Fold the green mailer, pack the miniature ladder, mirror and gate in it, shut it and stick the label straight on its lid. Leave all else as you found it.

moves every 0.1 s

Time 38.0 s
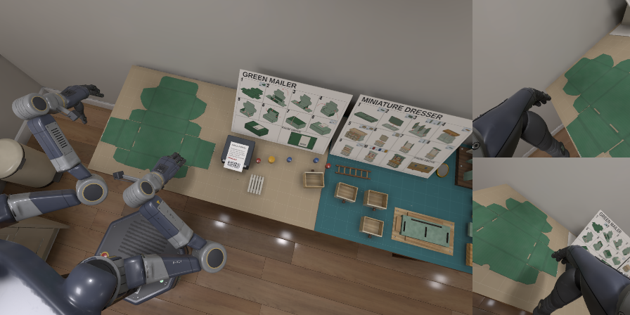C574 R430746306500600500536500593096t515488623i521606624m504606625r487607622l472604602e471730233 L360728364500600500463500407096t515512623i521394624m504394625r487393622l472396602e373723286

R499499499 L499499499
L499499500
L500496503501500499500
L502490506503500498500e497501506
L504485510506500498500e493504510
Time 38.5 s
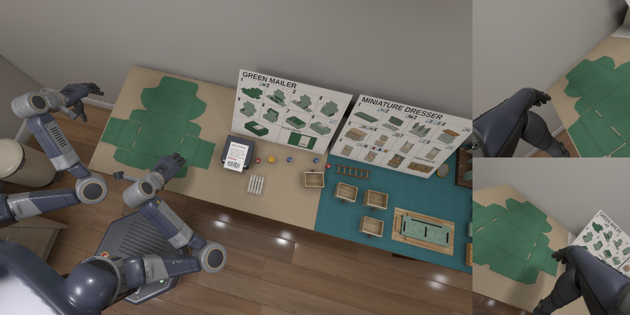C574 R431746306500600500536500593096t515488623i521606624m504606625r487607622l472604602e471730233 L360726366501600502463502407096t515512623i521394624m504394625r487393622l472396602e372722288

L505480514507500498500e492504513
L508475516508500497500e490502516
L511472518509501496500e488503519
L512470518510501496500e485504521
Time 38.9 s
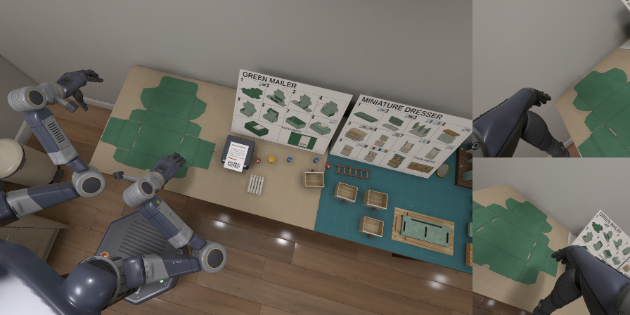C574 R431746306500600500536500593096t515488623i521606624m504606625r487607622l472604602e471730233 L365716374505599514463515408096t515512623i521394624m504394625r487393622l472396602e368724295

L514470517510502497500e482504523
L516472515509503498500e479504524
L518477513507503498500e476505524
L519483512505504498500e473505524
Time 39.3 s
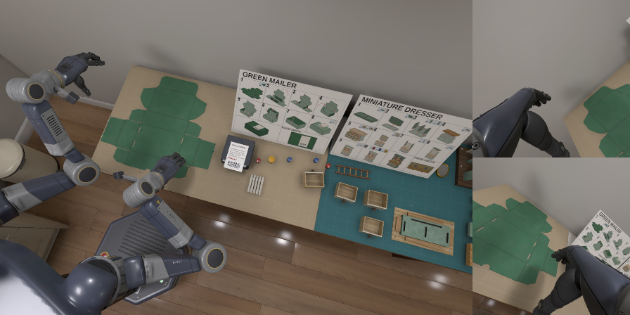C574 R430746306500600500536500593096t515488623i521606624m504606625r487607622l472604602e471730233 L373703381508596527461528412096t515512623i521394624m504394625r487393622l472396602e359725305

L518491510503504499500e471505523
L517500508501503500500e470505522
L515509507499503501500e468505520
L512517507496503502500e467504518
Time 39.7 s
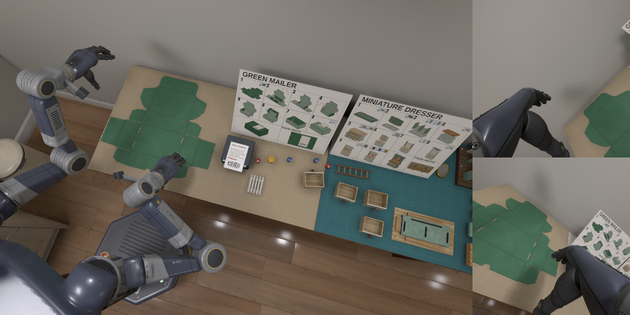C574 R430746306500600500536500593096t515488623i521606624m504606625r487607622l472604602e471730233 L381703386509596528456529415096t515512623i521394624m504394625r487393622l472396602e346727315

L508524506494501502500e467503516
L503531505492500502500e468503514
L499535505491499502500e469502511
L495537504491498503500e471501509
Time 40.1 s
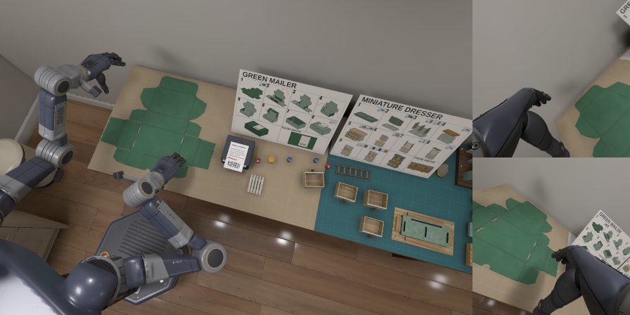C574 R430746306500600500536500593096t515488623i521606624m504606625r487607622l472604602e471730233 L383717388504599516455516412096t515512623i521394624m504394625r487393622l472396602e331728321

L492536502490497503500e473501507
L489534501490496502500e476500506
L488530501492495502500e480500504
L489526500493496502500e484500503
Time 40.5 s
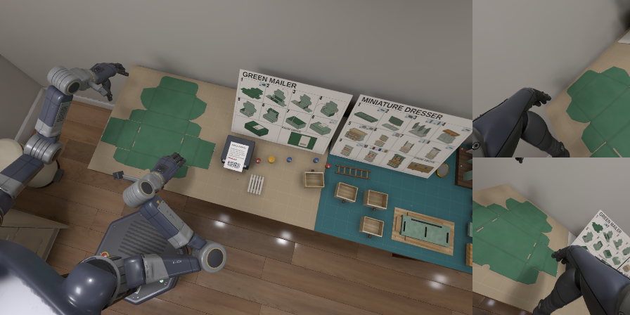C574 R430746306500600500536500593096t515488623i521606624m504606625r487607622l472604602e471730233 L379733389499600502460502408096t515512623i521394624m504394625r487393622l472396602e321729324

L491520499494497501500e488500502
L493513500496498500500e492499501
L495507500498499500500e496499501
hold
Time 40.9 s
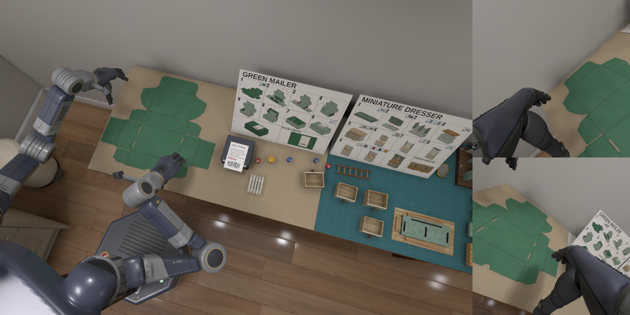C574 R430746306500600500536500593096t515488623i521606624m504606625r487607622l472604602e471730233 L376739389498600495463495407096t515512623i521394624m504394625r487393622l472396602e316729324

hold
hold
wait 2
L499498498
hold
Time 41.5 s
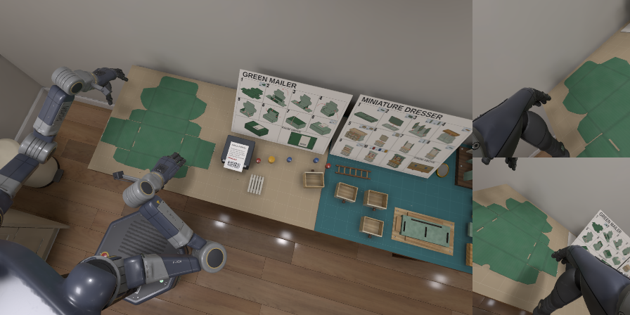C574 R430746306500600500536500593096t515488623i521606624m504606625r487607622l472604602e471730233 L376739389498600495463495407096t515512623i521394624m504394625r487393622l472396602e316729324

hold
hold
B495497504
B484491513
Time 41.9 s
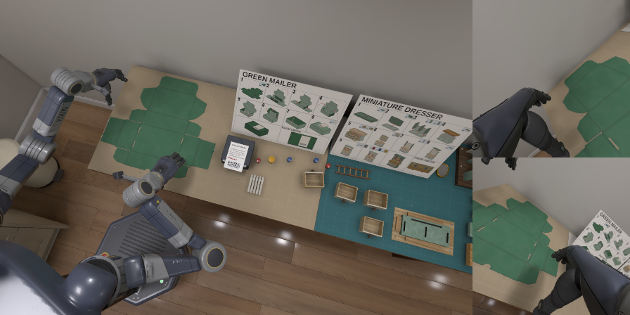C574 R430746306500600499535501593096t515488623i521606624m504606625r487607622l472604602e471730233 L374740388498600495464494407096t515512623i521394624m504394625r487393622l472396602e316729323

B471484523
B463479530
R500498495 B462478530
B469483525
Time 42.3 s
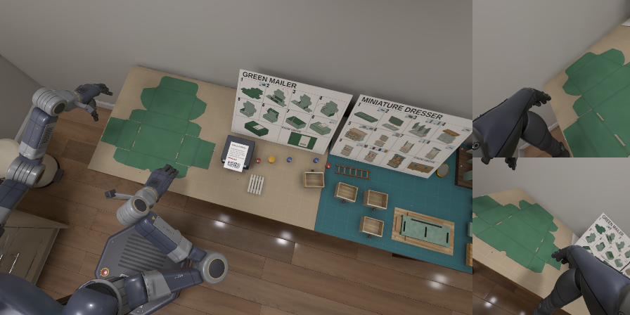C574 R425745293500600500527500596096t515488623i521606624m504606625r487607622l472604602e473730226 L362738369499600496472495404096t515512623i521394624m504394625r487393622l472396602e310729303

B483490515
hold
hold
hold
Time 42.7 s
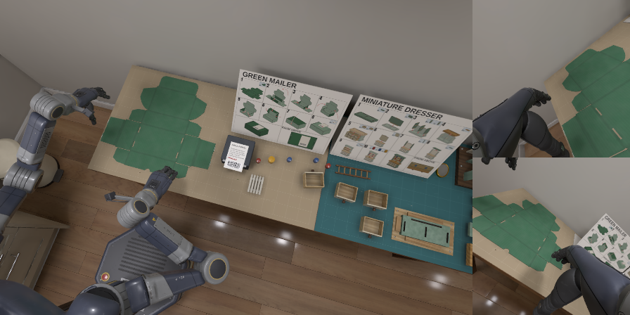C574 R424746294500600499526501597096t515488623i521606624m504606625r487607622l472604602e473730224 L361740369499600495474494404096t515512623i521394624m504394625r487393622l472396602e309729297

hold
hold
hold
hold
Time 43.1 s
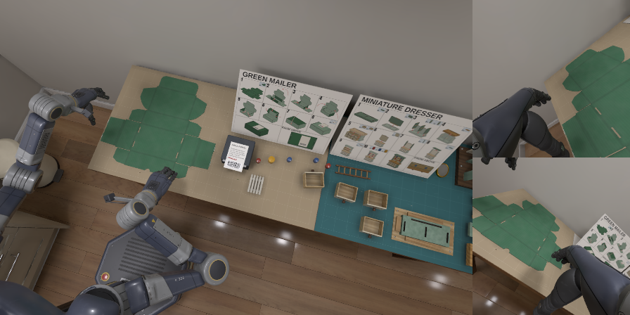C574 R424745292500600500526500597096t515488623i521606624m504606625r487607622l472604602e473730224 L361739367499600495474495404096t515512623i521394624m504394625r487393622l472396602e309729297

hold
hold
hold
R499501498 L499501498
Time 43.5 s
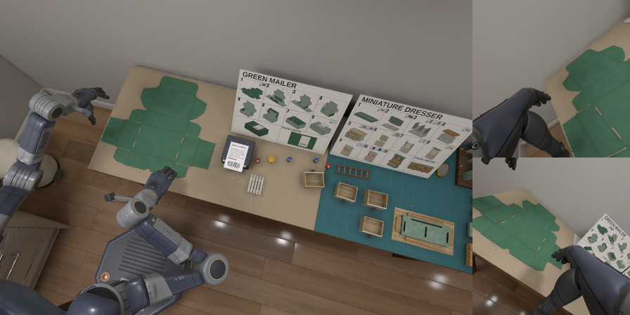C574 R424746293500600500526500597096t515488623i521606624m504606625r487607622l472604602e473730224 L361739368499600495474495404096t515512623i521394624m504394625r487393622l472396602e309729297

R500507499e500507500 L499507499e501507500
R500514500e500515501 L499514500e501515501
R499521500e500521500 L500521499e501520500
R499525499e499524497 L500525499e500522499
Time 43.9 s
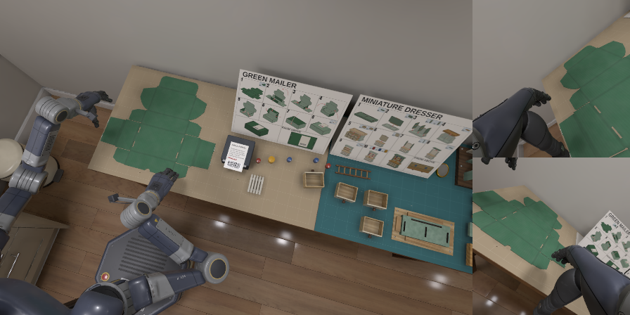C574 R424754293500600500526500597096t515488623i521606624m504606625r487607622l472604602e473736224 L361747368499600495474495404096t515512623i521394624m504394625r487393622l472396602e309735297

R500522499e499522498 L499523499e500521499
R499518499e500519501 L499518499e500519500
R499518499e500519501 L499517499e501518501
R499519499e500520500 L500519499e501519501
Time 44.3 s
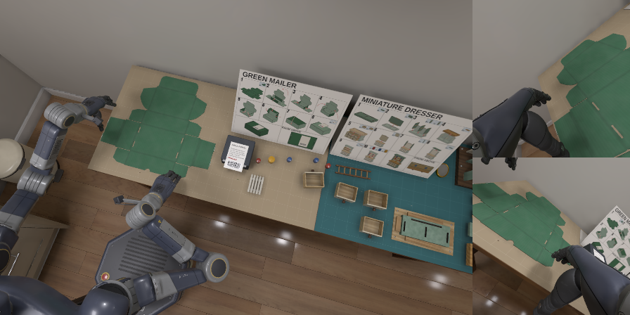C574 R424763293500600500526500597096t515488623i521606624m504606625r487607622l472604602e473745223 L360756368499600495474495404096t515512623i521394624m504394625r487393622l472396602e309744297

R500519499e500520500 L500519499e501519500
R500518499e500519501 L500518499e500518501
R499515499e501517503 L499515499e500517502
R499509499e501512505 L499509499e501512502
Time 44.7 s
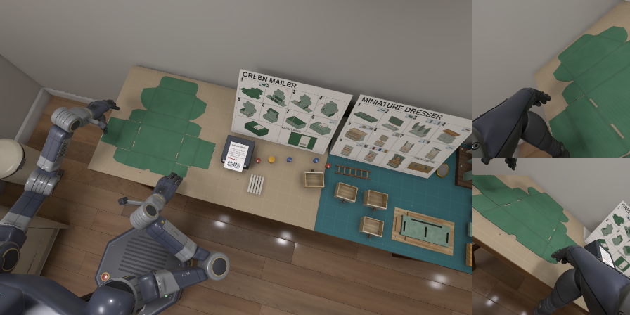C574 R424770292500600500526500597096t515488623i521606624m504606625r487607622l472604602e473754224 L361764368499600495474495404096t515512623i521394624m504394625r487393622l472396602e309753297

hold
hold
hold
L499500499
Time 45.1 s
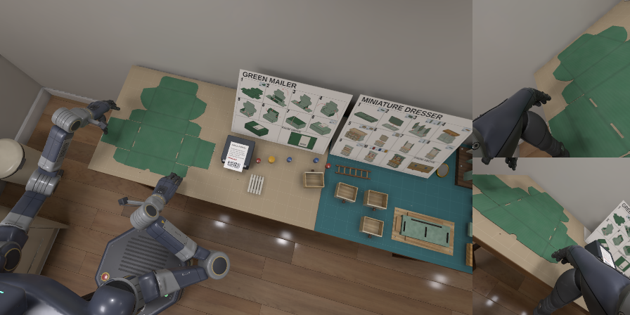C574 R424771292500600500526500597096t515488623i521606624m504606625r487607622l472604602e473755224 L361764368499600495474495404096t515512623i521394624m504394625r487393622l472396602e309754297

hold
R505499508
R515497525499500500500
R523495538
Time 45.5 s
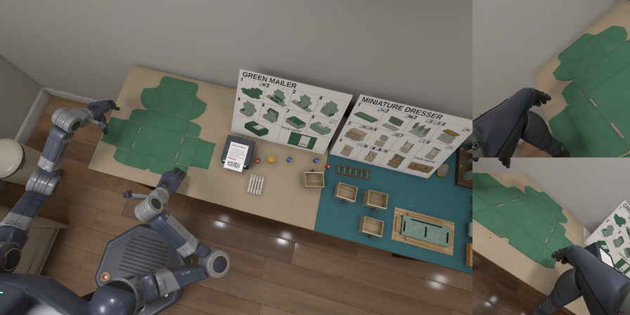C574 R429770300500600499526501597096t515488623i521606624m504606625r487607622l472604602e474754226 L361764368499600495474495404096t515512623i521394624m504394625r487393622l472396602e309754297

R526494544499500500500e503485516
R528493545499500500500e503482518
R529493546e499484521
R528493547500500500500e496486523
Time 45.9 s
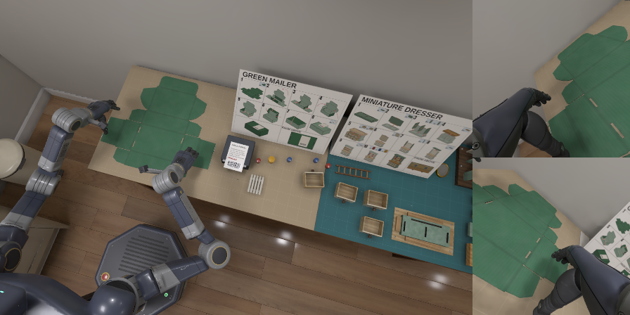C574 R442767321499600496526504597096t515488623i521606624m504606625r487607622l472604602e474747234 L361764368499600495474495404096t515512623i521394624m504394625r487393622l472396602e309754297

R528493546500500500500e495482525
R527494545500500500500
R526494543500500500500
R520495533500500500500
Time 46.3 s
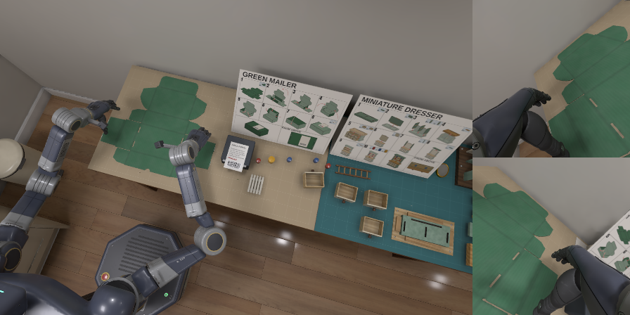C574 R454765340499600494525506597096t515488623i521606624m504606625r487607622l472604602e471739245 L361764368499600495474495404096t515512623i521394624m504394625r487393622l472396602e309754297

R510497515
hold
hold
hold
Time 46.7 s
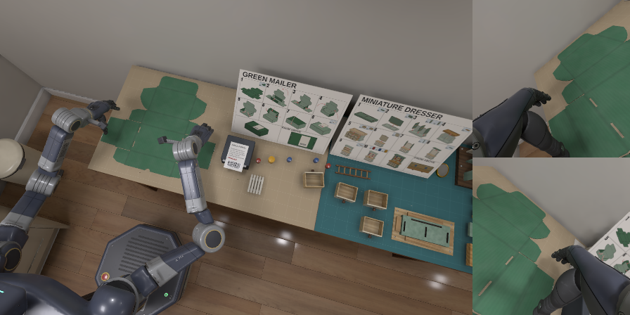C574 R455764342499600495525505597096t515488623i521606624m504606625r487607622l472604602e470737248 L361764368499600495474495404096t515512623i521394624m504394625r487393622l472396602e309754297

R499500500
R499501500 L500501500
R500510499 L499510499
R501521498500501500500 L499522499
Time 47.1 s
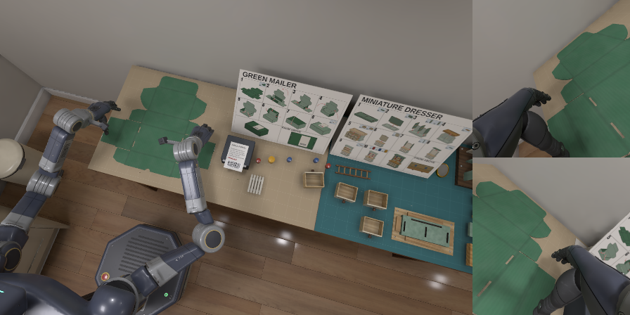C574 R455768343499600495526505597096t515488623i521606624m504606625r487607622l472604602e470739248 L360768368499600495474495404096t515512623i521394624m504394625r487393622l472396602e309755297

R501527498e499512495 L499528500
R500527498 L499527500
R500516498 L499516499
hold
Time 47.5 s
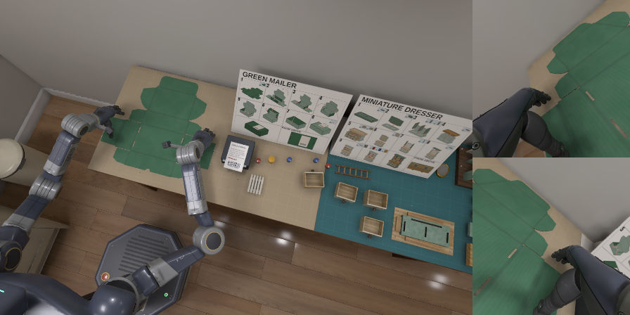C574 R456777342499600495526505596096t515488623i521606624m504606625r487607622l472604602e469744245 L360777368499600495474495404096t515512623i521394624m504394625r487393622l472396602e308760293

hold
L499500499
hold
hold
R499499499 L500499499
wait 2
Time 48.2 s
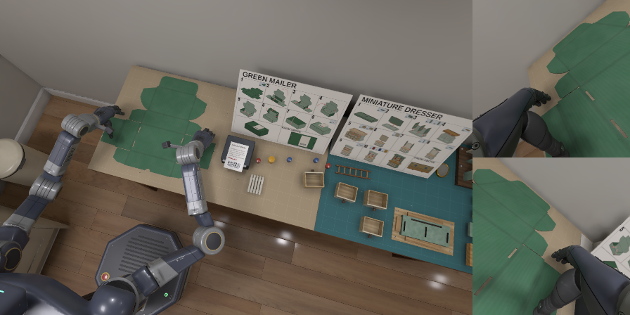C574 R455777342499600495526505596096t515488623i521606624m504606625r487607622l472604602e469744245 L360777368499600495474495404096t515512623i521394624m504394625r487393622l472396602e308761293

hold
R499506497 L499506498
R499511495 L499512496
R498508491 L498508492
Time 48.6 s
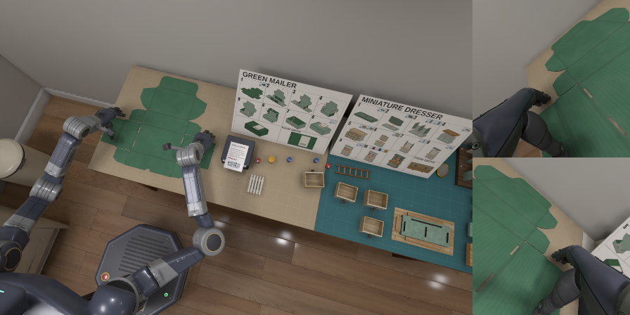C574 R455780341499600495526505596096t515488623i521606624m504607625r487607622l472604602e469746244 L360780367499600495474495404096t515512623i521394624m504393625r487393622l472396602e308762292

R495502485 L495502485
R489501476 L489501476
R483501469e506508482 L483501469
R480500466m500497501 L480501466m500503501
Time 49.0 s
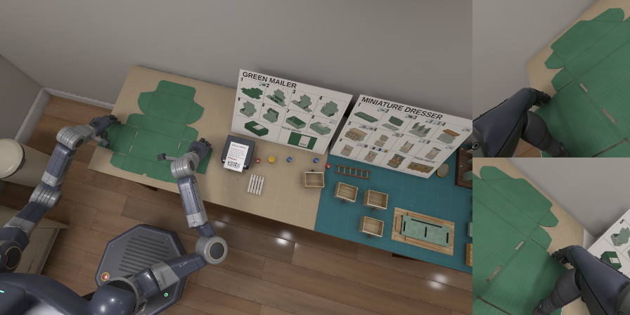C574 R450780330499600496526504596096t515488623i521607624m504608625r487607622l472604602e471749237 L355780356499600496474496404096t515512623i521394624m504392625r487393622l472396602e304769286

R480500466 L480501466
R481501469m500497501 L481501468m500503501
R483501470 L482501470m500504501e489512483
R484501471m500496500 L483501471
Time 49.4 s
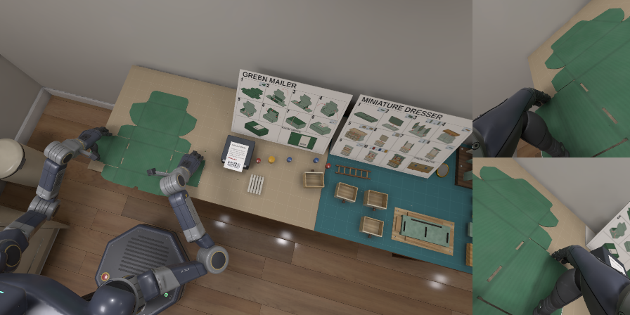C574 R442780316499600496526504596096t515488623i521606624m504607625r487607622l472604602e472754229 L347780343499600496474496404096t515512623i521394624m504392625r487393622l472396602e299776277

R484501474e501505489 L485501473
R486501476i500499500 L486501476
R487500478m501497501 L487501478i500501500m500504500
R488500481 L488501480
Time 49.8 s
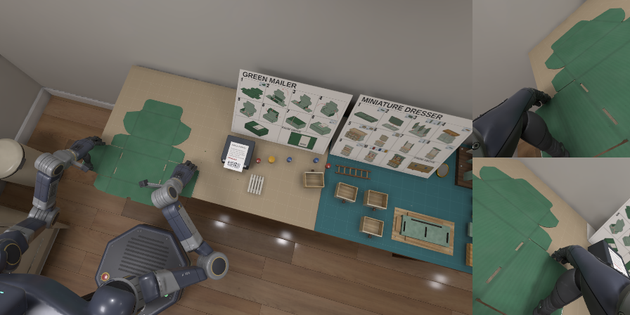C574 R436780306499600496526504596096t515488623i521605624m504606625r487607622l472604602e472757224 L341780332499600496474496404096t515512623i521395624m504394625r487393622l472396602e296781269

R491499484m501498501 L490500484
R495491492 L495491493
R499483501 L499484501
R500487503i500501500m500501500 L501487502i500499500m500499500
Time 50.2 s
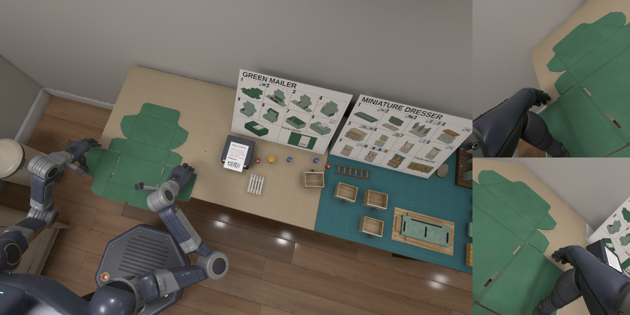C574 R435776304499600495526505596096t515488623i521605624m505604626r487607622l472604602e472757224 L340776330499600495474495404096t515512623i521395624m504396625r487393622l472396602e296780269

Rm499502500 Lm500498500
Lm500497500
hold
R497498499500498500500 L498499500500501500500
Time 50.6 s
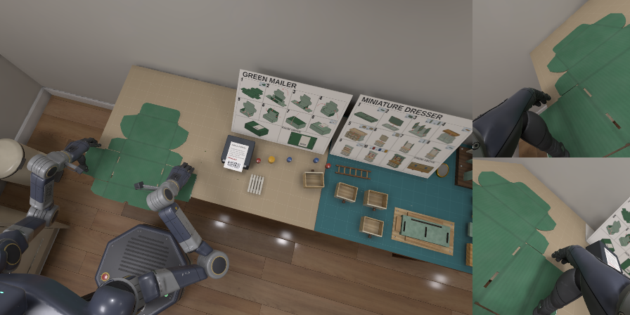C574 R434775304499600495526505596096t515488623i521606624m504606626r487607622l472604602e473756225 L340775330499600495473495404096t515512623i521394624m504394625r487393622l472396602e296780271

R484494496501488498500e503494503 L492494503501510500500
R470488492502478497500e503491505 L486488506502520499500
R463485491503473496500e502491509 L482487509503524498500
R460485490503472496500e501491512 L482488513503526498500
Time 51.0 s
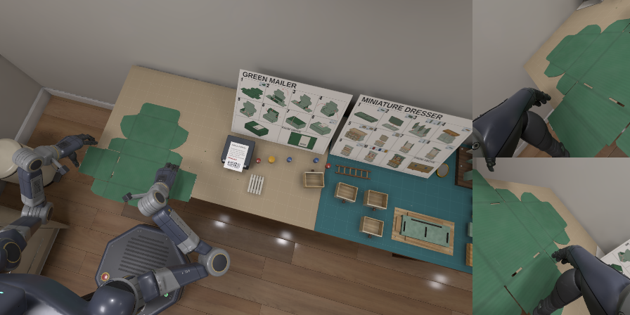C574 R421770301505600499492502600096t515488623i521606624m504606626r487607622l472604602e474753227 L334771334499600498446498416096t515512623i521394624m504394625r487393622l472396602e291778272

R461487490503471496500 L485492520502527499500
R462490490503470496500 L487496527501527499500
R464496489504469496500 L489500533501528499500
R467502489505469496500 L491502538501528500500
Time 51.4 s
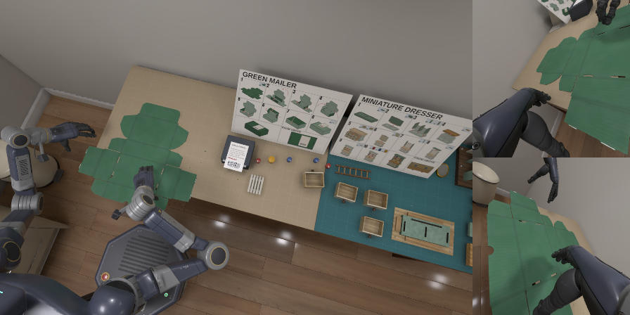C574 R405767297511599508448499585096t515488623i521606624m504606626r487607622l472604602e473750233 L328770347500600500416500447096t515512623i521394624m504393625r487393622l472396602e286770280

R470507489505470496500e499502501 L492504540500527500500
R473510489506471496500e499502499 L492504538500526500500
R476511490506473497500 L493504534501524500500
R478510491505475497500 L494503531501521500500
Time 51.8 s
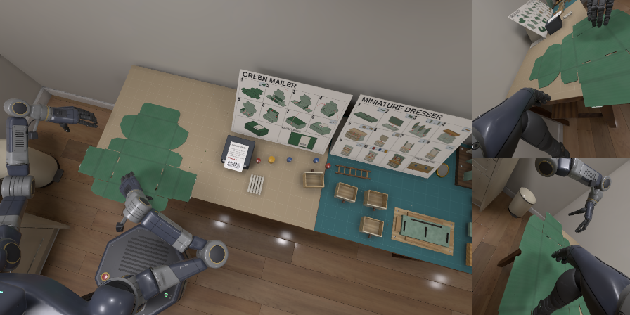C574 R393772294510597521416497555096t515488623i521606624m504606626r487607622l472604602e472751233 L325772364500600499402500483096t515512623i521394624m504393625r487393622l472396602e287753293

R479509491505476497500 L496502521501514500500
R478510491505475497500 L498501507501506500500
R483507492504481498500
R493503496
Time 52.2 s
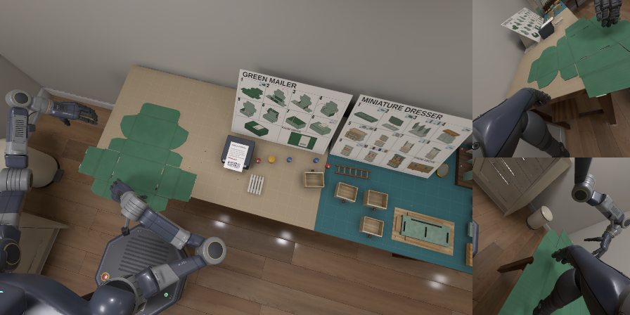C574 R385775291506595530404498527096t515488623i521606624m504606626r487607622l472604602e471752235 L324772368500600500400500492096t515512623i521394624m504393625r487393622l472396602e289745298

R499500499
R501499499500500500500
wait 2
L500499499
R500500500 Lt501500500
Lt520488503i501493497m500496500r500499500
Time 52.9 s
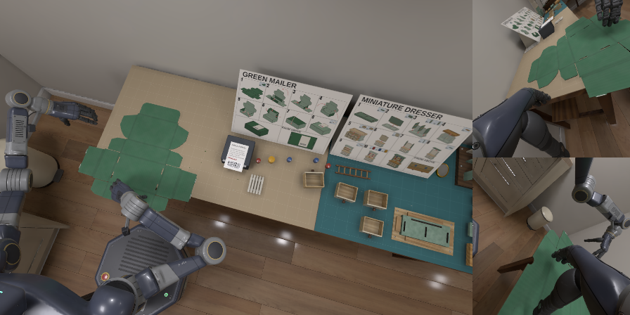C574 R385775291506595530404498526096t515488623i521606624m504606626r487607622l472604602e471752235 L324772368500600500400500491096t516512623i521394624m504393625r487393622l472396602e289746298

Lt550458496i503479489m500485497r499491497l499498499
Lt559428478i504472482m500468489r498484494l495492495
Lt535411458i505470476m500462481r496470483l491486489
Lt497422455i503479480m500470481l490485486
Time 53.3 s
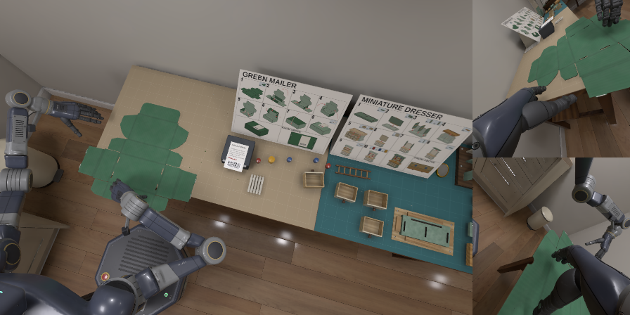C574 R385775291506595530404498526096t515488623i521606624m504606626r487607622l472604602e470752235 L324772368500600500400500491057t579432596i526364605m504357612r485369611l466386595e289746298

Lt480451471i502489489m500487489r497485488l493490490
Lt482477486i501496495m500494494r499494494l497495494
Li500499499r499494494l498497496
Lt494497500r499495494l499498497
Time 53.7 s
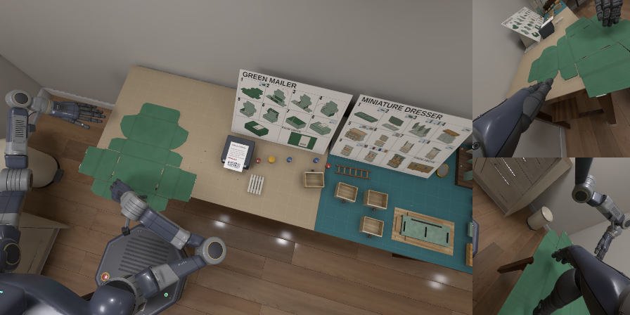C574 R385775291506595530404498526096t515488623i521606624m504606626r487607622l472604602e470752235 L324772368500600500400500491031t559397575i527357598m504347602r483357600l461380589e289746298

Ri499500500m500493500r500498500 Lt497498500i500500499m500500499
Ri497500500m500464492r500475500l501490505 Li500499499
Ri495499500m502443470r501445484l504460505 Lt501500500i500500499r500501500
Ri495499500m502449453r502440459l507438484 Lt500500499r500501500
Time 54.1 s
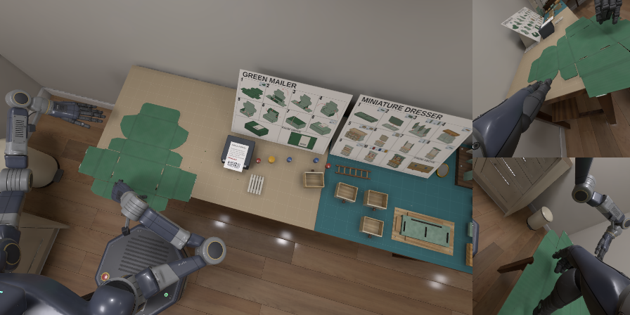C574 R385775291506595530404498526079t515488623i517606624m503558608r488565615l474578610e470752235 L324772368500600500400500491030t557397575i527357597m504347602r482359603l461380589e289746298

Rm503474458r502461447l506447457 Lr500497495
Ri499500500m502493476r501486461l503474456 Lt500500499
Rm500499492r501498483l500497472 Lt498499500
Rr501500495l500500493 Lt500500501
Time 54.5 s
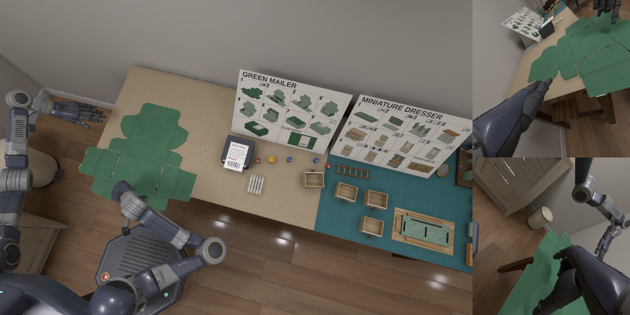C574 R385775291506595530404498526072t515488623i515605624m506544575r490540568l478539562e470752235 L324772368500600500400500491030t556396574i527357596m504347602r483358602l461380589e289746298

R500502498l501500498 Lt498499501
R501509497l501500498 Lt501500500
R501516497500500499500e500505494 Lt499500500
R501516499 Lt501500500
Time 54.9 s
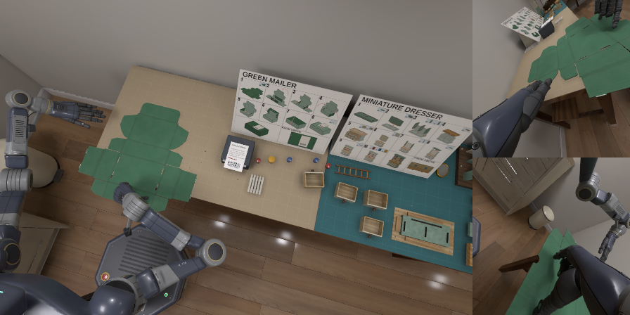C574 R385780290507595530404499526072t515488623i515605624m506544575r490540566l479539560e471754233 L324772368500600500400500491030t556396574i527357596m504347602r483358601l461380589e289746298

R501513500
R501512501 Lt499500500
R500511501 Lt499499500
R500506500
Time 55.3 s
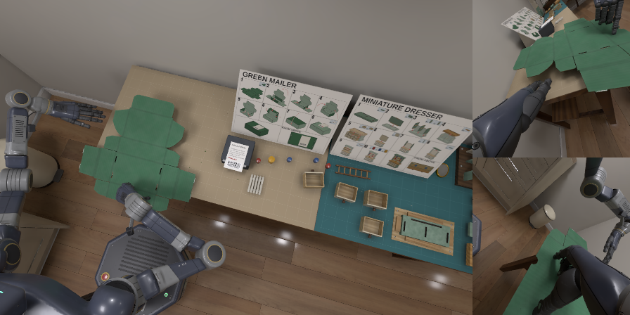C574 R386785291507595530404499527072t515487623i515605624m506544575r490540566l479539560e470756231 L324772368500600500400500491030t556396574i527357596m504347602r483358601l461380589e289746298

hold
hold
hold
L509512503500502497500
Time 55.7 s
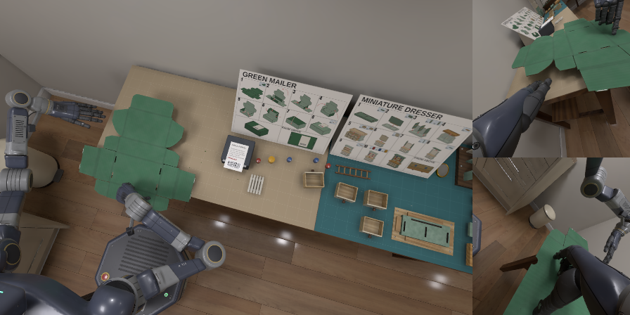C574 R386785291507595530404499527072t515487623i515605624m506544575r490540566l479539560e470757231 L325773368501600500400501492030t556396574i527357596m504347602r483358601l461380589e289746298

L517524508501504494500
L520529510501504494500
L521527509501504493500
L526522503501504491500
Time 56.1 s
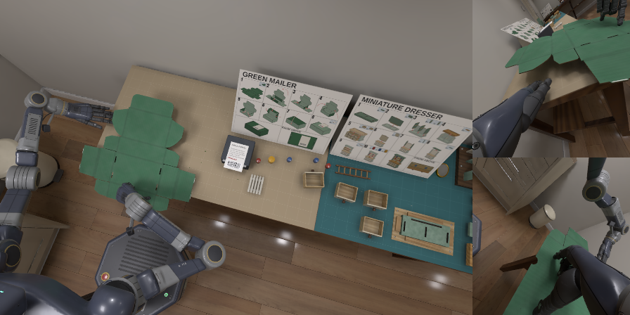C574 R386785291507595530404499527072t515487623i515605624m506544575r490540566l479539560e470757231 L335785372512599500401512499030t556396574i527357596m504347602r483358601l461380589e296745300

L530517498500503490500
L532515496500502489500
Rt500501500 L532514496501502489500
L529510496501501492500
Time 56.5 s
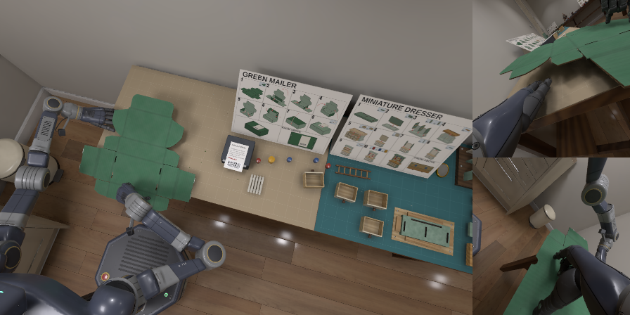C574 R386785291507595530404499527072t515488623i515605624m506544575r490540566l479539560e470757231 L349792371527596499404527502030t556396574i527357596m504347602r483358601l461380589e303748300

L528505495500500494500
L527503495500500495500
R500498500 L524503496500500496500
R501489505504500499500 L515501497
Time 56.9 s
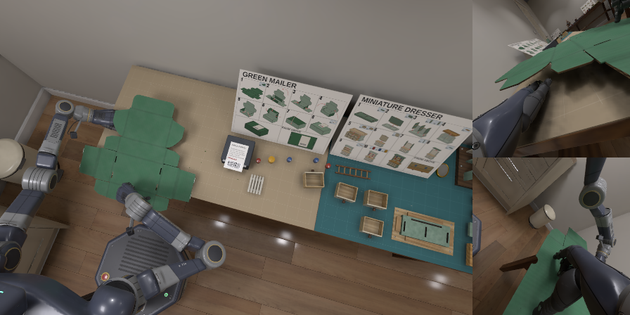C574 R386784291508595531404499527072t516488623i515606624m506544575r490540566l479539560e470756231 L361794370534594499406534502030t556396574i527357596m504347602r483358601l461380589e308750299

R503480510507500498500
R504481514507500498500 Li500501501
R504486518506500498500 Li500500501
R505488520506500498500 Li500501501
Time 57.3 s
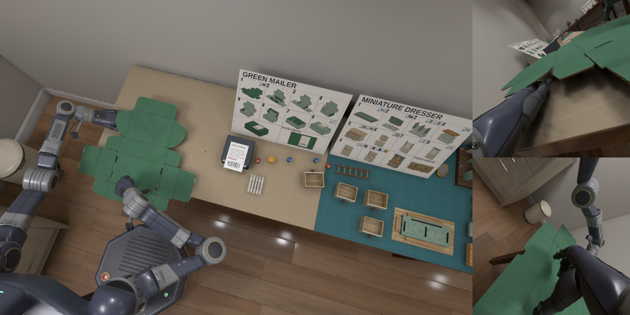C574 R388776299511591540404500527071t515488623i515606624m506544575r490540566l479539560e470753235 L361794370534594499406534502030t556396574i527356597m504347602r483358601l461380589e308750299

R506490520506500499500 L500500499500500499500i500499500
R506495521505500499500
R506500523504500499500e499495506 L500498498
R506502524504500499500 Li500499499
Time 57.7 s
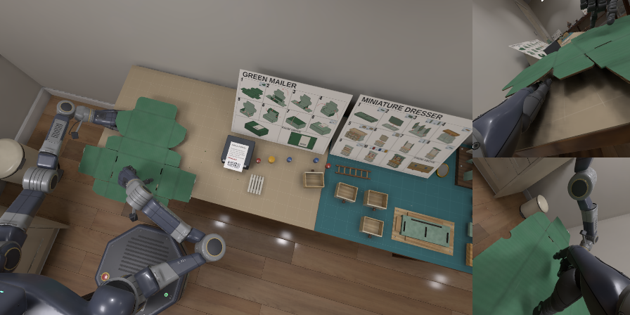C574 R391775310512588546404499527071t515488623i515606624m506544575r490540566l479539560e470751238 L361794370535594499406535502030t556396574i527356597m504347602r483358601l461380589e308750299

R506504522503500499500 Li500500499
R504509513 Li500501500
R501516503501500500500 Li500500499
R500519499 Li500501500
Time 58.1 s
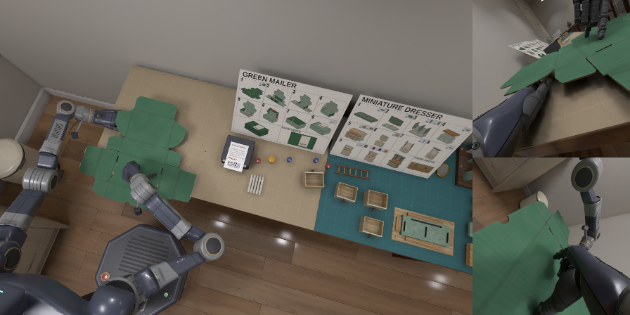C574 R392780315513587548404499526072t513488623i515606624m506544575r490540566l479539560e469752238 L361794370534594499406534502030t556396574i527356596m504347602r483358601l461380589e308750299

R500518499t501500500 Li500501501
R501514499
Rt505502501 Li500501501
R502510500t507502501i504500500 Li500501502
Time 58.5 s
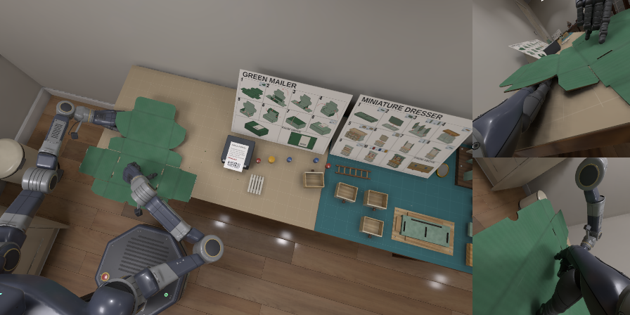C574 R392782314513586549404499527073t510487622i512606623m506544575r490540566l479539560e468754237 L361794369534594499406534502029t556396574i526358598m504347602r483358601l461380588e309750299

Rt509502502
Ri505500501
Rt511503502i506501501 Li501498498
Rt511503501
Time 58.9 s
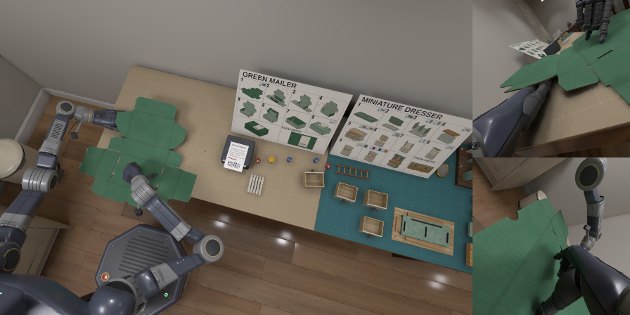C574 R392782315513586550404499527073t511487622i513606623m506544575r490540566l479539560e468754237 L361794369534594499406534502029t556396574i527358598m504347602r483358601l461380588e309750299

Rt512503501i507500501 Li501498497
Rt512503501 L501497499i500499498
Rt513504501 L503489494500500498500
Rt513504501i506500501 L506479488500501495500e490516491
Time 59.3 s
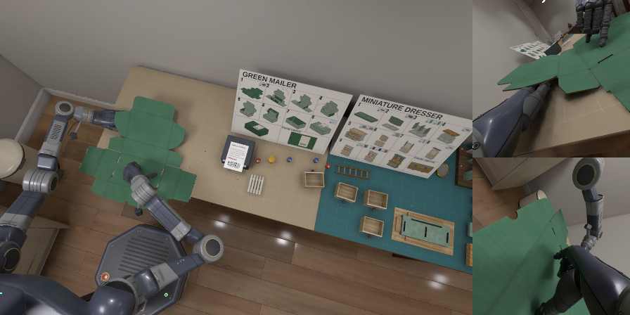C574 R392781315513586550404499527073t512487622i514606623m506544575r490540566l479539560e468754237 L362791368537593499407537502030t555396575i527356596m504347602r483358601l461379588e308752298

Rt513504501i506499501 L507474485500502494500
Rt513504501i506499501 L507474485500502495500l500498497
Ri507499501 L504479486500502499500i500500501r500501500
L501484486500503503500t502500498r500497496
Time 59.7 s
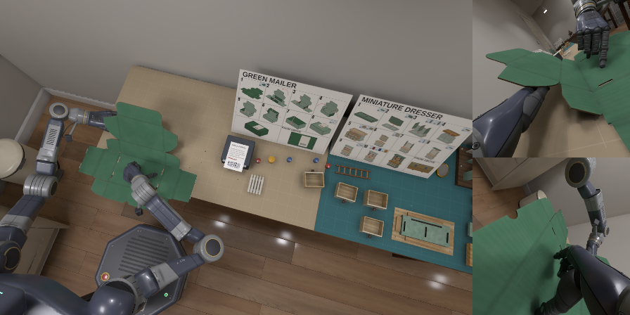C574 R392781315513586550404499526073t512487622i515606623m506544575r490540566l479539560e468754237 L364781362540592498409540505030t553396576i527356596m504347602r483360603l461380588e305758295

Rt513504501 L499486487500503504500t503500498i500501501
Rt509504501i506498501 L498486486500503504500t504500498
L497485478500504506500t504500498
Rt506504501 L496486473500505508500t505500498
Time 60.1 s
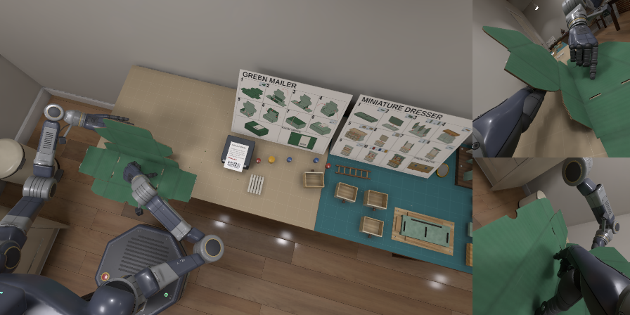C574 R392781315512586550404498526072t512487622i515606624m506544575r490540566l479539560e468754237 L363775354532595497406532510029t554395574i527357597m504347602r483358601l461380589e303760293

L497491482
L499497494500501502500t505501498
hold
Lt504501500
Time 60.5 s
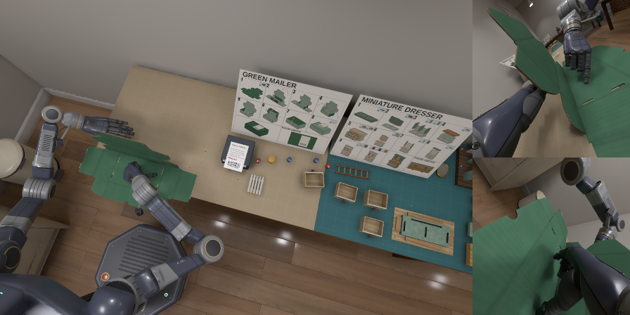C574 R392782315512586550404498527072t511487621i515606624m506544575r490540566l479539560e468755236 L362774351528596496405529512029t555395573i527357597m504347602r483358601l461380589e302761293

L501501502500500499500t504502500
Ri507498501 L503506513500498495500t504502501
L505513524500496492500t504502501
L505520527500495491500t502501501
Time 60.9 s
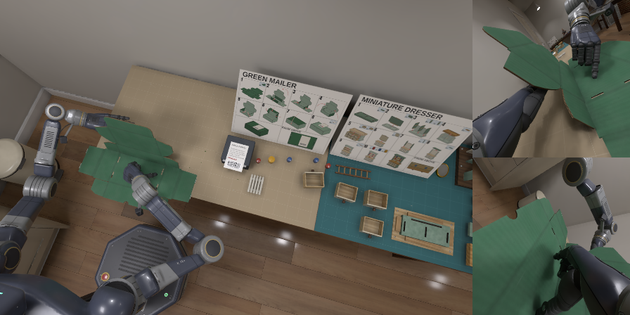C574 R392781315512586550404498527072t511487621i515605624m506544575r490540566l479539560e468755236 L364777358536593497407536507030t557396574i527357597m504347602r483358601l461380588e303759294

L503524525500494492500t504502501
L500523520501495497500t503502501
R501508498 L498518515501497501500
R502497498 L498510509501499502500t499500500
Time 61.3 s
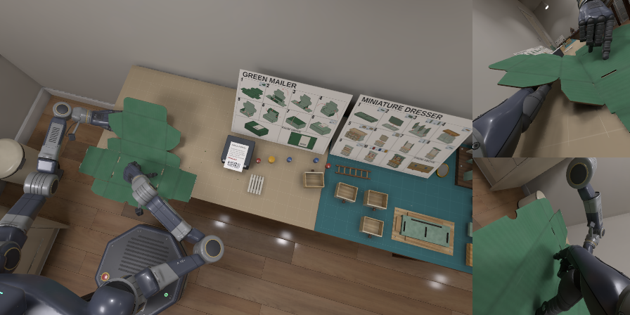C574 R392781315512586549404498527071t512488622i516605624m506544575r490540566l479539560e468755236 L364787366540592499408540502032t560398575i527357597m504347602r483358601l461379588e306756296

R506486497t507506502i506497501 Lt497499500
R520483491497500500500e513486491 Lt496498500
R535486486495501502500t499503502i497500499
R540490486494504504500t496500501i494502499
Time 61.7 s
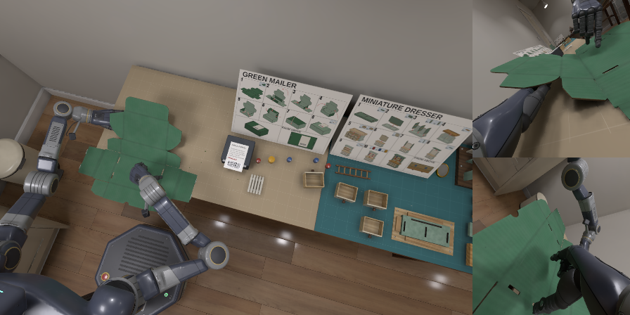C574 R403775311511589544404498528062t517493624i519598626m506544575r490540566l479539560e473750232 L364787367539592499408539502030t556396575i527357597m504347602r483358601l461379588e306755297

R537493489492508506500t498502501i495500499
R531496492490513508500t499504501i497500500m500500499r500500499l500500499 Lt501500500l499498497
R527499494489517510500t500503500i499501499m501500500r499500500 Lr500501500
R525499496489521512500t500503500i500501499e503503484 Lr499497496
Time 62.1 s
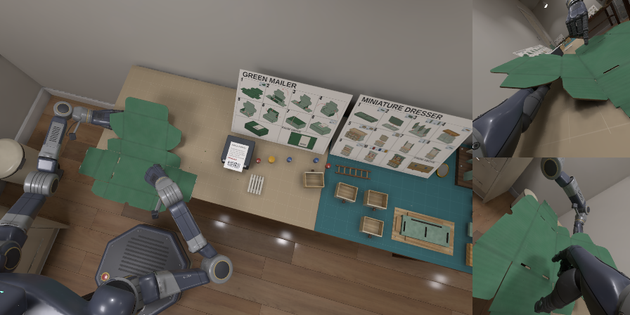C574 R417774307506596528414491549059t515497625i515597626m506544574r490540566l479539559e476752221 L364787367539592499408539502030t557397575i527357597m504347602r483360603l461380588e306755297

R524500497488522513500t500503499i500499499e502502486
R523500497488522513500t500503500i500496500e501503487 Lt499499500
R523501497488523513500t500504500i500496500m499500500 Lr500496495
R524501496488522513500t500504500i500496500
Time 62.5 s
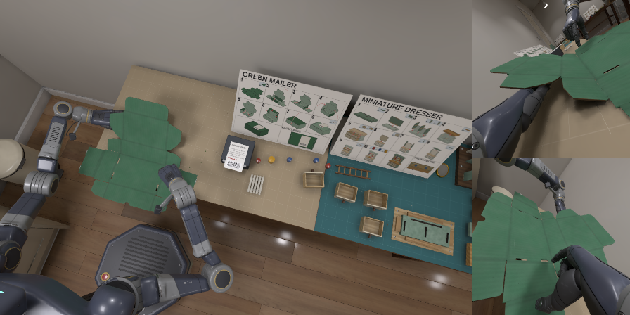C574 R427775305492599510439487578053t515501625i515594626m506544574r490540566l479539559e477753215 L364787367539592499408539502030t556396574i527357597m504347602r483358601l461380588e306755297

R523501496489522513500t500503500 Lt498499500
R522501496489521512500t500511501i500489501m500500498r500500498l500501499 Lt499500500
R522501496489521512500t500502500i500498500m501500500r501500500l500501500e501499491
R522501497489520511500t500508500i500492500m500500498r500500498l500500499 Lr500501500
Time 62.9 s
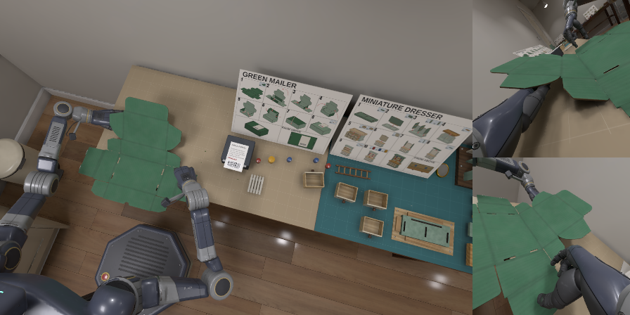C574 R437775304474596499470493595043t515508625i515587626m506543574r490540565l478539559e476754209 L364787367539592499408539502029t555396574i527357597m504347602r483358601l461380588e306755297

R520502497491518510500t500495499i500505499m500500501r500500501l501500501 Lt501500500r500497496
R511510497495511506500
R503519498
R499523500
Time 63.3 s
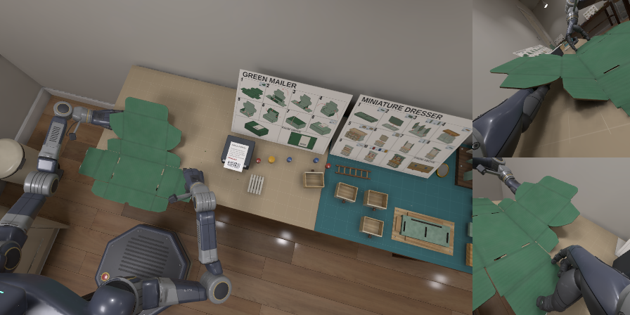C574 R441780303466594497484497599049t516503624i515591625m506544574r490540566l479539560e475757206 L364787367539592499408539502030t556396575i527357597m504347602r483358601l461379588e306755297

R499522499 Lt501500500
R497523498
R496523497500499500500t495501501
R496522497t494501501
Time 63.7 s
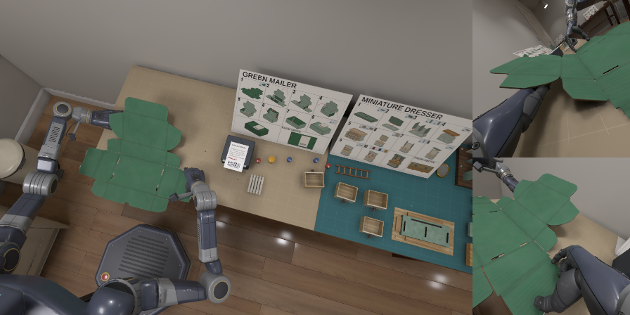C574 R442780303466594495484499599050t520502624i516591625m506544574r490540566l479539560e475757207 L364787366539592499408539502030t557397574i527357597m504347602r483358601l461379588e307754297

Rt493501501i499500500 Lt498499500
Rt492501501
Rt491502500
Rt490502500 L501500501t501500500
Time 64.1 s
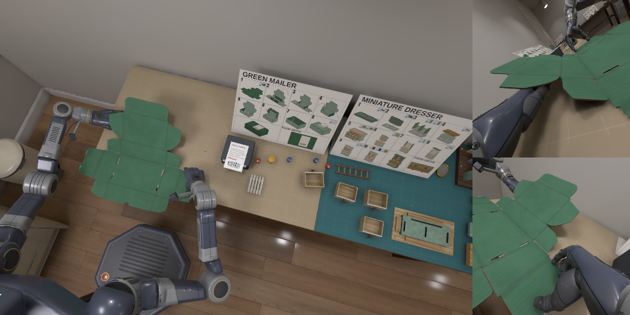C574 R441780304466594495484499599050t519502624i515590625m506544574r490540566l479539560e475757208 L364787366539592499408539502029t556396574i527357597m504347602r483358601l461379588e307754297

Rt489502500 L502500502
Rt489503500
Rt488503500 Lt499500500
Lt498499500
Rt487504500
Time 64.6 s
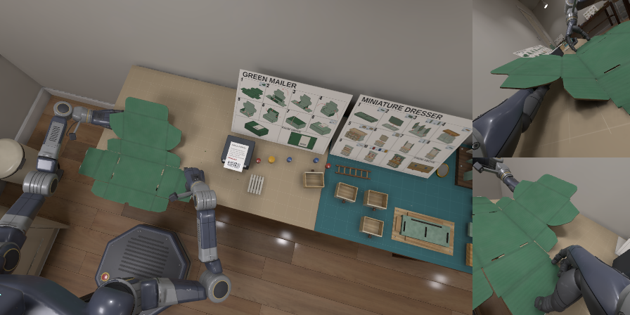C574 R441780304466594495484499599050t518502624i515590625m506544574r490540566l479539560e475757208 L364787367539592499408539502030t557396574i527357597m504347602r483358601l461379588e307754297

Ri500501501 L501496496500500499500t499500500
Rt487504500 L502488488500501497500
Rt486504500 L502484483500502498500
L501485484500503501500t500499500
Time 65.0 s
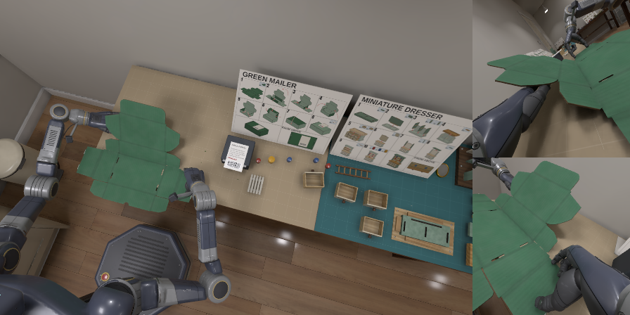C574 R441780303466594495484499599050t517502625i514590626m506544574r490540566l479539560e475757208 L364782361541591499409541504030t554396574i527357597m504347602r483358601l460379588e305758294

Rt494505500i501499500 L500487487500503504500t500499500
Rt497509500i501494500m500500498r500500498l500500498 L500488488500503505500
Rt498514500i501488500m500500497r500500497 L499487484500504506500t502501500r500501500
Rt497516500i500486500m500500497l501500497 L497485475500505507500r499497496e490505496
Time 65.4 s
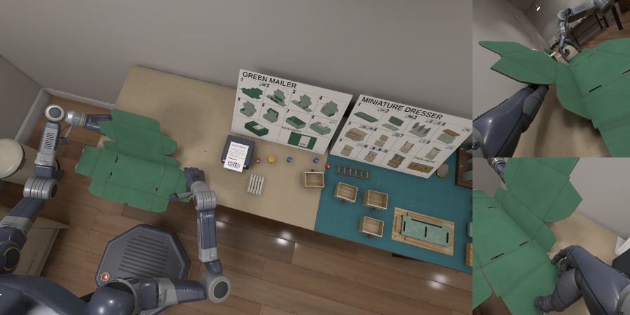C574 R441780304466594496484499599050t519502624i516590626m506544572r490540564l479539558e475757208 L363776354533594497406533509028t552395575i527357597m504347602r483360603l460379588e304760293

Rt497512500i500490500m500500497r500500497 L496488473500504507500t505502499
Rt496510500i500493500m500500497r500500497l501500497 L496494476500502506500
Rt496507500i500495500m500500497 L496498480501500505500t505501499
Rt495506501i499496500m500500497r500501497l500500498 L497500482501500505500t504501500
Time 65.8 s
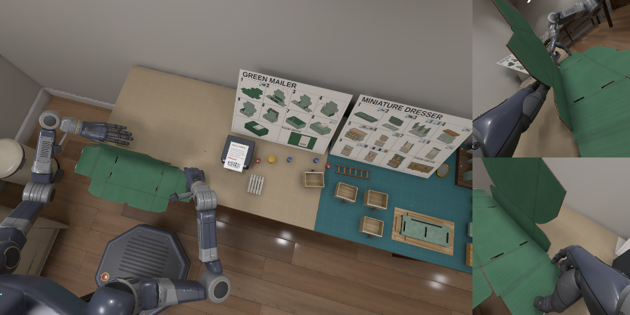C574 R442780303466594495484499599050t520502624i516590625m506544568r490540561l479539555e475757208 L361773344525597498404525511029t553395574i527357597m504347602r482358601l460379588e300764289

Rt495505501i499497501r500501499l500501499 L495503481500498505500t505501500r500497496
Rt496504501m500500501r500501500l500501500 L493510478500494504500
Rt495504501i499498501m500500502r500500502l500500502 L493516480502493504500t507502499
Rt496503501i499499500m500500503r500500502 L495519488503496503500
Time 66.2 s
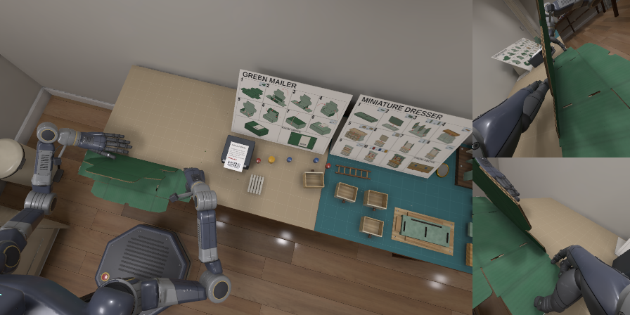C574 R441780303466594496483499599050t519502624i516590626m506544569r490541561l479540555e475757208 L357778336519598501402519503029t556395573i527357597m504347602r483358601l460379588e298772282

Rm500500503r500500503l500499502 L498519495504499503500l500498497
Ri499499500l500500502 L499517499506499503500t504502501
Rm500500502 L499514500507499503500t503502502
Ri499500500r500500501 L498511498507500504500
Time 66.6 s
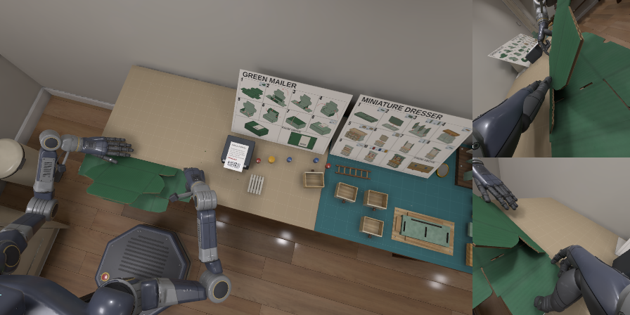C574 R441780303466594495483499599050t519502624i516590626m506544572r490541564l478540558e475757208 L356784335516598509401516502028t559395570i527357597m504347602r483358601l461379588e297776276

Rm500500501 L498509497506500504500t502503503
Rt496502500m500500501r500500501l501499501 Lt501504506
Lt501505508
hold
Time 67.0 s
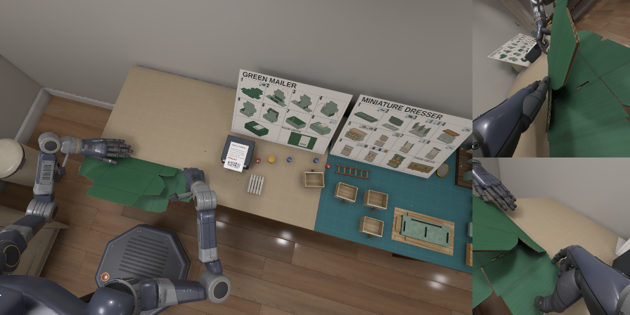C574 R441780303466594495483499599050t519502624i516591625m506544573r490541565l479539559e475757208 L356784334516598512401515503028t557394569i527357597m504347602r483358601l461379588e297778274

Lt501505509
Rt496501501 Lt502506509
Lt500505510
hold
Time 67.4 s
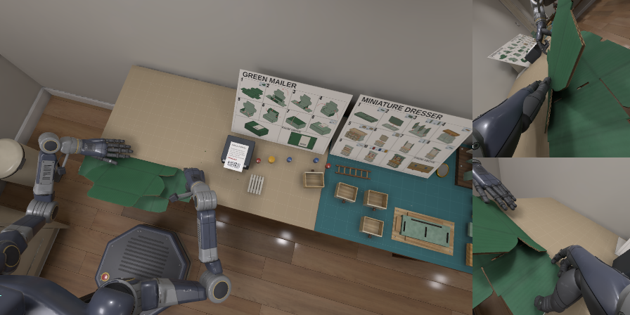C574 R441780303466594495483499599050t519503624i516591625m506544573r490541565l479539559e475757208 L356784334516598511401516503028t557395571i527357597m504347602r483358601l461379588e297778274

Lt499505510
Lt499507511
Lt500506510
hold
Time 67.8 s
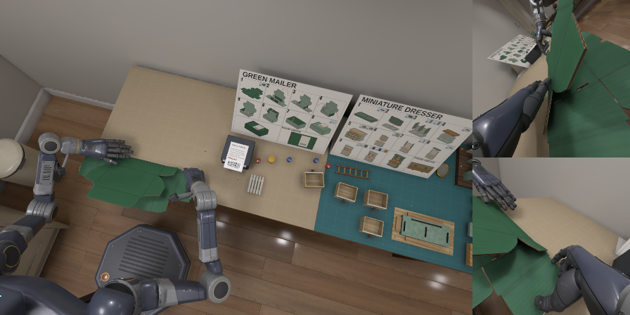C574 R441780303466594495483499599050t519503624i516591625m506544573r490541565l479539559e475757208 L356783334516598511401516503029t556396573i527357597m504347602r483358601l461379588e297778274

Lt499504508
L499510504t501505507
L499511504t501507509
L499513503t500507510
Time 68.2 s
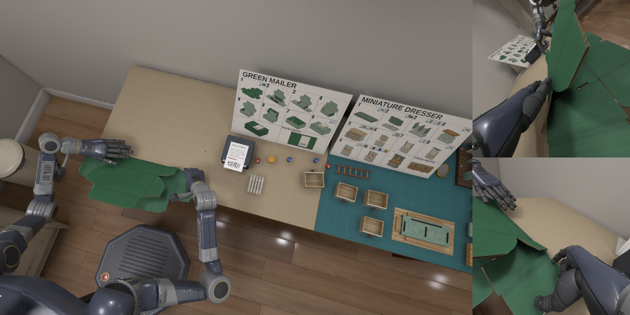C574 R441780303466594495483499599050t519503624i516591625m506544573r490541565l479539559e475757208 L356784334516598512401516503029t558396572i527357597m504347602r483358601l461379587e297778274

L500513502t499506510
L499514502t500506509
Lt500507510
Lt499507510
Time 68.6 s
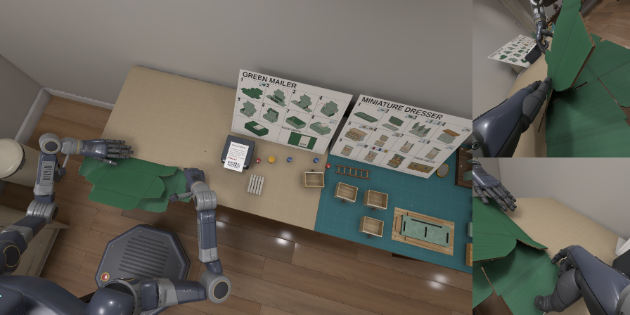C574 R441780303466594495483499599050t519503624i516591625m506544573r490541565l479539559e475757208 L356785334517598511401517503029t558396571i527357597m504347602r483358601l461379587e297778273

hold
hold
Lt498506511
Lt497506511
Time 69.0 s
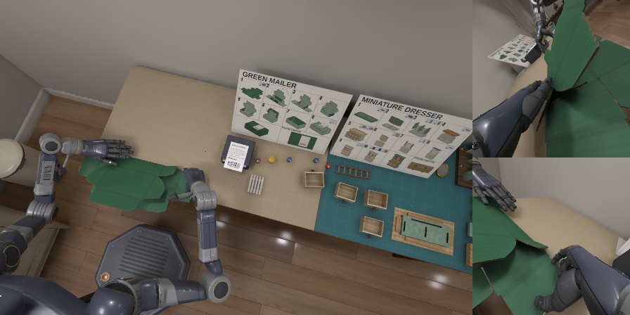C574 R441780303466594495483499599050t519503624i516591625m506544573r490541565l479539559e475757208 L356785334517598511401516503030t559396572i527357597m504347602r483358601l461378587e297778273

hold
hold
Lt496506511
hold
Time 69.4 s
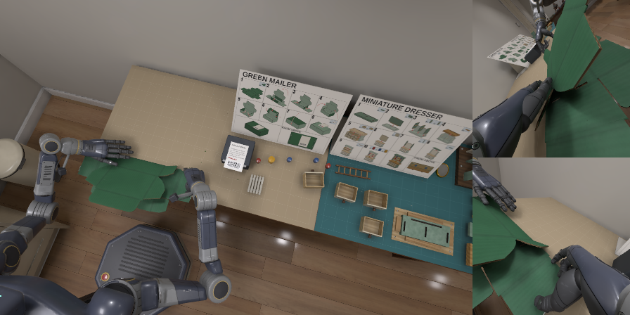C574 R441780303466594495483499599050t519503624i516591625m506544573r490541565l479539559e475757208 L356785333517598511401516503030t559397572i527357597m504347602r483358601l461378587e297778273

Lt495505511r500501500
L499511503r500497496l499497497
Lt494505511
hold
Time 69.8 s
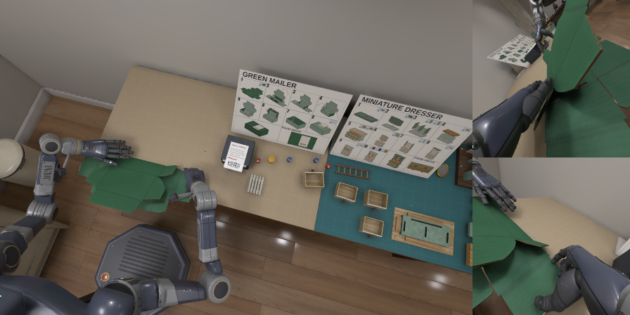C574 R441780303466594495483499599050t519503624i516591625m506544573r490541565l479539559e475757208 L356785333517598511401516503030t558396573i527357597m504347602r483358602l460376584e297778273

Lt493505511
Ll500501501
Lt492505511
hold
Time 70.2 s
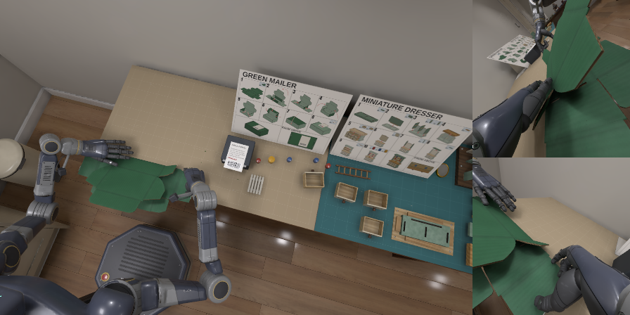C574 R441780303466594495483499599049t519503624i516591625m506544573r490541565l479539559e475757208 L356785333517598511401516503030t558397573i527357597m504347602r483358601l460377585e297778273

Lt491505511
hold
Lt492505511
Lt489504511
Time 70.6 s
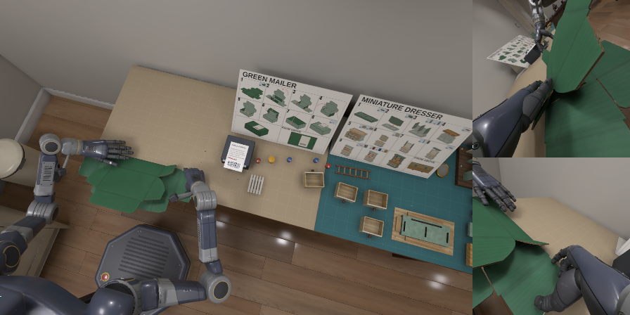C574 R441780303466594495483499599049t519503624i516591625m506544573r490541565l479539559e475757208 L356785333517598511401516504030t558397574i527357597m504347602r483358601l460377585e297778273

hold
Lt492504510
hold
Lt492504510
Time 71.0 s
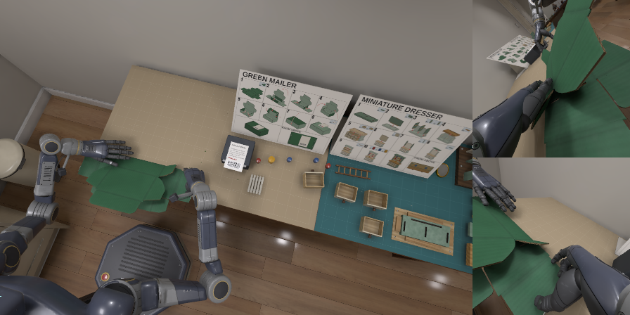C574 R441780303466594495483499599049t519503624i516591625m506544573r490541565l479539559e475757208 L356785333516598511401516504030t558397574i527357597m504347602r483358601l460377585e297778273

Lt491504510
hold
Lt490504510
Lt491504510
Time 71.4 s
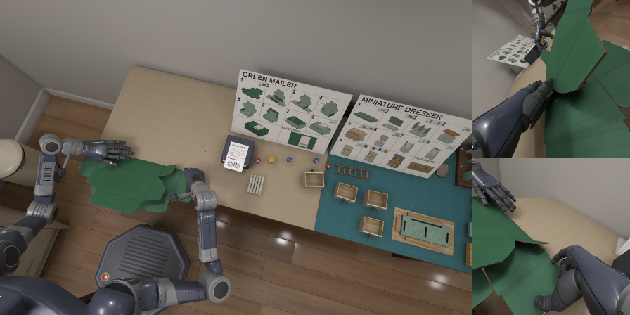C574 R441780303466594495483499599049t519503624i516591625m506544573r490541565l479539559e475757208 L356785333516598511401516504031t558397574i527357597m504347602r483358601l460377585e297778273

hold
Lr500501500
Lr499497496
hold
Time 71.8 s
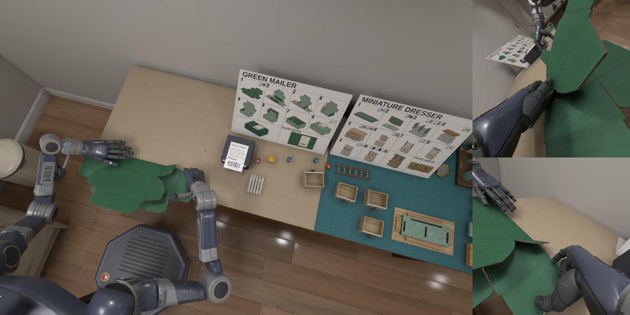C574 R441780303466594495483499599049t519503624i516591625m506544573r490541565l479539559e475757208 L356785333516598511401516504031t558397574i527357597m504347602r483359603l460377585e297778273

Lt491503509
hold
Lr500497496
hold
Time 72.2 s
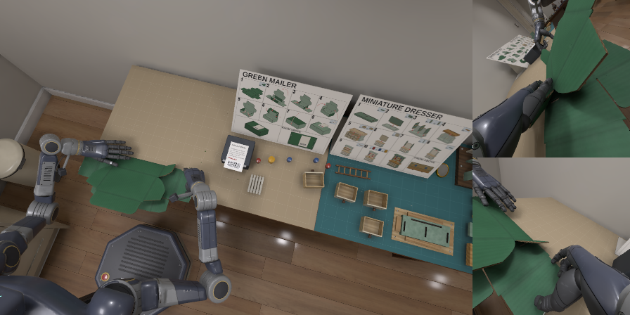C574 R441780303466594495483499599049t519503624i516591625m506544573r490541565l479539559e475757208 L356785333516598511401516504031t558397574i527357597m504347602r483358601l460377585e297778273

hold
Lt491503508
hold
hold
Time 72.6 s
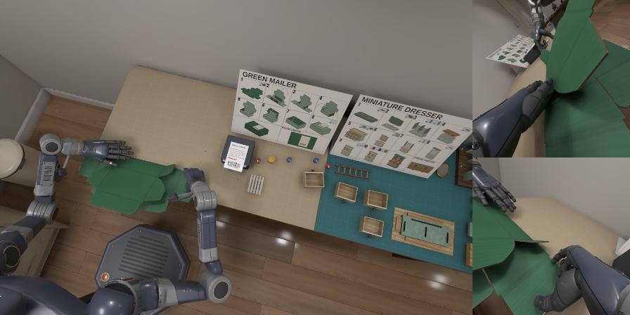C574 R441780303466594495483499599049t519503624i516591625m506544573r490541565l479539559e475757208 L356785333516598511401516504031t559397574i527357597m504347602r483358601l460377585e297778273

Lt492502508
hold
hold
hold
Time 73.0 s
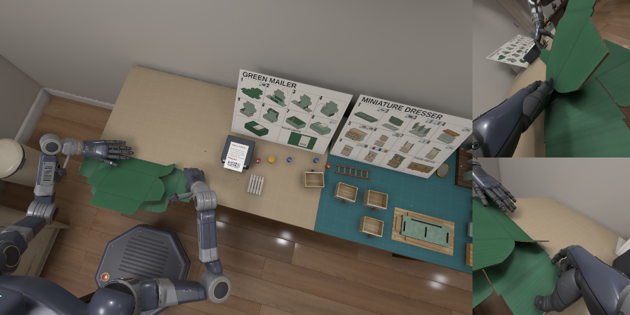C574 R441780303466594495483499599049t519503624i516591625m506544573r490541565l479539559e475757208 L356785333516598512401516504030t559397573i527357597m504347602r483358601l460377585e297778273

Lt490502508
hold
hold
Lt491503508
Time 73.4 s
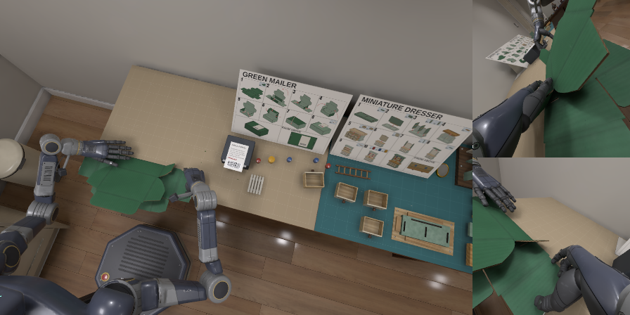C574 R441780303466594495483499599049t519503624i516591625m506544573r490541565l479539559e475757208 L356785333516598512401516504030t559397573i527357597m504347602r483358601l460377585e297778273

hold
Lt492503509
hold
L499509505
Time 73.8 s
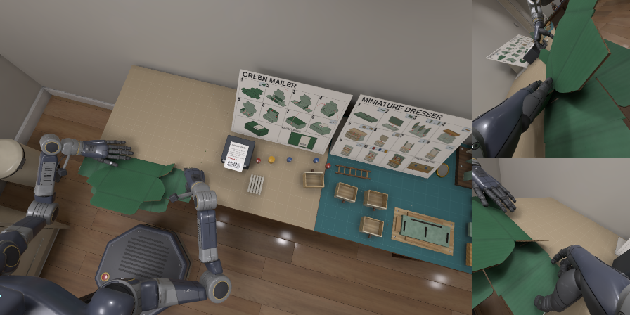C574 R441780303466594495483499599049t519503624i516591625m506544573r490541565l479539559e475757208 L356785333516598512401515504031t559397573i527357597m504347602r483358601l460377585e297778273

Lt492503509
hold
hold
hold
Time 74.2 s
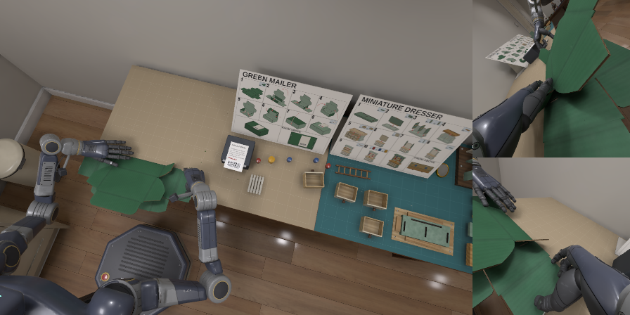C574 R441780303466594495483499599050t520503624i516591625m506544573r490541565l479539559e475757208 L356785333516598512401515504031t559397574i527357597m504347602r483358601l460377585e297778273

Lt491502508
hold
Lt491502507
L499510504502499504500t491502507
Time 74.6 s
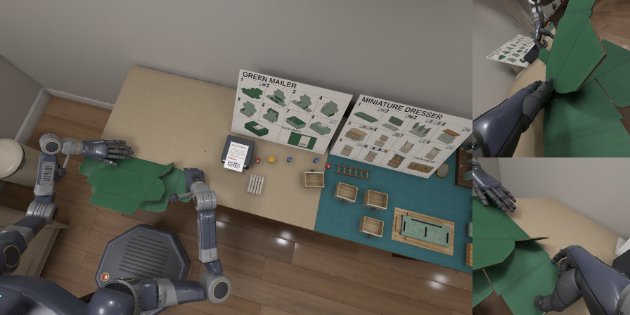C574 R441780303466594495483499599050t520503624i516591625m506544573r490541565l479539559e475757208 L356785333516598511401515504031t558397575i527357597m504347602r483358601l460377585e297778273

hold
Lt492501506
Lt491501506
hold
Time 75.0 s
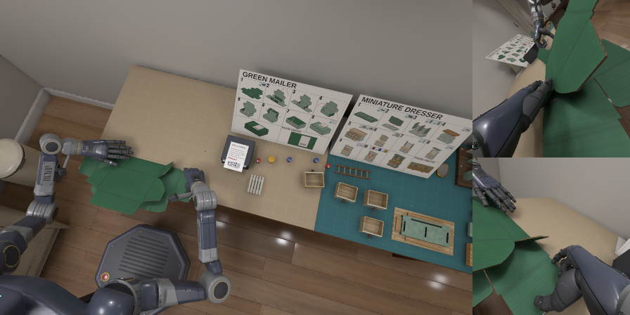C574 R441780303466594495483499599050t520503624i516591625m506544573r490541565l479539559e475757208 L356785333516598512401515504030t557397574i527357597m504347602r483358601l460377585e297778273

Lt492501506
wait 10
Lt492501506
hold
hold
L501508503
hold
hold
hold
hold
hold
hold
Lt492501507r500501500
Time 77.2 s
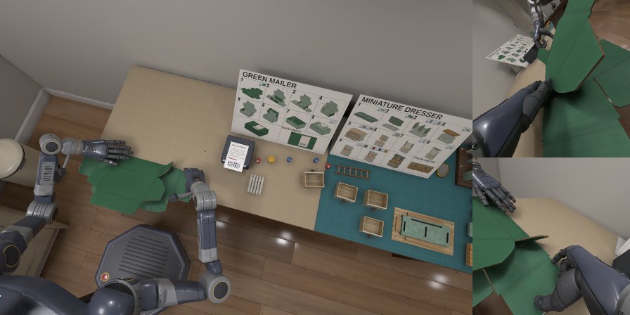C574 R441780303466594495484499599050t520503624i516591625m506544573r490541565l479539559e475757208 L356785333516598512401515504030t557396574i527357597m504347602r483358601l460377585e297778273

Lr500497496
hold
Lt494501505
L501508505501498503500t491500504
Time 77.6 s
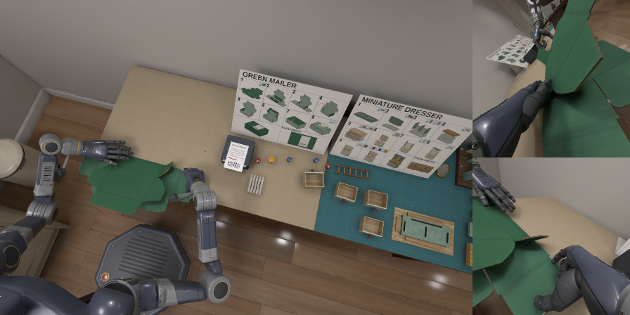C574 R441780303466594495483499599050t520503624i515591625m506544573r490541565l479539559e475757208 L356785333516598512401515504029t556396574i527357597m504347602r483358601l460377585e297778273

L502501507498496501500t493501505
L503493509494494499500t492502507
L501488511492491499500
L497487511492488500500t493501505
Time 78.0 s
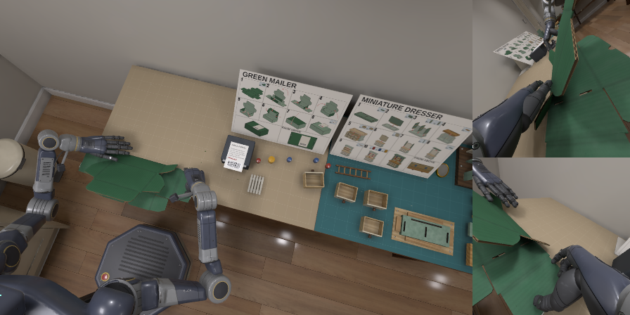C574 R441780303466594496484498599050t521503624i516591625m506544573r490541565l479539559e475757207 L356781336518598504402518493031t551398579i527357597m504347602r483358601l460377585e297776276

L494489511495488500500t495500502
L495491509499489500500t502499498
L494491508501489501500t505499497
R496521497e495508493 L493492509500489501500t504499497
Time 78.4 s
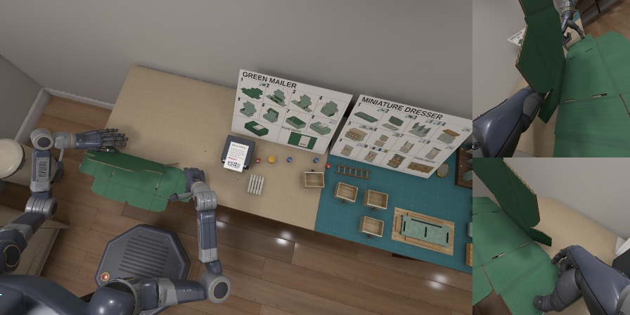C574 R441780303466594496484498599050t521502624i516590625m506544573r490541565l479539559e475757207 L353777340517598504404517476030t552397578i527357597m504347602r483358601l460377585e297776277

R496514496 L487494516500487500500t504499497
R496506495 L479496523500485500500
R496497495501498500500 L470497520500489500500
R495490495502496499500 L463497512t497498499
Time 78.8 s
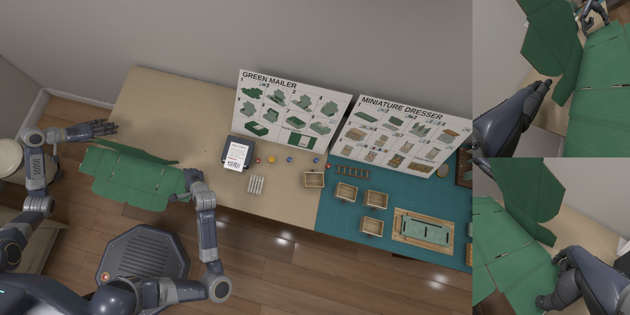C574 R441779302466594495482499598048t516504625i515590626m506544573r490541565l479539559e476756207 L342775348516599507410517459030t556397575i527357597m504347602r483358601l460377585e294775278

R492489496507491495500t497499500m500500502r500500501l500500501 L459496506e483493500
R489494496510485490500t499499500 L459495502501502500500
R487497497512482488500i500501500m500500501 L462495495500507500500
R486498497512481487500 L468496490500510500500t501500500
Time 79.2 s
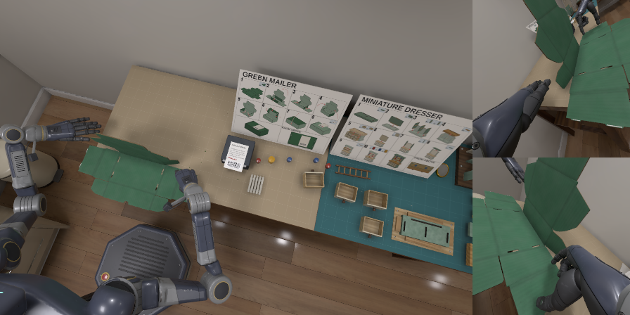C574 R436776301481598503459489590049t515503625i515590626m506543574r490541566l479539560e475756207 L325773348517598506408518466028t553395575i527357597m504347602r483358601l460377585e287772278

R486499497512481487500e501498500 L481498492500507500500
R487499496513480487500 Lt501500500
R487498496513479486500 L500500499t502501500r500501500
R486498496513479486500 Lr499497496
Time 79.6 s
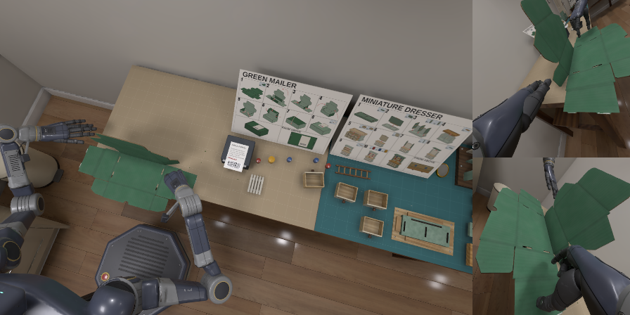C574 R431776301499598519430485570049t515503625i515591626m506543574r490541566l479539560e476756206 L322772347517598506406518470029t555396575i527357597m504347602r483360603l460377585e285771278

R486499496513479486500
R487499496513480486500
R486499496512480487500e502497501
R485499497511480487500 Lr500497496
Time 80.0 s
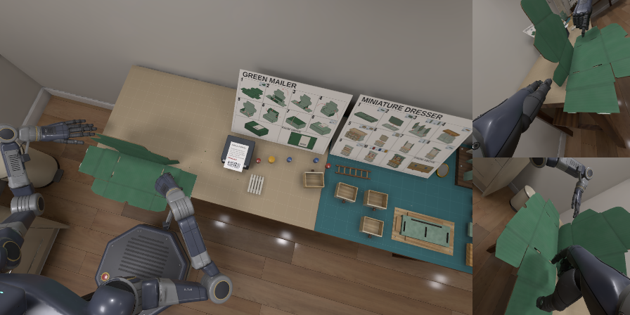C574 R425775300510591539410492542049t515503625i515591626m506543574r490541566l479539560e476756206 L322773347517598505406518470030t556397575i527357597m504347602r482358601l460377585e285771278

R480500501509483490500
R474501505505487493500
R467502510499492496500
R462503514493496500500
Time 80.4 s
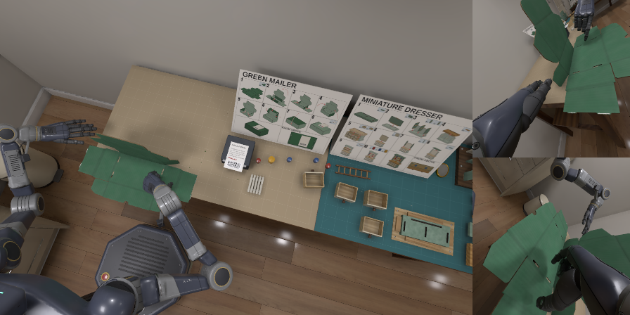C574 R413775304511589544403499525049t515503625i515591626m506543574r490541566l479539560e476754216 L322773347517598506406518470030t556397575i527357597m504347602r483358601l460377585e285771278

R460504518488498503500e492486555
R463503519486500504500
R477501512491500503500
R493500503498500501500
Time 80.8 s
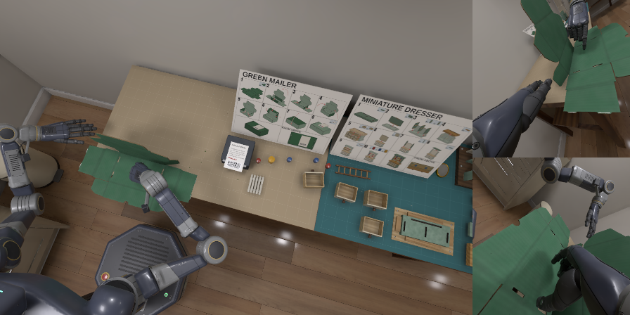C574 R400777310507595529403499525049t515503625i515591626m506543574r490541566l479539560e472749236 L322773347517598505406518470030t556397575i527357597m504347602r483358601l460377585e285771278

hold
R501500498
hold
hold
L499500499
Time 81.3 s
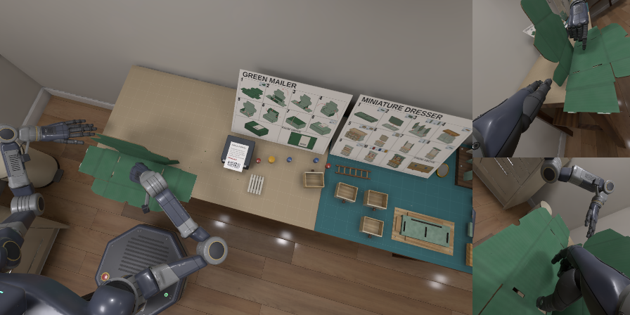C574 R400777310507595530403499525049t515503625i515591626m506543574r490541566l479539560e472749236 L322773347517598505406518470030t556397575i527357597m504347602r483358601l460377585e285771278

R501501499
hold
L500500499
hold
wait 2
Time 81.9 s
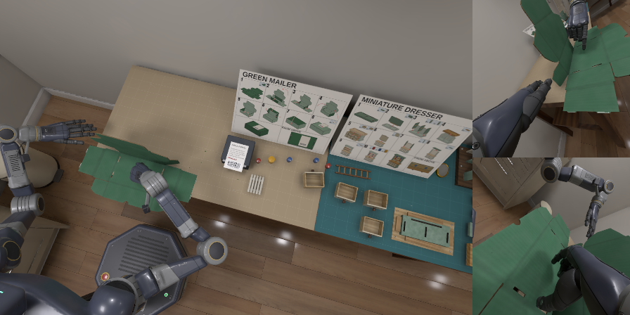C574 R400777310507595530403499525049t515503625i515591626m506543574r490541566l479539560e472749236 L322773347517598505406518470030t556397575i527357597m504347602r483358601l460377585e285771278

R500500501 B499500500
R501500502 B497500500
R501499503 B495500500
R501499504 L500499498 B494499500
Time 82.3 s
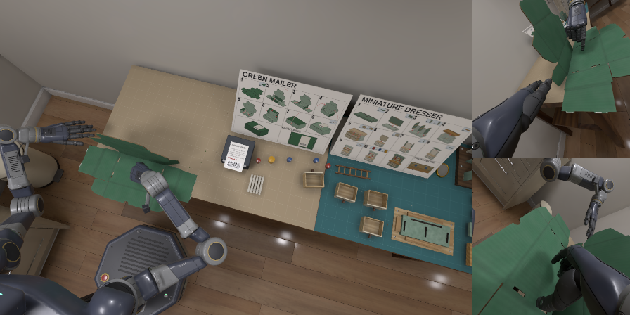C574 R400777310507595530403499525049t515503625i515591626m506543574r490541566l479539560e471749235 L321773345517598505406518470030t556397575i527357597m504347602r483358601l460377585e285771276

R501499506 B493499500
R502499507 B492499501
R502500508 B491499501
R502500509 B490499500
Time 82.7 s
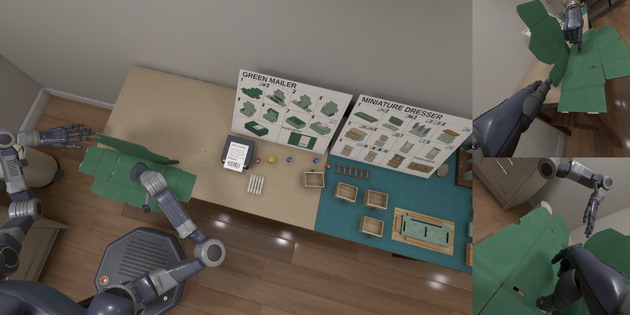C574 R400777310507595530403499525049t515503625i515591626m506543574r490541566l479539560e470749234 L321773341517598505406518470030t556397575i527357597m504347602r483358601l460377585e284771273

R502499511 B488499500
R503499512 B487499501
R503499511 B487499501
R502499512 B486499501
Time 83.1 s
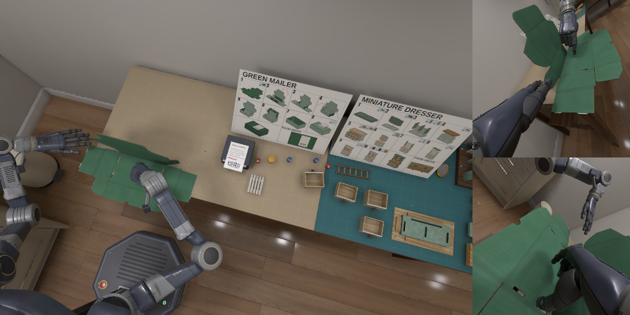C574 R400777310507595530403499524049t515503625i515591626m506543574r490541566l479539560e468748232 L319773336517598506406518469030t556397575i527357597m504347602r483358601l460377585e283771267

R503500514e497494509 B485499501
R503500514 B484499500
R504499514 B484499500
R504499514 B484498501
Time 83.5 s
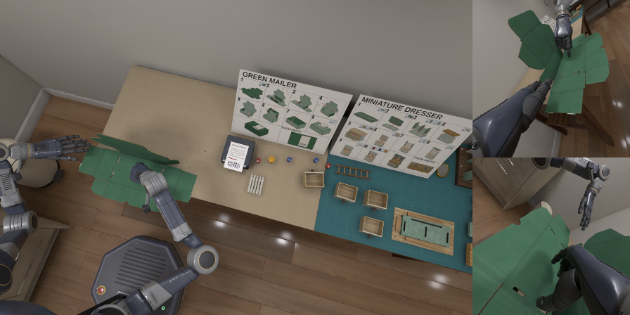C574 R400777310507595530403499524049t515503625i515591626m506543574r490541566l479539560e465746229 L318773329517598506406518469030t556397575i527357597m504347602r483358601l460377585e282771260

R503500515500501500500 B484498501
R503500515 B484499501
R504499515 B484499501
R503499514 B484499501
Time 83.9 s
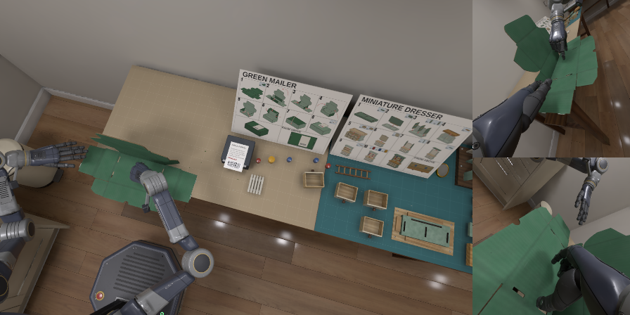C574 R400777310507595530403499525049t515503625i515591626m506543574r490541566l479539560e461744227 L316773321517598506407518469030t556397575i527357597m504347602r483358601l460377585e280771253

R503499514 B485499500
R503499513 B485498500
R503500513 B486498501
R503500512 B486499501
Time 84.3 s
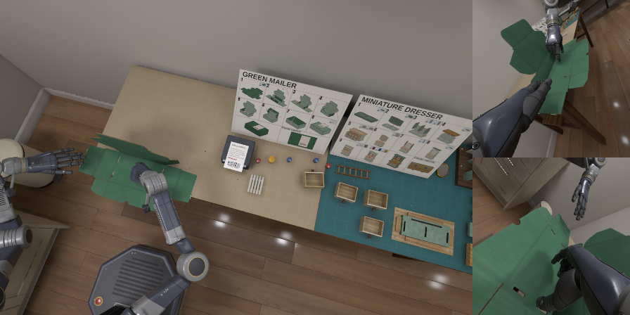C574 R400777310507595530403499525049t515503625i515591626m506543574r490541566l479539560e457743224 L315773315517598506407518469030t556397575i527357597m504347602r483358601l460377585e279771246

R503499511e495494508 B487499500
R502499510e496494507 B488499500
R502499510 B489499501
R502500509 B490499501
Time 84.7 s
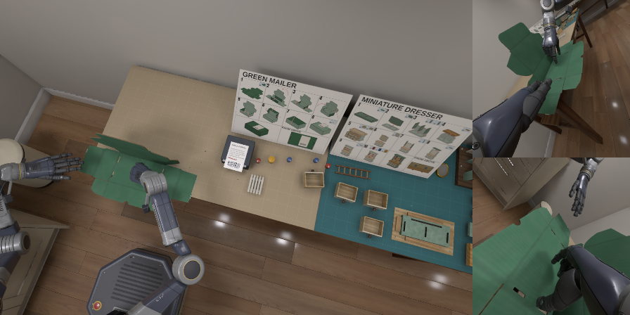C574 R400777310507595530403499524049t515503625i515591626m506543574r490541566l479539560e453741222 L314773309517598506407518469030t556397575i527357597m504347602r483358601l460377585e278771240

R502499507 B492499500
R502499506 B493500500
R502500505 B494500501
R501499503 B495499500
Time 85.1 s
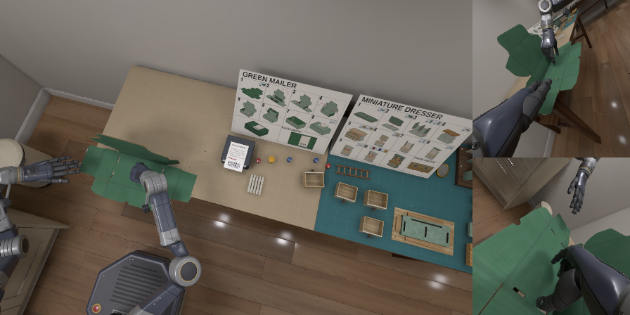C574 R400777310507595530403499524049t515503625i515591626m506543574r490541566l479539560e451740221 L313773307517598506407518468030t556397575i527357597m504347602r483358602l460377585e277771237

R500499501 B497499500
R501500500
R500500500
hold
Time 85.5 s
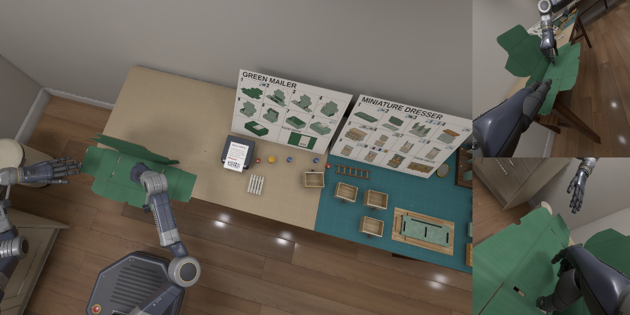C574 R400777310507595530403499524049t515503625i515591626m506543574r490541566l479539560e450740221 L313773306517598506407518469030t556397575i527357597m504347602r483358601l460377585e278771236

hold
hold
hold
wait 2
Re495507501
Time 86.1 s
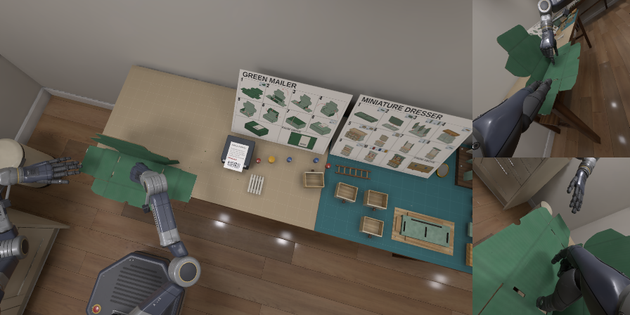C574 R400777310507595530403499524049t515503625i515591626m506543574r490541566l479539560e450740221 L313773306517598506407518469030t556397575i527357597m504347602r483358601l460377585e277771236

Re490515501
Re487518502
Re485518502
Re484517502
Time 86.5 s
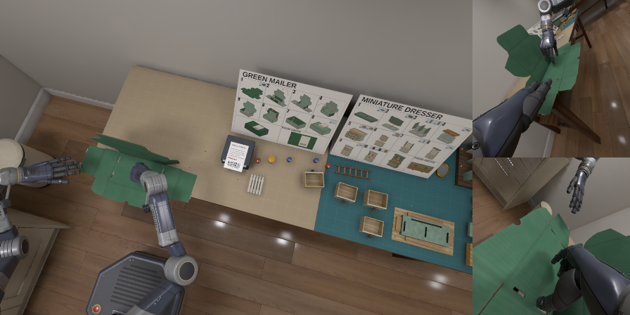C574 R400777310506595530403499524049t515503625i515591626m506543574r490541566l479539560e445747221 L313773306517598506407518469030t556397575i527357597m504347602r483358601l460377585e277771236

Re484516502
Re484514503
hold
hold
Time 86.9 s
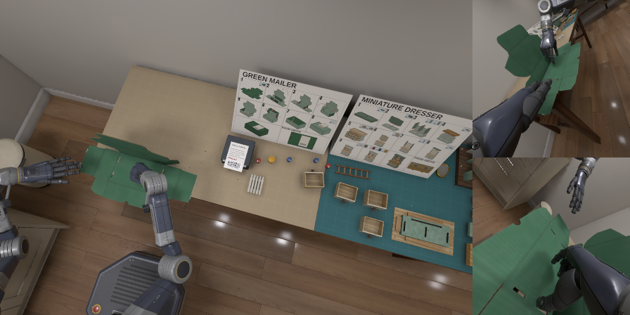C574 R400777310506595530403499524049t515503625i515591626m506543574r490541566l479539560e440753221 L313773306517598506407518469030t556397575i527357597m504347602r483358602l460377585e277771236

hold
R500507501 L517501486500503500500
R500516504500501500500 L533504474500505499500
R500520505500502500500 L539505469501506499500
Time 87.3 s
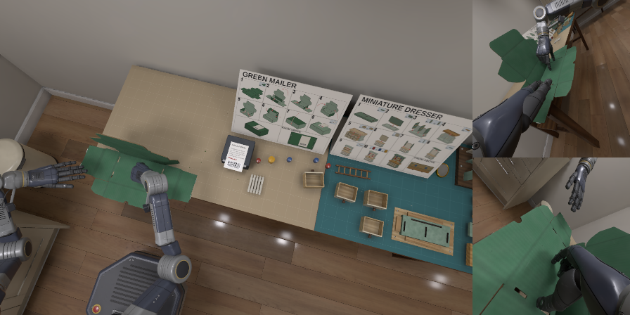C574 R400780311507595530403499525051t514501624i515591626m506543574r490541566l479539560e439754221 L320774300518598505406518472030t556397575i527357597m504347602r483358602l460377585e280774234

R501522504 L541505468501506499500
R503523503t501504500 L542507469500506499500
L542510469499506498500
Rt502506501 L540513468
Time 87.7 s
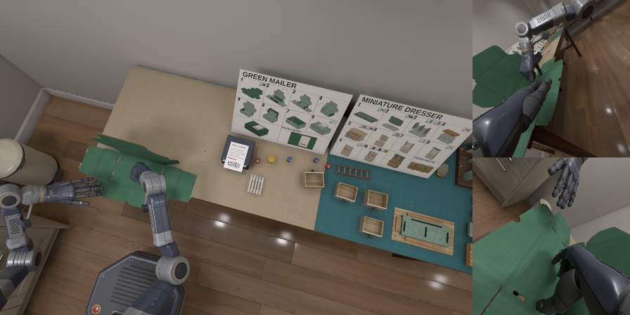C574 R399780311508595531403499526053t514499624i514590625m506543574r490541566l479539560e438754222 L338776285520598505404520481030t556397575i527357597m504347602r483358602l460377585e287781226

Rt502507501 L537517466500501498500
Rt502508501i501500500 L533522464500498498500
L530527464500495498500
Rt502509501 L527532469500493498500
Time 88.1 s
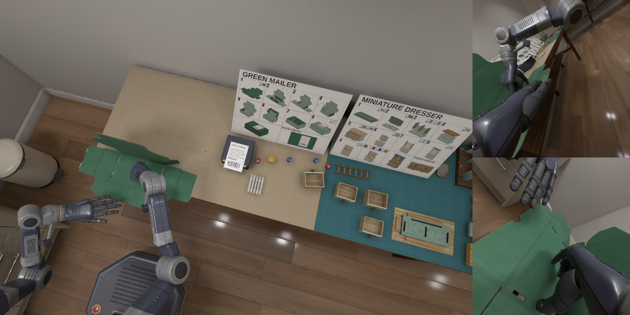C574 R399780311508595531403499526053t514499624i514591625m506543574r490541566l479539560e438754222 L353786268522597506405523478030t556397575i527357597m504347602r483358602l460377585e295790208

Rt503510501i502500500 L526536475500492499500
Rt503511501 L526538484500492499500
Ri502500501 L525539493499492500500
Rt502512501 L523535504499494500500
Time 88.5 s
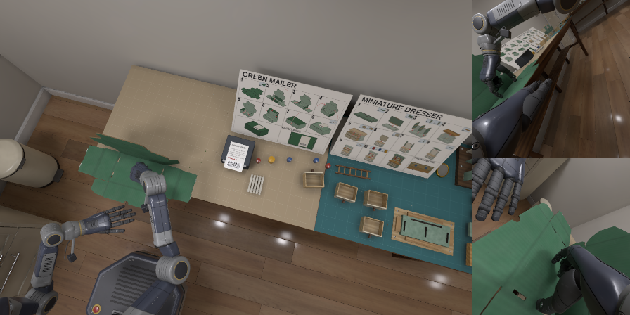C574 R399780311508595531404500527053t515500624i515592625m506543574r490541566l479539560e438754222 L365802260522597508409524466030t556397575i527357597m504347602r483358602l460377585e301792188

Ri501499501 L521527512500496500500
Rt502512501 L515508513500497500500
Rt503513502i501498501 L508488510
L504479509500500500500
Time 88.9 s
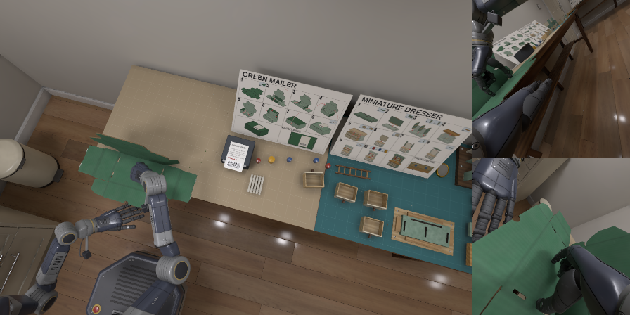C574 R399780311508595531404499526052t515500624i515592625m506543574r490541566l479539560e438754222 L371806264522597509410524462030t556397575i527357597m504347602r483358602l460377585e300792192

Rt503514502 L504477508
Rt503514501 L503475505499500501500
Ri501498500 L500474502499500502500
Rt503515500 L500472503499500502500
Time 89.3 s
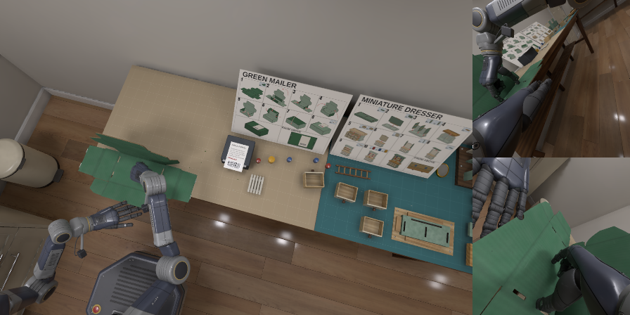C574 R399780311508595531404500526052t515501625i515592626m506543574r490541566l479539560e438754222 L372795265520598509410522462030t556397575i527357597m504347602r483358602l460379588e299791202

Ri501497500 L501471508499500502500l500498498e494492536
Rt503516500 L502471515499500502500
L502474520499500503500l500497497
R502523503t503517501i501496501 L502481522l499496495
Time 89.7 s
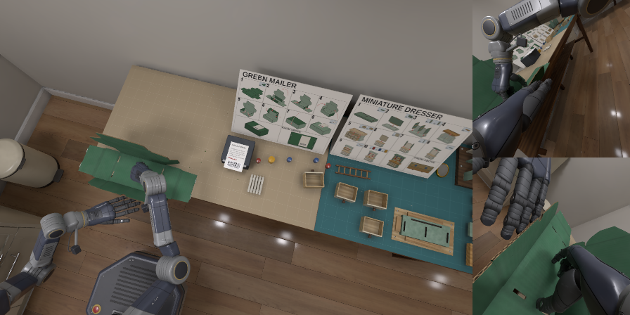C574 R399780311508595531404500527052t515501624i515592625m506543574r490541566l479539560e438754222 L372783269516599506409517462030t556397575i527357597m504347602r483358602l462381590e297786219

L501488522500500501500l498496495
Ri501495501 L500492522500500502500l497495494
Rt503517500 L500494522500500502500l495495493
Rt503518500i501494501 L501498525499499502500l495495493
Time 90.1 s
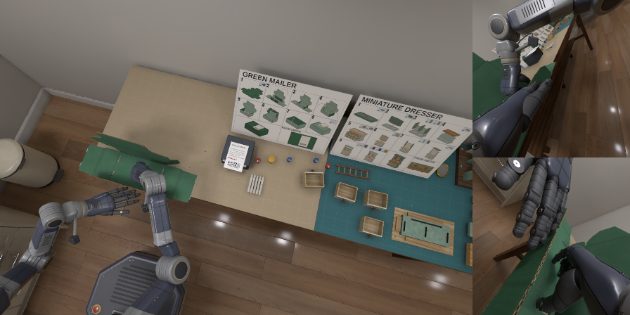C574 R399780312509595531404500527052t515501624i515593625m506543574r490541566l479539560e438753222 L372778277513599506408514463030t556397575i527357597m504347602r483358602l463379587e298781230

L500503527498499503500l495495493
Ri502493501 L499507522r497496495l498498497
Rt503518501 L499509516r496496495l501501502
Rt503519501i502492501 L499508510r495496494l502503504
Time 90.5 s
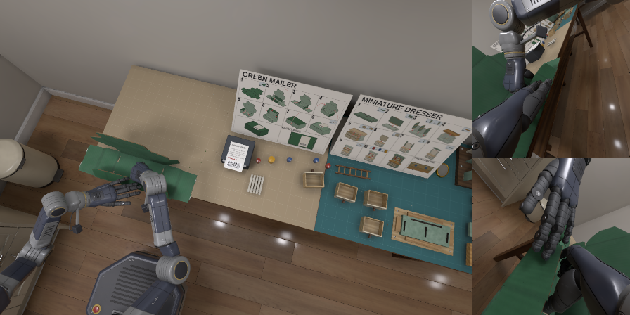C574 R400780312509595531404500527052t515501624i515593625m506543574r490541566l479539560e438753222 L373779285510599505408511463030t556397575i527357597m504347602r488357600l458375582e298778235

hold
Ri502492501 Lr494497494
Rt503520500 Lr493497494
Ri502491501 Lr493497494
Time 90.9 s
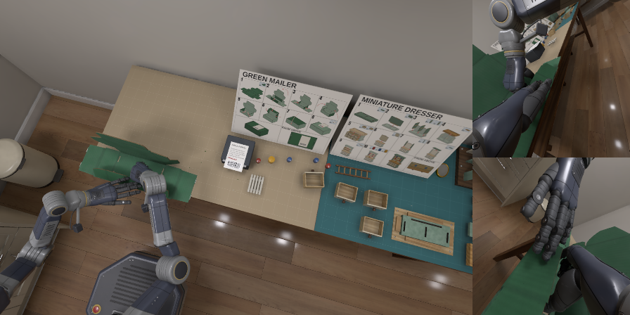C574 R399780312509595531404500527052t515501624i515592625m506543574r490541566l479539560e438753222 L372779285510599505408511463030t556397575i527357597m504347602r487356599l460377585e298778235

L499503502r492498494
Rt503521500 L500500496r491498493
Ri502490501 L501498489500499499500r491498493
L500500481500499498500
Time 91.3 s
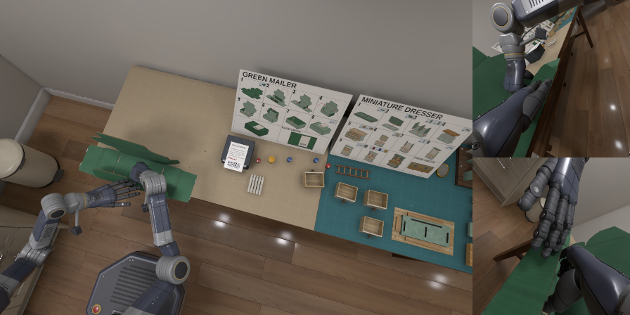C574 R399780312509595531404500527052t515501624i515592625m506543574r490541566l479539560e438753222 L373778282511599506408513462030t556397575i527357597m504347602r480355594l460377585e298779233

Rt503522500 L499505474500499497500r496498498
Ri502489501 L499514470501500496500
L498520472501500497500r498500501
Rt503523500 L499514484500500498500r502501502
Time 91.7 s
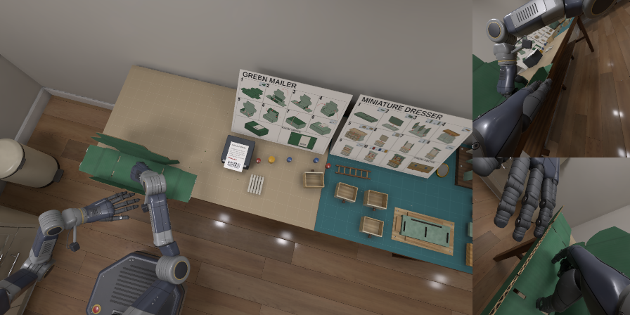C574 R399780312509595531404500527052t515501624i515592625m506543574r490541566l479539560e438753222 L372782270517598508409519462030t556397575i527357597m504347602r476353592l460377585e297787219

Ri502488501 L500506496r505502504
Lr506502504
Rt503524500 Lr504500502
Rt503524499i502487500 Lr502501503
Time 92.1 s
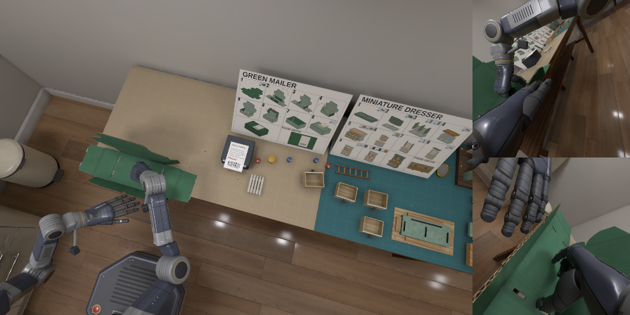C574 R399780312509595531404500527052t515501624i515592625m506543574r490541566l479539560e438753222 L372783268517598508409519462030t556397575i527357597m504347602r481355596l460377585e297788216

Lr501501501
Rt503525499i502487501 L501502503
R502523502i502487501 L501503505
Lr500499500
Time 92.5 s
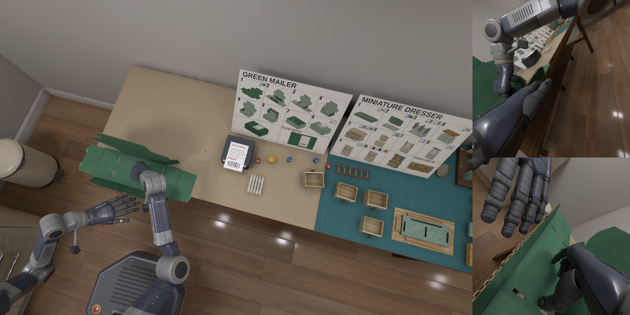C574 R399780312508595532404499526047t513505624i515591625m506543574r490541566l479539560e438754222 L372783269517598508409519462030t556397575i527357597m504347602r482356597l460377585e297787216

hold
hold
Rt506519500 L489494491498499499500
R502523502498500501500t507519500 L476487482496497498500
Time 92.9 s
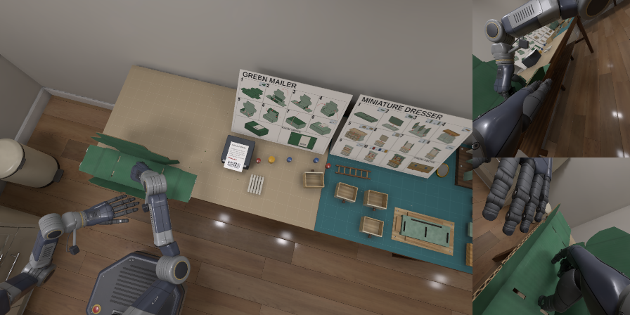C574 R399780312508595532404499526047t513506624i515591625m506543574r490541566l479539560e438754222 L370782267518598507410519462030t556397575i527357597m504347602r482355597l460377585e297788215

Ri501487501 L471486488493494495500r500500499
Rt507518500 L471487498490491492500
L470489509486487490500r500500499
Rt507517500 L470490518482485488500
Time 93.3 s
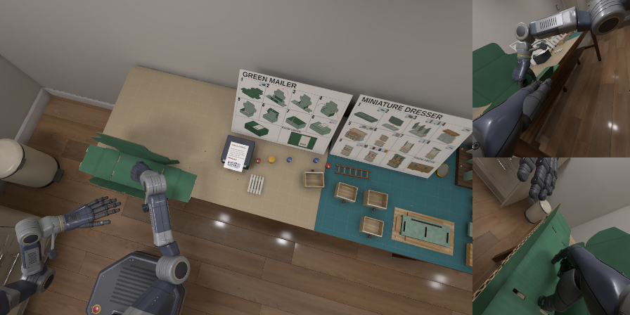C574 R399780312508594532404499526047t513505624i515590625m506543574r490541566l479539560e438754222 L357776264529596497419523446030t556397575i527357597m504347602r482355597l460377585e296789209

L470491522481484486500r500500501
L469491523481483486500
Rt507516501 L470491523481483486500
L470491522481483486500
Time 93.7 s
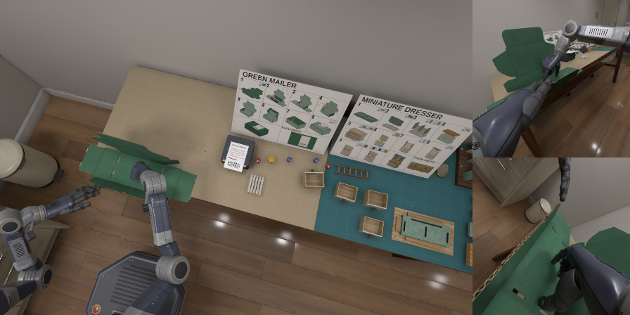C574 R399780312508594532403499526047t513505624i515590625m506543574r490541566l479539560e438754222 L344770272553583481441520422030t556397575i527357597m504347602r482355598l460377585e294789211

L471492521482483487500r500500499
Rt507516500 L472492520483484487500r500500499
L473492519483485487500e491497504
Rt507515500i502490501 L477494517485486489500
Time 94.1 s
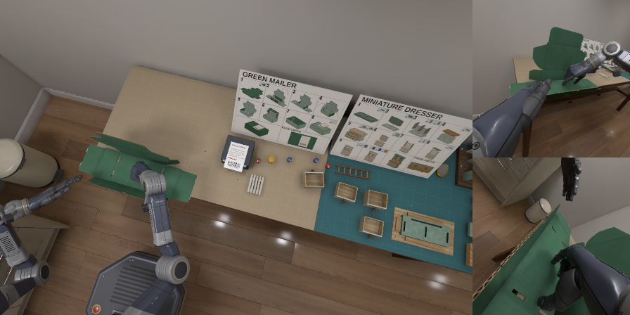C574 R399780312508594532403499526047t513505625i515589626m506543574r490541566l479539560e438753222 L332765280574563477466506406030t556397575i527357597m504347602r482355597l460377585e291788213

L487497511491492494500
Ri501490501 L497500505497498498500r500500501
Ri501491501
Rt506514500
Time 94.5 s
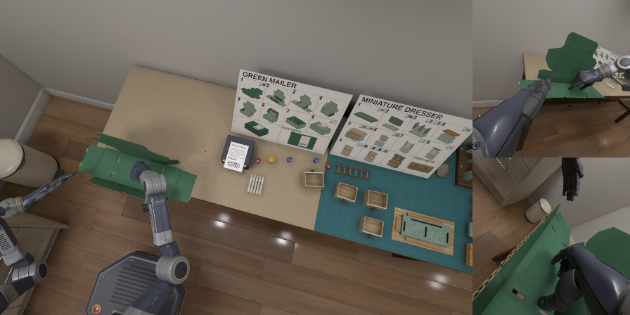C574 R399780312508594532403499526047t513505625i515589626m506543574r490541566l479539560e438753222 L328764283579557478473500404030t556397575i527357597m504347602r482354597l460377585e290787213

hold
Ri501491500 Lr500499499
Ri501492500
Rt506513500 L502502502r500499498
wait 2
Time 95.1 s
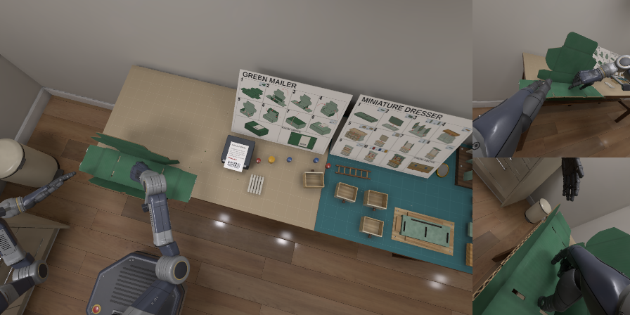C574 R399780312508594532403499526047t513504624i515589625m506543574r490541566l479539560e438754222 L329764283579557478472501404030t556397575i527357597m504347602r482355598l460377585e290787213

Rt506513501 Lr500499498
Rt506512501i501493501
Lt503501501i499501502m500501502r500499499
Lt518518511i496509510m500518515r500505504l500501502
Lt521547529i492523520m500572521r502547521l502521515
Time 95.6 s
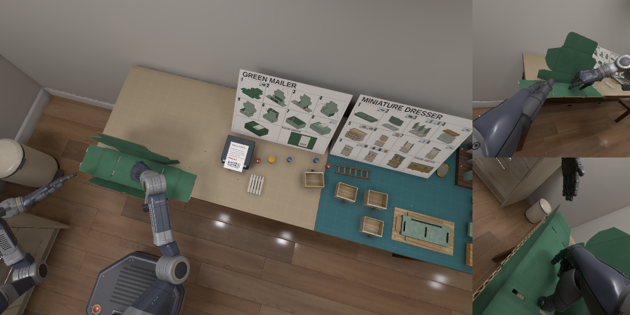C574 R399780312508594532403499526047t513504624i515589626m506543574r490541566l479539560e438754222 L329764283579557478472501404031t566405580i525361602m504357612r483360603l460378586e290787213

Ri501494500 Lt500576544i490532523m501602489r505590504l511563514
Rt506511501i502494500 Lt457591540i492524515m502585460r507591466l518579485
Ri502495500 Lt445572523i496518509m502540456r506556449l514559462
Lt454544505m501509478l511523461
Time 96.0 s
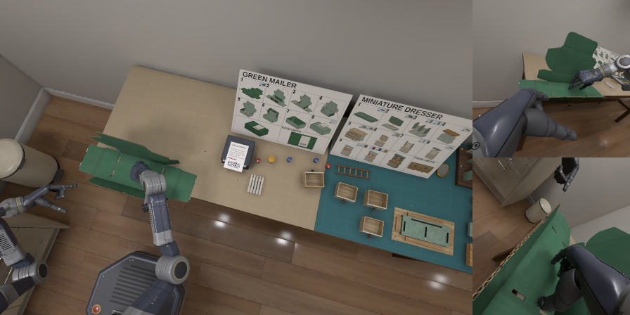C574 R399780312508594532404499526047t513504624i515589625m506543574r490541566l479539560e438753222 L329764283579557478472501404061t531500626i515393623m506456581r490459576l477460571e290787213

Lt481520497i500503501m500502493l505503484
Lt490508497m500500495r500500494l502500494
Ri501496501 L502502502t495501500i500502501m500500496l501500497
Rt506510500 L503503502499500498500r500500498l500500498
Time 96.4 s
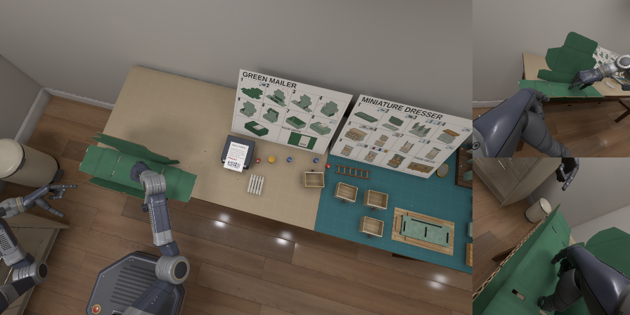C574 R399780312508594532404499526047t513504624i515590625m506543574r490541566l479539560e438753222 L329764283579557478472501404071t516511623i515395624m506456575r490460567l479461560e290787213

L504504502499500497500t498496501i499504501r500500499l500500499
L504505503499500497500
R503523501t506509501i501496501 L504505503499500497500t500494501i500505501
L504505503498500497500t500490502i500509502m500500498r500500498l500500498
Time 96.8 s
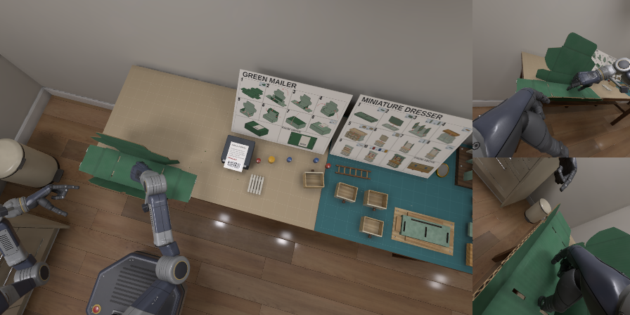C574 R399780312508594532403499526047t513505624i515590626m506543574r490541566l479539560e438754222 L330765283582553477472501404063t515506624i515401625m506456575r490460566l479461560e291788211

L504506502498500497500t500497501i500504501m500500499r500500499l501500500
Rt506508501 L504505502499500497500t500491501i500510501m500500499r500500499l500500499
Ri501497500 L504505502499499497500t500501499i500500499m500500501r500500501l500500501
L504505502499499497500t500500499i500500499
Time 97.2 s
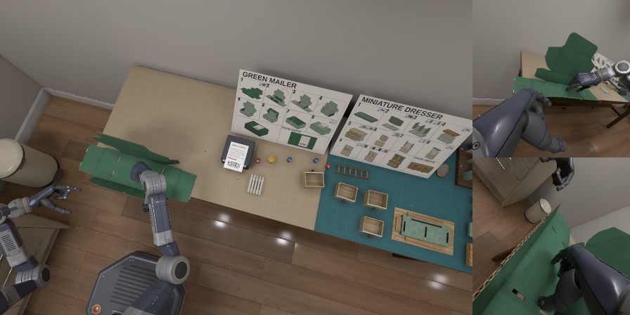C574 R399780312508594532403499526047t513504624i515590625m506543574r490541566l479539560e438754222 L332767283584548476473500404053t515499625i515408626m506456574r490460566l479461559e293789209

Rt506508501 L504505503499500497500t500501499i500500499
Rt506507501 L504506503499500497500t500497500i500503500
Ri502498501 L504506503499500497500t500496500i500504500
L505505502499500497500t500496500i500504500
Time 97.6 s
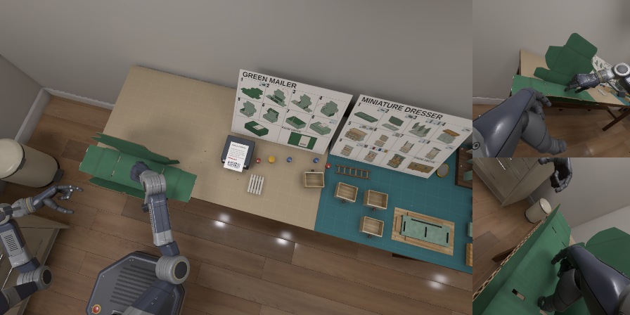C574 R399780312508594532403499526047t513504624i515589625m506543574r490541566l479539560e438754222 L333768283587544476473501404050t515498625i515410626m506456574r490460566l479461560e294790207

L506505502499500497500t499491500i500504500
L506506503499500498500t499497500i500504500
Ri501499501 L505506503499500498500t500491500i500504500
Rt505506501 L505505503499500497500t500498500i500504500
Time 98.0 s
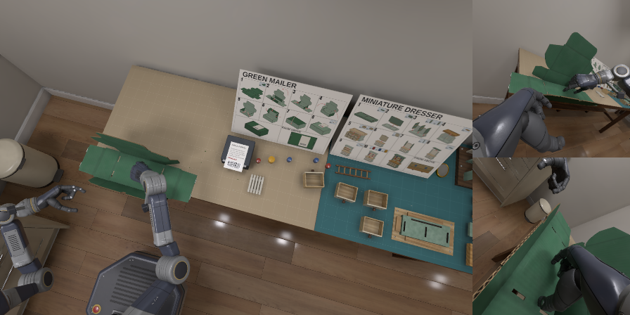C574 R399780312508594532404499526047t513505624i515590626m506543574r490541566l479539560e438754222 L336770283588540475473501404040t515490625i515415626m506456574r490460566l479461560e295790206

Ri501499500 L505505503499500497500t500492500i500504500
L505505503498500498500t500498500i500504500
Rt506505501i502500500 L505505503498500498500t500492500i500505500
L505505503499500498500t500498500i500505500
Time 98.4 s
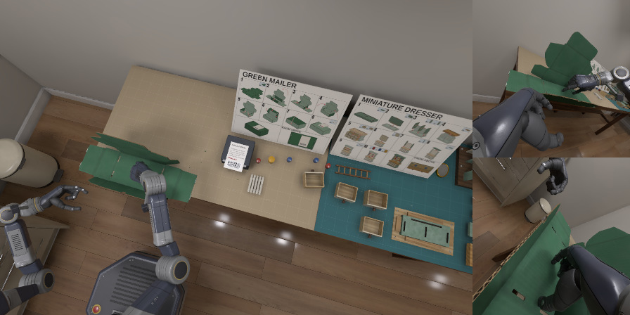C574 R399780312508594532404499526047t513504624i515590625m506543574r490541566l479539560e438754222 L338772284590536474473500404031t515484625i515421626m506456574r490460566l479461560e296790205

L506505503500500498500t500497500i500505500
L507505504t500497500i500505500
Rt505504501i501501500 L507506505t500496500i500504500
L507506505499500500500t501494499i501507499m500500499r500500499
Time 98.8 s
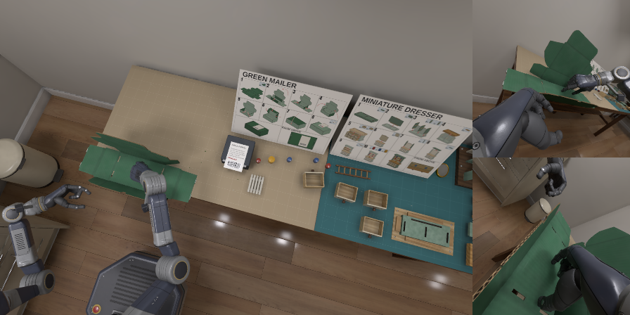C574 R399780312508594532404499526047t513504625i515590625m506543574r490541566l479539560e438754222 L340773285590534474473501404025t515481625i515426626m506456574r490460566l479461560e296790204

L508504511t500498500i500502500m501500500r499500500
L510502522m501500500r499500500
Rt505503500 L510501530t500501500m500500501r500500501
Ri501502500 L510501531
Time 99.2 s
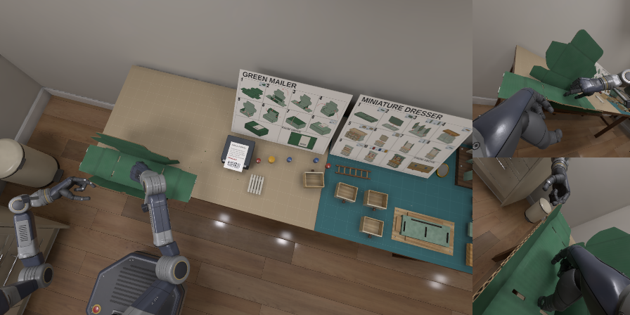C574 R399780312508594532404499526047t513504624i515590625m506543574r490541566l479539560e438754222 L344774294590534474472500404023t515479625i515428626m507457574r490460566l478461560e295789211

L512502531
L513502531
L516501526i500498500
Rt505502501 L519501517i499497500
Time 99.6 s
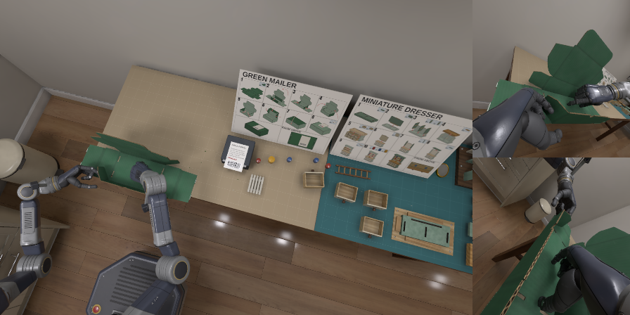C574 R399780312508594532404499526047t513504624i515590625m506543574r490541566l479539560e438754222 L350774305590534474472500404021t515479624i516430625m506457575r490460567l479461560e294785221

L523502508t500497500i500501500r500500499
Ri501503500 L526502501t500493499i500506499m500500498r500500498l500500499
L524502497t501485497i502514497m500500497r500500497l501500497
L518502496t502476493i503523493m500500497r500500497
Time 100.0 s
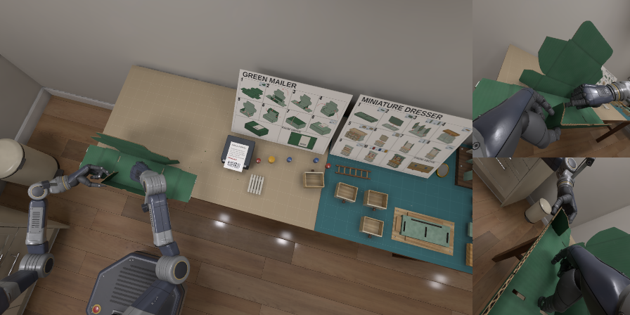C574 R399780312508594532404499526048t513504624i515590625m506543574r490541566l479539560e438754222 L360774305590534474472500404011t514473623i516437624m506457572r490460564l479461558e296785222

Rt505502501 L513501497t503473491i503524491m500500497r500500497l501499497
Ri502504501 L510501498t504476491i503520492m500500497r500500497l501500497
Rt505501501 L507501499t503484494i502512495m500500497r500500497
Lt504481493i503516493m500500497r500500497l500500498
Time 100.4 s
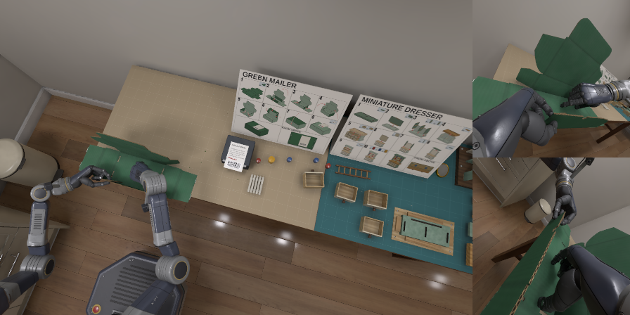C574 R399780312507594532403499526048t513503624i515589626m506543574r490541566l479539560e438754222 L361774304591534475473500404000t514462620i517447621m506456569r490460561l479461555e297786221

L504502501t504486496i502512496m500500497r500500497l500500498
Ri502506499 L500502503t503492499i501506499m500500497l500500498
Ri502507499 L495502505t501496499i500503499m500500499r500500499l500500499
L489502506t499499499i500500499m500500502r500500502l500500501
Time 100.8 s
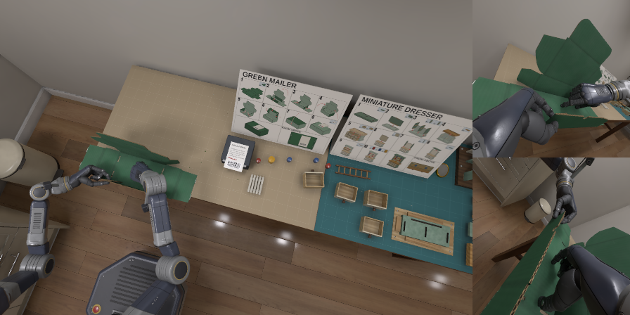C574 R399780312508594532404499527047t513505624i515590626m506543574r490541566l479539560e438754222 L360774305590534474472500404000t515463622i517447622m507456566r490460558l479461553e297785221

L483501507i500501499m500500502r500500502
Rt505499501 L479501508t499499498i500500499
L477500508t500499499i500499500
L476498509t500504500i499494501m500500501l501500501
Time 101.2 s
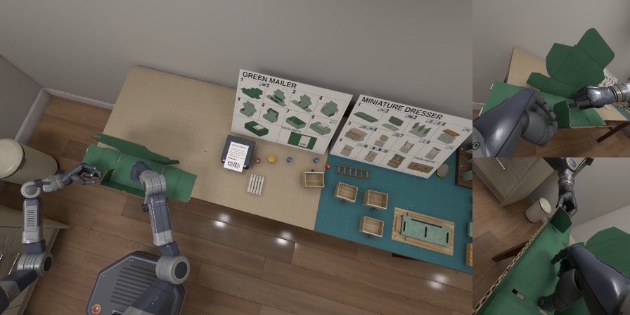C574 R399780312508594532404499527047t513505625i515590626m506543574r490541566l479539560e438754222 L351773307590534474473500404000t514463621i517446622m507456568r490461560l479461554e295784223

Rt505499501 L480498508t500512503i498486503m500500502r500500502l500500502
Rt505498500i501506499 Lt501513503i499485503m500501504l501501502
L499501502t501511502i499488502r500500502l500501503
Lt501506501i500493501m500500503r500500502
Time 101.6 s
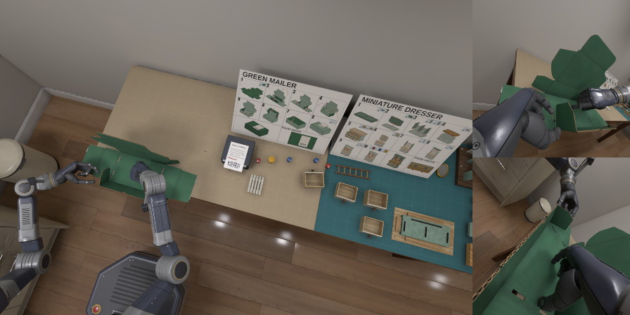C574 R399780312508594532404500527049t513504624i515591625m506543574r490541566l479539560e438754222 L347772308590534474473500404018t515477624i516430625m507457572r491461563l479462557e293783224

Lt500503501m500500502r500500502
Lt500502501i499498501r500500502l500500501
L498501510m500500501l500500501
Ri502503500 L491499526r500499501e491488521
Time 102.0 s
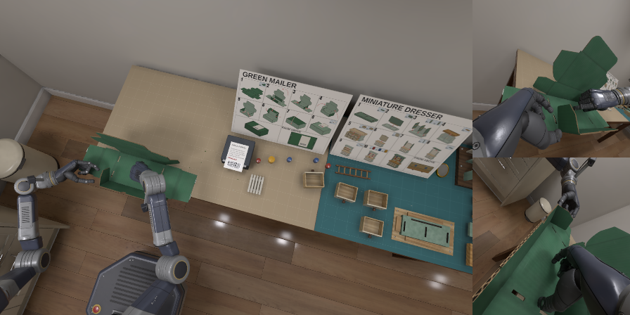C574 R399780312509594532404500527049t513504624i515592625m506543574r490541566l479539560e438753222 L345772311590534474472500404022t515479625i515427626m507457573r491461565l479462558e293783226

Rt505498501 L488498538500499500500r499499501l500499501e490481530
L489499542500498500500
L495500543500497500500r500500501
L502501545500494501500
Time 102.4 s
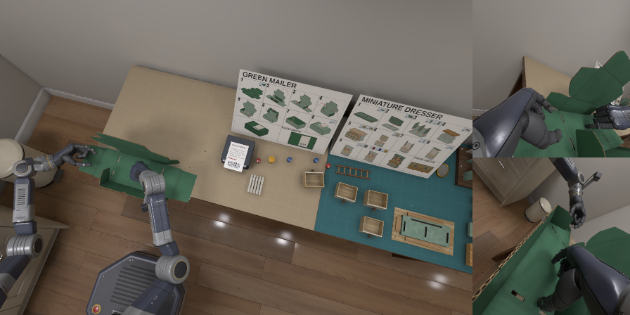C574 R399780312509594532404500527049t513503625i515591625m506543574r490541566l479539560e438754222 L341771330591534477476500403023t515479625i515427626m507457574r490460566l478461559e290773239

Ri502503501 L508502546500492501500
Rt505499500 L512504546500491500500
L514505546500490500500
Ri502503500 L514505546500490501500
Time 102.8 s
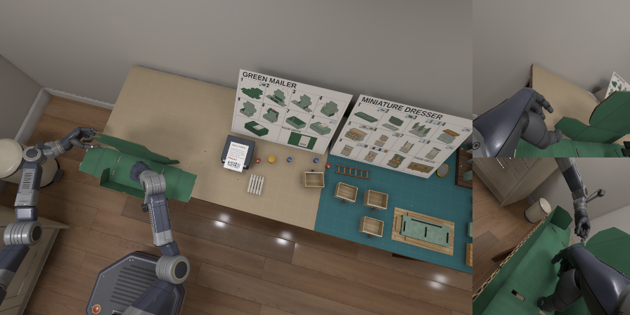C574 R399780312508594532404499527049t513503624i515591626m506543574r490541566l479539560e438754222 L346772350594534489488500401022t515479625i515427626m507457574r490460566l479461559e295761252

L517504540500491501500
Ri502502499 L521504530500493501500
L527505518500494501500
L532505506
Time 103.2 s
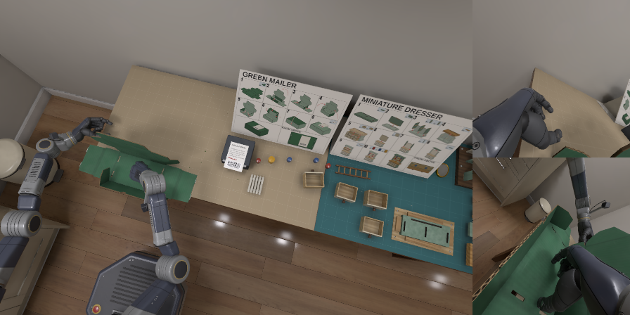C574 R399780312508594532404499527050t513503624i515591625m506543574r490541566l479539560e438754222 L356773361594534497497500400022t515479625i515427626m507457574r490460566l479461559e303746260

L525505495
L509503486500499500500
L498502480
Ri501501501 L496502477e486534476
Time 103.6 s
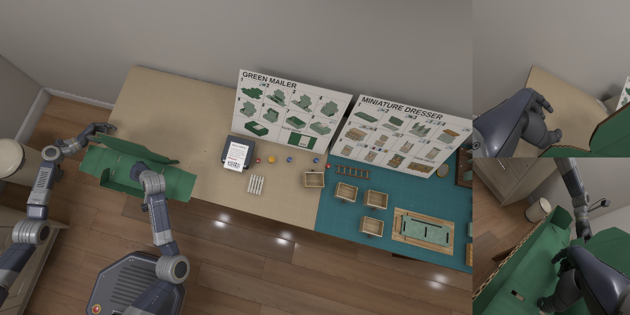C574 R399780312508594532404500527050t513503624i515592625m506543574r490541566l479539560e438754222 L359774354594534499499501400022t515479625i515427626m507457574r490460566l479461559e303760253

L497501474
Ri501501501 L497501471
L501501473
L508501478
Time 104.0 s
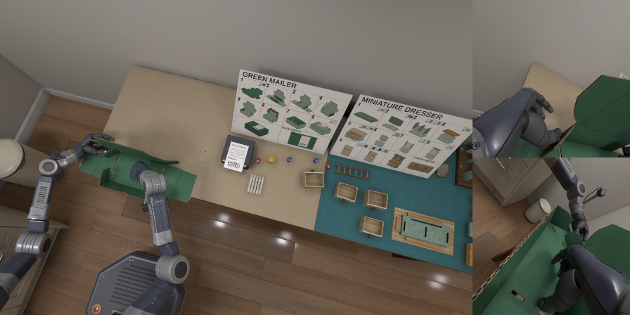C574 R399780312508594532404499526049t513503624i515591626m506543574r490541566l479539560e438754222 L359774342594534499499501400020t514477624i515427626m507457574r490460566l479461559e299772242

L515501484t501499500i501503500
Ri502501500 L523502488
L526502492t501498501i500507500
L523501495t501498501i500507500
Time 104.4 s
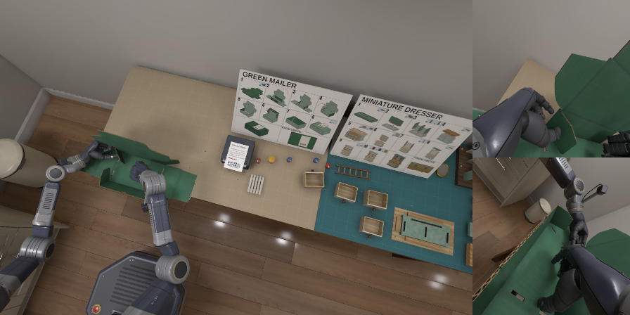C574 R399780312508594532404499526050t513503624i515591626m506543574r490541566l479539560e438754222 L367774336594534499498501400015t515474625i515432626m507457574r490460566l479461559e300776238

L516501499t500489500i500509500
L512502501t500499500i500507500
Ri502500500 L508502501t501496499i501506499
Lt501494498i501509497m500500499r500500499l500500499
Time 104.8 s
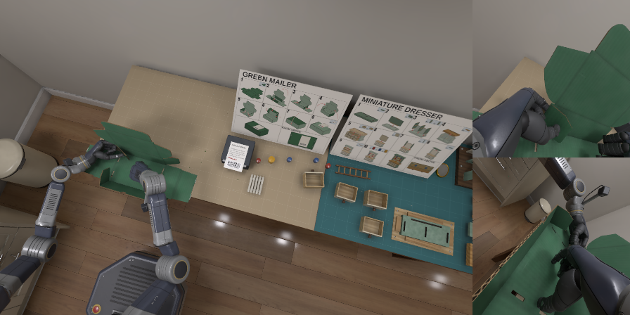C574 R399780312508594532404499526050t513503624i515591625m506543574r490541566l479539560e438754222 L371774336594534499498501400007t514469624i515439626m507457574r490460566l479461559e302776238

Rt505500501 L500502501t501496499i501504498
L494501502t500500501i500498501m499500500r500500501l500500501
L488501503t500504501i499494501m500500501r500500501l500500501
L483501506t500505501i499493501
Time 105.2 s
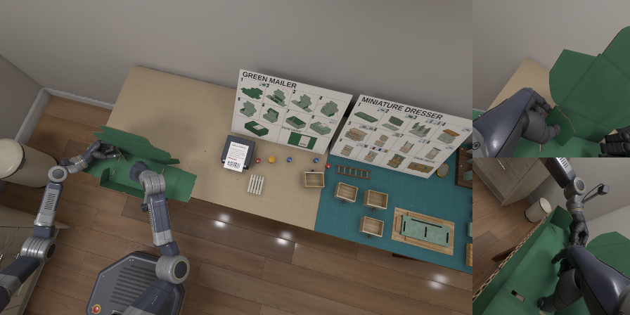C574 R399780312508594532404500527050t513503625i515591625m506543574r490541566l479539560e438754222 L367774336594534499498501400009t515471625i515437626m506457574r490460566l478461560e301776237

L482502507t500501500i500498500
L483502508t500501500i500498500
L481501508t500508499i500491499
L478497509
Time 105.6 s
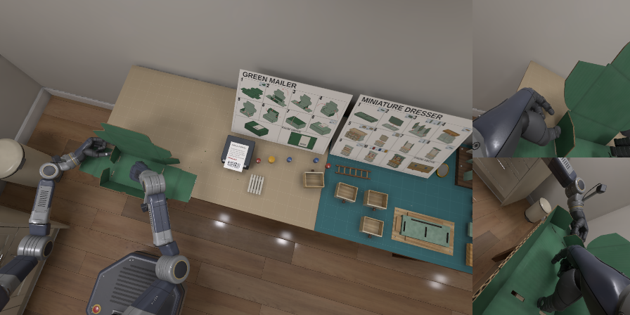C574 R399780312508594532404500527050t513503625i515591625m506543574r490541566l479539560e438754222 L358773339594534499498501400017t515475625i515431626m507457574r490460566l478461560e299775239

Rt505501500 L480497508i499493500
Ri502499500 L490500504i500498500
hold
Li500501500
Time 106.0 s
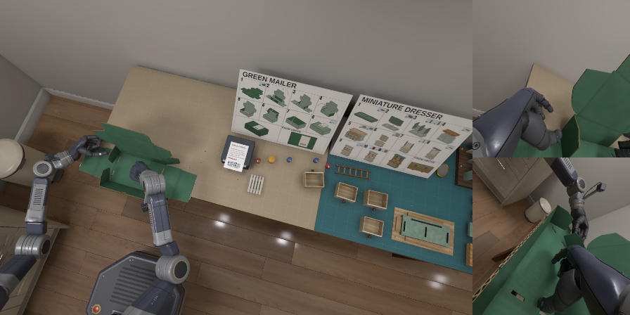C574 R399780312508594532404499527050t513503624i515591625m506543574r490541566l479539560e438754222 L354773340594534499498501400024t515480624i515426625m507457574r490460566l478461560e297774240

Ri502499501
hold
Lt500499500
Ri502498501
L501501501
hold
Rt505502501
hold
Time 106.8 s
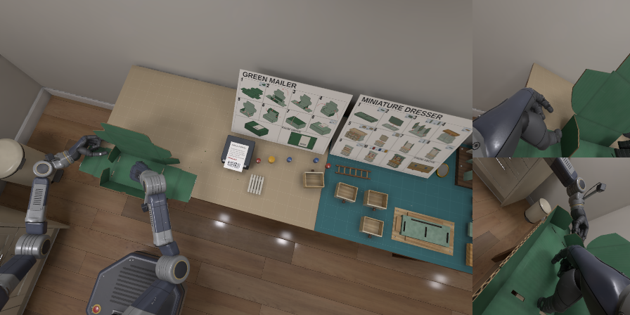C574 R399780312508594532404499526050t513503624i515591625m506543574r490541566l479539560e438754222 L354772340594534499498501400023t515479624i515427626m507457574r490460566l478461560e297774240

L501501500t500503501i500498500
Ri502498501 L497499494499505500500
L493496487500510501500t500503500i500497500
L492493485500511502500t500503500i500496500
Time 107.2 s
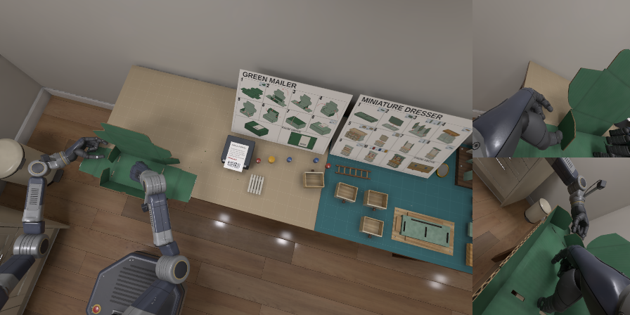C574 R399780312508594532404499526050t513503624i515591626m506543574r490541566l479539560e438754222 L352771336593535490489501401027t514482625i515424626m507457574r490460566l478461560e296773240

Rt505502501 L493491484500510503500t500501500i500498500e488496502
Ri502497500 L495489483501509505500t500505500i500495500
L495487484501508507500t501502500i500498500
L497485484501506508500t501507500i500494500
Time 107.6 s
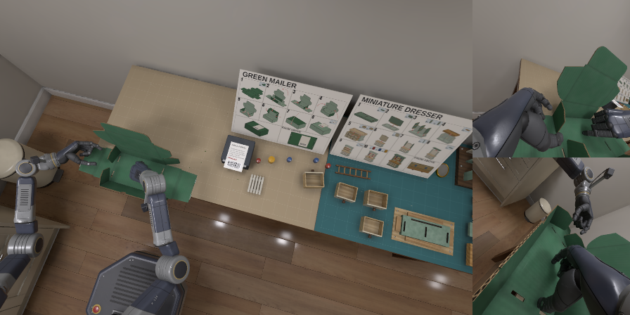C574 R399780312508594532404499527050t513502624i515591625m506543574r490541566l479539560e438754222 L349765328588543479477500403033t515486625i515420626m507457574r490460566l478461560e291772241

L499484484502505510500t500503500i500498500
L501483485503503512500t500507500i500494500
L503483485503501513500t500503500i500497500
Rt505503502 L506485485503501514500t500507500i500493500
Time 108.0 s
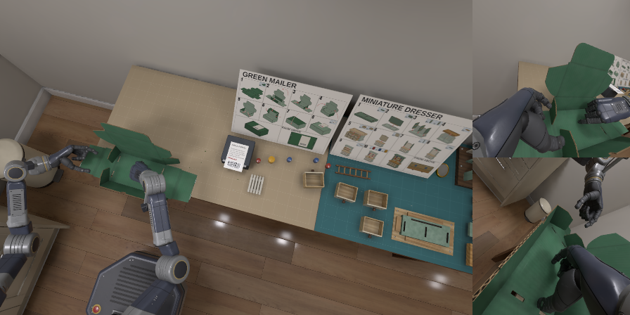C574 R399780312508594532404499527050t513502624i515591625m506543574r490541566l479539560e438754222 L349758320578559479473500404041t515492625i515415626m507457574r490460566l478461560e288771241

L509488486504501514500t500504500i500496500
Rt505504501 L511491487504500515500t500507500i500493500
L513494487504500515500
Ri502498501 L516496487504501515500t500507500i500494500
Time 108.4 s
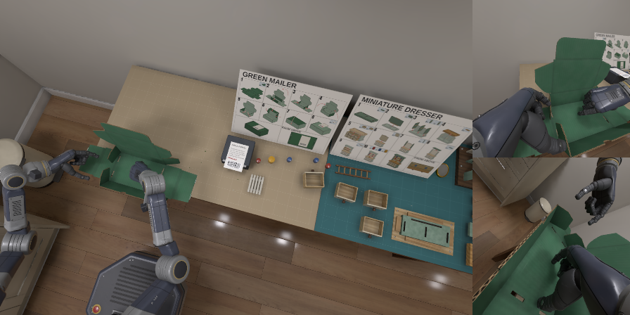C574 R399780312508594532404500527050t513503625i515591625m506543574r490541566l479539560e438753222 L352754313562576483473501404052t515499625i515407626m507457574r490460566l478461560e287768244

L517499487504501514500i500495500
L517501488504500514500t500506500i500495500
L518502488503500515500t500505500i500495500
Ri502497501 L518502488503500515500t500505499i500496499
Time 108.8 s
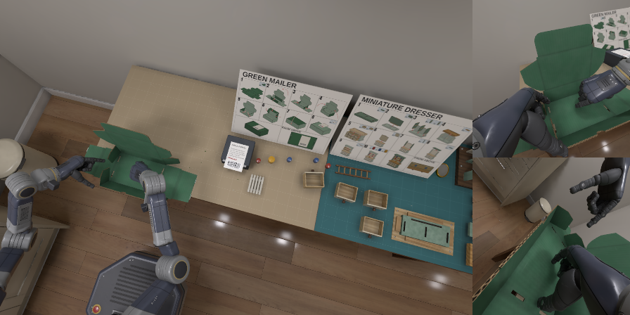C574 R399780312508594532404499527049t513503625i515591625m506543574r490541566l479539560e438754222 L359755307544589488473500404063t515506625i515400625m507457574r490460566l478461560e290765248

L518502488504500514500t500504499i500496499e505488511
L517502489504500514500t500504499i500495499
L516502489503500514500
L517503489503500513500t501503499i501496499
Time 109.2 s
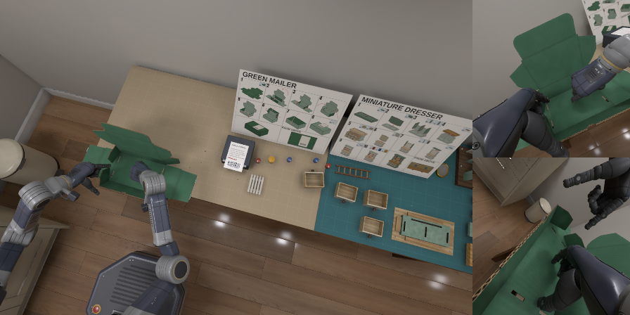C574 R399780312508594532404499527049t513503625i515591626m506543574r490541566l479539560e438754222 L365755301524597494473500404069t515511623i515397625m507457574r490460566l478461560e293759253

Ri502496500 L517503489503500513500
L516502489503500513500
L514502491503500512500t500501500
Rt505504500 L509502495502501507500
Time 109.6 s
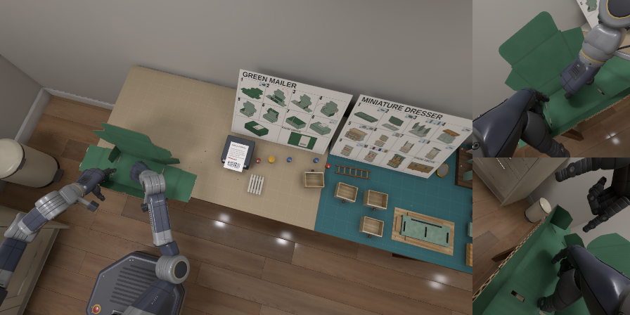C574 R399780312508594532404500527049t513503625i515591625m506543574r490541566l479539560e438754222 L371756297506600499473501404072t515512623i516395624m507457574r490460566l478461560e300753257

Rt506504500 L504502499
hold
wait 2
Ri502495501 Lm499500503
Li502499500m499496520r499501511l501501504
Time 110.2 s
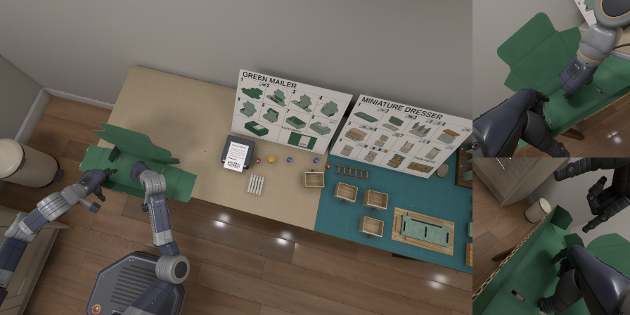C574 R399780312508594532404499526050t513503624i515591625m506543574r490541566l479539560e438754222 L371756297506600499472501404072t515512623i516395624m507457575r490460566l478461560e301753257

Li504499500m498475542r498492536l501501523
Li505500500m498451546r495460553l498479545
Lm499442530r497436543l493444541
Ri502494501 Lm500464510r498442519l490437520
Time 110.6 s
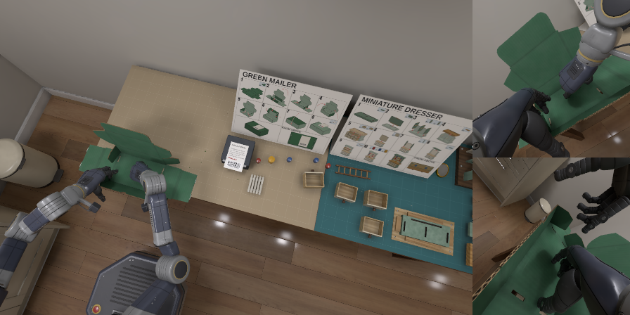C574 R399780312508594532404499526050t513503624i515592625m506543574r490541566l479539560e438754222 L371756297506600499472501404092t515512623i520397625m504414625r486427621l477442605e301753257

Lm500481500r502472502l496460501
Rt505505501 Lm500493499r501488498l500484495
L501503501l501493496
Rt505505502 L501519501
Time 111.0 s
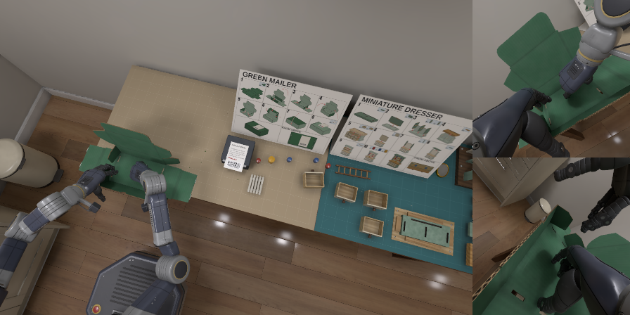C574 R399780312508594532404499526050t513503624i515591625m506543574r490541566l479539560e438754222 L371756296506600499472501404096t515512623i521399626m504395625r487394622l473400605e301753257

L501538501r500499500
Rt505506502i502493501 L501546500e490523484
L501544501t500498500i500498499m500502500r500503500l500499499
L502529506t500495502i500499500
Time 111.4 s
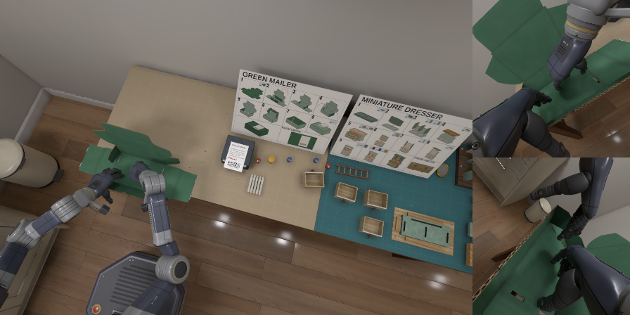C574 R399780312508594532404499527049t513503625i515591625m506543574r490541566l479539560e438754222 L371774296506600499472501404096t515512623i521399626m504394625r487394622l472399604e297763250

L503511511m500503500l499500500
L504503514t500494502r500503500l499499500
Rt506506500 L505502514t500490502i500501501m500502501r500505500l499500500
L504502514t500498500i500503500m500505500
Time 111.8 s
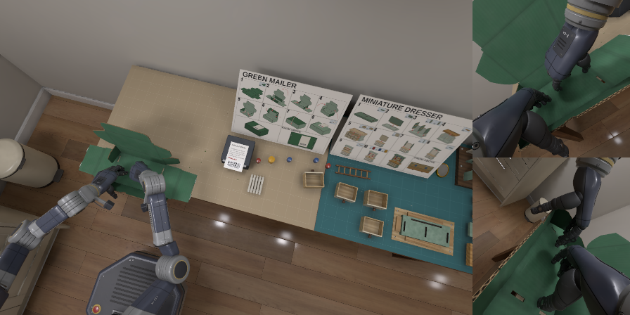C574 R399780312508594532404499527049t513503625i515591625m506543574r490541566l479539560e438754222 L372777301506600499472500404092t515505625i521398626m504397625r487398622l472400605e298763251

L504502514t500501499i500502500m500505500r500505500l500502501
L504502515t499505499m500505500l500501500
L505503514m500505500r500504500
L503508510t500501500l500501500
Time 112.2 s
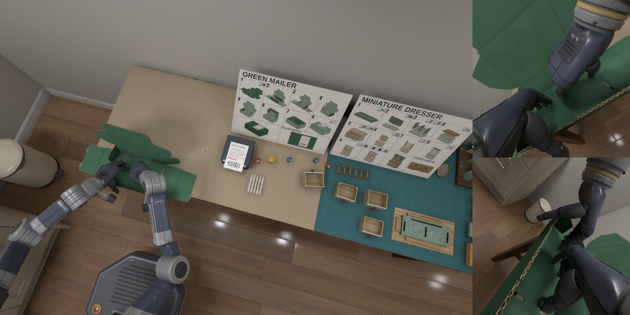C574 R399780312508594532404499527050t513503624i515591625m506543574r490541566l479539560e438754222 L374777307506600499472500404090t515509624i520405627m504403625r487403622l472402605e300761252

L502512506i501499498m500504500r500503500l500503502
L501515504t500491502i500495499m500501500r500501500l500502502
R505522500 L501516503t500490502
R505515500t506507501i503492501 L501512502t500489501i500499500m500501500r500502500l501503501
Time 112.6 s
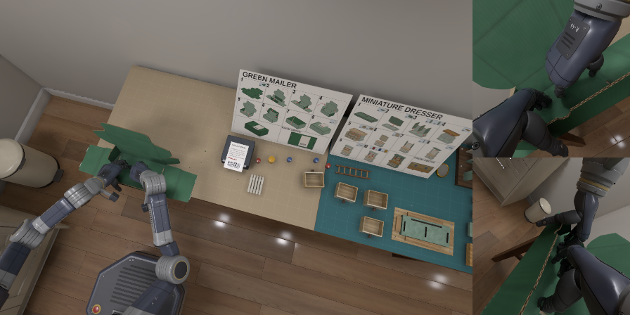C574 R399780312508594532404499526049t513503624i515592625m506543574r490541566l479539560e438754222 L374780308506600500472502404085t515504625i521400626m504408624r488406622l472405607e300762251

R505507499 Lt500492501
R505499499498501501500t506505501 Lt500494501i500503501m500500502
R506492497 Lt500495500i500502500m500500502r500502500l499499500
R519489491503500500500i500495500
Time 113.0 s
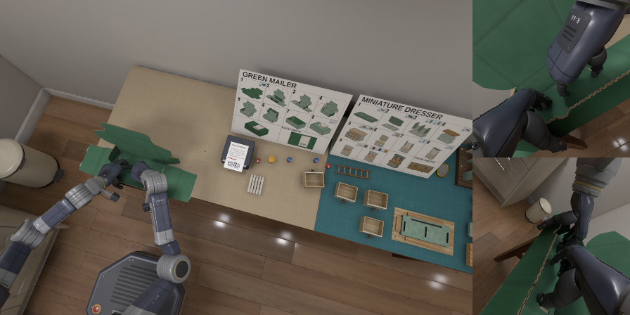C574 R401779312508595530404500527040t518509625i518584626m506543574r490541566l479539560e439753222 L375780309506600502472504404075t515497626i521403627m504410624r488408622l473409609e300763251

R535489484506500499500t498499500i498501499
R544493481505500499500t497497499i498504499 Li500502500m500501502r500502500l500501500
R545494482504501500500t497500499i498502499 Lr500503500
R541494486500504502500t498502500i499496500m500500499l500500499 Lm500502502
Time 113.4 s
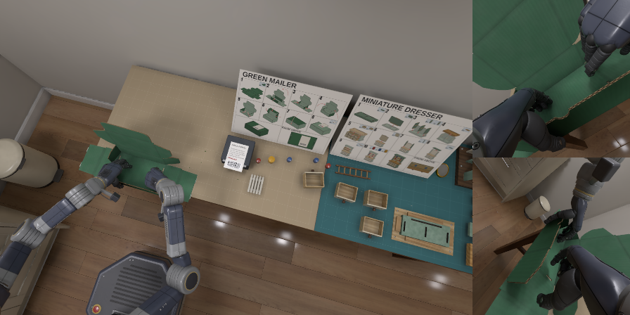C574 R419774304509592538404498528043t516507624i516586625m506543574r490541566l479539560e447758212 L375780309506600502472504404072t515494625i521405627m504411624r488410622l473409609e300762251

R535494490495506505500t499502500i499497500m500500501l500501500
R527495493490510509500t500505500i500496500m500500499l500501500
R520494496486514512500t501511499i501491499m500500498r500500498l500500499
R516494498484516514500t500504500i500497500m500501500r500500501l500499500e506486506
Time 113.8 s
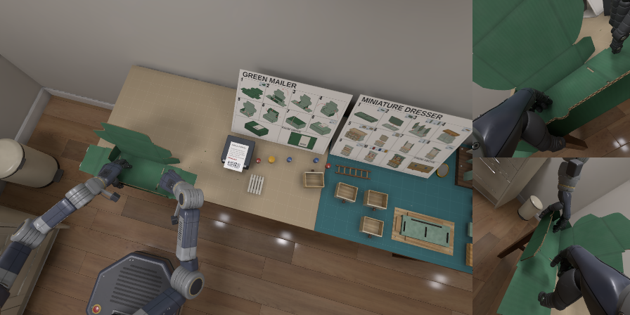C574 R431772300501597524410491543034t516513624i515580625m506544573r490541565l479540559e451755211 L375780309506600502472504404071t515494625i521405627m504411624r488412622l472409608e300762251

R513495499483517516500t500505500i501493500m500500501r500499500
R514495499482517516500t499500500i499500500r500500501 Ll500501501
R514495499482517516500t500504500i500495500
R514495498482518516500t500501500i500498500 Li500501500
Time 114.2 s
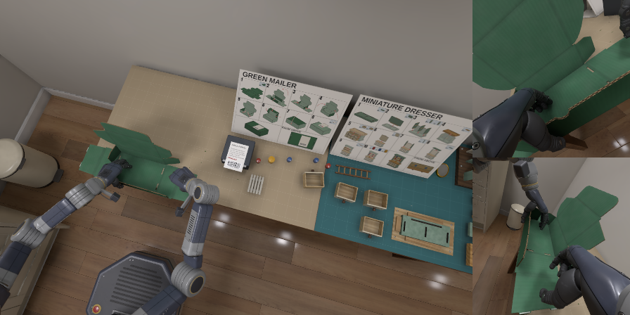C574 R437769299479598499428485568027t515517624i515575625m506544574r490540566l478539559e452749214 L375780309506600502472504404071t515494625i521405627m504411624r488412622l472410609e300762251

R514496498482518516500t500503500i500496500
R514496498483518516500t501511498i501490498m500500497r500500498l501501498
R514497498483518516500t500501500i500499500m500500501r499500500l500501500
R514498498485519517500t500507499i500494499m500500499r500500499l500501499
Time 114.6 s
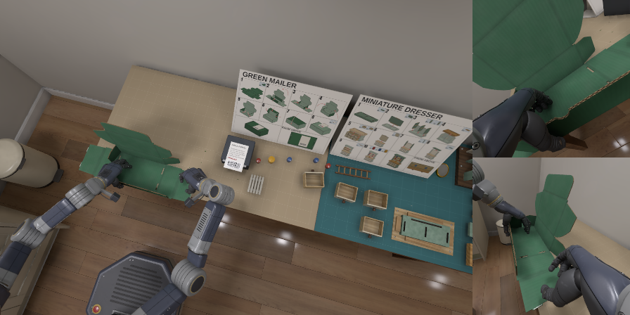C574 R443767297453586483454492588016t516524623i516568624m506543573r490540565l479539558e453745216 L375780309506600502472504404071t515494625i521406627m504411624r488412622l472410609e300762251

R511499499488520517500t499496501i499505501m500500502r500500501l500500501
R509502500492521518500r500500501
R506503501496522518500
R504504501499524517500e497535474
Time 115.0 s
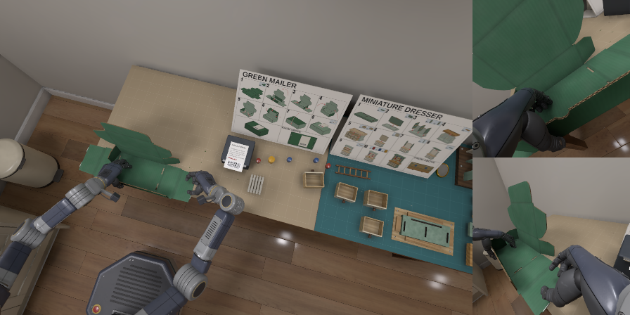C574 R446767298427567493486496599022t515521624i515572625m506543574r490540566l479539559e454753210 L375780309506600502472504404071t515494625i521406627m504411624r488412622l472411609e300762251

R502505502501524517500
R502505502501524517500
R501505503501524517500
R500505509501521514500
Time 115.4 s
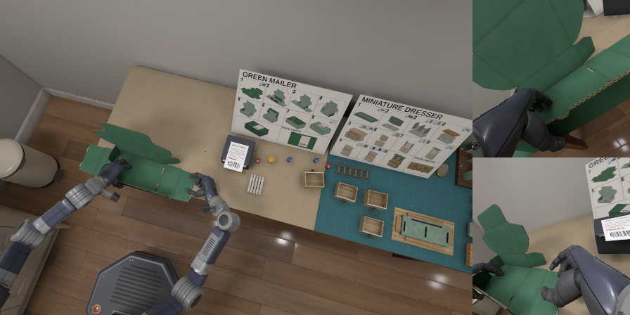C574 R447768300415546524525496597022t515521624i515573625m506543574r490540566l479539559e448769198 L375780309506600502472504404071t515494625i521406627m504411624r488412622l472411609e300762251

R500506517501518512500
R499506528501514508500
R498506538500509504500
R497506546500506502500
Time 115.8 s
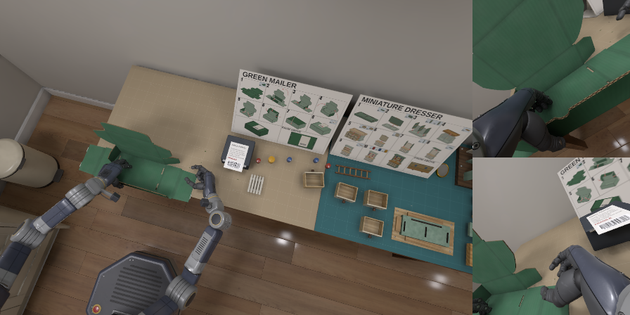C574 R447770313416535542545500589022t515521624i515573625m506543574r490540566l479539559e443772200 L375780309506600502472504404071t515494625i521406627m504411624r488412622l472411609e300762251

R497506549500505501500
R498506547500504500500
R499505544500503499500 Li500501499
R498503531500502499500
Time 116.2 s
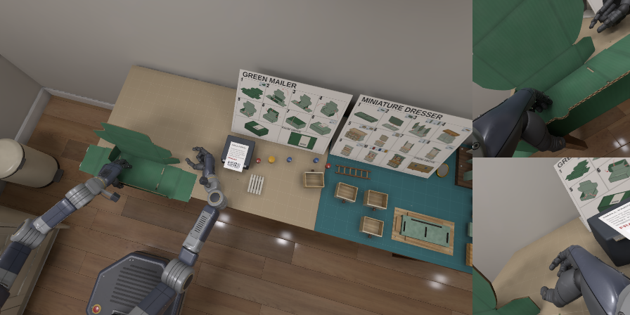C574 R447773333418533547550500587022t515521624i515573625m506543575r490540566l479539559e441758217 L375780309506600502472504404071t515494625i521406626m504411624r488412622l472411609e300762251

R497500514 Lr500501500
R499500503500501499500 Lm500502501
Lt500501499i500499500
Lt500503499i500498500m500501501
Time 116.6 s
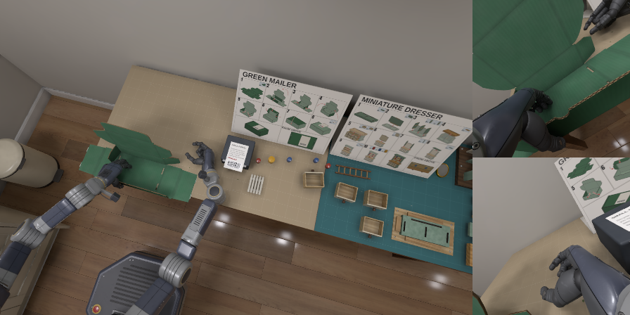C574 R446773337419534548551500586022t515521624i515573625m506543575r490540566l479539559e440755220 L375780309506600502472504404071t515494625i521407626m504411624r488412622l472411609e300762251

R486500504
R465501510 Lt500503500
R463502503e489519492 Li500499500
R478501487e498526479
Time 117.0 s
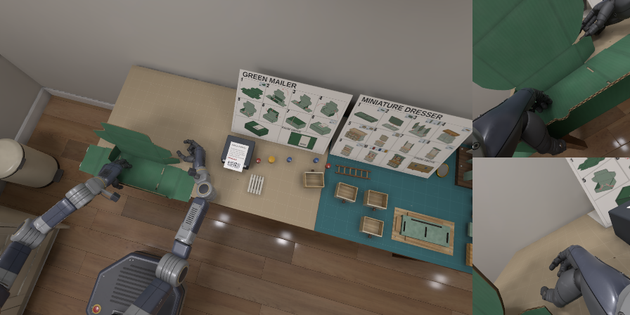C574 R435774339419534548551500586022t515521624i515573625m506543575r490540566l479539559e436760219 L375780309506600502472504404076t515498625i521405626m504411623r488412622l472411609e300762251

R490500476500501500500e502527474 Lm500501502
R491500474 Lt500501500
R488500473 Lt500499500
R487500472
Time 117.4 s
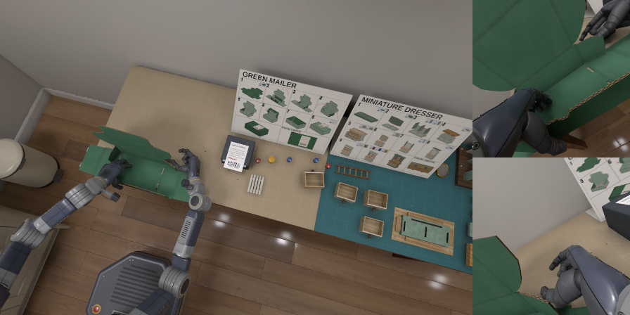C574 R431774328420534549552500585022t515521624i515573625m506543575r490540566l479539559e436771206 L375780309506600502472504404077t515499625i521404626m504411623r488412622l472411609e300762251

R484500477 Lt500498500i500501500
R481500486t500501500
R477500495t500502500i500499500
R473500502t501507499i501493499m500500498r500500499l500500499 Li500499500
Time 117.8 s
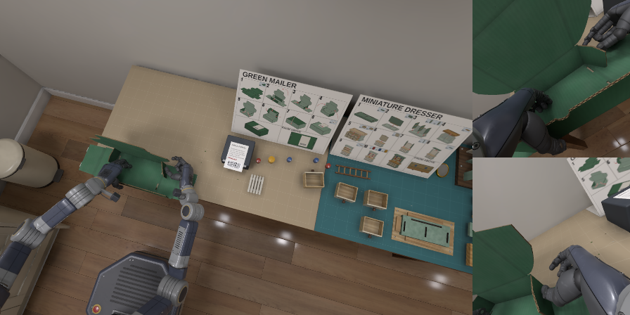C574 R423774321420534549552500585019t514524624i515573625m506543575r490540566l479539559e433777200 L375780309506600502472504404075t515498624i521405626m504411623r488412622l472411609e300762251

R475500505t502514497i502484497m500500497r500500497l500500497 Lt500501500
R480500506t503524492i503475492m500500497l501500497
R486500506t503520493i503479493m500500497r500500497l501501497
R489500505t502517494i502483493m500500497r500500497l501501498
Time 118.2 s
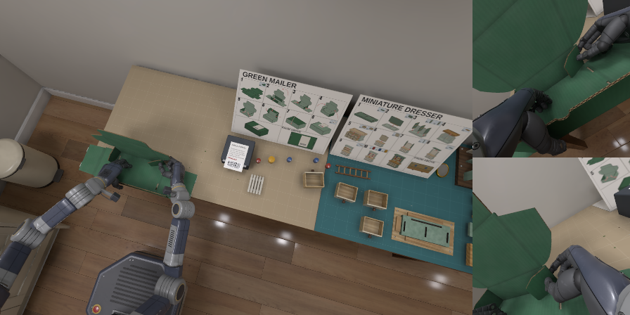C574 R415774323420534549552500585000t515540620i517556621m506543571r490540563l479539556e431778201 L375780309506600502472504404077t515499624i521404626m504411623r488412622l472411609e300762251

R493500503t502513495i502486494m500500497l501501498
Rt503515494i503483493m500500497r500500497l500500498 L499509497496500501500
R498500499t503511497i503487496m500500497l500500498
R503500497t502506499i501491498
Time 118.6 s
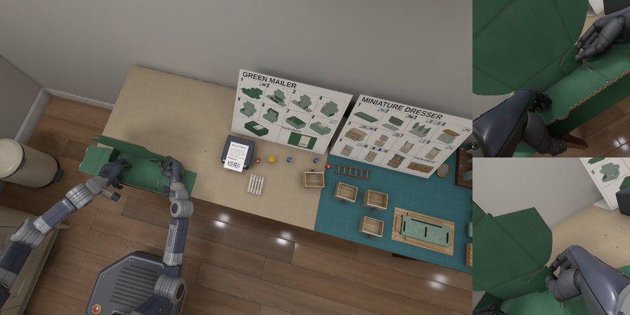C574 R414774324420534549552500585000t516542620i519556622m506544567r490540560l479540554e430778201 L375780309505600502472503404077t515499624i521404626m503410623r488412622l472411609e300762251

R509499495t500502499i499496498m500500499
R516499495t499502499i499498499m500500502r500500501l500500501
R522500495t499501499i500500499
R523500495t499500499i499501499
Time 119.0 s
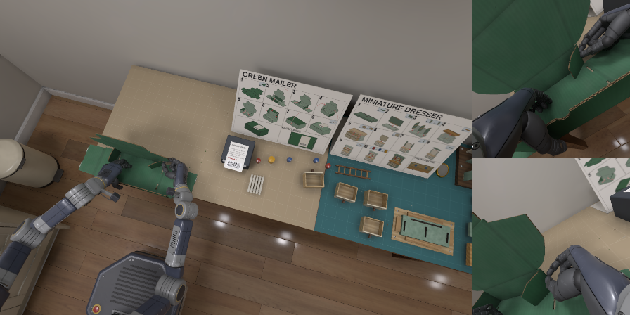C574 R420774322420534549552500586000t515542620i517556622m506543568r490540560l478540554e432778200 L375780309506600502472503404077t515499624i521404626m504410623r488412622l472411609e300762251

R522499494t500489501i499509501m500500502r500500502l501500502
R524496493t500483503i499513503m500500502r500500503l500500502e511496498
R519496495t500483504i499512503m500500502r500500504
R508498498t500489503i499508502m500500502l500500502
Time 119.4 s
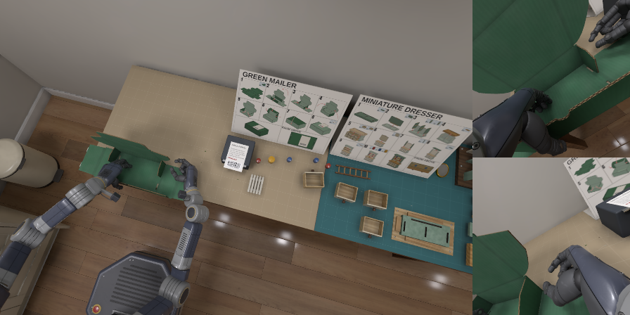C574 R430773319420534549552500585013t515527623i516568625m507543570r490540563l478540556e435777199 L375780309506600502472503404077t515499624i521404626m504410623r488412622l472411609e300762251

Rt500494502i499505501m500500504r500500502
Rt500497500r500500502l500500502
hold
hold
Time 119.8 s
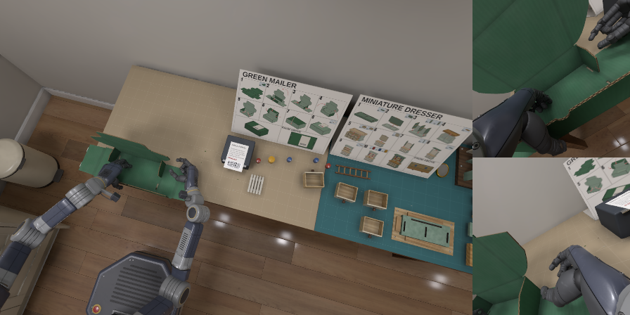C574 R430773319420534549552500585022t515521624i515573626m507543574r490540566l478540558e436776199 L375780309506600502472503404077t515499624i521404626m504410623r488412622l472411609e300762251

Rl500499501
Rl501499502
R499500500
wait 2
R505498488500493500500
R510497475500487500500
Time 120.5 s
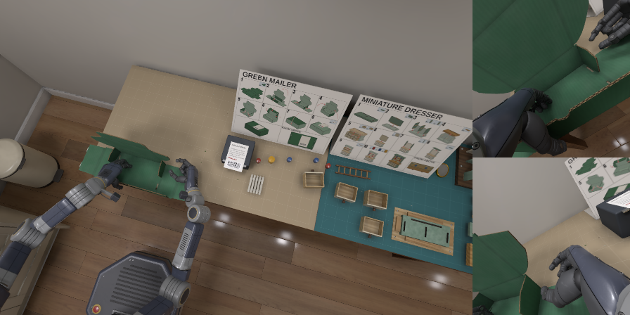C574 R430772317418534545548500588022t515521624i515573626m507543574r490540566l479539560e436776199 L375780309506600502472503404077t515499624i521404626m504410623r488412622l472411609e300762251

R512496468500486500500
R508497465500486500500
R502497461500489500500
R496499458500493500500
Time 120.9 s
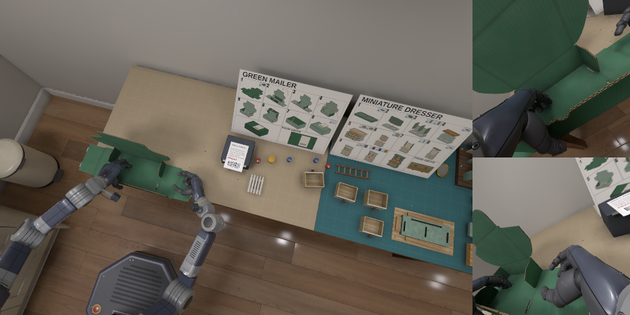C574 R433771301411534529531500595022t515521624i515573626m507543574r490540566l479539560e439777194 L375780309506600502472503404077t515499624i521404626m504410623r488412622l472411609e300762251

R490500455500496500500
R486500453
R484500452e478519467
R483501454
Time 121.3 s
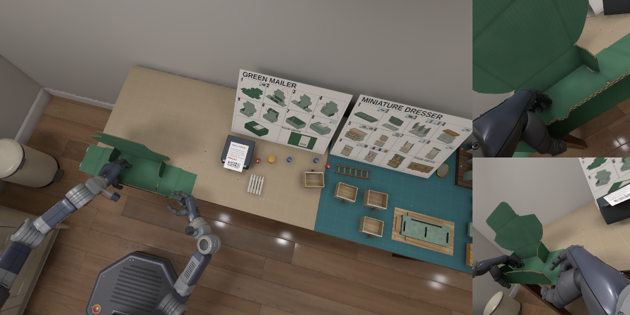C574 R428771280410534527528500596022t515521624i515573626m507543574r490540566l479539560e431786180 L375780309506600502472503404077t515499624i521404626m504410623r488412622l472411609e300762251

R479503462
R474504470
R468505481
R467506492
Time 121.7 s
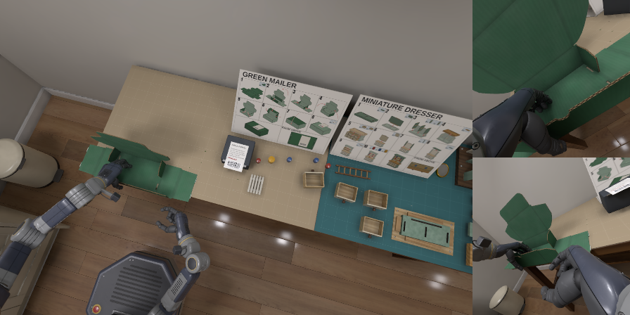C574 R417773267410534526528500596022t515521624i515573626m507543574r490540566l479539560e417791170 L375780309506600502472503404077t515499624i521404626m504410623r488412622l472411609e300762251

R482504509
R499501524
R507500530
R507500530
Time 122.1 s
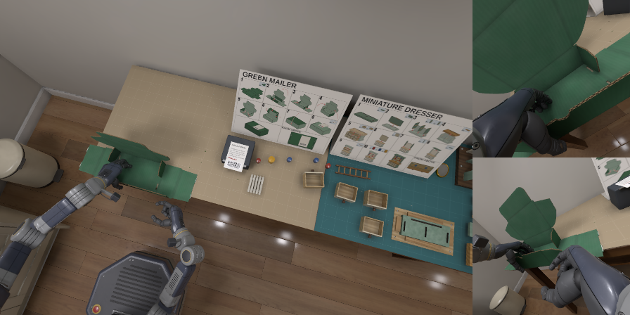C574 R414774275410534526527500596022t515521624i515573626m507543574r490540566l479539560e421790174 L375780309506600502472503404077t515499624i521404626m504410623r488412622l472411609e300762251

R505500530
R502500530
R496500525i500501500
R489500520t501502501i500499500
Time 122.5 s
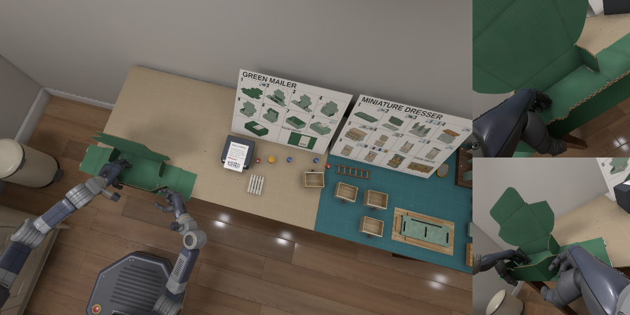C574 R415774287409534525527500596021t515521624i515570625m507543574r490540566l479539560e428787182 L375780309506600502472503404077t515499624i521404626m504410623r488412622l472411609e300762251

R481499514t501503500i500497500l500500499
R477499510t501510498i501491498m500500498r500500498l500500498e499499502
R479500506t501520495i502481495m500500497r500500497l500500497
R484500503t502521494i503480494m500500497
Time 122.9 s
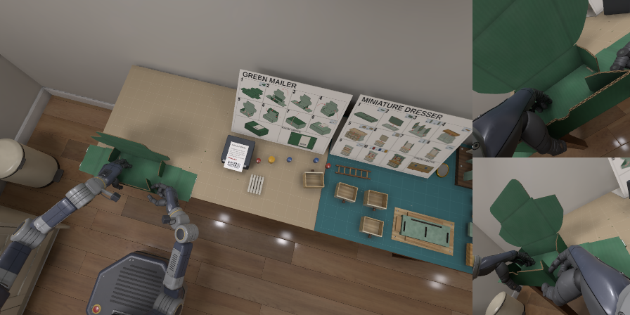C574 R407774292410534526528500596007t516531622i516562624m507543572r490540564l479539558e428786183 L375780309506600502472503404077t515499624i521404626m503410623r488412622l472411609e300762251

R488500501t500509498i501491498m500500497r500500497l501500497
R491499500t500503500i500496499m500500497r500500497
Rt500504500i500496500m500500497l500501498
Rt501507498i501493498r500501498
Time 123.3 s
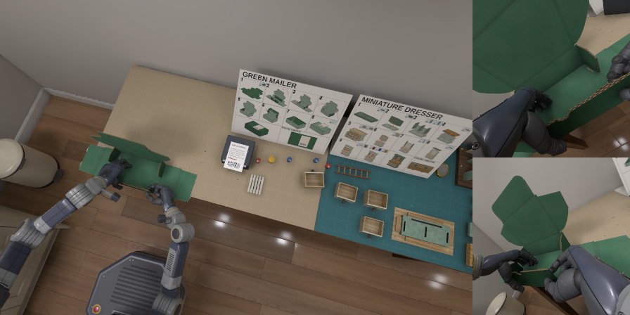C574 R404774293410534526528500596000t515538621i517555622m507544568r490540561l479539555e427786183 L375780309506600502472503404077t515499624i521404626m503410623r488412622l472411609e300762251

R502501499t502509497i502491497m500500498l500501498
R506501499t501507498i501492498
R512500497t500502499i500498499m500500499r500499500l501500500
R519500494t499499500i500501500m500500501r500499501l500499501
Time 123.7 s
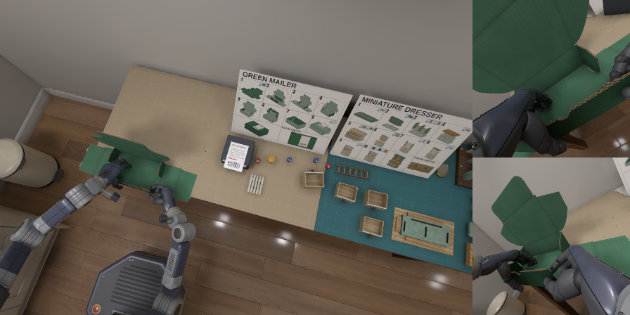C574 R405774292409534525527500596000t516538622i516555623m507544567r491541560l479540554e427786183 L375780309506600502472504404077t515499624i521404626m504410623r488412622l472411609e300762251

R522500493t499498500i500502500
R520500493t499497500i500503500l500500501
R521498493t499489501i499511501m500500502r500500502l500500502
R525495493t500492502i499508502
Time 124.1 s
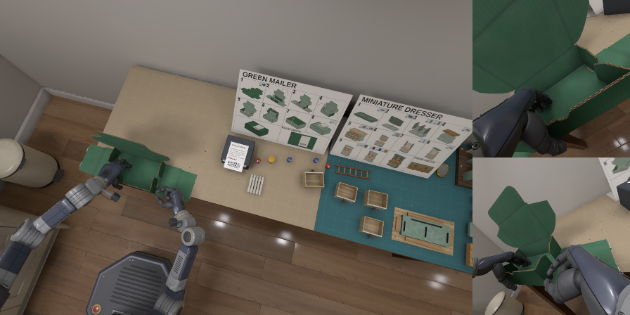C574 R415773289410534526528500596002t515534622i516559623m507544568r491540561l479540555e429786183 L375780309506600502472503404077t515499624i521404626m504410623r488412622l472411609e300762251

R522495491500504500500t500485502i499515502m499501503r500500502l500499503
R518497489500508500500t500493501i499506501m499501503r500500502
R515498488500509500500t500488501i499512500m500500502l500500502
R516498488500509500500t500497500i499503500m500500502r500500502l500500502
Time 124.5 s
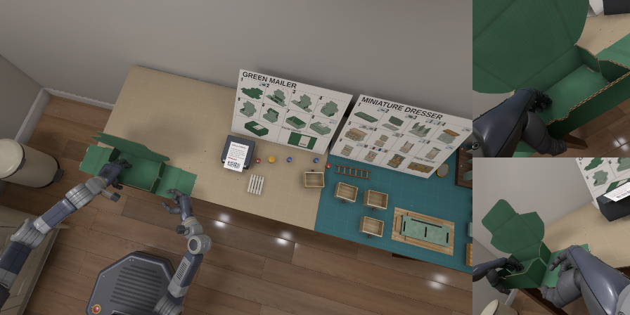C574 R424772285413534535537500593021t515522624i515572625m506544572r491540564l478539558e427787179 L375780309506600502472503404077t515499624i521404626m504410623r488412622l472411609e300762251

R515499488500509500500t500491500i500509500m500500502
R513500488500510500500t500497500i500503500m500500502r499500502
R512502487500510500500t500491500i500508500
R510503486501510501500t500497500i500503500
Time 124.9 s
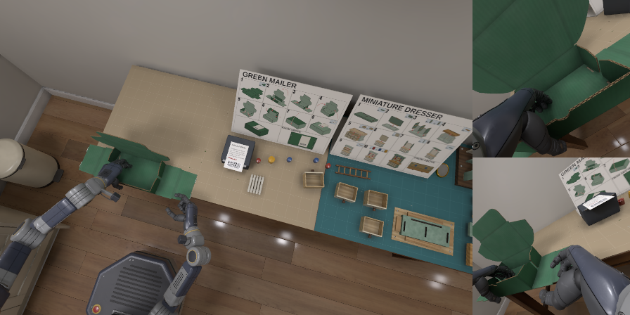C574 R431772280419534547550500586032t515514624i515579625m506544574r490540566l478539560e421790173 L375780309506600502472503404077t515499624i521404626m504410623r488412622l472411609e300762251

R509504486501510501500t500492500i500508500
R507505487500510501500t500497500i500503500
R506506487500510501500t500492500i500508500
R506506487501510500500t500497500i500502500
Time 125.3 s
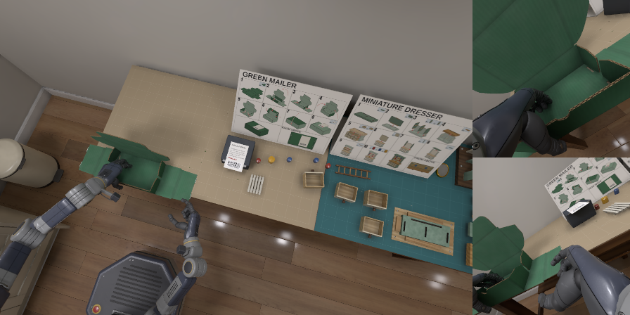C574 R435774274427532560564500577042t515508624i515586625m506544574r490540566l478539560e412791167 L375780309506600502472503404077t515499624i521404626m504410623r488412622l472411609e300762251

R505508488501508500500t500492500i500507500
R504511490500507501500t500497500i500503500
R504513492500506501500t500493500i500507500
R503515493500505500500
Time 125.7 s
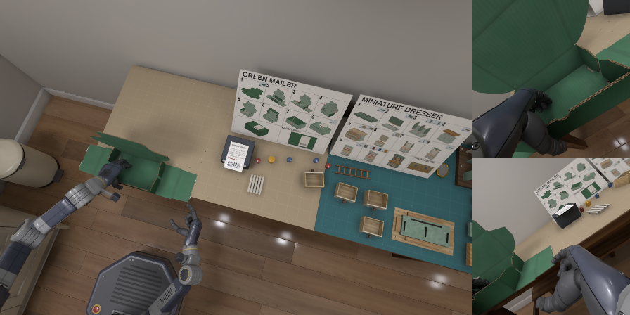C574 R437778270434531569572500569052t515501624i515592625m506544574r490540566l478539560e403792163 L375780309506600502472503404077t515499624i521404626m504410623r488412622l472411609e300762251

R501519496500503500500
R500521498
R500514500
hold
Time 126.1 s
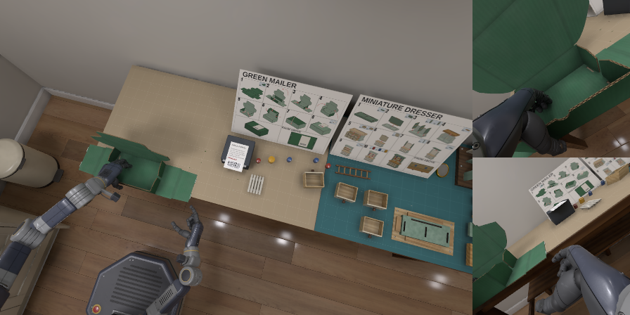C574 R438786269436531570574500567057t515498624i515596625m506544574r490540566l478539560e399791161 L375780309506600502472503404077t515499624i521404626m504410623r488412622l472411609e300762251

R499500500
hold
R499500501
R494500508500501500500
R488500515
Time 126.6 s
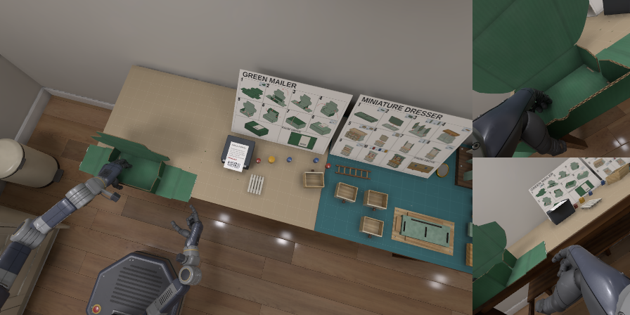C574 R437786270436531571574500567057t515498624i515596625m506544574r490540566l478539560e399791161 L375780309506600502472503404077t515499624i521404626m504410623r488412622l472411609e300762251

R485500518
R487498517
R492490510
R497482503501500499500i500501500
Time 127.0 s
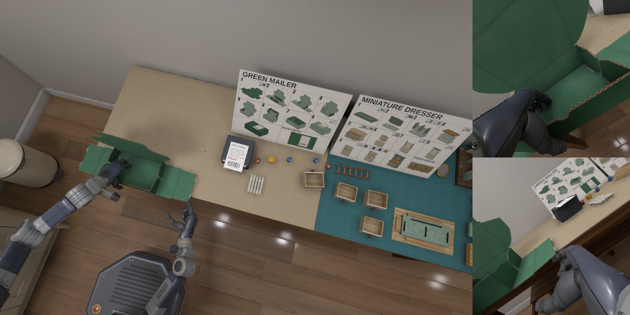C574 R432784277437531571575500567057t515498624i515596625m506544574r490540566l478539560e402792161 L375780309506600502472503404077t515499624i521404626m504411623r488412622l472411609e300762251

R499482501503497493500
R500486502504494487500t500499500i500502500
R501488502505492485500i501501500
R500489501506492485500t501498500i501502500
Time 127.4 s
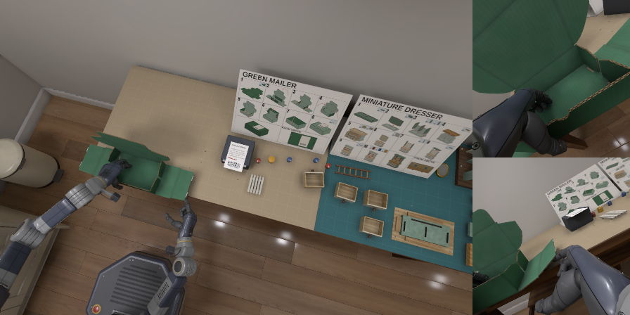C574 R431778277437537568568485572059t515497624i515597625m506544574r490540566l478539560e405792164 L375780309506600502472503404077t515499624i521404626m504410623r488412622l472411609e300762251

R501491503507492483500t500499500
R501493505507491481500t500498500i500503500
R501493506507490481500
R501494505507490481500i501502500
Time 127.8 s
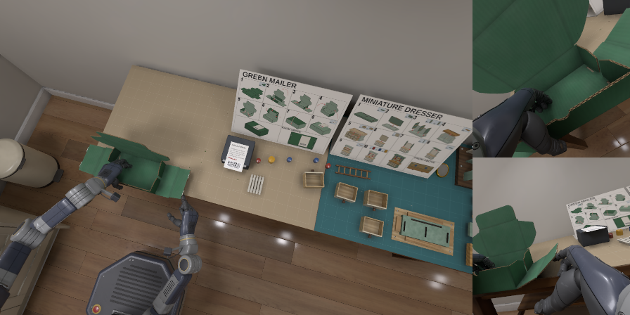C574 R432775279439548564550460577062t515495624i515600625m506544574r490540566l478539560e411792167 L375780309506600502472503404077t515499624i521404626m504410623r488412622l472411609e300762251

R500495505507490480500i501501500e519498507
R500494506507490480500t500499500
R501494507507490481500i501501500
R501494508507490481500t501498500i501502499
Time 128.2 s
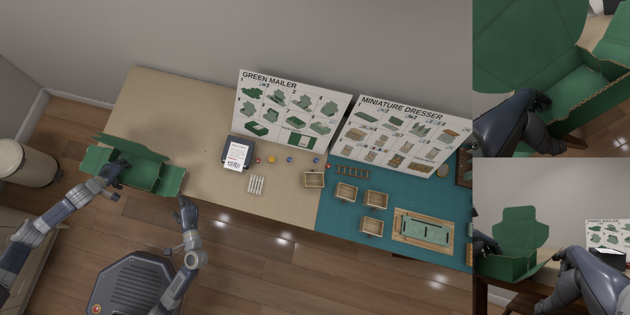C574 R433773282446558561522441577064t515494624i515600625m506544574r490540566l478539560e419790171 L375780309506600502472503404077t515499624i521404626m504410623r488412622l472411609e300762251

R502495508507491481500t500499500
R502495508507491481500t500499500i500503499
R501495508507490481500t500499500
R501494508507490481500i500507498
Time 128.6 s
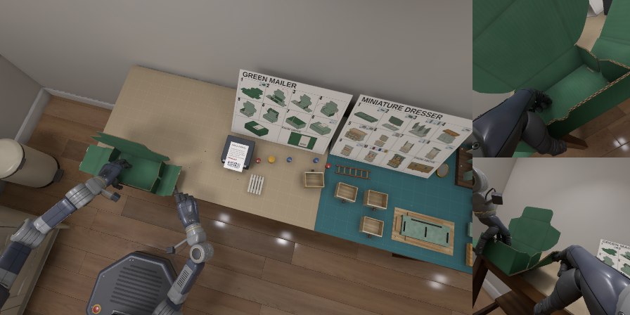C574 R434771285456566560492430571065t515492624i515599626m506544574r490540566l478539560e428788176 L375780309506600502472503404077t515499624i521404626m504410623r488412622l472411609e300762251

R501494508507491481500t500499500i500507498
R501494508507491481500t500499500i501507498
R500493510507490480500t500499500i501505498
R499491512508489478500t500498499i501505498
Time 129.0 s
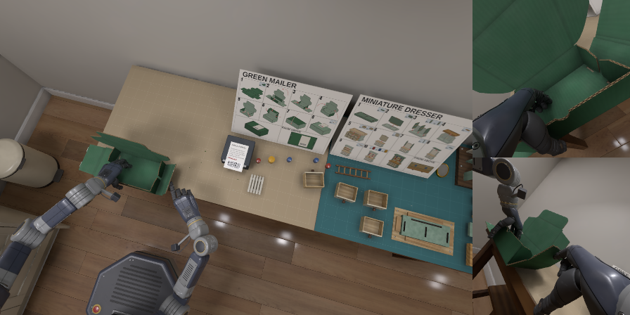C574 R436768289468571562461430560069t515490624i515605624m506544574r490540566l478539560e435783182 L375780309506600502472503404077t515499624i521404626m504410623r488412622l472411609e300762251

R498490513508489477500t500499500i500503499
R498490513508489477500t500498499i500503499
R498490513508489477500
R497490513508489478500t500501500i500499500e518482516
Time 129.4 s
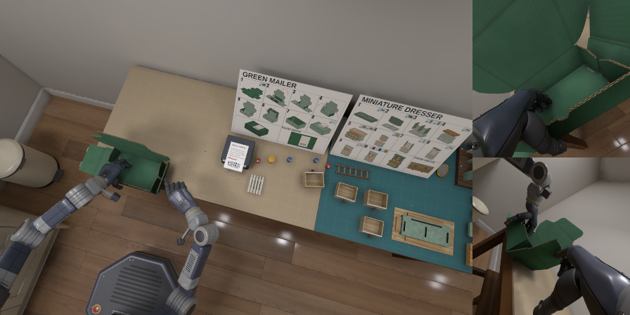C574 R436764295482572567429444542072t515489623i515607623m506544574r490540566l478539560e443777189 L375780309506600502472503404077t515499624i521404626m504411623r488412622l472411609e300762251

R492488515506491481500i500498501
R487487517503494485500t500503501i500497501
R484487519502495487500i499498500
R485487518503495488500
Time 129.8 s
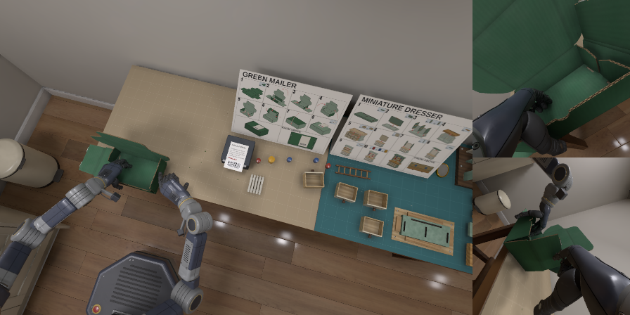C574 R431758303492571570412462529066t515491624i515601625m506544574r490540566l478539560e449769197 L375780309506600502472503404077t515499624i521404626m503410623r488412622l472411609e300762251

R491492510502497492500
Ri500501500
R499500500i500502500
hold
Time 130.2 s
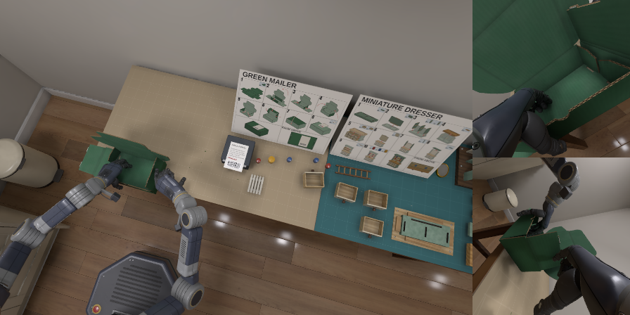C574 R429756305496570571409468526065t515492624i515600625m506544574r490540566l478539560e449766200 L375780309506600502472503404077t515499624i521404626m503411623r488412622l472411609e300762251

hold
Ri501501500m500499505r500500501
Rt500499500i503503499m499502521r500499514l501499504
Rt500497499i504504499m498523542r499511539l501501526
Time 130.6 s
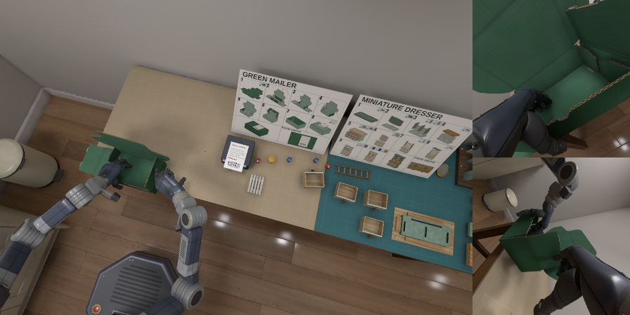C574 R429756306495570571409467526066t515491624i516600626m506543587r490538574l479538562e449766200 L375780309506600502472503404077t515499624i521404626m503410623r488412622l472411609e300762251

Rt500496499i504505499m498555545r496547554l497524546
Ri504506498m499553529r498564540l492558540
Rm500537509r499555516l492562517
Ri503504499m500518500l497540498
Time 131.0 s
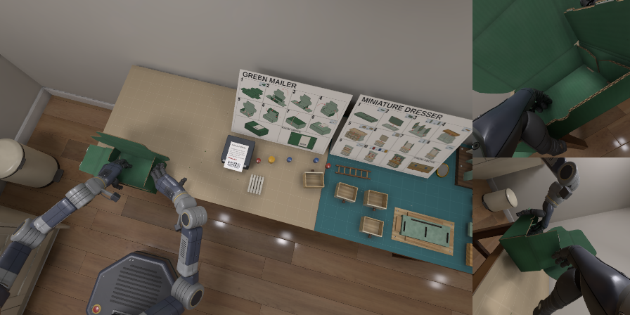C574 R429756306495570571409467526096t515488623i520604624m504599626r487601623l472594607e449766200 L375780309506600502472503404077t515499624i521404626m503410623r488412622l472411609e300762251

Rr500510498l500517494
hold
Rt500502501i501497501m500499500r500499500l500501499
R495501503499500503500t500504501i500498501m500499500r500497500l500499501
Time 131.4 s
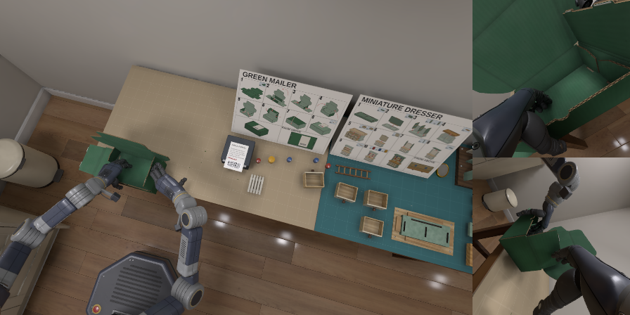C574 R429756306495570571409467526096t515488623i522604625m504605625r487605622l473601604e449766200 L375780309506600502472503404077t515499624i521404626m503410623r488412622l472411609e300762251

R489502508499499506500t500514503i499493502m500496500r500494500l500498501
R485503511499498508500t501524504i499488503m500492500r500494500l500498501
R484503512498498509500t501531503i499484503m500489500r500495500
R485504510498499507500t501522501i500491501l500498501
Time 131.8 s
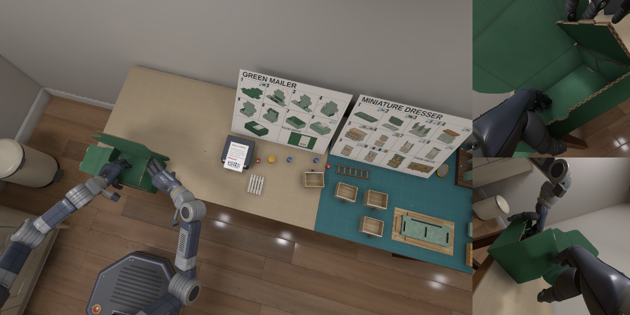C574 R422757310484571569414456525060t516516628i520586629m504596625r487598622l473599605e447766204 L375780309506600502472503404077t515499624i521404626m503410623r488412622l472411609e300762251

R487506507499499505500t501517499i500494500m500494500r500497500l500497501
R489507505500499504500t500506498i501500498m500496500r500496500l500497502
R489507505500500503500t501510497i501497498m500490500r500496500l500497502
R489508505499500502500t500503498i501499498m500493500r500497500
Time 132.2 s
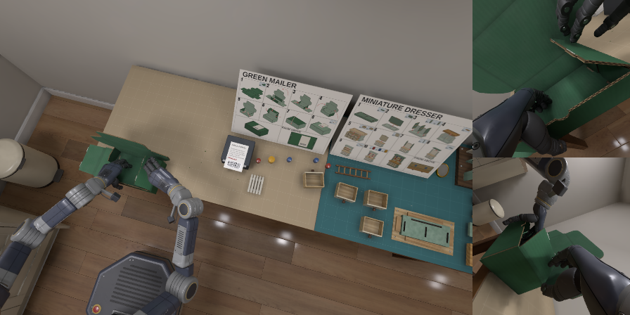C574 R417760312479570569416451524040t516529625i520579628m504587625r488594621l472596607e444767205 L375780309506600502472503404077t515499624i521404626m503410623r488412622l472411609e300762251

R489508505499499502500t499494499i501502498m500493499r500493500l500495502
R491507505t499479500i501508498m500502500r500495500
R493506503499500498500t499489500i501501499m500496501r500488500l500494502
R494505501499500496500t500489499i501503499m500498500r500494500l499498500 L499509498t500495501i500502500m501502502
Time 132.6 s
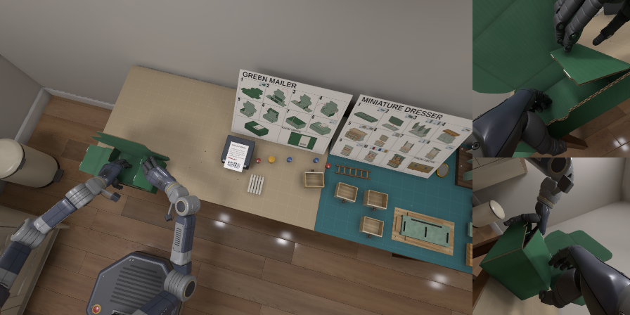C574 R414763314479571567416451524053t515515625i521582626m504584626r488585622l473587610e442768206 L375780309506600502472503404077t515499624i521404626m504411623r488412622l472411609e300762251

R494504501499500495500t500495500i501502500m500498500r500497500l500497500 Lt500494501i500503501m501503502
R494505502498500495500i501503499l500497500 L499509499t500493501
R495505502499500496500t500499500i501501500m500499500r500499500l500499499 Li500502500r500501500l500501500
R495504502499500496500m500499500l499502498
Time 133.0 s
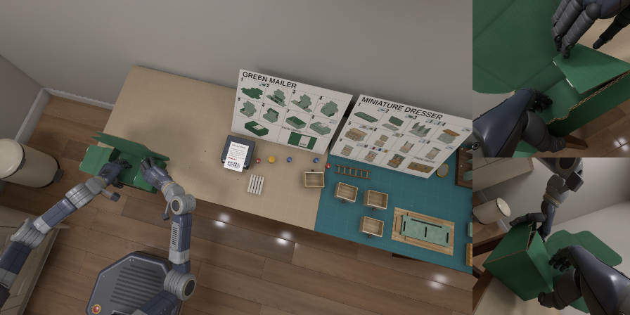C574 R412764314483573566413457525057t515511625i521583625m504582625r488583622l474581611e442767207 L375780309506600502472504404071t515494625i521407626m504411624r488413622l473411609e300762251

R495505502498500495500t500500499i500498500m500498500l499506498e503496502 L500509499t500497500
R495505501498500493500t500502500m500499500r500498500l499501498e505494503 Li500501500
R497505501497500490500t500507500i500496500m500498500r500497500l500498499 L500509500
R498506501496500488500t500514499i500492500m500496499
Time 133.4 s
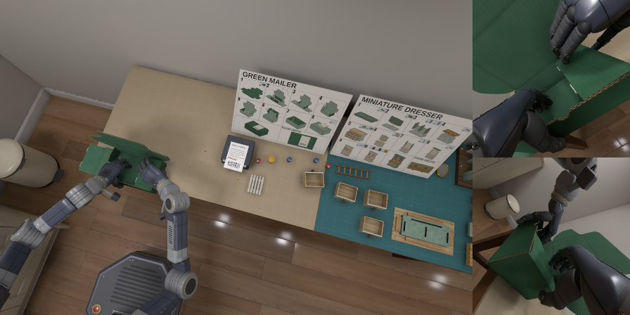C574 R411766315492577564409469526051t515515624i520581625m504580625r488580622l473582609e444765208 L375780310506600502472504404070t515495625i521408626m504412624r488413622l472412609e300762251

R498507501496500487500t501519497i500489499m500494499r500496500l500496500
R498507501496500487500t501517497i500488499m500493499 L500508500
R498506501497500488500t501510498i501491499m500496500r500494500l500494500
R498507501498500490500
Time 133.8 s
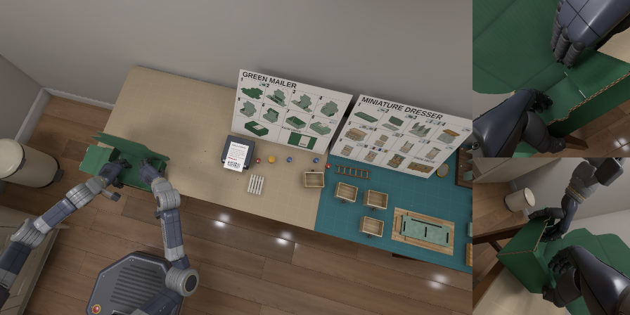C574 R411768315507580560405488528035t514524623i520575625m504574624r488575622l473577609e445761211 L375780310506600502472504404071t515495625i521408626m504412624r488413622l472412609e300762251

R498507500499500492500t502507499
R499508500500500493500t503511498i500493499m500499500
R500509500501500494500t504512497i500493499
R500509499501500494500t504514497m500498499
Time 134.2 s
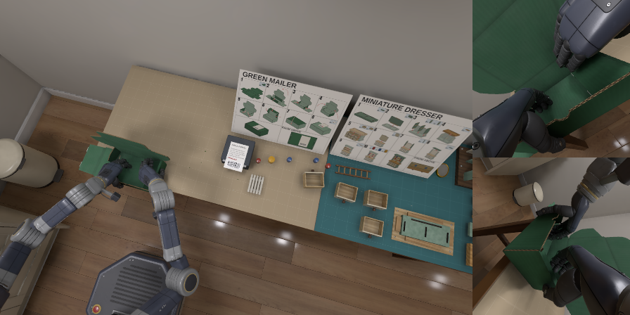C574 R412771314516578561404498528030t514527622i521571624m504573625r488573622l473575609e445760211 L375780310506600502472504404070t515495625i521408626m504412624r488413622l472412609e300762251

R500509499501499494500t504518496i500489499m500493499r500495500l500495500
R500508499501499495500t504518495i500489498m500493499r500494500l500494500
R499507499501500496500t504518495i500489498m500493499r500494500l500494500
R498507500501500497500t505519494i500489497m500495499r500495500l500495500
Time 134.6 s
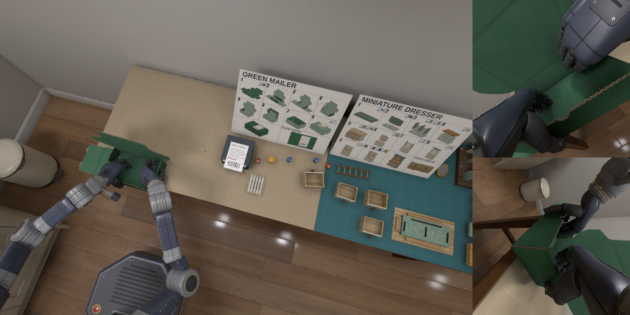C574 R413772314522575563404505529017t513533622i521564624m504565623r488567622l473569609e446761210 L375780310506600502472504404071t515495625i521408626m504412624r488413622l472412609e300762251

R498507499502499498500t506519494i500490497m500495499r500496500l500496500
R499507499502499498500t506521493i500490498m500495500r500496500l500496500
R498506499501499498500t507520493i499490498m500496500r500497500l500497500
R496505499501499498500t506520493i499491498m500496500r500496500l500496500
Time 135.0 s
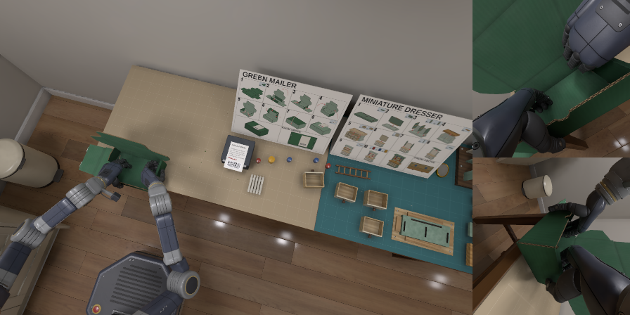C574 R414773314525572565404507528006t513538621i520558623m504560623r488563622l472564609e446763209 L375780310506600502472504404071t515495625i521408626m504412624r488413622l472412609e300762251

Rt506517494m500496500r500496500l500496500
R496505500t506513496i500494498m500498500r500496500
Rt506508498i501497500m500500501l500498500
Rt506505499i501499500m500502500
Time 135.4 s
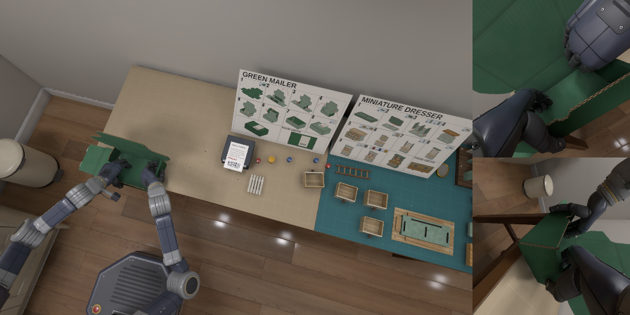C574 R414773314525571566404508528006t514537622i520558624m504558624r488558622l472561609e446763208 L375780310506600502472504404071t515495625i521408626m504412624r488413622l472412609e300762251

R497505501499500502500t506514495i500495499m500500499
R498504500500500503500t506520492i500492497m500497499
R499504499500499503500t505521491
R500504499500499504500t505521491i500491497m500496499r500498500l500498500
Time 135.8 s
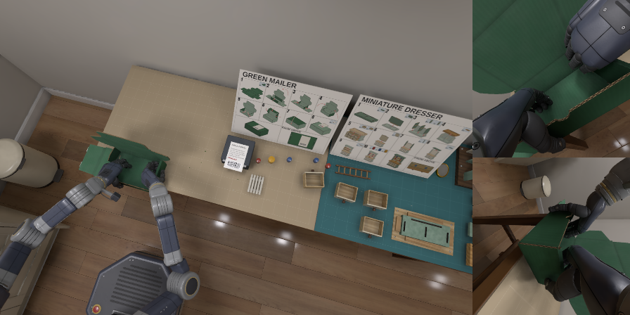C574 R414774314522571566404504528004t515538622i521557624m504558623r488558622l472560609e446764208 L375780310506600502472504404071t515495625i521408626m504412624r488413622l472412609e300762251

R500504499500499504500i499490497m500496499l500497500
R500504499500500503500t505521492m500495499r500496498
R500502499500500503500i499489496r500495498
R500499500m500494498l500499500
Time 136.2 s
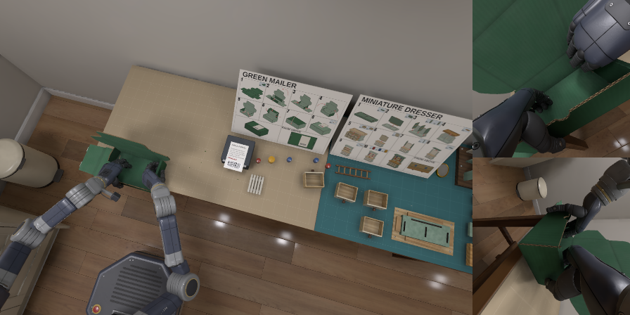C574 R414774313519572567404500527004t514539622i520558624m504558624r487558622l472557609e445765206 L375780310506600502472504404071t515495625i521408626m504412624r488413622l472412609e300762251

R500496500t506521491r501496498
R500493500
R499490500t506522491i500487496m501492497l500498500
R499489499
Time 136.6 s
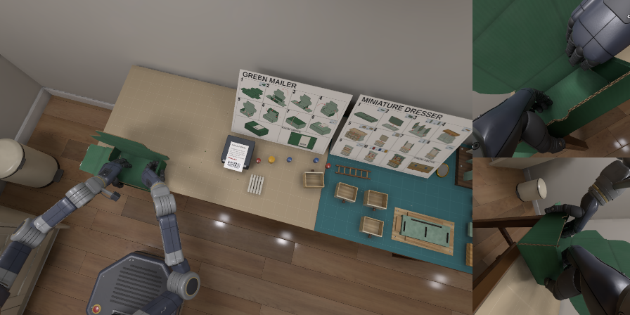C574 R414772314519572566404500527004t516539623i521557625m504558625r488558622l472556609e446764207 L375780310506600502472504404071t514495625i521408626m504412624r488413622l472412609e300762251

R499491499
Rt504523490i499486495m500491496l500499500
hold
hold
R500500499
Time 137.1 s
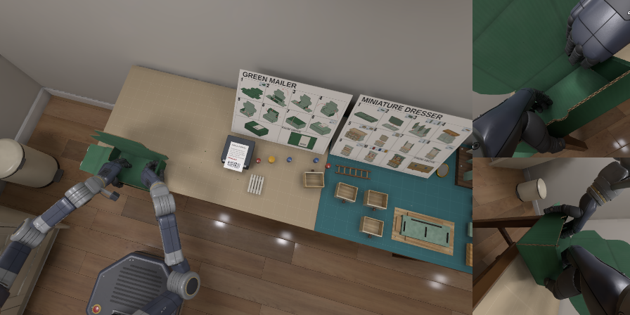C574 R414771314519572566404500527004t516538623i521557625m504557625r488558622l472555609e446764208 L375780310507600502472504404071t514495625i521408626m504412624r488413622l472412609e300762251

R500504499
R500507499m500490495r500497499l501499500
R500509499501500500500
R499511499504500499500e499507491
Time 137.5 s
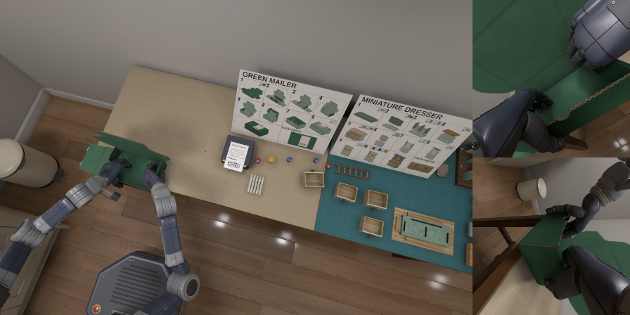C574 R414773313519571568404499527003t515538623i521557625m503557625r488557621l473554609e445765206 L375780310506600502472504404070t515494625i521408626m504411624r488413622l472412609e300762251

R499515499507500498500 L499509499
R499519498509500497500
R499522498510500496500 Lm500503501
R499524499509500496500t505525489i499486494m502493497r500497499l500499499 Lt500496500i500501500m500505501r500502500l500501500
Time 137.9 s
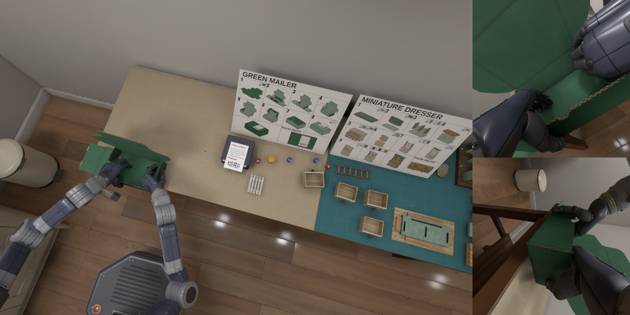C574 R414774313522557579404499528004t512538623i521556625m503557625r488558622l472554609e443771199 L375780310506600502472504404070t515494625i521408626m504411624r488413622l472412609e300762251

R499525499506500497500
R500528500
R500531500 Lt500495500i500502500l500501500
R499531500503498497500 Lt500494500i500503500m499506501
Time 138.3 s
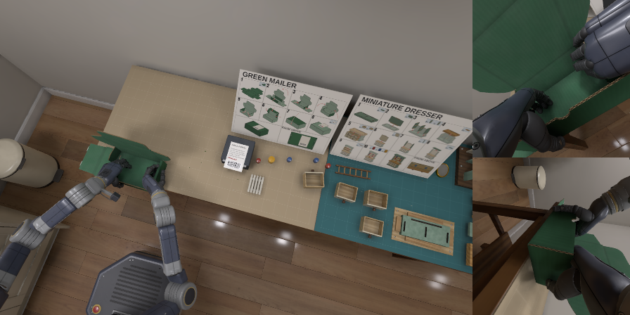C574 R414775313523556579404498529004t511538623i519556625m505557625r487558622l472553608e443773198 L375780310506600502472504404068t515492625i521410626m505410624r488415622l472413609e300762251

Lt500493500i500503500m499507501r500501500
R501503503500500500500 L501502503500500500500t500492500i500503500m499508501l500501500
Lt501490500i500504500m500509501r500502500
Lt501488499m500508500l500501500
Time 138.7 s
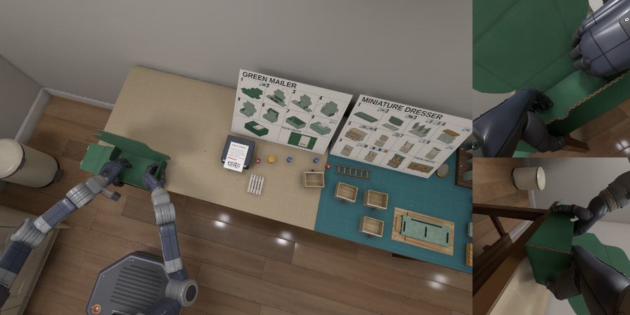C574 R415774314523559578404498529004t512538623i520557625m505557625r487558622l472553608e443772200 L375780311506600504472505404064t515492625i521414626m504413625r488416622l472414609e300762251

R500504498 Li500503500l500501500
Lt501487499i500503500m500508500r500502500l500502500
Rt503515494i500492497m500495498r501498499 L500503499t500493500i500499500m500506501r500502500l500502500
R500505498499499500500t500503500i500499500m500499500r500499500 Lt500496500i500497500m500505501
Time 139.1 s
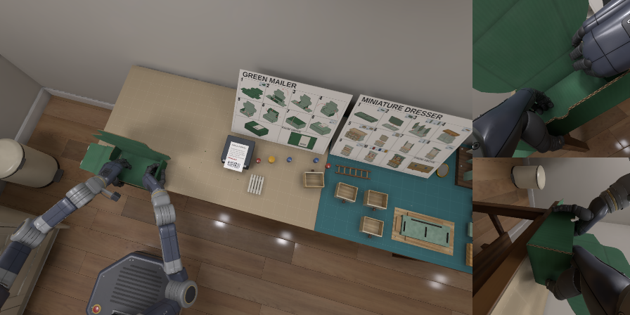C574 R415774314523557579404498529004t512538623i520557625m505558625r487558622l472553608e443772199 L375780310506600504472505404061t515491625i521416626m504415625r488418622l472417609e300762251

Rt500499500i500501500m500501500r500501500l500501500 Lt500497500
R499506499498499500500t500498500i500502500m500503500r500503500l500502500 Lt500498500i500497500m500503500
Rt501497499i500503499m500504499r500504500l500504500 Lt500499500
R499505499498500499500t501494500i500506500m500506500r500507500l500508500 Li500498500
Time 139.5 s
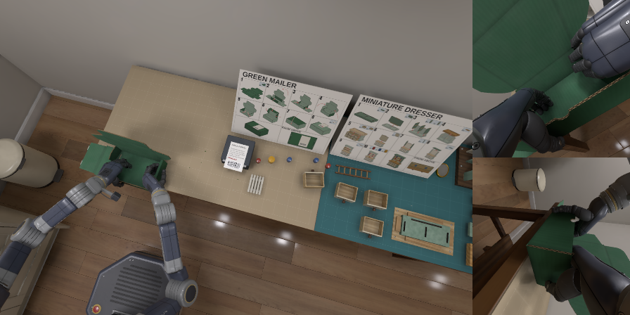C574 R414775314522560577404498529012t511534623i519561625m505561625r487562622l472556608e443772199 L375780311506600504472505404064t515493625i521412626m504416625r488419622l472417609e300762251

R500505498498500499500t503485500i500514499m500512500r500509500l500517501 Lt500499500
R500505499498499500500t503487501i501515499r500509500
R500505499498499500500i502512499r500507500l500511501 Lt501500500
R499504499498500499500t501498501i502507500l501506500
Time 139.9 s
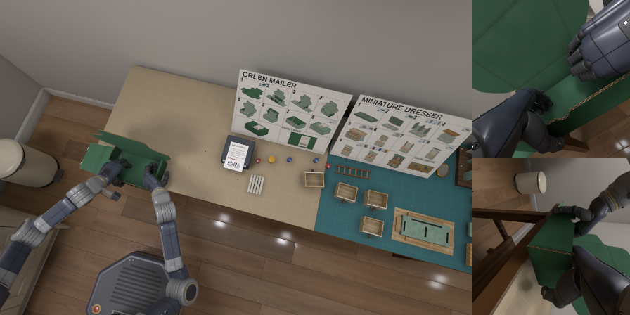C574 R414776313521563575404499528039t514521624i521577624m505572625r487572622l471572610e444771201 L375780311506600503472505404065t515493625i521411626m504416625r488419622l472417609e300762251

R499504499498500499500r500502500
R499505499499499500500i500497501m499500500 Li500499500
R499504499499499500500i500494501 Lt500499500
hold
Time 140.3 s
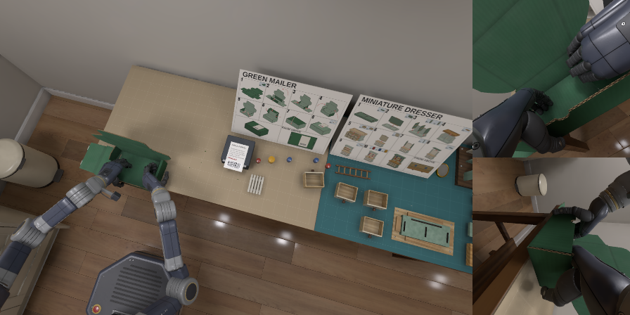C574 R414776313520565573404499527038t515521625i521576626m504573625r487573622l472575609e444770201 L375780311506600503472505404066t515494625i521411626m504416625r488419622l472417609e300762251

Ri500495500
Ri500496500
hold
hold
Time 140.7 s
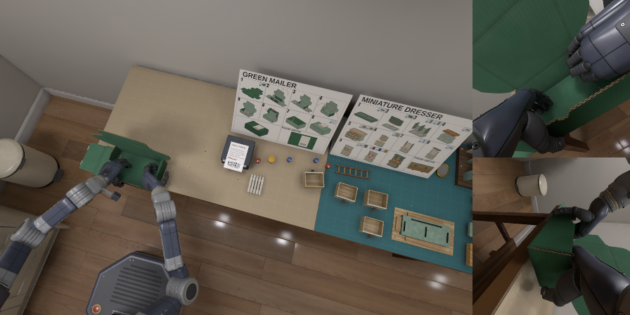C574 R414776313520565573404499527036t515521625i521573626m504573625r487573622l472575609e444770202 L375780311506600503472505404066t515494624i521410626m504416625r488419622l472417609e300762251

Ri499497499
Rt500506500m500495500r500494500l500496500 Lm500502501
R500503500499501499500i500498500 Lt501500500m500500501r500498500l500498500
R501502500i501500500m500495500r500494500l500495500 L500503499t501500500i500502500m500497501r500494500l500493500
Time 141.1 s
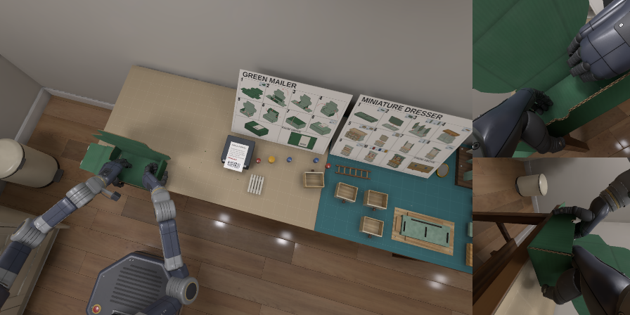C574 R414777313521566573404500527029t515526625i521572626m504568625r487568622l472571609e444769202 L375780311506600503472505404066t515494624i521411626m504416625r488418622l472416609e300762251

R501502500499500500500t500505500m500495500r500494500l500495500 Lt500500499i500502499
R501501501t500505500m500495500r500494500l500495500 L500503500l500497500
R501501501499500500500t500505500m501500500r500494500l500495500 Lt500498500i500498499m500500501r500502500l500504500
R502501501499501500500t500505500i499500500r500494500l500494500 Lt500493501i500499501m500501501r500505500l500505500
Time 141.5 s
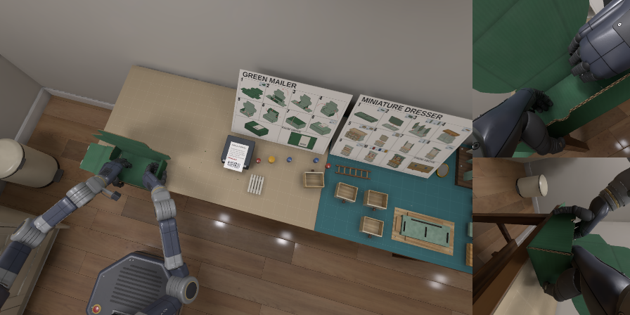C574 R414777313520567571404500527022t515532625i522572625m504566626r487561622l472565609e444769203 L375780311506600503472505404065t515494624i521411625m504416625r488414622l472413610e300762251

R502500501499501500500t500505500r500494500l500494500 Lt500494501i500499501
R502500500499500500500t500505500r500499499l500494500 Lt500496500
R501500500499500501500t501503499i500498500m500498500r501503499l501503500
R501499501498501501500t502514495i500493499m500496499 Lm500501500
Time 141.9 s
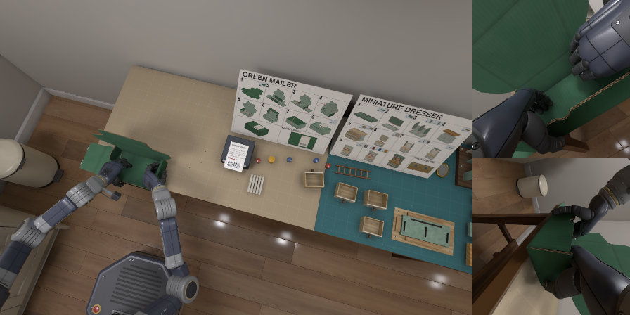C574 R414777314520568570404500528019t515535625i521571625m505567626r487563622l472562610e444768203 L376780311506600503472505404065t515493624i521411626m504416625r488418622l472416609e300762251

R501499501t503523490i500487497m500493497
R500499501499500500500t503525489i500487497m500492497r500498499 Lt500498500i500499499
R498498500t502523490i500489497m500492497r500496499 L499502499
R497498499499499501500i500494498l500499500 Lt500499501
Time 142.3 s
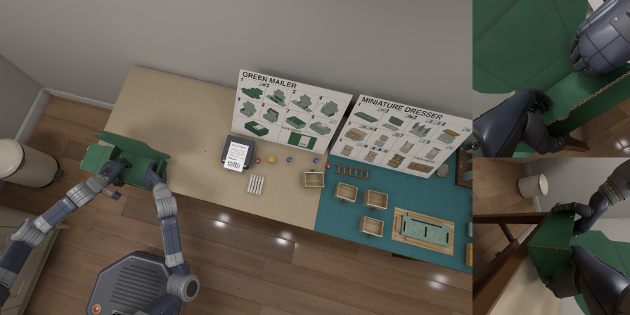C574 R416777314521570568404501529005t516542622i521561624m504562624r488562621l473565610e445767204 L376780311506600503472505404065t515493624i521410625m504416624r488418622l472416609e300762251

R497497499499499501500m500494498l500498500 Lt500499500i500499500
R497496500i499494498r500497499 Lm500500501
R497494500
R497492499500500501500m500493498
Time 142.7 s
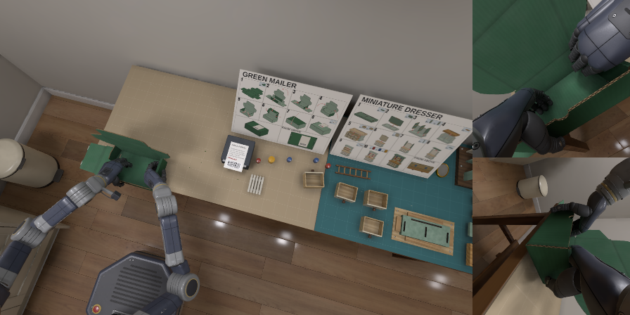C574 R415776314520571568404500528004t515542622i520561623m504562624r487562621l473563610e445766205 L375780311506600503472505404066t515493624i521410625m504416624r488418622l472416609e300762251

R497490499
R498490499t502521490r501496499l500499500
R498490499i500494498l500498499
R499491499 Lt500499500
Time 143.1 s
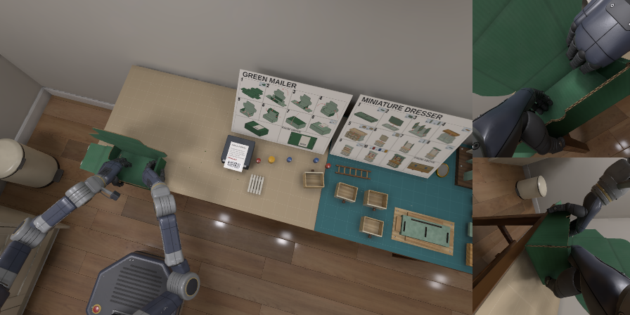C574 R415772314520571567404501528004t515542623i520561623m504562625r488563622l473564609e446765207 L375779311507600504472505404066t515494624i521410625m504416624r488418622l472416609e300761251

Rr500495498l500497499
Rl500498500
Rt501521491
hold
Rl500497499
Rm500492497
R500499499
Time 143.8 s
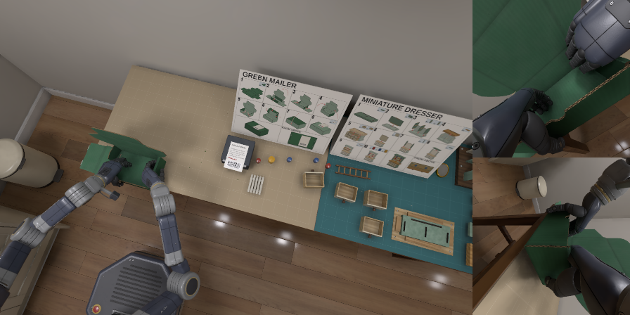C574 R415772314520571567404501528004t515542623i521561623m504562625r487563622l473564609e446764207 L375779311507600504472506404066t515494624i521410625m504416625r488418622l472416609e300762251

R500503499i500494499l500498500
R500507499 L500507498
R500509499
R499510499502500500500i500494498l500497499
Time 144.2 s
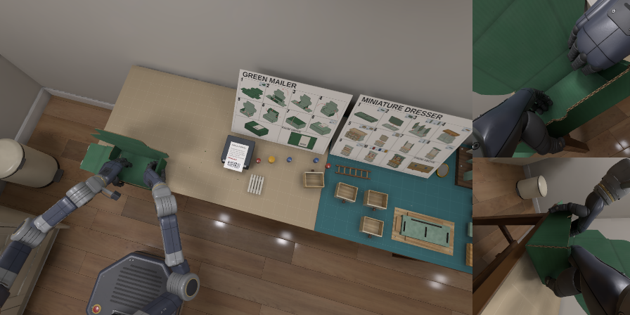C574 R415775314520571568404500528004t515542623i521561624m504561625r487562621l473563609e445765206 L376780311506600503472505404066t515494624i521410625m503416625r488418622l472416609e300762251

R499511498505500499500
R498509498506500498500
R498505498504500498500
hold
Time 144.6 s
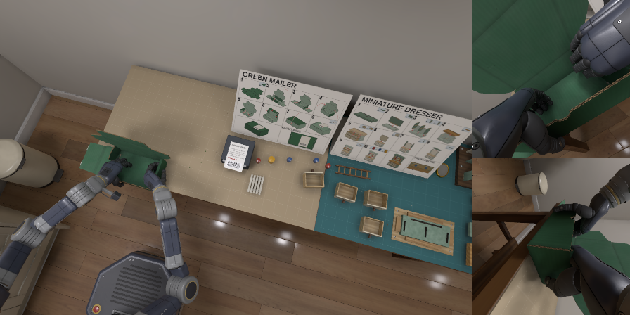C574 R415776314522567571404500529004t515542623i521561624m504561625r487561621l473561609e444769203 L375780311506600503472505404066t515494624i521410625m503415625r488418622l472416609e300762251

hold
R498509499504499499500
R498511499506499498500
R498514500507499497500t500522490l500500501
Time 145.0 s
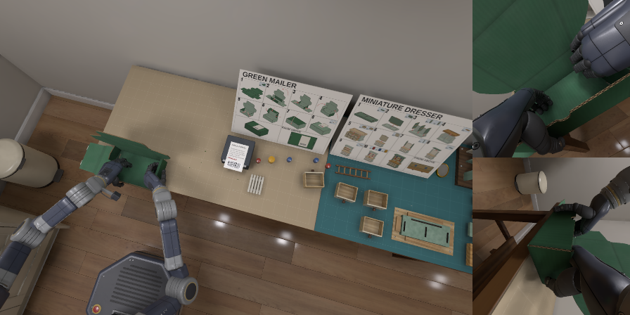C574 R415776314522564573404500529004t515541623i521560624m504561625r487561621l473561609e444769202 L375780311506600504472505404066t515494624i521410625m503415625r488418622l472416609e300762251

R498517500508498497500t503524488i499493497m500494497r500497499
R498517500l500499500
hold
Rt504524489
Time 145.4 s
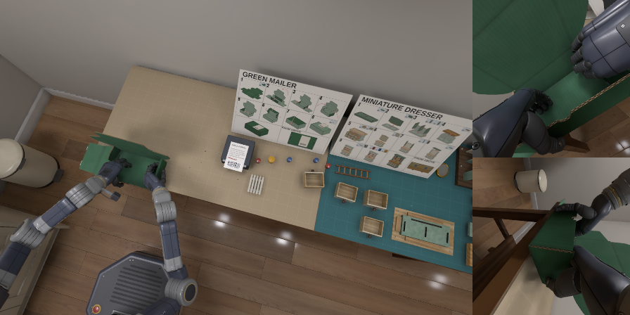C574 R415776314522563574404499529004t514541623i520560623m504561625r487561621l473561609e443770201 L375780311506600504472506404066t515494624i521410625m503415625r488418622l472416609e300762251

R498517501m501494498
R498518501
R498520502507498497500
R499523503509498496500
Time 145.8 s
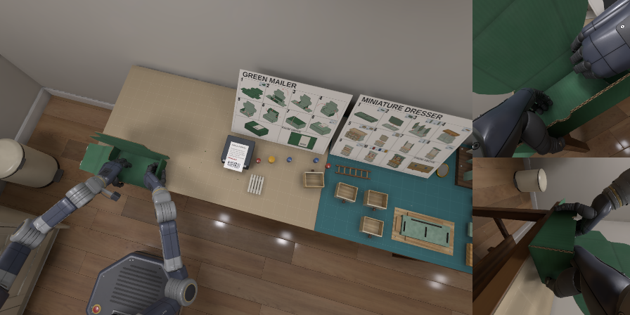C574 R415776314523562575404499530004t515541623i520560623m505561625r487561621l473561609e443771201 L375780311506600504472505404066t515494624i521410625m503415625r488418622l472416609e300762251

Ri500493498
hold
hold
R499523503507497497500
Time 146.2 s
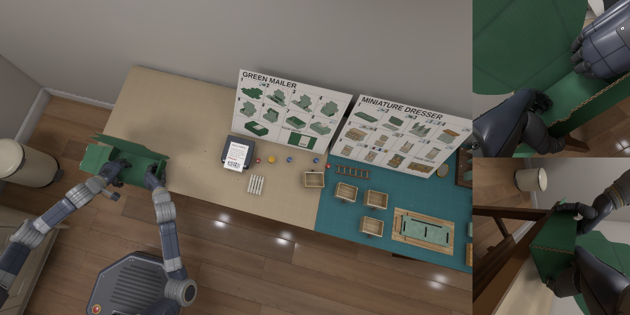C574 R415777314523562575404499530004t514542623i521560624m505561625r487562621l473562609e443771201 L375780310506600504472505404066t515494624i521410625m503415625r488418622l472416609e300762251

hold
hold
R499518503504497497500t504525488i500492497m500493497
R499514502502497498500t505527487i500491497
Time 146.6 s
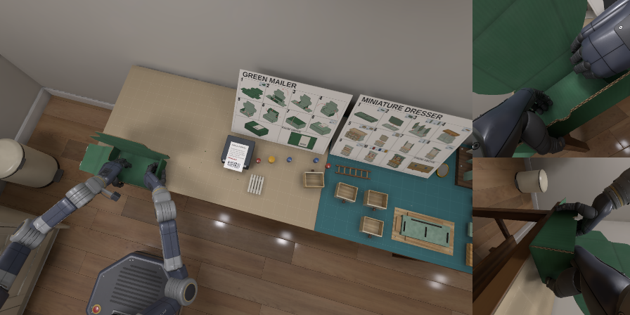C574 R415777314522564574404500529004t514542623i521560624m505561625r487562621l473562609e443770202 L375780311506600504472505404066t515494624i521410625m503416625r488418622l472416609e300762251

R499509502501498499500t505527486
R498504501501498500500t503521491i499493498m500494498r501497499e502498499
R498502500503498500500t501507497i500497499m500498499r500499500
Rt500499500i500501500m500501500r500501500l500501500
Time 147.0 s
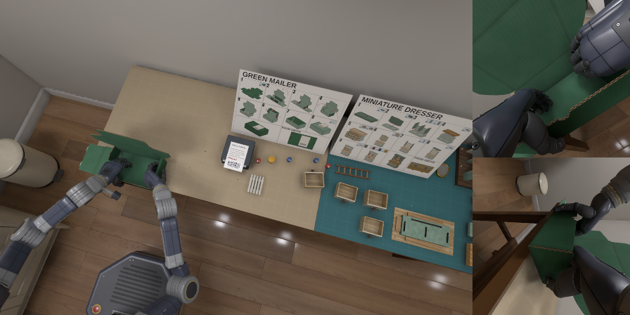C574 R415777315521566572404500528005t514541623i521561624m505561625r487562622l473561609e445768203 L375780311506600503472504404066t515494624i521410625m503417625r488418622l472416609e300761251

Rt500498500i500502500m500502500r500502500l500503500
R498503499502499499500t500497500i500504500m500504500r500504500l500504500
Rt499497500i500505500m500505500r500505500l500505500
Rt500486500i500509501m500507500r500507500l500508500
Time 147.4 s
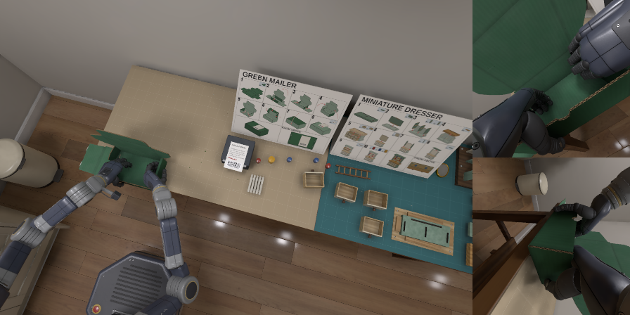C574 R415777315521565573404500527014t514536623i521565624m505566625r487566621l473566609e444768203 L375780311506600503472504404066t515494624i521410625m503417625r488418622l472416609e300761251

R499503498t500484500i500506501r500505500
Rt501489501i500503501
Rm499501500
hold
hold
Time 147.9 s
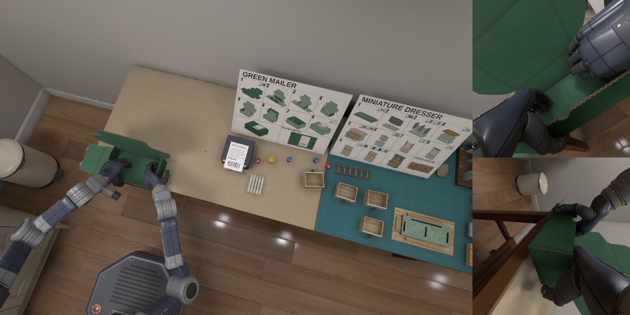C574 R414777315521565573404500527032t515523624i521570625m504570625r487570622l473572609e444769202 L375780311506600503472504404066t515494624i521410625m503417625r488418622l472416609e300761251

hold
R499503499
hold
R499502499
hold
R499502499
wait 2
R498481493496500501500
R498462487492500503500
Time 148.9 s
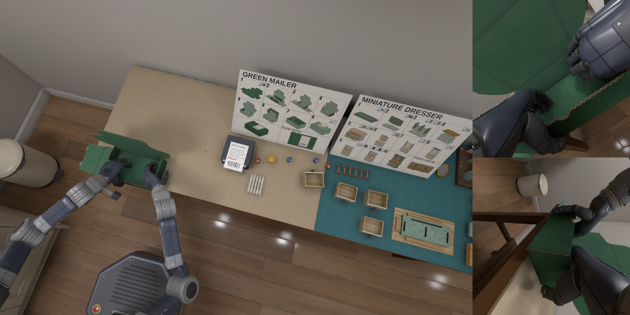C574 R414774313520567571404500527032t515523624i521570625m504570625r487570622l473572609e445767204 L375780311506600503472504404066t515494624i521410625m503417625r488418622l472416609e300761251

R500458487490504505500
R502466489488508507500
R504476492487513510500
R506485494485518512500
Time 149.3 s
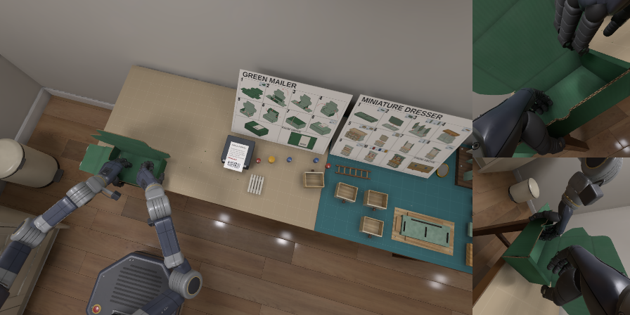C574 R415759308519581556408495539032t515523624i521570625m504570625r487570622l473572609e449758210 L375780311506600503472504404066t515494624i521410625m503417625r488418622l472416609e300761251

R508489495484521513500
R509491495485522513500
R510491495484523513500
R510491495484523513500
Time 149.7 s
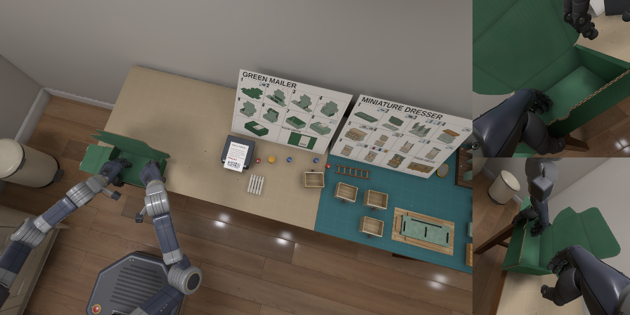C574 R419756305516595528428492569032t515523624i521570625m504570625r487570622l473572609e449753215 L375780311506600503472504404066t515494624i521410625m503417625r488418622l472416609e300761251

R510491495485523514500e502486508
R511492496486523515500e503488506
R512493498490523517500
R512494500494523518500
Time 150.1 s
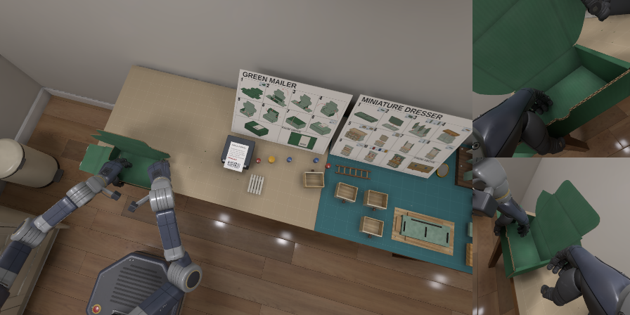C574 R423752303497600505458494591032t515523624i521570625m504570625r487570622l473572609e449749217 L375780311506600503472505404066t515494624i521410625m503417625r488418622l472416609e300762251

R512494501497523520500
R511494502500523521500
R511495503502523520500
R511495503502522520500
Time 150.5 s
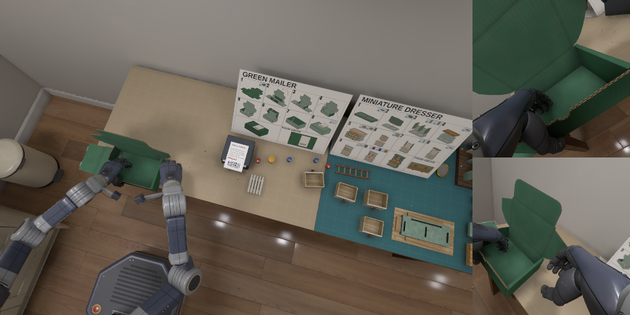C574 R427750304469594510496488599032t515523624i521570625m504570625r487570622l473572609e449754213 L375780311506600503472504404066t515494624i521410625m503417625r488418622l472416609e300762251

R510495502502522520500
R510495502502522520500
R509496502501521519500
R509496502501521519500
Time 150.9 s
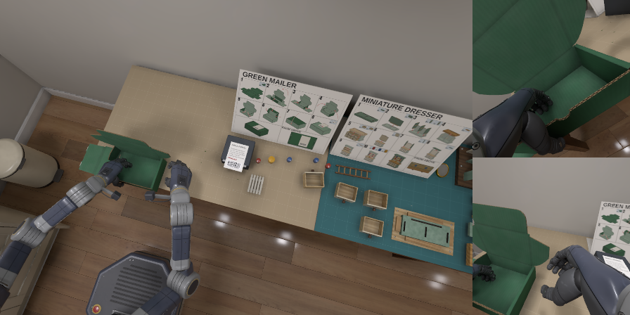C574 R431747306447581527532490594032t515523624i521570625m504570625r487570622l473572609e446762209 L375780311506600503472504404066t515494624i521410625m503417625r488418622l472416609e300762251

R508496502502520518500e493513492
R507497501502518516500e494511493
R504498501501511510500
hold
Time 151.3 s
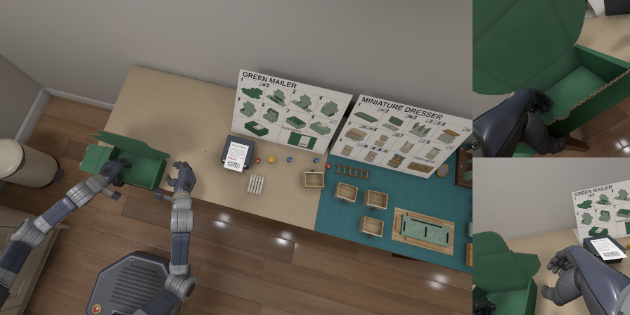C574 R434745307439567543556498583032t515523624i521570625m504570625r487570622l473572609e443767207 L375780311506600503472504404066t515494624i521410625m503417625r488418622l472416609e300762251

hold
hold
R500500512499500500500
R500500524
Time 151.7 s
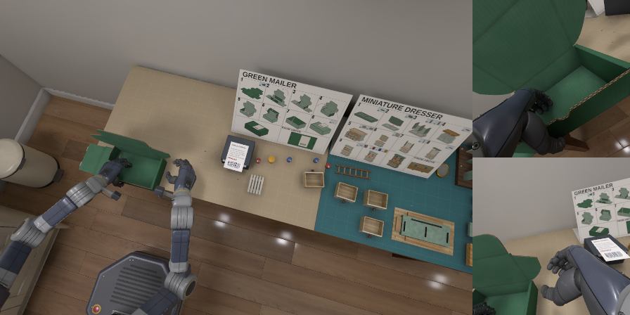C574 R434745311439567542557499582032t515523624i521570625m504570625r487570622l473572609e443765208 L375780311506600503472504404066t515494624i521410625m503417625r488418622l472416609e300762251

R500500528499501500500
R498501526499501500500
R485506517
R474511506
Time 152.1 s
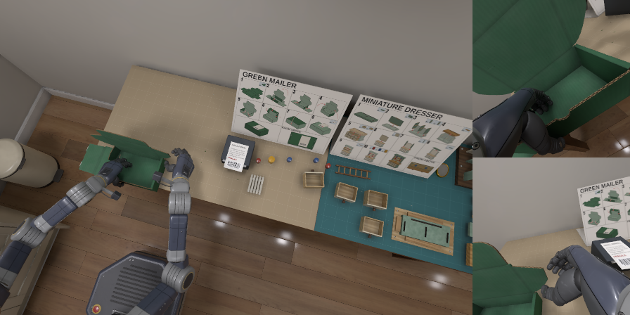C574 R430747320439567542557500582032t515523624i521570625m504570625r487570622l473572609e441761214 L375780311506600503472505404066t515494624i521410625m503417625r488418622l472416609e300761251

R477508494
R488502484
R493501480
R492501480
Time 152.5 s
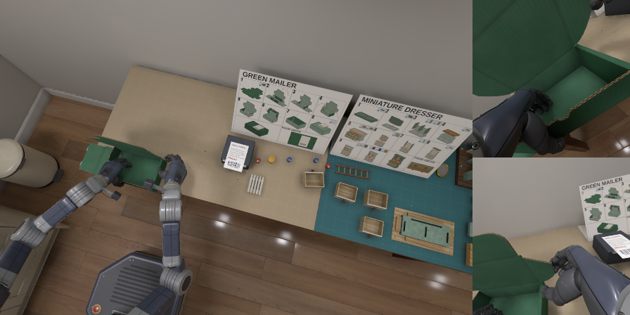C574 R424749314439567543558500582033t515523624i521570625m504572626r487570622l473572609e439766211 L375780311506600503472504404066t515494624i521410625m503417625r488418622l472416609e300762251

R486502479m501498499
R478503479m501497499e496511489
R473502486m501497499
R472500494i500497500
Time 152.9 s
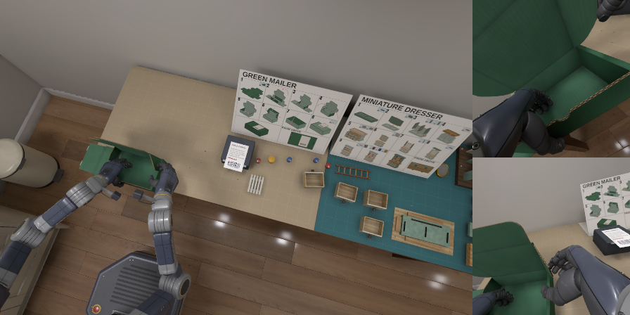C574 R416750307440567543558500582033t515523624i521573626m505569625r487570622l473572609e436771207 L375780311506600503472505404067t515494624i521410625m503417625r488418622l472416609e300762251

R474497503i500496500m499500500
R478496509
R482496513i500495500
R487496512
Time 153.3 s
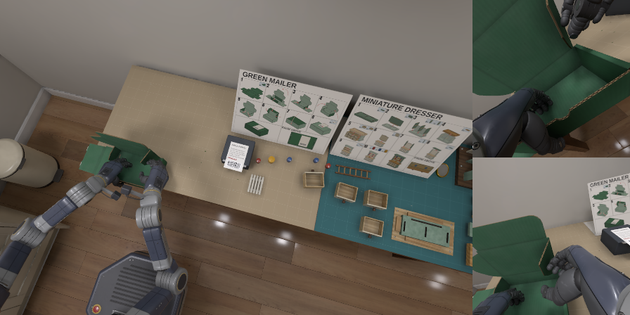C574 R407748311439567542558500582031t515523624i521569626m504569625r487570622l473572609e434769210 L375780311506600503472505404066t515494624i521410625m503416625r488418622l472416609e300761251

R502497501i501497500
R520497491i501499499
R532494493
R533491500
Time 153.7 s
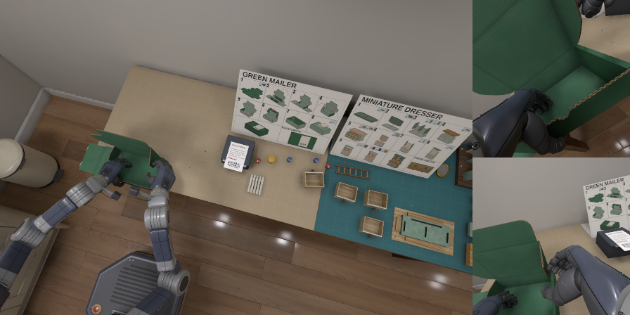C574 R417747309439567542557500582030t515523624i521567625m504569625r487570622l473572609e436769210 L375780311506600503472505404066t515494624i521410625m503416625r488418622l472416609e300761251

R521493502i500502500
hold
Ri500502501
hold
hold
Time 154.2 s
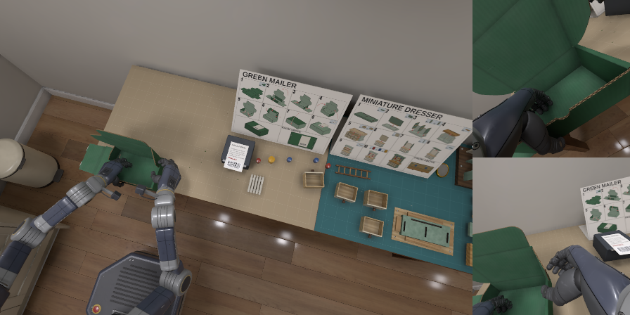C574 R420745310439567542557500582031t515523625i521570626m504569625r487570622l473572609e438767210 L375780311506600503472505404066t515494624i521410625m503416625r488418622l472416609e300761251

L498492495498499500500i500499500
L497479492498498500500t500501501i500498500m501496501r500496500l500497500
L497464491t500506500i500496500m501492500r500490500l501494499
R500499495500499500500t500498500i500502500m500503501r500503500l500503500 L496456490500500499500t500509500i500495500m500489500r500487500l500488497
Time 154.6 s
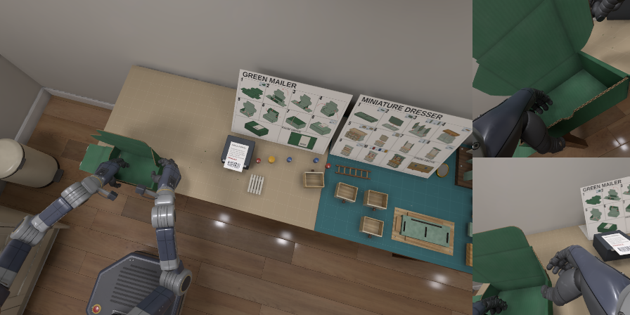C574 R420746310439567542557500582031t515523625i521570626m504569625r487570622l473572609e438767210 L375772309506600502474503404070t515495624i521408625m504413626r488414622l472413609e301758253

R501501479498495497500 L491458493499499495500r500490500
R502502462497492494500t500497500i500504500m500504501r500503500l500504500e510506485 L485466497498498490500e489493504
R500503458497489492500t500497500i500504500m500503500r500503500l500503500e511505483 L476476502497497484500r500498500
R498503462497486490500t500497500 L469486507496496478500
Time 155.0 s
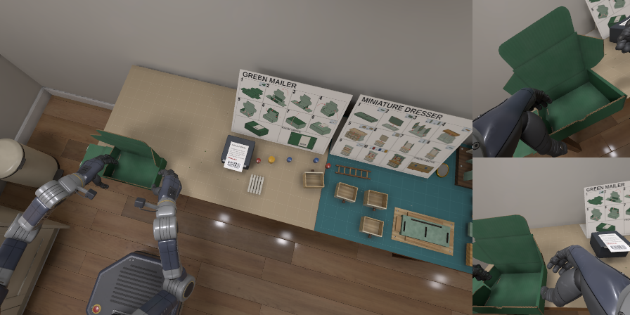C574 R421747297441573533548499588038t515521624i521574626m504574626r487574622l473576609e441769205 L369756307521598500477504403083t515502624i521404625m504404625r488404622l472403606e296756255

R494503472498483489500t500495500i500504500m500504500r500504500l499504500 L464494511495495474500
R490503482499481487500t500497500i499502500m500503500l499503500 L461498512495494472500
R486502492500478485500t500495500i499505500m500505500r500505500l500505500 L460502509496493472500
R484502499501477485500t500497500i500502500m500503500r500503500l500502500 L460507504497492473500
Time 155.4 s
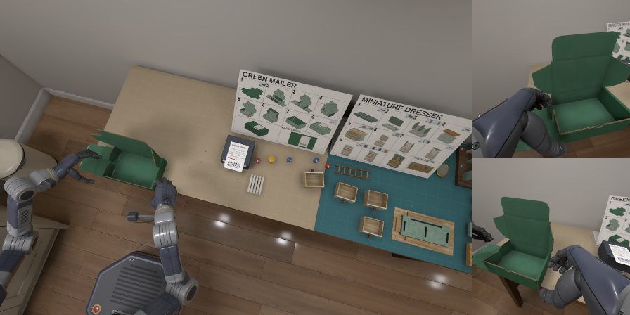C574 R417749288450585516520493598046t515516625i521577626m503577626r487578622l472580609e444767204 L353755312559581497488505401084t515502624i521404625m504404625r488404622l472403606e287770242

R483502501502476485500t500494500i500506500m501506500r500506500l500506500 L459515497498490474500
R482502501502476484500t500497500i500502500m501502500r500502500l500502500 L457522490500488475500
R482502501502476483500t500494500i500506500m500506500r500506500l501503501 L457527484502486477500
R482503501502475484500t500497500i500503500m500503500r500503500l500502500 L458530480502484479500
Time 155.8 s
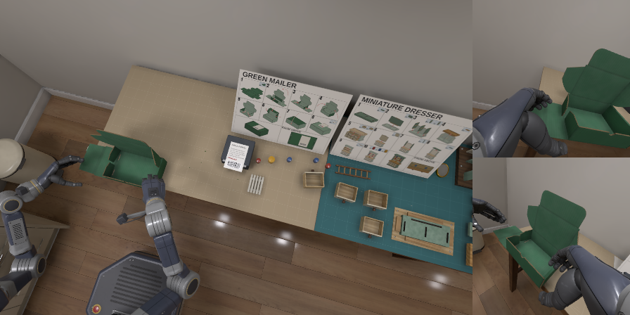C574 R410750288469595503481491598056t515511625i521582626m504582626r487583622l473585609e446761210 L335763309585552510509506401084t515502624i521404625m504404625r488404622l472403606e289786216

R482503501502475484500t500493500i500507500m500507500r500507500l500506499 L460531479501485480500
R481503501503476484500t500496500i500504500m500503500r500503500 L465528481501487482500
R482504504505476485500t501494500i500505500m500505500r500505500 L479517489501492489500
R484505507507476486500e499487511
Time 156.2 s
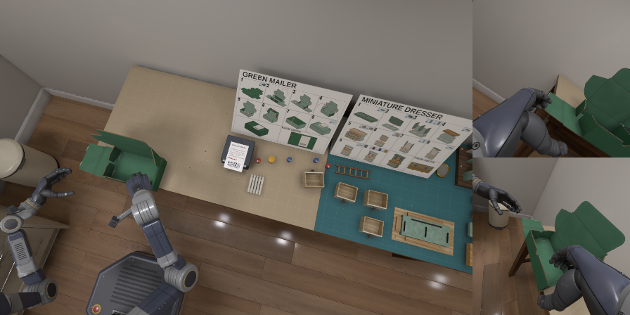C574 R403752289493600500444496583068t515505625i521588626m504588626r487589622l473590609e445754217 L321773303591529528529503404084t515502624i521404625m504404625r488404622l472403606e300791194

R486507511510477487500l500501500 L500500500
R488509515512478489500t500499500
R489510517514477491500l500502500
R490510519516477492500
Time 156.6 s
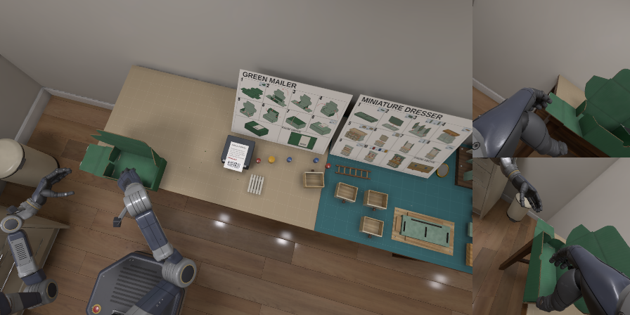C574 R398756297507598518418496557073t515503625i521590626m504590626r487591622l473592608e444752219 L321773303591529528529503404084t515502624i521404625m504404625r488404622l472403606e300791194

R491512519515479493500
R493516519513482494500
R496522520509486496500
R499529520505490497500
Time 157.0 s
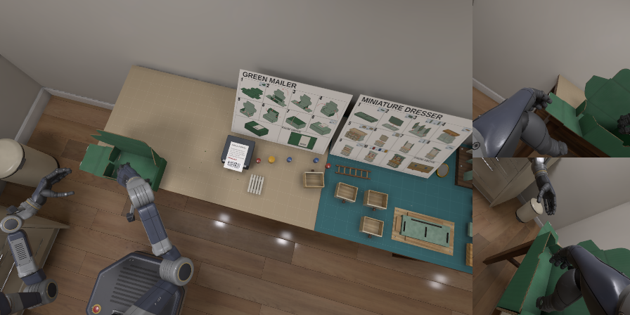C574 R395763307508592538405496531073t515503625i521590626m504590626r487591622l473591609e441754220 L321773303591530528529503404084t515502624i521404625m504404625r488404622l472403606e300791194

R501535519502494498500
R503536516
R503523509
hold
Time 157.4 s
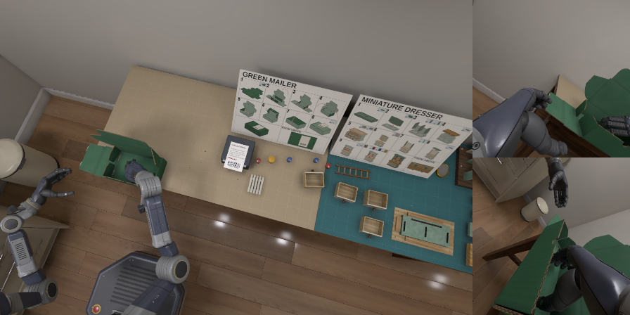C574 R396777314508591540403497526073t515503625i521590626m504590626r487591622l473591609e437756221 L321773303591530528529503404084t515502624i521404625m504404625r488404622l472403606e300791194

hold
hold
R500500499
hold
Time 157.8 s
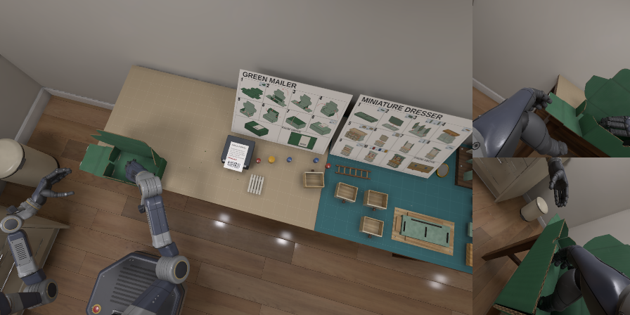C574 R396777314508591540403497526073t515503625i521590626m504590626r487591622l473591609e437756221 L321773303591530528529503404084t515502624i521404625m504404625r488404622l472403606e300791194

L499499498
L499498497
L499498498
hold
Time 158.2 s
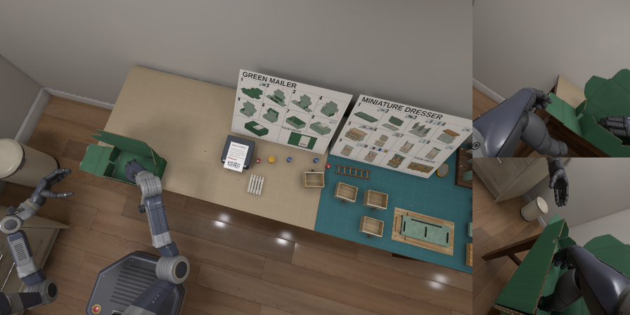C574 R396778314508591540403497526073t515503625i521590626m504590626r487591622l473591609e437756221 L321772302591530528529503404084t515502624i521404625m504404625r488404622l472403606e300792194

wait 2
Lm500501500
Lt500503500i498497500m500517496r500508500l500502501
R500499499 Lt500506500i496493500m501537482r500531491l502523504
Lt500508499i495492498m502547460r502554465l506550491
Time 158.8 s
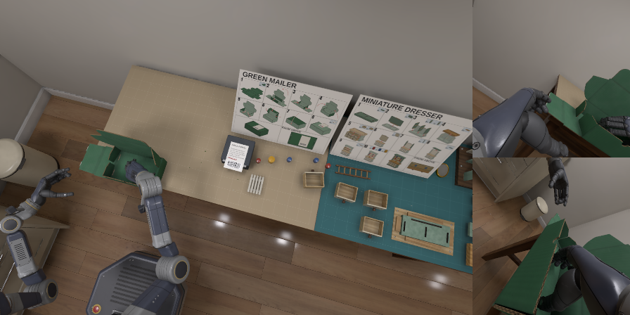C574 R396777314508591540403497526073t515503625i521590626m504590626r487591622l473591609e437756221 L321773302591530528529503404077t515507624i518399625m504432615r488425618l473417610e300791194

Lt500507499i496494499m502533455r502545448l507555464
Lm502515468r502523459l504533451
hold
Lm500501496l500499487
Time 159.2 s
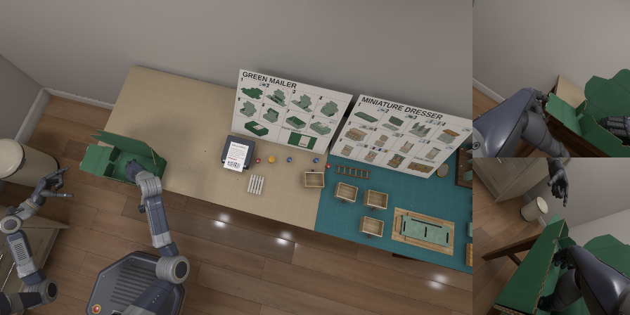C574 R396777314508591540403497526073t515503625i521590626m504590626r487591622l473591609e437756221 L321773302591530528529503404072t515512623i515394624m506456575r490460571l478461562e300791194

Lr500500498l501500498
Lr500500498l501500498
L500499499r500500498
Lr500500498
Lr500500498
Lr500500498
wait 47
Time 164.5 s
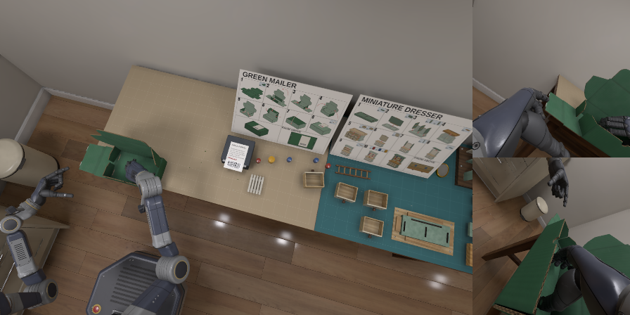C574 R396777314508591540403497526073t515503625i521590626m504590626r487591622l473591609e437756221 L321772302591530528529503404072t515512623i515395624m506456575r490460567l479461560e300791194

R500504499 L500512498499499500500t500498501i500504502
R500510499 L500526497498499500500t500497501i500509503
R500512500 L500530497498499500500t500486503i500520504m500500498r500499498l500499498
R500512500 L501528498t500494501i500504500m501500500r500500499l500499500
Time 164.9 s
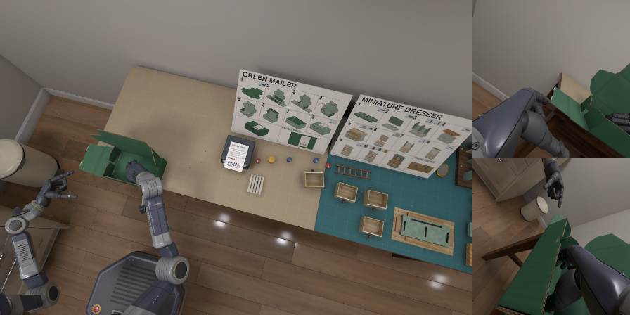C574 R395779314508591541403497526073t514502624i521590626m504590626r487591622l473591609e437757220 L321781301591530529530501405063t515508624i515404627m506456574r490460566l479461559e302792190

R500513500t501504500 L509518503499499500500t500496500i500499499
Rt501508501i501499500m500498500 L518506508t500501500i500494499m500500501l500500501
R501512501498499500500 L522501510t500487501i500512501m500500498r500499498l500500499
Rt502507501m500499500 L520499510t500499500i500501500m499500500r500499500l500501500
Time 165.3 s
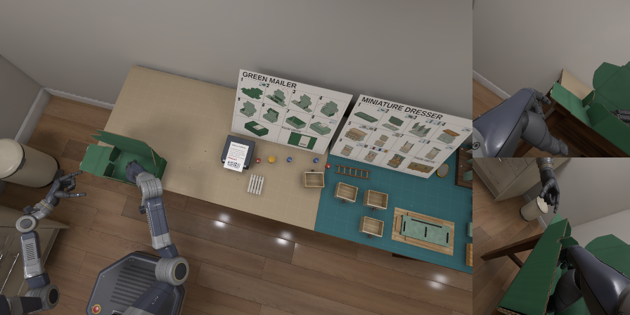C574 R395780314508591541403497526072t513502624i520590626m504589626r487591622l473591609e436757220 L327786304591530529530500405056t515502625i515406627m506456574r490460566l479461559e302792190

Rt502506500i501500500 L512490506t500494501i500505501m500500499r500500499l500500499
Rt502505500 L504482502501501501500t500507498i500492498m500500501r500500501l500500501
L501483501505503505500t500504499i500494499
R500512500499500500500t502504500m500501499 L501486502510506509500i500495499
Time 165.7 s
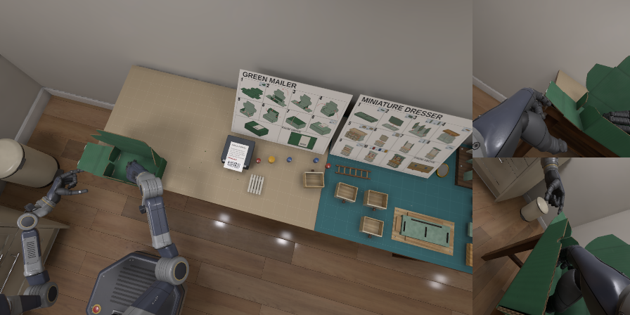C574 R395780314507591541403496525072t513503624i520590625m504589626r487591622l473591609e436757220 L330780305590533528528504404055t515501625i515406626m506456574r490460566l478461559e300792193

Rt502503500 L500488502512508510500t500503499i500495499
Rm500501500 L500489502513508510500t500502500i501496499
Rt503502501 L501491505514508511500i501495499
L502492507515509513500t500502500i501494499
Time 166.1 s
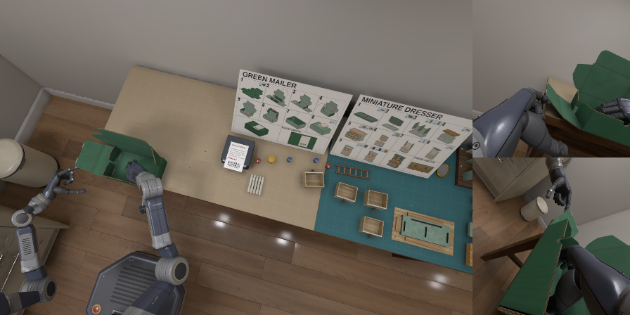C574 R395780314507591541403496526073t512502624i519590625m504590625r487591622l473591608e436758220 L330776307587542525514527405060t515504624i515403625m506456574r490460566l478461560e298791198

L503494508516510513500
R501512500i502501500 L504494508516510513500i501496500e487496517
L504494507516510513500t500501500
L502495507516510513500t500502500
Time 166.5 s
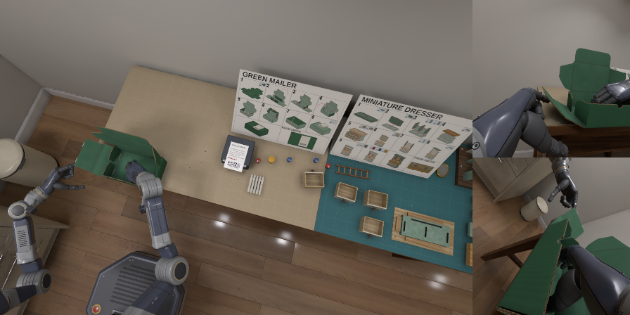C574 R395780314507591541403496526073t512502624i519589625m504590625r487591622l473591608e436758220 L331774310581553524492551414064t515505624i515398625m506456574r490460566l478461560e293790205

L503495508516510513500
L503494508516510513500i500499500
Rt503502500 L503494508515510513500
L503495508515509513500t500501500
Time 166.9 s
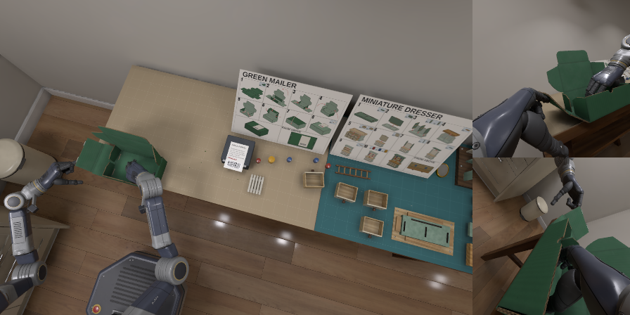C574 R395780314507591541403496526073t512502624i519589625m504590625r487591622l473591608e436758220 L332772314573563526468566432065t515507624i515398625m506456574r490460566l478461560e288787214

L503495508516509513500
L503495508516509513500t500502500i501498500
L503495508515510513500
L503495508516510513500t500501500i501497499
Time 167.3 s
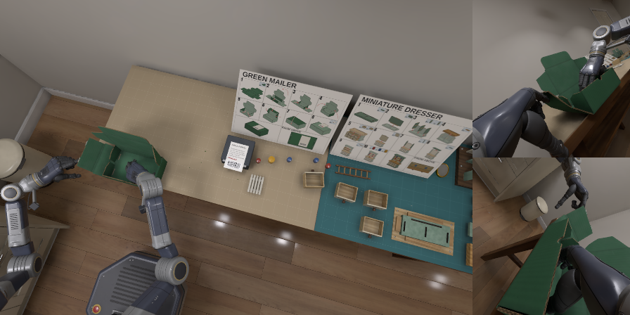C574 R395780314507591541403496526073t512502624i519589625m504590625r487591622l473591608e436758220 L332770317564570532446571455068t515509624i515398625m506456574r490460566l478461560e285783222

L505492509517510514500
L507491510518511515500t500501500i500496499
L508490511518511515500
L509490511518511515500t500502500
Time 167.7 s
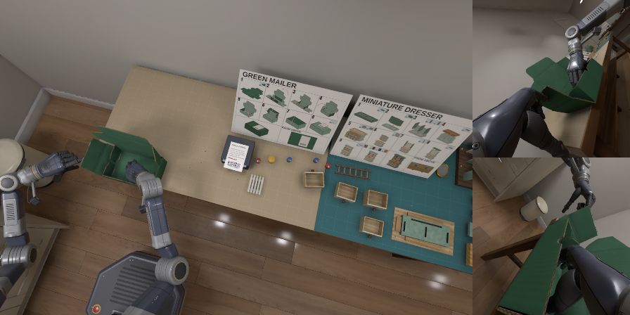C574 R395780314507591541403496526073t512502624i519589625m504590625r487591622l473591608e436758220 L335766322554572542426565485070t515510624i515395624m506456574r490460566l478461560e282777231

L508490510519511516500i500498499
L509490510518511516500t500499500i500499499
L515489510514509513500i500501500e496482519
L521488509511506511500t500497501i500501500
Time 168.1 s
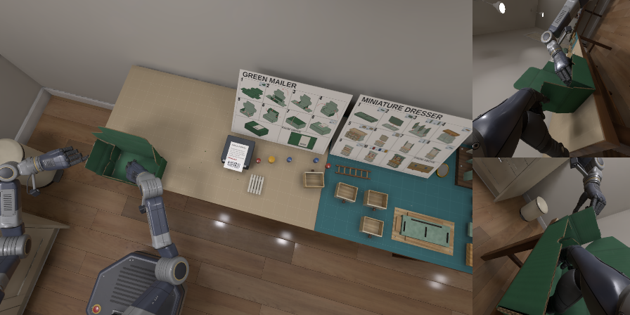C574 R395780314507591541403496526073t513502624i519589625m504590625r487591622l473591608e436758220 L339761327546571553412547513068t515510623i515399625m506456574r490460566l478461560e281769240

L523487508509505510500t500498501i500499500
L521487507508505509500
L513492505505503506500
L505498502i500496499
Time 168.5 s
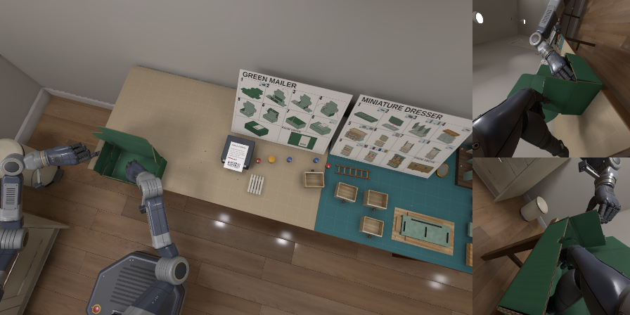C574 R395780314507591541403496526073t512502624i519589625m504590625r487591622l473591608e436758220 L347756330540570558408533524065t515508624i515400626m506456574r490460566l478461560e282763246

hold
hold
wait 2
L500501501
hold
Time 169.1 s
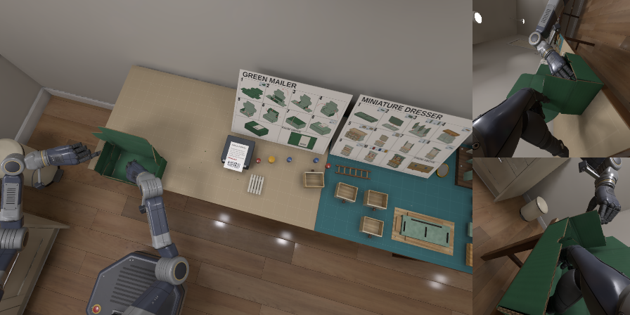C574 R395780314507591541403496526073t512502624i519589625m504590625r487591622l473591608e436758220 L347756330540570559408533523066t515508624i515398625m506456574r490460566l478461560e282763246

hold
hold
Li500501500m500500501
Lt500501500i502499500m499499512r500500503l501501501
Lt500503499i503497499m498490532r499499525l502503513
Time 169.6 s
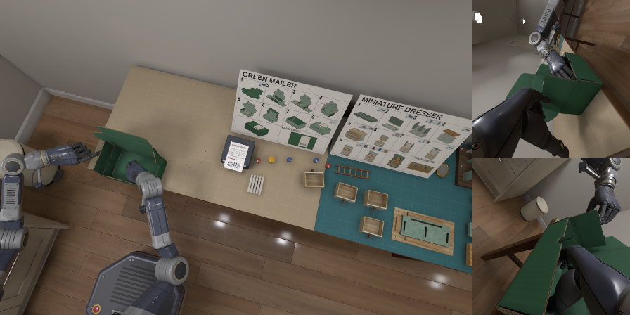C574 R395780314507591541403496526073t512502624i519589625m504590625r487591622l473591608e436758220 L347756331540570558408533523066t515508624i515399625m506457577r490460566l478461560e282763246

Lt500504499i504495499m498461547r497474551l499491538
Li504496499m498441538r497445551l494460547
Lm499448519r498436530l491434528
Li503497499r500457506
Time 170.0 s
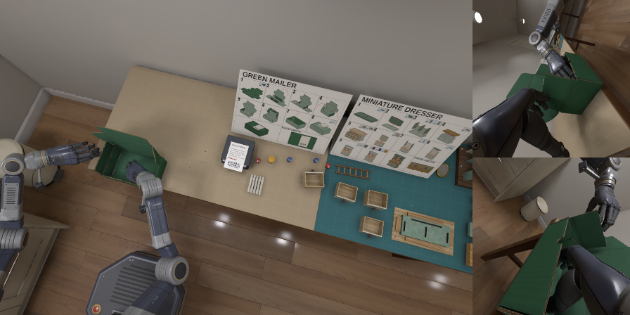C574 R395780314507591541403496526073t512502624i519589625m504590625r487591622l473591608e436758220 L347756331540571559408533523096t515512623i520395625m504404626r487413624l473426610e282763246

Lm500490499r501482498l499474495
Lr500494499l501492496
L505501500499500498500t500495501i500501500m501499499r500501500l501499499
L513502501497501496500t500490503i500503501m501502500r500503500
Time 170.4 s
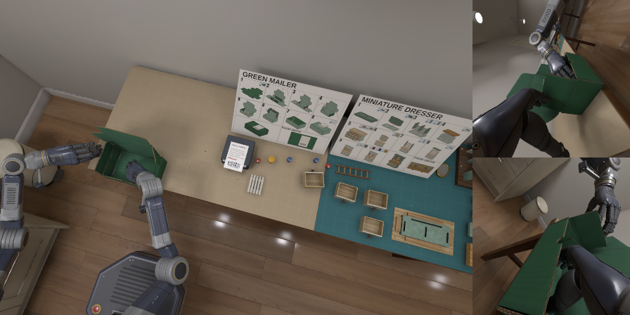C574 R395780314507591541403496526073t513502624i519589625m504590625r487591622l473591608e436758220 L348756330541570558409534523096t515511623i521398625m504394625r487394622l473399604e283763246

L518503502495502494500t500482504i500506502m500504501r500506500l500501501
L520503502494502493500t500472503i500510502m500508501r500505500l499500500
L518504502495501494500i500509502
L515506500496501496500t501476498i500510501m500507500
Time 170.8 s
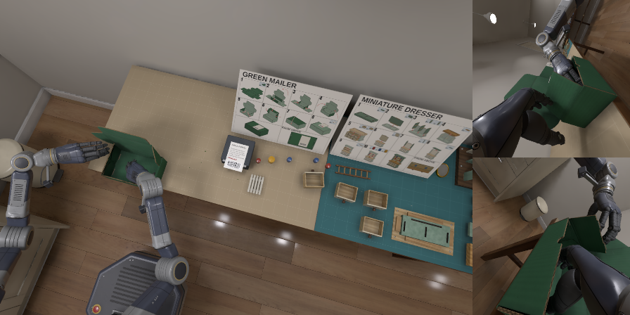C574 R395780314507591541403496526073t513502624i519589625m504590625r487591622l473591608e436758220 L356758331549570551413544522065t515485627i521410628m504401626r488401622l472401605e287763248

L513508499497501498500t501491498i500504500r500502500l500501501
L512508499498501498500t501487496i500508499m500511499r500503500l500503501
L512508499498500498500t500495497i500505499m500509499r500504500
L512508500498500498500t499507500i500500499m500505500r500504500l500503502
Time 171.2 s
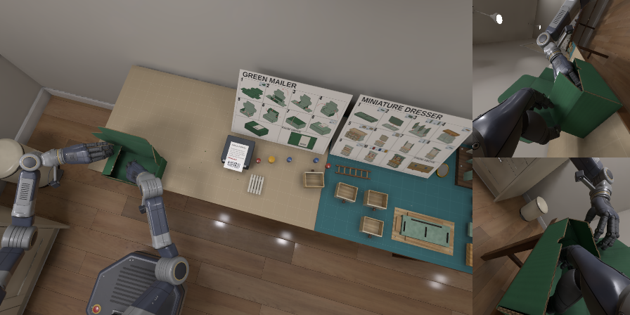C574 R395780314507591541403496526073t512502624i519589625m504590625r487591622l473591608e436758220 L361760330553570548416549522040t516469624i520418628m504411625r488404622l473406607e290764248

L510507500t499521501i501495498m500501500r500507500l500503501
L508506499500500502500t499524501i501493498r500507500l500503501
L506505499501500504500t500514500i501496498m500502500r500507500l500505502
L505505499501500504500t500506499i501498499m500502500
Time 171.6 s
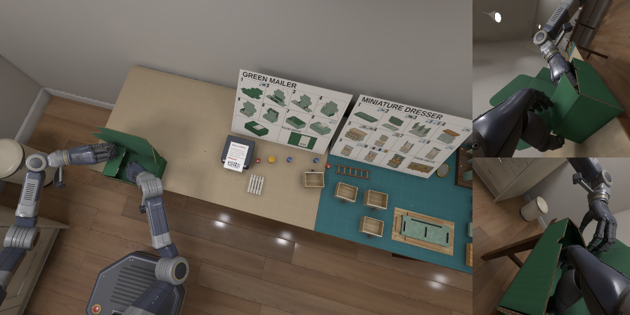C574 R395780314507591541403496526073t512502624i519589625m504590625r487591622l473591608e436758220 L364763330552571547415548522063t515491625i520414625m504412625r488412622l472409609e292764248

L505505499501500504500t500499500m500500499r500504500l500504501
L505505499501500505500t500491499i501503500m500502499l500503500
L506505499501500505500t501483498i500508500m500504499r500504500l500504500
L506505499501500504500t501475496i500513500m500507500
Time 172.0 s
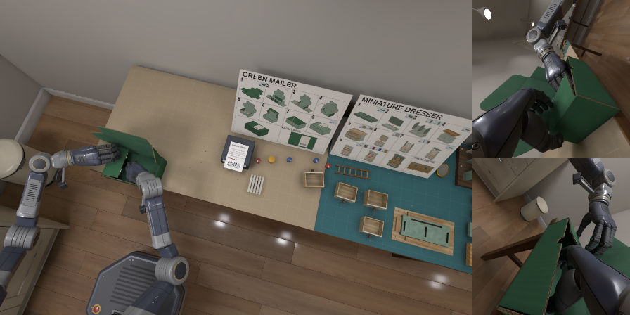C574 R395780314507591541403496526073t512502624i519590625m504590625r487591622l473591608e436758220 L366765329547574548412542522054t515484624i521417625m504415624r488416622l472415610e292764248

L504505499502500506500t501484498m500507500r500503500l500503500
L503505499503500510500t500508501i501500500m500503501
L505505499503501512500t500505501i501500500m500499501r500506500l500505500
L505506499503501512500t500509501i501498500m500501500r500503500l500502500e498490508
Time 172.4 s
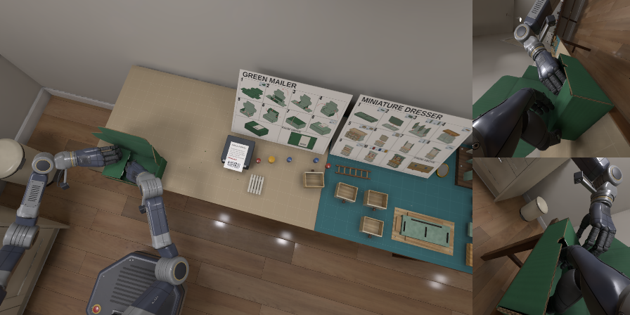C574 R395780314507591541403496526073t512502624i519589625m504590625r487591622l473591608e436758220 L367767329537577551407529524046t515482624i521422625m504420625r488420622l472418610e292762250

L503506500503500512500t500501500m499500500r500503500
L502506500503500512500t500495500i500503500m500502500l500501500
L501505500503500511500t501491499i500504500r500504500l500505500
L500506500503500508500
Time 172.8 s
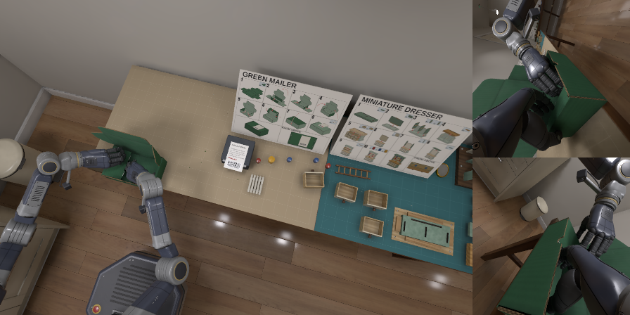C574 R395780314507591541403496526073t512502624i519590625m504590625r487591622l473591608e436758220 L368769329523580555404511525044t515480624i521423625m504421625r488423622l472421610e292758253

L499507500504500505500i500504500m500502500r500504500
L498507500505500505500t501495500i500504500r500503500l500502500
L498508500504500505500i500504500m500502500
L499508500504499505500t501496500i500505500m500502500r500502500l500502500
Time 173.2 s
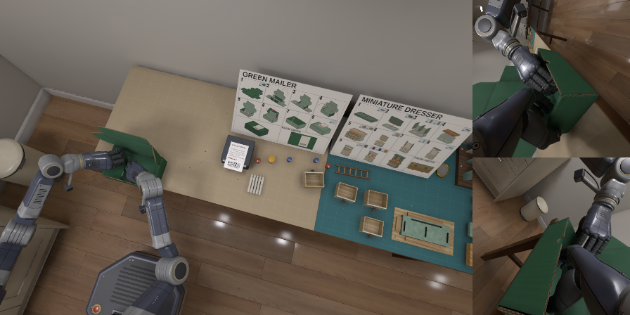C574 R395780314507591541403496526073t512502624i519590625m504590625r487591622l473591608e436758220 L367771329517578560403502525038t515477624i521425625m504423625r488427622l472425610e291759252

L499507500504499504500t501496499i500505499m500503499r500503500l500503500
L498506501504500503500t501495499
L497505501503500502500t500494499i500504500m500503500r500503500l500503500
L497505500503500501500t500494499
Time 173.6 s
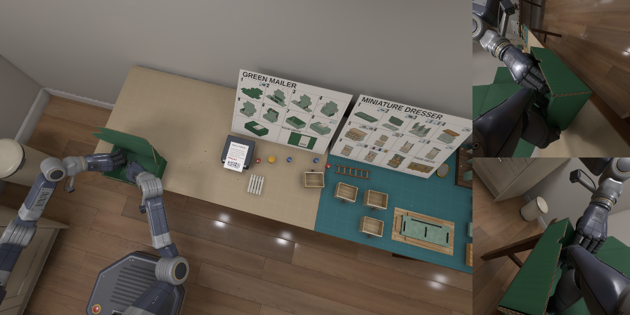C574 R395780314507591541403496526073t512502624i519590625m504590625r487591622l473591608e436758220 L366773329513575565403495525031t515473623i520429625m504426624r488430622l472428610e290760251

L497505500503500501500t500494499i500504500m500502500
L497505501503500501500t501493499i501506499m500503500r500502500l500502500
L498504501503501501500t502492499i501507499m500503500
Lt502492498i500507498m500504499r500502500l500502500
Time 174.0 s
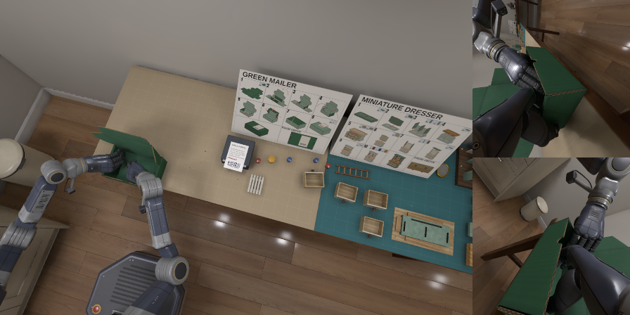C574 R395780314507591541403496526073t512502624i519590625m504590625r487591622l473591608e436758220 L365774329513572569403493525023t515468623i521432625m504429625r488433622l472431610e289762249

Lt501491498i500507498m500504499r500502500l501503500
Lt501490497i500509498r500503500
Lt501489497m500502500
L500502500499500500500t502488497i500510498m500502500
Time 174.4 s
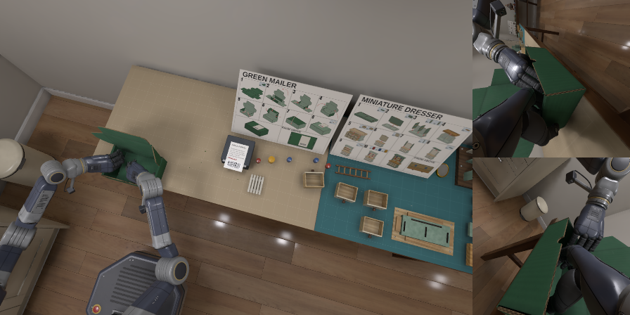C574 R395780314507591541403496526073t512502624i519590625m504590625r487591622l473591608e436758220 L365774329513571569403493525020t515467623i521433625m504433624r488436622l473433610e289762249

L499503500499500498500t502487496i500511497m500502500l500501500
L498503501499500497500t502485496i500512497m500503500r500501500
L498503501499500497500t502484495i500513497l500502500
L498504501498500497500t502483494i499515496m500503499r500501500
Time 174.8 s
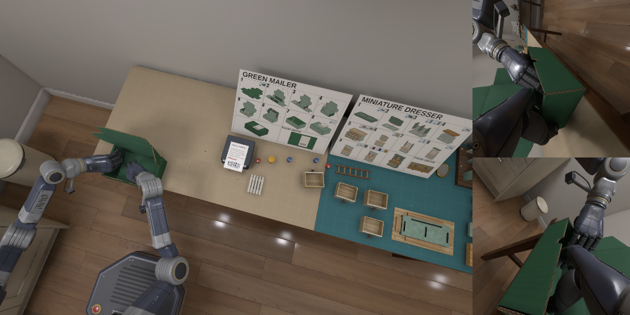C574 R395780314507591541403496526073t512502624i519590625m504590625r487591622l473591608e436758220 L365774330515571568403497525017t515466623i521432625m504435624r488437622l473434610e289763248

L498504501498500497500t503482494i499517496m500504499r500502500l500502500
L498502501499500498500t503481493i499517495
L499499501t504480493i500518495m500505499
L499496501t504479492i500518494m500505498r500501500l500501500
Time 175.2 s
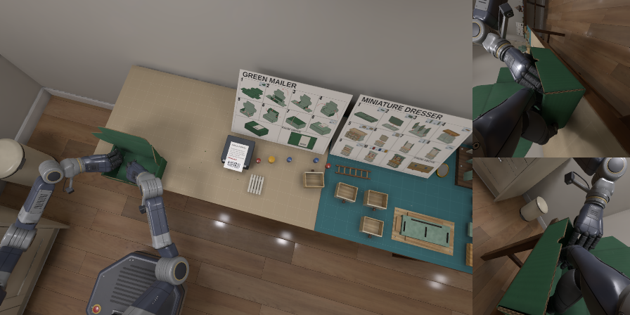C574 R395780314507591541403496526073t512502624i519590625m504590625r487591622l473591608e436758220 L364774330518572567403500525016t514465623i520433625m504436624r488438622l473436610e289764248

L499493501
L500491501t502485495i499515495m500504498r500501500l500501500
L500489500t501487496i499515496m500503499
L500489499t500484494i499516495m500504499
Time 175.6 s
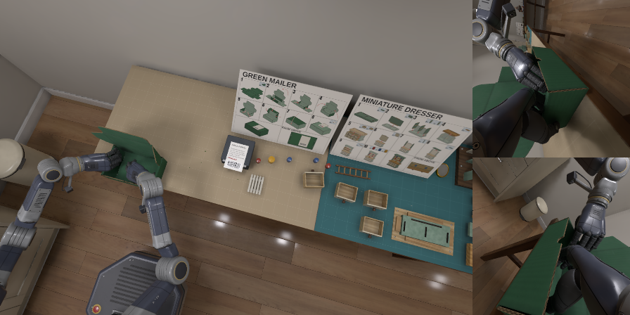C574 R395780314507591541403496525073t513502624i520590625m504590625r487591622l473591608e437758220 L364772330517572567403500525014t518465623i521435625m504438624r488439622l473437610e289763249

Lt498485494i500513496m500502499
Lt498485495m500502500r500502500l500502500
hold
Lt498482493i499513496
Lt498479491i499514495m501503499
Lt498477490i499516495
hold
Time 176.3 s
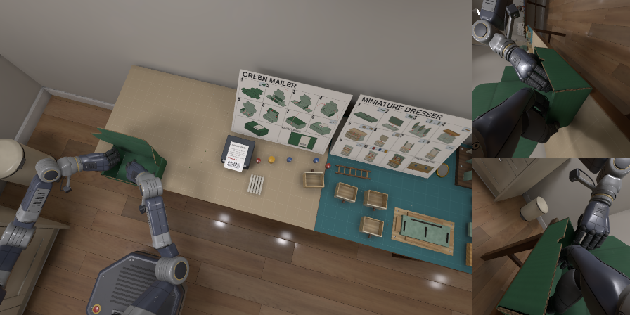C574 R395780314507591541403496526073t512502624i520591625m504590625r487591622l473591608e436758220 L364770330518572567403500525011t517464623i521437625m505440624r488441622l472439610e289762249

Li499517494m500504498
L500496500t498477490l500501500
L500494500m500504499
L501494500
L500495499
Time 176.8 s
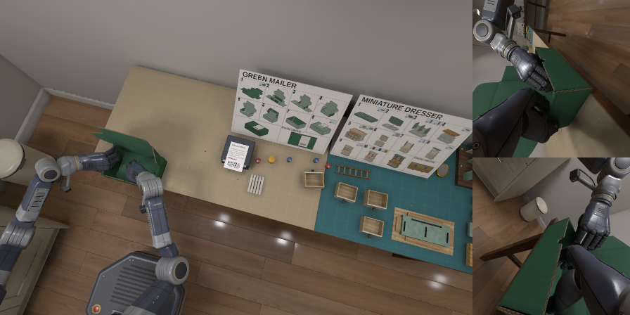C574 R395780314507591541403495526073t512502624i519591625m504590625r487591622l473591608e437758220 L364770330518572567403500525011t517464623i520437625m504440624r488441622l472440610e289762250

Li500518494m500505498r500501500
hold
hold
L500495499t497476490r500501500l500501500
L500493499
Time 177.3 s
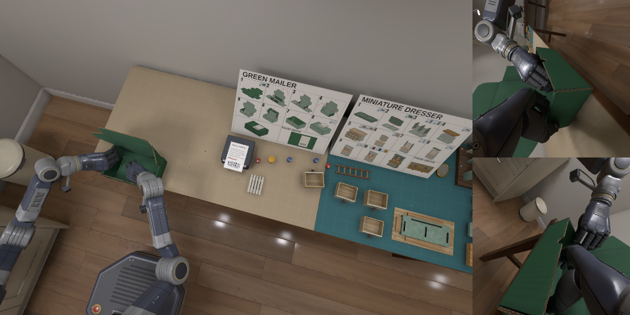C574 R395779314506591541403495525073t512502624i519591625m504590625r487591622l473591608e437758220 L364769330518572567403500525010t517464624i521437626m504440624r488442622l472441610e289762250

hold
hold
hold
hold
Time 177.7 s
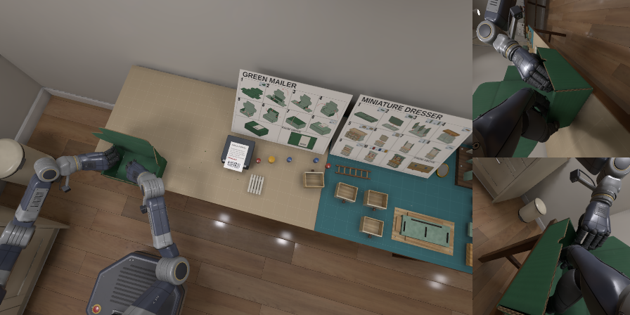C574 R395779314505591542403494525073t513502624i519591625m504590625r487591622l473591608e437758219 L364768330518572567403500525010t517463624i522437626m504440624r488442622l472441610e289761250

L499498500499500496500
L498499500498500492500t496476490i499519493m500506498
L497500500498500490500r500505498
L498500500498500490500
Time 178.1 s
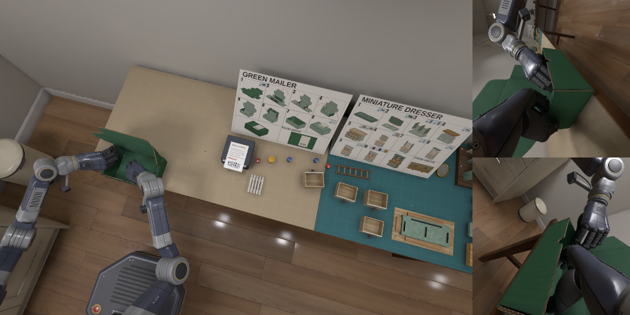C574 R395779314506591541403494525073t512502624i518591625m504590625r487591622l473591608e437758220 L364769330526571565404513525010t516463624i522438626m504439625r488442622l472441610e289764248

L498501500497500490500
L498501500497500490500
L498501500497500490500
L498501500498500491500i498516494m501507496
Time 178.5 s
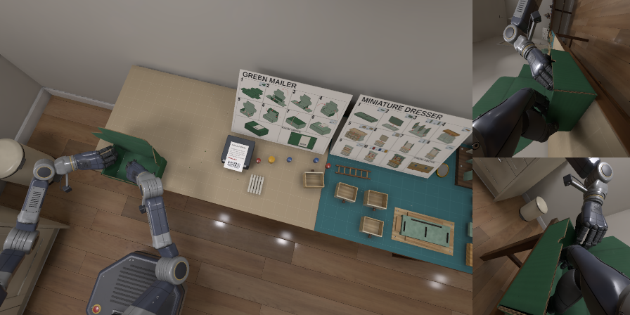C574 R395780314507591541403496526073t512502624i519591625m504590625r487591622l473591608e436758220 L364770330537569562407528524010t515464624i522439625m504439625r487442622l472441610e289767245

L499501499499500494500
L499499499499500498500
hold
hold
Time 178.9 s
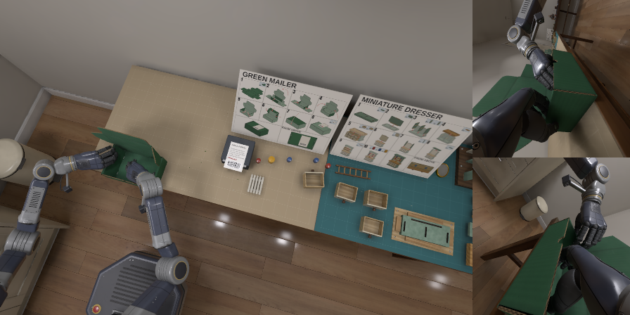C574 R395780314508591541403496526073t512502624i519591625m504590625r487591622l473591608e436758220 L364770330539569561408531524010t514464624i522439626m505439625r487441622l472441610e289769244

L501499499501500502500t498481493i498511496m500506498r501505498e497496502
L501499499501500504500t499494498i499504499m500502499r500502499
L501499499501500504500t500501500i500499500m500499500r500499500l500499500
L502499499501500505500t500502500i501498500m500497500r500497500l500497500
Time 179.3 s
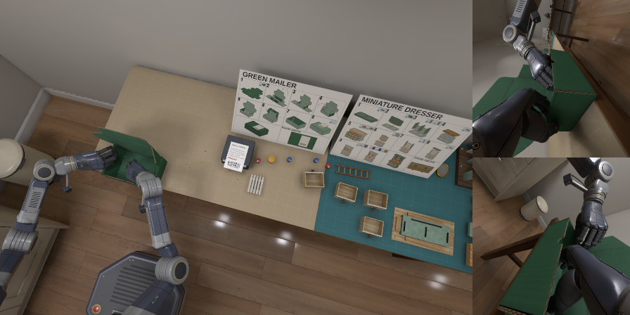C574 R395780314508591541403497526073t512502624i519591625m504590625r487591622l473591608e436757220 L364770330535569563406525525014t515466625i522437626m505438625r487441622l472441610e288767245

L502500499501500505500t500502500i501497500m500496500r500496500l500496500
L502502499501500505500t500503499i500498499m500495500r500495500l500495500
L502503499501500505500t500512499i499491499m500489500r500488500l500489500
L502504499501500506500t500514499i499490499m499492500r500489500
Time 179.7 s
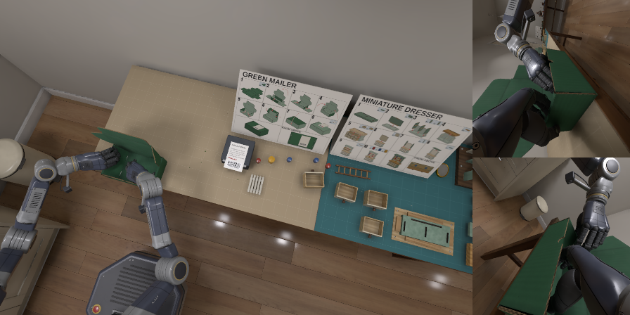C574 R395780314508591541403497526073t512503624i519591625m504590625r487591622l473591608e436757220 L364770330530571564405518525030t515474624i522430625m505429625r487432622l472432610e288766246

L502507499501500507500t500510500i499491499m499496500l501491500
L503511499502500509500t500502500i499495499l500495500
L503513499503500510500i499498500
L502512500503500509500i500501500
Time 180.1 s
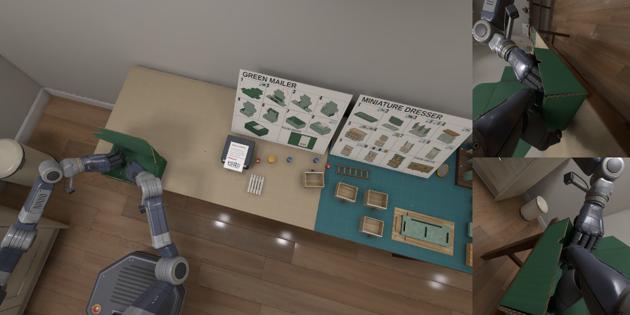C574 R395780314508591541404497526073t512503624i519591625m504590625r487591622l473591608e436757220 L365774329520572567403504525040t515479624i520422625m504428625r487427622l472425610e289765247

L501507500501500506500i500502501
Li500503501
Li500503501
Li501504500
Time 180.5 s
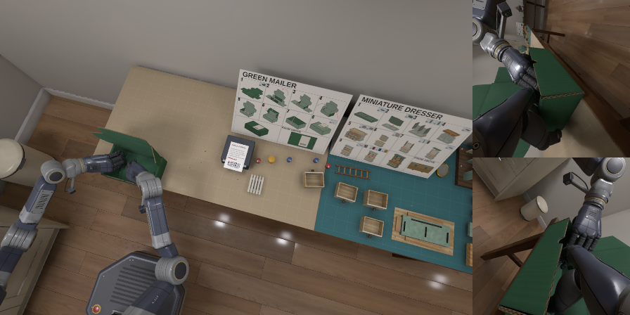C574 R395780314508591541404497526073t512503624i519591625m504590625r487591622l473591608e436757220 L365775329518572567403500525038t515479624i520424626m504428625r487427622l472425610e289764247

Li501504500
hold
Li500504500
hold
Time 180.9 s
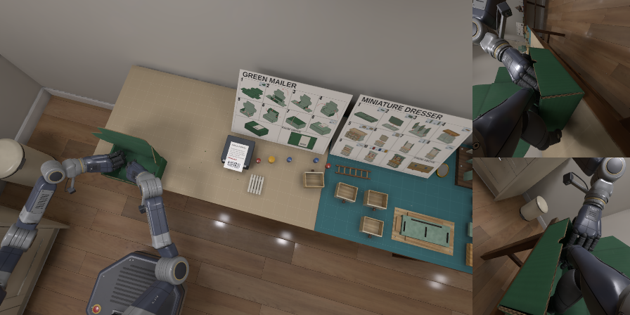C574 R395780314508591541404497526073t512503624i519591625m504590625r487591622l473591608e436757220 L365775329518572567403500525037t515479624i521426626m504428625r487427622l472425610e289764248

L500501500499500500500i500503499
R501513499 L500502499494500502500
R501515500 L500504499489500503500
R502516501 L500505498486501504500
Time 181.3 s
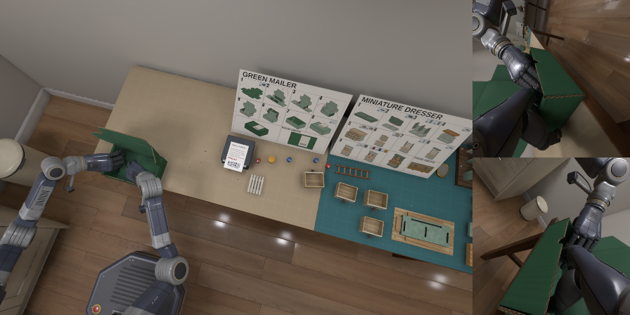C574 R395780314508591541403497526073t512502624i519591625m504590625r487591622l473591608e436757220 L365777329516580558403500525037t515479624i521428625m504428625r487427622l472425610e290761250

R502518501498500500500 L500505499486501504500
L500503500492500502500
hold
hold
Lt500497500i500499500m500503500r501505499l500503500
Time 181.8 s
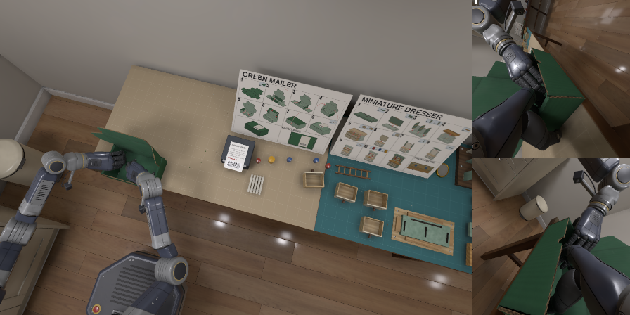C574 R395780314508591541404496526073t512502624i519591625m504590625r487591622l473591608e436757220 L365778328514585550403500526037t515479624i521428625m504428625r487427622l472425610e293757253

Lt500496500m500504500r501506499l500504500
Lr500506500
Lt500497500i500499500m500501500r500505500l500505500
Lt500497500m500499500r500504500l500505500
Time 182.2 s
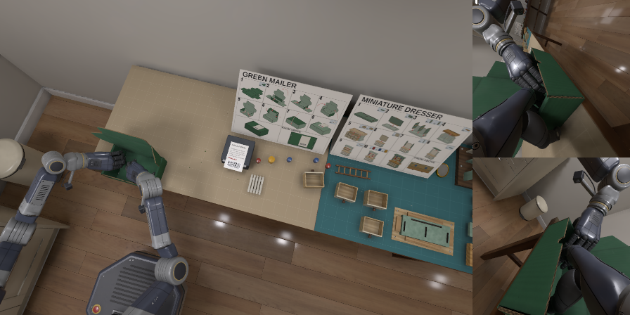C574 R395780314508591541404496526073t512502624i519591625m504590625r487591622l473591608e436757220 L365778328514585550403500526032t515475624i521426625m504430625r487433622l472430610e293757253

Lt500497500r500505500l500506500
Lt500497500r500502500l500506500
Lt500497500i500499500r500499500l501506500
Lt500497500r500499500l501506500
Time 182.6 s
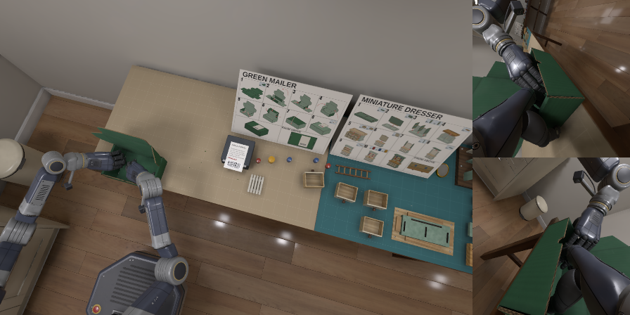C574 R395780314508591541404496526073t512502624i519591625m504590625r487591622l473591608e436757220 L365778328514585550403500526030t515472624i521426625m504429625r487435622l472437610e293757253

Lt500497500l500506499
Lt501492498i500505500m500503500r500498500l500491499
L500501501t502484495i500510499m500505499
Lt502479493i500512498m500507498r500499499
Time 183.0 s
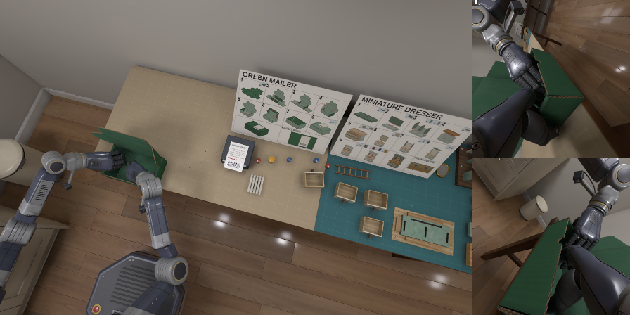C574 R395780314508591541404496526073t512502624i519591625m504590625r487591622l473591608e436757220 L364778328513585550403500526025t515469624i521428625m504431625r487433622l472434609e292757253

L501500501499500500500t502480493
Lt502479492i499510498m500506498r500502499
L501499500t502477490i499512497m501507498r500503499
Lt503476490i499513497
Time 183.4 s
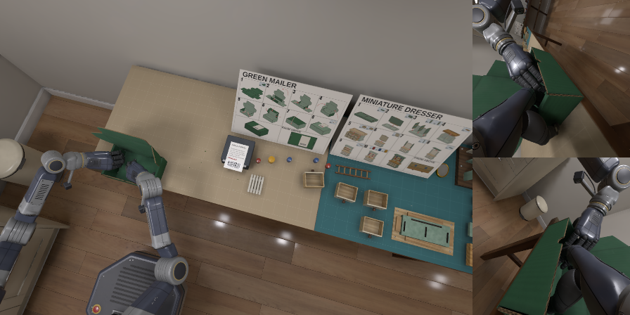C574 R395780314508591541404496526074t512502624i519591625m504590625r487591622l473591608e436757220 L364778328513586549403500526020t515466623i521430625m504432625r487434621l472430609e292757253

L501499501t503474489i500515496m501510497r500503500l500503500
L501498500t503474489
L501498500500500499500i500514496m500509497
L501497500500500498500t503474489m500509497r500503499l500502500
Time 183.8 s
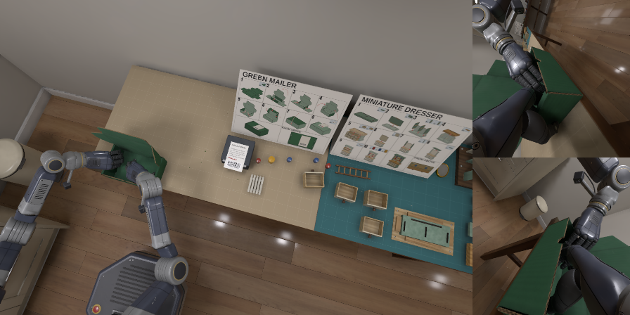C574 R395780314508591541404496526074t512502624i519591625m504590625r487591622l473591608e436757220 L363778328514586549403501526013t516463622i521435624m505435624r487436621l472433609e292757253

L502496499499500497500r501503499l500502500
L503495499499500497500t502476489i499510497m500508498r501504499l500502500
L504494498499501497500t502477489m500506499r500501500l500503500
L504494498500501496500t502476489
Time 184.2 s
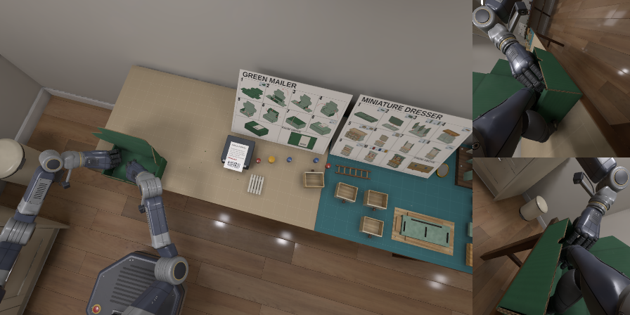C574 R395780314508591541404496526074t512502624i519590625m504590625r487591622l473591608e436757220 L363778329516586548403504525005t516460622i521441623m504440624r488438620l472435609e292757253

L504493499500500496500i500506498m500506498r500501500l500502500
L503492499500500496500t502474488i500507498m500507497r500502500l500502500
L504492499500500496500l500502500
L504492499500500497500m500508497r500503499l501501500
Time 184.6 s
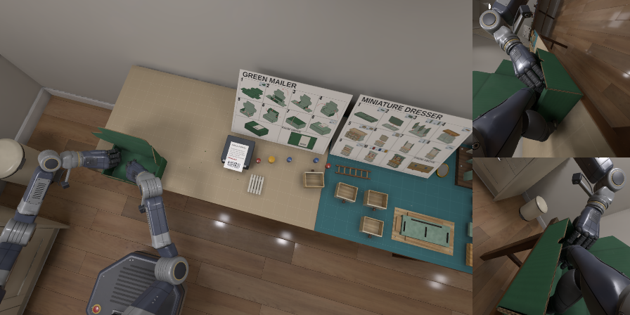C574 R395780315508591541404496526074t512502624i519590625m504590625r487591622l473591608e436757220 L363777329520586548404509525005t516460623i521441623m504440624r488438621l472437609e292758252

Lr500504499l501502500
L503492499500500498500
hold
L504493499
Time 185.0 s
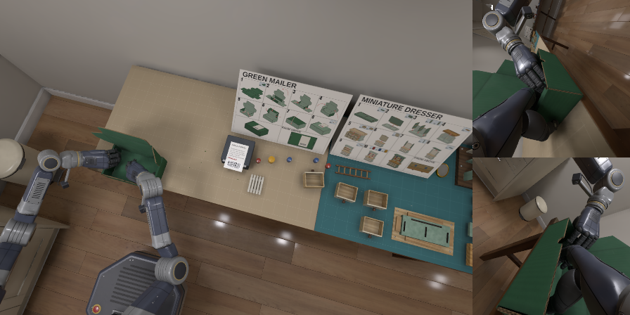C574 R395780315507591541404496526074t512502624i519591625m504590625r487591622l473591608e436757220 L363777329521586547404510525005t516460623i521441623m504440624r487439621l473437609e292758252

Lr501504498
Li500506498
L503493499501500499500t501474487
L504494499505500499500t501475488i500505499m500507497r500503499
L504495499509500499500
L504496499511499499500t501476489i499504499m500506497
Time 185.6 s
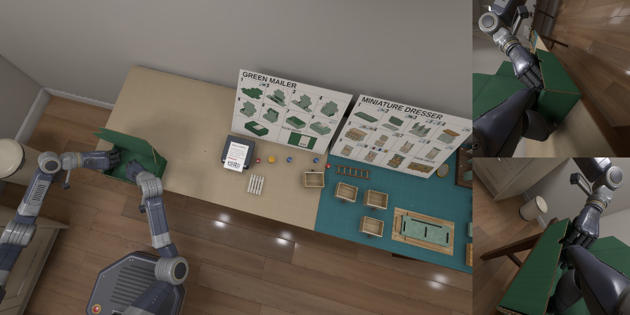C574 R395780315508591541404496526074t512502624i519591625m504590625r487591622l473591608e436757220 L363777329521583552404508526005t516460623i521441624m504440625r488439621l473437609e291760251

L504496499511499500500
L504497500511500500500e494508493
L504497500511500500500t500477489r500504499
L504498500511499500500t500477490
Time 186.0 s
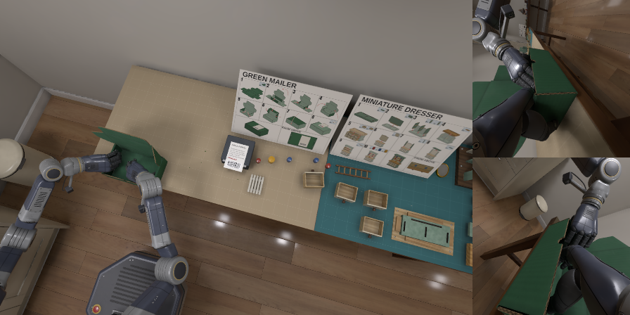C574 R395780315508591541404497527074t512502624i519590625m504590625r487591622l473591608e436757220 L363778329519574564404502526005t516460623i521441624m504440625r488439621l473438609e289765247

L504498500511499499500t500478490
L504500500510500499500r501504498
L504503501508500498500t499478490
L504506501507500498500
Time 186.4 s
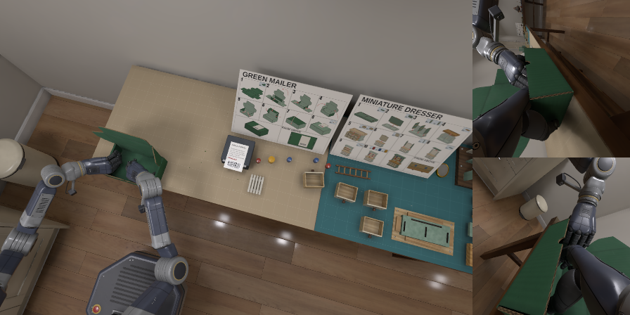C574 R395780315508591541404497527074t512502624i518591625m504590625r487591622l473591608e436757220 L363777330519566573403500525005t518460623i521441624m504440624r488440621l473439609e288768244

L503509501508501498500t497478490r500503499
L503513501509501498500
L504516502509501498500t500476489i500508497r500501500
hold
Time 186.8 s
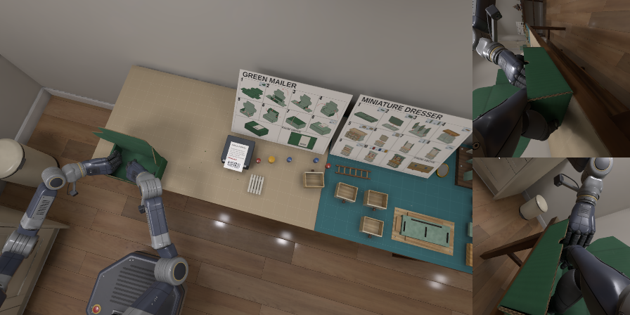C574 R395780314509591542404497527073t511502624i518591625m504590625r487591622l473591608e436757220 L363777330519563575403500524005t518460623i521441624m504440624r488440621l473439609e288769242

L503516502
L503516502508502498500
hold
Lr500502499
hold
L504515502
R502512501e502500499 L504512502506502499500
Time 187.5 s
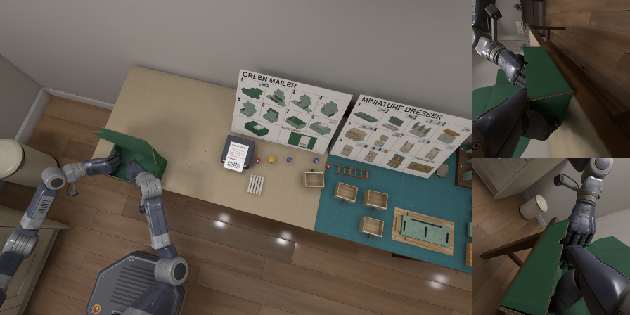C574 R395780314509591541404497527073t511502624i518591625m504590625r487591622l473591608e436758220 L363777330519563575403500524005t519460623i521441624m504440624r488439621l473439609e288769242

R502507501e503497500 L503507502503502499500
R501502500 L503502502502502499500
R501498501 L504498503501501499500
R503497509 L505498510
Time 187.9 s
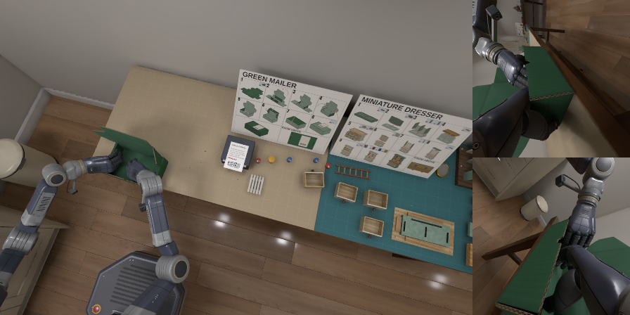C574 R396780316508592539404497526072t515503624i521590625m504590625r487591622l473591608e437756221 L365777331519566572403500526005t518459623i521440624m504439624r488439621l473438609e288768244

R505498517 L506498518
R506498521 L506498521
R506499522t500500501m500501500 L506498522
R506500523 L506499522
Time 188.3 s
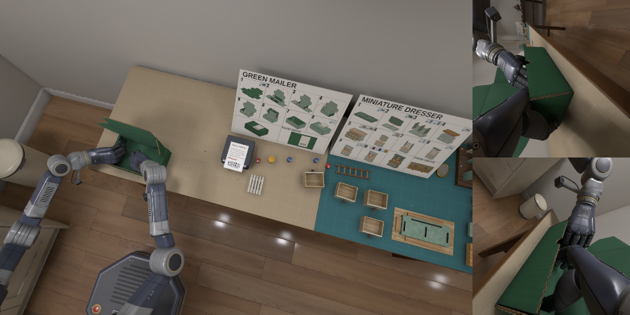C574 R399779326508592539403497526072t515503624i521590625m504590625r487591622l473591608e433749227 L367777342520565574403500526005t518459623i521440624m504439624r488439621l473438609e293762250

R506500520t500499500 L506499520
R503500511 L504499511
R501500503 L501499502
Rt501500500
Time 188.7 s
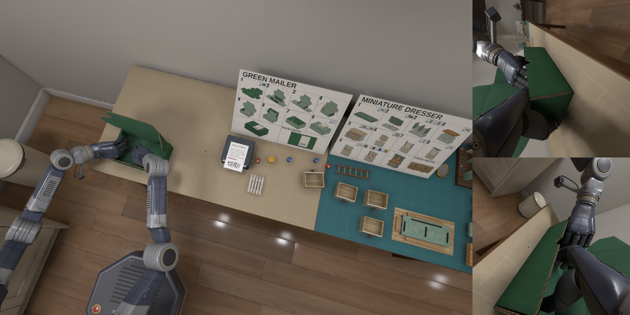C574 R400779331508592539403497526073t515502624i521590625m504591625r487591622l473591608e429743231 L369777346520565574403500526005t518459623i521440624m504439624r488439621l473438609e296758253

hold
hold
hold
R500500497
hold
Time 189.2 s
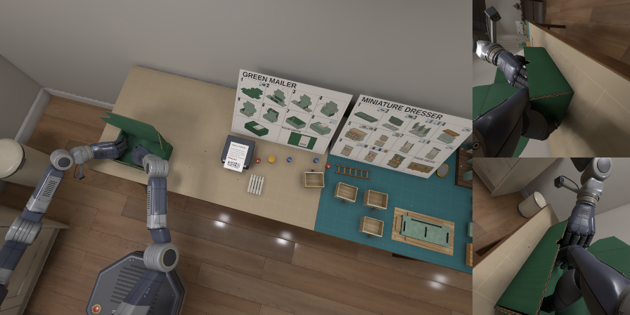C574 R400779330508591540403497526073t515503624i521590625m504591625r487591622l473591608e429743231 L369777346520564574403500526005t518459623i521440624m504439624r488439621l473438609e296759253

L499499498
hold
hold
hold
R503507499500501500500 L501499499t500488496i500505499m500504499r500501500
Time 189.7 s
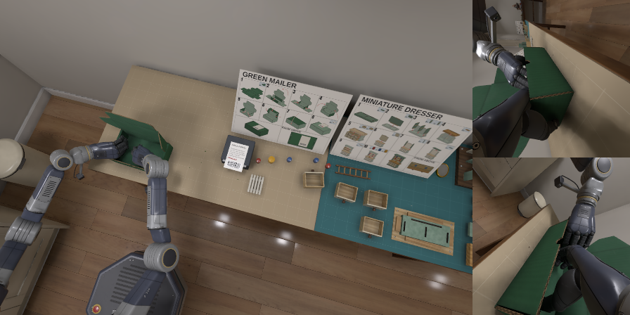C574 R400779330508592540403497526073t515503624i521590625m504591625r487591622l473591608e430744231 L368777346519564574403500525005t518459623i521440624m504439624r488439621l473438609e296759253

R504513500500503500500t502500500 L501499500500501500500t499500500i500501500m500501500r500501500
R504513499 L502498500t500501500i500499500m500499500r500499500l500498500
L502498500500501499500t499502500i500497500m500497500r500497500l500497500
L502499501t500503500i500496500m500496500r500495500l500495500
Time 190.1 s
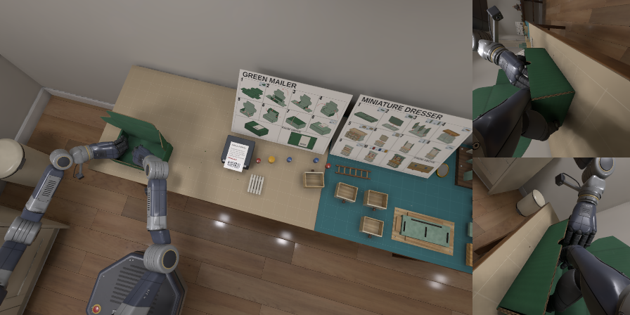C574 R400780330509591540404497528072t513504624i521591625m504591625r487591622l473591608e430744231 L369776346520565574404500526009t518462624i521439624m504438625r488438621l473437609e297758253

Lt499511500i500491501m500491500r500491500l500491500
Rt504498501 L503501500t497518500i500489501m500491500r500491500l500490500
L503501500499501500500t497514500i500493500
Rt505498501 L502500501i500497500l499496500
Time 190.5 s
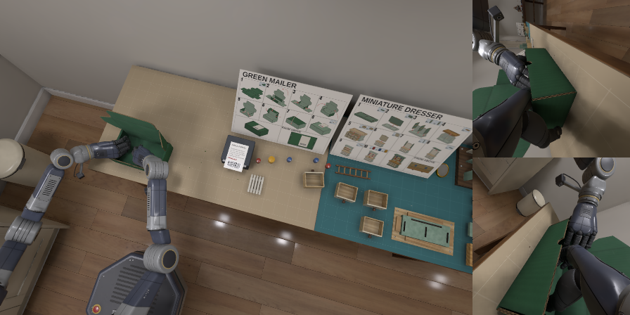C574 R400780330509591540404497528072t513504625i521591625m504591625r487591622l473591608e429744231 L370776346521565573404500527034t516477624i521428625m504429625r488428621l473427609e297757254

R504512500
Ri501499501 L502500501
Rt506497500 L501497500499500501500t500497500i500502500m500502500r500502501l500502500
L499480494495500502500t500494500m501501500
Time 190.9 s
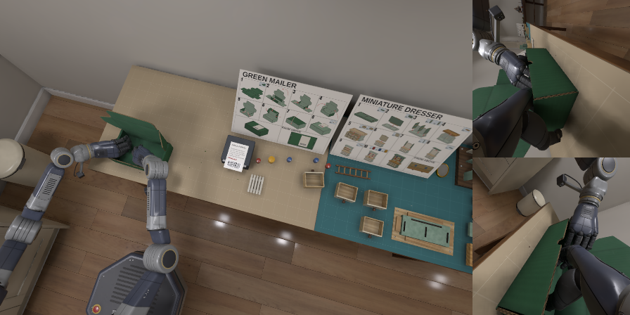C574 R400779330509591540404497528072t514504625i521591626m504591625r487591622l473591608e429744231 L370775346521566572404500528036t515479624i521428625m504428625r488427621l472426609e298756255

L496463489491499502500t500498500m500502500r500502500
L494460489489495501500t500495499i500502500m500501500e493477512
Rt506496499 L493467492486491500500t500501500i500499500m500499500
L492477495483486499500t500496500i500502500m501500500
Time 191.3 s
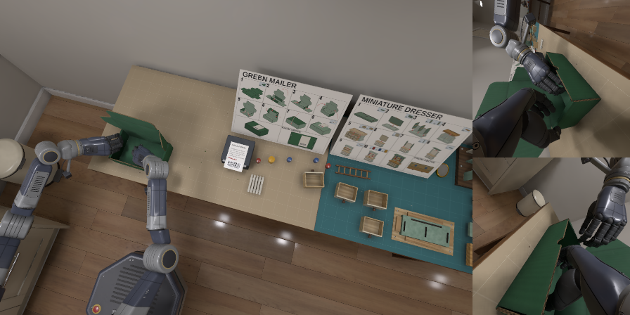C574 R400779330509591540404497528072t514504625i521591626m504591625r487591622l473591608e429744231 L367760341515577562402503520029t516474624i521430625m504430625r488429621l473427609e295747259

L491485498481482498500t499502501i500500501m500500501
R503512500499501500500 L491489500480479497500m500501500
Rt506496500i500498500 L490491501480478497500i500499500
R504512499 L490492501480477497500
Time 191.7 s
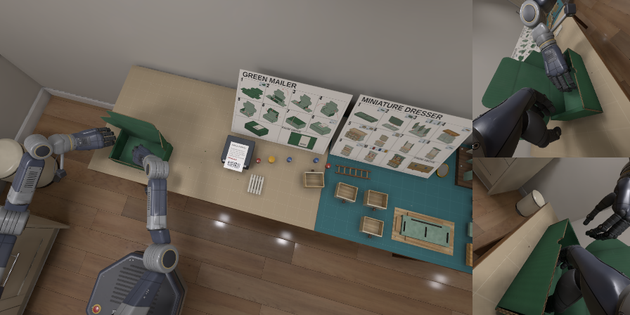C574 R400780331508591540404496528073t514503624i521591626m504591625r487591622l473591608e429744231 L362755340503592538401508488031t515475625i521430626m504430625r488429621l473427609e296740262

L490492502479477497500t500501500
R504512499t507496501i500499500 L490492502479477496500
L489492503480477495500
L490493505483477491500
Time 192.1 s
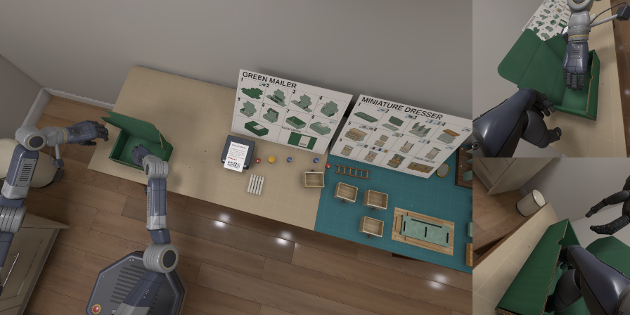C574 R400779331509591540404497528073t514503625i521591626m504591625r487591622l473591608e429744231 L357752340501600508413505452032t515476625i521430625m504430625r488429621l473427609e299733264

L491494506485477488500
L491495508488477485500e490503499
L492494509490477483500
L492495509491477482500
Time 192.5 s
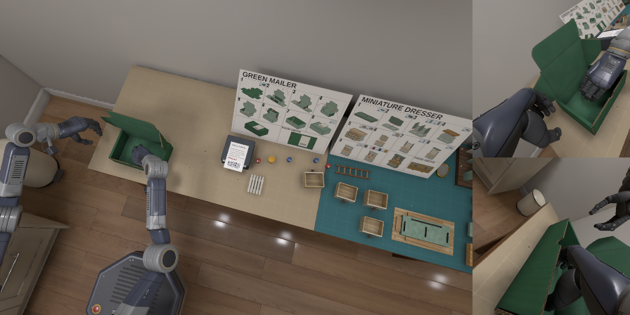C574 R400779331509591540404497528073t515503625i521590625m504591625r487591622l473591608e429744231 L353749343524597492437509423032t515476625i521430625m504430625r488429621l473427609e295734264

Rt507496499i501499499 L493496509491477482500
L494496508491477482500
L494496507491477482500
L494496507491478483500
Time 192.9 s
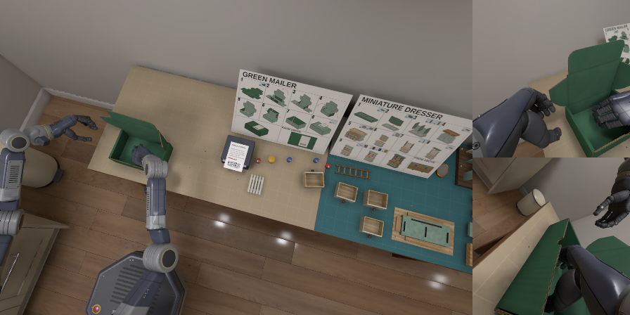C574 R400780331510591540404498528073t515502624i521591624m504591625r487591622l473591608e429744231 L351746346553585493471510405032t515476625i521430625m504430625r488429621l473427609e291742261

Rt507497500i500499501 L494497507492479484500
L495497506492480484500
L496497505493482485500
L498498503496489491500
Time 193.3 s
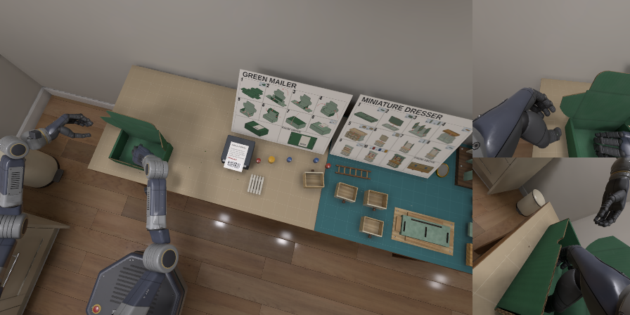C574 R400780331509591540404497528073t515503624i521591625m504591625r487591622l473591608e429744231 L349744350573569503503501400032t515476625i521430625m504430625r488429621l473427609e290749257

L500500501498496497500
Ri501498501
hold
hold
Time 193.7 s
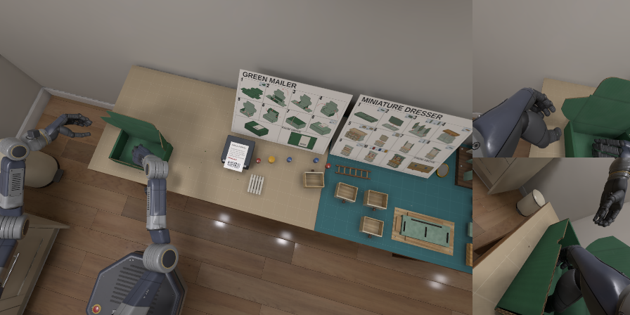C574 R400779331509591540404497528073t515503624i521591625m504591625r487591622l473591608e429744231 L349744350574567505507500400032t515476625i521430625m504430625r488429621l473427609e290750257

hold
L502500500
hold
Rt507497501 L502501500
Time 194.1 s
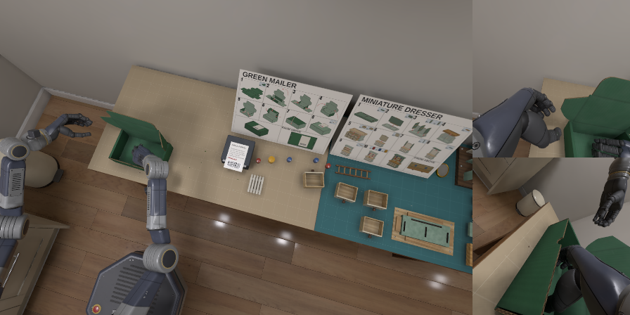C574 R400779331509591540404497528073t515503624i521591626m504591625r487591622l473591608e429744231 L349744350574567505507500400032t515476625i521430625m504430625r488429621l473427609e290750257

hold
hold
Ri500499500
L504501506
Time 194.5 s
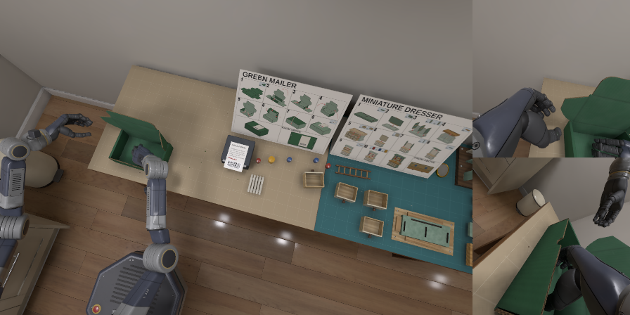C574 R400779331509591540404497528073t515503625i521590626m504591625r487591622l473591608e429744231 L349744350574567505507500400032t515476625i521430625m504430625r488429621l473427609e290750257

L510502516
Rt508496499 L514502522
L514502524
L518505515e513485507
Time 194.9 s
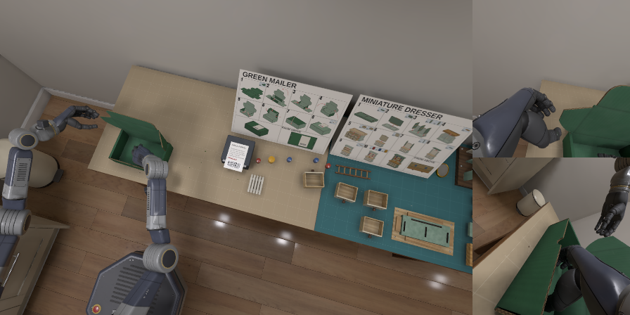C574 R400779331509591540404497528073t515503624i521591625m504591625r487591622l473591608e429744231 L355745360575567504506499400032t515476625i521430625m504430625r488429621l473427609e296743261

L527510499e509502500
L523510487
L510506482
L499502481
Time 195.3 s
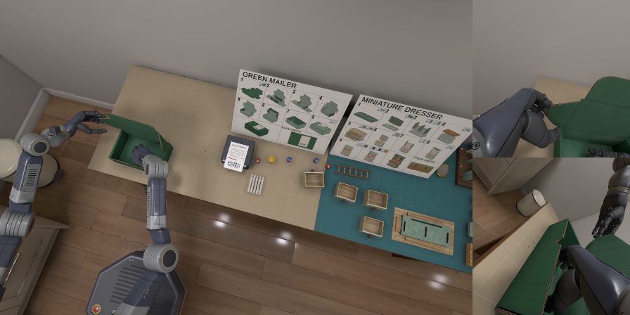C574 R400779331509591540404497528073t515503624i521591625m504591625r487591622l473591608e429744231 L361749354574567505507500400032t515476625i521430625m504429625r488429621l473427609e297747260

L496501481m500501500
L499502478m500502500
L505503473
L512503473m500504500
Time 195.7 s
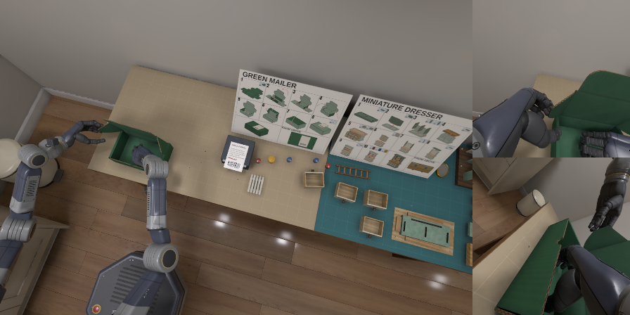C574 R400779331509591540404497528073t515503624i521591625m504591625r487591622l473591608e429744231 L362750344574567505507500400034t515476625i521427626m504429626r488429621l473427609e294755255

L519501478i500503500
L524499485i500505500m500501500
L524497494m500499500
Rt508497501 L523496500i500506499
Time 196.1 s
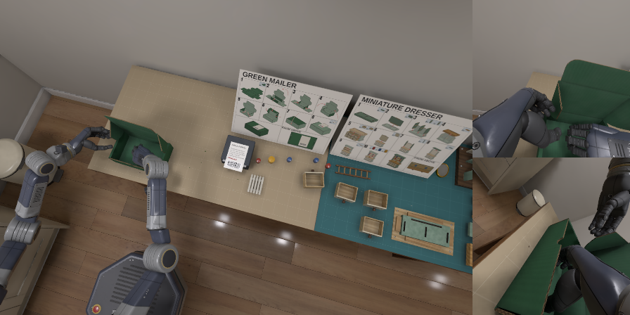C574 R400779331509591540404497528073t515503624i521591625m504591625r487591622l473591608e429744231 L371749339574567505507500400032t515476624i521429626m504431626r488429621l473427609e297757254

L522496504i500505499
L509498504i500503499e503493504
Rt508497500i501499500 L487499503e490498500
L473496507i500499500
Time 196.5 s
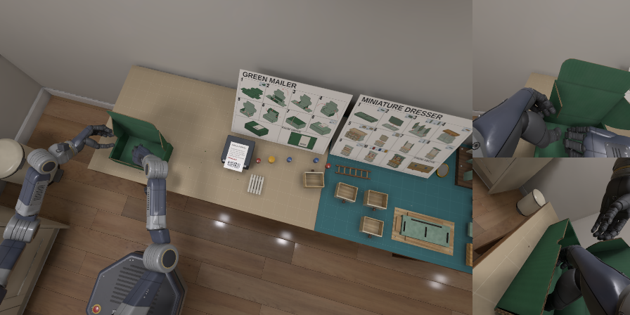C574 R400779331509591540404497528073t515503625i521591625m504591625r487591622l473591608e429744231 L370748340574567505507500400030t515476625i521434625m504430626r488429621l473427609e297755255

L470493516i500498500
L478492517
Rt507497499 L490496508i500498501
hold
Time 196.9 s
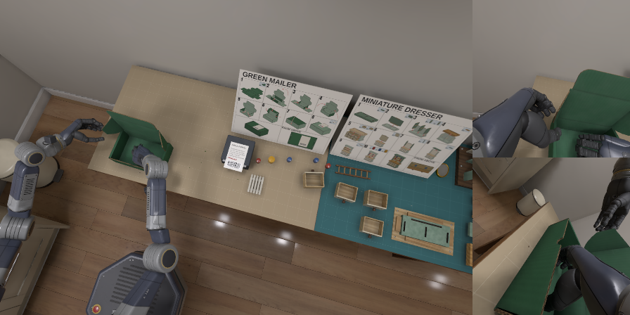C574 R400779331509591540404497528073t515503624i521591625m504591625r487591622l473591608e429744231 L362745345574567504506500400031t515476625i521431625m504430626r488429621l473427609e294752257

hold
Ri500499500 Li500499500
hold
L498494502500502503500
L492484504500506508500
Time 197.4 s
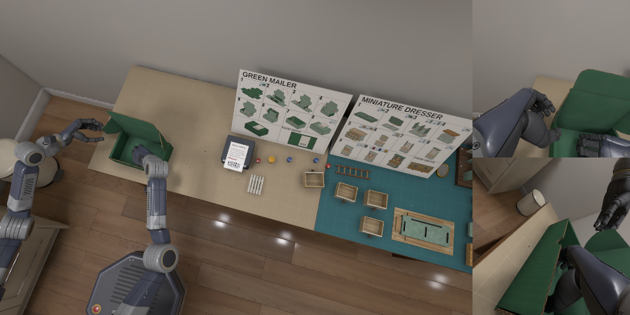C574 R400780331509591540404497528073t515503624i521591625m504591625r487591622l473591608e429744231 L362744346573568504505500400032t515476625i521430626m504430626r488429621l473427609e294751258

L488475506501508511500
L487473507501509512500
L492473506502508512500
L499473506505507513500
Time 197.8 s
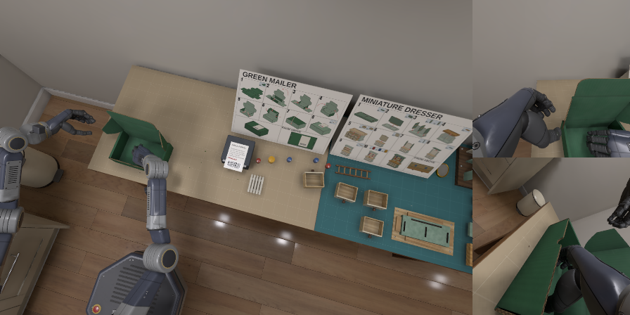C574 R400780331509591540404497528073t515503624i521591625m504591625r487591622l473591608e429744231 L356733348560580497492501400032t515476625i521430626m504430626r488429621l473427609e295735264

L508473506507506513500
Rt508498501 L516473506509504512500
L520474506511504512500
Ri500499501 L522475506512504512500
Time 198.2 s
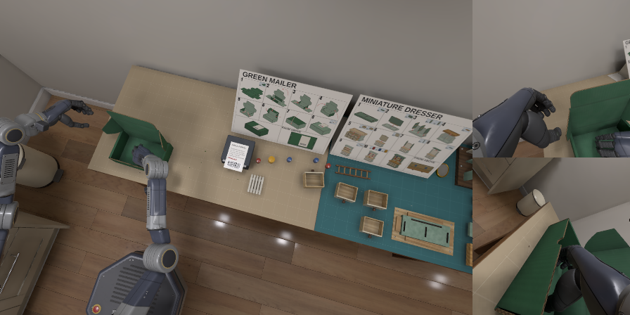C574 R400780331509591540404497528073t515503624i521591625m504591625r487591622l473591608e429744231 L361722351544590504483512402032t515476625i521430626m504430626r488429621l473427609e301721266

L523476506511503512500
L523478506511502512500
L525481504510502512500
L529487502508501513500
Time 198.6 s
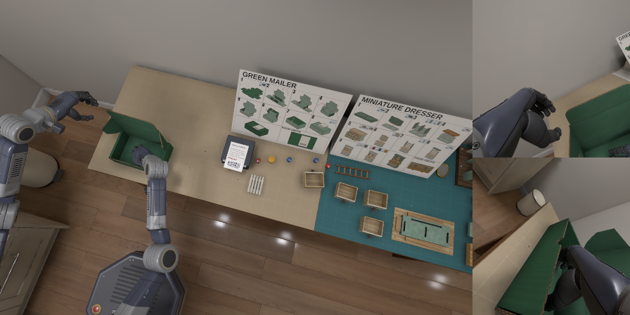C574 R400779331509591540404497528073t515503625i521591626m504591625r487591622l473591608e429744231 L370712354527595517475524406032t515476625i521430626m504430626r488429621l473427609e312710266

L533493500506499513500
L535498499505497513500
Ri501499500 L529500498503497510500
Rt508497499 L514500498502499505500
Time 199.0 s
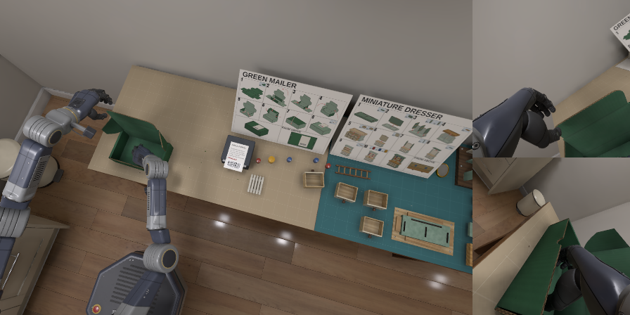C574 R400779331509591540404497528072t515503625i521591626m504591625r487591622l473591608e429744231 L383710354509597524473525407032t515476625i521430626m504430626r488429621l473427609e330698259

hold
Ri501498500 L498502501
Rt507496500
hold
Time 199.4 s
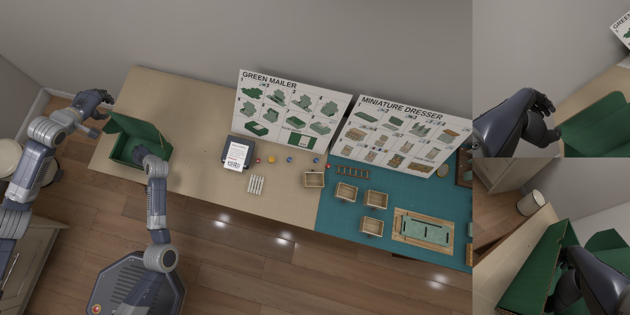C574 R400779331509591540404497528073t515503624i521591625m504591625r487591622l473591608e429744231 L384710354507597525473526407032t515476625i521430626m504430626r488429621l473427609e330699259

Ri500498500 L501502499
L500510500
L500520500
L500525500
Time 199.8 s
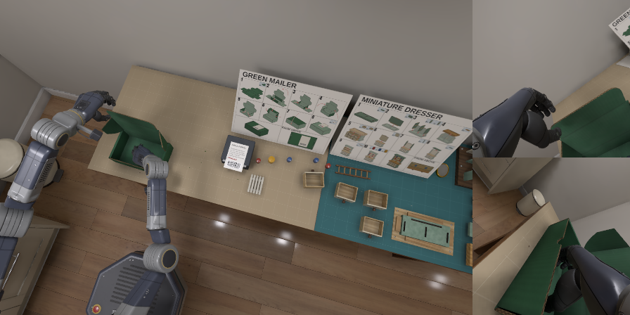C574 R400780331509591540404497528073t515503624i521591625m504591625r487591622l473591608e429744231 L384714354507596525473526407032t515476625i521430626m504430626r488429621l473427609e328703261

Rt507497500 L500524499e489518507
L500515499e493509504
hold
hold
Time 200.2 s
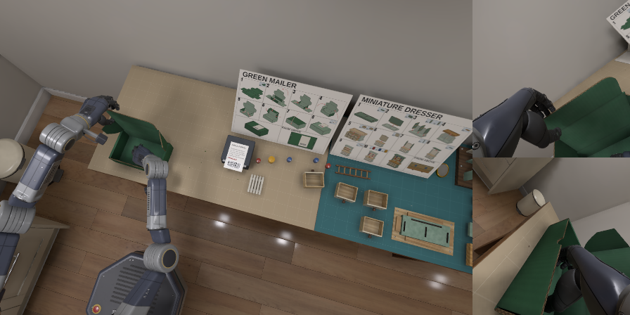C574 R400780331509591540404497528073t515503624i521591625m504591625r487591622l473591608e429744231 L384721354508596525473526407032t515476625i521430626m504430626r488429621l473427609e324709263

Lt500496500i500504500m500504500r500503500l500503500
Lt500494500i500506500m500506500r500504500l500505500
Li500506500r500504500l500505500
Rt506497501 Lt500495500i500506500m500506500r500504500l500505500
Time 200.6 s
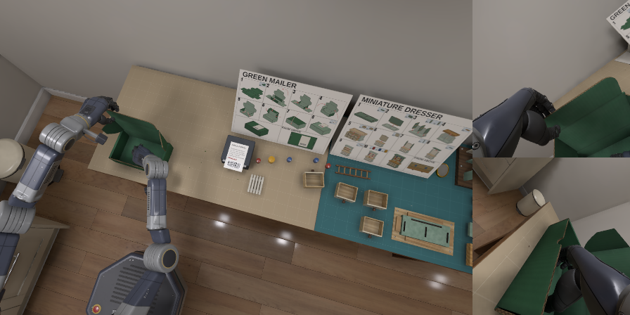C574 R400780331509591540404497528073t515503624i521591625m504591625r487591622l473591608e429744231 L384721354508597525473526407021t515471625i521436626m504436626r488433621l473432609e324708263

Lt500496500i500506500m500506500r500504500l500505500
Lt500496500i500506500m500506500r500504500l500505500
Rt506497500 Lt500495500i500506500m500506500r500504500l500505500
Ri501498501 Lt500495500i500506500m500506500r500504500l500505500
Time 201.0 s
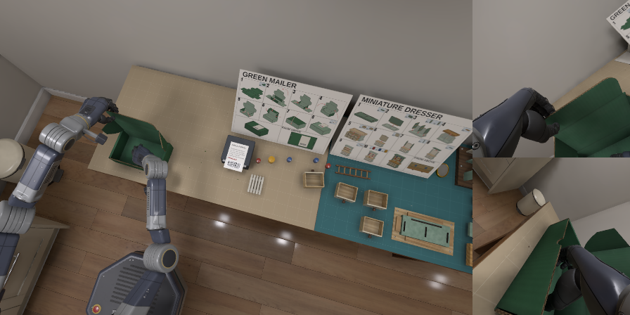C574 R400779331510591540404498528073t515503625i521591625m504591625r487591622l473591608e429744231 L384721354508597525473526407008t515466625i521443626m504443626r488438621l473438609e324708263

Lt500495500i500507500m500506500r500504500l500505500
Lt500495499i500506499m500506499r500504500l500505500
Lt500495500r500504500l500505500
Ri501498500 L499501499506500498500t500495498i500504498r500509500l500509500
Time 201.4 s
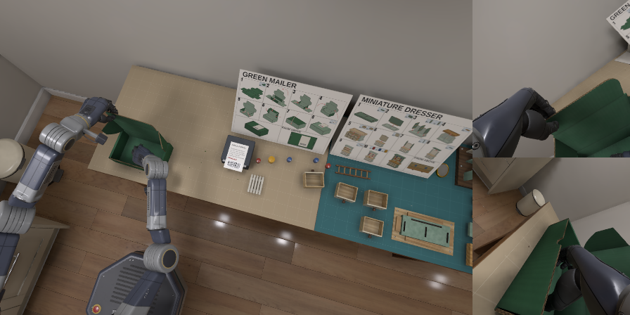C574 R400779331509591540404497528073t515503625i521591626m504591625r487591622l473591608e429744231 L384721354508596526473528408001t515463625i521448626m504447626r488443621l473444609e324708263

Rt505497499 L499502496513500496500t502484494i499509497m500504498r500511500
L498503494516500495500t503475488i499514494m501507496
L498503494516500495500t504472486i499515493m501508495r501505498
L498504495516499495500t503472487i498515493r501507497
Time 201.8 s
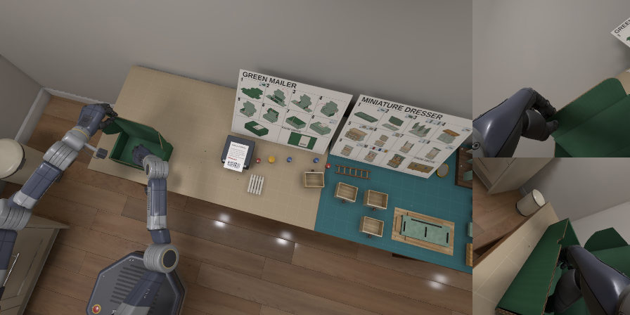C574 R400780331509591540404497528073t515503624i521591625m504591625r487591622l473591608e429745231 L383721352514586549476551417000t516462624i525450625m504448625r487447623l473451609e311722266

L499504495517499495500
L500504495515500496500m500507497
L499505497514500496500r502508496
L499506498513500496500
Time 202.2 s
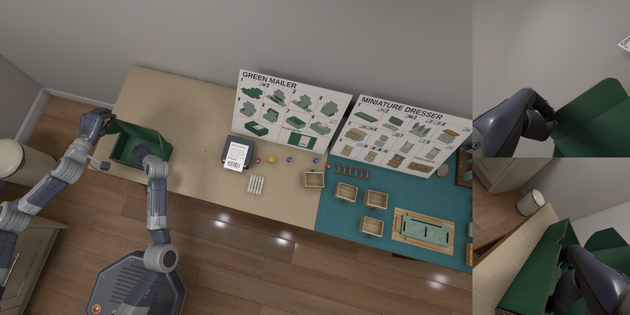C574 R400780331509591540404497528073t514503624i521591625m504591625r487591622l473591608e429745231 L383722350520572567480570431000t514462624i520448625m504448626r487447623l473451609e303733265

L499507497513500496500
Rt506497501 L499507498513499496500e493521493
L499508498514499496500
L499510498515499496500
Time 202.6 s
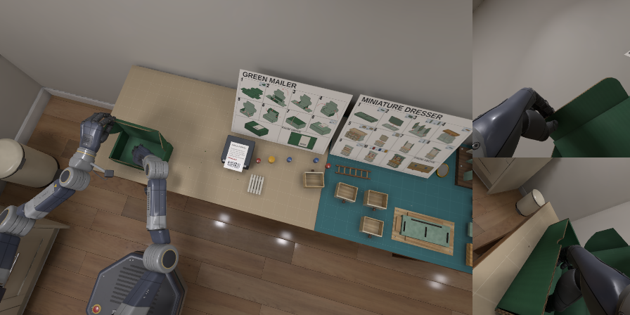C574 R400779331509591540404497528073t514503624i521591626m504591625r487591622l473591608e429744231 L382723349524555580484583447000t514461624i520448625m504448626r487447623l473451609e300743262

L498512498517499495500
L498514498518499495500
Rt506497500 L499515499517499495500
L499516500515500495500
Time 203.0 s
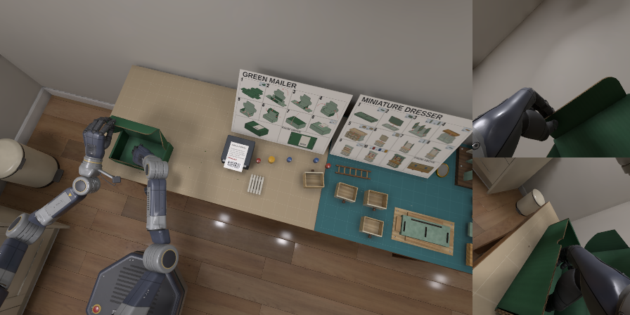C574 R400779331509591541404497528073t514503625i521591626m504591625r487591622l473591608e429744231 L382726347527531591491595470000t515461624i520448625m504448626r487447623l473451609e300756255

Ri502498500 L500517501513500496500t504474489r501509495
L500518502512499497500
L500518503512499496500
L501523505511500496500
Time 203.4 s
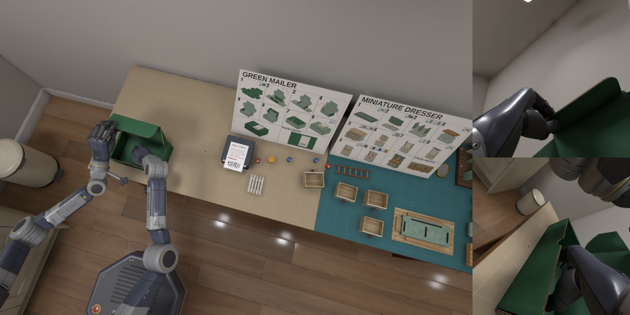C574 R400779331509591540404497529073t514503625i521591625m504591625r487591622l473591608e429744231 L382731347528511595497599489000t515460624i520448625m504448626r487447622l473451609e301759253

L501525505509500497500t503479491i500513495m501507496r502507497
L499510499499499500500t501492497i500505498m500503499r501502499
L497491492488499503500t500500499i500499500m500499500r500498501l500499500
Rt506498500i501498500 L497483491484499505500t500501500i500497500m500497501r499496501l500498500e492508494
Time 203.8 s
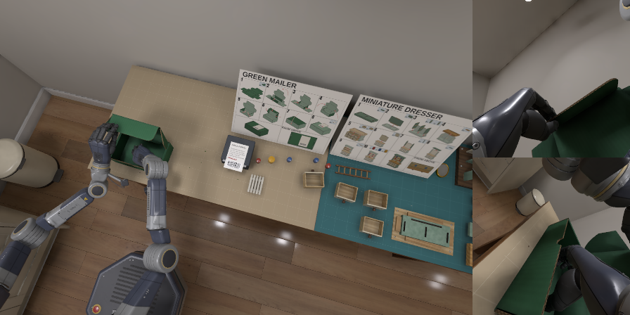C574 R400779331509591540404497529073t515503625i521590625m504591625r487591622l473591608e429744231 L381732345528517595496598483000t515463624i520448625m504447626r487447622l473451609e301762251

L498484495484500505500t500499499i500499500m500499500r499498500l500499500
Ri501498500 L499486497485500504500t500500499i500499500m500499500r500498500l500498500
L499487496485500504500t500503500i499497500m500497500r500497500l500496500
L498487491486500505500t500513500i500485500m500486499r500486500l499483500
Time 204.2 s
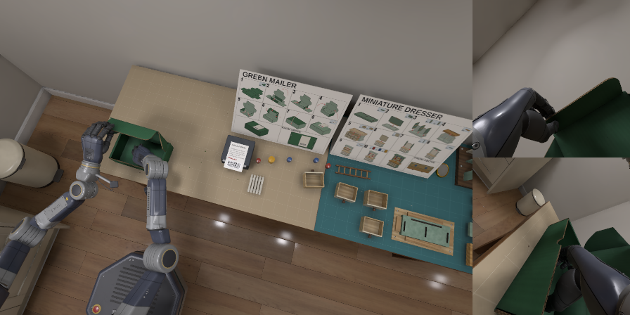C574 R400780331509591540404497529073t515502624i521590625m504591625r487591622l473591608e429744231 L380726343526540588490591461005t515464624i519444626m504444626r487443623l473447609e300760252

Rt505498500 L496487485487500504500t500506501i501492500m500495499r500494499l499490500
L496488482488500504500t500510501i501490500m500490500r501490499l500490500
Rt505499500i501498501 L497488483488500504500t500513500i501488500m500487500r501488499l500489501
L499493490492500503500t500516500i500484500m500483500r501488500l500483500
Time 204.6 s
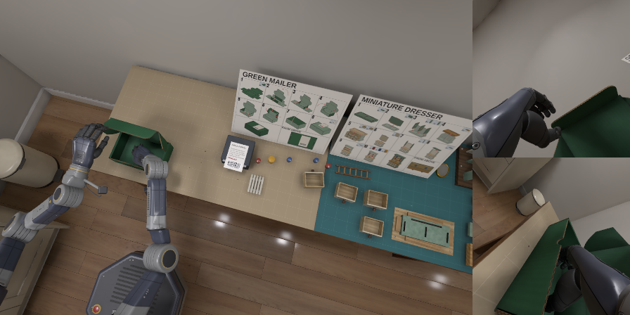C574 R400780331509591540404497529073t515503624i521591625m504591625r487591622l473591608e429744231 L378721335523556579484583446035t515478624i521429626m504429626r487429622l472431610e298754256

L500498497t500511500r500489500l500485500
Li500494500m500494500r500493500l500490499
Lt500502500
hold
Ll500499500
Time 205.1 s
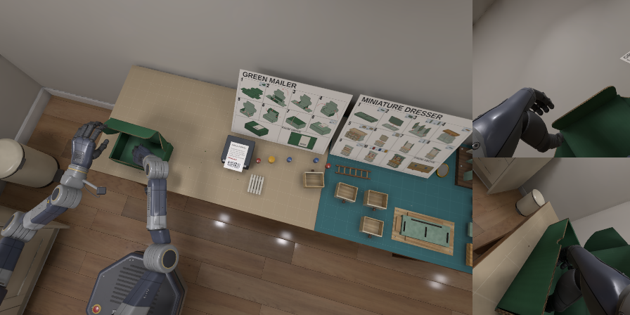C574 R400779331509591540404497528073t514503624i521591626m504591625r487591622l473591608e429744231 L378721335523557579484582445052t515487624i521420626m504420625r487420622l472418609e298753257

R503504496 L495501494497501500500t500502500i500498500m500497500r500497500l500497500
R503486493500500500500 L483502481491502501500e483498499
R502466488502500500500 L473501470486502501500t500503500i500496500m500496500r500497500l500497500e477496498
R501453483503502500500t499500500i499501500 L470499464485503502500m500498500r500498500e478495498
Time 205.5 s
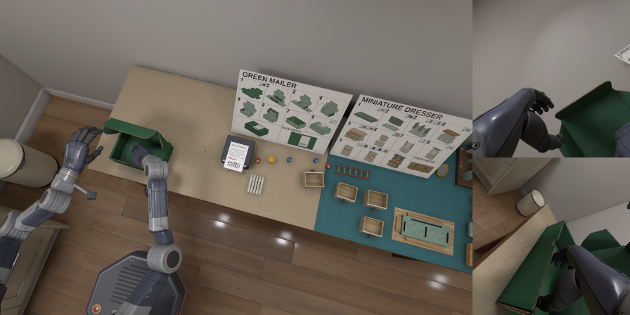C574 R401773329509591541404497529073t519502624i522589626m504591625r487591622l473591608e433745229 L372723328524567571482574436056t515488624i521418626m504417625r487417622l472414609e291752256

R503456477501505500500t496501500 L469500463484503502500t500502500e480496498
R506463473498510502500 L470502466484502502500e482496498
R511469469494516503500 L478502474488502502500
R515474465490520504500e520497489 L489501487494501501500
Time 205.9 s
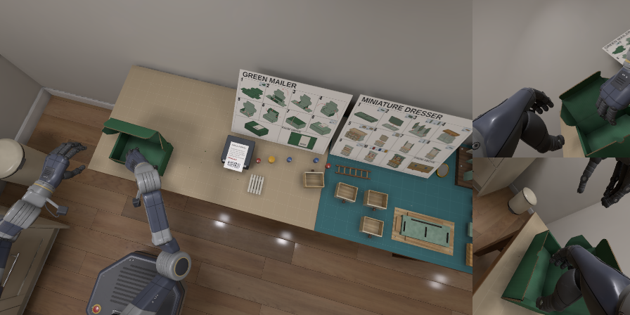C574 R404756317513592537410496543073t515503624i521590626m504591625r487591622l473591608e441745225 L359724313524580554478559422060t515490624i521416626m504416625r487416622l472413609e283751255

R516477462489521505500e519496489
R515479460489520504500e516497490 L500499499
R509479459491516503500e513498491
R502480458494511503500e511498492
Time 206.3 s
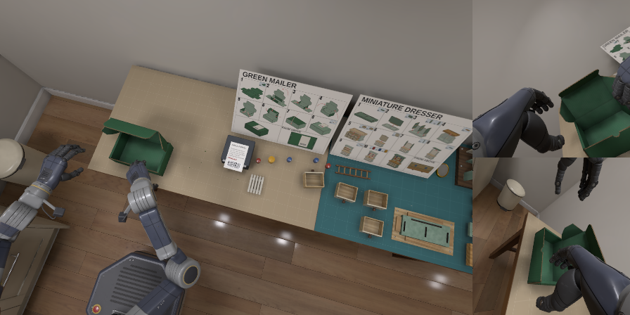C574 R410746299516597519426499568073t515503624i521590626m504591625r487591622l473591608e449744220 L359724312524581553477558421060t515490624i521416626m504416625r487416622l472413609e283751255

R496481457496507502500
R492483457
R492487466
R495493483
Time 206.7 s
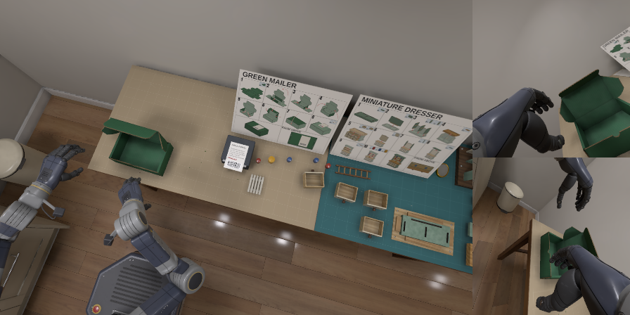C574 R408739281515598515431499572073t515503624i521590626m504591625r487591622l473591608e452745216 L359724312524581553478558421060t515490624i521416626m504416625r487416622l472413609e283751255

hold
R499500500
hold
hold
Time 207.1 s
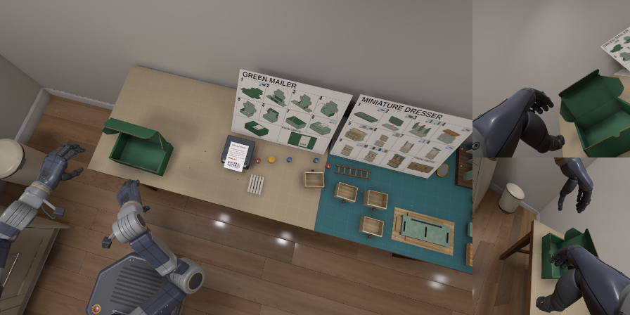C574 R407739280515598514431500572073t515503624i521590626m504591625r487591622l473591608e452745217 L359724312524581553478558421060t515490624i521416626m504416625r487416622l472413609e283751255

hold
R499499499 L499499498
L498498498
hold
R500499499
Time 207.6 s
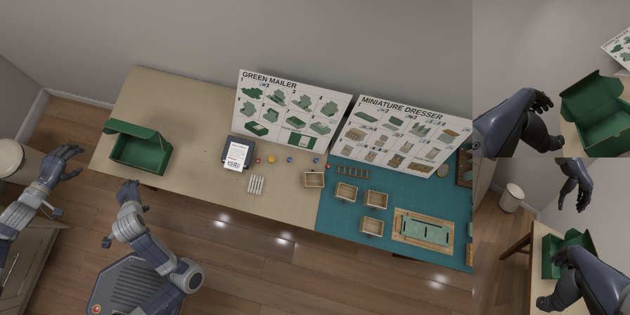C574 R407739280515598514431500572073t515503624i521590626m504591625r487591622l473591608e452744217 L358724312524581553478558421060t515490624i521416626m504416625r487416622l472413609e283751255

hold
hold
B501498500
B501495500
B502491500
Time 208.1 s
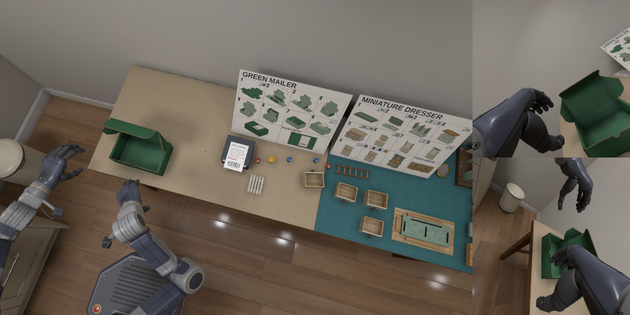C574 R408738280515598514431500572073t515503624i521590626m504591625r487591622l473591608e453744217 L359724312524581553478558421060t515490624i521416626m504416625r487416622l472413609e284751255

B503486500
B505482500
L502500499 B506478500
B506474499
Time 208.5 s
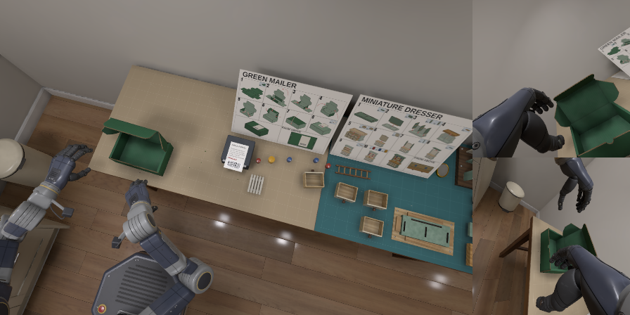C574 R416738280515598514431500572073t515503624i521590626m504591625r487591622l473591608e461744217 L367724312524581553478558421060t515490624i521416626m504416625r487416622l472413609e292751255

B507470499
B508466500
B509462500
B510459500
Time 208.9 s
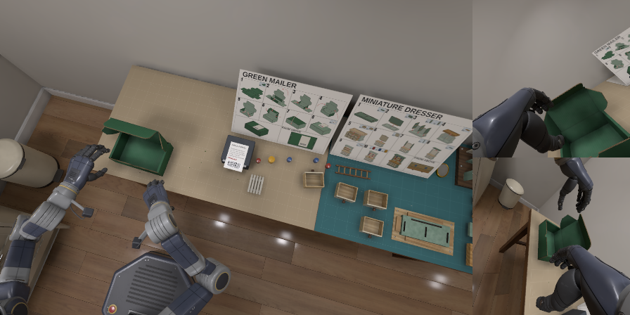C574 R432738280515598514431500572073t515503624i521590626m504591625r487591622l473591608e477744216 L383724312524581553477558421060t515490624i521416626m504416625r487416622l472413609e307751255

B511456499
B512453499
B513449500
B513446500
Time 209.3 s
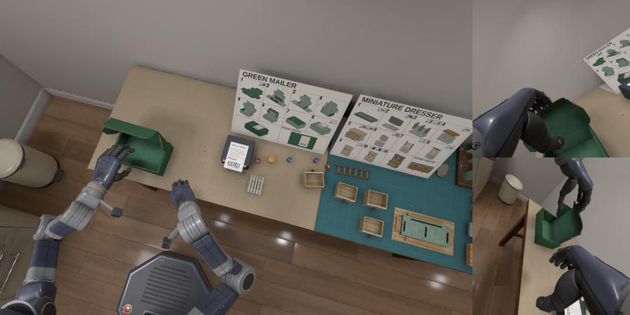C574 R453738280515598514431500572073t515503624i521590626m504591625r487591622l473591608e499744216 L405724312524581553477558421060t515490624i521416626m504416625r487416622l472413609e329751255

B513444499
B514441499
R500499499 B515439500
B516437500
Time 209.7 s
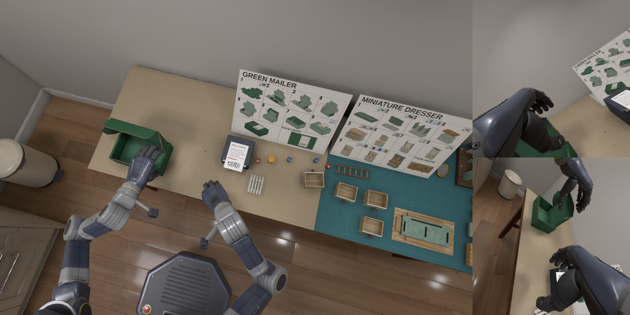C574 R481738279515598514431500572073t515503624i521590626m504591625r487591622l473591608e526744216 L432724311525581553477558422060t515490624i521416626m504416625r487416622l472413609e356751254

B516435499
B516433499
B517432499
B517431499
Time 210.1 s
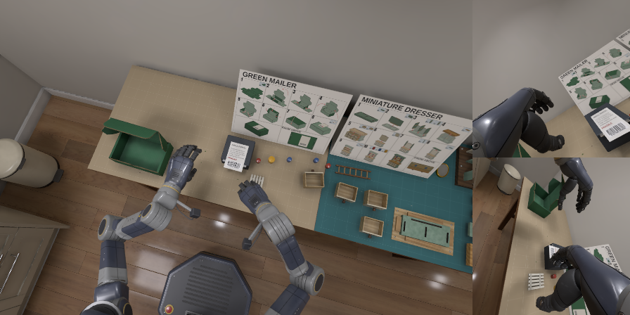C574 R512738279515598514431500573073t515503624i521590626m504591625r487591622l473591608e557744215 L463724311525581553477558422060t515490624i521416626m504416625r487416622l472413609e387751254

B517430499
B517429499
B517429499
B517429499
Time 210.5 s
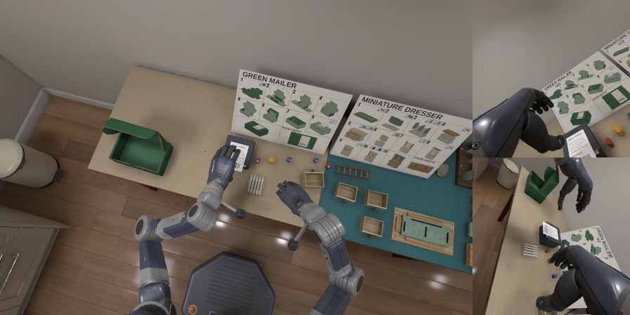C574 R545738278515598514431500573073t515503624i521590626m504591625r487591622l473591608e589744214 L496724310525581553477558422060t515490624i521416626m504416625r487416622l472413609e420751254

B518429500
B518429500
B517430499
B516431499
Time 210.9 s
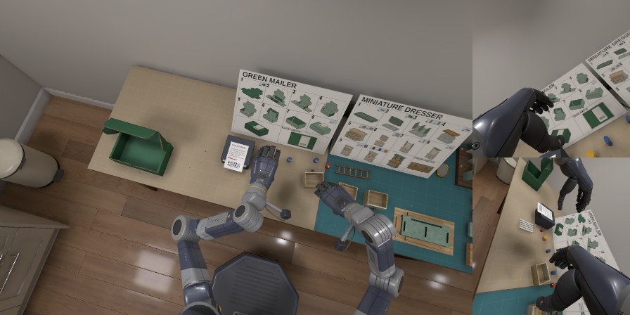C574 R578739278515598514432500573073t515503624i521590626m504591625r487591622l473591608e622744213 L530724310525581552477558422060t515490624i521416626m504416625r487416622l472413609e453751254

B516432499
B517433499
B516434499
B515436500
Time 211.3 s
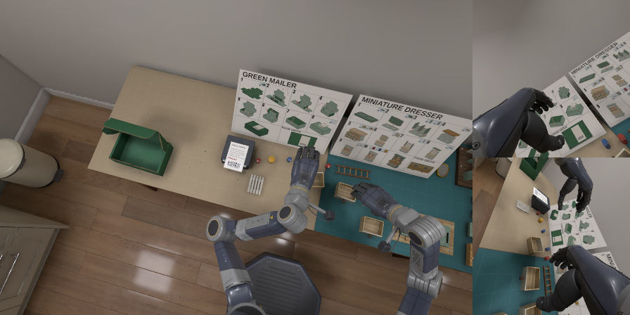C574 R610739277515598514432500573073t515503624i521590626m504591625r487591622l473591608e653744212 L561724309525581552476558422060t515490624i521416626m504416625r487416622l472413609e485751253

B515439500
B515442499
B514444499
B513446499
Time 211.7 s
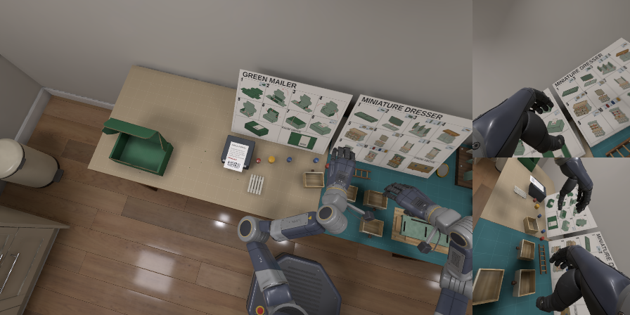C574 R637739276515598514432500573073t515503624i521590626m504591625r487591622l473591608e681744212 L589724308525581552476558422060t515490624i521416626m504416625r487416622l472413609e512751253

B512449500
B512452500
B511456500
B510459499
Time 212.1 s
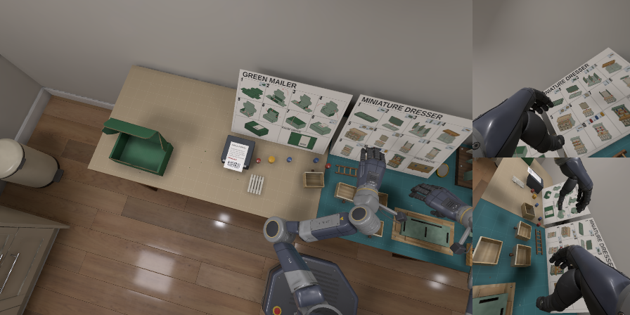C574 R660739276515598514432500573073t515503624i521590626m504591625r487591622l473591608e703744211 L611724308525581552476558422060t515490624i521416626m504416625r487416622l472413609e535751252

B509462499
B508466500
B507470500
B507474500
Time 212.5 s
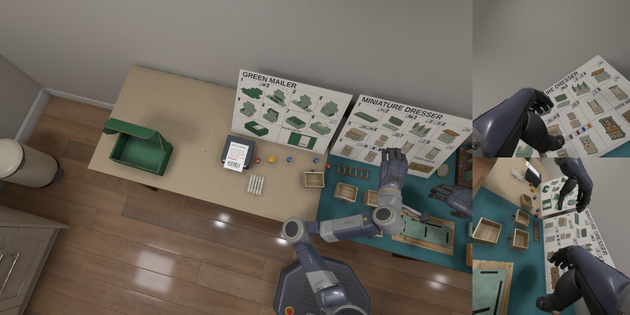C574 R676739275515598514432500573073t515503624i521590626m504591625r487591622l473591608e719744211 L628724307525581552476558422060t515490624i521416626m504416625r487416622l472413609e551751252

B506478500
B504482500
B503486500
B502491500
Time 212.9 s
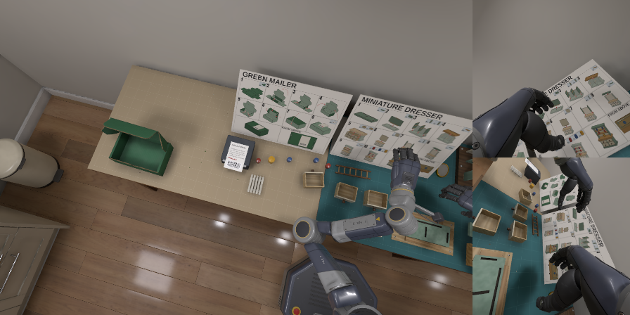C574 R684739275515598514432500573073t515503624i521590626m504591625r487591622l473591608e728744210 L636724307525581552476558422060t515490624i521416626m504416625r487416622l472413609e559751252

B501495499
hold
hold
R507502507500511502500t500498500i500503500m500502500r500503500l499503499 L492515503493498503500
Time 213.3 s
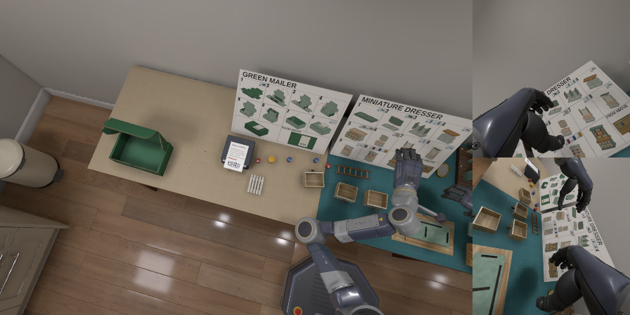C574 R686738275515598514432500574073t515503624i521590626m504591625r487591622l473591608e729744210 L637724307525581552476558422060t515490624i521416626m504416625r487416622l472413609e561751252

R516505515500522504500t500495500i500505500m500505500r500505500l499505498 L485530506485497506500
R519506518499526505500i500505500r500505500l499505498 L482537508481496507500
R519506519499527505500t500496500i500504500m500504500r500504500l500504498 L481538508481496508500
R520506519500528504500t500496500i500504500m500504500r500504500l500504498 L481539508481496508500e496498500
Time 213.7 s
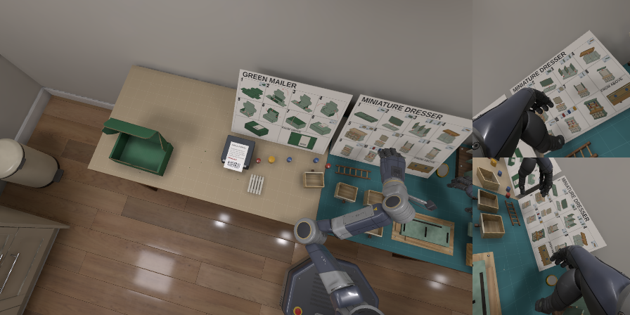C574 R694741282512599507464498593083t515498624i521596626m504596625r487596622l472596607e729745210 L629740310513594530476533409060t515490624i521416626m504416625r487416622l472413609e560752251

R521507519500529504500i500504500m500504500r500504500l500504498 L481539508481496508500
R521507520500529505500 L481537508481496508500
R520507521500528505500t500499500 L484533507483496507500
R519509524500526504500e494493509 L491519503491498504500
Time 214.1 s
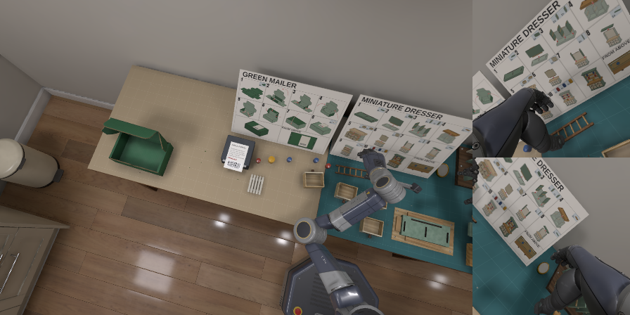C574 R703745292506600502508497600090t515495624i521600626m504600626r487600622l473598606e726745213 L621757313501600502480502402060t515490624i521416626m504416625r487416622l472413609e560751251

R518513528500523503500 L497505500
R517517533500519503500 L499499499500500500500
R514521537500515502500 L500499499
R512522540500512502500
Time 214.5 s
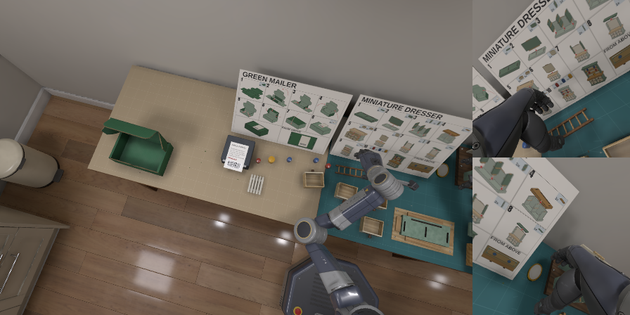C574 R710752306502600499538500592091t515494624i521600626m504600626r487600622l473598606e721741218 L620759313500600500480500402060t515490624i521416626m504416625r487416622l472413609e560751251

R510521538501510501500
R506513523501506500500
hold
hold
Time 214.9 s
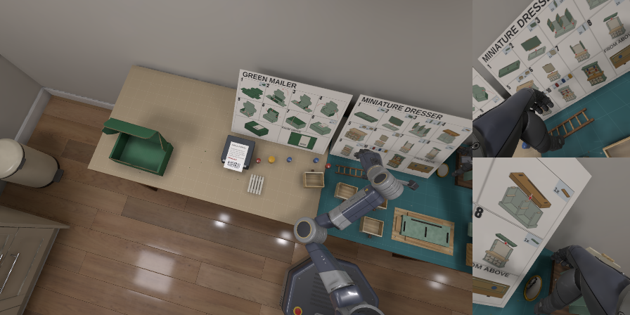C574 R713759317500600499547501588091t515494624i521600626m504600626r487600622l473598606e716738223 L620759313500600500480500402060t515490624i521416626m504416625r487416622l472413609e560751251

hold
hold
hold
L500500500
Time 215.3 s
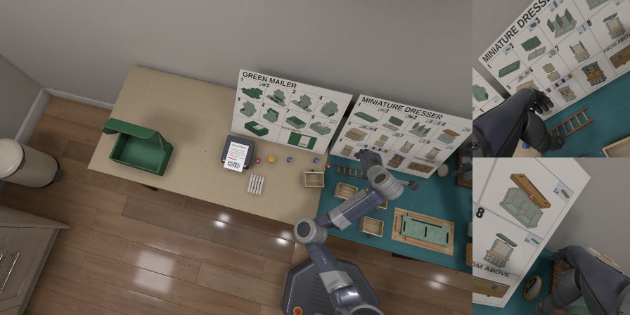C574 R713758317501600500547500588091t515494624i521600626m504600626r487600622l473598606e716738223 L620759313500600500480500402060t515490624i521416626m504416625r487416622l472413609e560751251

hold
hold
R500516498500497500500 L500516500
R500532497500494500500 L500532501
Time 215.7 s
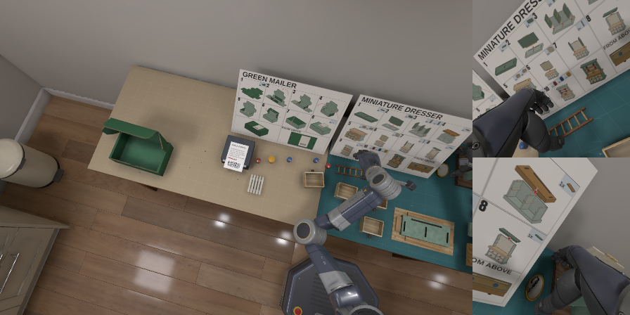C574 R713764317501600499544500590091t515494624i521600626m504600626r487600622l473598606e716740222 L620764313500600500480500402060t515490624i521416626m504416625r487416622l472413609e560753250

R500538496500493500500e504521488 L499538502e496518487
R500535497501494500500e504518489 L499536501
R500526497501496501500 L499526500
R500516498 L500516499
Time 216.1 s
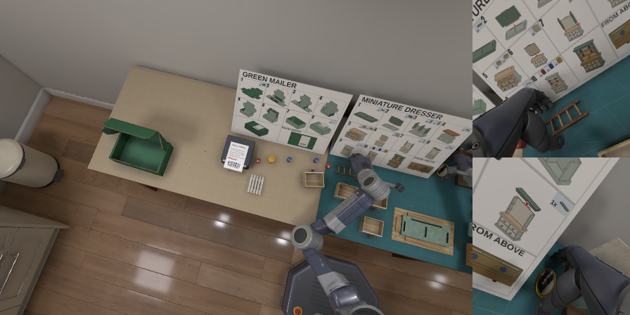C574 R713777316500600500537500593091t515494624i521600626m504600626r487600622l473598606e718748217 L620778314500600500480500402060t515490624i521416626m504416625r487416622l472413609e559760245

R500511499500500500500 L499511499
R500511499 L500510499
L500506499
R500501499
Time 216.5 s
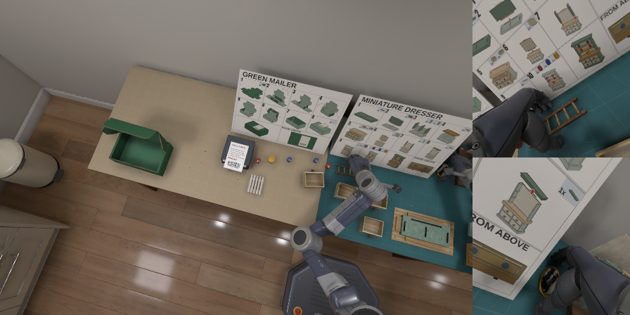C574 R713780316500600500537499593091t515494624i521600626m504600625r487600622l473598606e717750216 L620781314500600501480501402059t515490624i521416626m504416625r487416622l472413609e558762243

hold
R500501499 Li501500499
Rt500504500i500497500m500496500r500496500l500496502 Lt500496500i501503500m500504500r500504500l500504500
Rt500505500i500496500m500495500r500495500l500495502 Lt500495500i500504500m500505500r500505500l500505500
Rl500495502 Li500505500r500505500
Rt500504500i500497499m500494500r500495500l500496501 Li500505500m500505500r500505500l500504500
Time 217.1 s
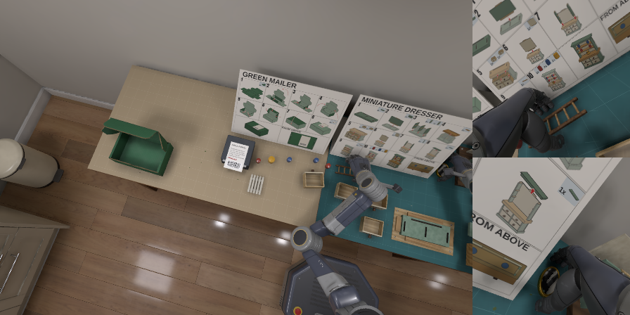C574 R713781316500600501537499593084t515498624i521596626m504598625r487596622l473593608e717750216 L620781314500600500480500402056t515489624i521419626m504419625r487420622l472418609e559762243

Rt500505500i500497499r500495500l500492501 Li500505500m500505500r500505500l500505500
Ri500497500m500494501r500495500l500492501 Lt500495500i500505500m500505500r500505500
Rt500505500i500494500m500494500r500495500l500493501 Lt501500500i500505500m500505500r500505500l500504500
Rt500505500i500494500r500495500l499494500 Li500505500m500505500r500505500l500505500
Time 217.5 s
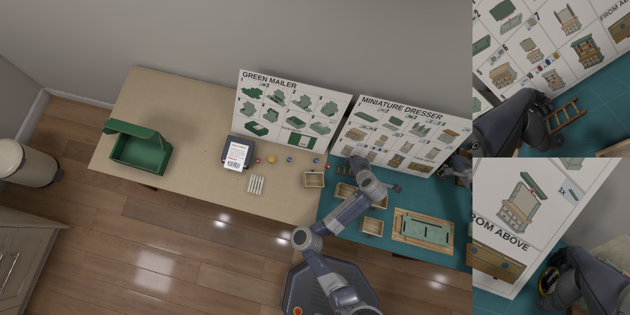C574 R713781316500600501537499593076t515503624i521592625m504595625r487590622l473584609e717750216 L620781314500600500480500402050t515488624i521423626m504424625r487426622l473423609e559762243

Rt500505500m500495500r500495500l500495500 Li500505500m500505500r500505500
Rt500505500i500495500m500495500r500495500l500495500 Li500506500m500505500r500505500l500505500
Rt500505500i500494500m500495500r500495500l500494500 Lm500505500r500505500l500505500
Rt500505500m500495500r500495500 Li500507500m500505500r500505500l500505500
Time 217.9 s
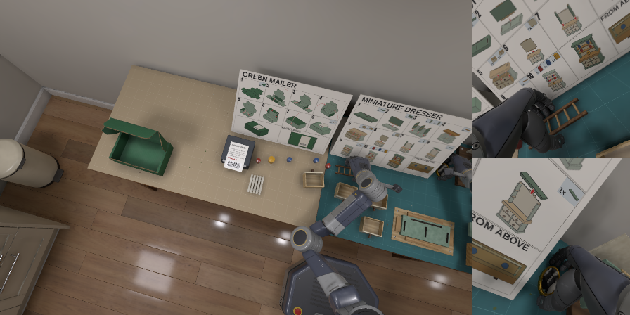C574 R713781316500600500537500593067t515505624i521584625m504590625r487584622l473577609e717750216 L620780314501600501480501402047t515489624i521425626m504430625r487432622l473429609e558762243

Rt500506500i500495500m500495500r500495500l500495500 Li500507499m500505500r500505500l500505500
Rt500506500i500495500m500495500r500495500l500495500 Li500508499m500505500r500505500l500505500
Rt500501500r500495500l500495500 Li500508499m500505500r500505500l500505500
Rt500504500i500499500m500500501r500501500l500509500 Li500506500m500505500r500505500l500505500
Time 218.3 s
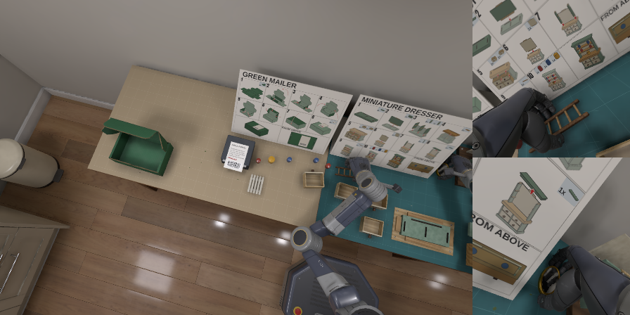C574 R713780316500600501537499593062t515507624i521582625m504586625r487578622l473571609e717750216 L620781314501600501480501402040t516488624i521431625m504437625r487438622l473436609e558762243

Rt500510500i500496500m500499500r500502500 Li500505500m500505500r500501500l500505500
Rt501516499i500494500m500498500 Lt499500500i500506500m500505500r500499500l500505500
Rt501517499i500493500m500497500 Li500507500m500501500l500505500
Ri500491499m500494500r500499500l500499500 Li499507500l500505500
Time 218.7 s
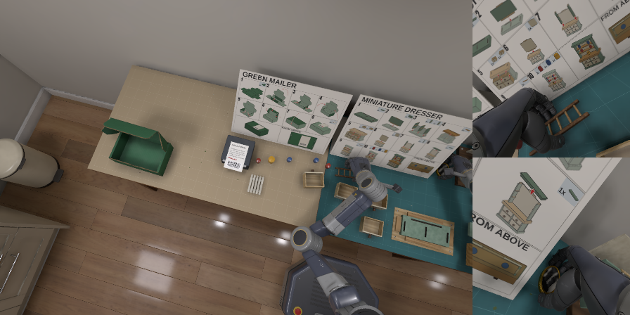C574 R713780316500600501537499593060t515510624i521582625m504587625r487580622l473581609e717750216 L620780314501600501480501402038t515490624i522436626m504440626r487438622l473442609e558762243

Ri500490499r500498500 Li499507500l500505500
Rt500515499m500493499 Li500509499l500504500
Li500510499
Li500511498
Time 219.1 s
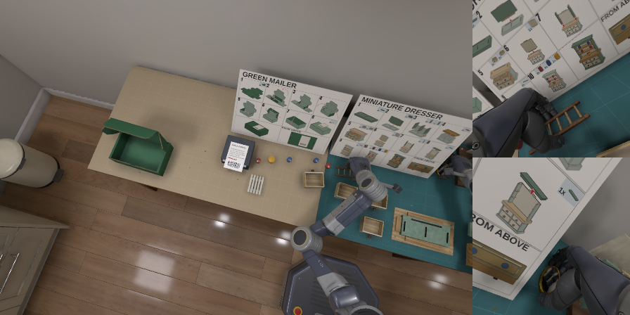C574 R713780316500600501537499593059t515510624i522581625m504587625r487579622l473580609e717750216 L620780314501600501480501402036t515490624i522439627m504439626r487438622l473447609e558762243

Lt501489500i499506498m500502499r500502499l500499500
Lt501483499i499508497m501504499
Lt502478497i499510496m501505498r500502499
Li499512496
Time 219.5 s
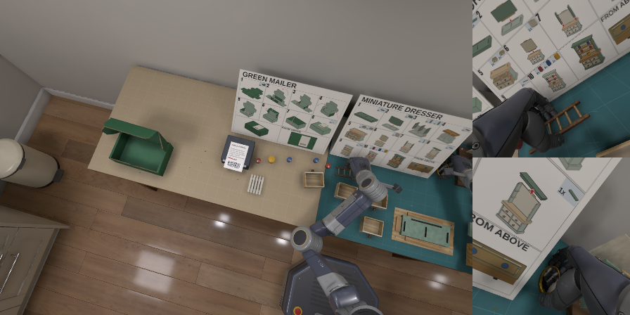C574 R713780316500600500537499593059t515510624i522580625m504587625r487579622l473580609e717750216 L620780314501600501480501402034t515488625i521440627m504439626r487439621l473446609e558762243

R500500499 L499502498
R500494499 L499496499m500506497
R500485499 L499487499
R499471499 L500472499
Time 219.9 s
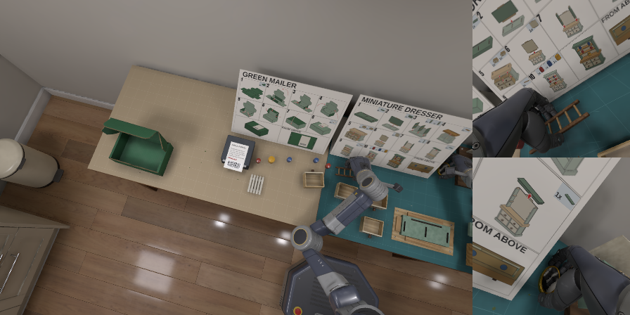C574 R713778316500600500537500593059t515510624i522580625m504587625r487579622l473580609e717749217 L620778314500600500480500402033t516487624i521439627m504439626r487440621l473446609e559761244

R499460499 L500461498
R500456499 L500457498e502474517
R500460499 L501460499
R500476499 L500475499
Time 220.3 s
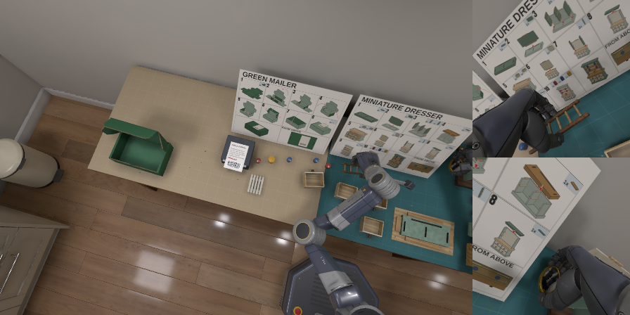C574 R713760316500600500537500593059t515510624i522580625m504587625r487578622l473580609e718741221 L620761314500600500480500402033t516487624i521439627m504439625r487440621l473446609e560751251

R500492499 L500492499
hold
hold
Lt500481497i499513495m500506498
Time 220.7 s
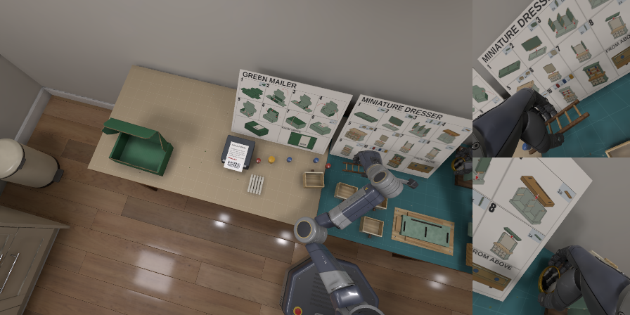C574 R713758316500600500537500593059t515510624i522580625m504587625r487578622l473580609e718739221 L620759314500600500480500402033t516487624i521439627m504439625r487440621l473446609e560750252

hold
Ri498492499m501493499r501498500
hold
R501500498
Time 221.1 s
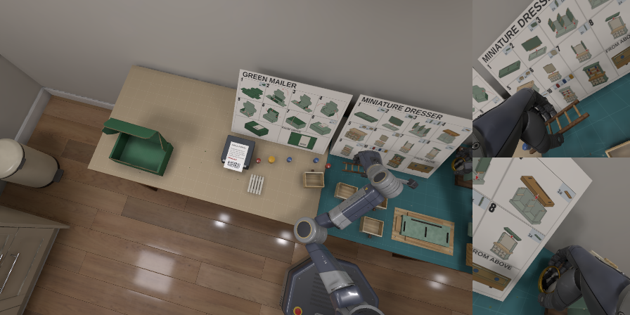C574 R713758316500600500537500593059t515509624i521580625m504586625r487578622l473580609e718739221 L620759314500600500480500402033t515487624i521440626m504439626r487440621l473446609e560750252

hold
R500499499
hold
R497497489 L502498488
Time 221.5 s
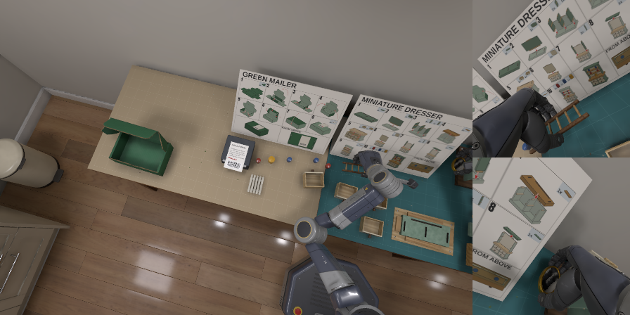C574 R713758316500600500537500593059t515509624i521580625m504586625r488578622l473580609e718740221 L620759313500600500480500402033t515487624i521440626m504439626r487440621l473446609e560750252

R493494471t499516499m501494500e512512488 L506496470500501500500
R490492458e515517482 L508494456500502500500
R488492453e513517482 L510493449500502500500
R487492451 L510494448500502500500
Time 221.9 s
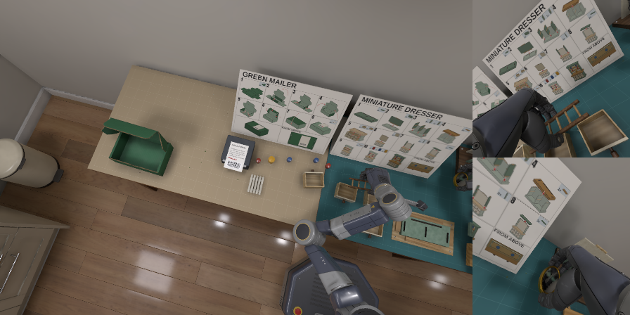C574 R708755298500600501537499593059t515509624i521580625m504587625r488578622l473580609e724747214 L624756294501600501478501403033t515487624i521440626m504439626r487440621l473446609e560754249

R486493451499499500500 L510495449499502501500e505502501
R486494451499497500500 L510494450499502501500e499490506
R487495450499496500500 L510494452499502500500e494479510
R487495449499496501500 L507495464499502500500e494479509
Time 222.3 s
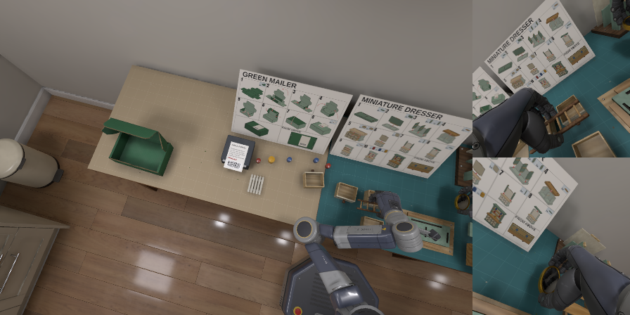C574 R703753276501600501533498594059t515509624i521580625m504587625r488578622l473580609e727754205 L628754273500600501475501403033t515487624i521440626m504439626r487440621l473446609e559751251

R486496450498495501500e509507484 L502498483e497489505
R487496453499495500500e519496481 L500499496
R488496455499495500500e525487480
R491497465e519487485
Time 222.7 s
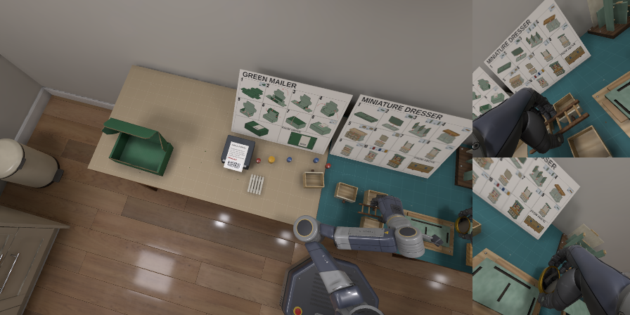C574 R697751256500600501527499596059t514509624i521580625m504587625r488578622l473580609e735754197 L628754271500600500474500403033t515487624i521440626m504439626r487440621l473446609e558748253

R495499483e509493493
R498500496499499500500
R499500500499499500500
hold
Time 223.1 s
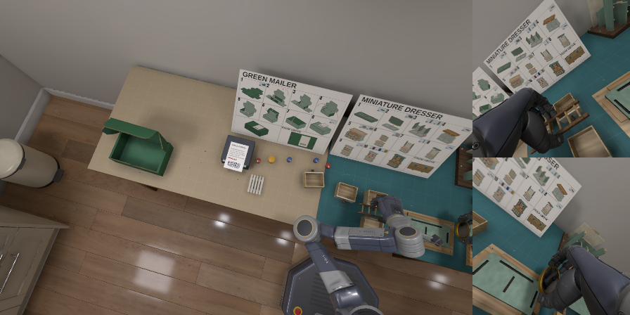C574 R697751254500600500526500597059t514509624i521580625m504587625r488578622l473580609e737752195 L628754271500600500474500403033t515487624i521440626m504439626r487440621l473446609e558748253

Rt501516498
B500504500
B499510500
B498515500
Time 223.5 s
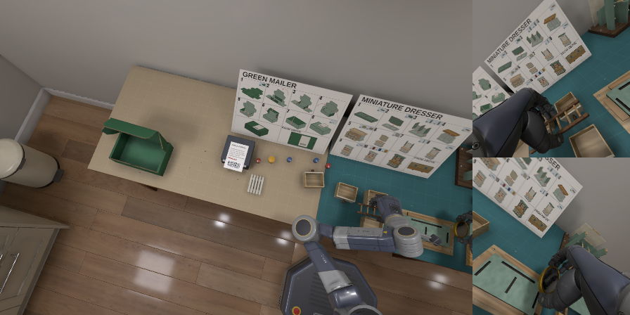C574 R694751254500600500526500597059t515510624i521580625m504587625r488578622l473580609e735752195 L626754272500600500474500403033t515487624i521440626m504439626r487440621l473446609e556748253

B498519500
L498500499i500512497 B498524499
B497528499
B497533499
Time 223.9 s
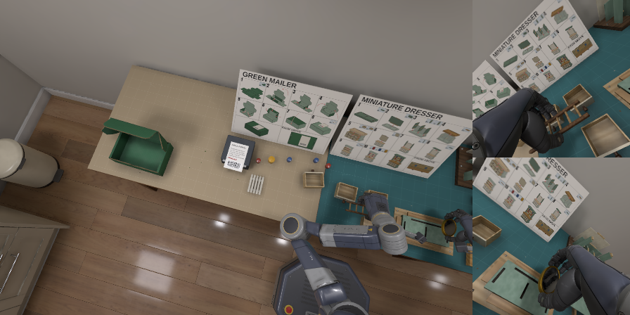C574 R683751256500600500526500597059t515510624i521580625m504587625r488578622l473580609e725752197 L615754273500600500474500403033t515487624i521440627m504439626r487440621l473446609e546748255

B496537500
B496541500
B495545499
B495549499
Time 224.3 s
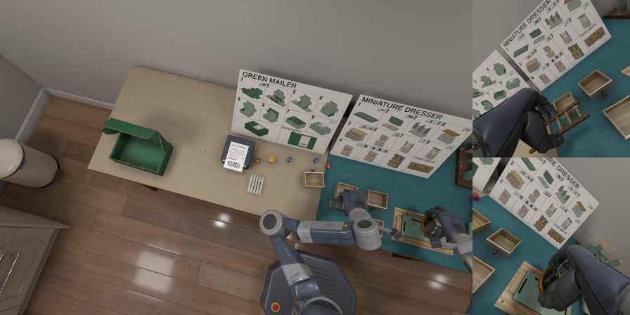C574 R664751259500600500526500596059t515510624i521580625m504587625r488578622l473580609e707752199 L596754277500600500474500404033t515487624i521440627m504439626r487440621l473446609e528748258

B495553499
B495556499
B494558499
B493561499
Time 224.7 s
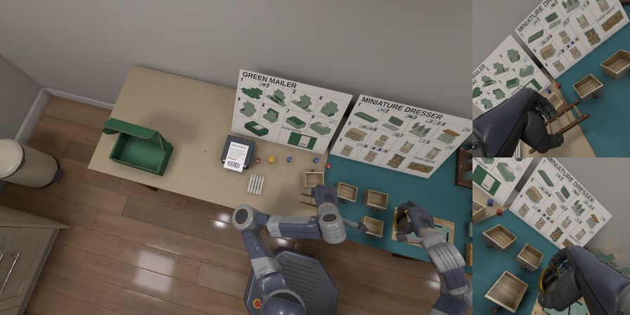C574 R639751263500600500527500596059t515510624i521580625m504587625r488578622l473580609e682752203 L571754281500600500473500404033t515487624i521440627m504439626r487440621l473446609e504748262

B493564499
B493566499
B493568499
B493570499
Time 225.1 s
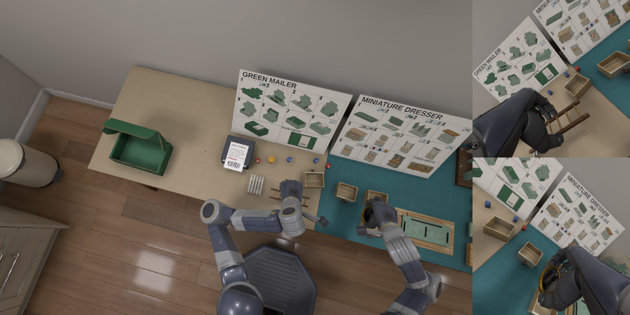C574 R610751268500600500527500596059t515510624i521580625m504587625r488578622l473580609e653752208 L542754286500600500473500404033t515487624i521440627m504439626r487440621l473446609e475748268

B493571499
B493571499
B493572499
B493572499
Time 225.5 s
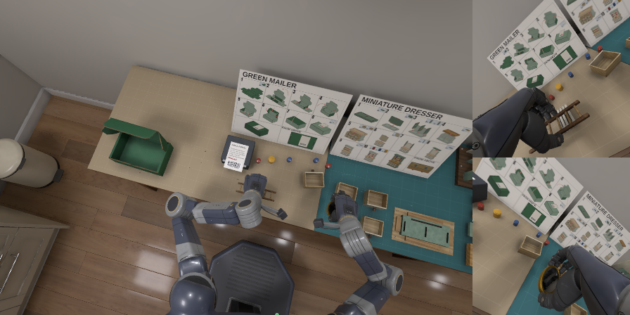C574 R578751274500600500527500596059t515510624i521580625m504587625r488578622l473580609e622752213 L510754292500600500473500404033t515487624i521440627m504439626r487440621l473446609e444748273

B493572498
B493572498
B493571499
B493570499
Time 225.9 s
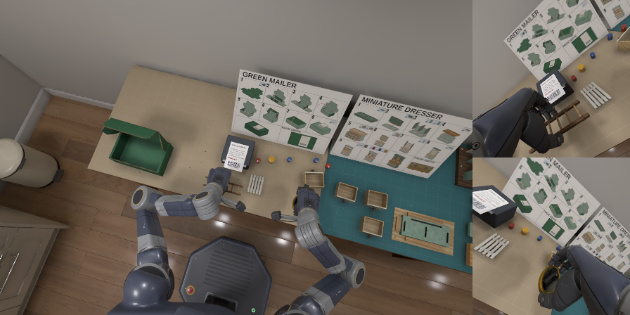C574 R547751279500600500528500596059t515510624i521580625m504587625r488578622l473580609e590752219 L479754298500600500472500404033t515487624i521440627m504439626r487440621l473446609e412748280

B493569499
B493567499
B493564499
B494562499
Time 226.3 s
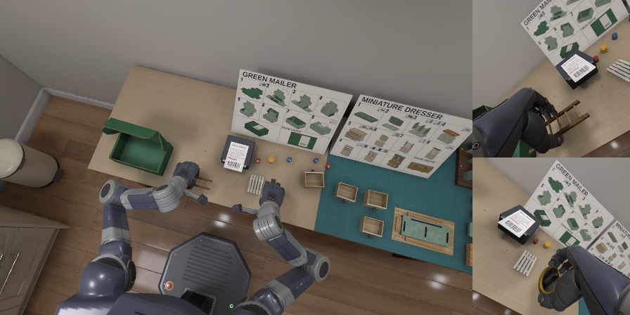C574 R518751284500600500528500596059t515510624i521580625m504587625r488578622l473580609e560752224 L450754303500600500472500404033t515487624i521440627m504439626r487440621l473446609e383748285

B494560499
B494557499
B494554499
B495551499
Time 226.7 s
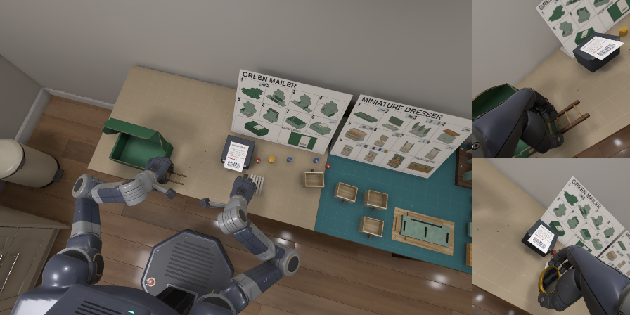C574 R493751289500600500528500596059t515510624i521580625m504587625r488578622l473580609e535752228 L425754308500600500472500404033t515487624i521440627m504439626r487440621l473446609e358748290

B496547499
B496542499
Lt502481498i499513495m500507497 B496538500
B496535500
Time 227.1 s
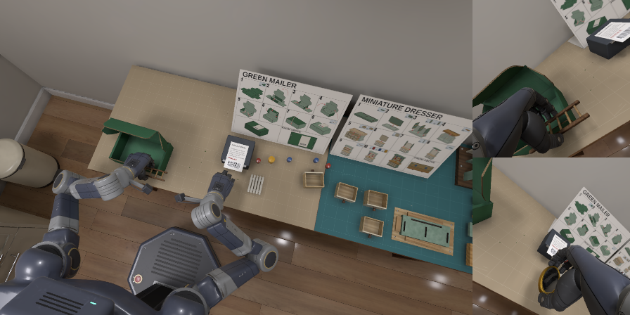C574 R475751292500600500528500596059t515510624i521580625m504587625r488578622l473580609e516752232 L407754312500600500472500404033t515488624i521440627m504440626r487440621l473446609e339748294

B497531499
B497526499
Li499511496m501505497 B498521500
B499516500
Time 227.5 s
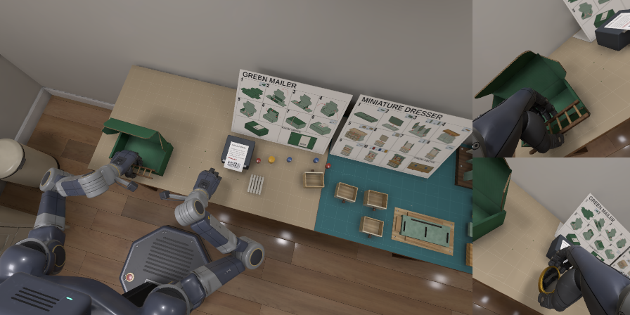C574 R464751294500600500529500596059t515510624i521580625m504587625r488578622l473580609e504752234 L397754314500600500471500404033t515488625i521440626m504440625r487440621l473446609e327748297

B499511500
Rt501516499i500492500m501493499r499498500 B499507500
hold
hold
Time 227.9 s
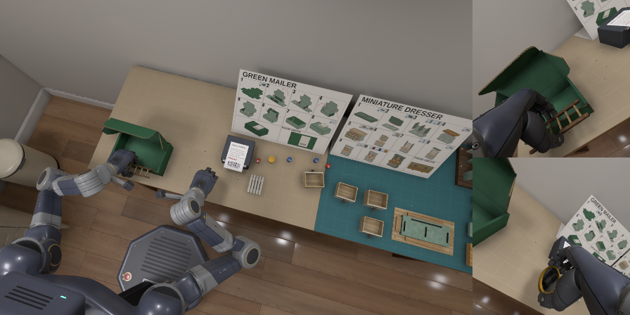C574 R462751295500600500529500596059t515510624i521580626m504587625r487577622l473580609e501752235 L394754314500600500471500404033t515488625i521440626m504440625r487440621l473446609e324748297

Ri499492499r500500499
hold
hold
Rr501498500 L498505513e487494499
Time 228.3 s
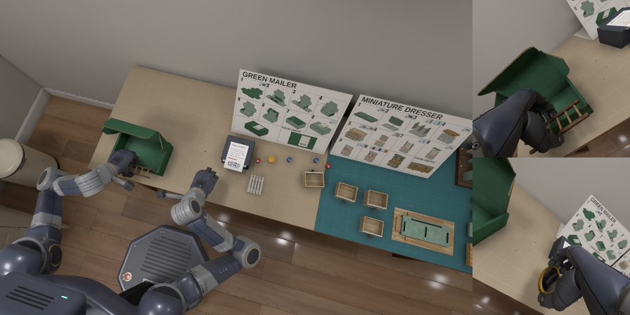C574 R462751295500600500529500596059t515510624i521580626m504587625r487578621l473580609e501752235 L395754315500600500471500404033t515488625i521440626m504440625r487440621l473446609e324748297

L497511527500501500500e480493497
L497516531e485502494
L499520529e492509493
L502525524e496512492
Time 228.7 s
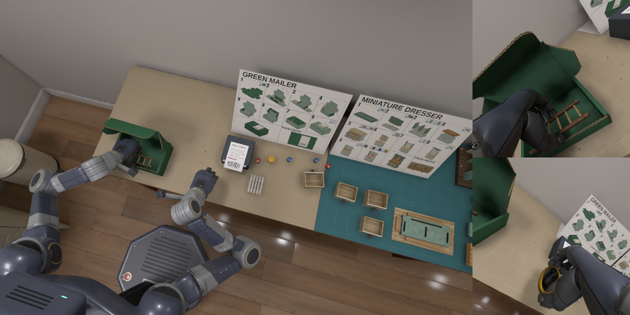C574 R462751295500600500529500596059t516510624i521580626m504586625r487577621l473580609e501752235 L394762328500600499470499404033t515488625i521440626m504440625r487440621l473446609e318748295

L504528519e498514492
L503531513e499515491
L502531509e500520488
L501522504e501518489
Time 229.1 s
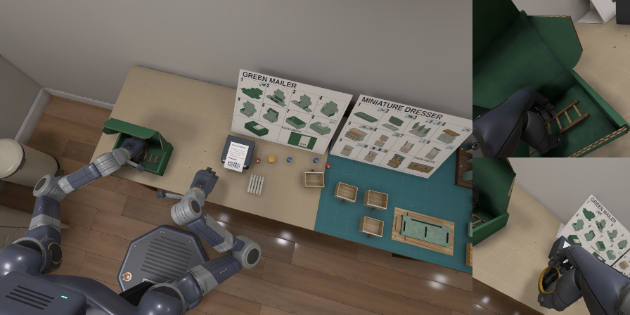C574 R462751295500600500529500596059t516510624i521580626m504586625r487577621l473580609e501752235 L395776334500600499470499404033t515488625i521440626m504440625r487440621l473446609e317755291

L500513500
L500509500
L500508500
L500505499t500481497m500505498
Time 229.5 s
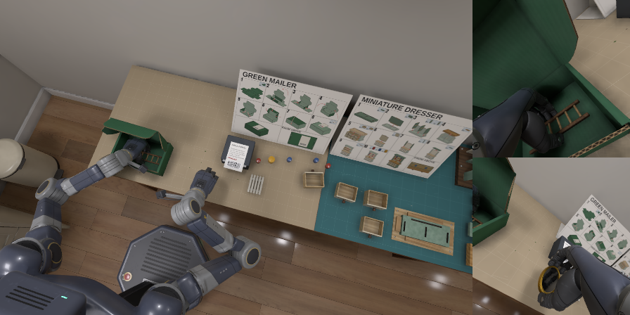C574 R462751295500600500529500596059t516510624i521580626m504586625r487577621l473580609e501752235 L396780334500600500470500404033t515488625i521440626m504440625r487440621l473446609e317758289

hold
hold
Lt500490499i500506498m500503499
Lt501500500i501500500m501500500
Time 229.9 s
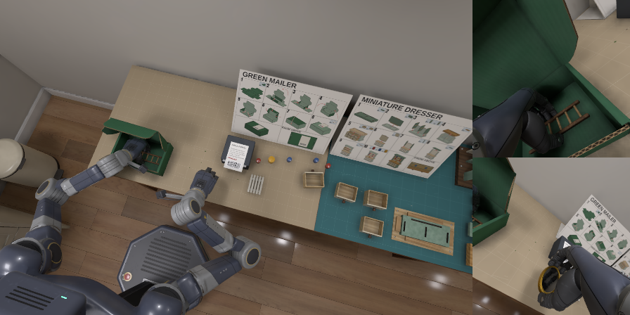C574 R462751295500600500529500596059t516510624i521580626m504586625r487577621l473580609e501752235 L395780334500600500471500404034t515488624i521440626m504440625r487440621l473446609e317758289

Lt500501500i500498500m500498500r500498500l500498500
Lt500502500i500497500m500497500r500497500l500497500
Lt500503500i499495500m500496500r500495500l500495500
Lt500505500i500487500m500488500r500488500l500492500
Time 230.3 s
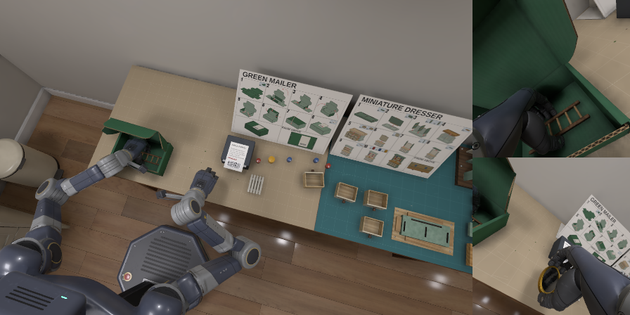C574 R462751295500600500529500596059t516510624i521580626m504586625r487577621l473580609e501752235 L396780334500600500470500404040t515492624i521439626m504436625r487436621l473442609e317758289

Lt500510499i500474499m500484500r500481501l500477500
Lt500506499i499473498m500486500l500474500
Lt500501500i499474497m500488500r500488500l500479500
Lt500494500i500487498m500492500r500494500l500490499
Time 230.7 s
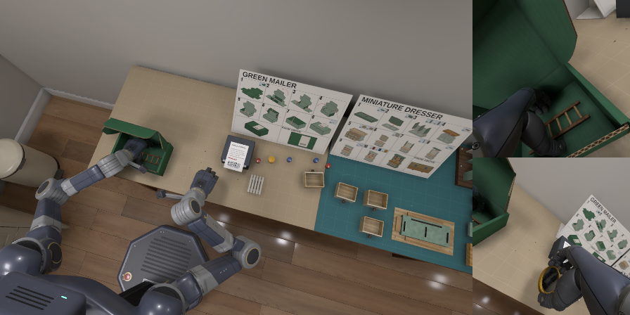C574 R462751295500600500529500596059t516510624i521580626m504586625r487577621l473580609e501752235 L396780334500600500470500404069t515498624i520408623m504420625r487417622l473415610e317758289

L499496499t500493501i501501501m500492501
L499489499i501508502m500494500
L499478496t500497500i500509502m500497500
L498466492m500499500
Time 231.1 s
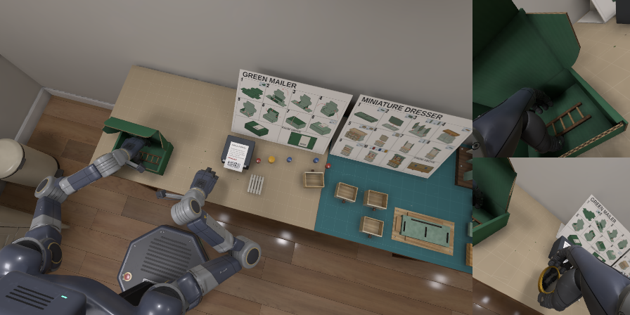C574 R462751295500600500529500596059t516510624i521580626m504586625r487577621l473580609e501752235 L395773333500600500471500404063t515491624i521414625m504413625r487415622l473413609e318756290

L493460488m500502500e499480512
L486463486e494480509
L477470486
L467478486
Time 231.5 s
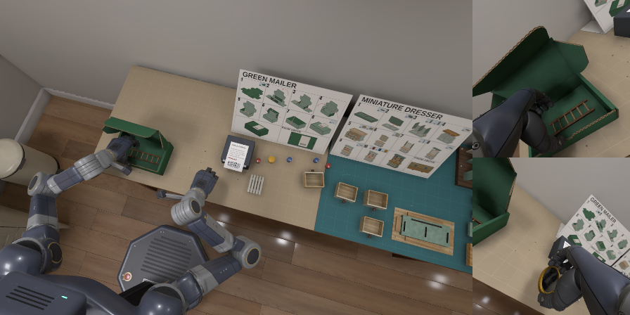C574 R462751295500600500529500596059t516510624i521580626m504586625r487577621l473580609e501752235 L387758327500600500471500404061t515491624i521415625m504415625r487415622l473413609e315749293

R490500502e500494506 L458484488
R475501508e501482516 L452490493e466503477
R463501512e500471524 L449494500e458497472
R459501513e498464528 L448496506e461497469
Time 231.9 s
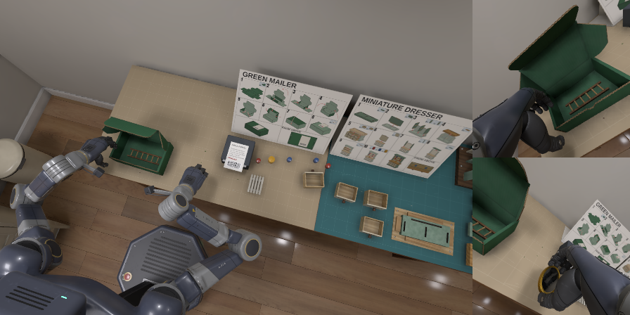C574 R450752299500600500529500596059t516510624i521580626m504586625r487577621l473580609e501745241 L366754326500600500471500404061t515491624i521415625m504415625r487415622l473413609e300749284

R458502513e494461529 L449497510e470502469
R458502513e489459530 L450498514e478505472
R457502514e483460530 L451498516e483505475
R457502514500501501500e474473531 L451499515e486503478
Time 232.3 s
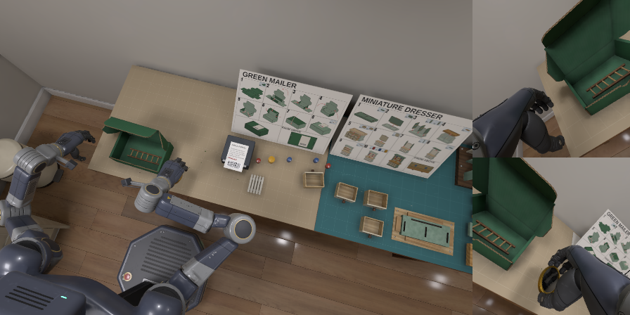C574 R431753306501600500529500596059t516510624i521580626m504586625r487577621l473580609e496727255 L344753332500600500470500404061t515491624i521415625m504415625r487415622l473413609e289751271

R457503515e466488530 L452498515e488501481
R457504517e463496528 L453498515e491500485
R459504520e462497524 L455498514e492498488
R461505522e462498521 L457499513e493497491
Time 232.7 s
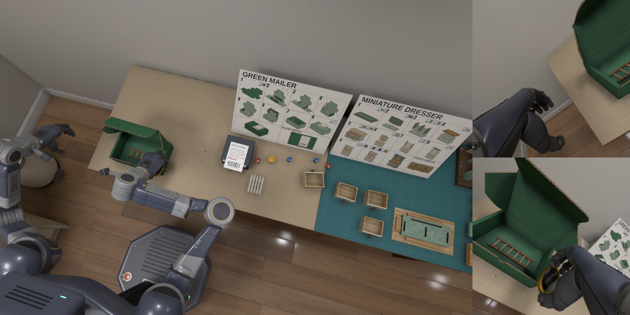C574 R412755314500600499530501596059t516510624i521580626m504586625r487577621l473580609e480723267 L322753339500600500470500405061t515491624i521415625m504415625r487415622l473413609e284751263

R465507524e465499516 L468498510e495497495
R472510526e470501512 L486498504e498498498
R482515525e479505507
R491521522e485508504
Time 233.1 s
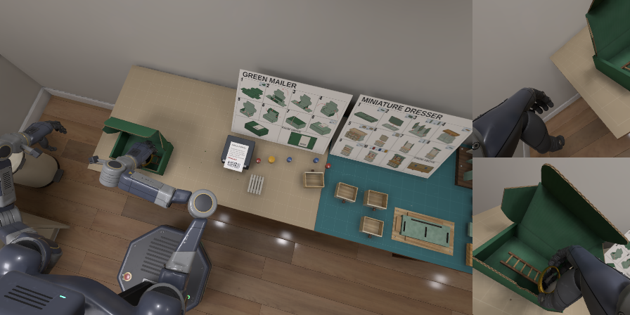C574 R400761326500600499530501595059t516510624i521580626m504586625r487577621l473580609e466723273 L316753341500600500470500404061t515491624i521415625m504415625r487415622l473413609e283750262

R497528518e492518500
R501533512
R503529506
R503518502
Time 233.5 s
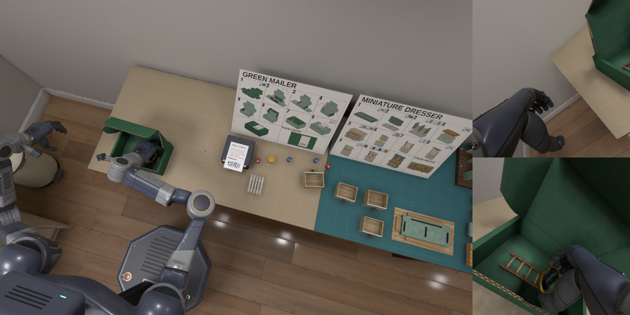C574 R400774331500600499529501596059t516510624i521580626m504586625r487577621l473580609e464731272 L316753341500600500471500404061t515491624i521415625m504415625r487415622l473413609e283750262

R502511499
R501509498
R501506499
R501502499
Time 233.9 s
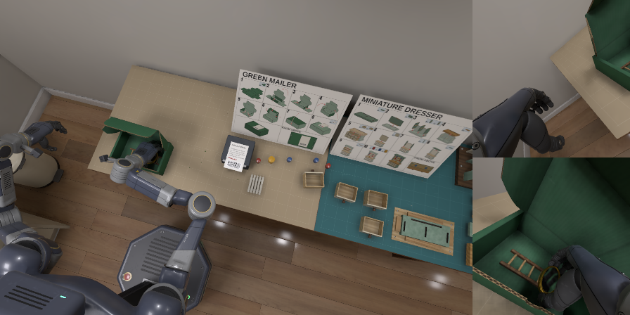C574 R400777331500600500529500596059t516509624i521580626m504586625r487577621l473580609e464733272 L316753341500600500471500404061t515491624i521415625m504415625r487415622l473413609e283750262

Rt499516499r500499500
hold
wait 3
L501499498
hold
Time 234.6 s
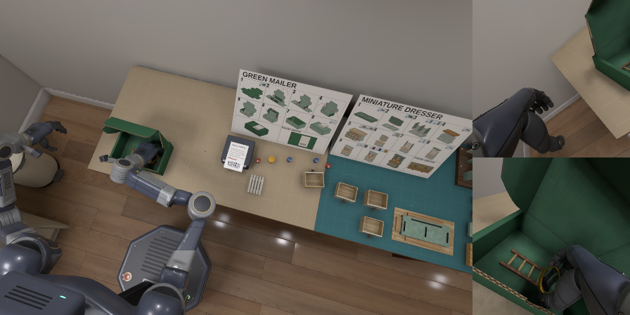C574 R400777331500600500529500596059t515509624i521580626m504586625r487577621l473580609e464733272 L316753341500600500470500404061t515491624i521415625m504415625r487415622l473413609e283750262

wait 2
Rt500508500i499496500m500497500r500499500
Rt501500500i500499500m500499500r500499500
Rt500499500i500502500m500502500r500502500l500502500
Rt500498500i500503500m500503500r500503500l500503500
Rt500497500i500504500m500504500r500505500l500504500
Rt500493500i500511500m500507500r500509500l500511499
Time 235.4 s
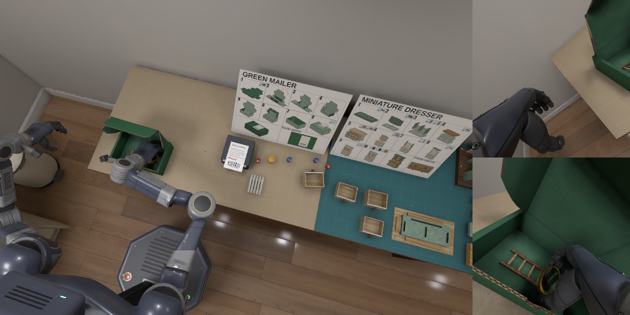C574 R400777331500600500530500596066t515506625i521584626m504590625r487581621l473584609e464733272 L316753341500600500471500404061t515491624i521415625m504415625r487415622l473413609e283750262

Rt500495500i500509500m500504500r500513500l500511498
Rm500501500
hold
hold
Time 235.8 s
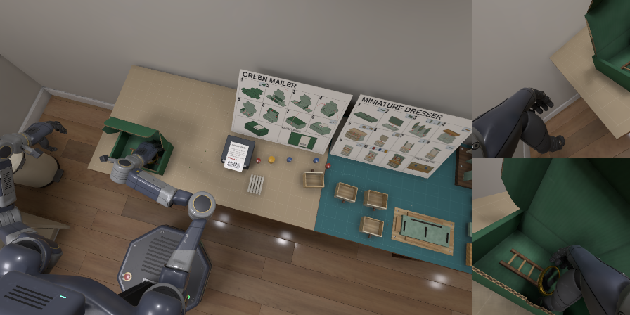C574 R400777331500600500530500596076t515501624i521592626m504592625r487592621l473591608e464733272 L316753341500600500471500404061t515491624i521415625m504415625r487415622l473413609e283750262

R500496499m500499500r501500500
R501489499
R500477496t500502500r500498500l499500500
R498464492t500507500i499498500m500499500e499482504
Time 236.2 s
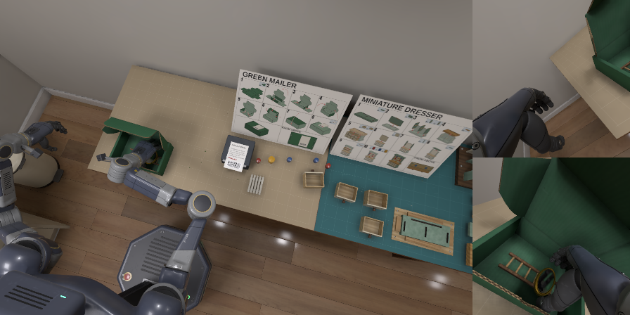C574 R400770330500600500530500595074t515503625i521592626m504592625r487591621l473590609e464731272 L316753341500600500471500404061t515491624i521415625m504415625r487415622l473413609e283750262

R497459485t500512500i499495500m500497500r500498500l499501500e499479504
R496462477500499500500t500515500i499492500m500495500e501484502
R502471471500496500500t500497500i500499500m500498500e507490499
R512481467500493500500e520494494 L501499499
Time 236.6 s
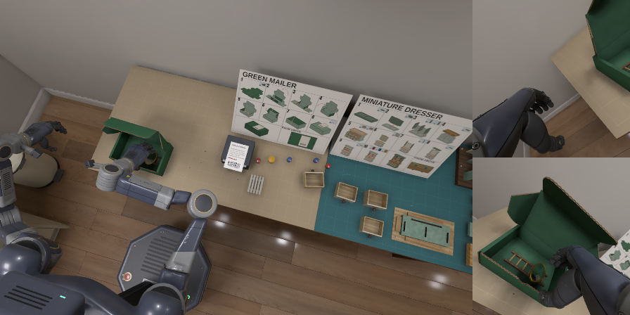C574 R400755320500600500525500597061t515511625i521587626m504588625r488590621l473592608e466724273 L316753341500600500471500404061t515491624i521415625m504415625r487415622l473413609e283750262

R526488469500488500500
R540493473499483500500m500501500
R549496476499480500500
R554497477500479500500e560513454
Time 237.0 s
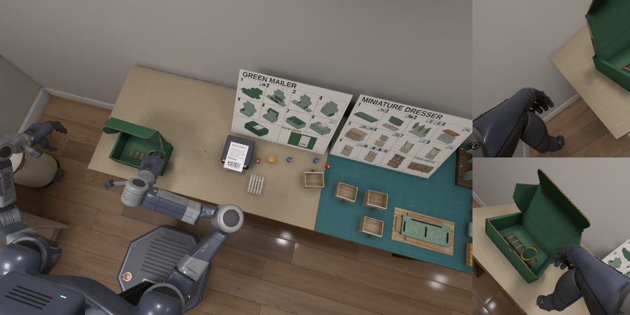C574 R418753308500600500499500600069t515505625i521589626m504589625r488590621l473592608e486727262 L317753341500600500470500404061t515491624i521415625m504415625r487415622l473413609e283750262

R556497478500478500500
R556498480499478500500
R556499483499477500500
R557501487500477500500e525520444
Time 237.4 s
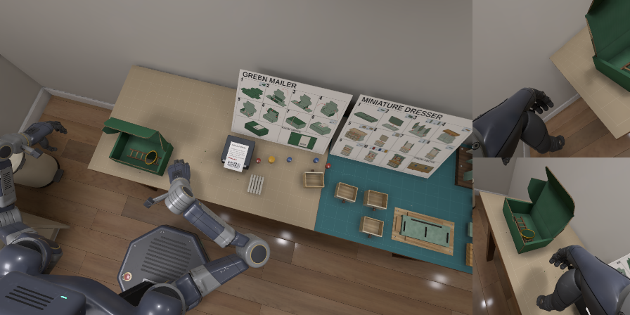C574 R443752300500600500465500594069t515505625i521589626m504589625r488590621l473592608e507735237 L317753341500600500471500404061t515491624i521415625m504415625r487415622l473413609e283750262

R558503491500477500500e517518450
R558504493500477499500e509514462
R558505495500477499500e505510473
R558506495500476499500e503504483
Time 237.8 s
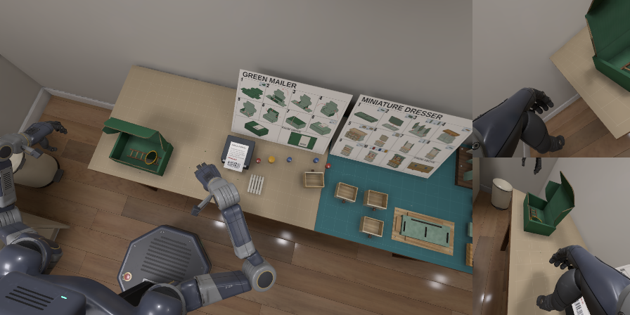C574 R469754297500600500435500576069t515505625i521589626m504589625r488590621l473592608e512742219 L317753341500600500471500404061t515491624i521415625m504415625r487415622l473413609e283750262

R557506495500476500500e502500491
R555505495500477500500e502494499
R554504495500478499500e503488505
R553505495500479499500e503484510
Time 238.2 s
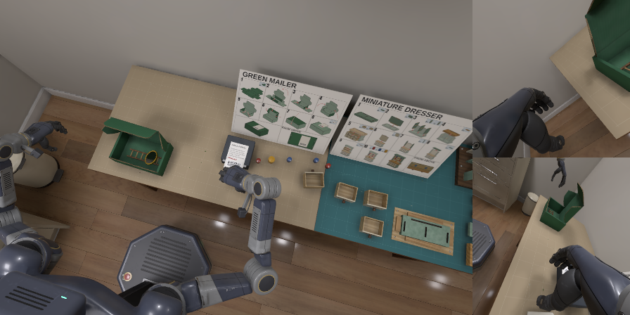C574 R494757295499600500413499549069t515505625i521589626m504589625r488590621l473592608e513740217 L317753341500600500471500404061t515491624i521415625m504415625r487415622l473413609e283750262

R552505496500479499500e502481515
R550505496500479499500e501476519
R537503496500485499500e501478516
R517500498500493498500e500488508
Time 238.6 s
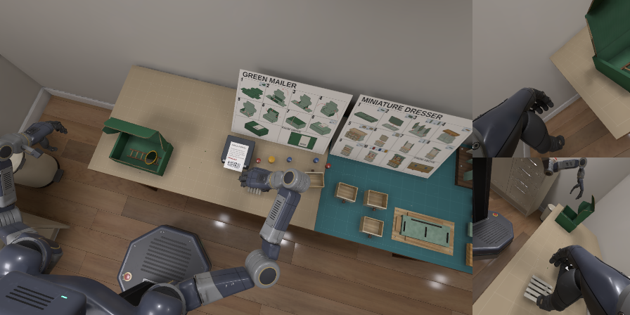C574 R512758294499600500403499526069t515505625i521589626m504589625r488590621l473592608e514731223 L317753341500600500471500404061t515491624i521415625m504415625r487415622l473413609e283750262

Re500495503
R499500499500500499500
hold
R501509500500500500500
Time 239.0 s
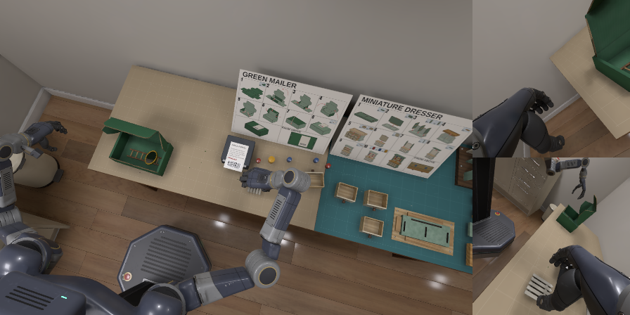C574 R512759294500600500403500525069t515505625i521589626m504589625r488590621l473592608e514730224 L317753341500600500471500404061t515491624i521415625m504415625r487415622l473413609e283750262

R502524500500498500500
R503535500500497500500
R503537500500497500500
R502531499
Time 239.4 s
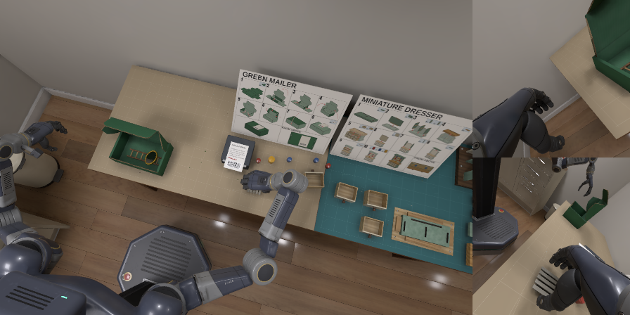C574 R514774294500600500402500521069t515505625i521589626m504589625r488590621l473592608e512736224 L317753341500600500471500404061t515491624i521415625m504415625r487415622l473413609e283750262

R501521498e499506499
R500513499
R500511499
R500509499
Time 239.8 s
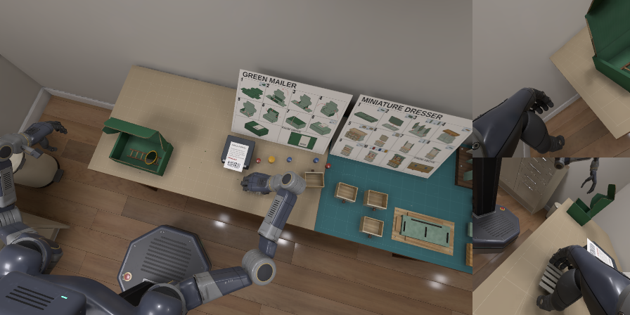C574 R514780294500600500402500521069t515505625i521589626m504589625r488590621l473592608e512739224 L317753341500600500471500404061t515491624i521415625m504415625r487415622l473413609e283750262

hold
hold
Rt500504500i500497500m500495500r500495500l500495501
hold
Ri500496500r500495500l500495500
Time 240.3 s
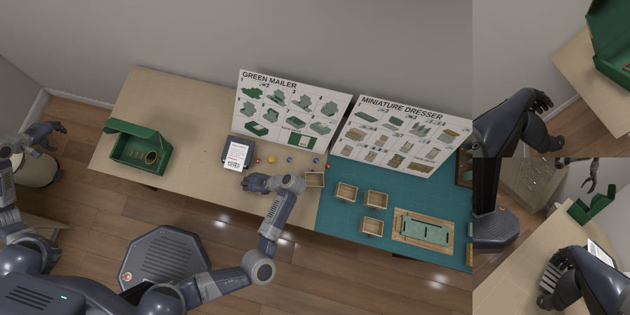C574 R514780294500600500402500521066t515506624i521587626m504587625r488586621l473587609e512739224 L317753341500600500471500404061t515491624i521415625m504415625r487415622l473413609e283750262

Rt500504500i500496500m500495500r500495500l500496500
Rt500505500m500495500r500495500l500496500
Ri500496500r500495500l500495500
Rt500505500i500496500m500495500r500495500l500495500
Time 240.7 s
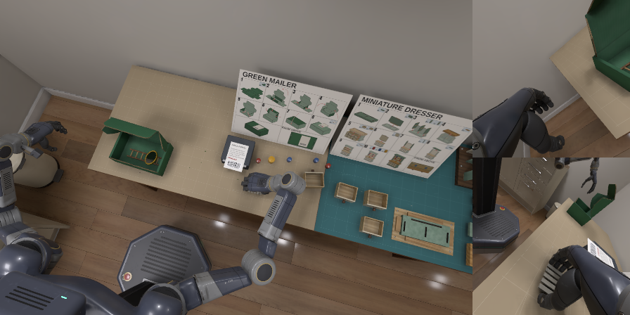C574 R514780294500600500402500521061t515508624i521585626m504583625r488581621l473582609e512739224 L317753341500600500471500404061t515491624i521415625m504415625r487415622l473413609e283750262

Rt500505500i500496500m500495500r500495500l500496500
Rt500505500i500496500r500495500l500495500
Rt500505500i500496500m500495500r500495500l500495500
Rt499500500i500496500m500495500r500501500l500495500
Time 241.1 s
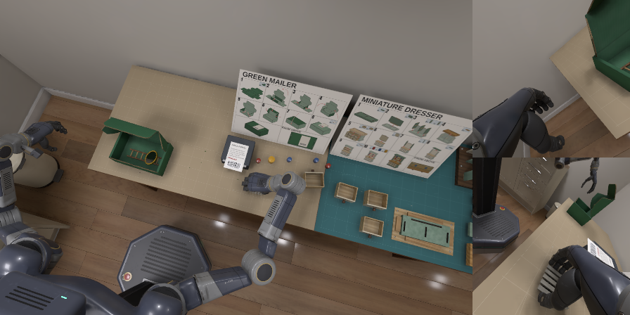C574 R514780294500600500402500521056t515510624i521584626m504578625r488576622l473576609e512739224 L317753341500600500471500404061t515491624i521415625m504415625r487415622l473413609e283750262

Ri500495500m499500500l500495500
Ri500495500m500501500l500495500
Rt500501500i500495500l500495500
Rl499495500
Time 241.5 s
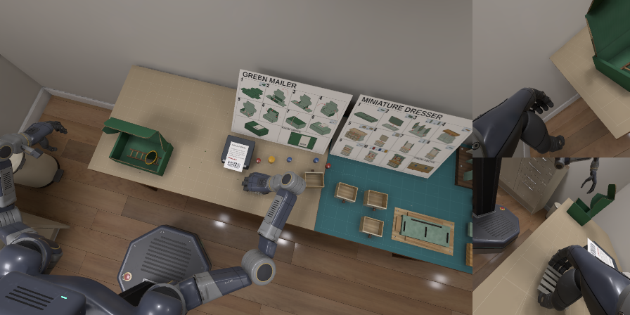C574 R514780294500600500402500521056t515509624i521581626m504579625r488578622l473570609e512739224 L317753341500600500471500404061t515491624i521415625m504415625r487415622l473413609e283750262

Ri500495500l499495500
Rl500495500
Ri500495500l500495500
Ri500495500l500495500
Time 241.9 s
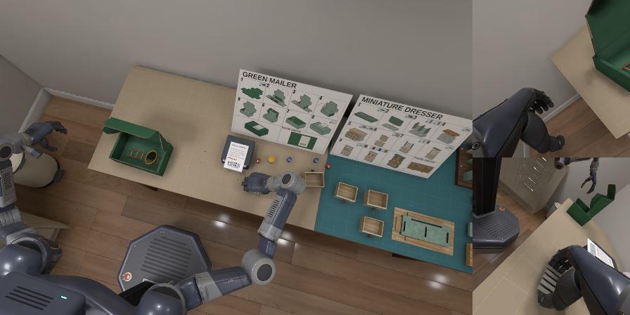C574 R514780294499600500402499521055t515509624i521580626m504579625r488578622l473564609e512739224 L317753341500600500471500404061t515491624i521415625m504415625r487415622l473413609e283750262

Rl500495500
Ri500495500l500495500
Rl500495500
Ri500494500l500495500
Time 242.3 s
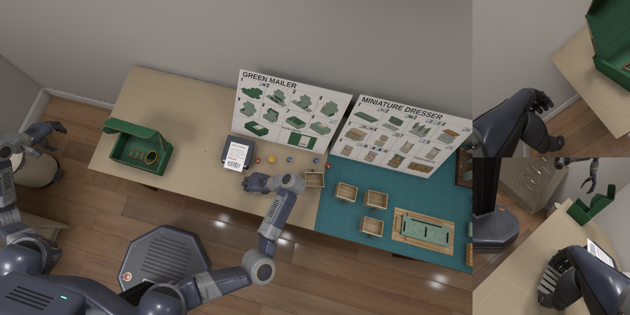C574 R514780294499600500402499521055t515509624i521580626m504579625r488578622l472558609e512739224 L317753341500600500471500404061t515491624i521415625m504415625r487415622l473413609e283750262

Rt500503500i500499499l499499500
R501502499t500508500i500496499m500498500r500499500l500519500
Rt501514499i500493499m500497499
Rt501517498i500492499m500495499r500498500
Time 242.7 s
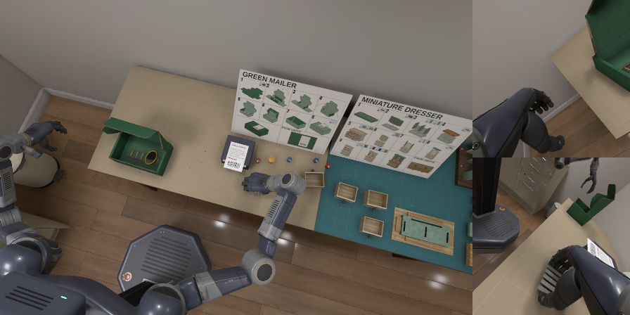C574 R514780294500600500402500521053t515511625i521579625m504579625r488578622l472570610e512739224 L317753341500600500471500404061t515491624i521415625m504415625r487415622l473413609e283750262

hold
R500498499t501516498i500490499m500494499r500498500l500500499
R500491499l500499500
R499481498r500497500
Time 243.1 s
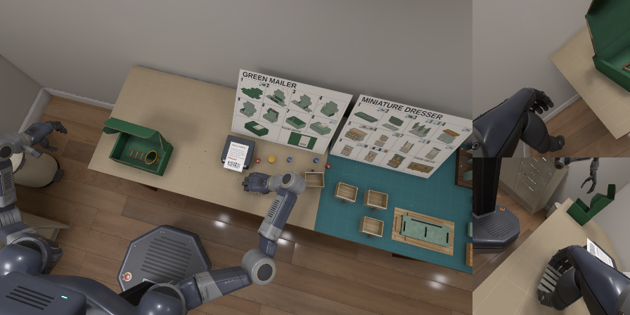C574 R514779294500600500402500521051t516512624i521579625m504578625r487577622l472574609e512739224 L317753341500600500471500404061t515491624i521415625m504415625r487415622l473413609e283750262

R499473495
R498469493
R498469494
R498470494e505482496
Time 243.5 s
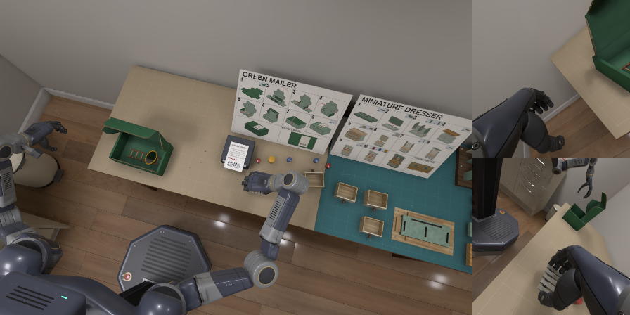C574 R513766292500600500402500521051t516512624i521578625m504578625r487577622l472574609e513734223 L317753341500600500471500404061t515491624i521415625m504415625r487415622l473413609e283750262

R498470494e507474494
R499477495t499516498r500497499e505478495
R499489497e502490499
hold
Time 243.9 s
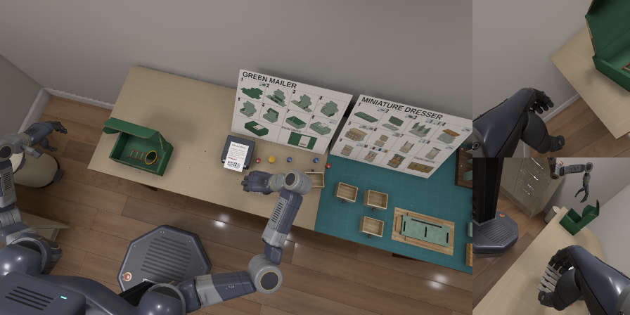C574 R513757291500600500402500521051t516512624i521578625m504578625r487576621l472574609e516726220 L317753341500600500471500404061t515491624i521415625m504415625r487415622l473413609e283750262

hold
hold
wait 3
R499500500
hold
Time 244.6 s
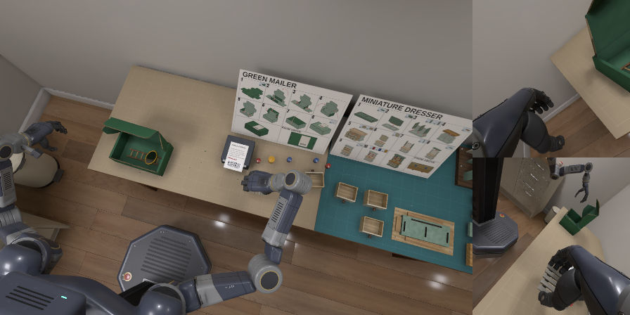C574 R513757291500600500402500521051t515512624i521578625m504578625r487576621l472574609e516726221 L317753341500600500471500404061t515491624i521415625m504415625r487415622l473413609e283750262

hold
hold
R480498499500508500500
R459496500500517500500
R451494500501520500500e502514478
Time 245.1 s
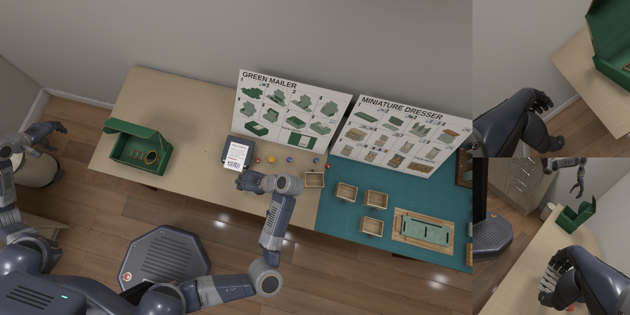C574 R504757291500600499406500533051t515512624i521578625m504578625r487576621l472574609e516730216 L317753341500600500471500404061t515491624i521415625m504415625r487415622l473413609e283750262

R450494501501521500500e501510482
R449494501500521500500e500508487
R448494501500522501500e500504491
R447495501501522501500e500500497
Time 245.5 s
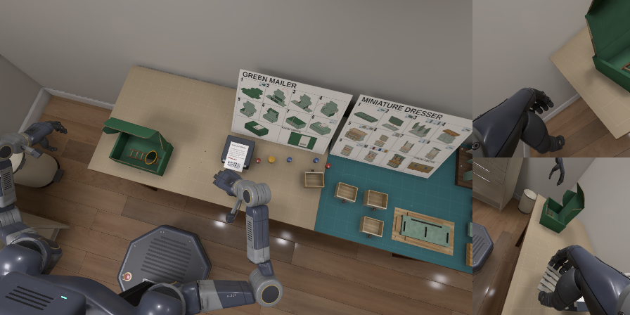C574 R481754292501600499421501562051t515512624i521578625m504578625r487576621l472574609e516733210 L317753341500600500471500404061t515491624i521415625m504415625r487415622l473413609e283750262

R446495501501522501500e501494503
R446495504500522501500
R446496507500522500500t498516498r501498500
R447498511500522500500
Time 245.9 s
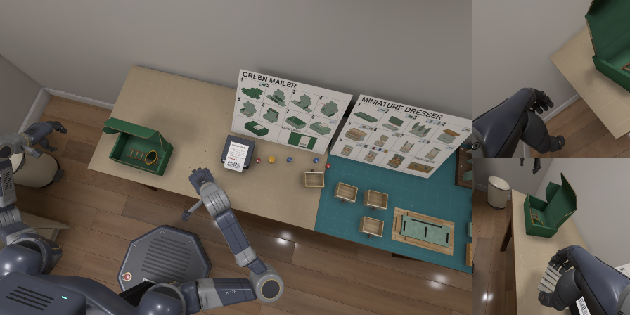C574 R457752294501600500446501584051t515512624i521578625m504578625r487577621l472574609e517728216 L317753341500600500471500404061t515491624i521415625m504415625r487415622l473413609e283750262

R447500514501522501500
R447501517501521501500e480476556
R447502518500521501500e472475561
R447502519500521501500e461478563
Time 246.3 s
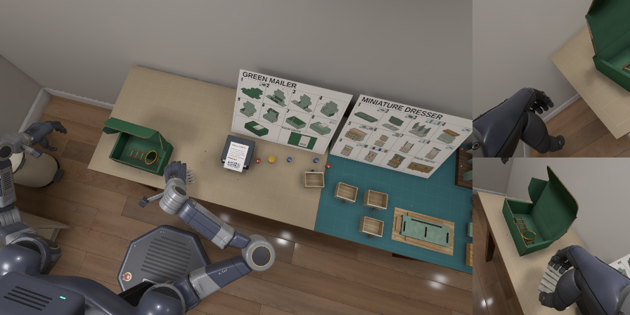C574 R433753302501600499476501597051t514512624i521578625m504578625r488577622l472574609e508717240 L317753341500600500471500404061t515491624i521415625m504415625r487415622l473413609e283750262

R448501519501521500500t501516498e453483560
R448500519501520500500e444485555
R447502518500520501500e438489548
R448502519501519501500e438494539
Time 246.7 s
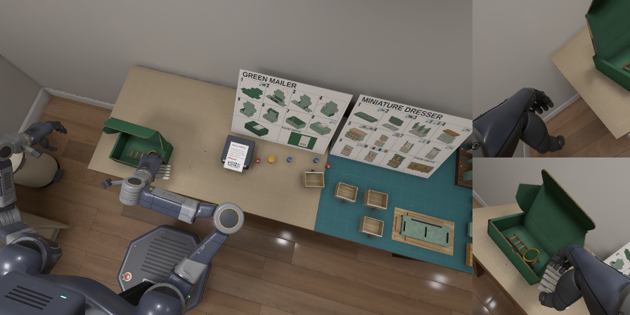C574 R410754311500600499507501600051t514512624i521578625m504578625r488577622l472574609e484710264 L316753341500600500471500404061t515491624i521415625m504415625r487415622l473413609e283750262

R450502520501516500500e436498531
R453503522500512500500e440498522
R455505525500508500500e443500515
R460507527501505500500e450503509
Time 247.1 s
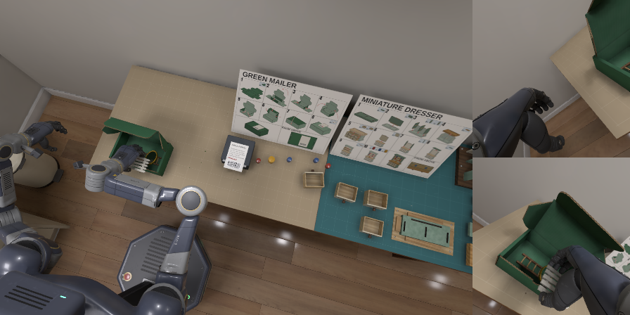C574 R388756322500600499527501596051t514512624i521578625m504578625r488577622l472574609e457710275 L316753341500600500471500404061t515491624i521415625m504415625r487415622l473413609e283750262

R466510528501503501500
R476517527501502501500
R487524524t502517498
R496532518
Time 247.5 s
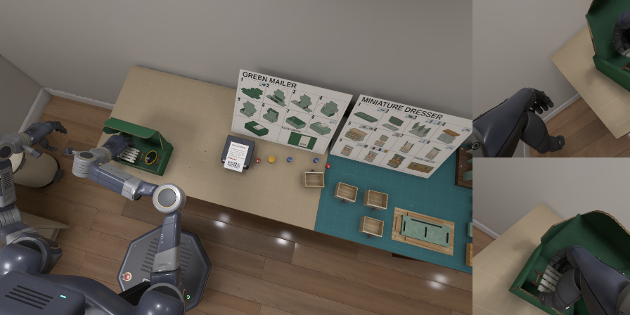C574 R376763334500600499531500595051t514512624i521578625m504578625r488577622l472574609e441714276 L316753341500600500471500404061t515491624i521415625m504415625r487415622l473413609e283750262

R501536512e495516500
R502527505e498511500
R502514501
R502509499
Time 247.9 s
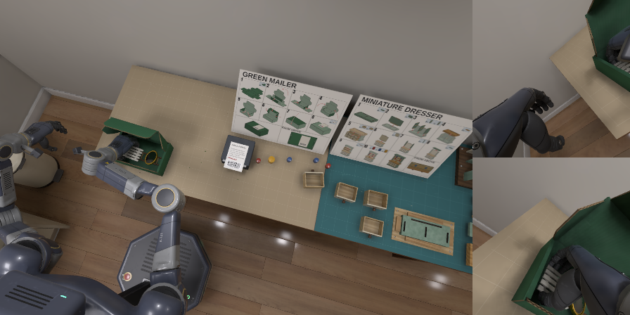C574 R377775338500600500530500595051t515512624i521578625m504578625r488577622l472574609e440719276 L317753341500600500471500404061t515491624i521415625m504415625r487415622l473413609e283750262

R501508499
R501504499
hold
hold
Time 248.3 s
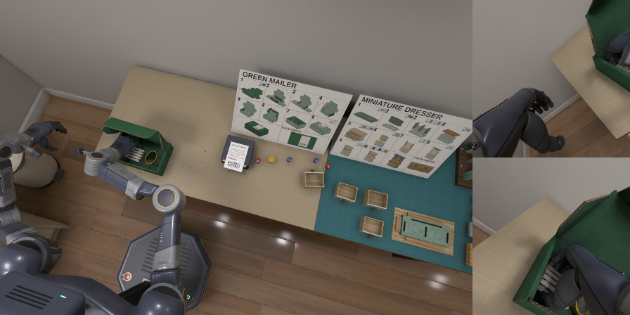C574 R377777338500600500530500595051t516512624i521578625m504578625r488577622l472574609e440721276 L316753341500600500471500404061t515491624i521415625m504415625r487415622l473413609e283750262

hold
hold
R501500498
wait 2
R501500499
hold
Rt500513499i500494500m500496500
Rt500504500i500498500m500499500r500499500
Rt500499500i500501500m500501500r500501500l500501500
Rt500498500i500502500m500502500r500503500l500503500
Rt500497500i500503500m500504500r500504500l500504500
Rt500496500i500504500m500505500r500505500l500505500
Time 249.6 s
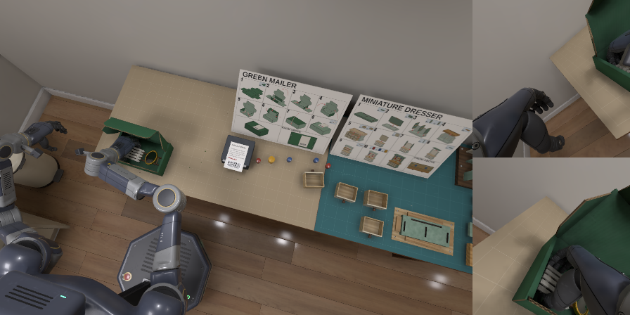C574 R377778337500600500530500595056t516509624i521580626m504580625r488579622l472576609e440721276 L316753341500600500471500404061t515491624i521415625m504415625r487415622l473413609e283750262

Rt500496500i500506500m500507500r500508500l500510500
Rt499498500
Rt499500500
Rl501502500
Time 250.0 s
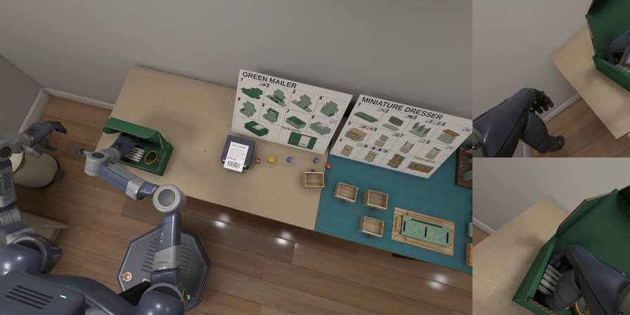C574 R377778337500600500530500595065t515506624i521586626m504586625r488587622l472586609e440721276 L316753341500600500471500404061t515491624i521415625m504415625r487415622l473413609e283750262

R501497499t500501500l500502500
R501492499l500502500
R501484498t500498500i500503500m500503500r500503500l500502500
R500470494l500503499
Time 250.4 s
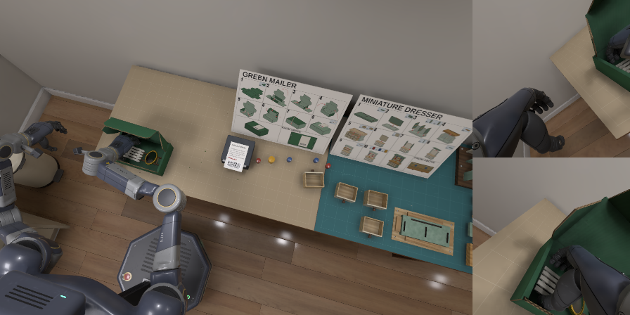C574 R377772337500600500530500595067t515506624i521588626m504588625r488588622l473589609e441719276 L316753341500600500471500404061t515491624i521415625m504415625r487415622l473413609e283750262

R501459490t500496500i500504500m500504500r500504500l500504499
R507461482t500496500i500503500m500503500r500503500l500505498e511480500
R515468474t500496500i500504500m500504500r500504500l499505498e521480499
R524477467t500496500i500504500m500504500r500504500l500504498
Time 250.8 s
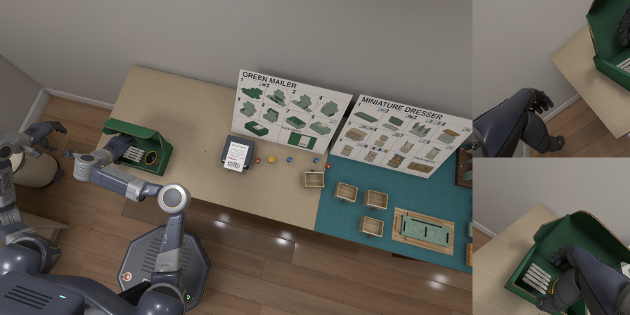C574 R381757328500600501530499595076t515502624i521592626m504592625r488593622l472594607e446711276 L316753341500600500471500404061t515491624i521415625m504415625r487415622l473413609e283750262

R533483464i500504500
R542485468500499500500t500498500m500502500
R548485475501498499500e549491487
R552482483502498499500e551490482
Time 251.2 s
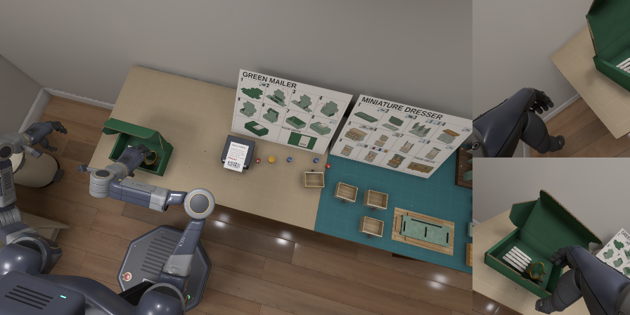C574 R400750316500600503528497596081t515499624i521595626m504595625r488595622l473596606e466707272 L317753341500600500470500404061t515491624i521415625m504415625r487415622l473413609e283750262

R555480488503497500500e553494476
R558480491503496500500e555495469
R558479492503496499500e553496464
R557479494505495499500e550501459
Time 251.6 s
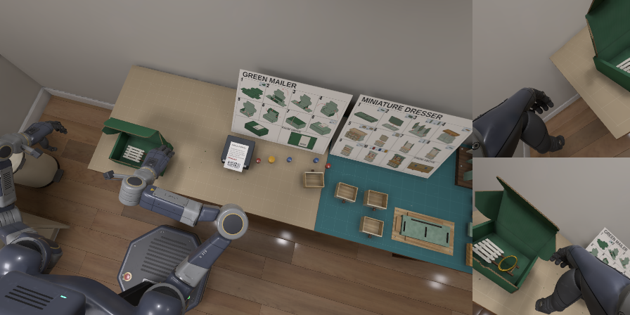C574 R426740313500600509522491597081t515499624i521595626m504595625r488595622l473596606e491705259 L317753341500600500471500404061t515491624i521415625m504415625r487415622l473413609e283750262

R556480498508493499500e547507454
R555481505512489499500e543516449
R554483511516485499500e539528444
R552484517519482499500e531536443
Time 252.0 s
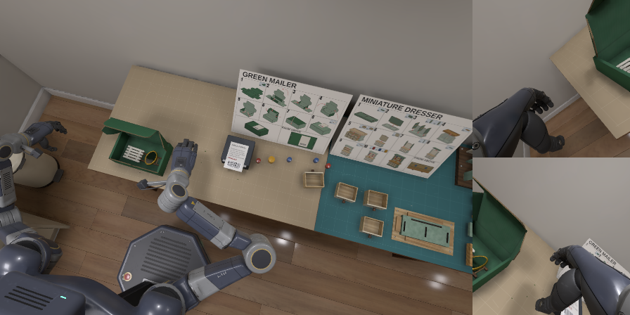C574 R450732317498596529503471596081t515499624i521595626m504595625r488595622l473596606e510712236 L316753341500600500471500404061t515491624i521415625m504415625r487415622l473413609e283750262

R550485520522480499500e521543446
R545489519523479498500e511546454
R538493517523480498500e505536462
R527498513521482499500e499531475
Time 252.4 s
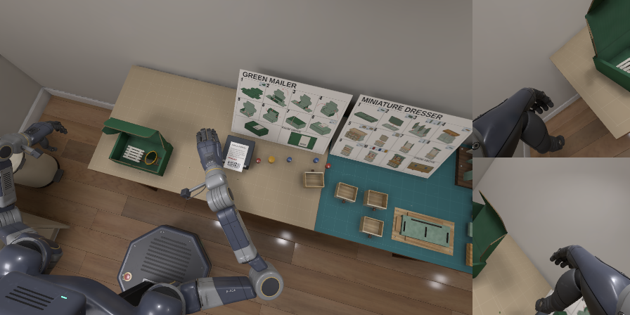C574 R468728326487581557475442577081t515499624i521595626m504595625r488595622l473596606e516729215 L317753341500600500471500404061t515491624i521415625m504415625r487415622l473413609e283750262

R517502510518485499500
R511504509517486498500e485547501
R507506508518485498500e472561513
R505509508518483498500e465560521
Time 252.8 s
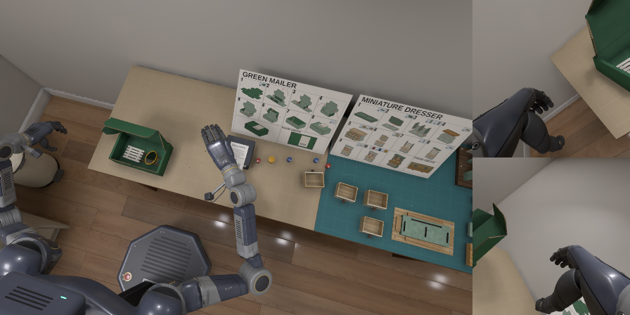C574 R472729331473564572458425551081t515499624i521595626m504595625r488595622l473596606e509750215 L317753341500600500471500404061t515491624i521415625m504415625r487415622l473413609e283750262

R505511508519482498500e467543523
R505510508519483498500
R503505504512490498500
R500501500504497499500
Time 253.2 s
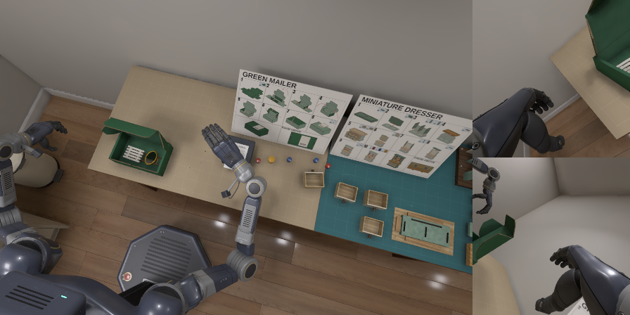C574 R473732334459549577449418525081t515499624i521595626m504595625r488595622l473596606e498763223 L317753341500600500471500404061t515491624i521415625m504415625r487415622l473413609e283750262

hold
hold
B500501500
B497508499
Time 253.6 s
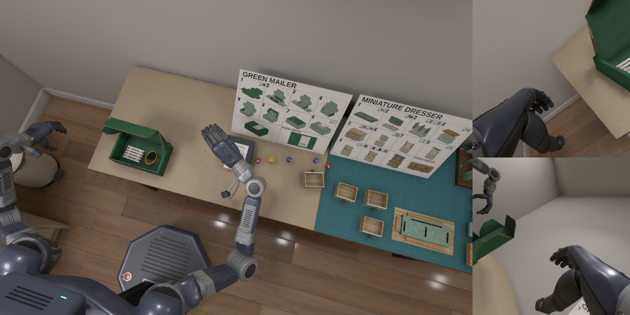C574 R473732334459549577449418525081t515499624i521595626m504595625r488595622l473596606e498763223 L316753341500600500471500404061t515491624i521415625m504415625r487415622l473413609e283750262

B491520498
B485533497
B480544497
B478549496
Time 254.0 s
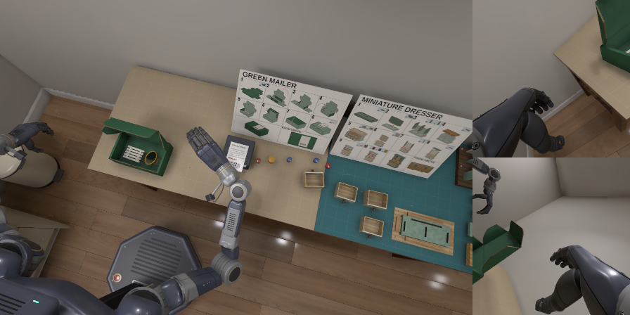C574 R456732331460549578449418526081t515499624i521595626m504595625r488595622l473596606e484763220 L300753339500600500470500405061t515491624i521415625m504415625r487415622l473413609e269750261

B478549496
B481545496
B484536497
B489524498
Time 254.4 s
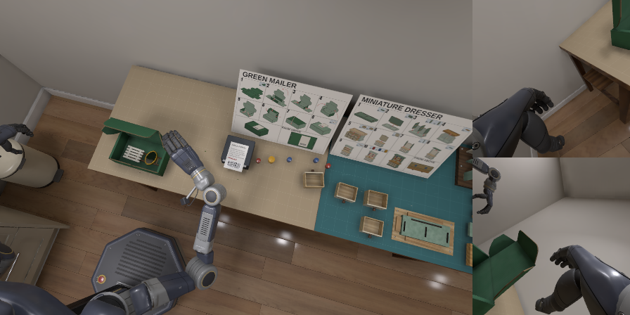C574 R437732328461549578449418527081t515499624i521595626m504595625r488595622l473596606e463763217 L281753338501600500469500405061t515491624i521415625m504415625r487415622l473413609e248750260

B495511499
hold
hold
hold
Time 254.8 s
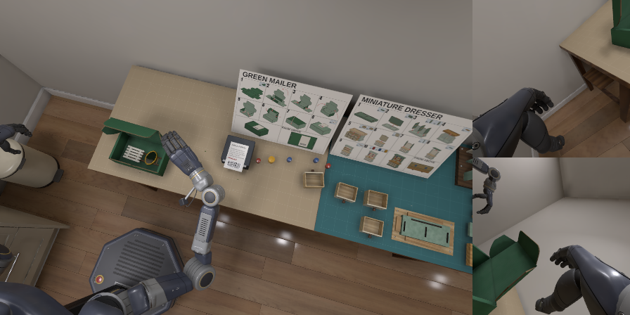C574 R437732328461549578450418527081t515499624i521595626m504595625r488595622l473596606e460763216 L281753338500600500468500405061t515491624i521415625m504415625r487415622l473413609e245750260

hold
hold
hold
hold
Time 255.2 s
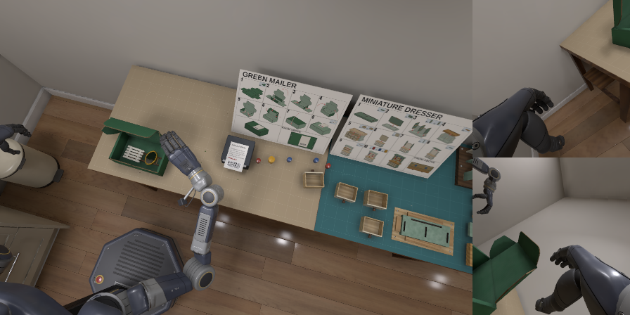C574 R436732328461549578450418527081t515499624i521595626m504595625r488595622l473596606e460763216 L280753338500600500468500405061t515491624i521415625m504415625r487415622l473413609e245750260

L519494502507507496500t500502500i500498500m500498500r500497500
L537489505514515492500t500504500i500496500m500496500r500496500l500496499
L544487506517517490500t500505500i500495500m500495500r500495500l500495499
L545487507518518489500m500497500l500498500
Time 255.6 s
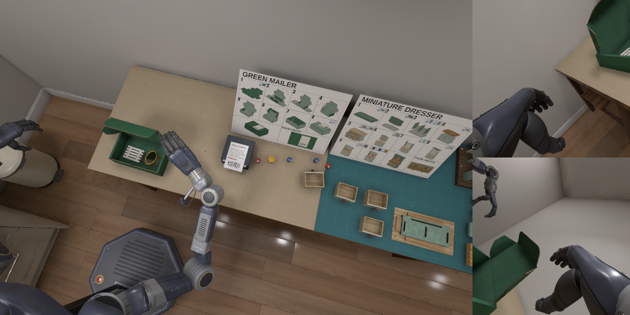C574 R436732328461549578450418527081t515499624i521595626m504595625r488595622l473596606e460763216 L297748342514597519451523416069t515495624i521411625m504411625r487411622l472409608e249756260

L546487507518519489500t500505500i500496500m500496500r500496500l500498500e517519503
L547487507518519489500i500497500l500498499e518517504
L548487508519519489500t500505500i500495500m500495500r500495500l500495498e521518506
L548487509519519489500
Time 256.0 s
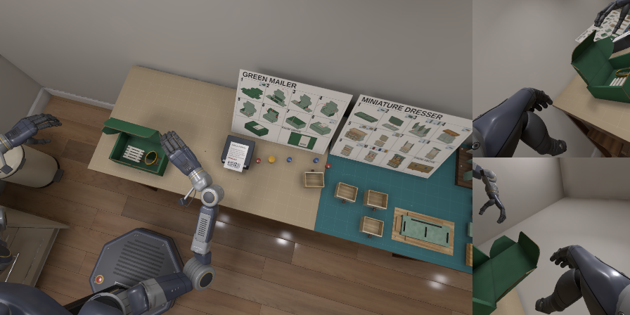C574 R436732328461549578450418527081t515499624i521595626m504595625r488595622l473596606e460763216 L319742346538585537436553445079t515500624i521407626m504407625r487406622l473406607e258764262

L548488509519519488500
L547488509519519488500
L546488509518519489500
L545489509518518490500
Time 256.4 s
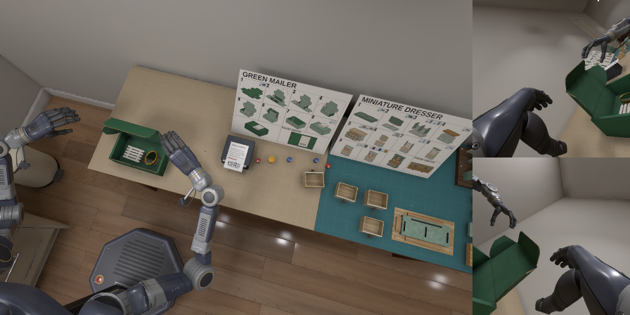C574 R437732328461549578450418527081t515499624i521595626m504595625r488595622l473596606e460763216 L341736351563565543436575482081t515501624i521405626m504405625r487405622l473404607e269769269

L544490509517517490500
L539490508516516490500
L523493504510510494500
hold
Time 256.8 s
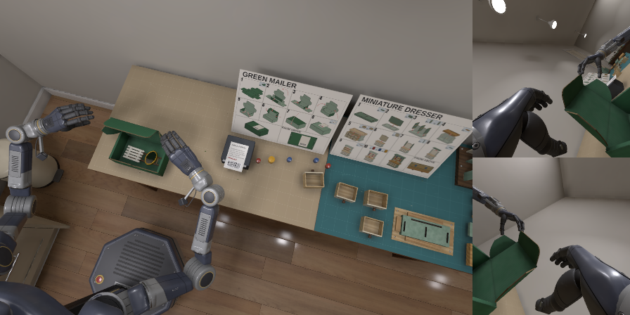C574 R437732328461549578450418527081t515499624i521595626m504595625r488595622l473596606e460763216 L355732354577549540444582508081t515501624i521405626m504405625r487405622l473404607e280768277

L499498499
L499499499
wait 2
L499500499
hold
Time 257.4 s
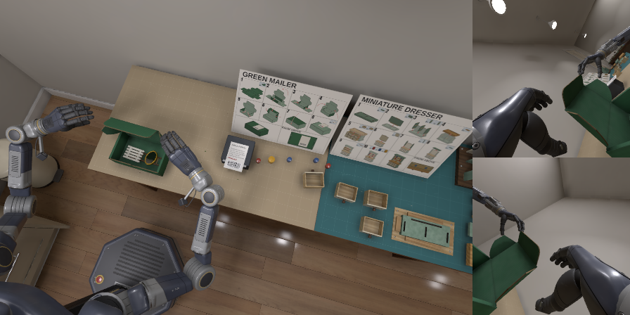C574 R437732328461549578450418527081t515499624i521595626m504595625r488595622l473596606e460763216 L355732354577549540444582508081t515501624i521405626m504405625r487405622l473404607e280768277

L499500499
hold
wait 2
R493499511500499500500 L511499503500499500500e501497504
R486500522500498500500 L522499507500498500500
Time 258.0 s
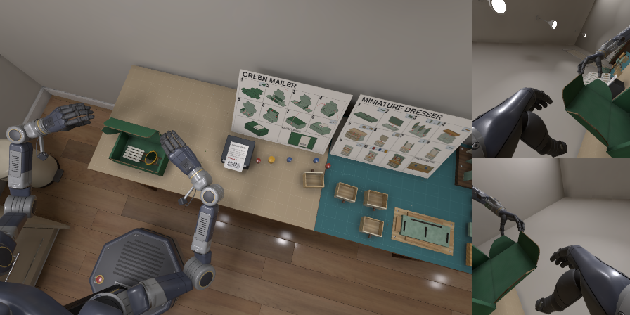C574 R435732330461549578449418526081t515499624i521595626m504595625r488595622l473596606e460762218 L357732355577549541444582507081t515501624i521405626m504405625r487405622l473404607e280768277

R484500527500498500500 L527500508500498500500
R484500524500499500500t500504500i500497500m500496500r500496500l500494503 L525500506500498500500t500495500i500504500m500504500r500503500l500501500
R481501511499500500500t500505500m500495500r500495500 L521502496500498501500t500494500m500505500r500504500l500501501
R479504498498501499500t500509500i500493500m500491500r500492500l500491503 L516504487499498502500t500494500i500508500m500509500r500508500l500505502
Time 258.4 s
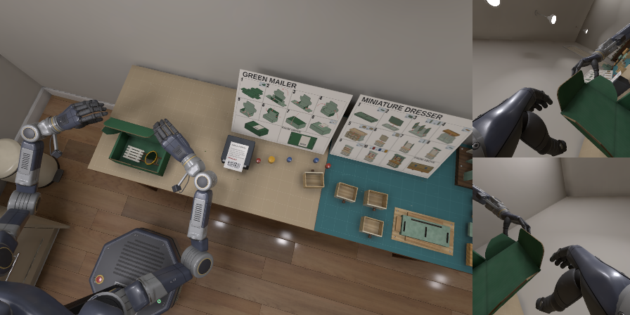C574 R428733340459550576449418526076t515502624i521593626m504592625r488592622l473592608e458760226 L368733357575550543443582505075t515498624i521408625m504408625r487407622l473405607e284767280

R484504493t500505500i500490500m500495500r500495500l500495501e500504494 L510504485t500494500i500504500m500505500r500504500l500509502
R489503493501500500500t500508500i500490500m500492500r500492500l500496500e499504495 L506503488501500500500t500491500i500508500m500508500r500507500l500510502
R491504494t500504500i500491500m500495500r500495500l499500499 L505504490t500495500i500504500m500505500r500510500l500507501
R491505495501499500500t500507500i500496500m500495500r500495500l499498499 L504505491501501499500t500496500i500508500m500505500r500511500l500505500
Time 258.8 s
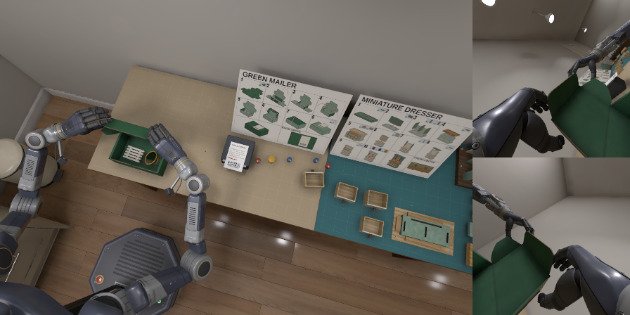C574 R422735337460550576449418527058t515510624i521582626m504583625r488583622l474583611e457762223 L372735352574551543442581505059t515489624i521415625m504417625r487416622l473415609e285770277

R493503495501499501500t500504500i500501500m500495500r499495500l499496498 L502504493501501498500t500496500i500499500m500505500r500505500l500505500
R496503496501500502500t500504500m500495500r499495500 L501502495500500498500m500505500r500505500l500504500
R498502497502500502500t500504500m500495500r500495500l499500499 L501502496500500498500t500496500m500505500l500505500
R497502497502499502500t500504500m500495500r500495500l500496500 L501502496500500497500t501496500m500505500r500506500l500505500
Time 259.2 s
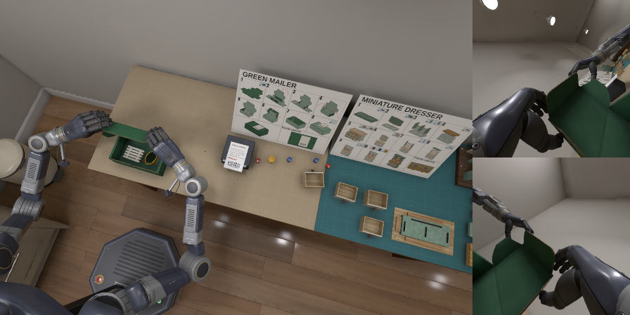C574 R420736336458548577450417525051t515514624i521583626m504578625r487578622l473579609e455765222 L372737350576548543444583506053t514487624i521415625m504423625r487424622l473421609e286773274

R496502497501499502500t500504500m500495500r500495500 L501502496500500497500t501496500m500505500
R496502496502500502500t501504500m500495500r500496500 L501502495500501497500t501496500m500504500l500503500
R496503493504498501500t501505500i500501500m500497500 L500503492503503497500t501496500
R497505491506495499500r500498500l499499500 L498505490506505498500t500495500m500502500
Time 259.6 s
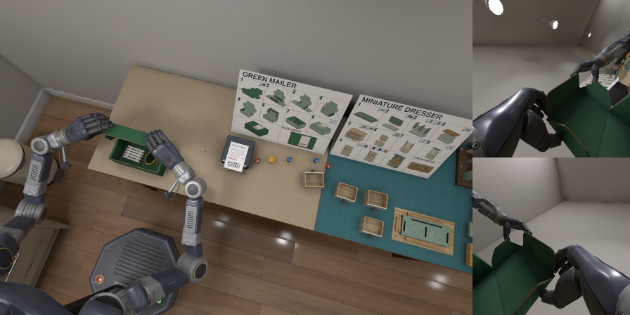C574 R419737334456544578452415521046t514517624i521584626m504572625r487573622l473575609e452769221 L372737347579544543448585508049t515484624i521414625m504427625r487428622l473426609e287775272

R497505490508494497500t501505500 L497506489507506498500m500499500
R496505489508494497500t501505499i500497499m500498499r500501500 L498506489508506498500t500495500
R496507489508493497500t502517496i500491499m500495498l500501500 L498507489509507499500t501498500m500501500r500498500l500498500e500502497
R497508489508492497500t503529492i500484499m500491498 L497507488509508499500t501494499i500503500m500503500
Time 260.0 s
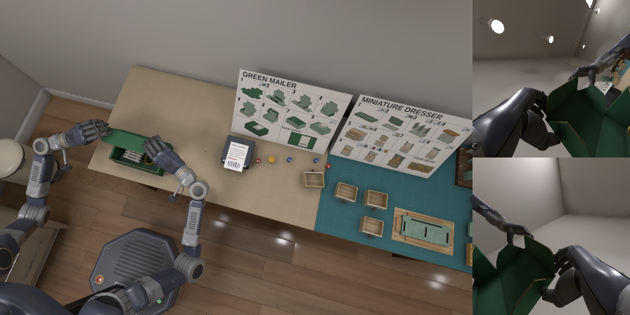C574 R417740329450536579447415505040t515522624i520583625m504571625r487573622l472574609e449772220 L371740343584537540452585523047t514482624i521414625m504426625r487427622l473426609e288777269

R497508489508492496500t503529491i500484499m500491498 L497508489509508499500t501489498i500506500m500504499
R497509489507493496500i500483498m500488498r500498500l500498500 L497509489509508499500t502486498i500507500m500505499
R497511491507492495500t501505499i500488498r500494500l500494500 L498509490508508500500t501495499i500502500m500503499
R498513492506492495500t500497503i500493499m501492499r500493500l500493500 L498510491508508501500t501497500i500502500m501506499r500503500l500503500
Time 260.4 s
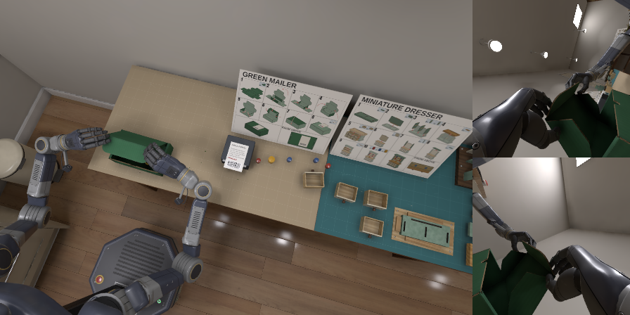C574 R416742324443530576443419488011t516544618i520574625m503567625r487571622l472573609e447773221 L370743338589530535457581540036t514474623i521420625m503428625r487426622l473424609e289778268

R498513493506492494500t499491504i500498499m501494499 L499511491509509501500t501497500m501504500
R497512493506492494500t499489504i500502500m501497499r500497500e505494505 L498510492509508501500i500502500
R497511492506492493500 L498509492509508502500t501493499r500502500l500502500
R497512492506492492500t500493502i500502501m500499500 L498509492509508503500t501493499i500502500m500502500r500502500
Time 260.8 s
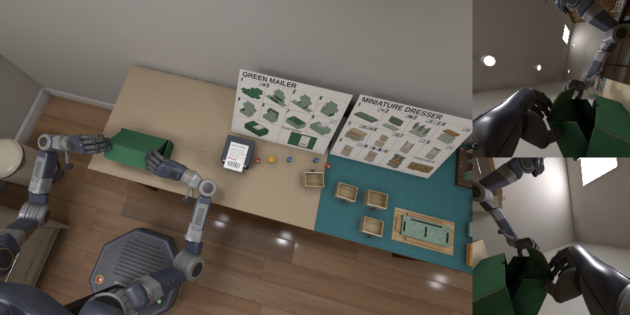C574 R415747321437528572438426474019t515534622i520574625m504564625r487566622l472568609e449771222 L369748334592528527462574555035t515475624i520421626m504431625r487429622l473427609e289777270

R496512493506491492500t500497501r500498500l500498500 L498510492509508504500l499502500
R497511494505492493500r500499500 L498509493508508503500t500495499l500501500
R500504496t500501500i500499500l500499500 L498502496t500499500i501500500m500499500l500499500
R502497498499500500500m500501500r500502500l500502500 L497495499499500500500t500501500i500499500r500499500
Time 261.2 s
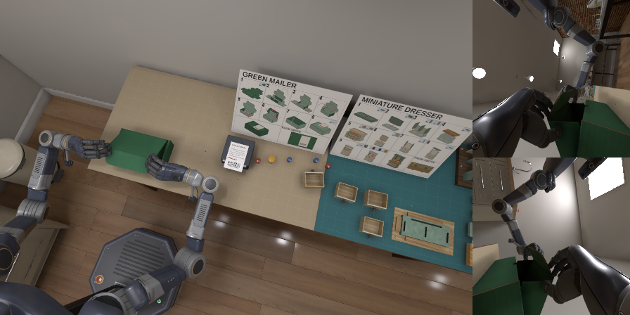C574 R415751318432528568435434462022t515532623i520575625m504564625r487564622l472566609e450769225 L368751332594528521465566566033t515474624i521422626m504432625r487430622l473428609e289775273

R504493498498502502500t500500499i500501499m500502499r500503500l500504500 L495492501497498499500t500502500i500497500m500498500r500497500l500497500
R505493497498503503500t500501499i500500499m500499499r500501500l500501500 L494492501497498499500t500501500i499499500m500499500r500499500l500499500
R507492498497504505500t500499500i500501500m500501500r500501500l500502500 L493492501495496498500t500505500i500497500m500495500r500494500l500495500
R509491498496504507500t500496500i500504500m500504500r500504500l500504500 L491491503493495496500t500507500i500497500m500493500r500493500l500494500
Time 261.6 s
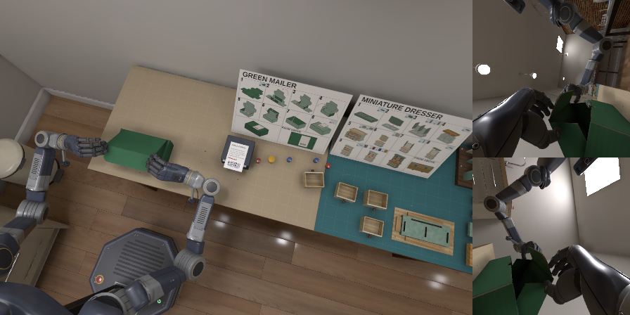C574 R417748318434527570437429468022t515533622i520575625m504565625r487566622l472569609e450770223 L365748332593528524464571561037t515477624i520420626m504429625r487428622l473426609e288776271

R509490497496505508500t500483502i500515500m500517500r500514500l500516500 L490490503493495495500t500515500i501488500m500485500r500488500l500486500
R508490497496505507500t500474502i501525499m500518501r500521500l499522499 L492491503493495495500t500517500i500486500m500484500r500486500l500488500
R505494498498503504500t500477502i501520500m500517501l500517498 L495494501495497497500i500491500r500488500e497502496
R502498499t500486500i500508500m500511500r500512500 Li500499500m500494500l500497499
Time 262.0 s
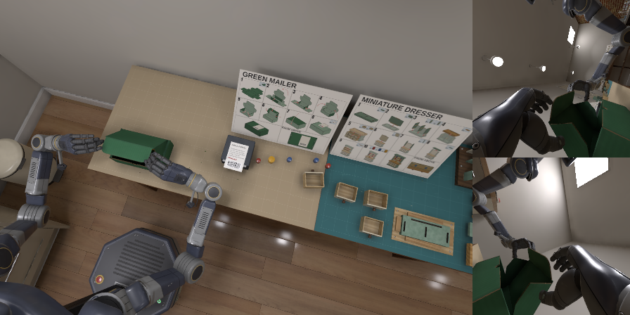C574 R421744317436525572443422476066t515510625i521598625m504583626r487585622l472590609e449772220 L362744334593524527465579551070t515494624i521406626m504412625r487412622l473411609e288778268

Rt500494500i500496501 Ll500497499
Ri500492501l501499501 Li500503500
Ri500492500
Li500503499
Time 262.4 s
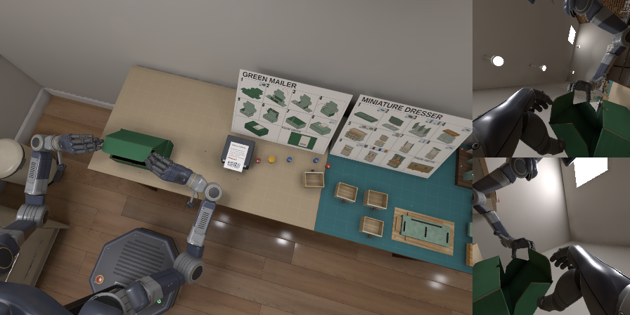C574 R421744317436525572443422476072t515504625i521592626m504589625r487591622l473591608e449772220 L362744334593524527465579551072t515496624i521408626m504410625r487410622l473408608e287778268

R498500500l500501500
Li501503500
hold
hold
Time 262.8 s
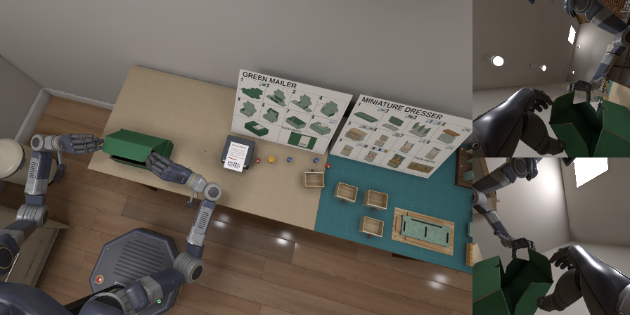C574 R420745317436525572443422476071t515504625i521590625m504589625r487591622l473591608e448772220 L362744334593524527465579551072t515496624i521410625m504410625r487410622l473408608e287778268

hold
R505489487499502500500t500499500i500499500r500498500l499499500e505500490 L485493505499499502500t500503500i500498500m500497500r500497500l500498499
R510479477496504500500t501504500i500497500m500498500 L471487511498498505500i500497500m500496500l500497499
R507479480492507501500t500502500i500498500m500499500 L474487512496497510500t500505500i499495500m500495500r500495500l499496498
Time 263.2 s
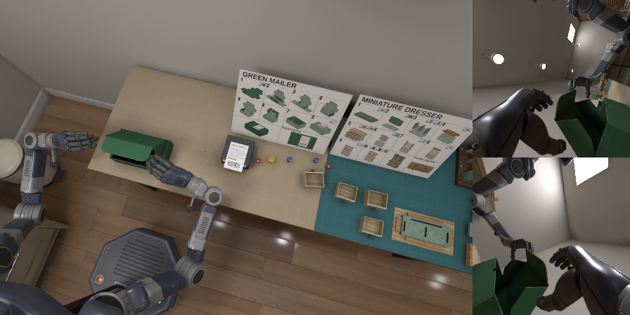C574 R423740312438527574442421480070t515504625i521589625m504589625r487589622l473588609e450773215 L356742337592528528461578549075t515498624i522409625m504408625r487407622l473408608e284775270

R501483489488509501500t500504500i500497500m500499500 L485491514492496515500t500503500i499497500m500497500r500498500
R495488498484513501500t500499500i500501500 L497496516489494519500t500503500i500497500m500497500r500497500l499497499
R491491504481517501500t500499500i500501500 L505499517488493523500
R489492506479518501500e515490488 L509499516487493525500e485465526
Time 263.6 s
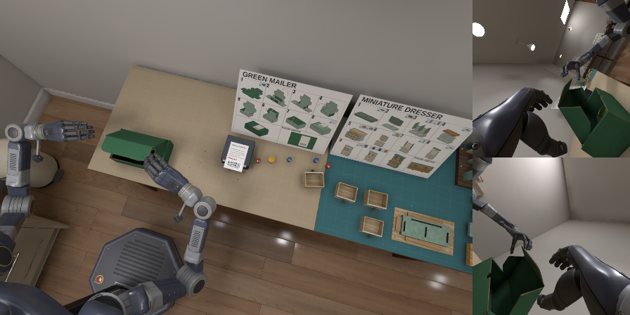C574 R422735311452544576442419511067t515506625i521588625m504588625r487589622l473587610e452773208 L353741344577557528436570533083t515502624i521405625m504404625r487404622l472405607e278766278

R488492507479518501500 L510500516486492526500l500498499e488459528
R488492508479518501500 L510501517487492526500e496456529
R489492509480518500500e528466508 L510501517487492525500e504454529
R489493509480518500500e519469522 L510501517487492525500e512452528
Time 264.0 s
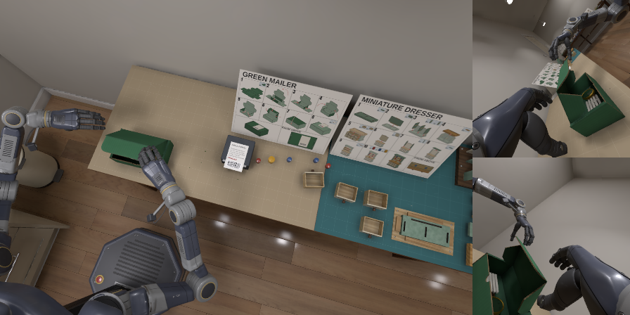C574 R417733315472568568451429551068t515505625i521588625m504588625r487589622l473587610e463761208 L356743352545587520411543512084t515502624i521404625m504404625r487404622l473405607e275746291

R488493509479519501500e514466532 L511502517487493525500e522450527
R488492510478520501500 L514503517489494522500
R489492511478520501500 L519505516492496518500
R489492512478520501500 L529509512496502510500
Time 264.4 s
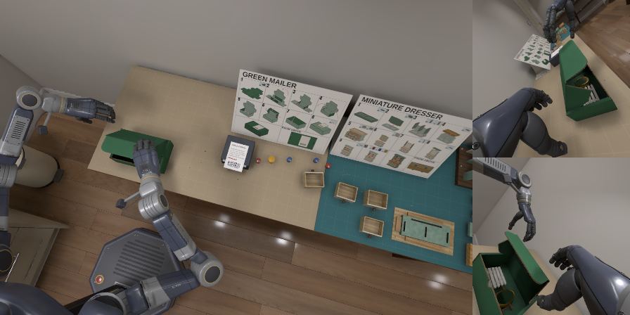C574 R413731319488587547472452583068t515505625i521588625m504588625r487589622l473587610e468744224 L361746359511599505401512498084t515502624i521404625m504404625r487404622l473405607e289726301

R489492512478520501500 L538513508502507501500
R489492511478520501500 L544517506506511494500
R489493510479519501500 L547519504508514490500
R488494511479518501500e474457536 L543523501508513489500
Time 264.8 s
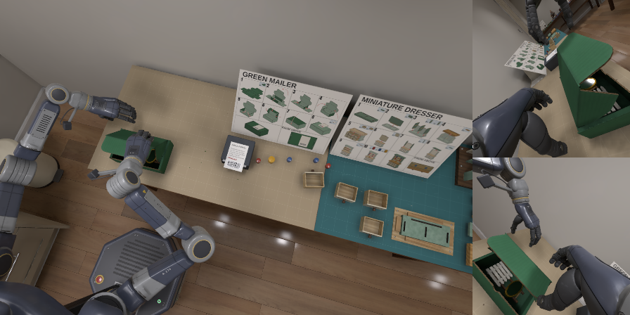C574 R409729323497598517501483598068t515505625i521588625m504588625r487589622l473587610e461723244 L381753363518598509403517515084t515502624i521404625m504404625r487404622l473405607e307726303

R488495511480517501500e471457531 L533529498506510491500
R485498513483515500500e467467528 L520536495504506494500
R481502517487512500500 L509540491503503496500e500524496
R477507522491508500500 L502529492
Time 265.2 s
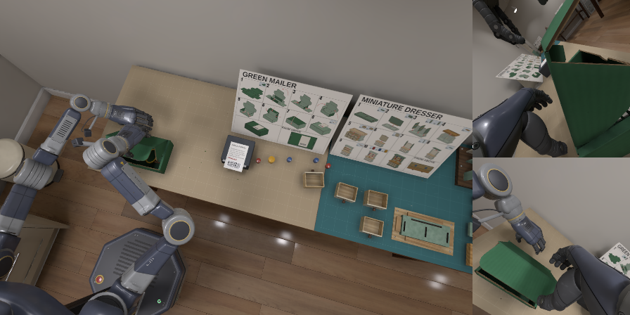C574 R402728329496600491524510597068t515505625i521588625m504588625r487589622l473587610e447709257 L392769361529595513407525527084t515502624i521404625m504404625r487404622l473405607e313734301

R473510525495504500500 L499511496501501499500
R479509517
hold
R500500500
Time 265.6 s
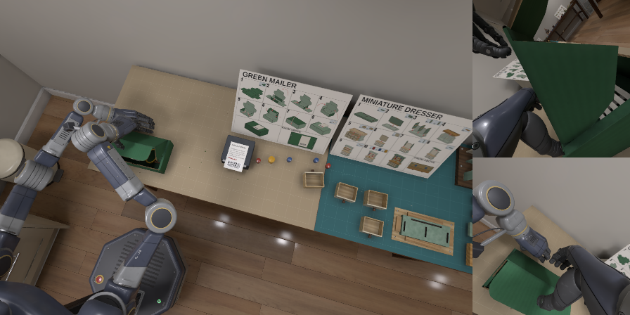C574 R394732336496599486527515595068t515505625i521588625m504588625r487589622l473587610e437708263 L391772361530595513407525528084t515502624i521404625m504404625r487404622l473405607e312736300

R501499499501500500500
hold
hold
hold
L499498498
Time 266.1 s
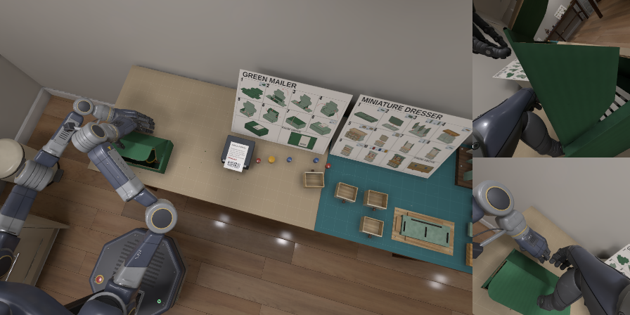C574 R394732337496599487527514595068t515505625i521588625m504588625r487589622l473587610e437708263 L391772361530595513407525528084t515502624i521404625m504404625r487404622l473405607e312736300

hold
hold
hold
R498507492500499500500 L497500494500498500500
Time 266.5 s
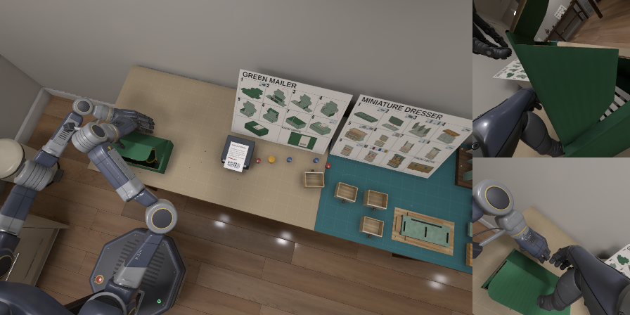C574 R394732336496599487527514595068t515505625i521588625m504588625r487589622l473587610e437708263 L391771360530595513407525528084t515502624i521404625m504404625r487404622l473405607e312736301

R496514484500498500500 L495501490500496500500
R496517482500498500500 L496501492
R496516483500498500500t500503500i500496500m500496500r500497500l499500499 L499499496
R498515487501499500500i500497500m500499500
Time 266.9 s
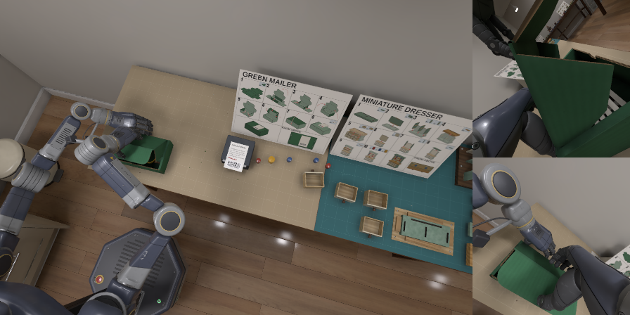C574 R392739329496599487524513596065t515507625i521586625m504586625r487587622l473585610e441713261 L390772358529595514406525525084t515502624i521404625m504404625r487404622l473405607e306740300

R499512491503500499500t501511500i500493500m500497500r500494500l499498499
R499511492503500499500t501522498i500488500m500494500
R498511492504500499500t501524497i500487499m500492499r500496500l500499499
R499509495507500498500t501515497i500491499r500495500l500497499e509506494
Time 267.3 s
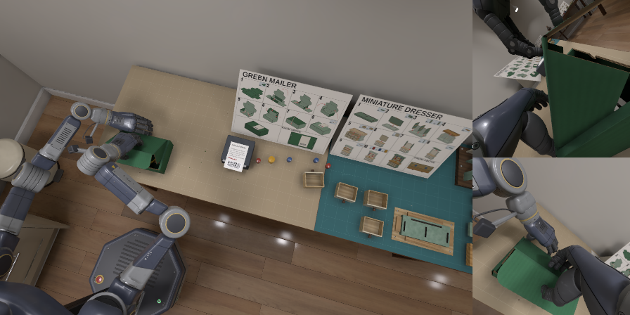C574 R391744326498600493525507597037t516526623i521576625m504580625r487582622l472583609e445718259 L390772358529595514406525525084t515502624i521404625m504404625r487404622l473405607e307740300

R499507496510500497500t500502500i500498500m500499500l500497500
R499507497512500497500t500496500i500501500r500498500l500498500
R500507498513500497500t499492501i500503500l500501500
R500506498512500497500t499490501i500504500m500500501
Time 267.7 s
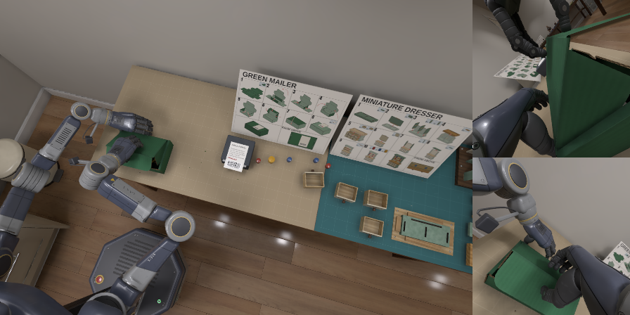C574 R391747326503599512524488596043t516520624i521577625m504580625r487579622l473581609e449721256 L390772358529595514406525525084t515502624i521404625m504404625r487404622l473405607e307740300

R500506498512500497500t499495501i500501500m500497500r500498499l500499500
R500507499514500496500t499497501l500498500
R501507499516500496500t500502501i500497501m500496500r500497500l500496500e508507493
R501507500516500496500t500505500i500499500m501500500r500498500
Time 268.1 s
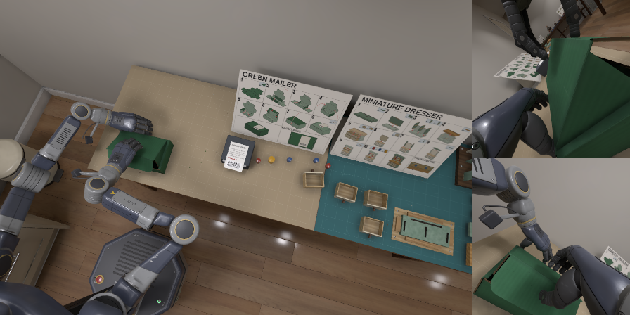C574 R391749326508594533523466591048t515514625i521576625m504576625r487577622l473579609e452724254 L390772358529595514406525525084t515502624i521404625m504404625r487404622l473405607e307740300

R501507501516500496500t501512499i500497500m500499500r500496500l500496500
R501506500515500496500t501510499 Lt500500501
R501506500513500496500t501508499i500499500
R501506501512501497500 Lt501500501
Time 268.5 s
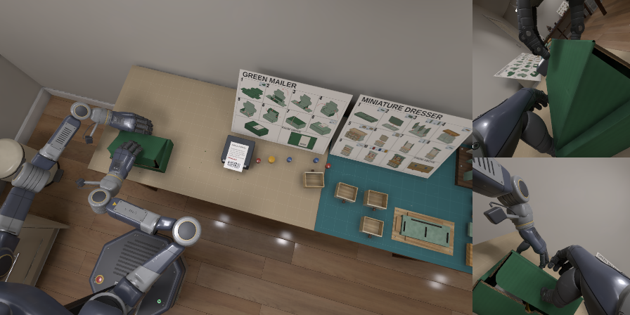C574 R391751327513585552520447582040t515520624i521574625m504576625r487573621l473576609e454728251 L390772358529595514406525524084t514503625i520404625m504404625r487404622l473405607e307740300

R501506501512501497500m500501500 Lt501499500
R501508499511500497500e501507497 Lt501500500i501500500
R500510497510500497500 Lt501495501i500503501m500502500
R500511497509501498500 Lt501493501i500504501
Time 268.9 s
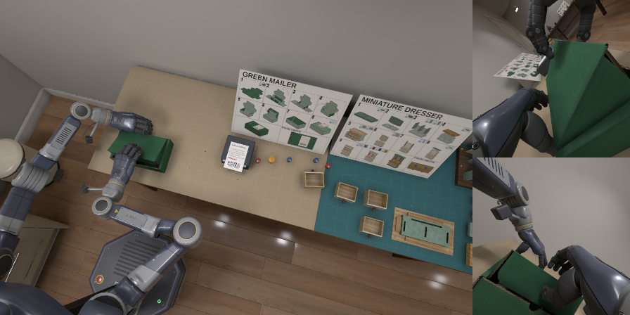C574 R391754326516575564518434573039t515522624i521575625m504577625r487573621l473576609e454732250 L390772358529595514406525524082t514501625i520405626m504405625r487404622l473404607e307740300

R500511497508501498500 Lt501494501
R500509497503500499500
R500506497497500501500 Lt501499500i501501500
R500505497495500501500t501504500i500497500m500496500r500497500l500497500 Lt501501500
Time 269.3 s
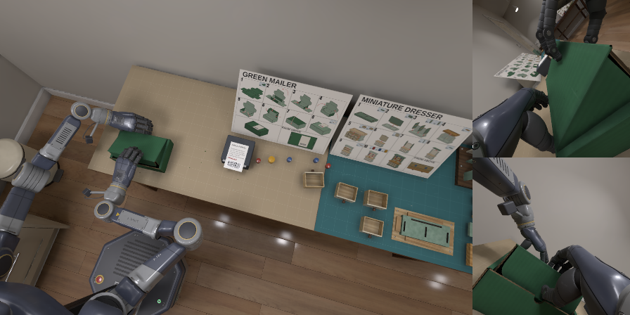C574 R391757324516574565518433572038t515523624i521575625m504577625r487573621l473575609e454735249 L390772358529595514406525525076t514497625i520407626m504406625r487404622l473404607e307740300

R499506497494500501500 Lt501502500i501500500
R499506495491500502500t500501500i500497500m500498500r500498500l500498500 Lt501503500i501499500m500499500
R498507493488500503500t500496500i500501500m500502500r500503500l500504500e500497501
R498507491488500503500t500490500i500506500m500505500r500506500l500509500e500496501
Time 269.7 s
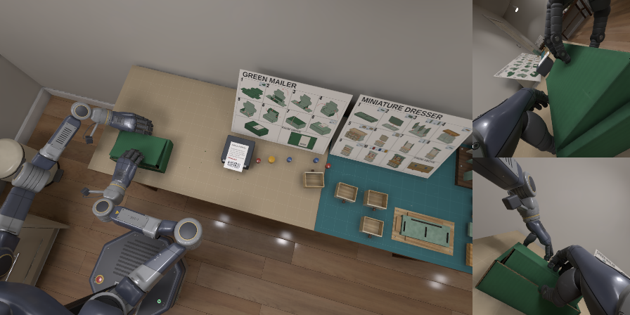C574 R390761322513584553520445581039t515522624i521576625m504577625r487574622l473575609e454735249 L390772358529595514406525525080t515500625i520406626m504405625r487404622l473404607e307740300

R498508491488500503500t500493501i500503500m500502500l500506500e499498501 Lt500498500i500501500
R498512491487500503500t500491501i500507500m501506500r500508500l500508500 Lt500495500i500502500m500501500
R498515492487500503500t500494500 Lt500495500i500503500
R498511495492500502500i500505500r500505500 Lt500504499i500497500m500499500
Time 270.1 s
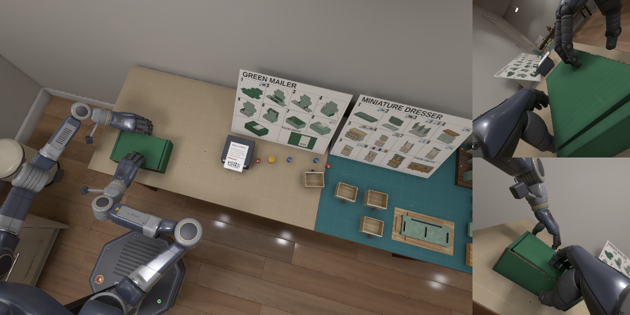C574 R389766318509592537522462590058t515512625i521584626m504586626r487582622l473585609e453735250 L390772358529595514406525525074t515496625i521408626m504406625r487404622l473404607e307740300

R499506498i500501500
R500503499i500499500m500498499
R500503499m500497499
hold
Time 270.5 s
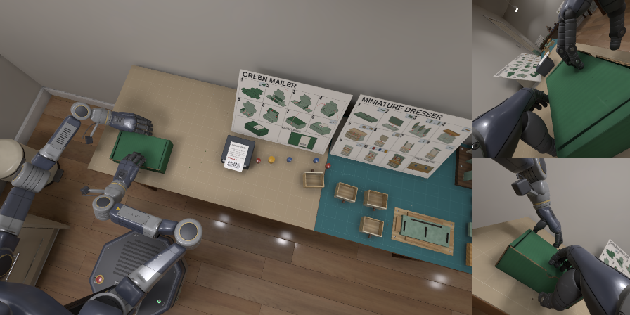C574 R389767318509592537522462590060t515510624i521584625m504587625r487583622l473585609e453736249 L390772358529595514406525525083t515502625i521404626m504404625r487404622l473404607e307740300

Rm500496500
Ri500498500m500495500
Rm500494500
R500501499m500493500 L500499500
R500496499i500497500 L501496505
R500490499m500492500 L503491510
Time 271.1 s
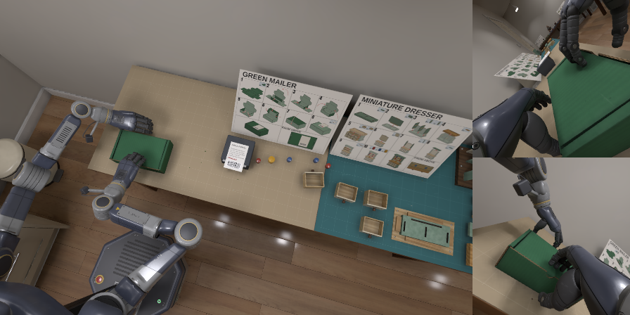C574 R389766318509593536522462590056t515510624i521582625m504581625r487583622l473585609e453736249 L390771360529595514406525525083t515502625i521404626m504404625r487404622l473404607e308739300

R500485499i500499500 L503478508
R502483499i500501500m500502500e502490501 L501466502
R514476496e511486493 L499460499
R525471493m500504500e518487485 L499462499
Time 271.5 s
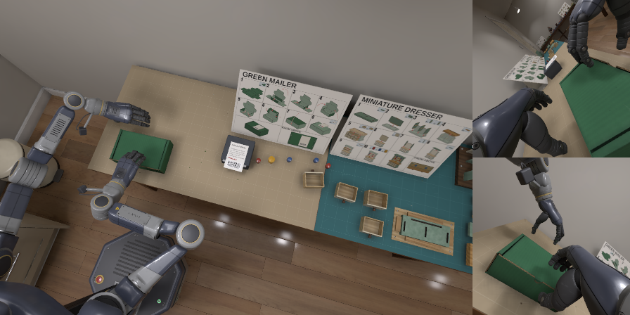C574 R393757317509593536522462590057t515510624i521582625m504582625r487583622l473585609e456731249 L391756362529595514406525525083t515502625i521404626m504404625r487404622l473404607e311731302

R519481494e513493488 L500477499
R506494497e504497496
hold
hold
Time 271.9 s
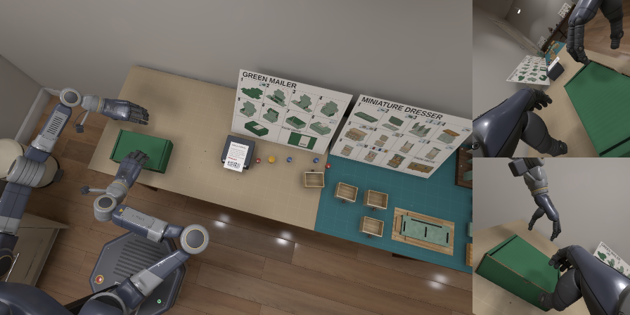C574 R397754316509593536522463590057t515510624i521582625m504583625r487584622l473585609e459729245 L391753362529595514406525525083t515502625i521404626m504404625r487404622l473404607e311727302

hold
R500499499t500498501i500504501m500495499r500499500
Rt500491501i498511501m500480490r500484495l501493500
Rt500483500i496517500m501467472r501463477l503473494
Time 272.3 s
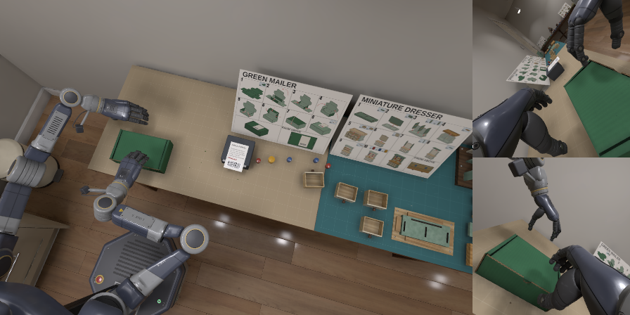C574 R397754316509593536522462590060t515505625i520590627m504570619r487574619l473581610e459729246 L391753362529595514406525525083t515502625i521404626m504404625r487404622l473404607e311727302

Rt500481498i495515498m502467458r502461458l506454472
Rt500486498i496512497m502483463r504475452l505463457
Rm501494478r503492468l504482459
Rr500498489l501499477
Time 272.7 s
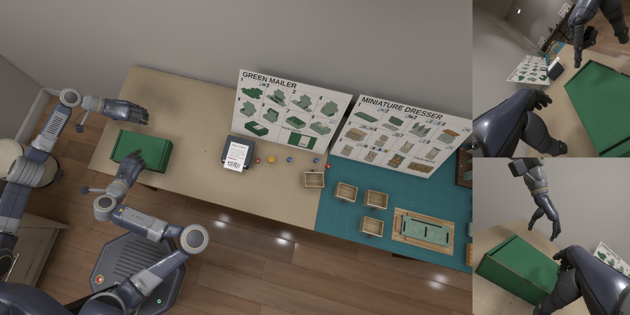C574 R397754316509593536522462590072t515488623i515604624m506545577r490540569l478538565e459729246 L391753362529595514406525525083t515502625i521404626m504404625r487404622l473404607e311727302

Rm500499496r500500498l501500494
R502499499i500499500r499500497l500501497
R511498497501500501500t500505502i500495502l500500497
R520497494503499502500t500503501i500497501r500500498l500501498
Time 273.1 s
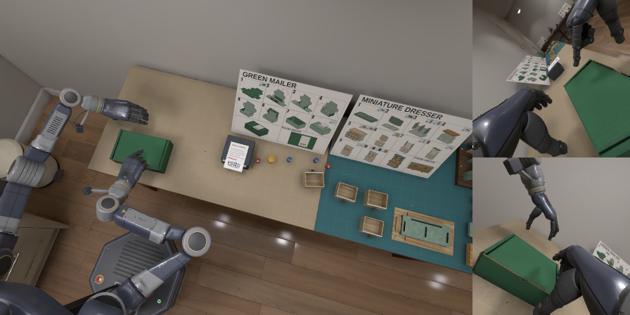C574 R400754315508592538522462590068t515490624i515601625m506544574r490540566l479539560e461730243 L391753362529595514406525525083t515502625i521404626m504404625r487404622l473404607e311727302

R526496493503499502500t500504501i500499500e521503471
R527496492503499502500t500506502i500493502m500500499r500500499l500500499e520502469
R527496493503499502500t500503500i500497500m500499500r500501500l501500500e520504466
R528496493503498502500t500506501i500494501r500500499l500500499
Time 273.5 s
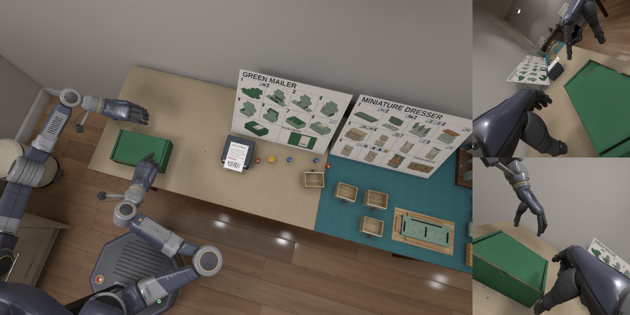C574 R412752312504591542522458588060t515494625i515596627m506543574r490541566l479539559e470731230 L391753362529595514406525525083t515502625i521404626m504404625r487404622l473404607e311728302

R528495493503498502500t500515502i500485502m500500498r500500498l500501498
R529495493503499502500t500504500i500501499m500501500r500499500l500500501
R529496492504499502500t500498500i500507499r500500501l500500501e510504461
R529496492504498502500t500502500i500503499m500500499r500500499l500500499
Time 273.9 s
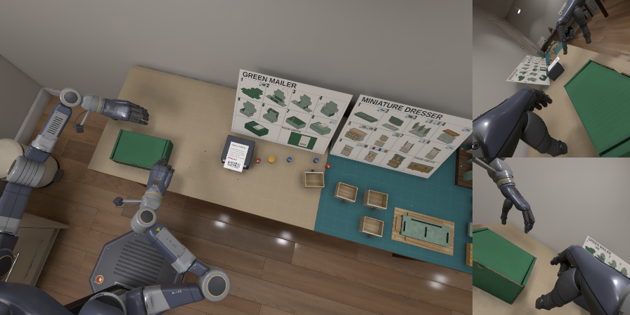C574 R425750310500588547521454586053t515499626i515591628m506544574r490540566l479539560e476734212 L391753362529595514406525525083t515502625i521404626m504404625r487404622l473404607e311727302

R530495492503498502500t500499498i500506497m500500501r500500501l501500500
R530495493503499502500t500504498i500500497
R530496493504499502500t500502498l500500501e502499465
R530496492504499502500t500508499i500494499
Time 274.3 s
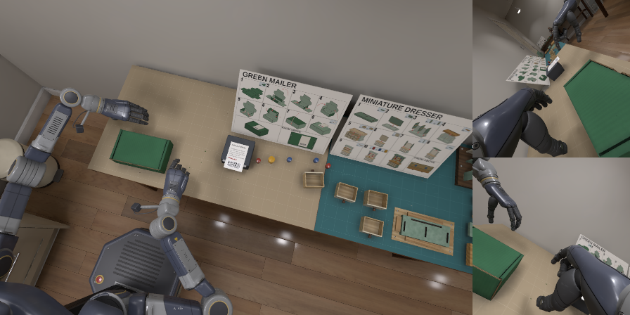C574 R439749307497586551521450584047t515505624i516590625m506544574r490540566l479539559e477734195 L391753362529595514406525525083t515502625i521404626m504404625r487404622l473404607e311727302

R530495492503499502500i500493500m500500499r500500499
R530495493503498502500t500516499i500483500m500500497r500500497l500500497
R530496493503498502500t500504500i500495500m500499500r500501500l501500500
R529496492503498502500t500505500i500495500e499481475
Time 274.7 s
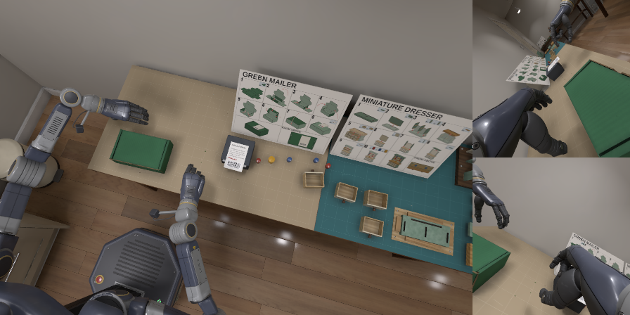C574 R452747304493583555520447582030t515516624i516578625m506543573r490540565l479539558e477731182 L391753362529595514406525525083t515502625i521404626m504404625r487404622l473404607e311727302

R529496492504498503500t501513498i501487498m500500499r500501499l501500499e498477479
R528495493504499503500t500503500i500496500m500500501r500500501l500500501e498474483
R525496494503499502500t500498500i499500500
R521497494502499501500t499496501i499504501e499467493 Le502500500
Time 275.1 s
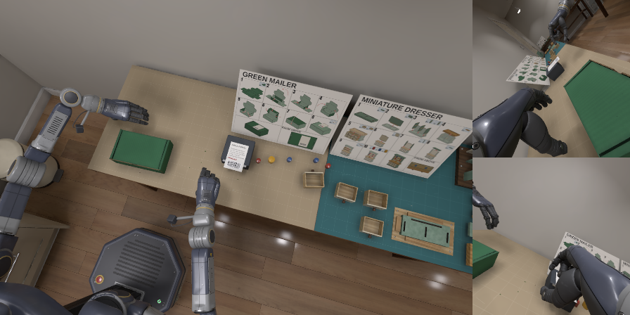C574 R464745301488580559520444580024t515519624i515574625m506543574r490540566l479539560e476718173 L391753362529595514406525525083t515502625i521404626m504404625r487404622l473404607e311727302

R521496494502500501500e498485494 Le502500500
R524495494503499502500t500508499i500492499m500500499r500500499l500500499e497523494
R526495494503498502500t500505500i500496500m500501500r499500500l501500500e495550494
R525496493503498502500t500505499i500495499m500501499r500500499l500500499e494548499
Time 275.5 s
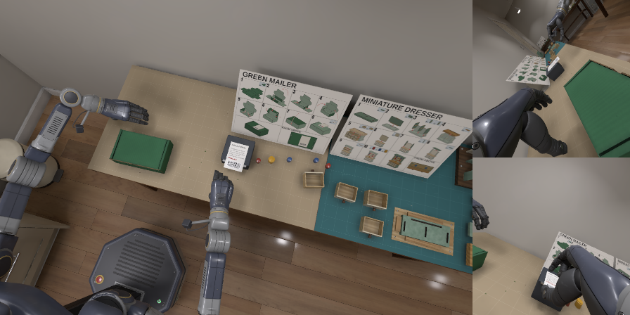C574 R476743299485577562521441578018t515524624i515570625m506543574r490540566l479539559e474725169 L391753362529595514406525525083t515502625i521404626m504404625r487404622l473404607e311727302

R525497493503499502500t501511498i501490498m500500497r500500497l500500498
R524496494503499501500t500501500i500498500m500500501r501500500l500499500
R521496494503499501500t500505499i500494499m500500499r500500499l500500499
R512498496t499494502i499506502m500500502r500500502l500500502
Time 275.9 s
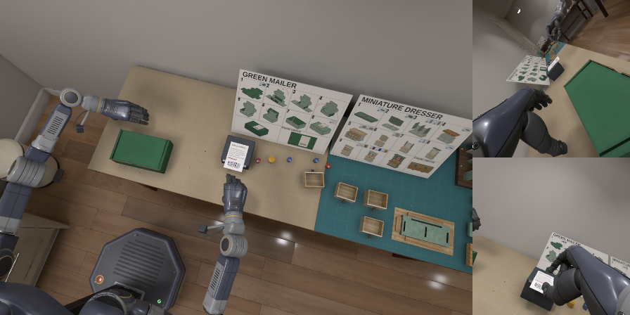C574 R486742296482574565522438576010t515529623i516564624m506543573r490540565l479539558e472739170 L391753362529595514406525525083t515502625i521404626m504404625r487404622l473404607e311727302

Ri499505501
hold
R498498500i500502500
hold
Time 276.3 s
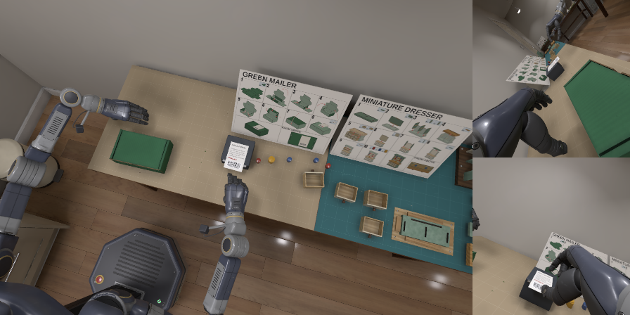C574 R486742296482574565521438576018t515524625i515570625m506543574r490540566l478539560e471739170 L391753362529595514406525525083t515502625i521404626m504404625r487404622l473404607e311727302

hold
hold
R498498500
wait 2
R499502500501499500500
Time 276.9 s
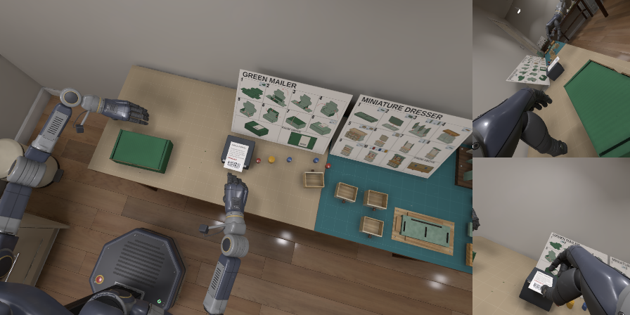C574 R486742297483574565521438576018t515524625i515570625m506543574r490540566l478539560e472739171 L391753362529595514406525525083t515502625i521404626m504404625r487404622l473404607e311727302

R499512502506500498500
R499524504512500496500e480548508
R500530505515500496500
R501532507515500496500
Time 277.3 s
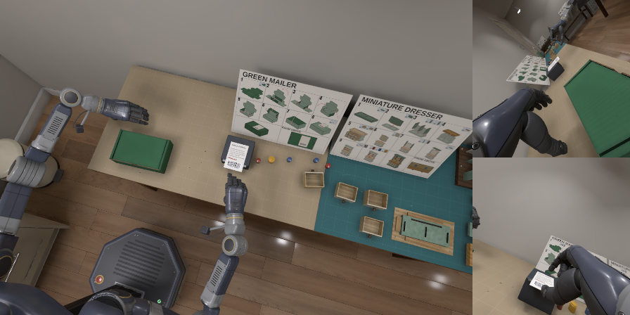C574 R486750299485564576518427565018t515524625i515570625m506543574r490540566l478539560e463758174 L391753362529595514406525525083t515502625i521404626m504404625r487404622l473404607e312727302

R500531510514500496500
R501528514512500496500
R503522519509500497500
R505515523507500498500e496508527
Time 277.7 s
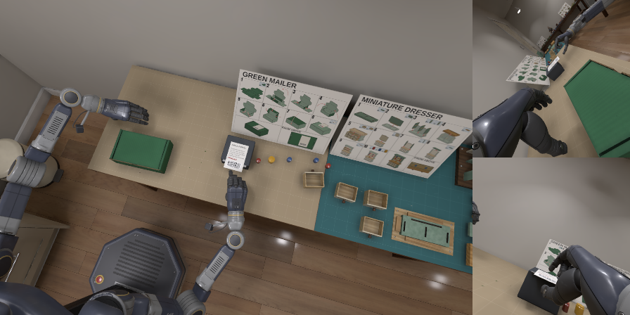C574 R488762306488549586514415551018t515524625i515570625m506543574r490540566l478539560e450775187 L391753362529595514406525525083t515502625i521404626m504404625r487404622l473404607e311727302

R505506521
R504500517
R504497515
R503497514
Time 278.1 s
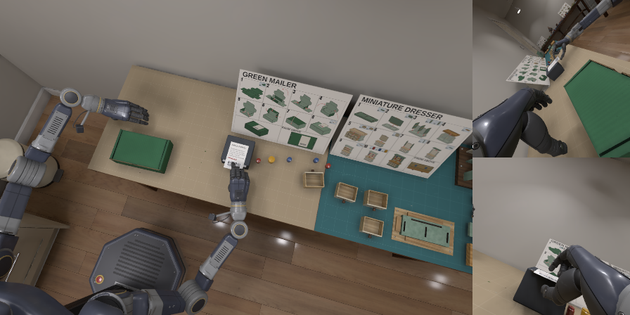C574 R490764315488547587513413548018t515524625i515570625m506543574r490540566l478539560e452774195 L391753362529595514406525525083t515502625i521404626m504404625r487404622l473404607e311727302

R501498508
R500498502
hold
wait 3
R500500499
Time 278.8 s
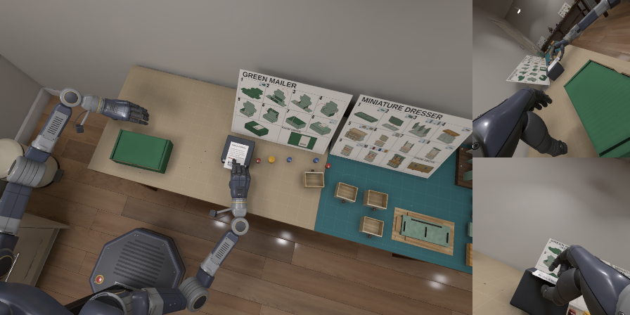C574 R491764317488547587514413548018t515524625i515570625m506543574r490540566l478539560e453774197 L391753362529595514406525525083t515502625i521404626m504404625r487404622l473404607e311727302

hold
R499499499
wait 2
Rt501502500i500499500
Rt501506499i501495499m500500499r500500499l501500499
R499498499t500504500i500497500m500501500r499500500l501500500
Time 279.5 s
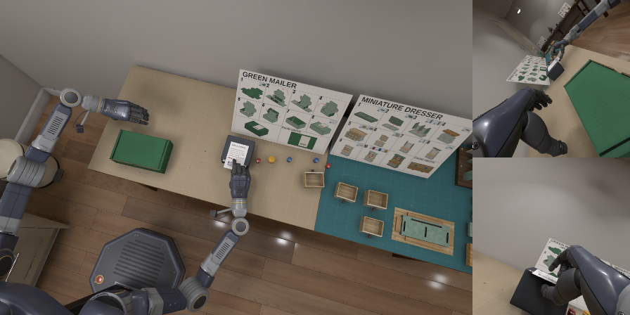C574 R491764317488547587514413548015t515526624i515569625m506543574r490540566l479539560e453774197 L391753362529595514406525525083t515502625i521404626m504404625r487404622l473404607e311727302

R499498498t500505499i500496499l500500499
R499498498t501510498i501491498m500500498r500500498l500500498
Rt500501500i500499500m500500501r501500500l501500500
Rt500505499i500495499m500500499r500500499l500500499
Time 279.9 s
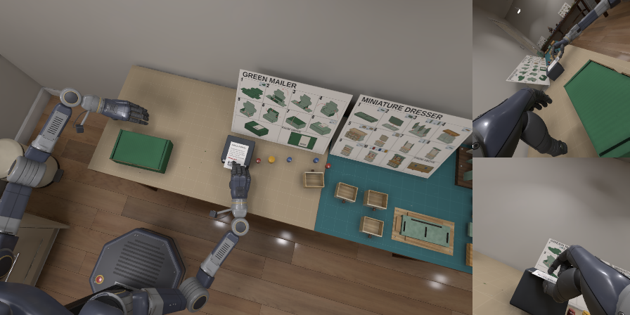C574 R491764316488547587514413548004t516534623i516561624m506544573r490540565l479539558e453774196 L391753362529595514406525525083t515502625i521404626m504404625r487404622l473404607e311727302

Rt499497501i499503501m500500501r500500501l500500501
Rt500504499i500496499m500500499r500500499l500500499
R499498499t500498501i500502501m500500501r500500501l500500501
Rt500504499i500496499m500500499r500500499l500500499
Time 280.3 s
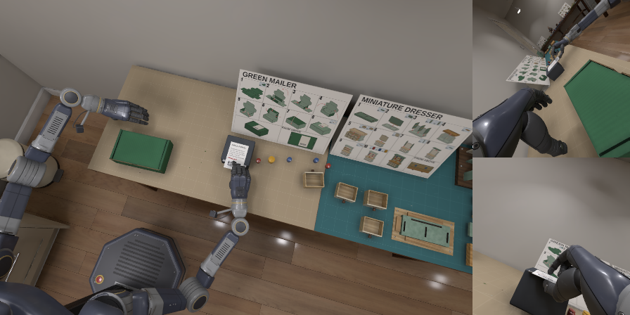C574 R491764316488547587514413548003t515534623i516561624m506544573r490540565l479539559e453774196 L391753362529595514406525525083t515502625i521404626m504404625r487404622l473404607e311727302

Rt500498501i500503501m500500501r500500501l500500501
Ri500499501
Rt500501500i500500501
R498498498t500499500
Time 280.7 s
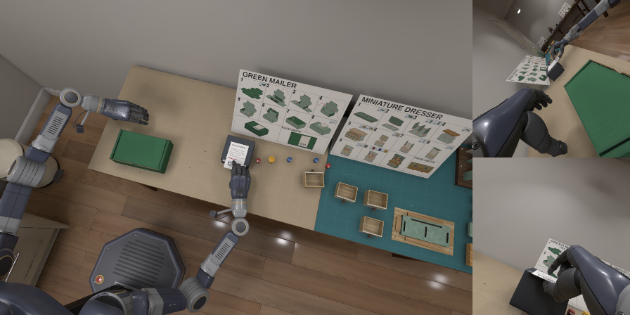C574 R491763316488547587514413548005t515533624i516562626m506544574r490540566l478539559e453774196 L391753362529595514406525525083t515502625i521404626m504404625r487404622l473404607e311727302

hold
R499499499
hold
Rt500501500i500498500
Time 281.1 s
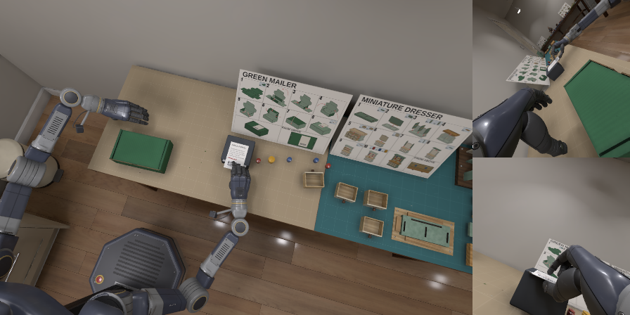C574 R491763316488547587514414548005t515533624i516561625m506544574r490540566l478539559e453774196 L391753362529595514406525525083t515502625i521404626m504404625r487404622l473404607e311727302

R499498499t501508498i501492497m500500499r500500499l501500499
Rt500501500i500498500m500500501r499500500l501500500
Rt501507498i501493498m500500499r500500499l500500499
Rt501511496i502489496m500500497r500500497l500500497
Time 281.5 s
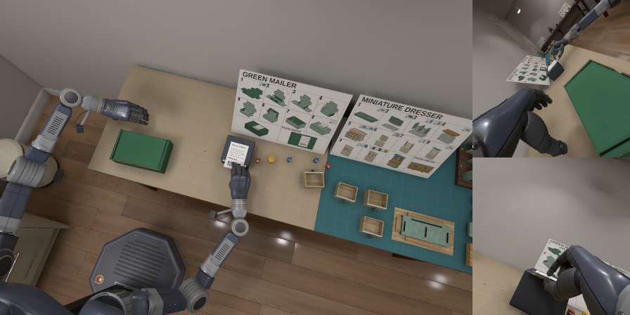C574 R491763316488547587514413548000t516536623i516556624m506544574r490540565l479539559e453774196 L391753362529595514406525525083t515502625i521404626m504404625r487404622l473404607e311727302

Rt500499500i500501500m499500500r500500501l500500501
Rt500503499i500497499m500500499r500501500l501500500
R499498498t501511496i502489495m500500498r500501498l500501499
Rt502520492i504481491r500500497l501500497
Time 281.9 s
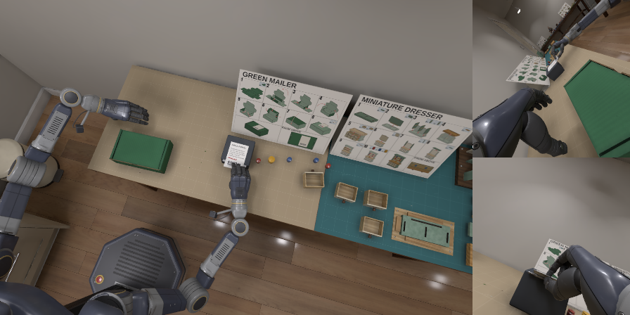C574 R491763316488547587514413548000t516540622i517553623m506544572r490541564l479539558e453774196 L391753362529595514406525525083t515502625i521404626m504404625r487404622l473404607e311727302

Rt502518493i503483492m500500497r500500497l501500497
Rt502518492i504482491m500500497r500500497l501501498
Ri504481491m500500497l500501498
R498498498t502519491i504480490m500500497r500500497l500500498
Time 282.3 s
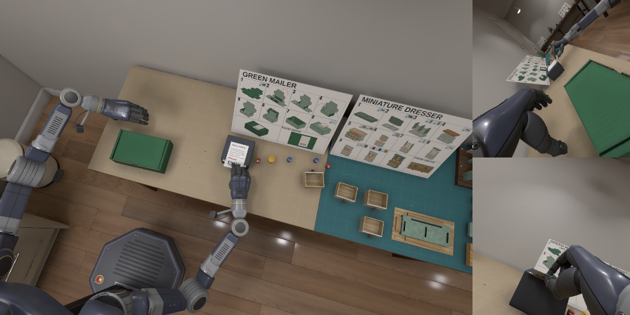C574 R491763316488547588514413548000t516542622i517552623m506544568r490541560l479540555e453774196 L391753362529595514406525525083t515502625i521404626m504404625r487404622l473404607e311728302

Rt502520491m500500497r500501497l500500498
Ri504479490m500500497l500501498
R499493498
R498488497i504479489m500501498r499501498l500501498
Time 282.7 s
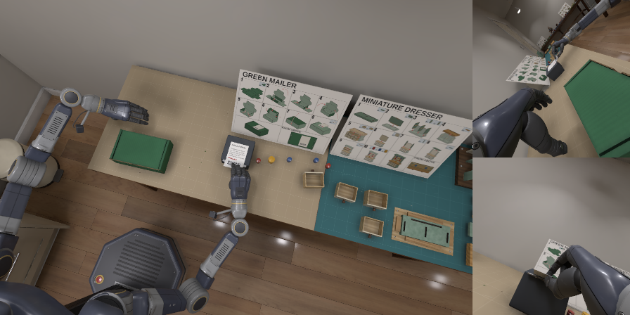C574 R491762316488547588514413548000t516542622i517552624m506544565r490541558l479541552e453773196 L391753362529595514406525525083t515502625i521404626m504404625r487404622l473404607e311728302

R498486497
R499485497t503522490i504478488m500501498l500501499e507493496
R498479496e510490493
R498471494e512488492
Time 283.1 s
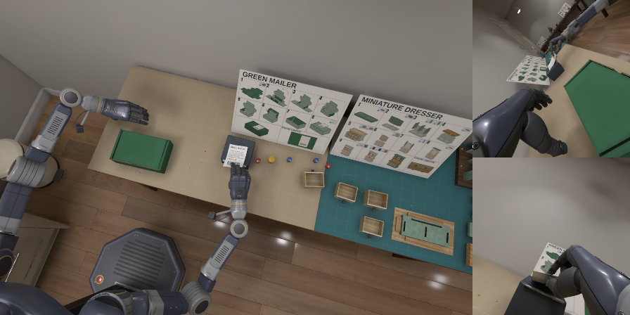C574 R490755314488547588514413548000t516542622i517551624m506545563r490542556l478542551e456771193 L391753362529595514406525525083t515502625i521404626m504404625r487404622l473404607e311727302

R497468493e513487492
R497467493e513485492
R497467493e514483492
R497470494e513483493
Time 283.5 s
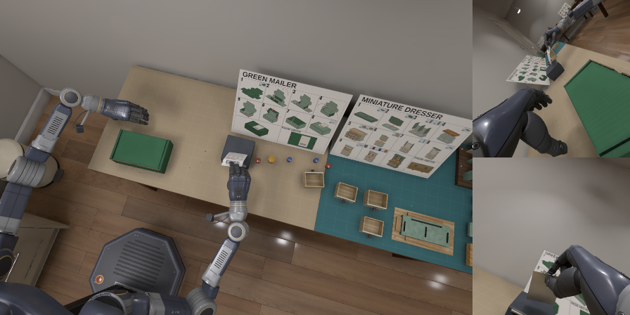C574 R490741312488547587514414548000t516542622i517551624m506545562r490542556l478542551e462764189 L391753362529595514406525525083t515502625i521404626m504404625r487404622l473404607e311727302

R498481496
hold
hold
hold
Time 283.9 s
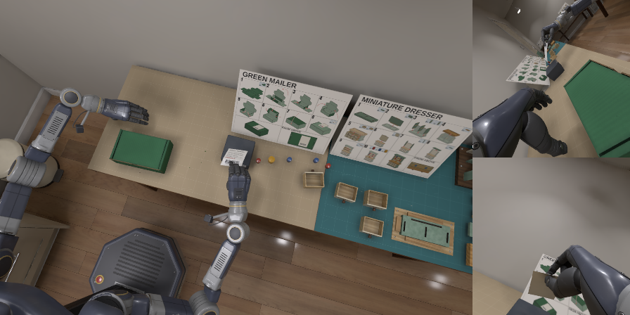C574 R489736311488547587514414548000t516542622i517551624m506545562r490542556l478542551e464761187 L391753362529595514406525525083t515502625i521404626m504404625r487404622l473404607e311727302

R478496501 L494497497498493500500t500499500i500499500r500502499l500501500
R457494503500499499500e501497491 L490494495497487501500t500494501i500501500m500502500r500505499l500503501
R447493504e505491489 L487493494497485501500t500497500m500503500r500502500
R446493504500499500500e511481490 L488493494497484500500t500496500i500507500m500505500r500506500l499502501
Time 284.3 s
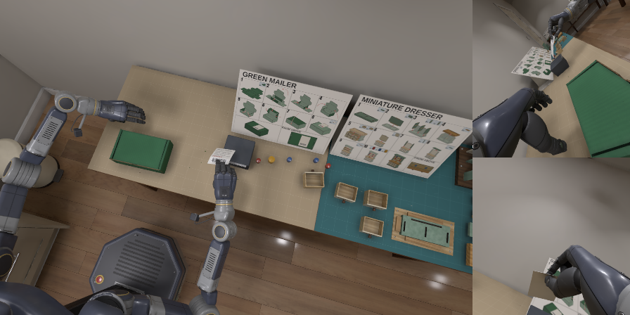C574 R474734312488547587512413549000t516542622i517551624m506545562r490542556l478542551e465759184 L388751361525596515403524509079t515498625i521404626m504406625r487407621l473410609e303731302

R446493505500498500500e519466493 L489494495496484500500i500503499m500505500e476504498
R445493505501498500500e527447499 L489494495496484500500t500497500i500506500m500505500l499502500
R443494506501498500500e529432510 L488493494496483500500t500497500m500505500r500504500
R443495508e523435526 L488493493496483500500t500497500i500505500m500505500r500505500l500504500
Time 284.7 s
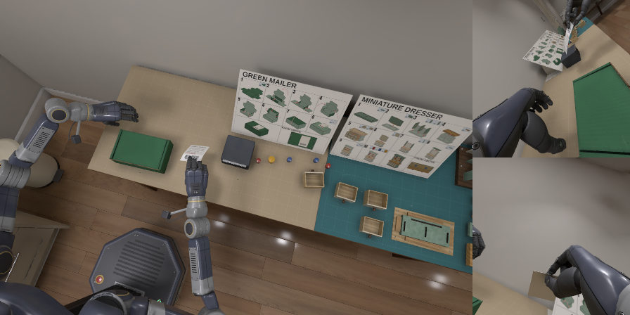C574 R450732315485546587511413548000t516542622i517551624m506545562r490542556l478542551e476737183 L383748358521596515405524482070t515496625i521411626m504412625r487412621l473412609e293733301

R444498510e513454540 L487494494496483501500t500497500m500505500r500505500l500503500
R445501512 L487494495496483501500t500493500i500507500m500505500r500505500l500505500
R446502514 L488493495496483501500t500492500i500505500m500505500r500505500l500504500
R447502514500500500500t504521490r500501500 L489493494496482501500i500505500m500505500r500505500l500505500
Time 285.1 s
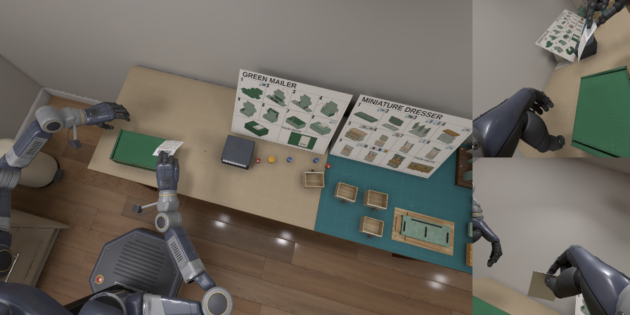C574 R425732320485547587511413548000t516542622i517551624m506545562r490542556l478542551e479721203 L377746356516598515413521456057t515489625i520417626m504418625r487419621l473418609e286731300

R447501514 L490494493496482501500i501505500m500505500r500505500l500504500
R448501513 L492496494496482500500t500497500i501505500m500505500r500505500l500505500
R451502513 L495498494496483500500t500496500i500505500m500505500r500505500l500504500
R456501512500500500500e479503546 L497499494495483501500t500492500i500505500m500505500r500505500l500505500
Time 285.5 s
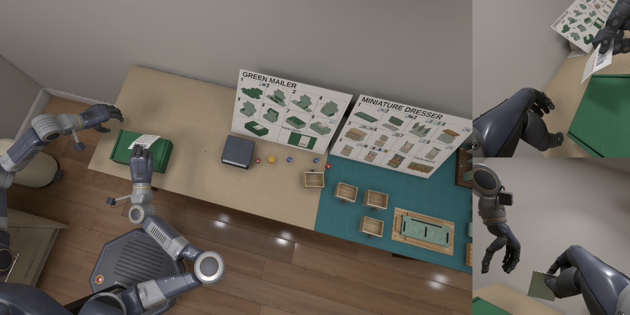C574 R402733327485547587511413548000t516542622i517551624m506545562r490543556l478542551e473722227 L374745354512599512428517433046t515485625i521423626m504424625r487425621l473423609e283728299

R473500506e485500528 L500500494496483501500t500496500i500505500m500505500r500504500l500504500e504489503
L502502493496483501500t500495500i500505500m500505500r500505500l500505500
R500499498 L504503493496483501500t500495500i500505500m500505500r500504500l500504500
L505504493496483501500t500495500i500505500m500505500r500505500l500505500
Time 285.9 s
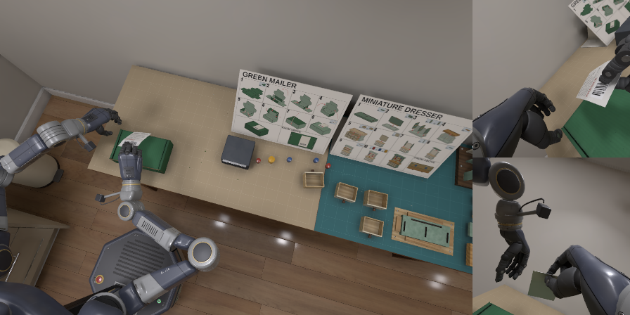C574 R396733329485547587511413548000t516542622i517551624m506545562r490543556l478542551e469722234 L374746351507599508448511415034t515478625i521429626m504430625r487431621l473429609e286724301

L504504494496484501500t500494500i500505500m500504500
L503504494497484501500t500497499i500502500m500501500
L503504494497485501500t500492498i500504499m500502499
L503503494497487501500t500497500i500502500m500501500
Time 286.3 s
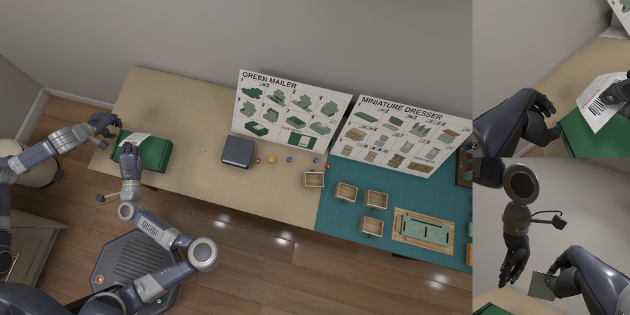C574 R396733329485547587511413549000t516542622i517551624m506545562r490543556l478542551e469722234 L376748349505600504470506405024t516472624i521434625m504434625r487434621l473432609e292723302

L501501497498492500500t500494499i500503499m500502500
L500500498499497500500t500492498i500504499m500502499
Lt499502500i500499500m499500500
Lm500499500
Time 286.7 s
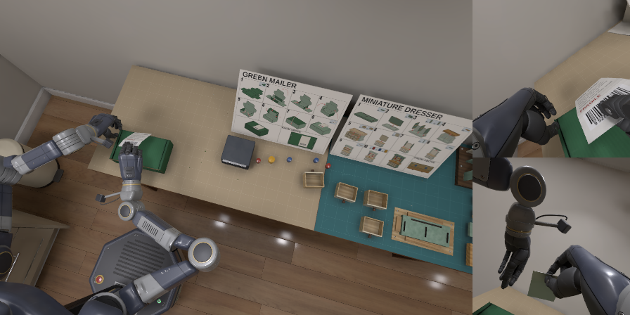C574 R396733329485547587511413549000t516542622i517551624m506545562r490543556l478542551e469722234 L376748348504600503478504403014t515465623i521437624m504436624r487434621l473432609e295722303

R500501500
R500510502 Lt500503501
R499519503
R499523504
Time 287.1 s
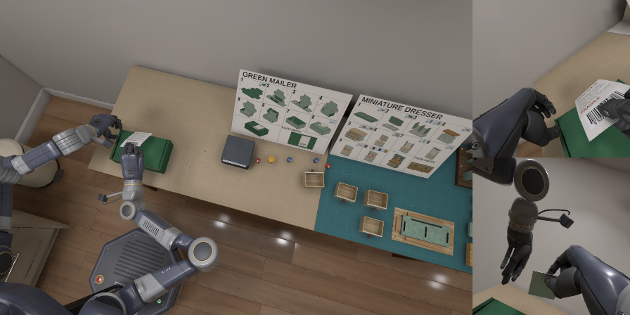C574 R396738330485547587511413549000t516542622i517551624m506545562r490543556l478542551e468726234 L376748348504600503478504403022t515472624i521435625m504435625r487434621l473432609e295722303

R499523503
R499519499
R498516495501499500500t505521490e499508499 L501500499
R498514493e499509498 L507502496e505498501
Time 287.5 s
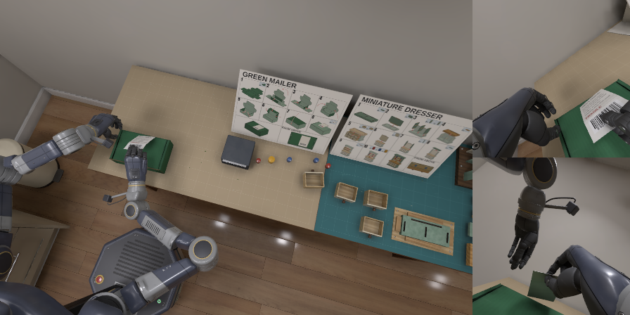C574 R395747330484546587511413548000t516542622i517551624m506545562r490543556l478542551e467732234 L376748348504600503478503403023t515472624i521435625m504435625r487434621l473432609e295722303

R498513492501500499500e499511497 L514505494e511498501
R499512492e498510497 L517506492
R499512493501500500500e498509498 L518506492
R498512494501500500500 L518507492
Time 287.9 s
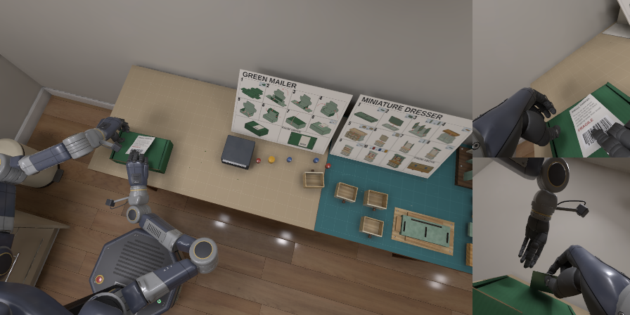C574 R395753327485545588511412547000t516542622i517551624m506545562r490543556l478542551e467736233 L383751345504600503478503403023t515472624i521435625m504434625r487434621l473432609e300722303

R498511494501500500500 L518507492
R499511495501500500500 L517506492
R499511496 L515506493
R499511497502500499500 L509503495
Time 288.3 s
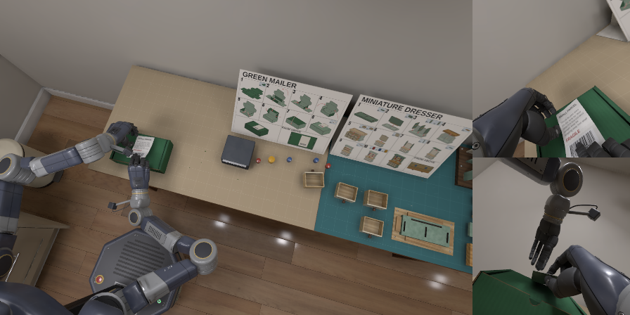C574 R394758325485544589511412546000t516542622i517551624m506545562r490543556l478542551e466740231 L391754342504600503478503403023t515472624i521435625m504434625r487434621l473432609e307723303

R499510497
R499506498
R499502499
hold
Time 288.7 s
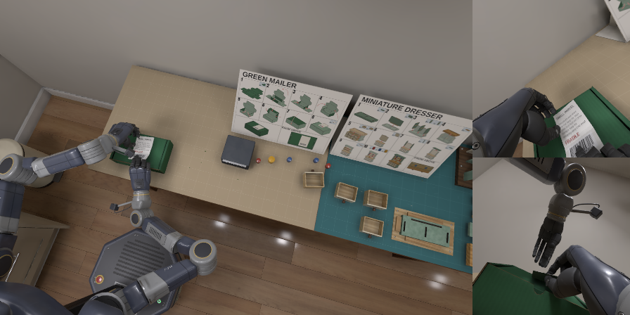C574 R394761324485543589510411544000t516542622i517551624m506545562r490543556l478542551e465743231 L392754342504600503478503403023t515472624i521435625m504434625r487434621l473432609e308723303

hold
R499499500 L507505498
R499499501500501500500 L514511496
R500499501 L516513495e515501499
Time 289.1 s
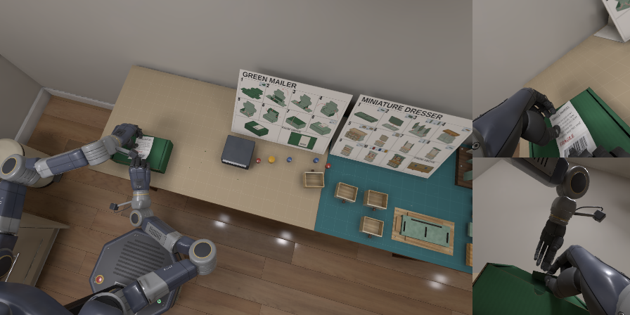C574 R394761325485543589510411544000t516542622i517551624m506545562r490543556l478542551e465743231 L395757341504600503478503403023t515472624i521435625m504434625r487434621l473432609e310724303

R500499501 L514512496
L508510497
L502509498
L500509499
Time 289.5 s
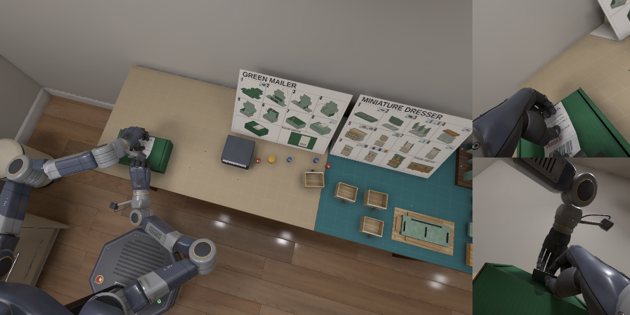C574 R394761325486543589510411544000t517542622i517551624m506545562r490543556l478542551e465743231 L399762340504600503478503403023t515472624i521435625m504434625r487434621l473432609e314725302

L500509499
L499512499500499500500t501500500
L499514500
L499515500
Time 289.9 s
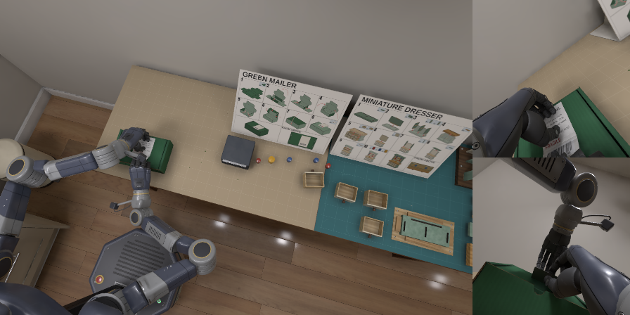C574 R394761325486543589510411544000t517542623i517551624m506545562r490543556l478542551e465743232 L399763340505600503478504403023t514472624i521435625m504434625r487434621l473432609e314727302

hold
Lt502498500i500501500
Lt502494499i500503499m500501500
Rt503517493i503483492 Lt502492499i500504499m500502500
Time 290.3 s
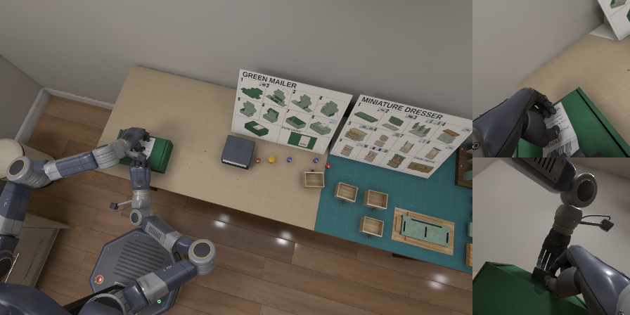C574 R394762325486543589510411544000t517542623i517551624m506545562r490543556l478542551e465743232 L400763340505600502478503403022t513471623i521436625m504435625r487434621l473432609e314727302

R499497499t501506498i501494498
R499496499t500499500i500501500 Lt503492499
R499495500t500499500i500502500
Rt501501499i500500499 Lt503494499
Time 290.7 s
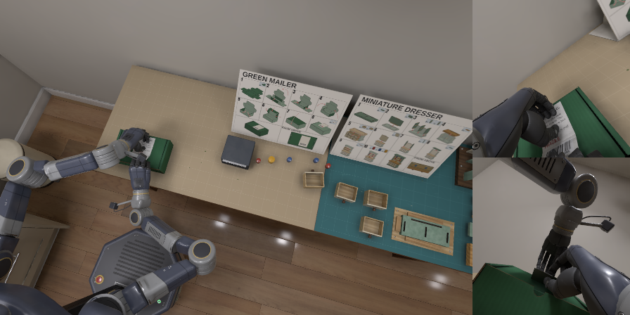C574 R394761325486543589510411544000t516538623i517552624m506545562r490543556l478542551e465743232 L400763340505600502478503403018t513470623i521439624m504436625r487434621l473432609e314727302

R499496500t501501499i500501500 Lt503496500
R500496500t502499499i500504500e500496502 Lt503497500i500499500
R500496500t501496499i499508501m500499505r500499502l501498502e500496502
Rt501496500i499508501m500499504r500497504l500499503e500498501 Lt502498500m500499500
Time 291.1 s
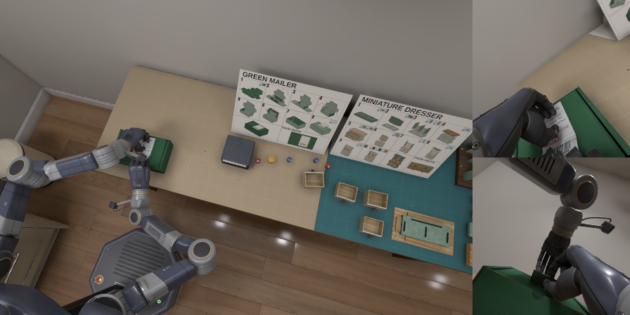C574 R394760326486543589510411544002t516534624i517556624m506545563r490542557l478542551e465742232 L400763340505600502478503403018t513470623i521438624m504436625r487434621l473432609e314727302

R499497500t500494500i498508501m500499508r500498506l501498506
R500497500t500494500i498507501m500500504r500499503l500499504
R500497500t501495501i499505501m500501504r500500502 Lt503496500
R500498499t501495500i500505500m500500502r500500502l500500502 Lt503494499i500501500m500500501
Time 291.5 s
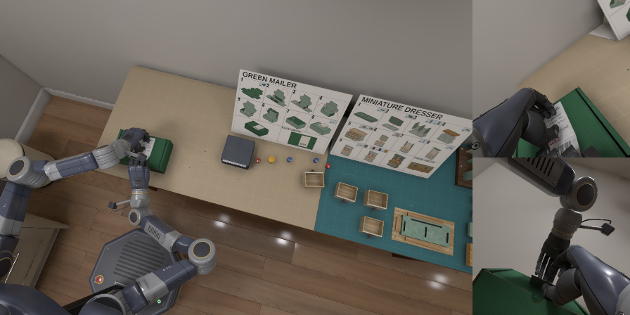C574 R394758326486543589510411544014t514525624i515563625m507544570r490540562l478540556e465741232 L400763340505600502478503403019t513470623i521438624m504436624r487434621l473432609e314727302

R500498499i500506500m500500502r500499503 Lt503493499
R500498499i499506501m500500502r500500502
R500498497i499506501m500500502r500500502l501500501
R499498494t502502500 Lt502495499
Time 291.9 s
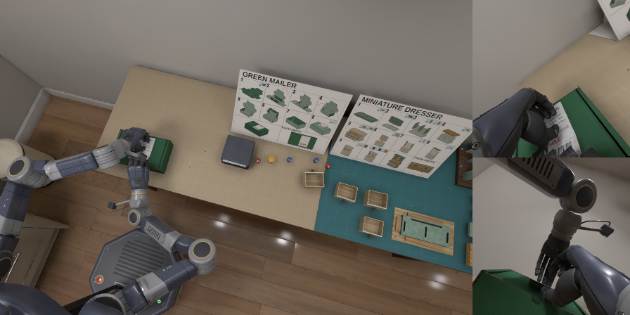C574 R394758325486543589510411544020t514520624i515567625m507544573r490540564l478540558e465741232 L400763340505600502478503403017t513469623i521439624m504437624r487434621l473432609e314727302

R499498491t502504500i499505500r500500502 Lt502496500
R498497490m500499501l500499501 Lt502498501i500499501
R497497489t502505499i499504500
R497497488i500500501 Lt501501501m500497501
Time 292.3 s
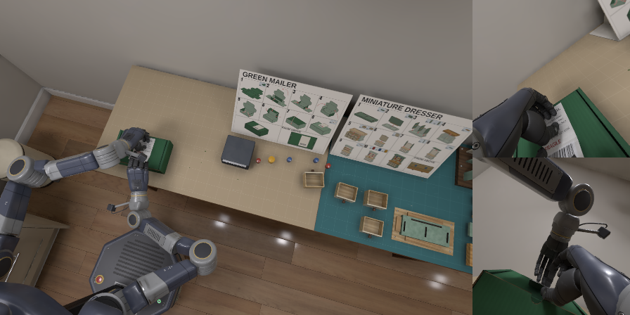C574 R394758323486542590510411544022t514521625i515572625m507543574r490540566l479539559e466742231 L400763340505600503478504403012t515466623i521439624m504439624r487434621l473432609e314727302

R496497488t503505499i500498500 Lt500502501i500497501m500496501
R496497489t504505499 Lt500503501
R497498492t504505499 Li500496501
Rt505506499 Lt499503501
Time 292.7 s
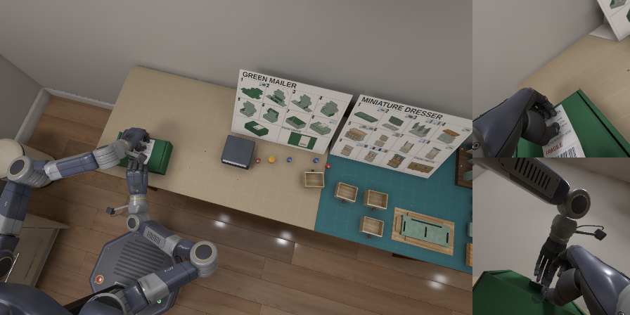C574 R393757320486542590510411544020t513522625i515570625m507543574r490540566l478539560e466742230 L400763340505600503478504403013t516467623i521440624m504438624r487434621l473432609e314727302

R497498495t504505499 Li500495501
Rt500499500
Rt498498500 Lt499505502
Rt498497500
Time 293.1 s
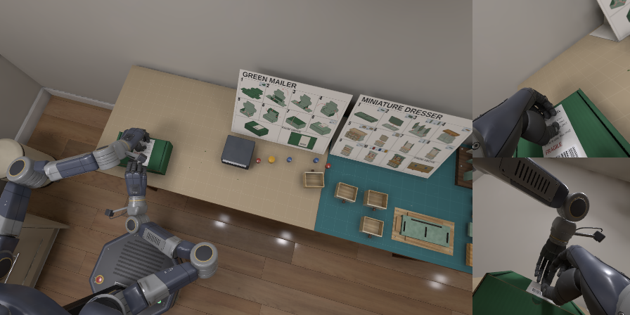C574 R393757319486542589510411544017t516525624i515570625m507543574r490540566l478539560e467742229 L400763340505600503478504403014t516466623i521439624m504437624r487434621l473432609e314727302

R500501502
R500502503e499498503
Re499498503
hold
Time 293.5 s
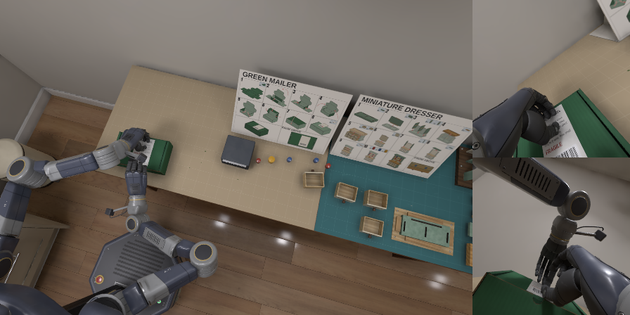C574 R393757319486543589510411544018t515523624i515570625m507543574r490540566l478539560e466741230 L400763340505600503478504403014t516466623i521438624m504437624r487434621l473432609e314727302

hold
R503496489
R506491479 L497513500
R513489478 L498512498i500496501m500497502l500499500
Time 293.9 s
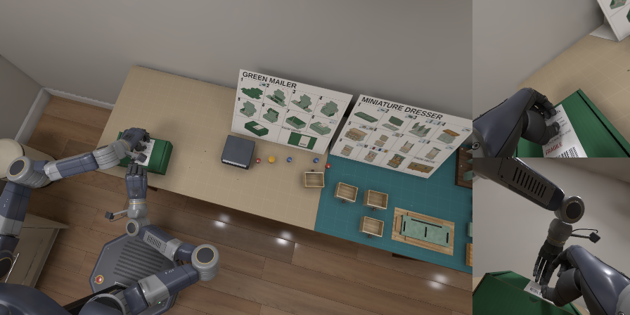C574 R394755315486543589511411544018t515523624i515570625m507543574r490540566l478539560e469741227 L400763340505600503478504403014t516466623i521438624m504437624r487434621l473432609e314727302

R519489481e515483476 L498510496t499508502i500494501m500495502r500497500l500497500
R525488484e516478472 L498509495499498501500t499510502i500493501m500494502r500496500l500496500
R530488486e516476467 L499508493499498501500t499511502
R531489486e514475465 L499507493t499517502i500490501m499491502r500496500l500496500
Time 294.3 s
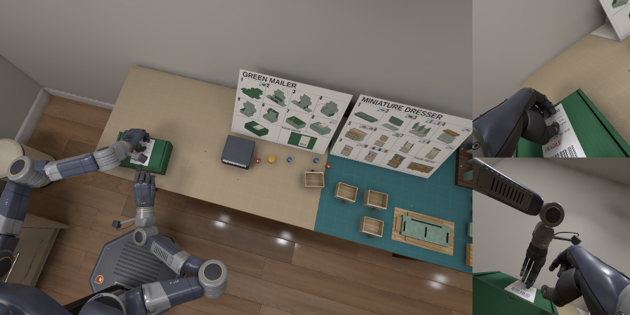C574 R405750307486543589510411544018t515523624i515570625m507543574r490540566l478539560e476732214 L400763339505600504480504402019t516466623i521433625m504433624r487430621l473428609e314727302

R531489487e511474464 L499508494i500493501r500498500l500498500
R530489488e507476465 L498508494t499522501i500490500m499489501r500495500l500495500
R526490490e504480469 L498508494i501494500m500491501r500498500l500498500
R515494494e502488481 L498508495t500522500i501491499m500488500r500494500l500494500
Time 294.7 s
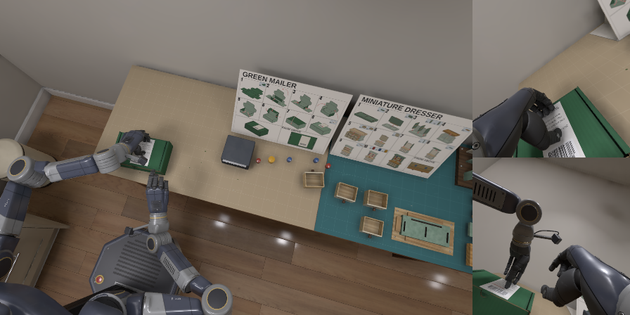C574 R418745302486543589510411544018t515523624i515570625m507543574r490540566l478539560e479721198 L400763337505600503480504402041t515481624i521424625m503426625r487426621l473424609e314727302

Re500497495 L498508496500500500500t500518500i501493500m501489501
L498507496t500516500i500492500m501488501r500494500l500494500
L498507496t500516499i500496500m501488500r500494500l500494500
R500500500 L498507495t500514499i499500500
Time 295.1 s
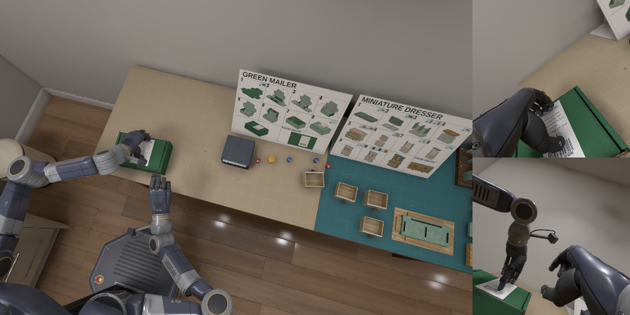C574 R420745301486543589510411544018t515523624i515570625m507543574r490540566l478539560e480720196 L399763336505600504480504402064t515494624i521415625m504416624r487420622l473417609e314727302

L498507495t500509499m500493501
L498507496t500498501i500501500m500500501r500496500l500497500
L498506496t501489501r500494500l500495500
L497507496t501484501i500503500m500504501
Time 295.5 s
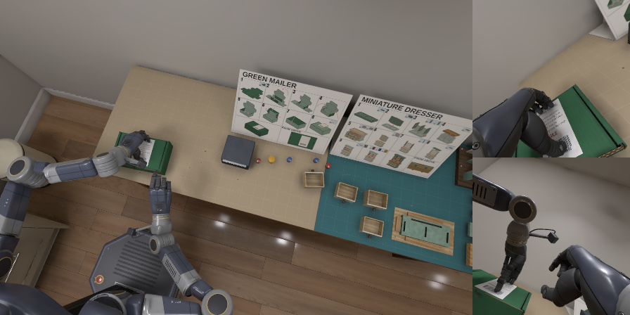C574 R420745301486543589510411544018t515523624i515570625m507543574r490540566l478539560e480720196 L399763334505600504480505402071t515499624i521416625m504411624r487414622l473412609e313727302

L497507496500500500500l500499500
L498507496t500490501i500500501m500504501l500499500
L498507497t500498500i500495500m500499500r500498500l500498499
L498507497t500505500i500490500m500495500r500495500l500495498
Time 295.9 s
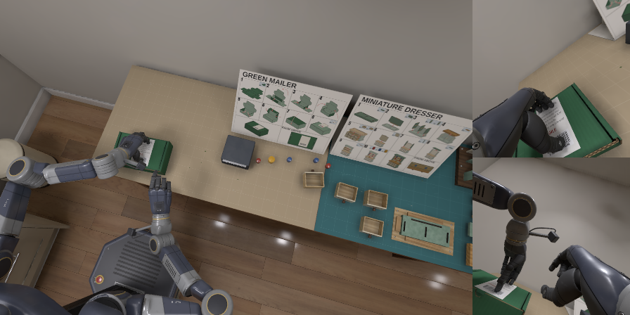C574 R420745301486543589510411544018t515523624i515570625m507543574r490540566l478539560e480720196 L399763333505600504480505402064t515493624i521416626m504412625r487411621l473409609e313727302

L498507497t500507500m500495500
L498507497t500509500m500494501
Lt500510500i500498500l499497499
Lt500512500m500496501
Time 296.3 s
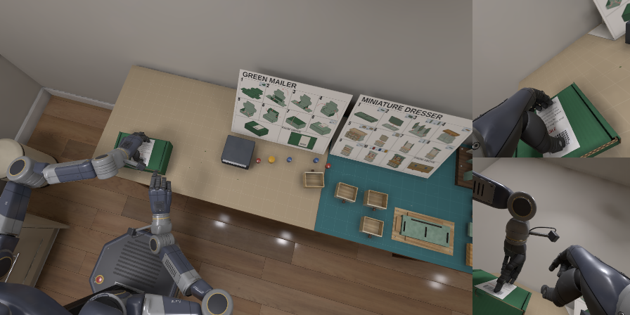C574 R420745301486543589510411544018t515523624i515570625m507543574r490540566l478539560e480720196 L399763332505600504480505402073t515496625i521408625m504408625r487407621l473407608e313728302

Lt501509499
L498507499t501507499m500497500
Lt501503500m500498501
Lt500494501i500503500m500501500
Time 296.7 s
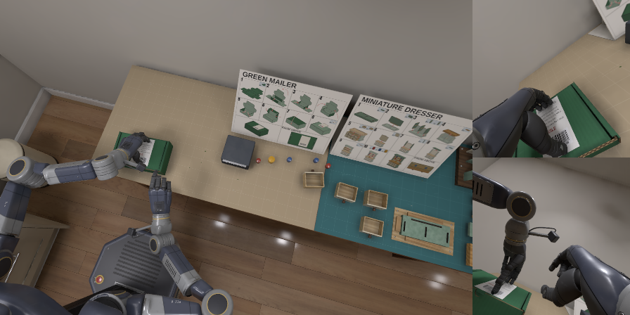C574 R420745301486543589510411544018t515523624i515570625m507543574r490540566l478539560e480720196 L399763332505600505480505402080t515503624i521407626m504408625r487407621l472406607e313728302

Lt500490501i500505500m500502500
R499499499 Lt500488501i500505500
R499498499
R499498499 Lt500490501i500500501
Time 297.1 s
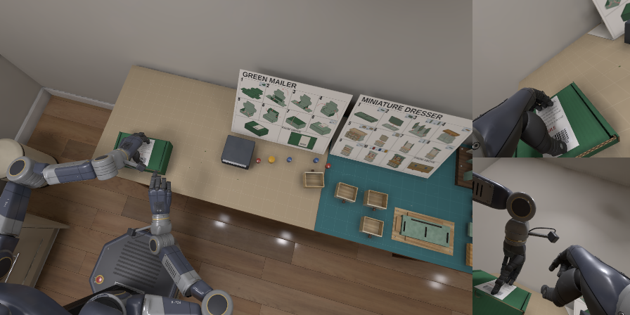C574 R420745301486543589510411544018t515523624i515570625m507543574r490540566l478539560e480720196 L399763332505600504480505402077t515501625i521412626m504407625r487407621l472406607e313728302

Lt500493500i500498500
Lt500495500m500502501
hold
L498502500i500498500
L498493500t500496501
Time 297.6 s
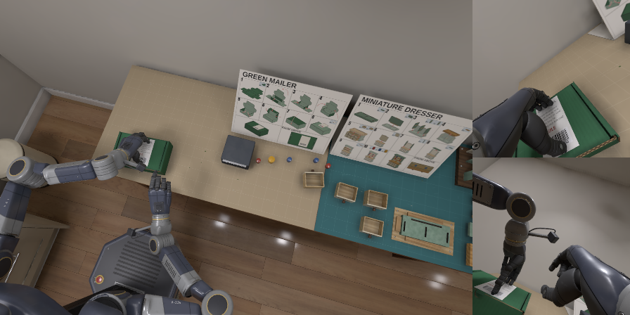C574 R420745301486543589510411544018t515523624i515570625m507543574r490540566l478539560e480720196 L399763332505600504480505402076t515499624i521410626m504407625r487407621l472406607e313728302

L490484499m500501500
L474479496t500502500i500498500m500499500e478491503
L460479494e466493502
L453479493e461494500
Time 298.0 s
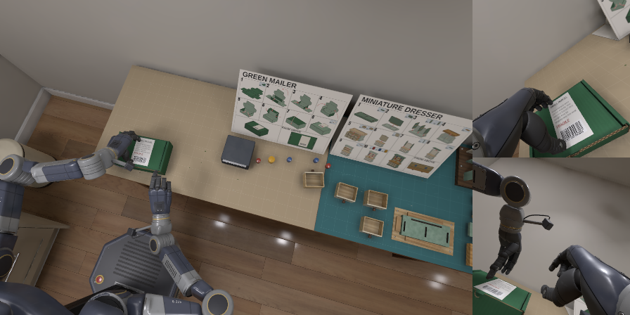C574 R420744301486543589510411544018t515523624i515570625m507543574r490540566l478539560e480720196 L389755331505600504480505402076t515498625i521408626m504407625r487407621l472406607e304725303

L453479493500500500500
L453480494
L454479494
L456480494e464496491
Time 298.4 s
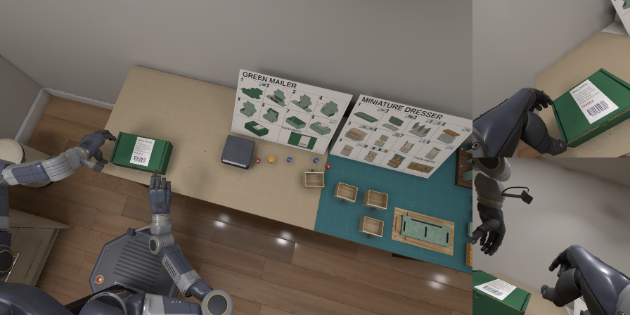C574 R420744301486543589510411544018t515523624i515570625m507543574r490540566l478539560e480720196 L368746328505600505480506402077t515499625i521407626m504407625r487407621l472406607e286724301

L465484495e471493491
L483492497e486496495
L496499499e497500499
Le503503501
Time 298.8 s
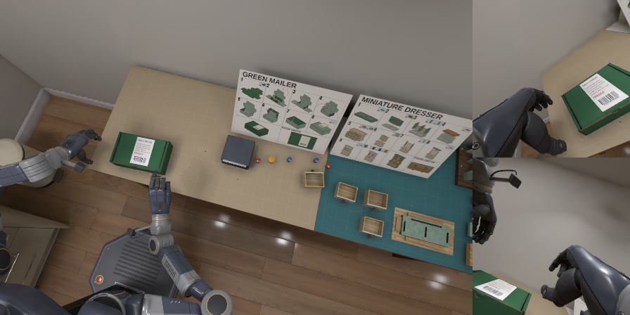C574 R420745301486543589510411544018t515523624i515570625m507543574r490540566l478539560e480720196 L359742327505600504480505402077t515499625i521407626m504407625r487407621l472406607e278722298

hold
hold
R512495495t500492500i500508500e500490487 L495496498t500508500i500492500m500492500r500492500l500494497
R525490491t500484500i500516500e499479474 L492495498t500513498i500489499m500486500r501490500l499490495
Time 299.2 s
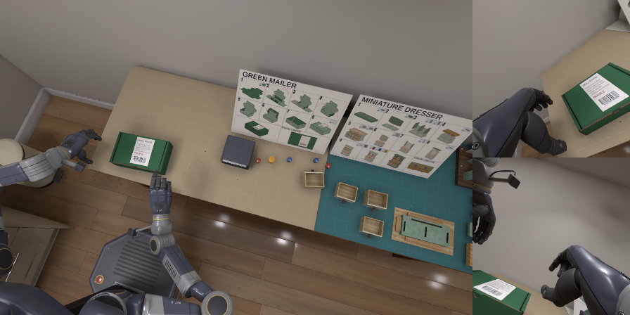C574 R422744301486543589510411544020t515522624i515572625m507543574r490540566l478539560e480718193 L359742327505600504480505402081t515501625i521405626m504406625r487405622l472405607e278722298

R529488490t500476500i500523500e497479470 L491494498m500488500
R529489490t500477501i500524500e495480472 L491494498i500494499r500494500
R529489491t501482500i501518499e494481473 L490494499r500495500
R529488491t500487498i500512498e493481474 L490494499
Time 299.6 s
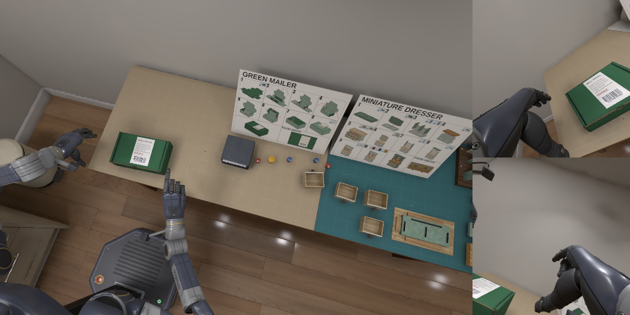C574 R435739296486543589510411544062t515494625i515600625m507543574r490540566l478539560e478709180 L355740327505600504480505402096t515512623i521395624m504394625r488394622l471396602e275722297

R529489491e492483478 L491494498
R527489491i500502499e492484481 L491494498
R516493494
hold
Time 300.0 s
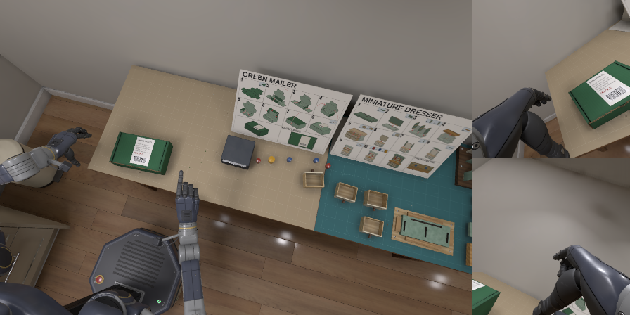C574 R446735293486543589510411544070t515488623i515603625m507543574r490540566l478539560e474702172 L351737326505600504480505402096t515512623i521396625m504394625r488393622l471396602e272721296

R500500500
hold
hold
hold
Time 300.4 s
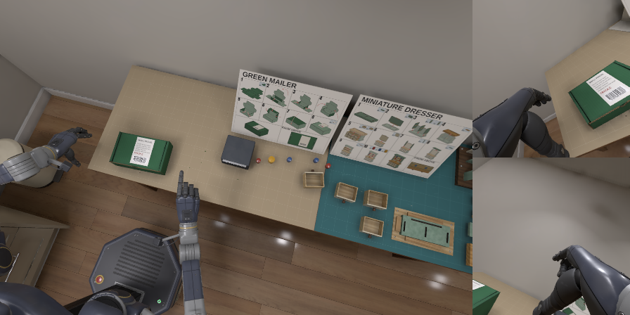C574 R446735293486543589510411544070t515487623i515601625m507543574r490540566l478539560e474702172 L352738327505600504480505402096t515512623i521396625m504394625r488393622l471396602e272721296

hold
L499499499
hold
hold
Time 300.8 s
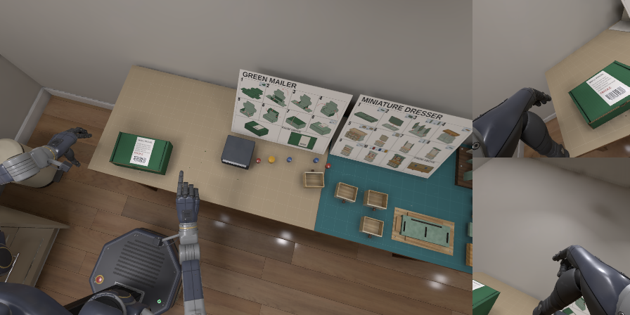C574 R446735293486543589510411544070t515487623i515601625m507543574r490540566l478539560e474702172 L351737326505600504480505402096t515512623i521396625m504394625r488393622l471396602e272721296

hold
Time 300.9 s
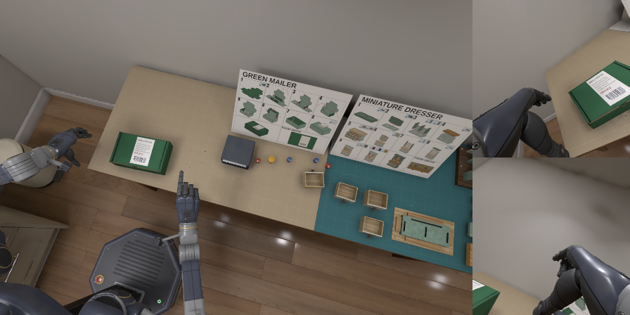C574 R446735293486543589510411544070t515487623i515601625m507543574r490540566l478539560e474702172 L351737326505600504480505402096t515512623i521396625m504394625r488393622l471396602e272721296

hold
hold
hold
hold
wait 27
done
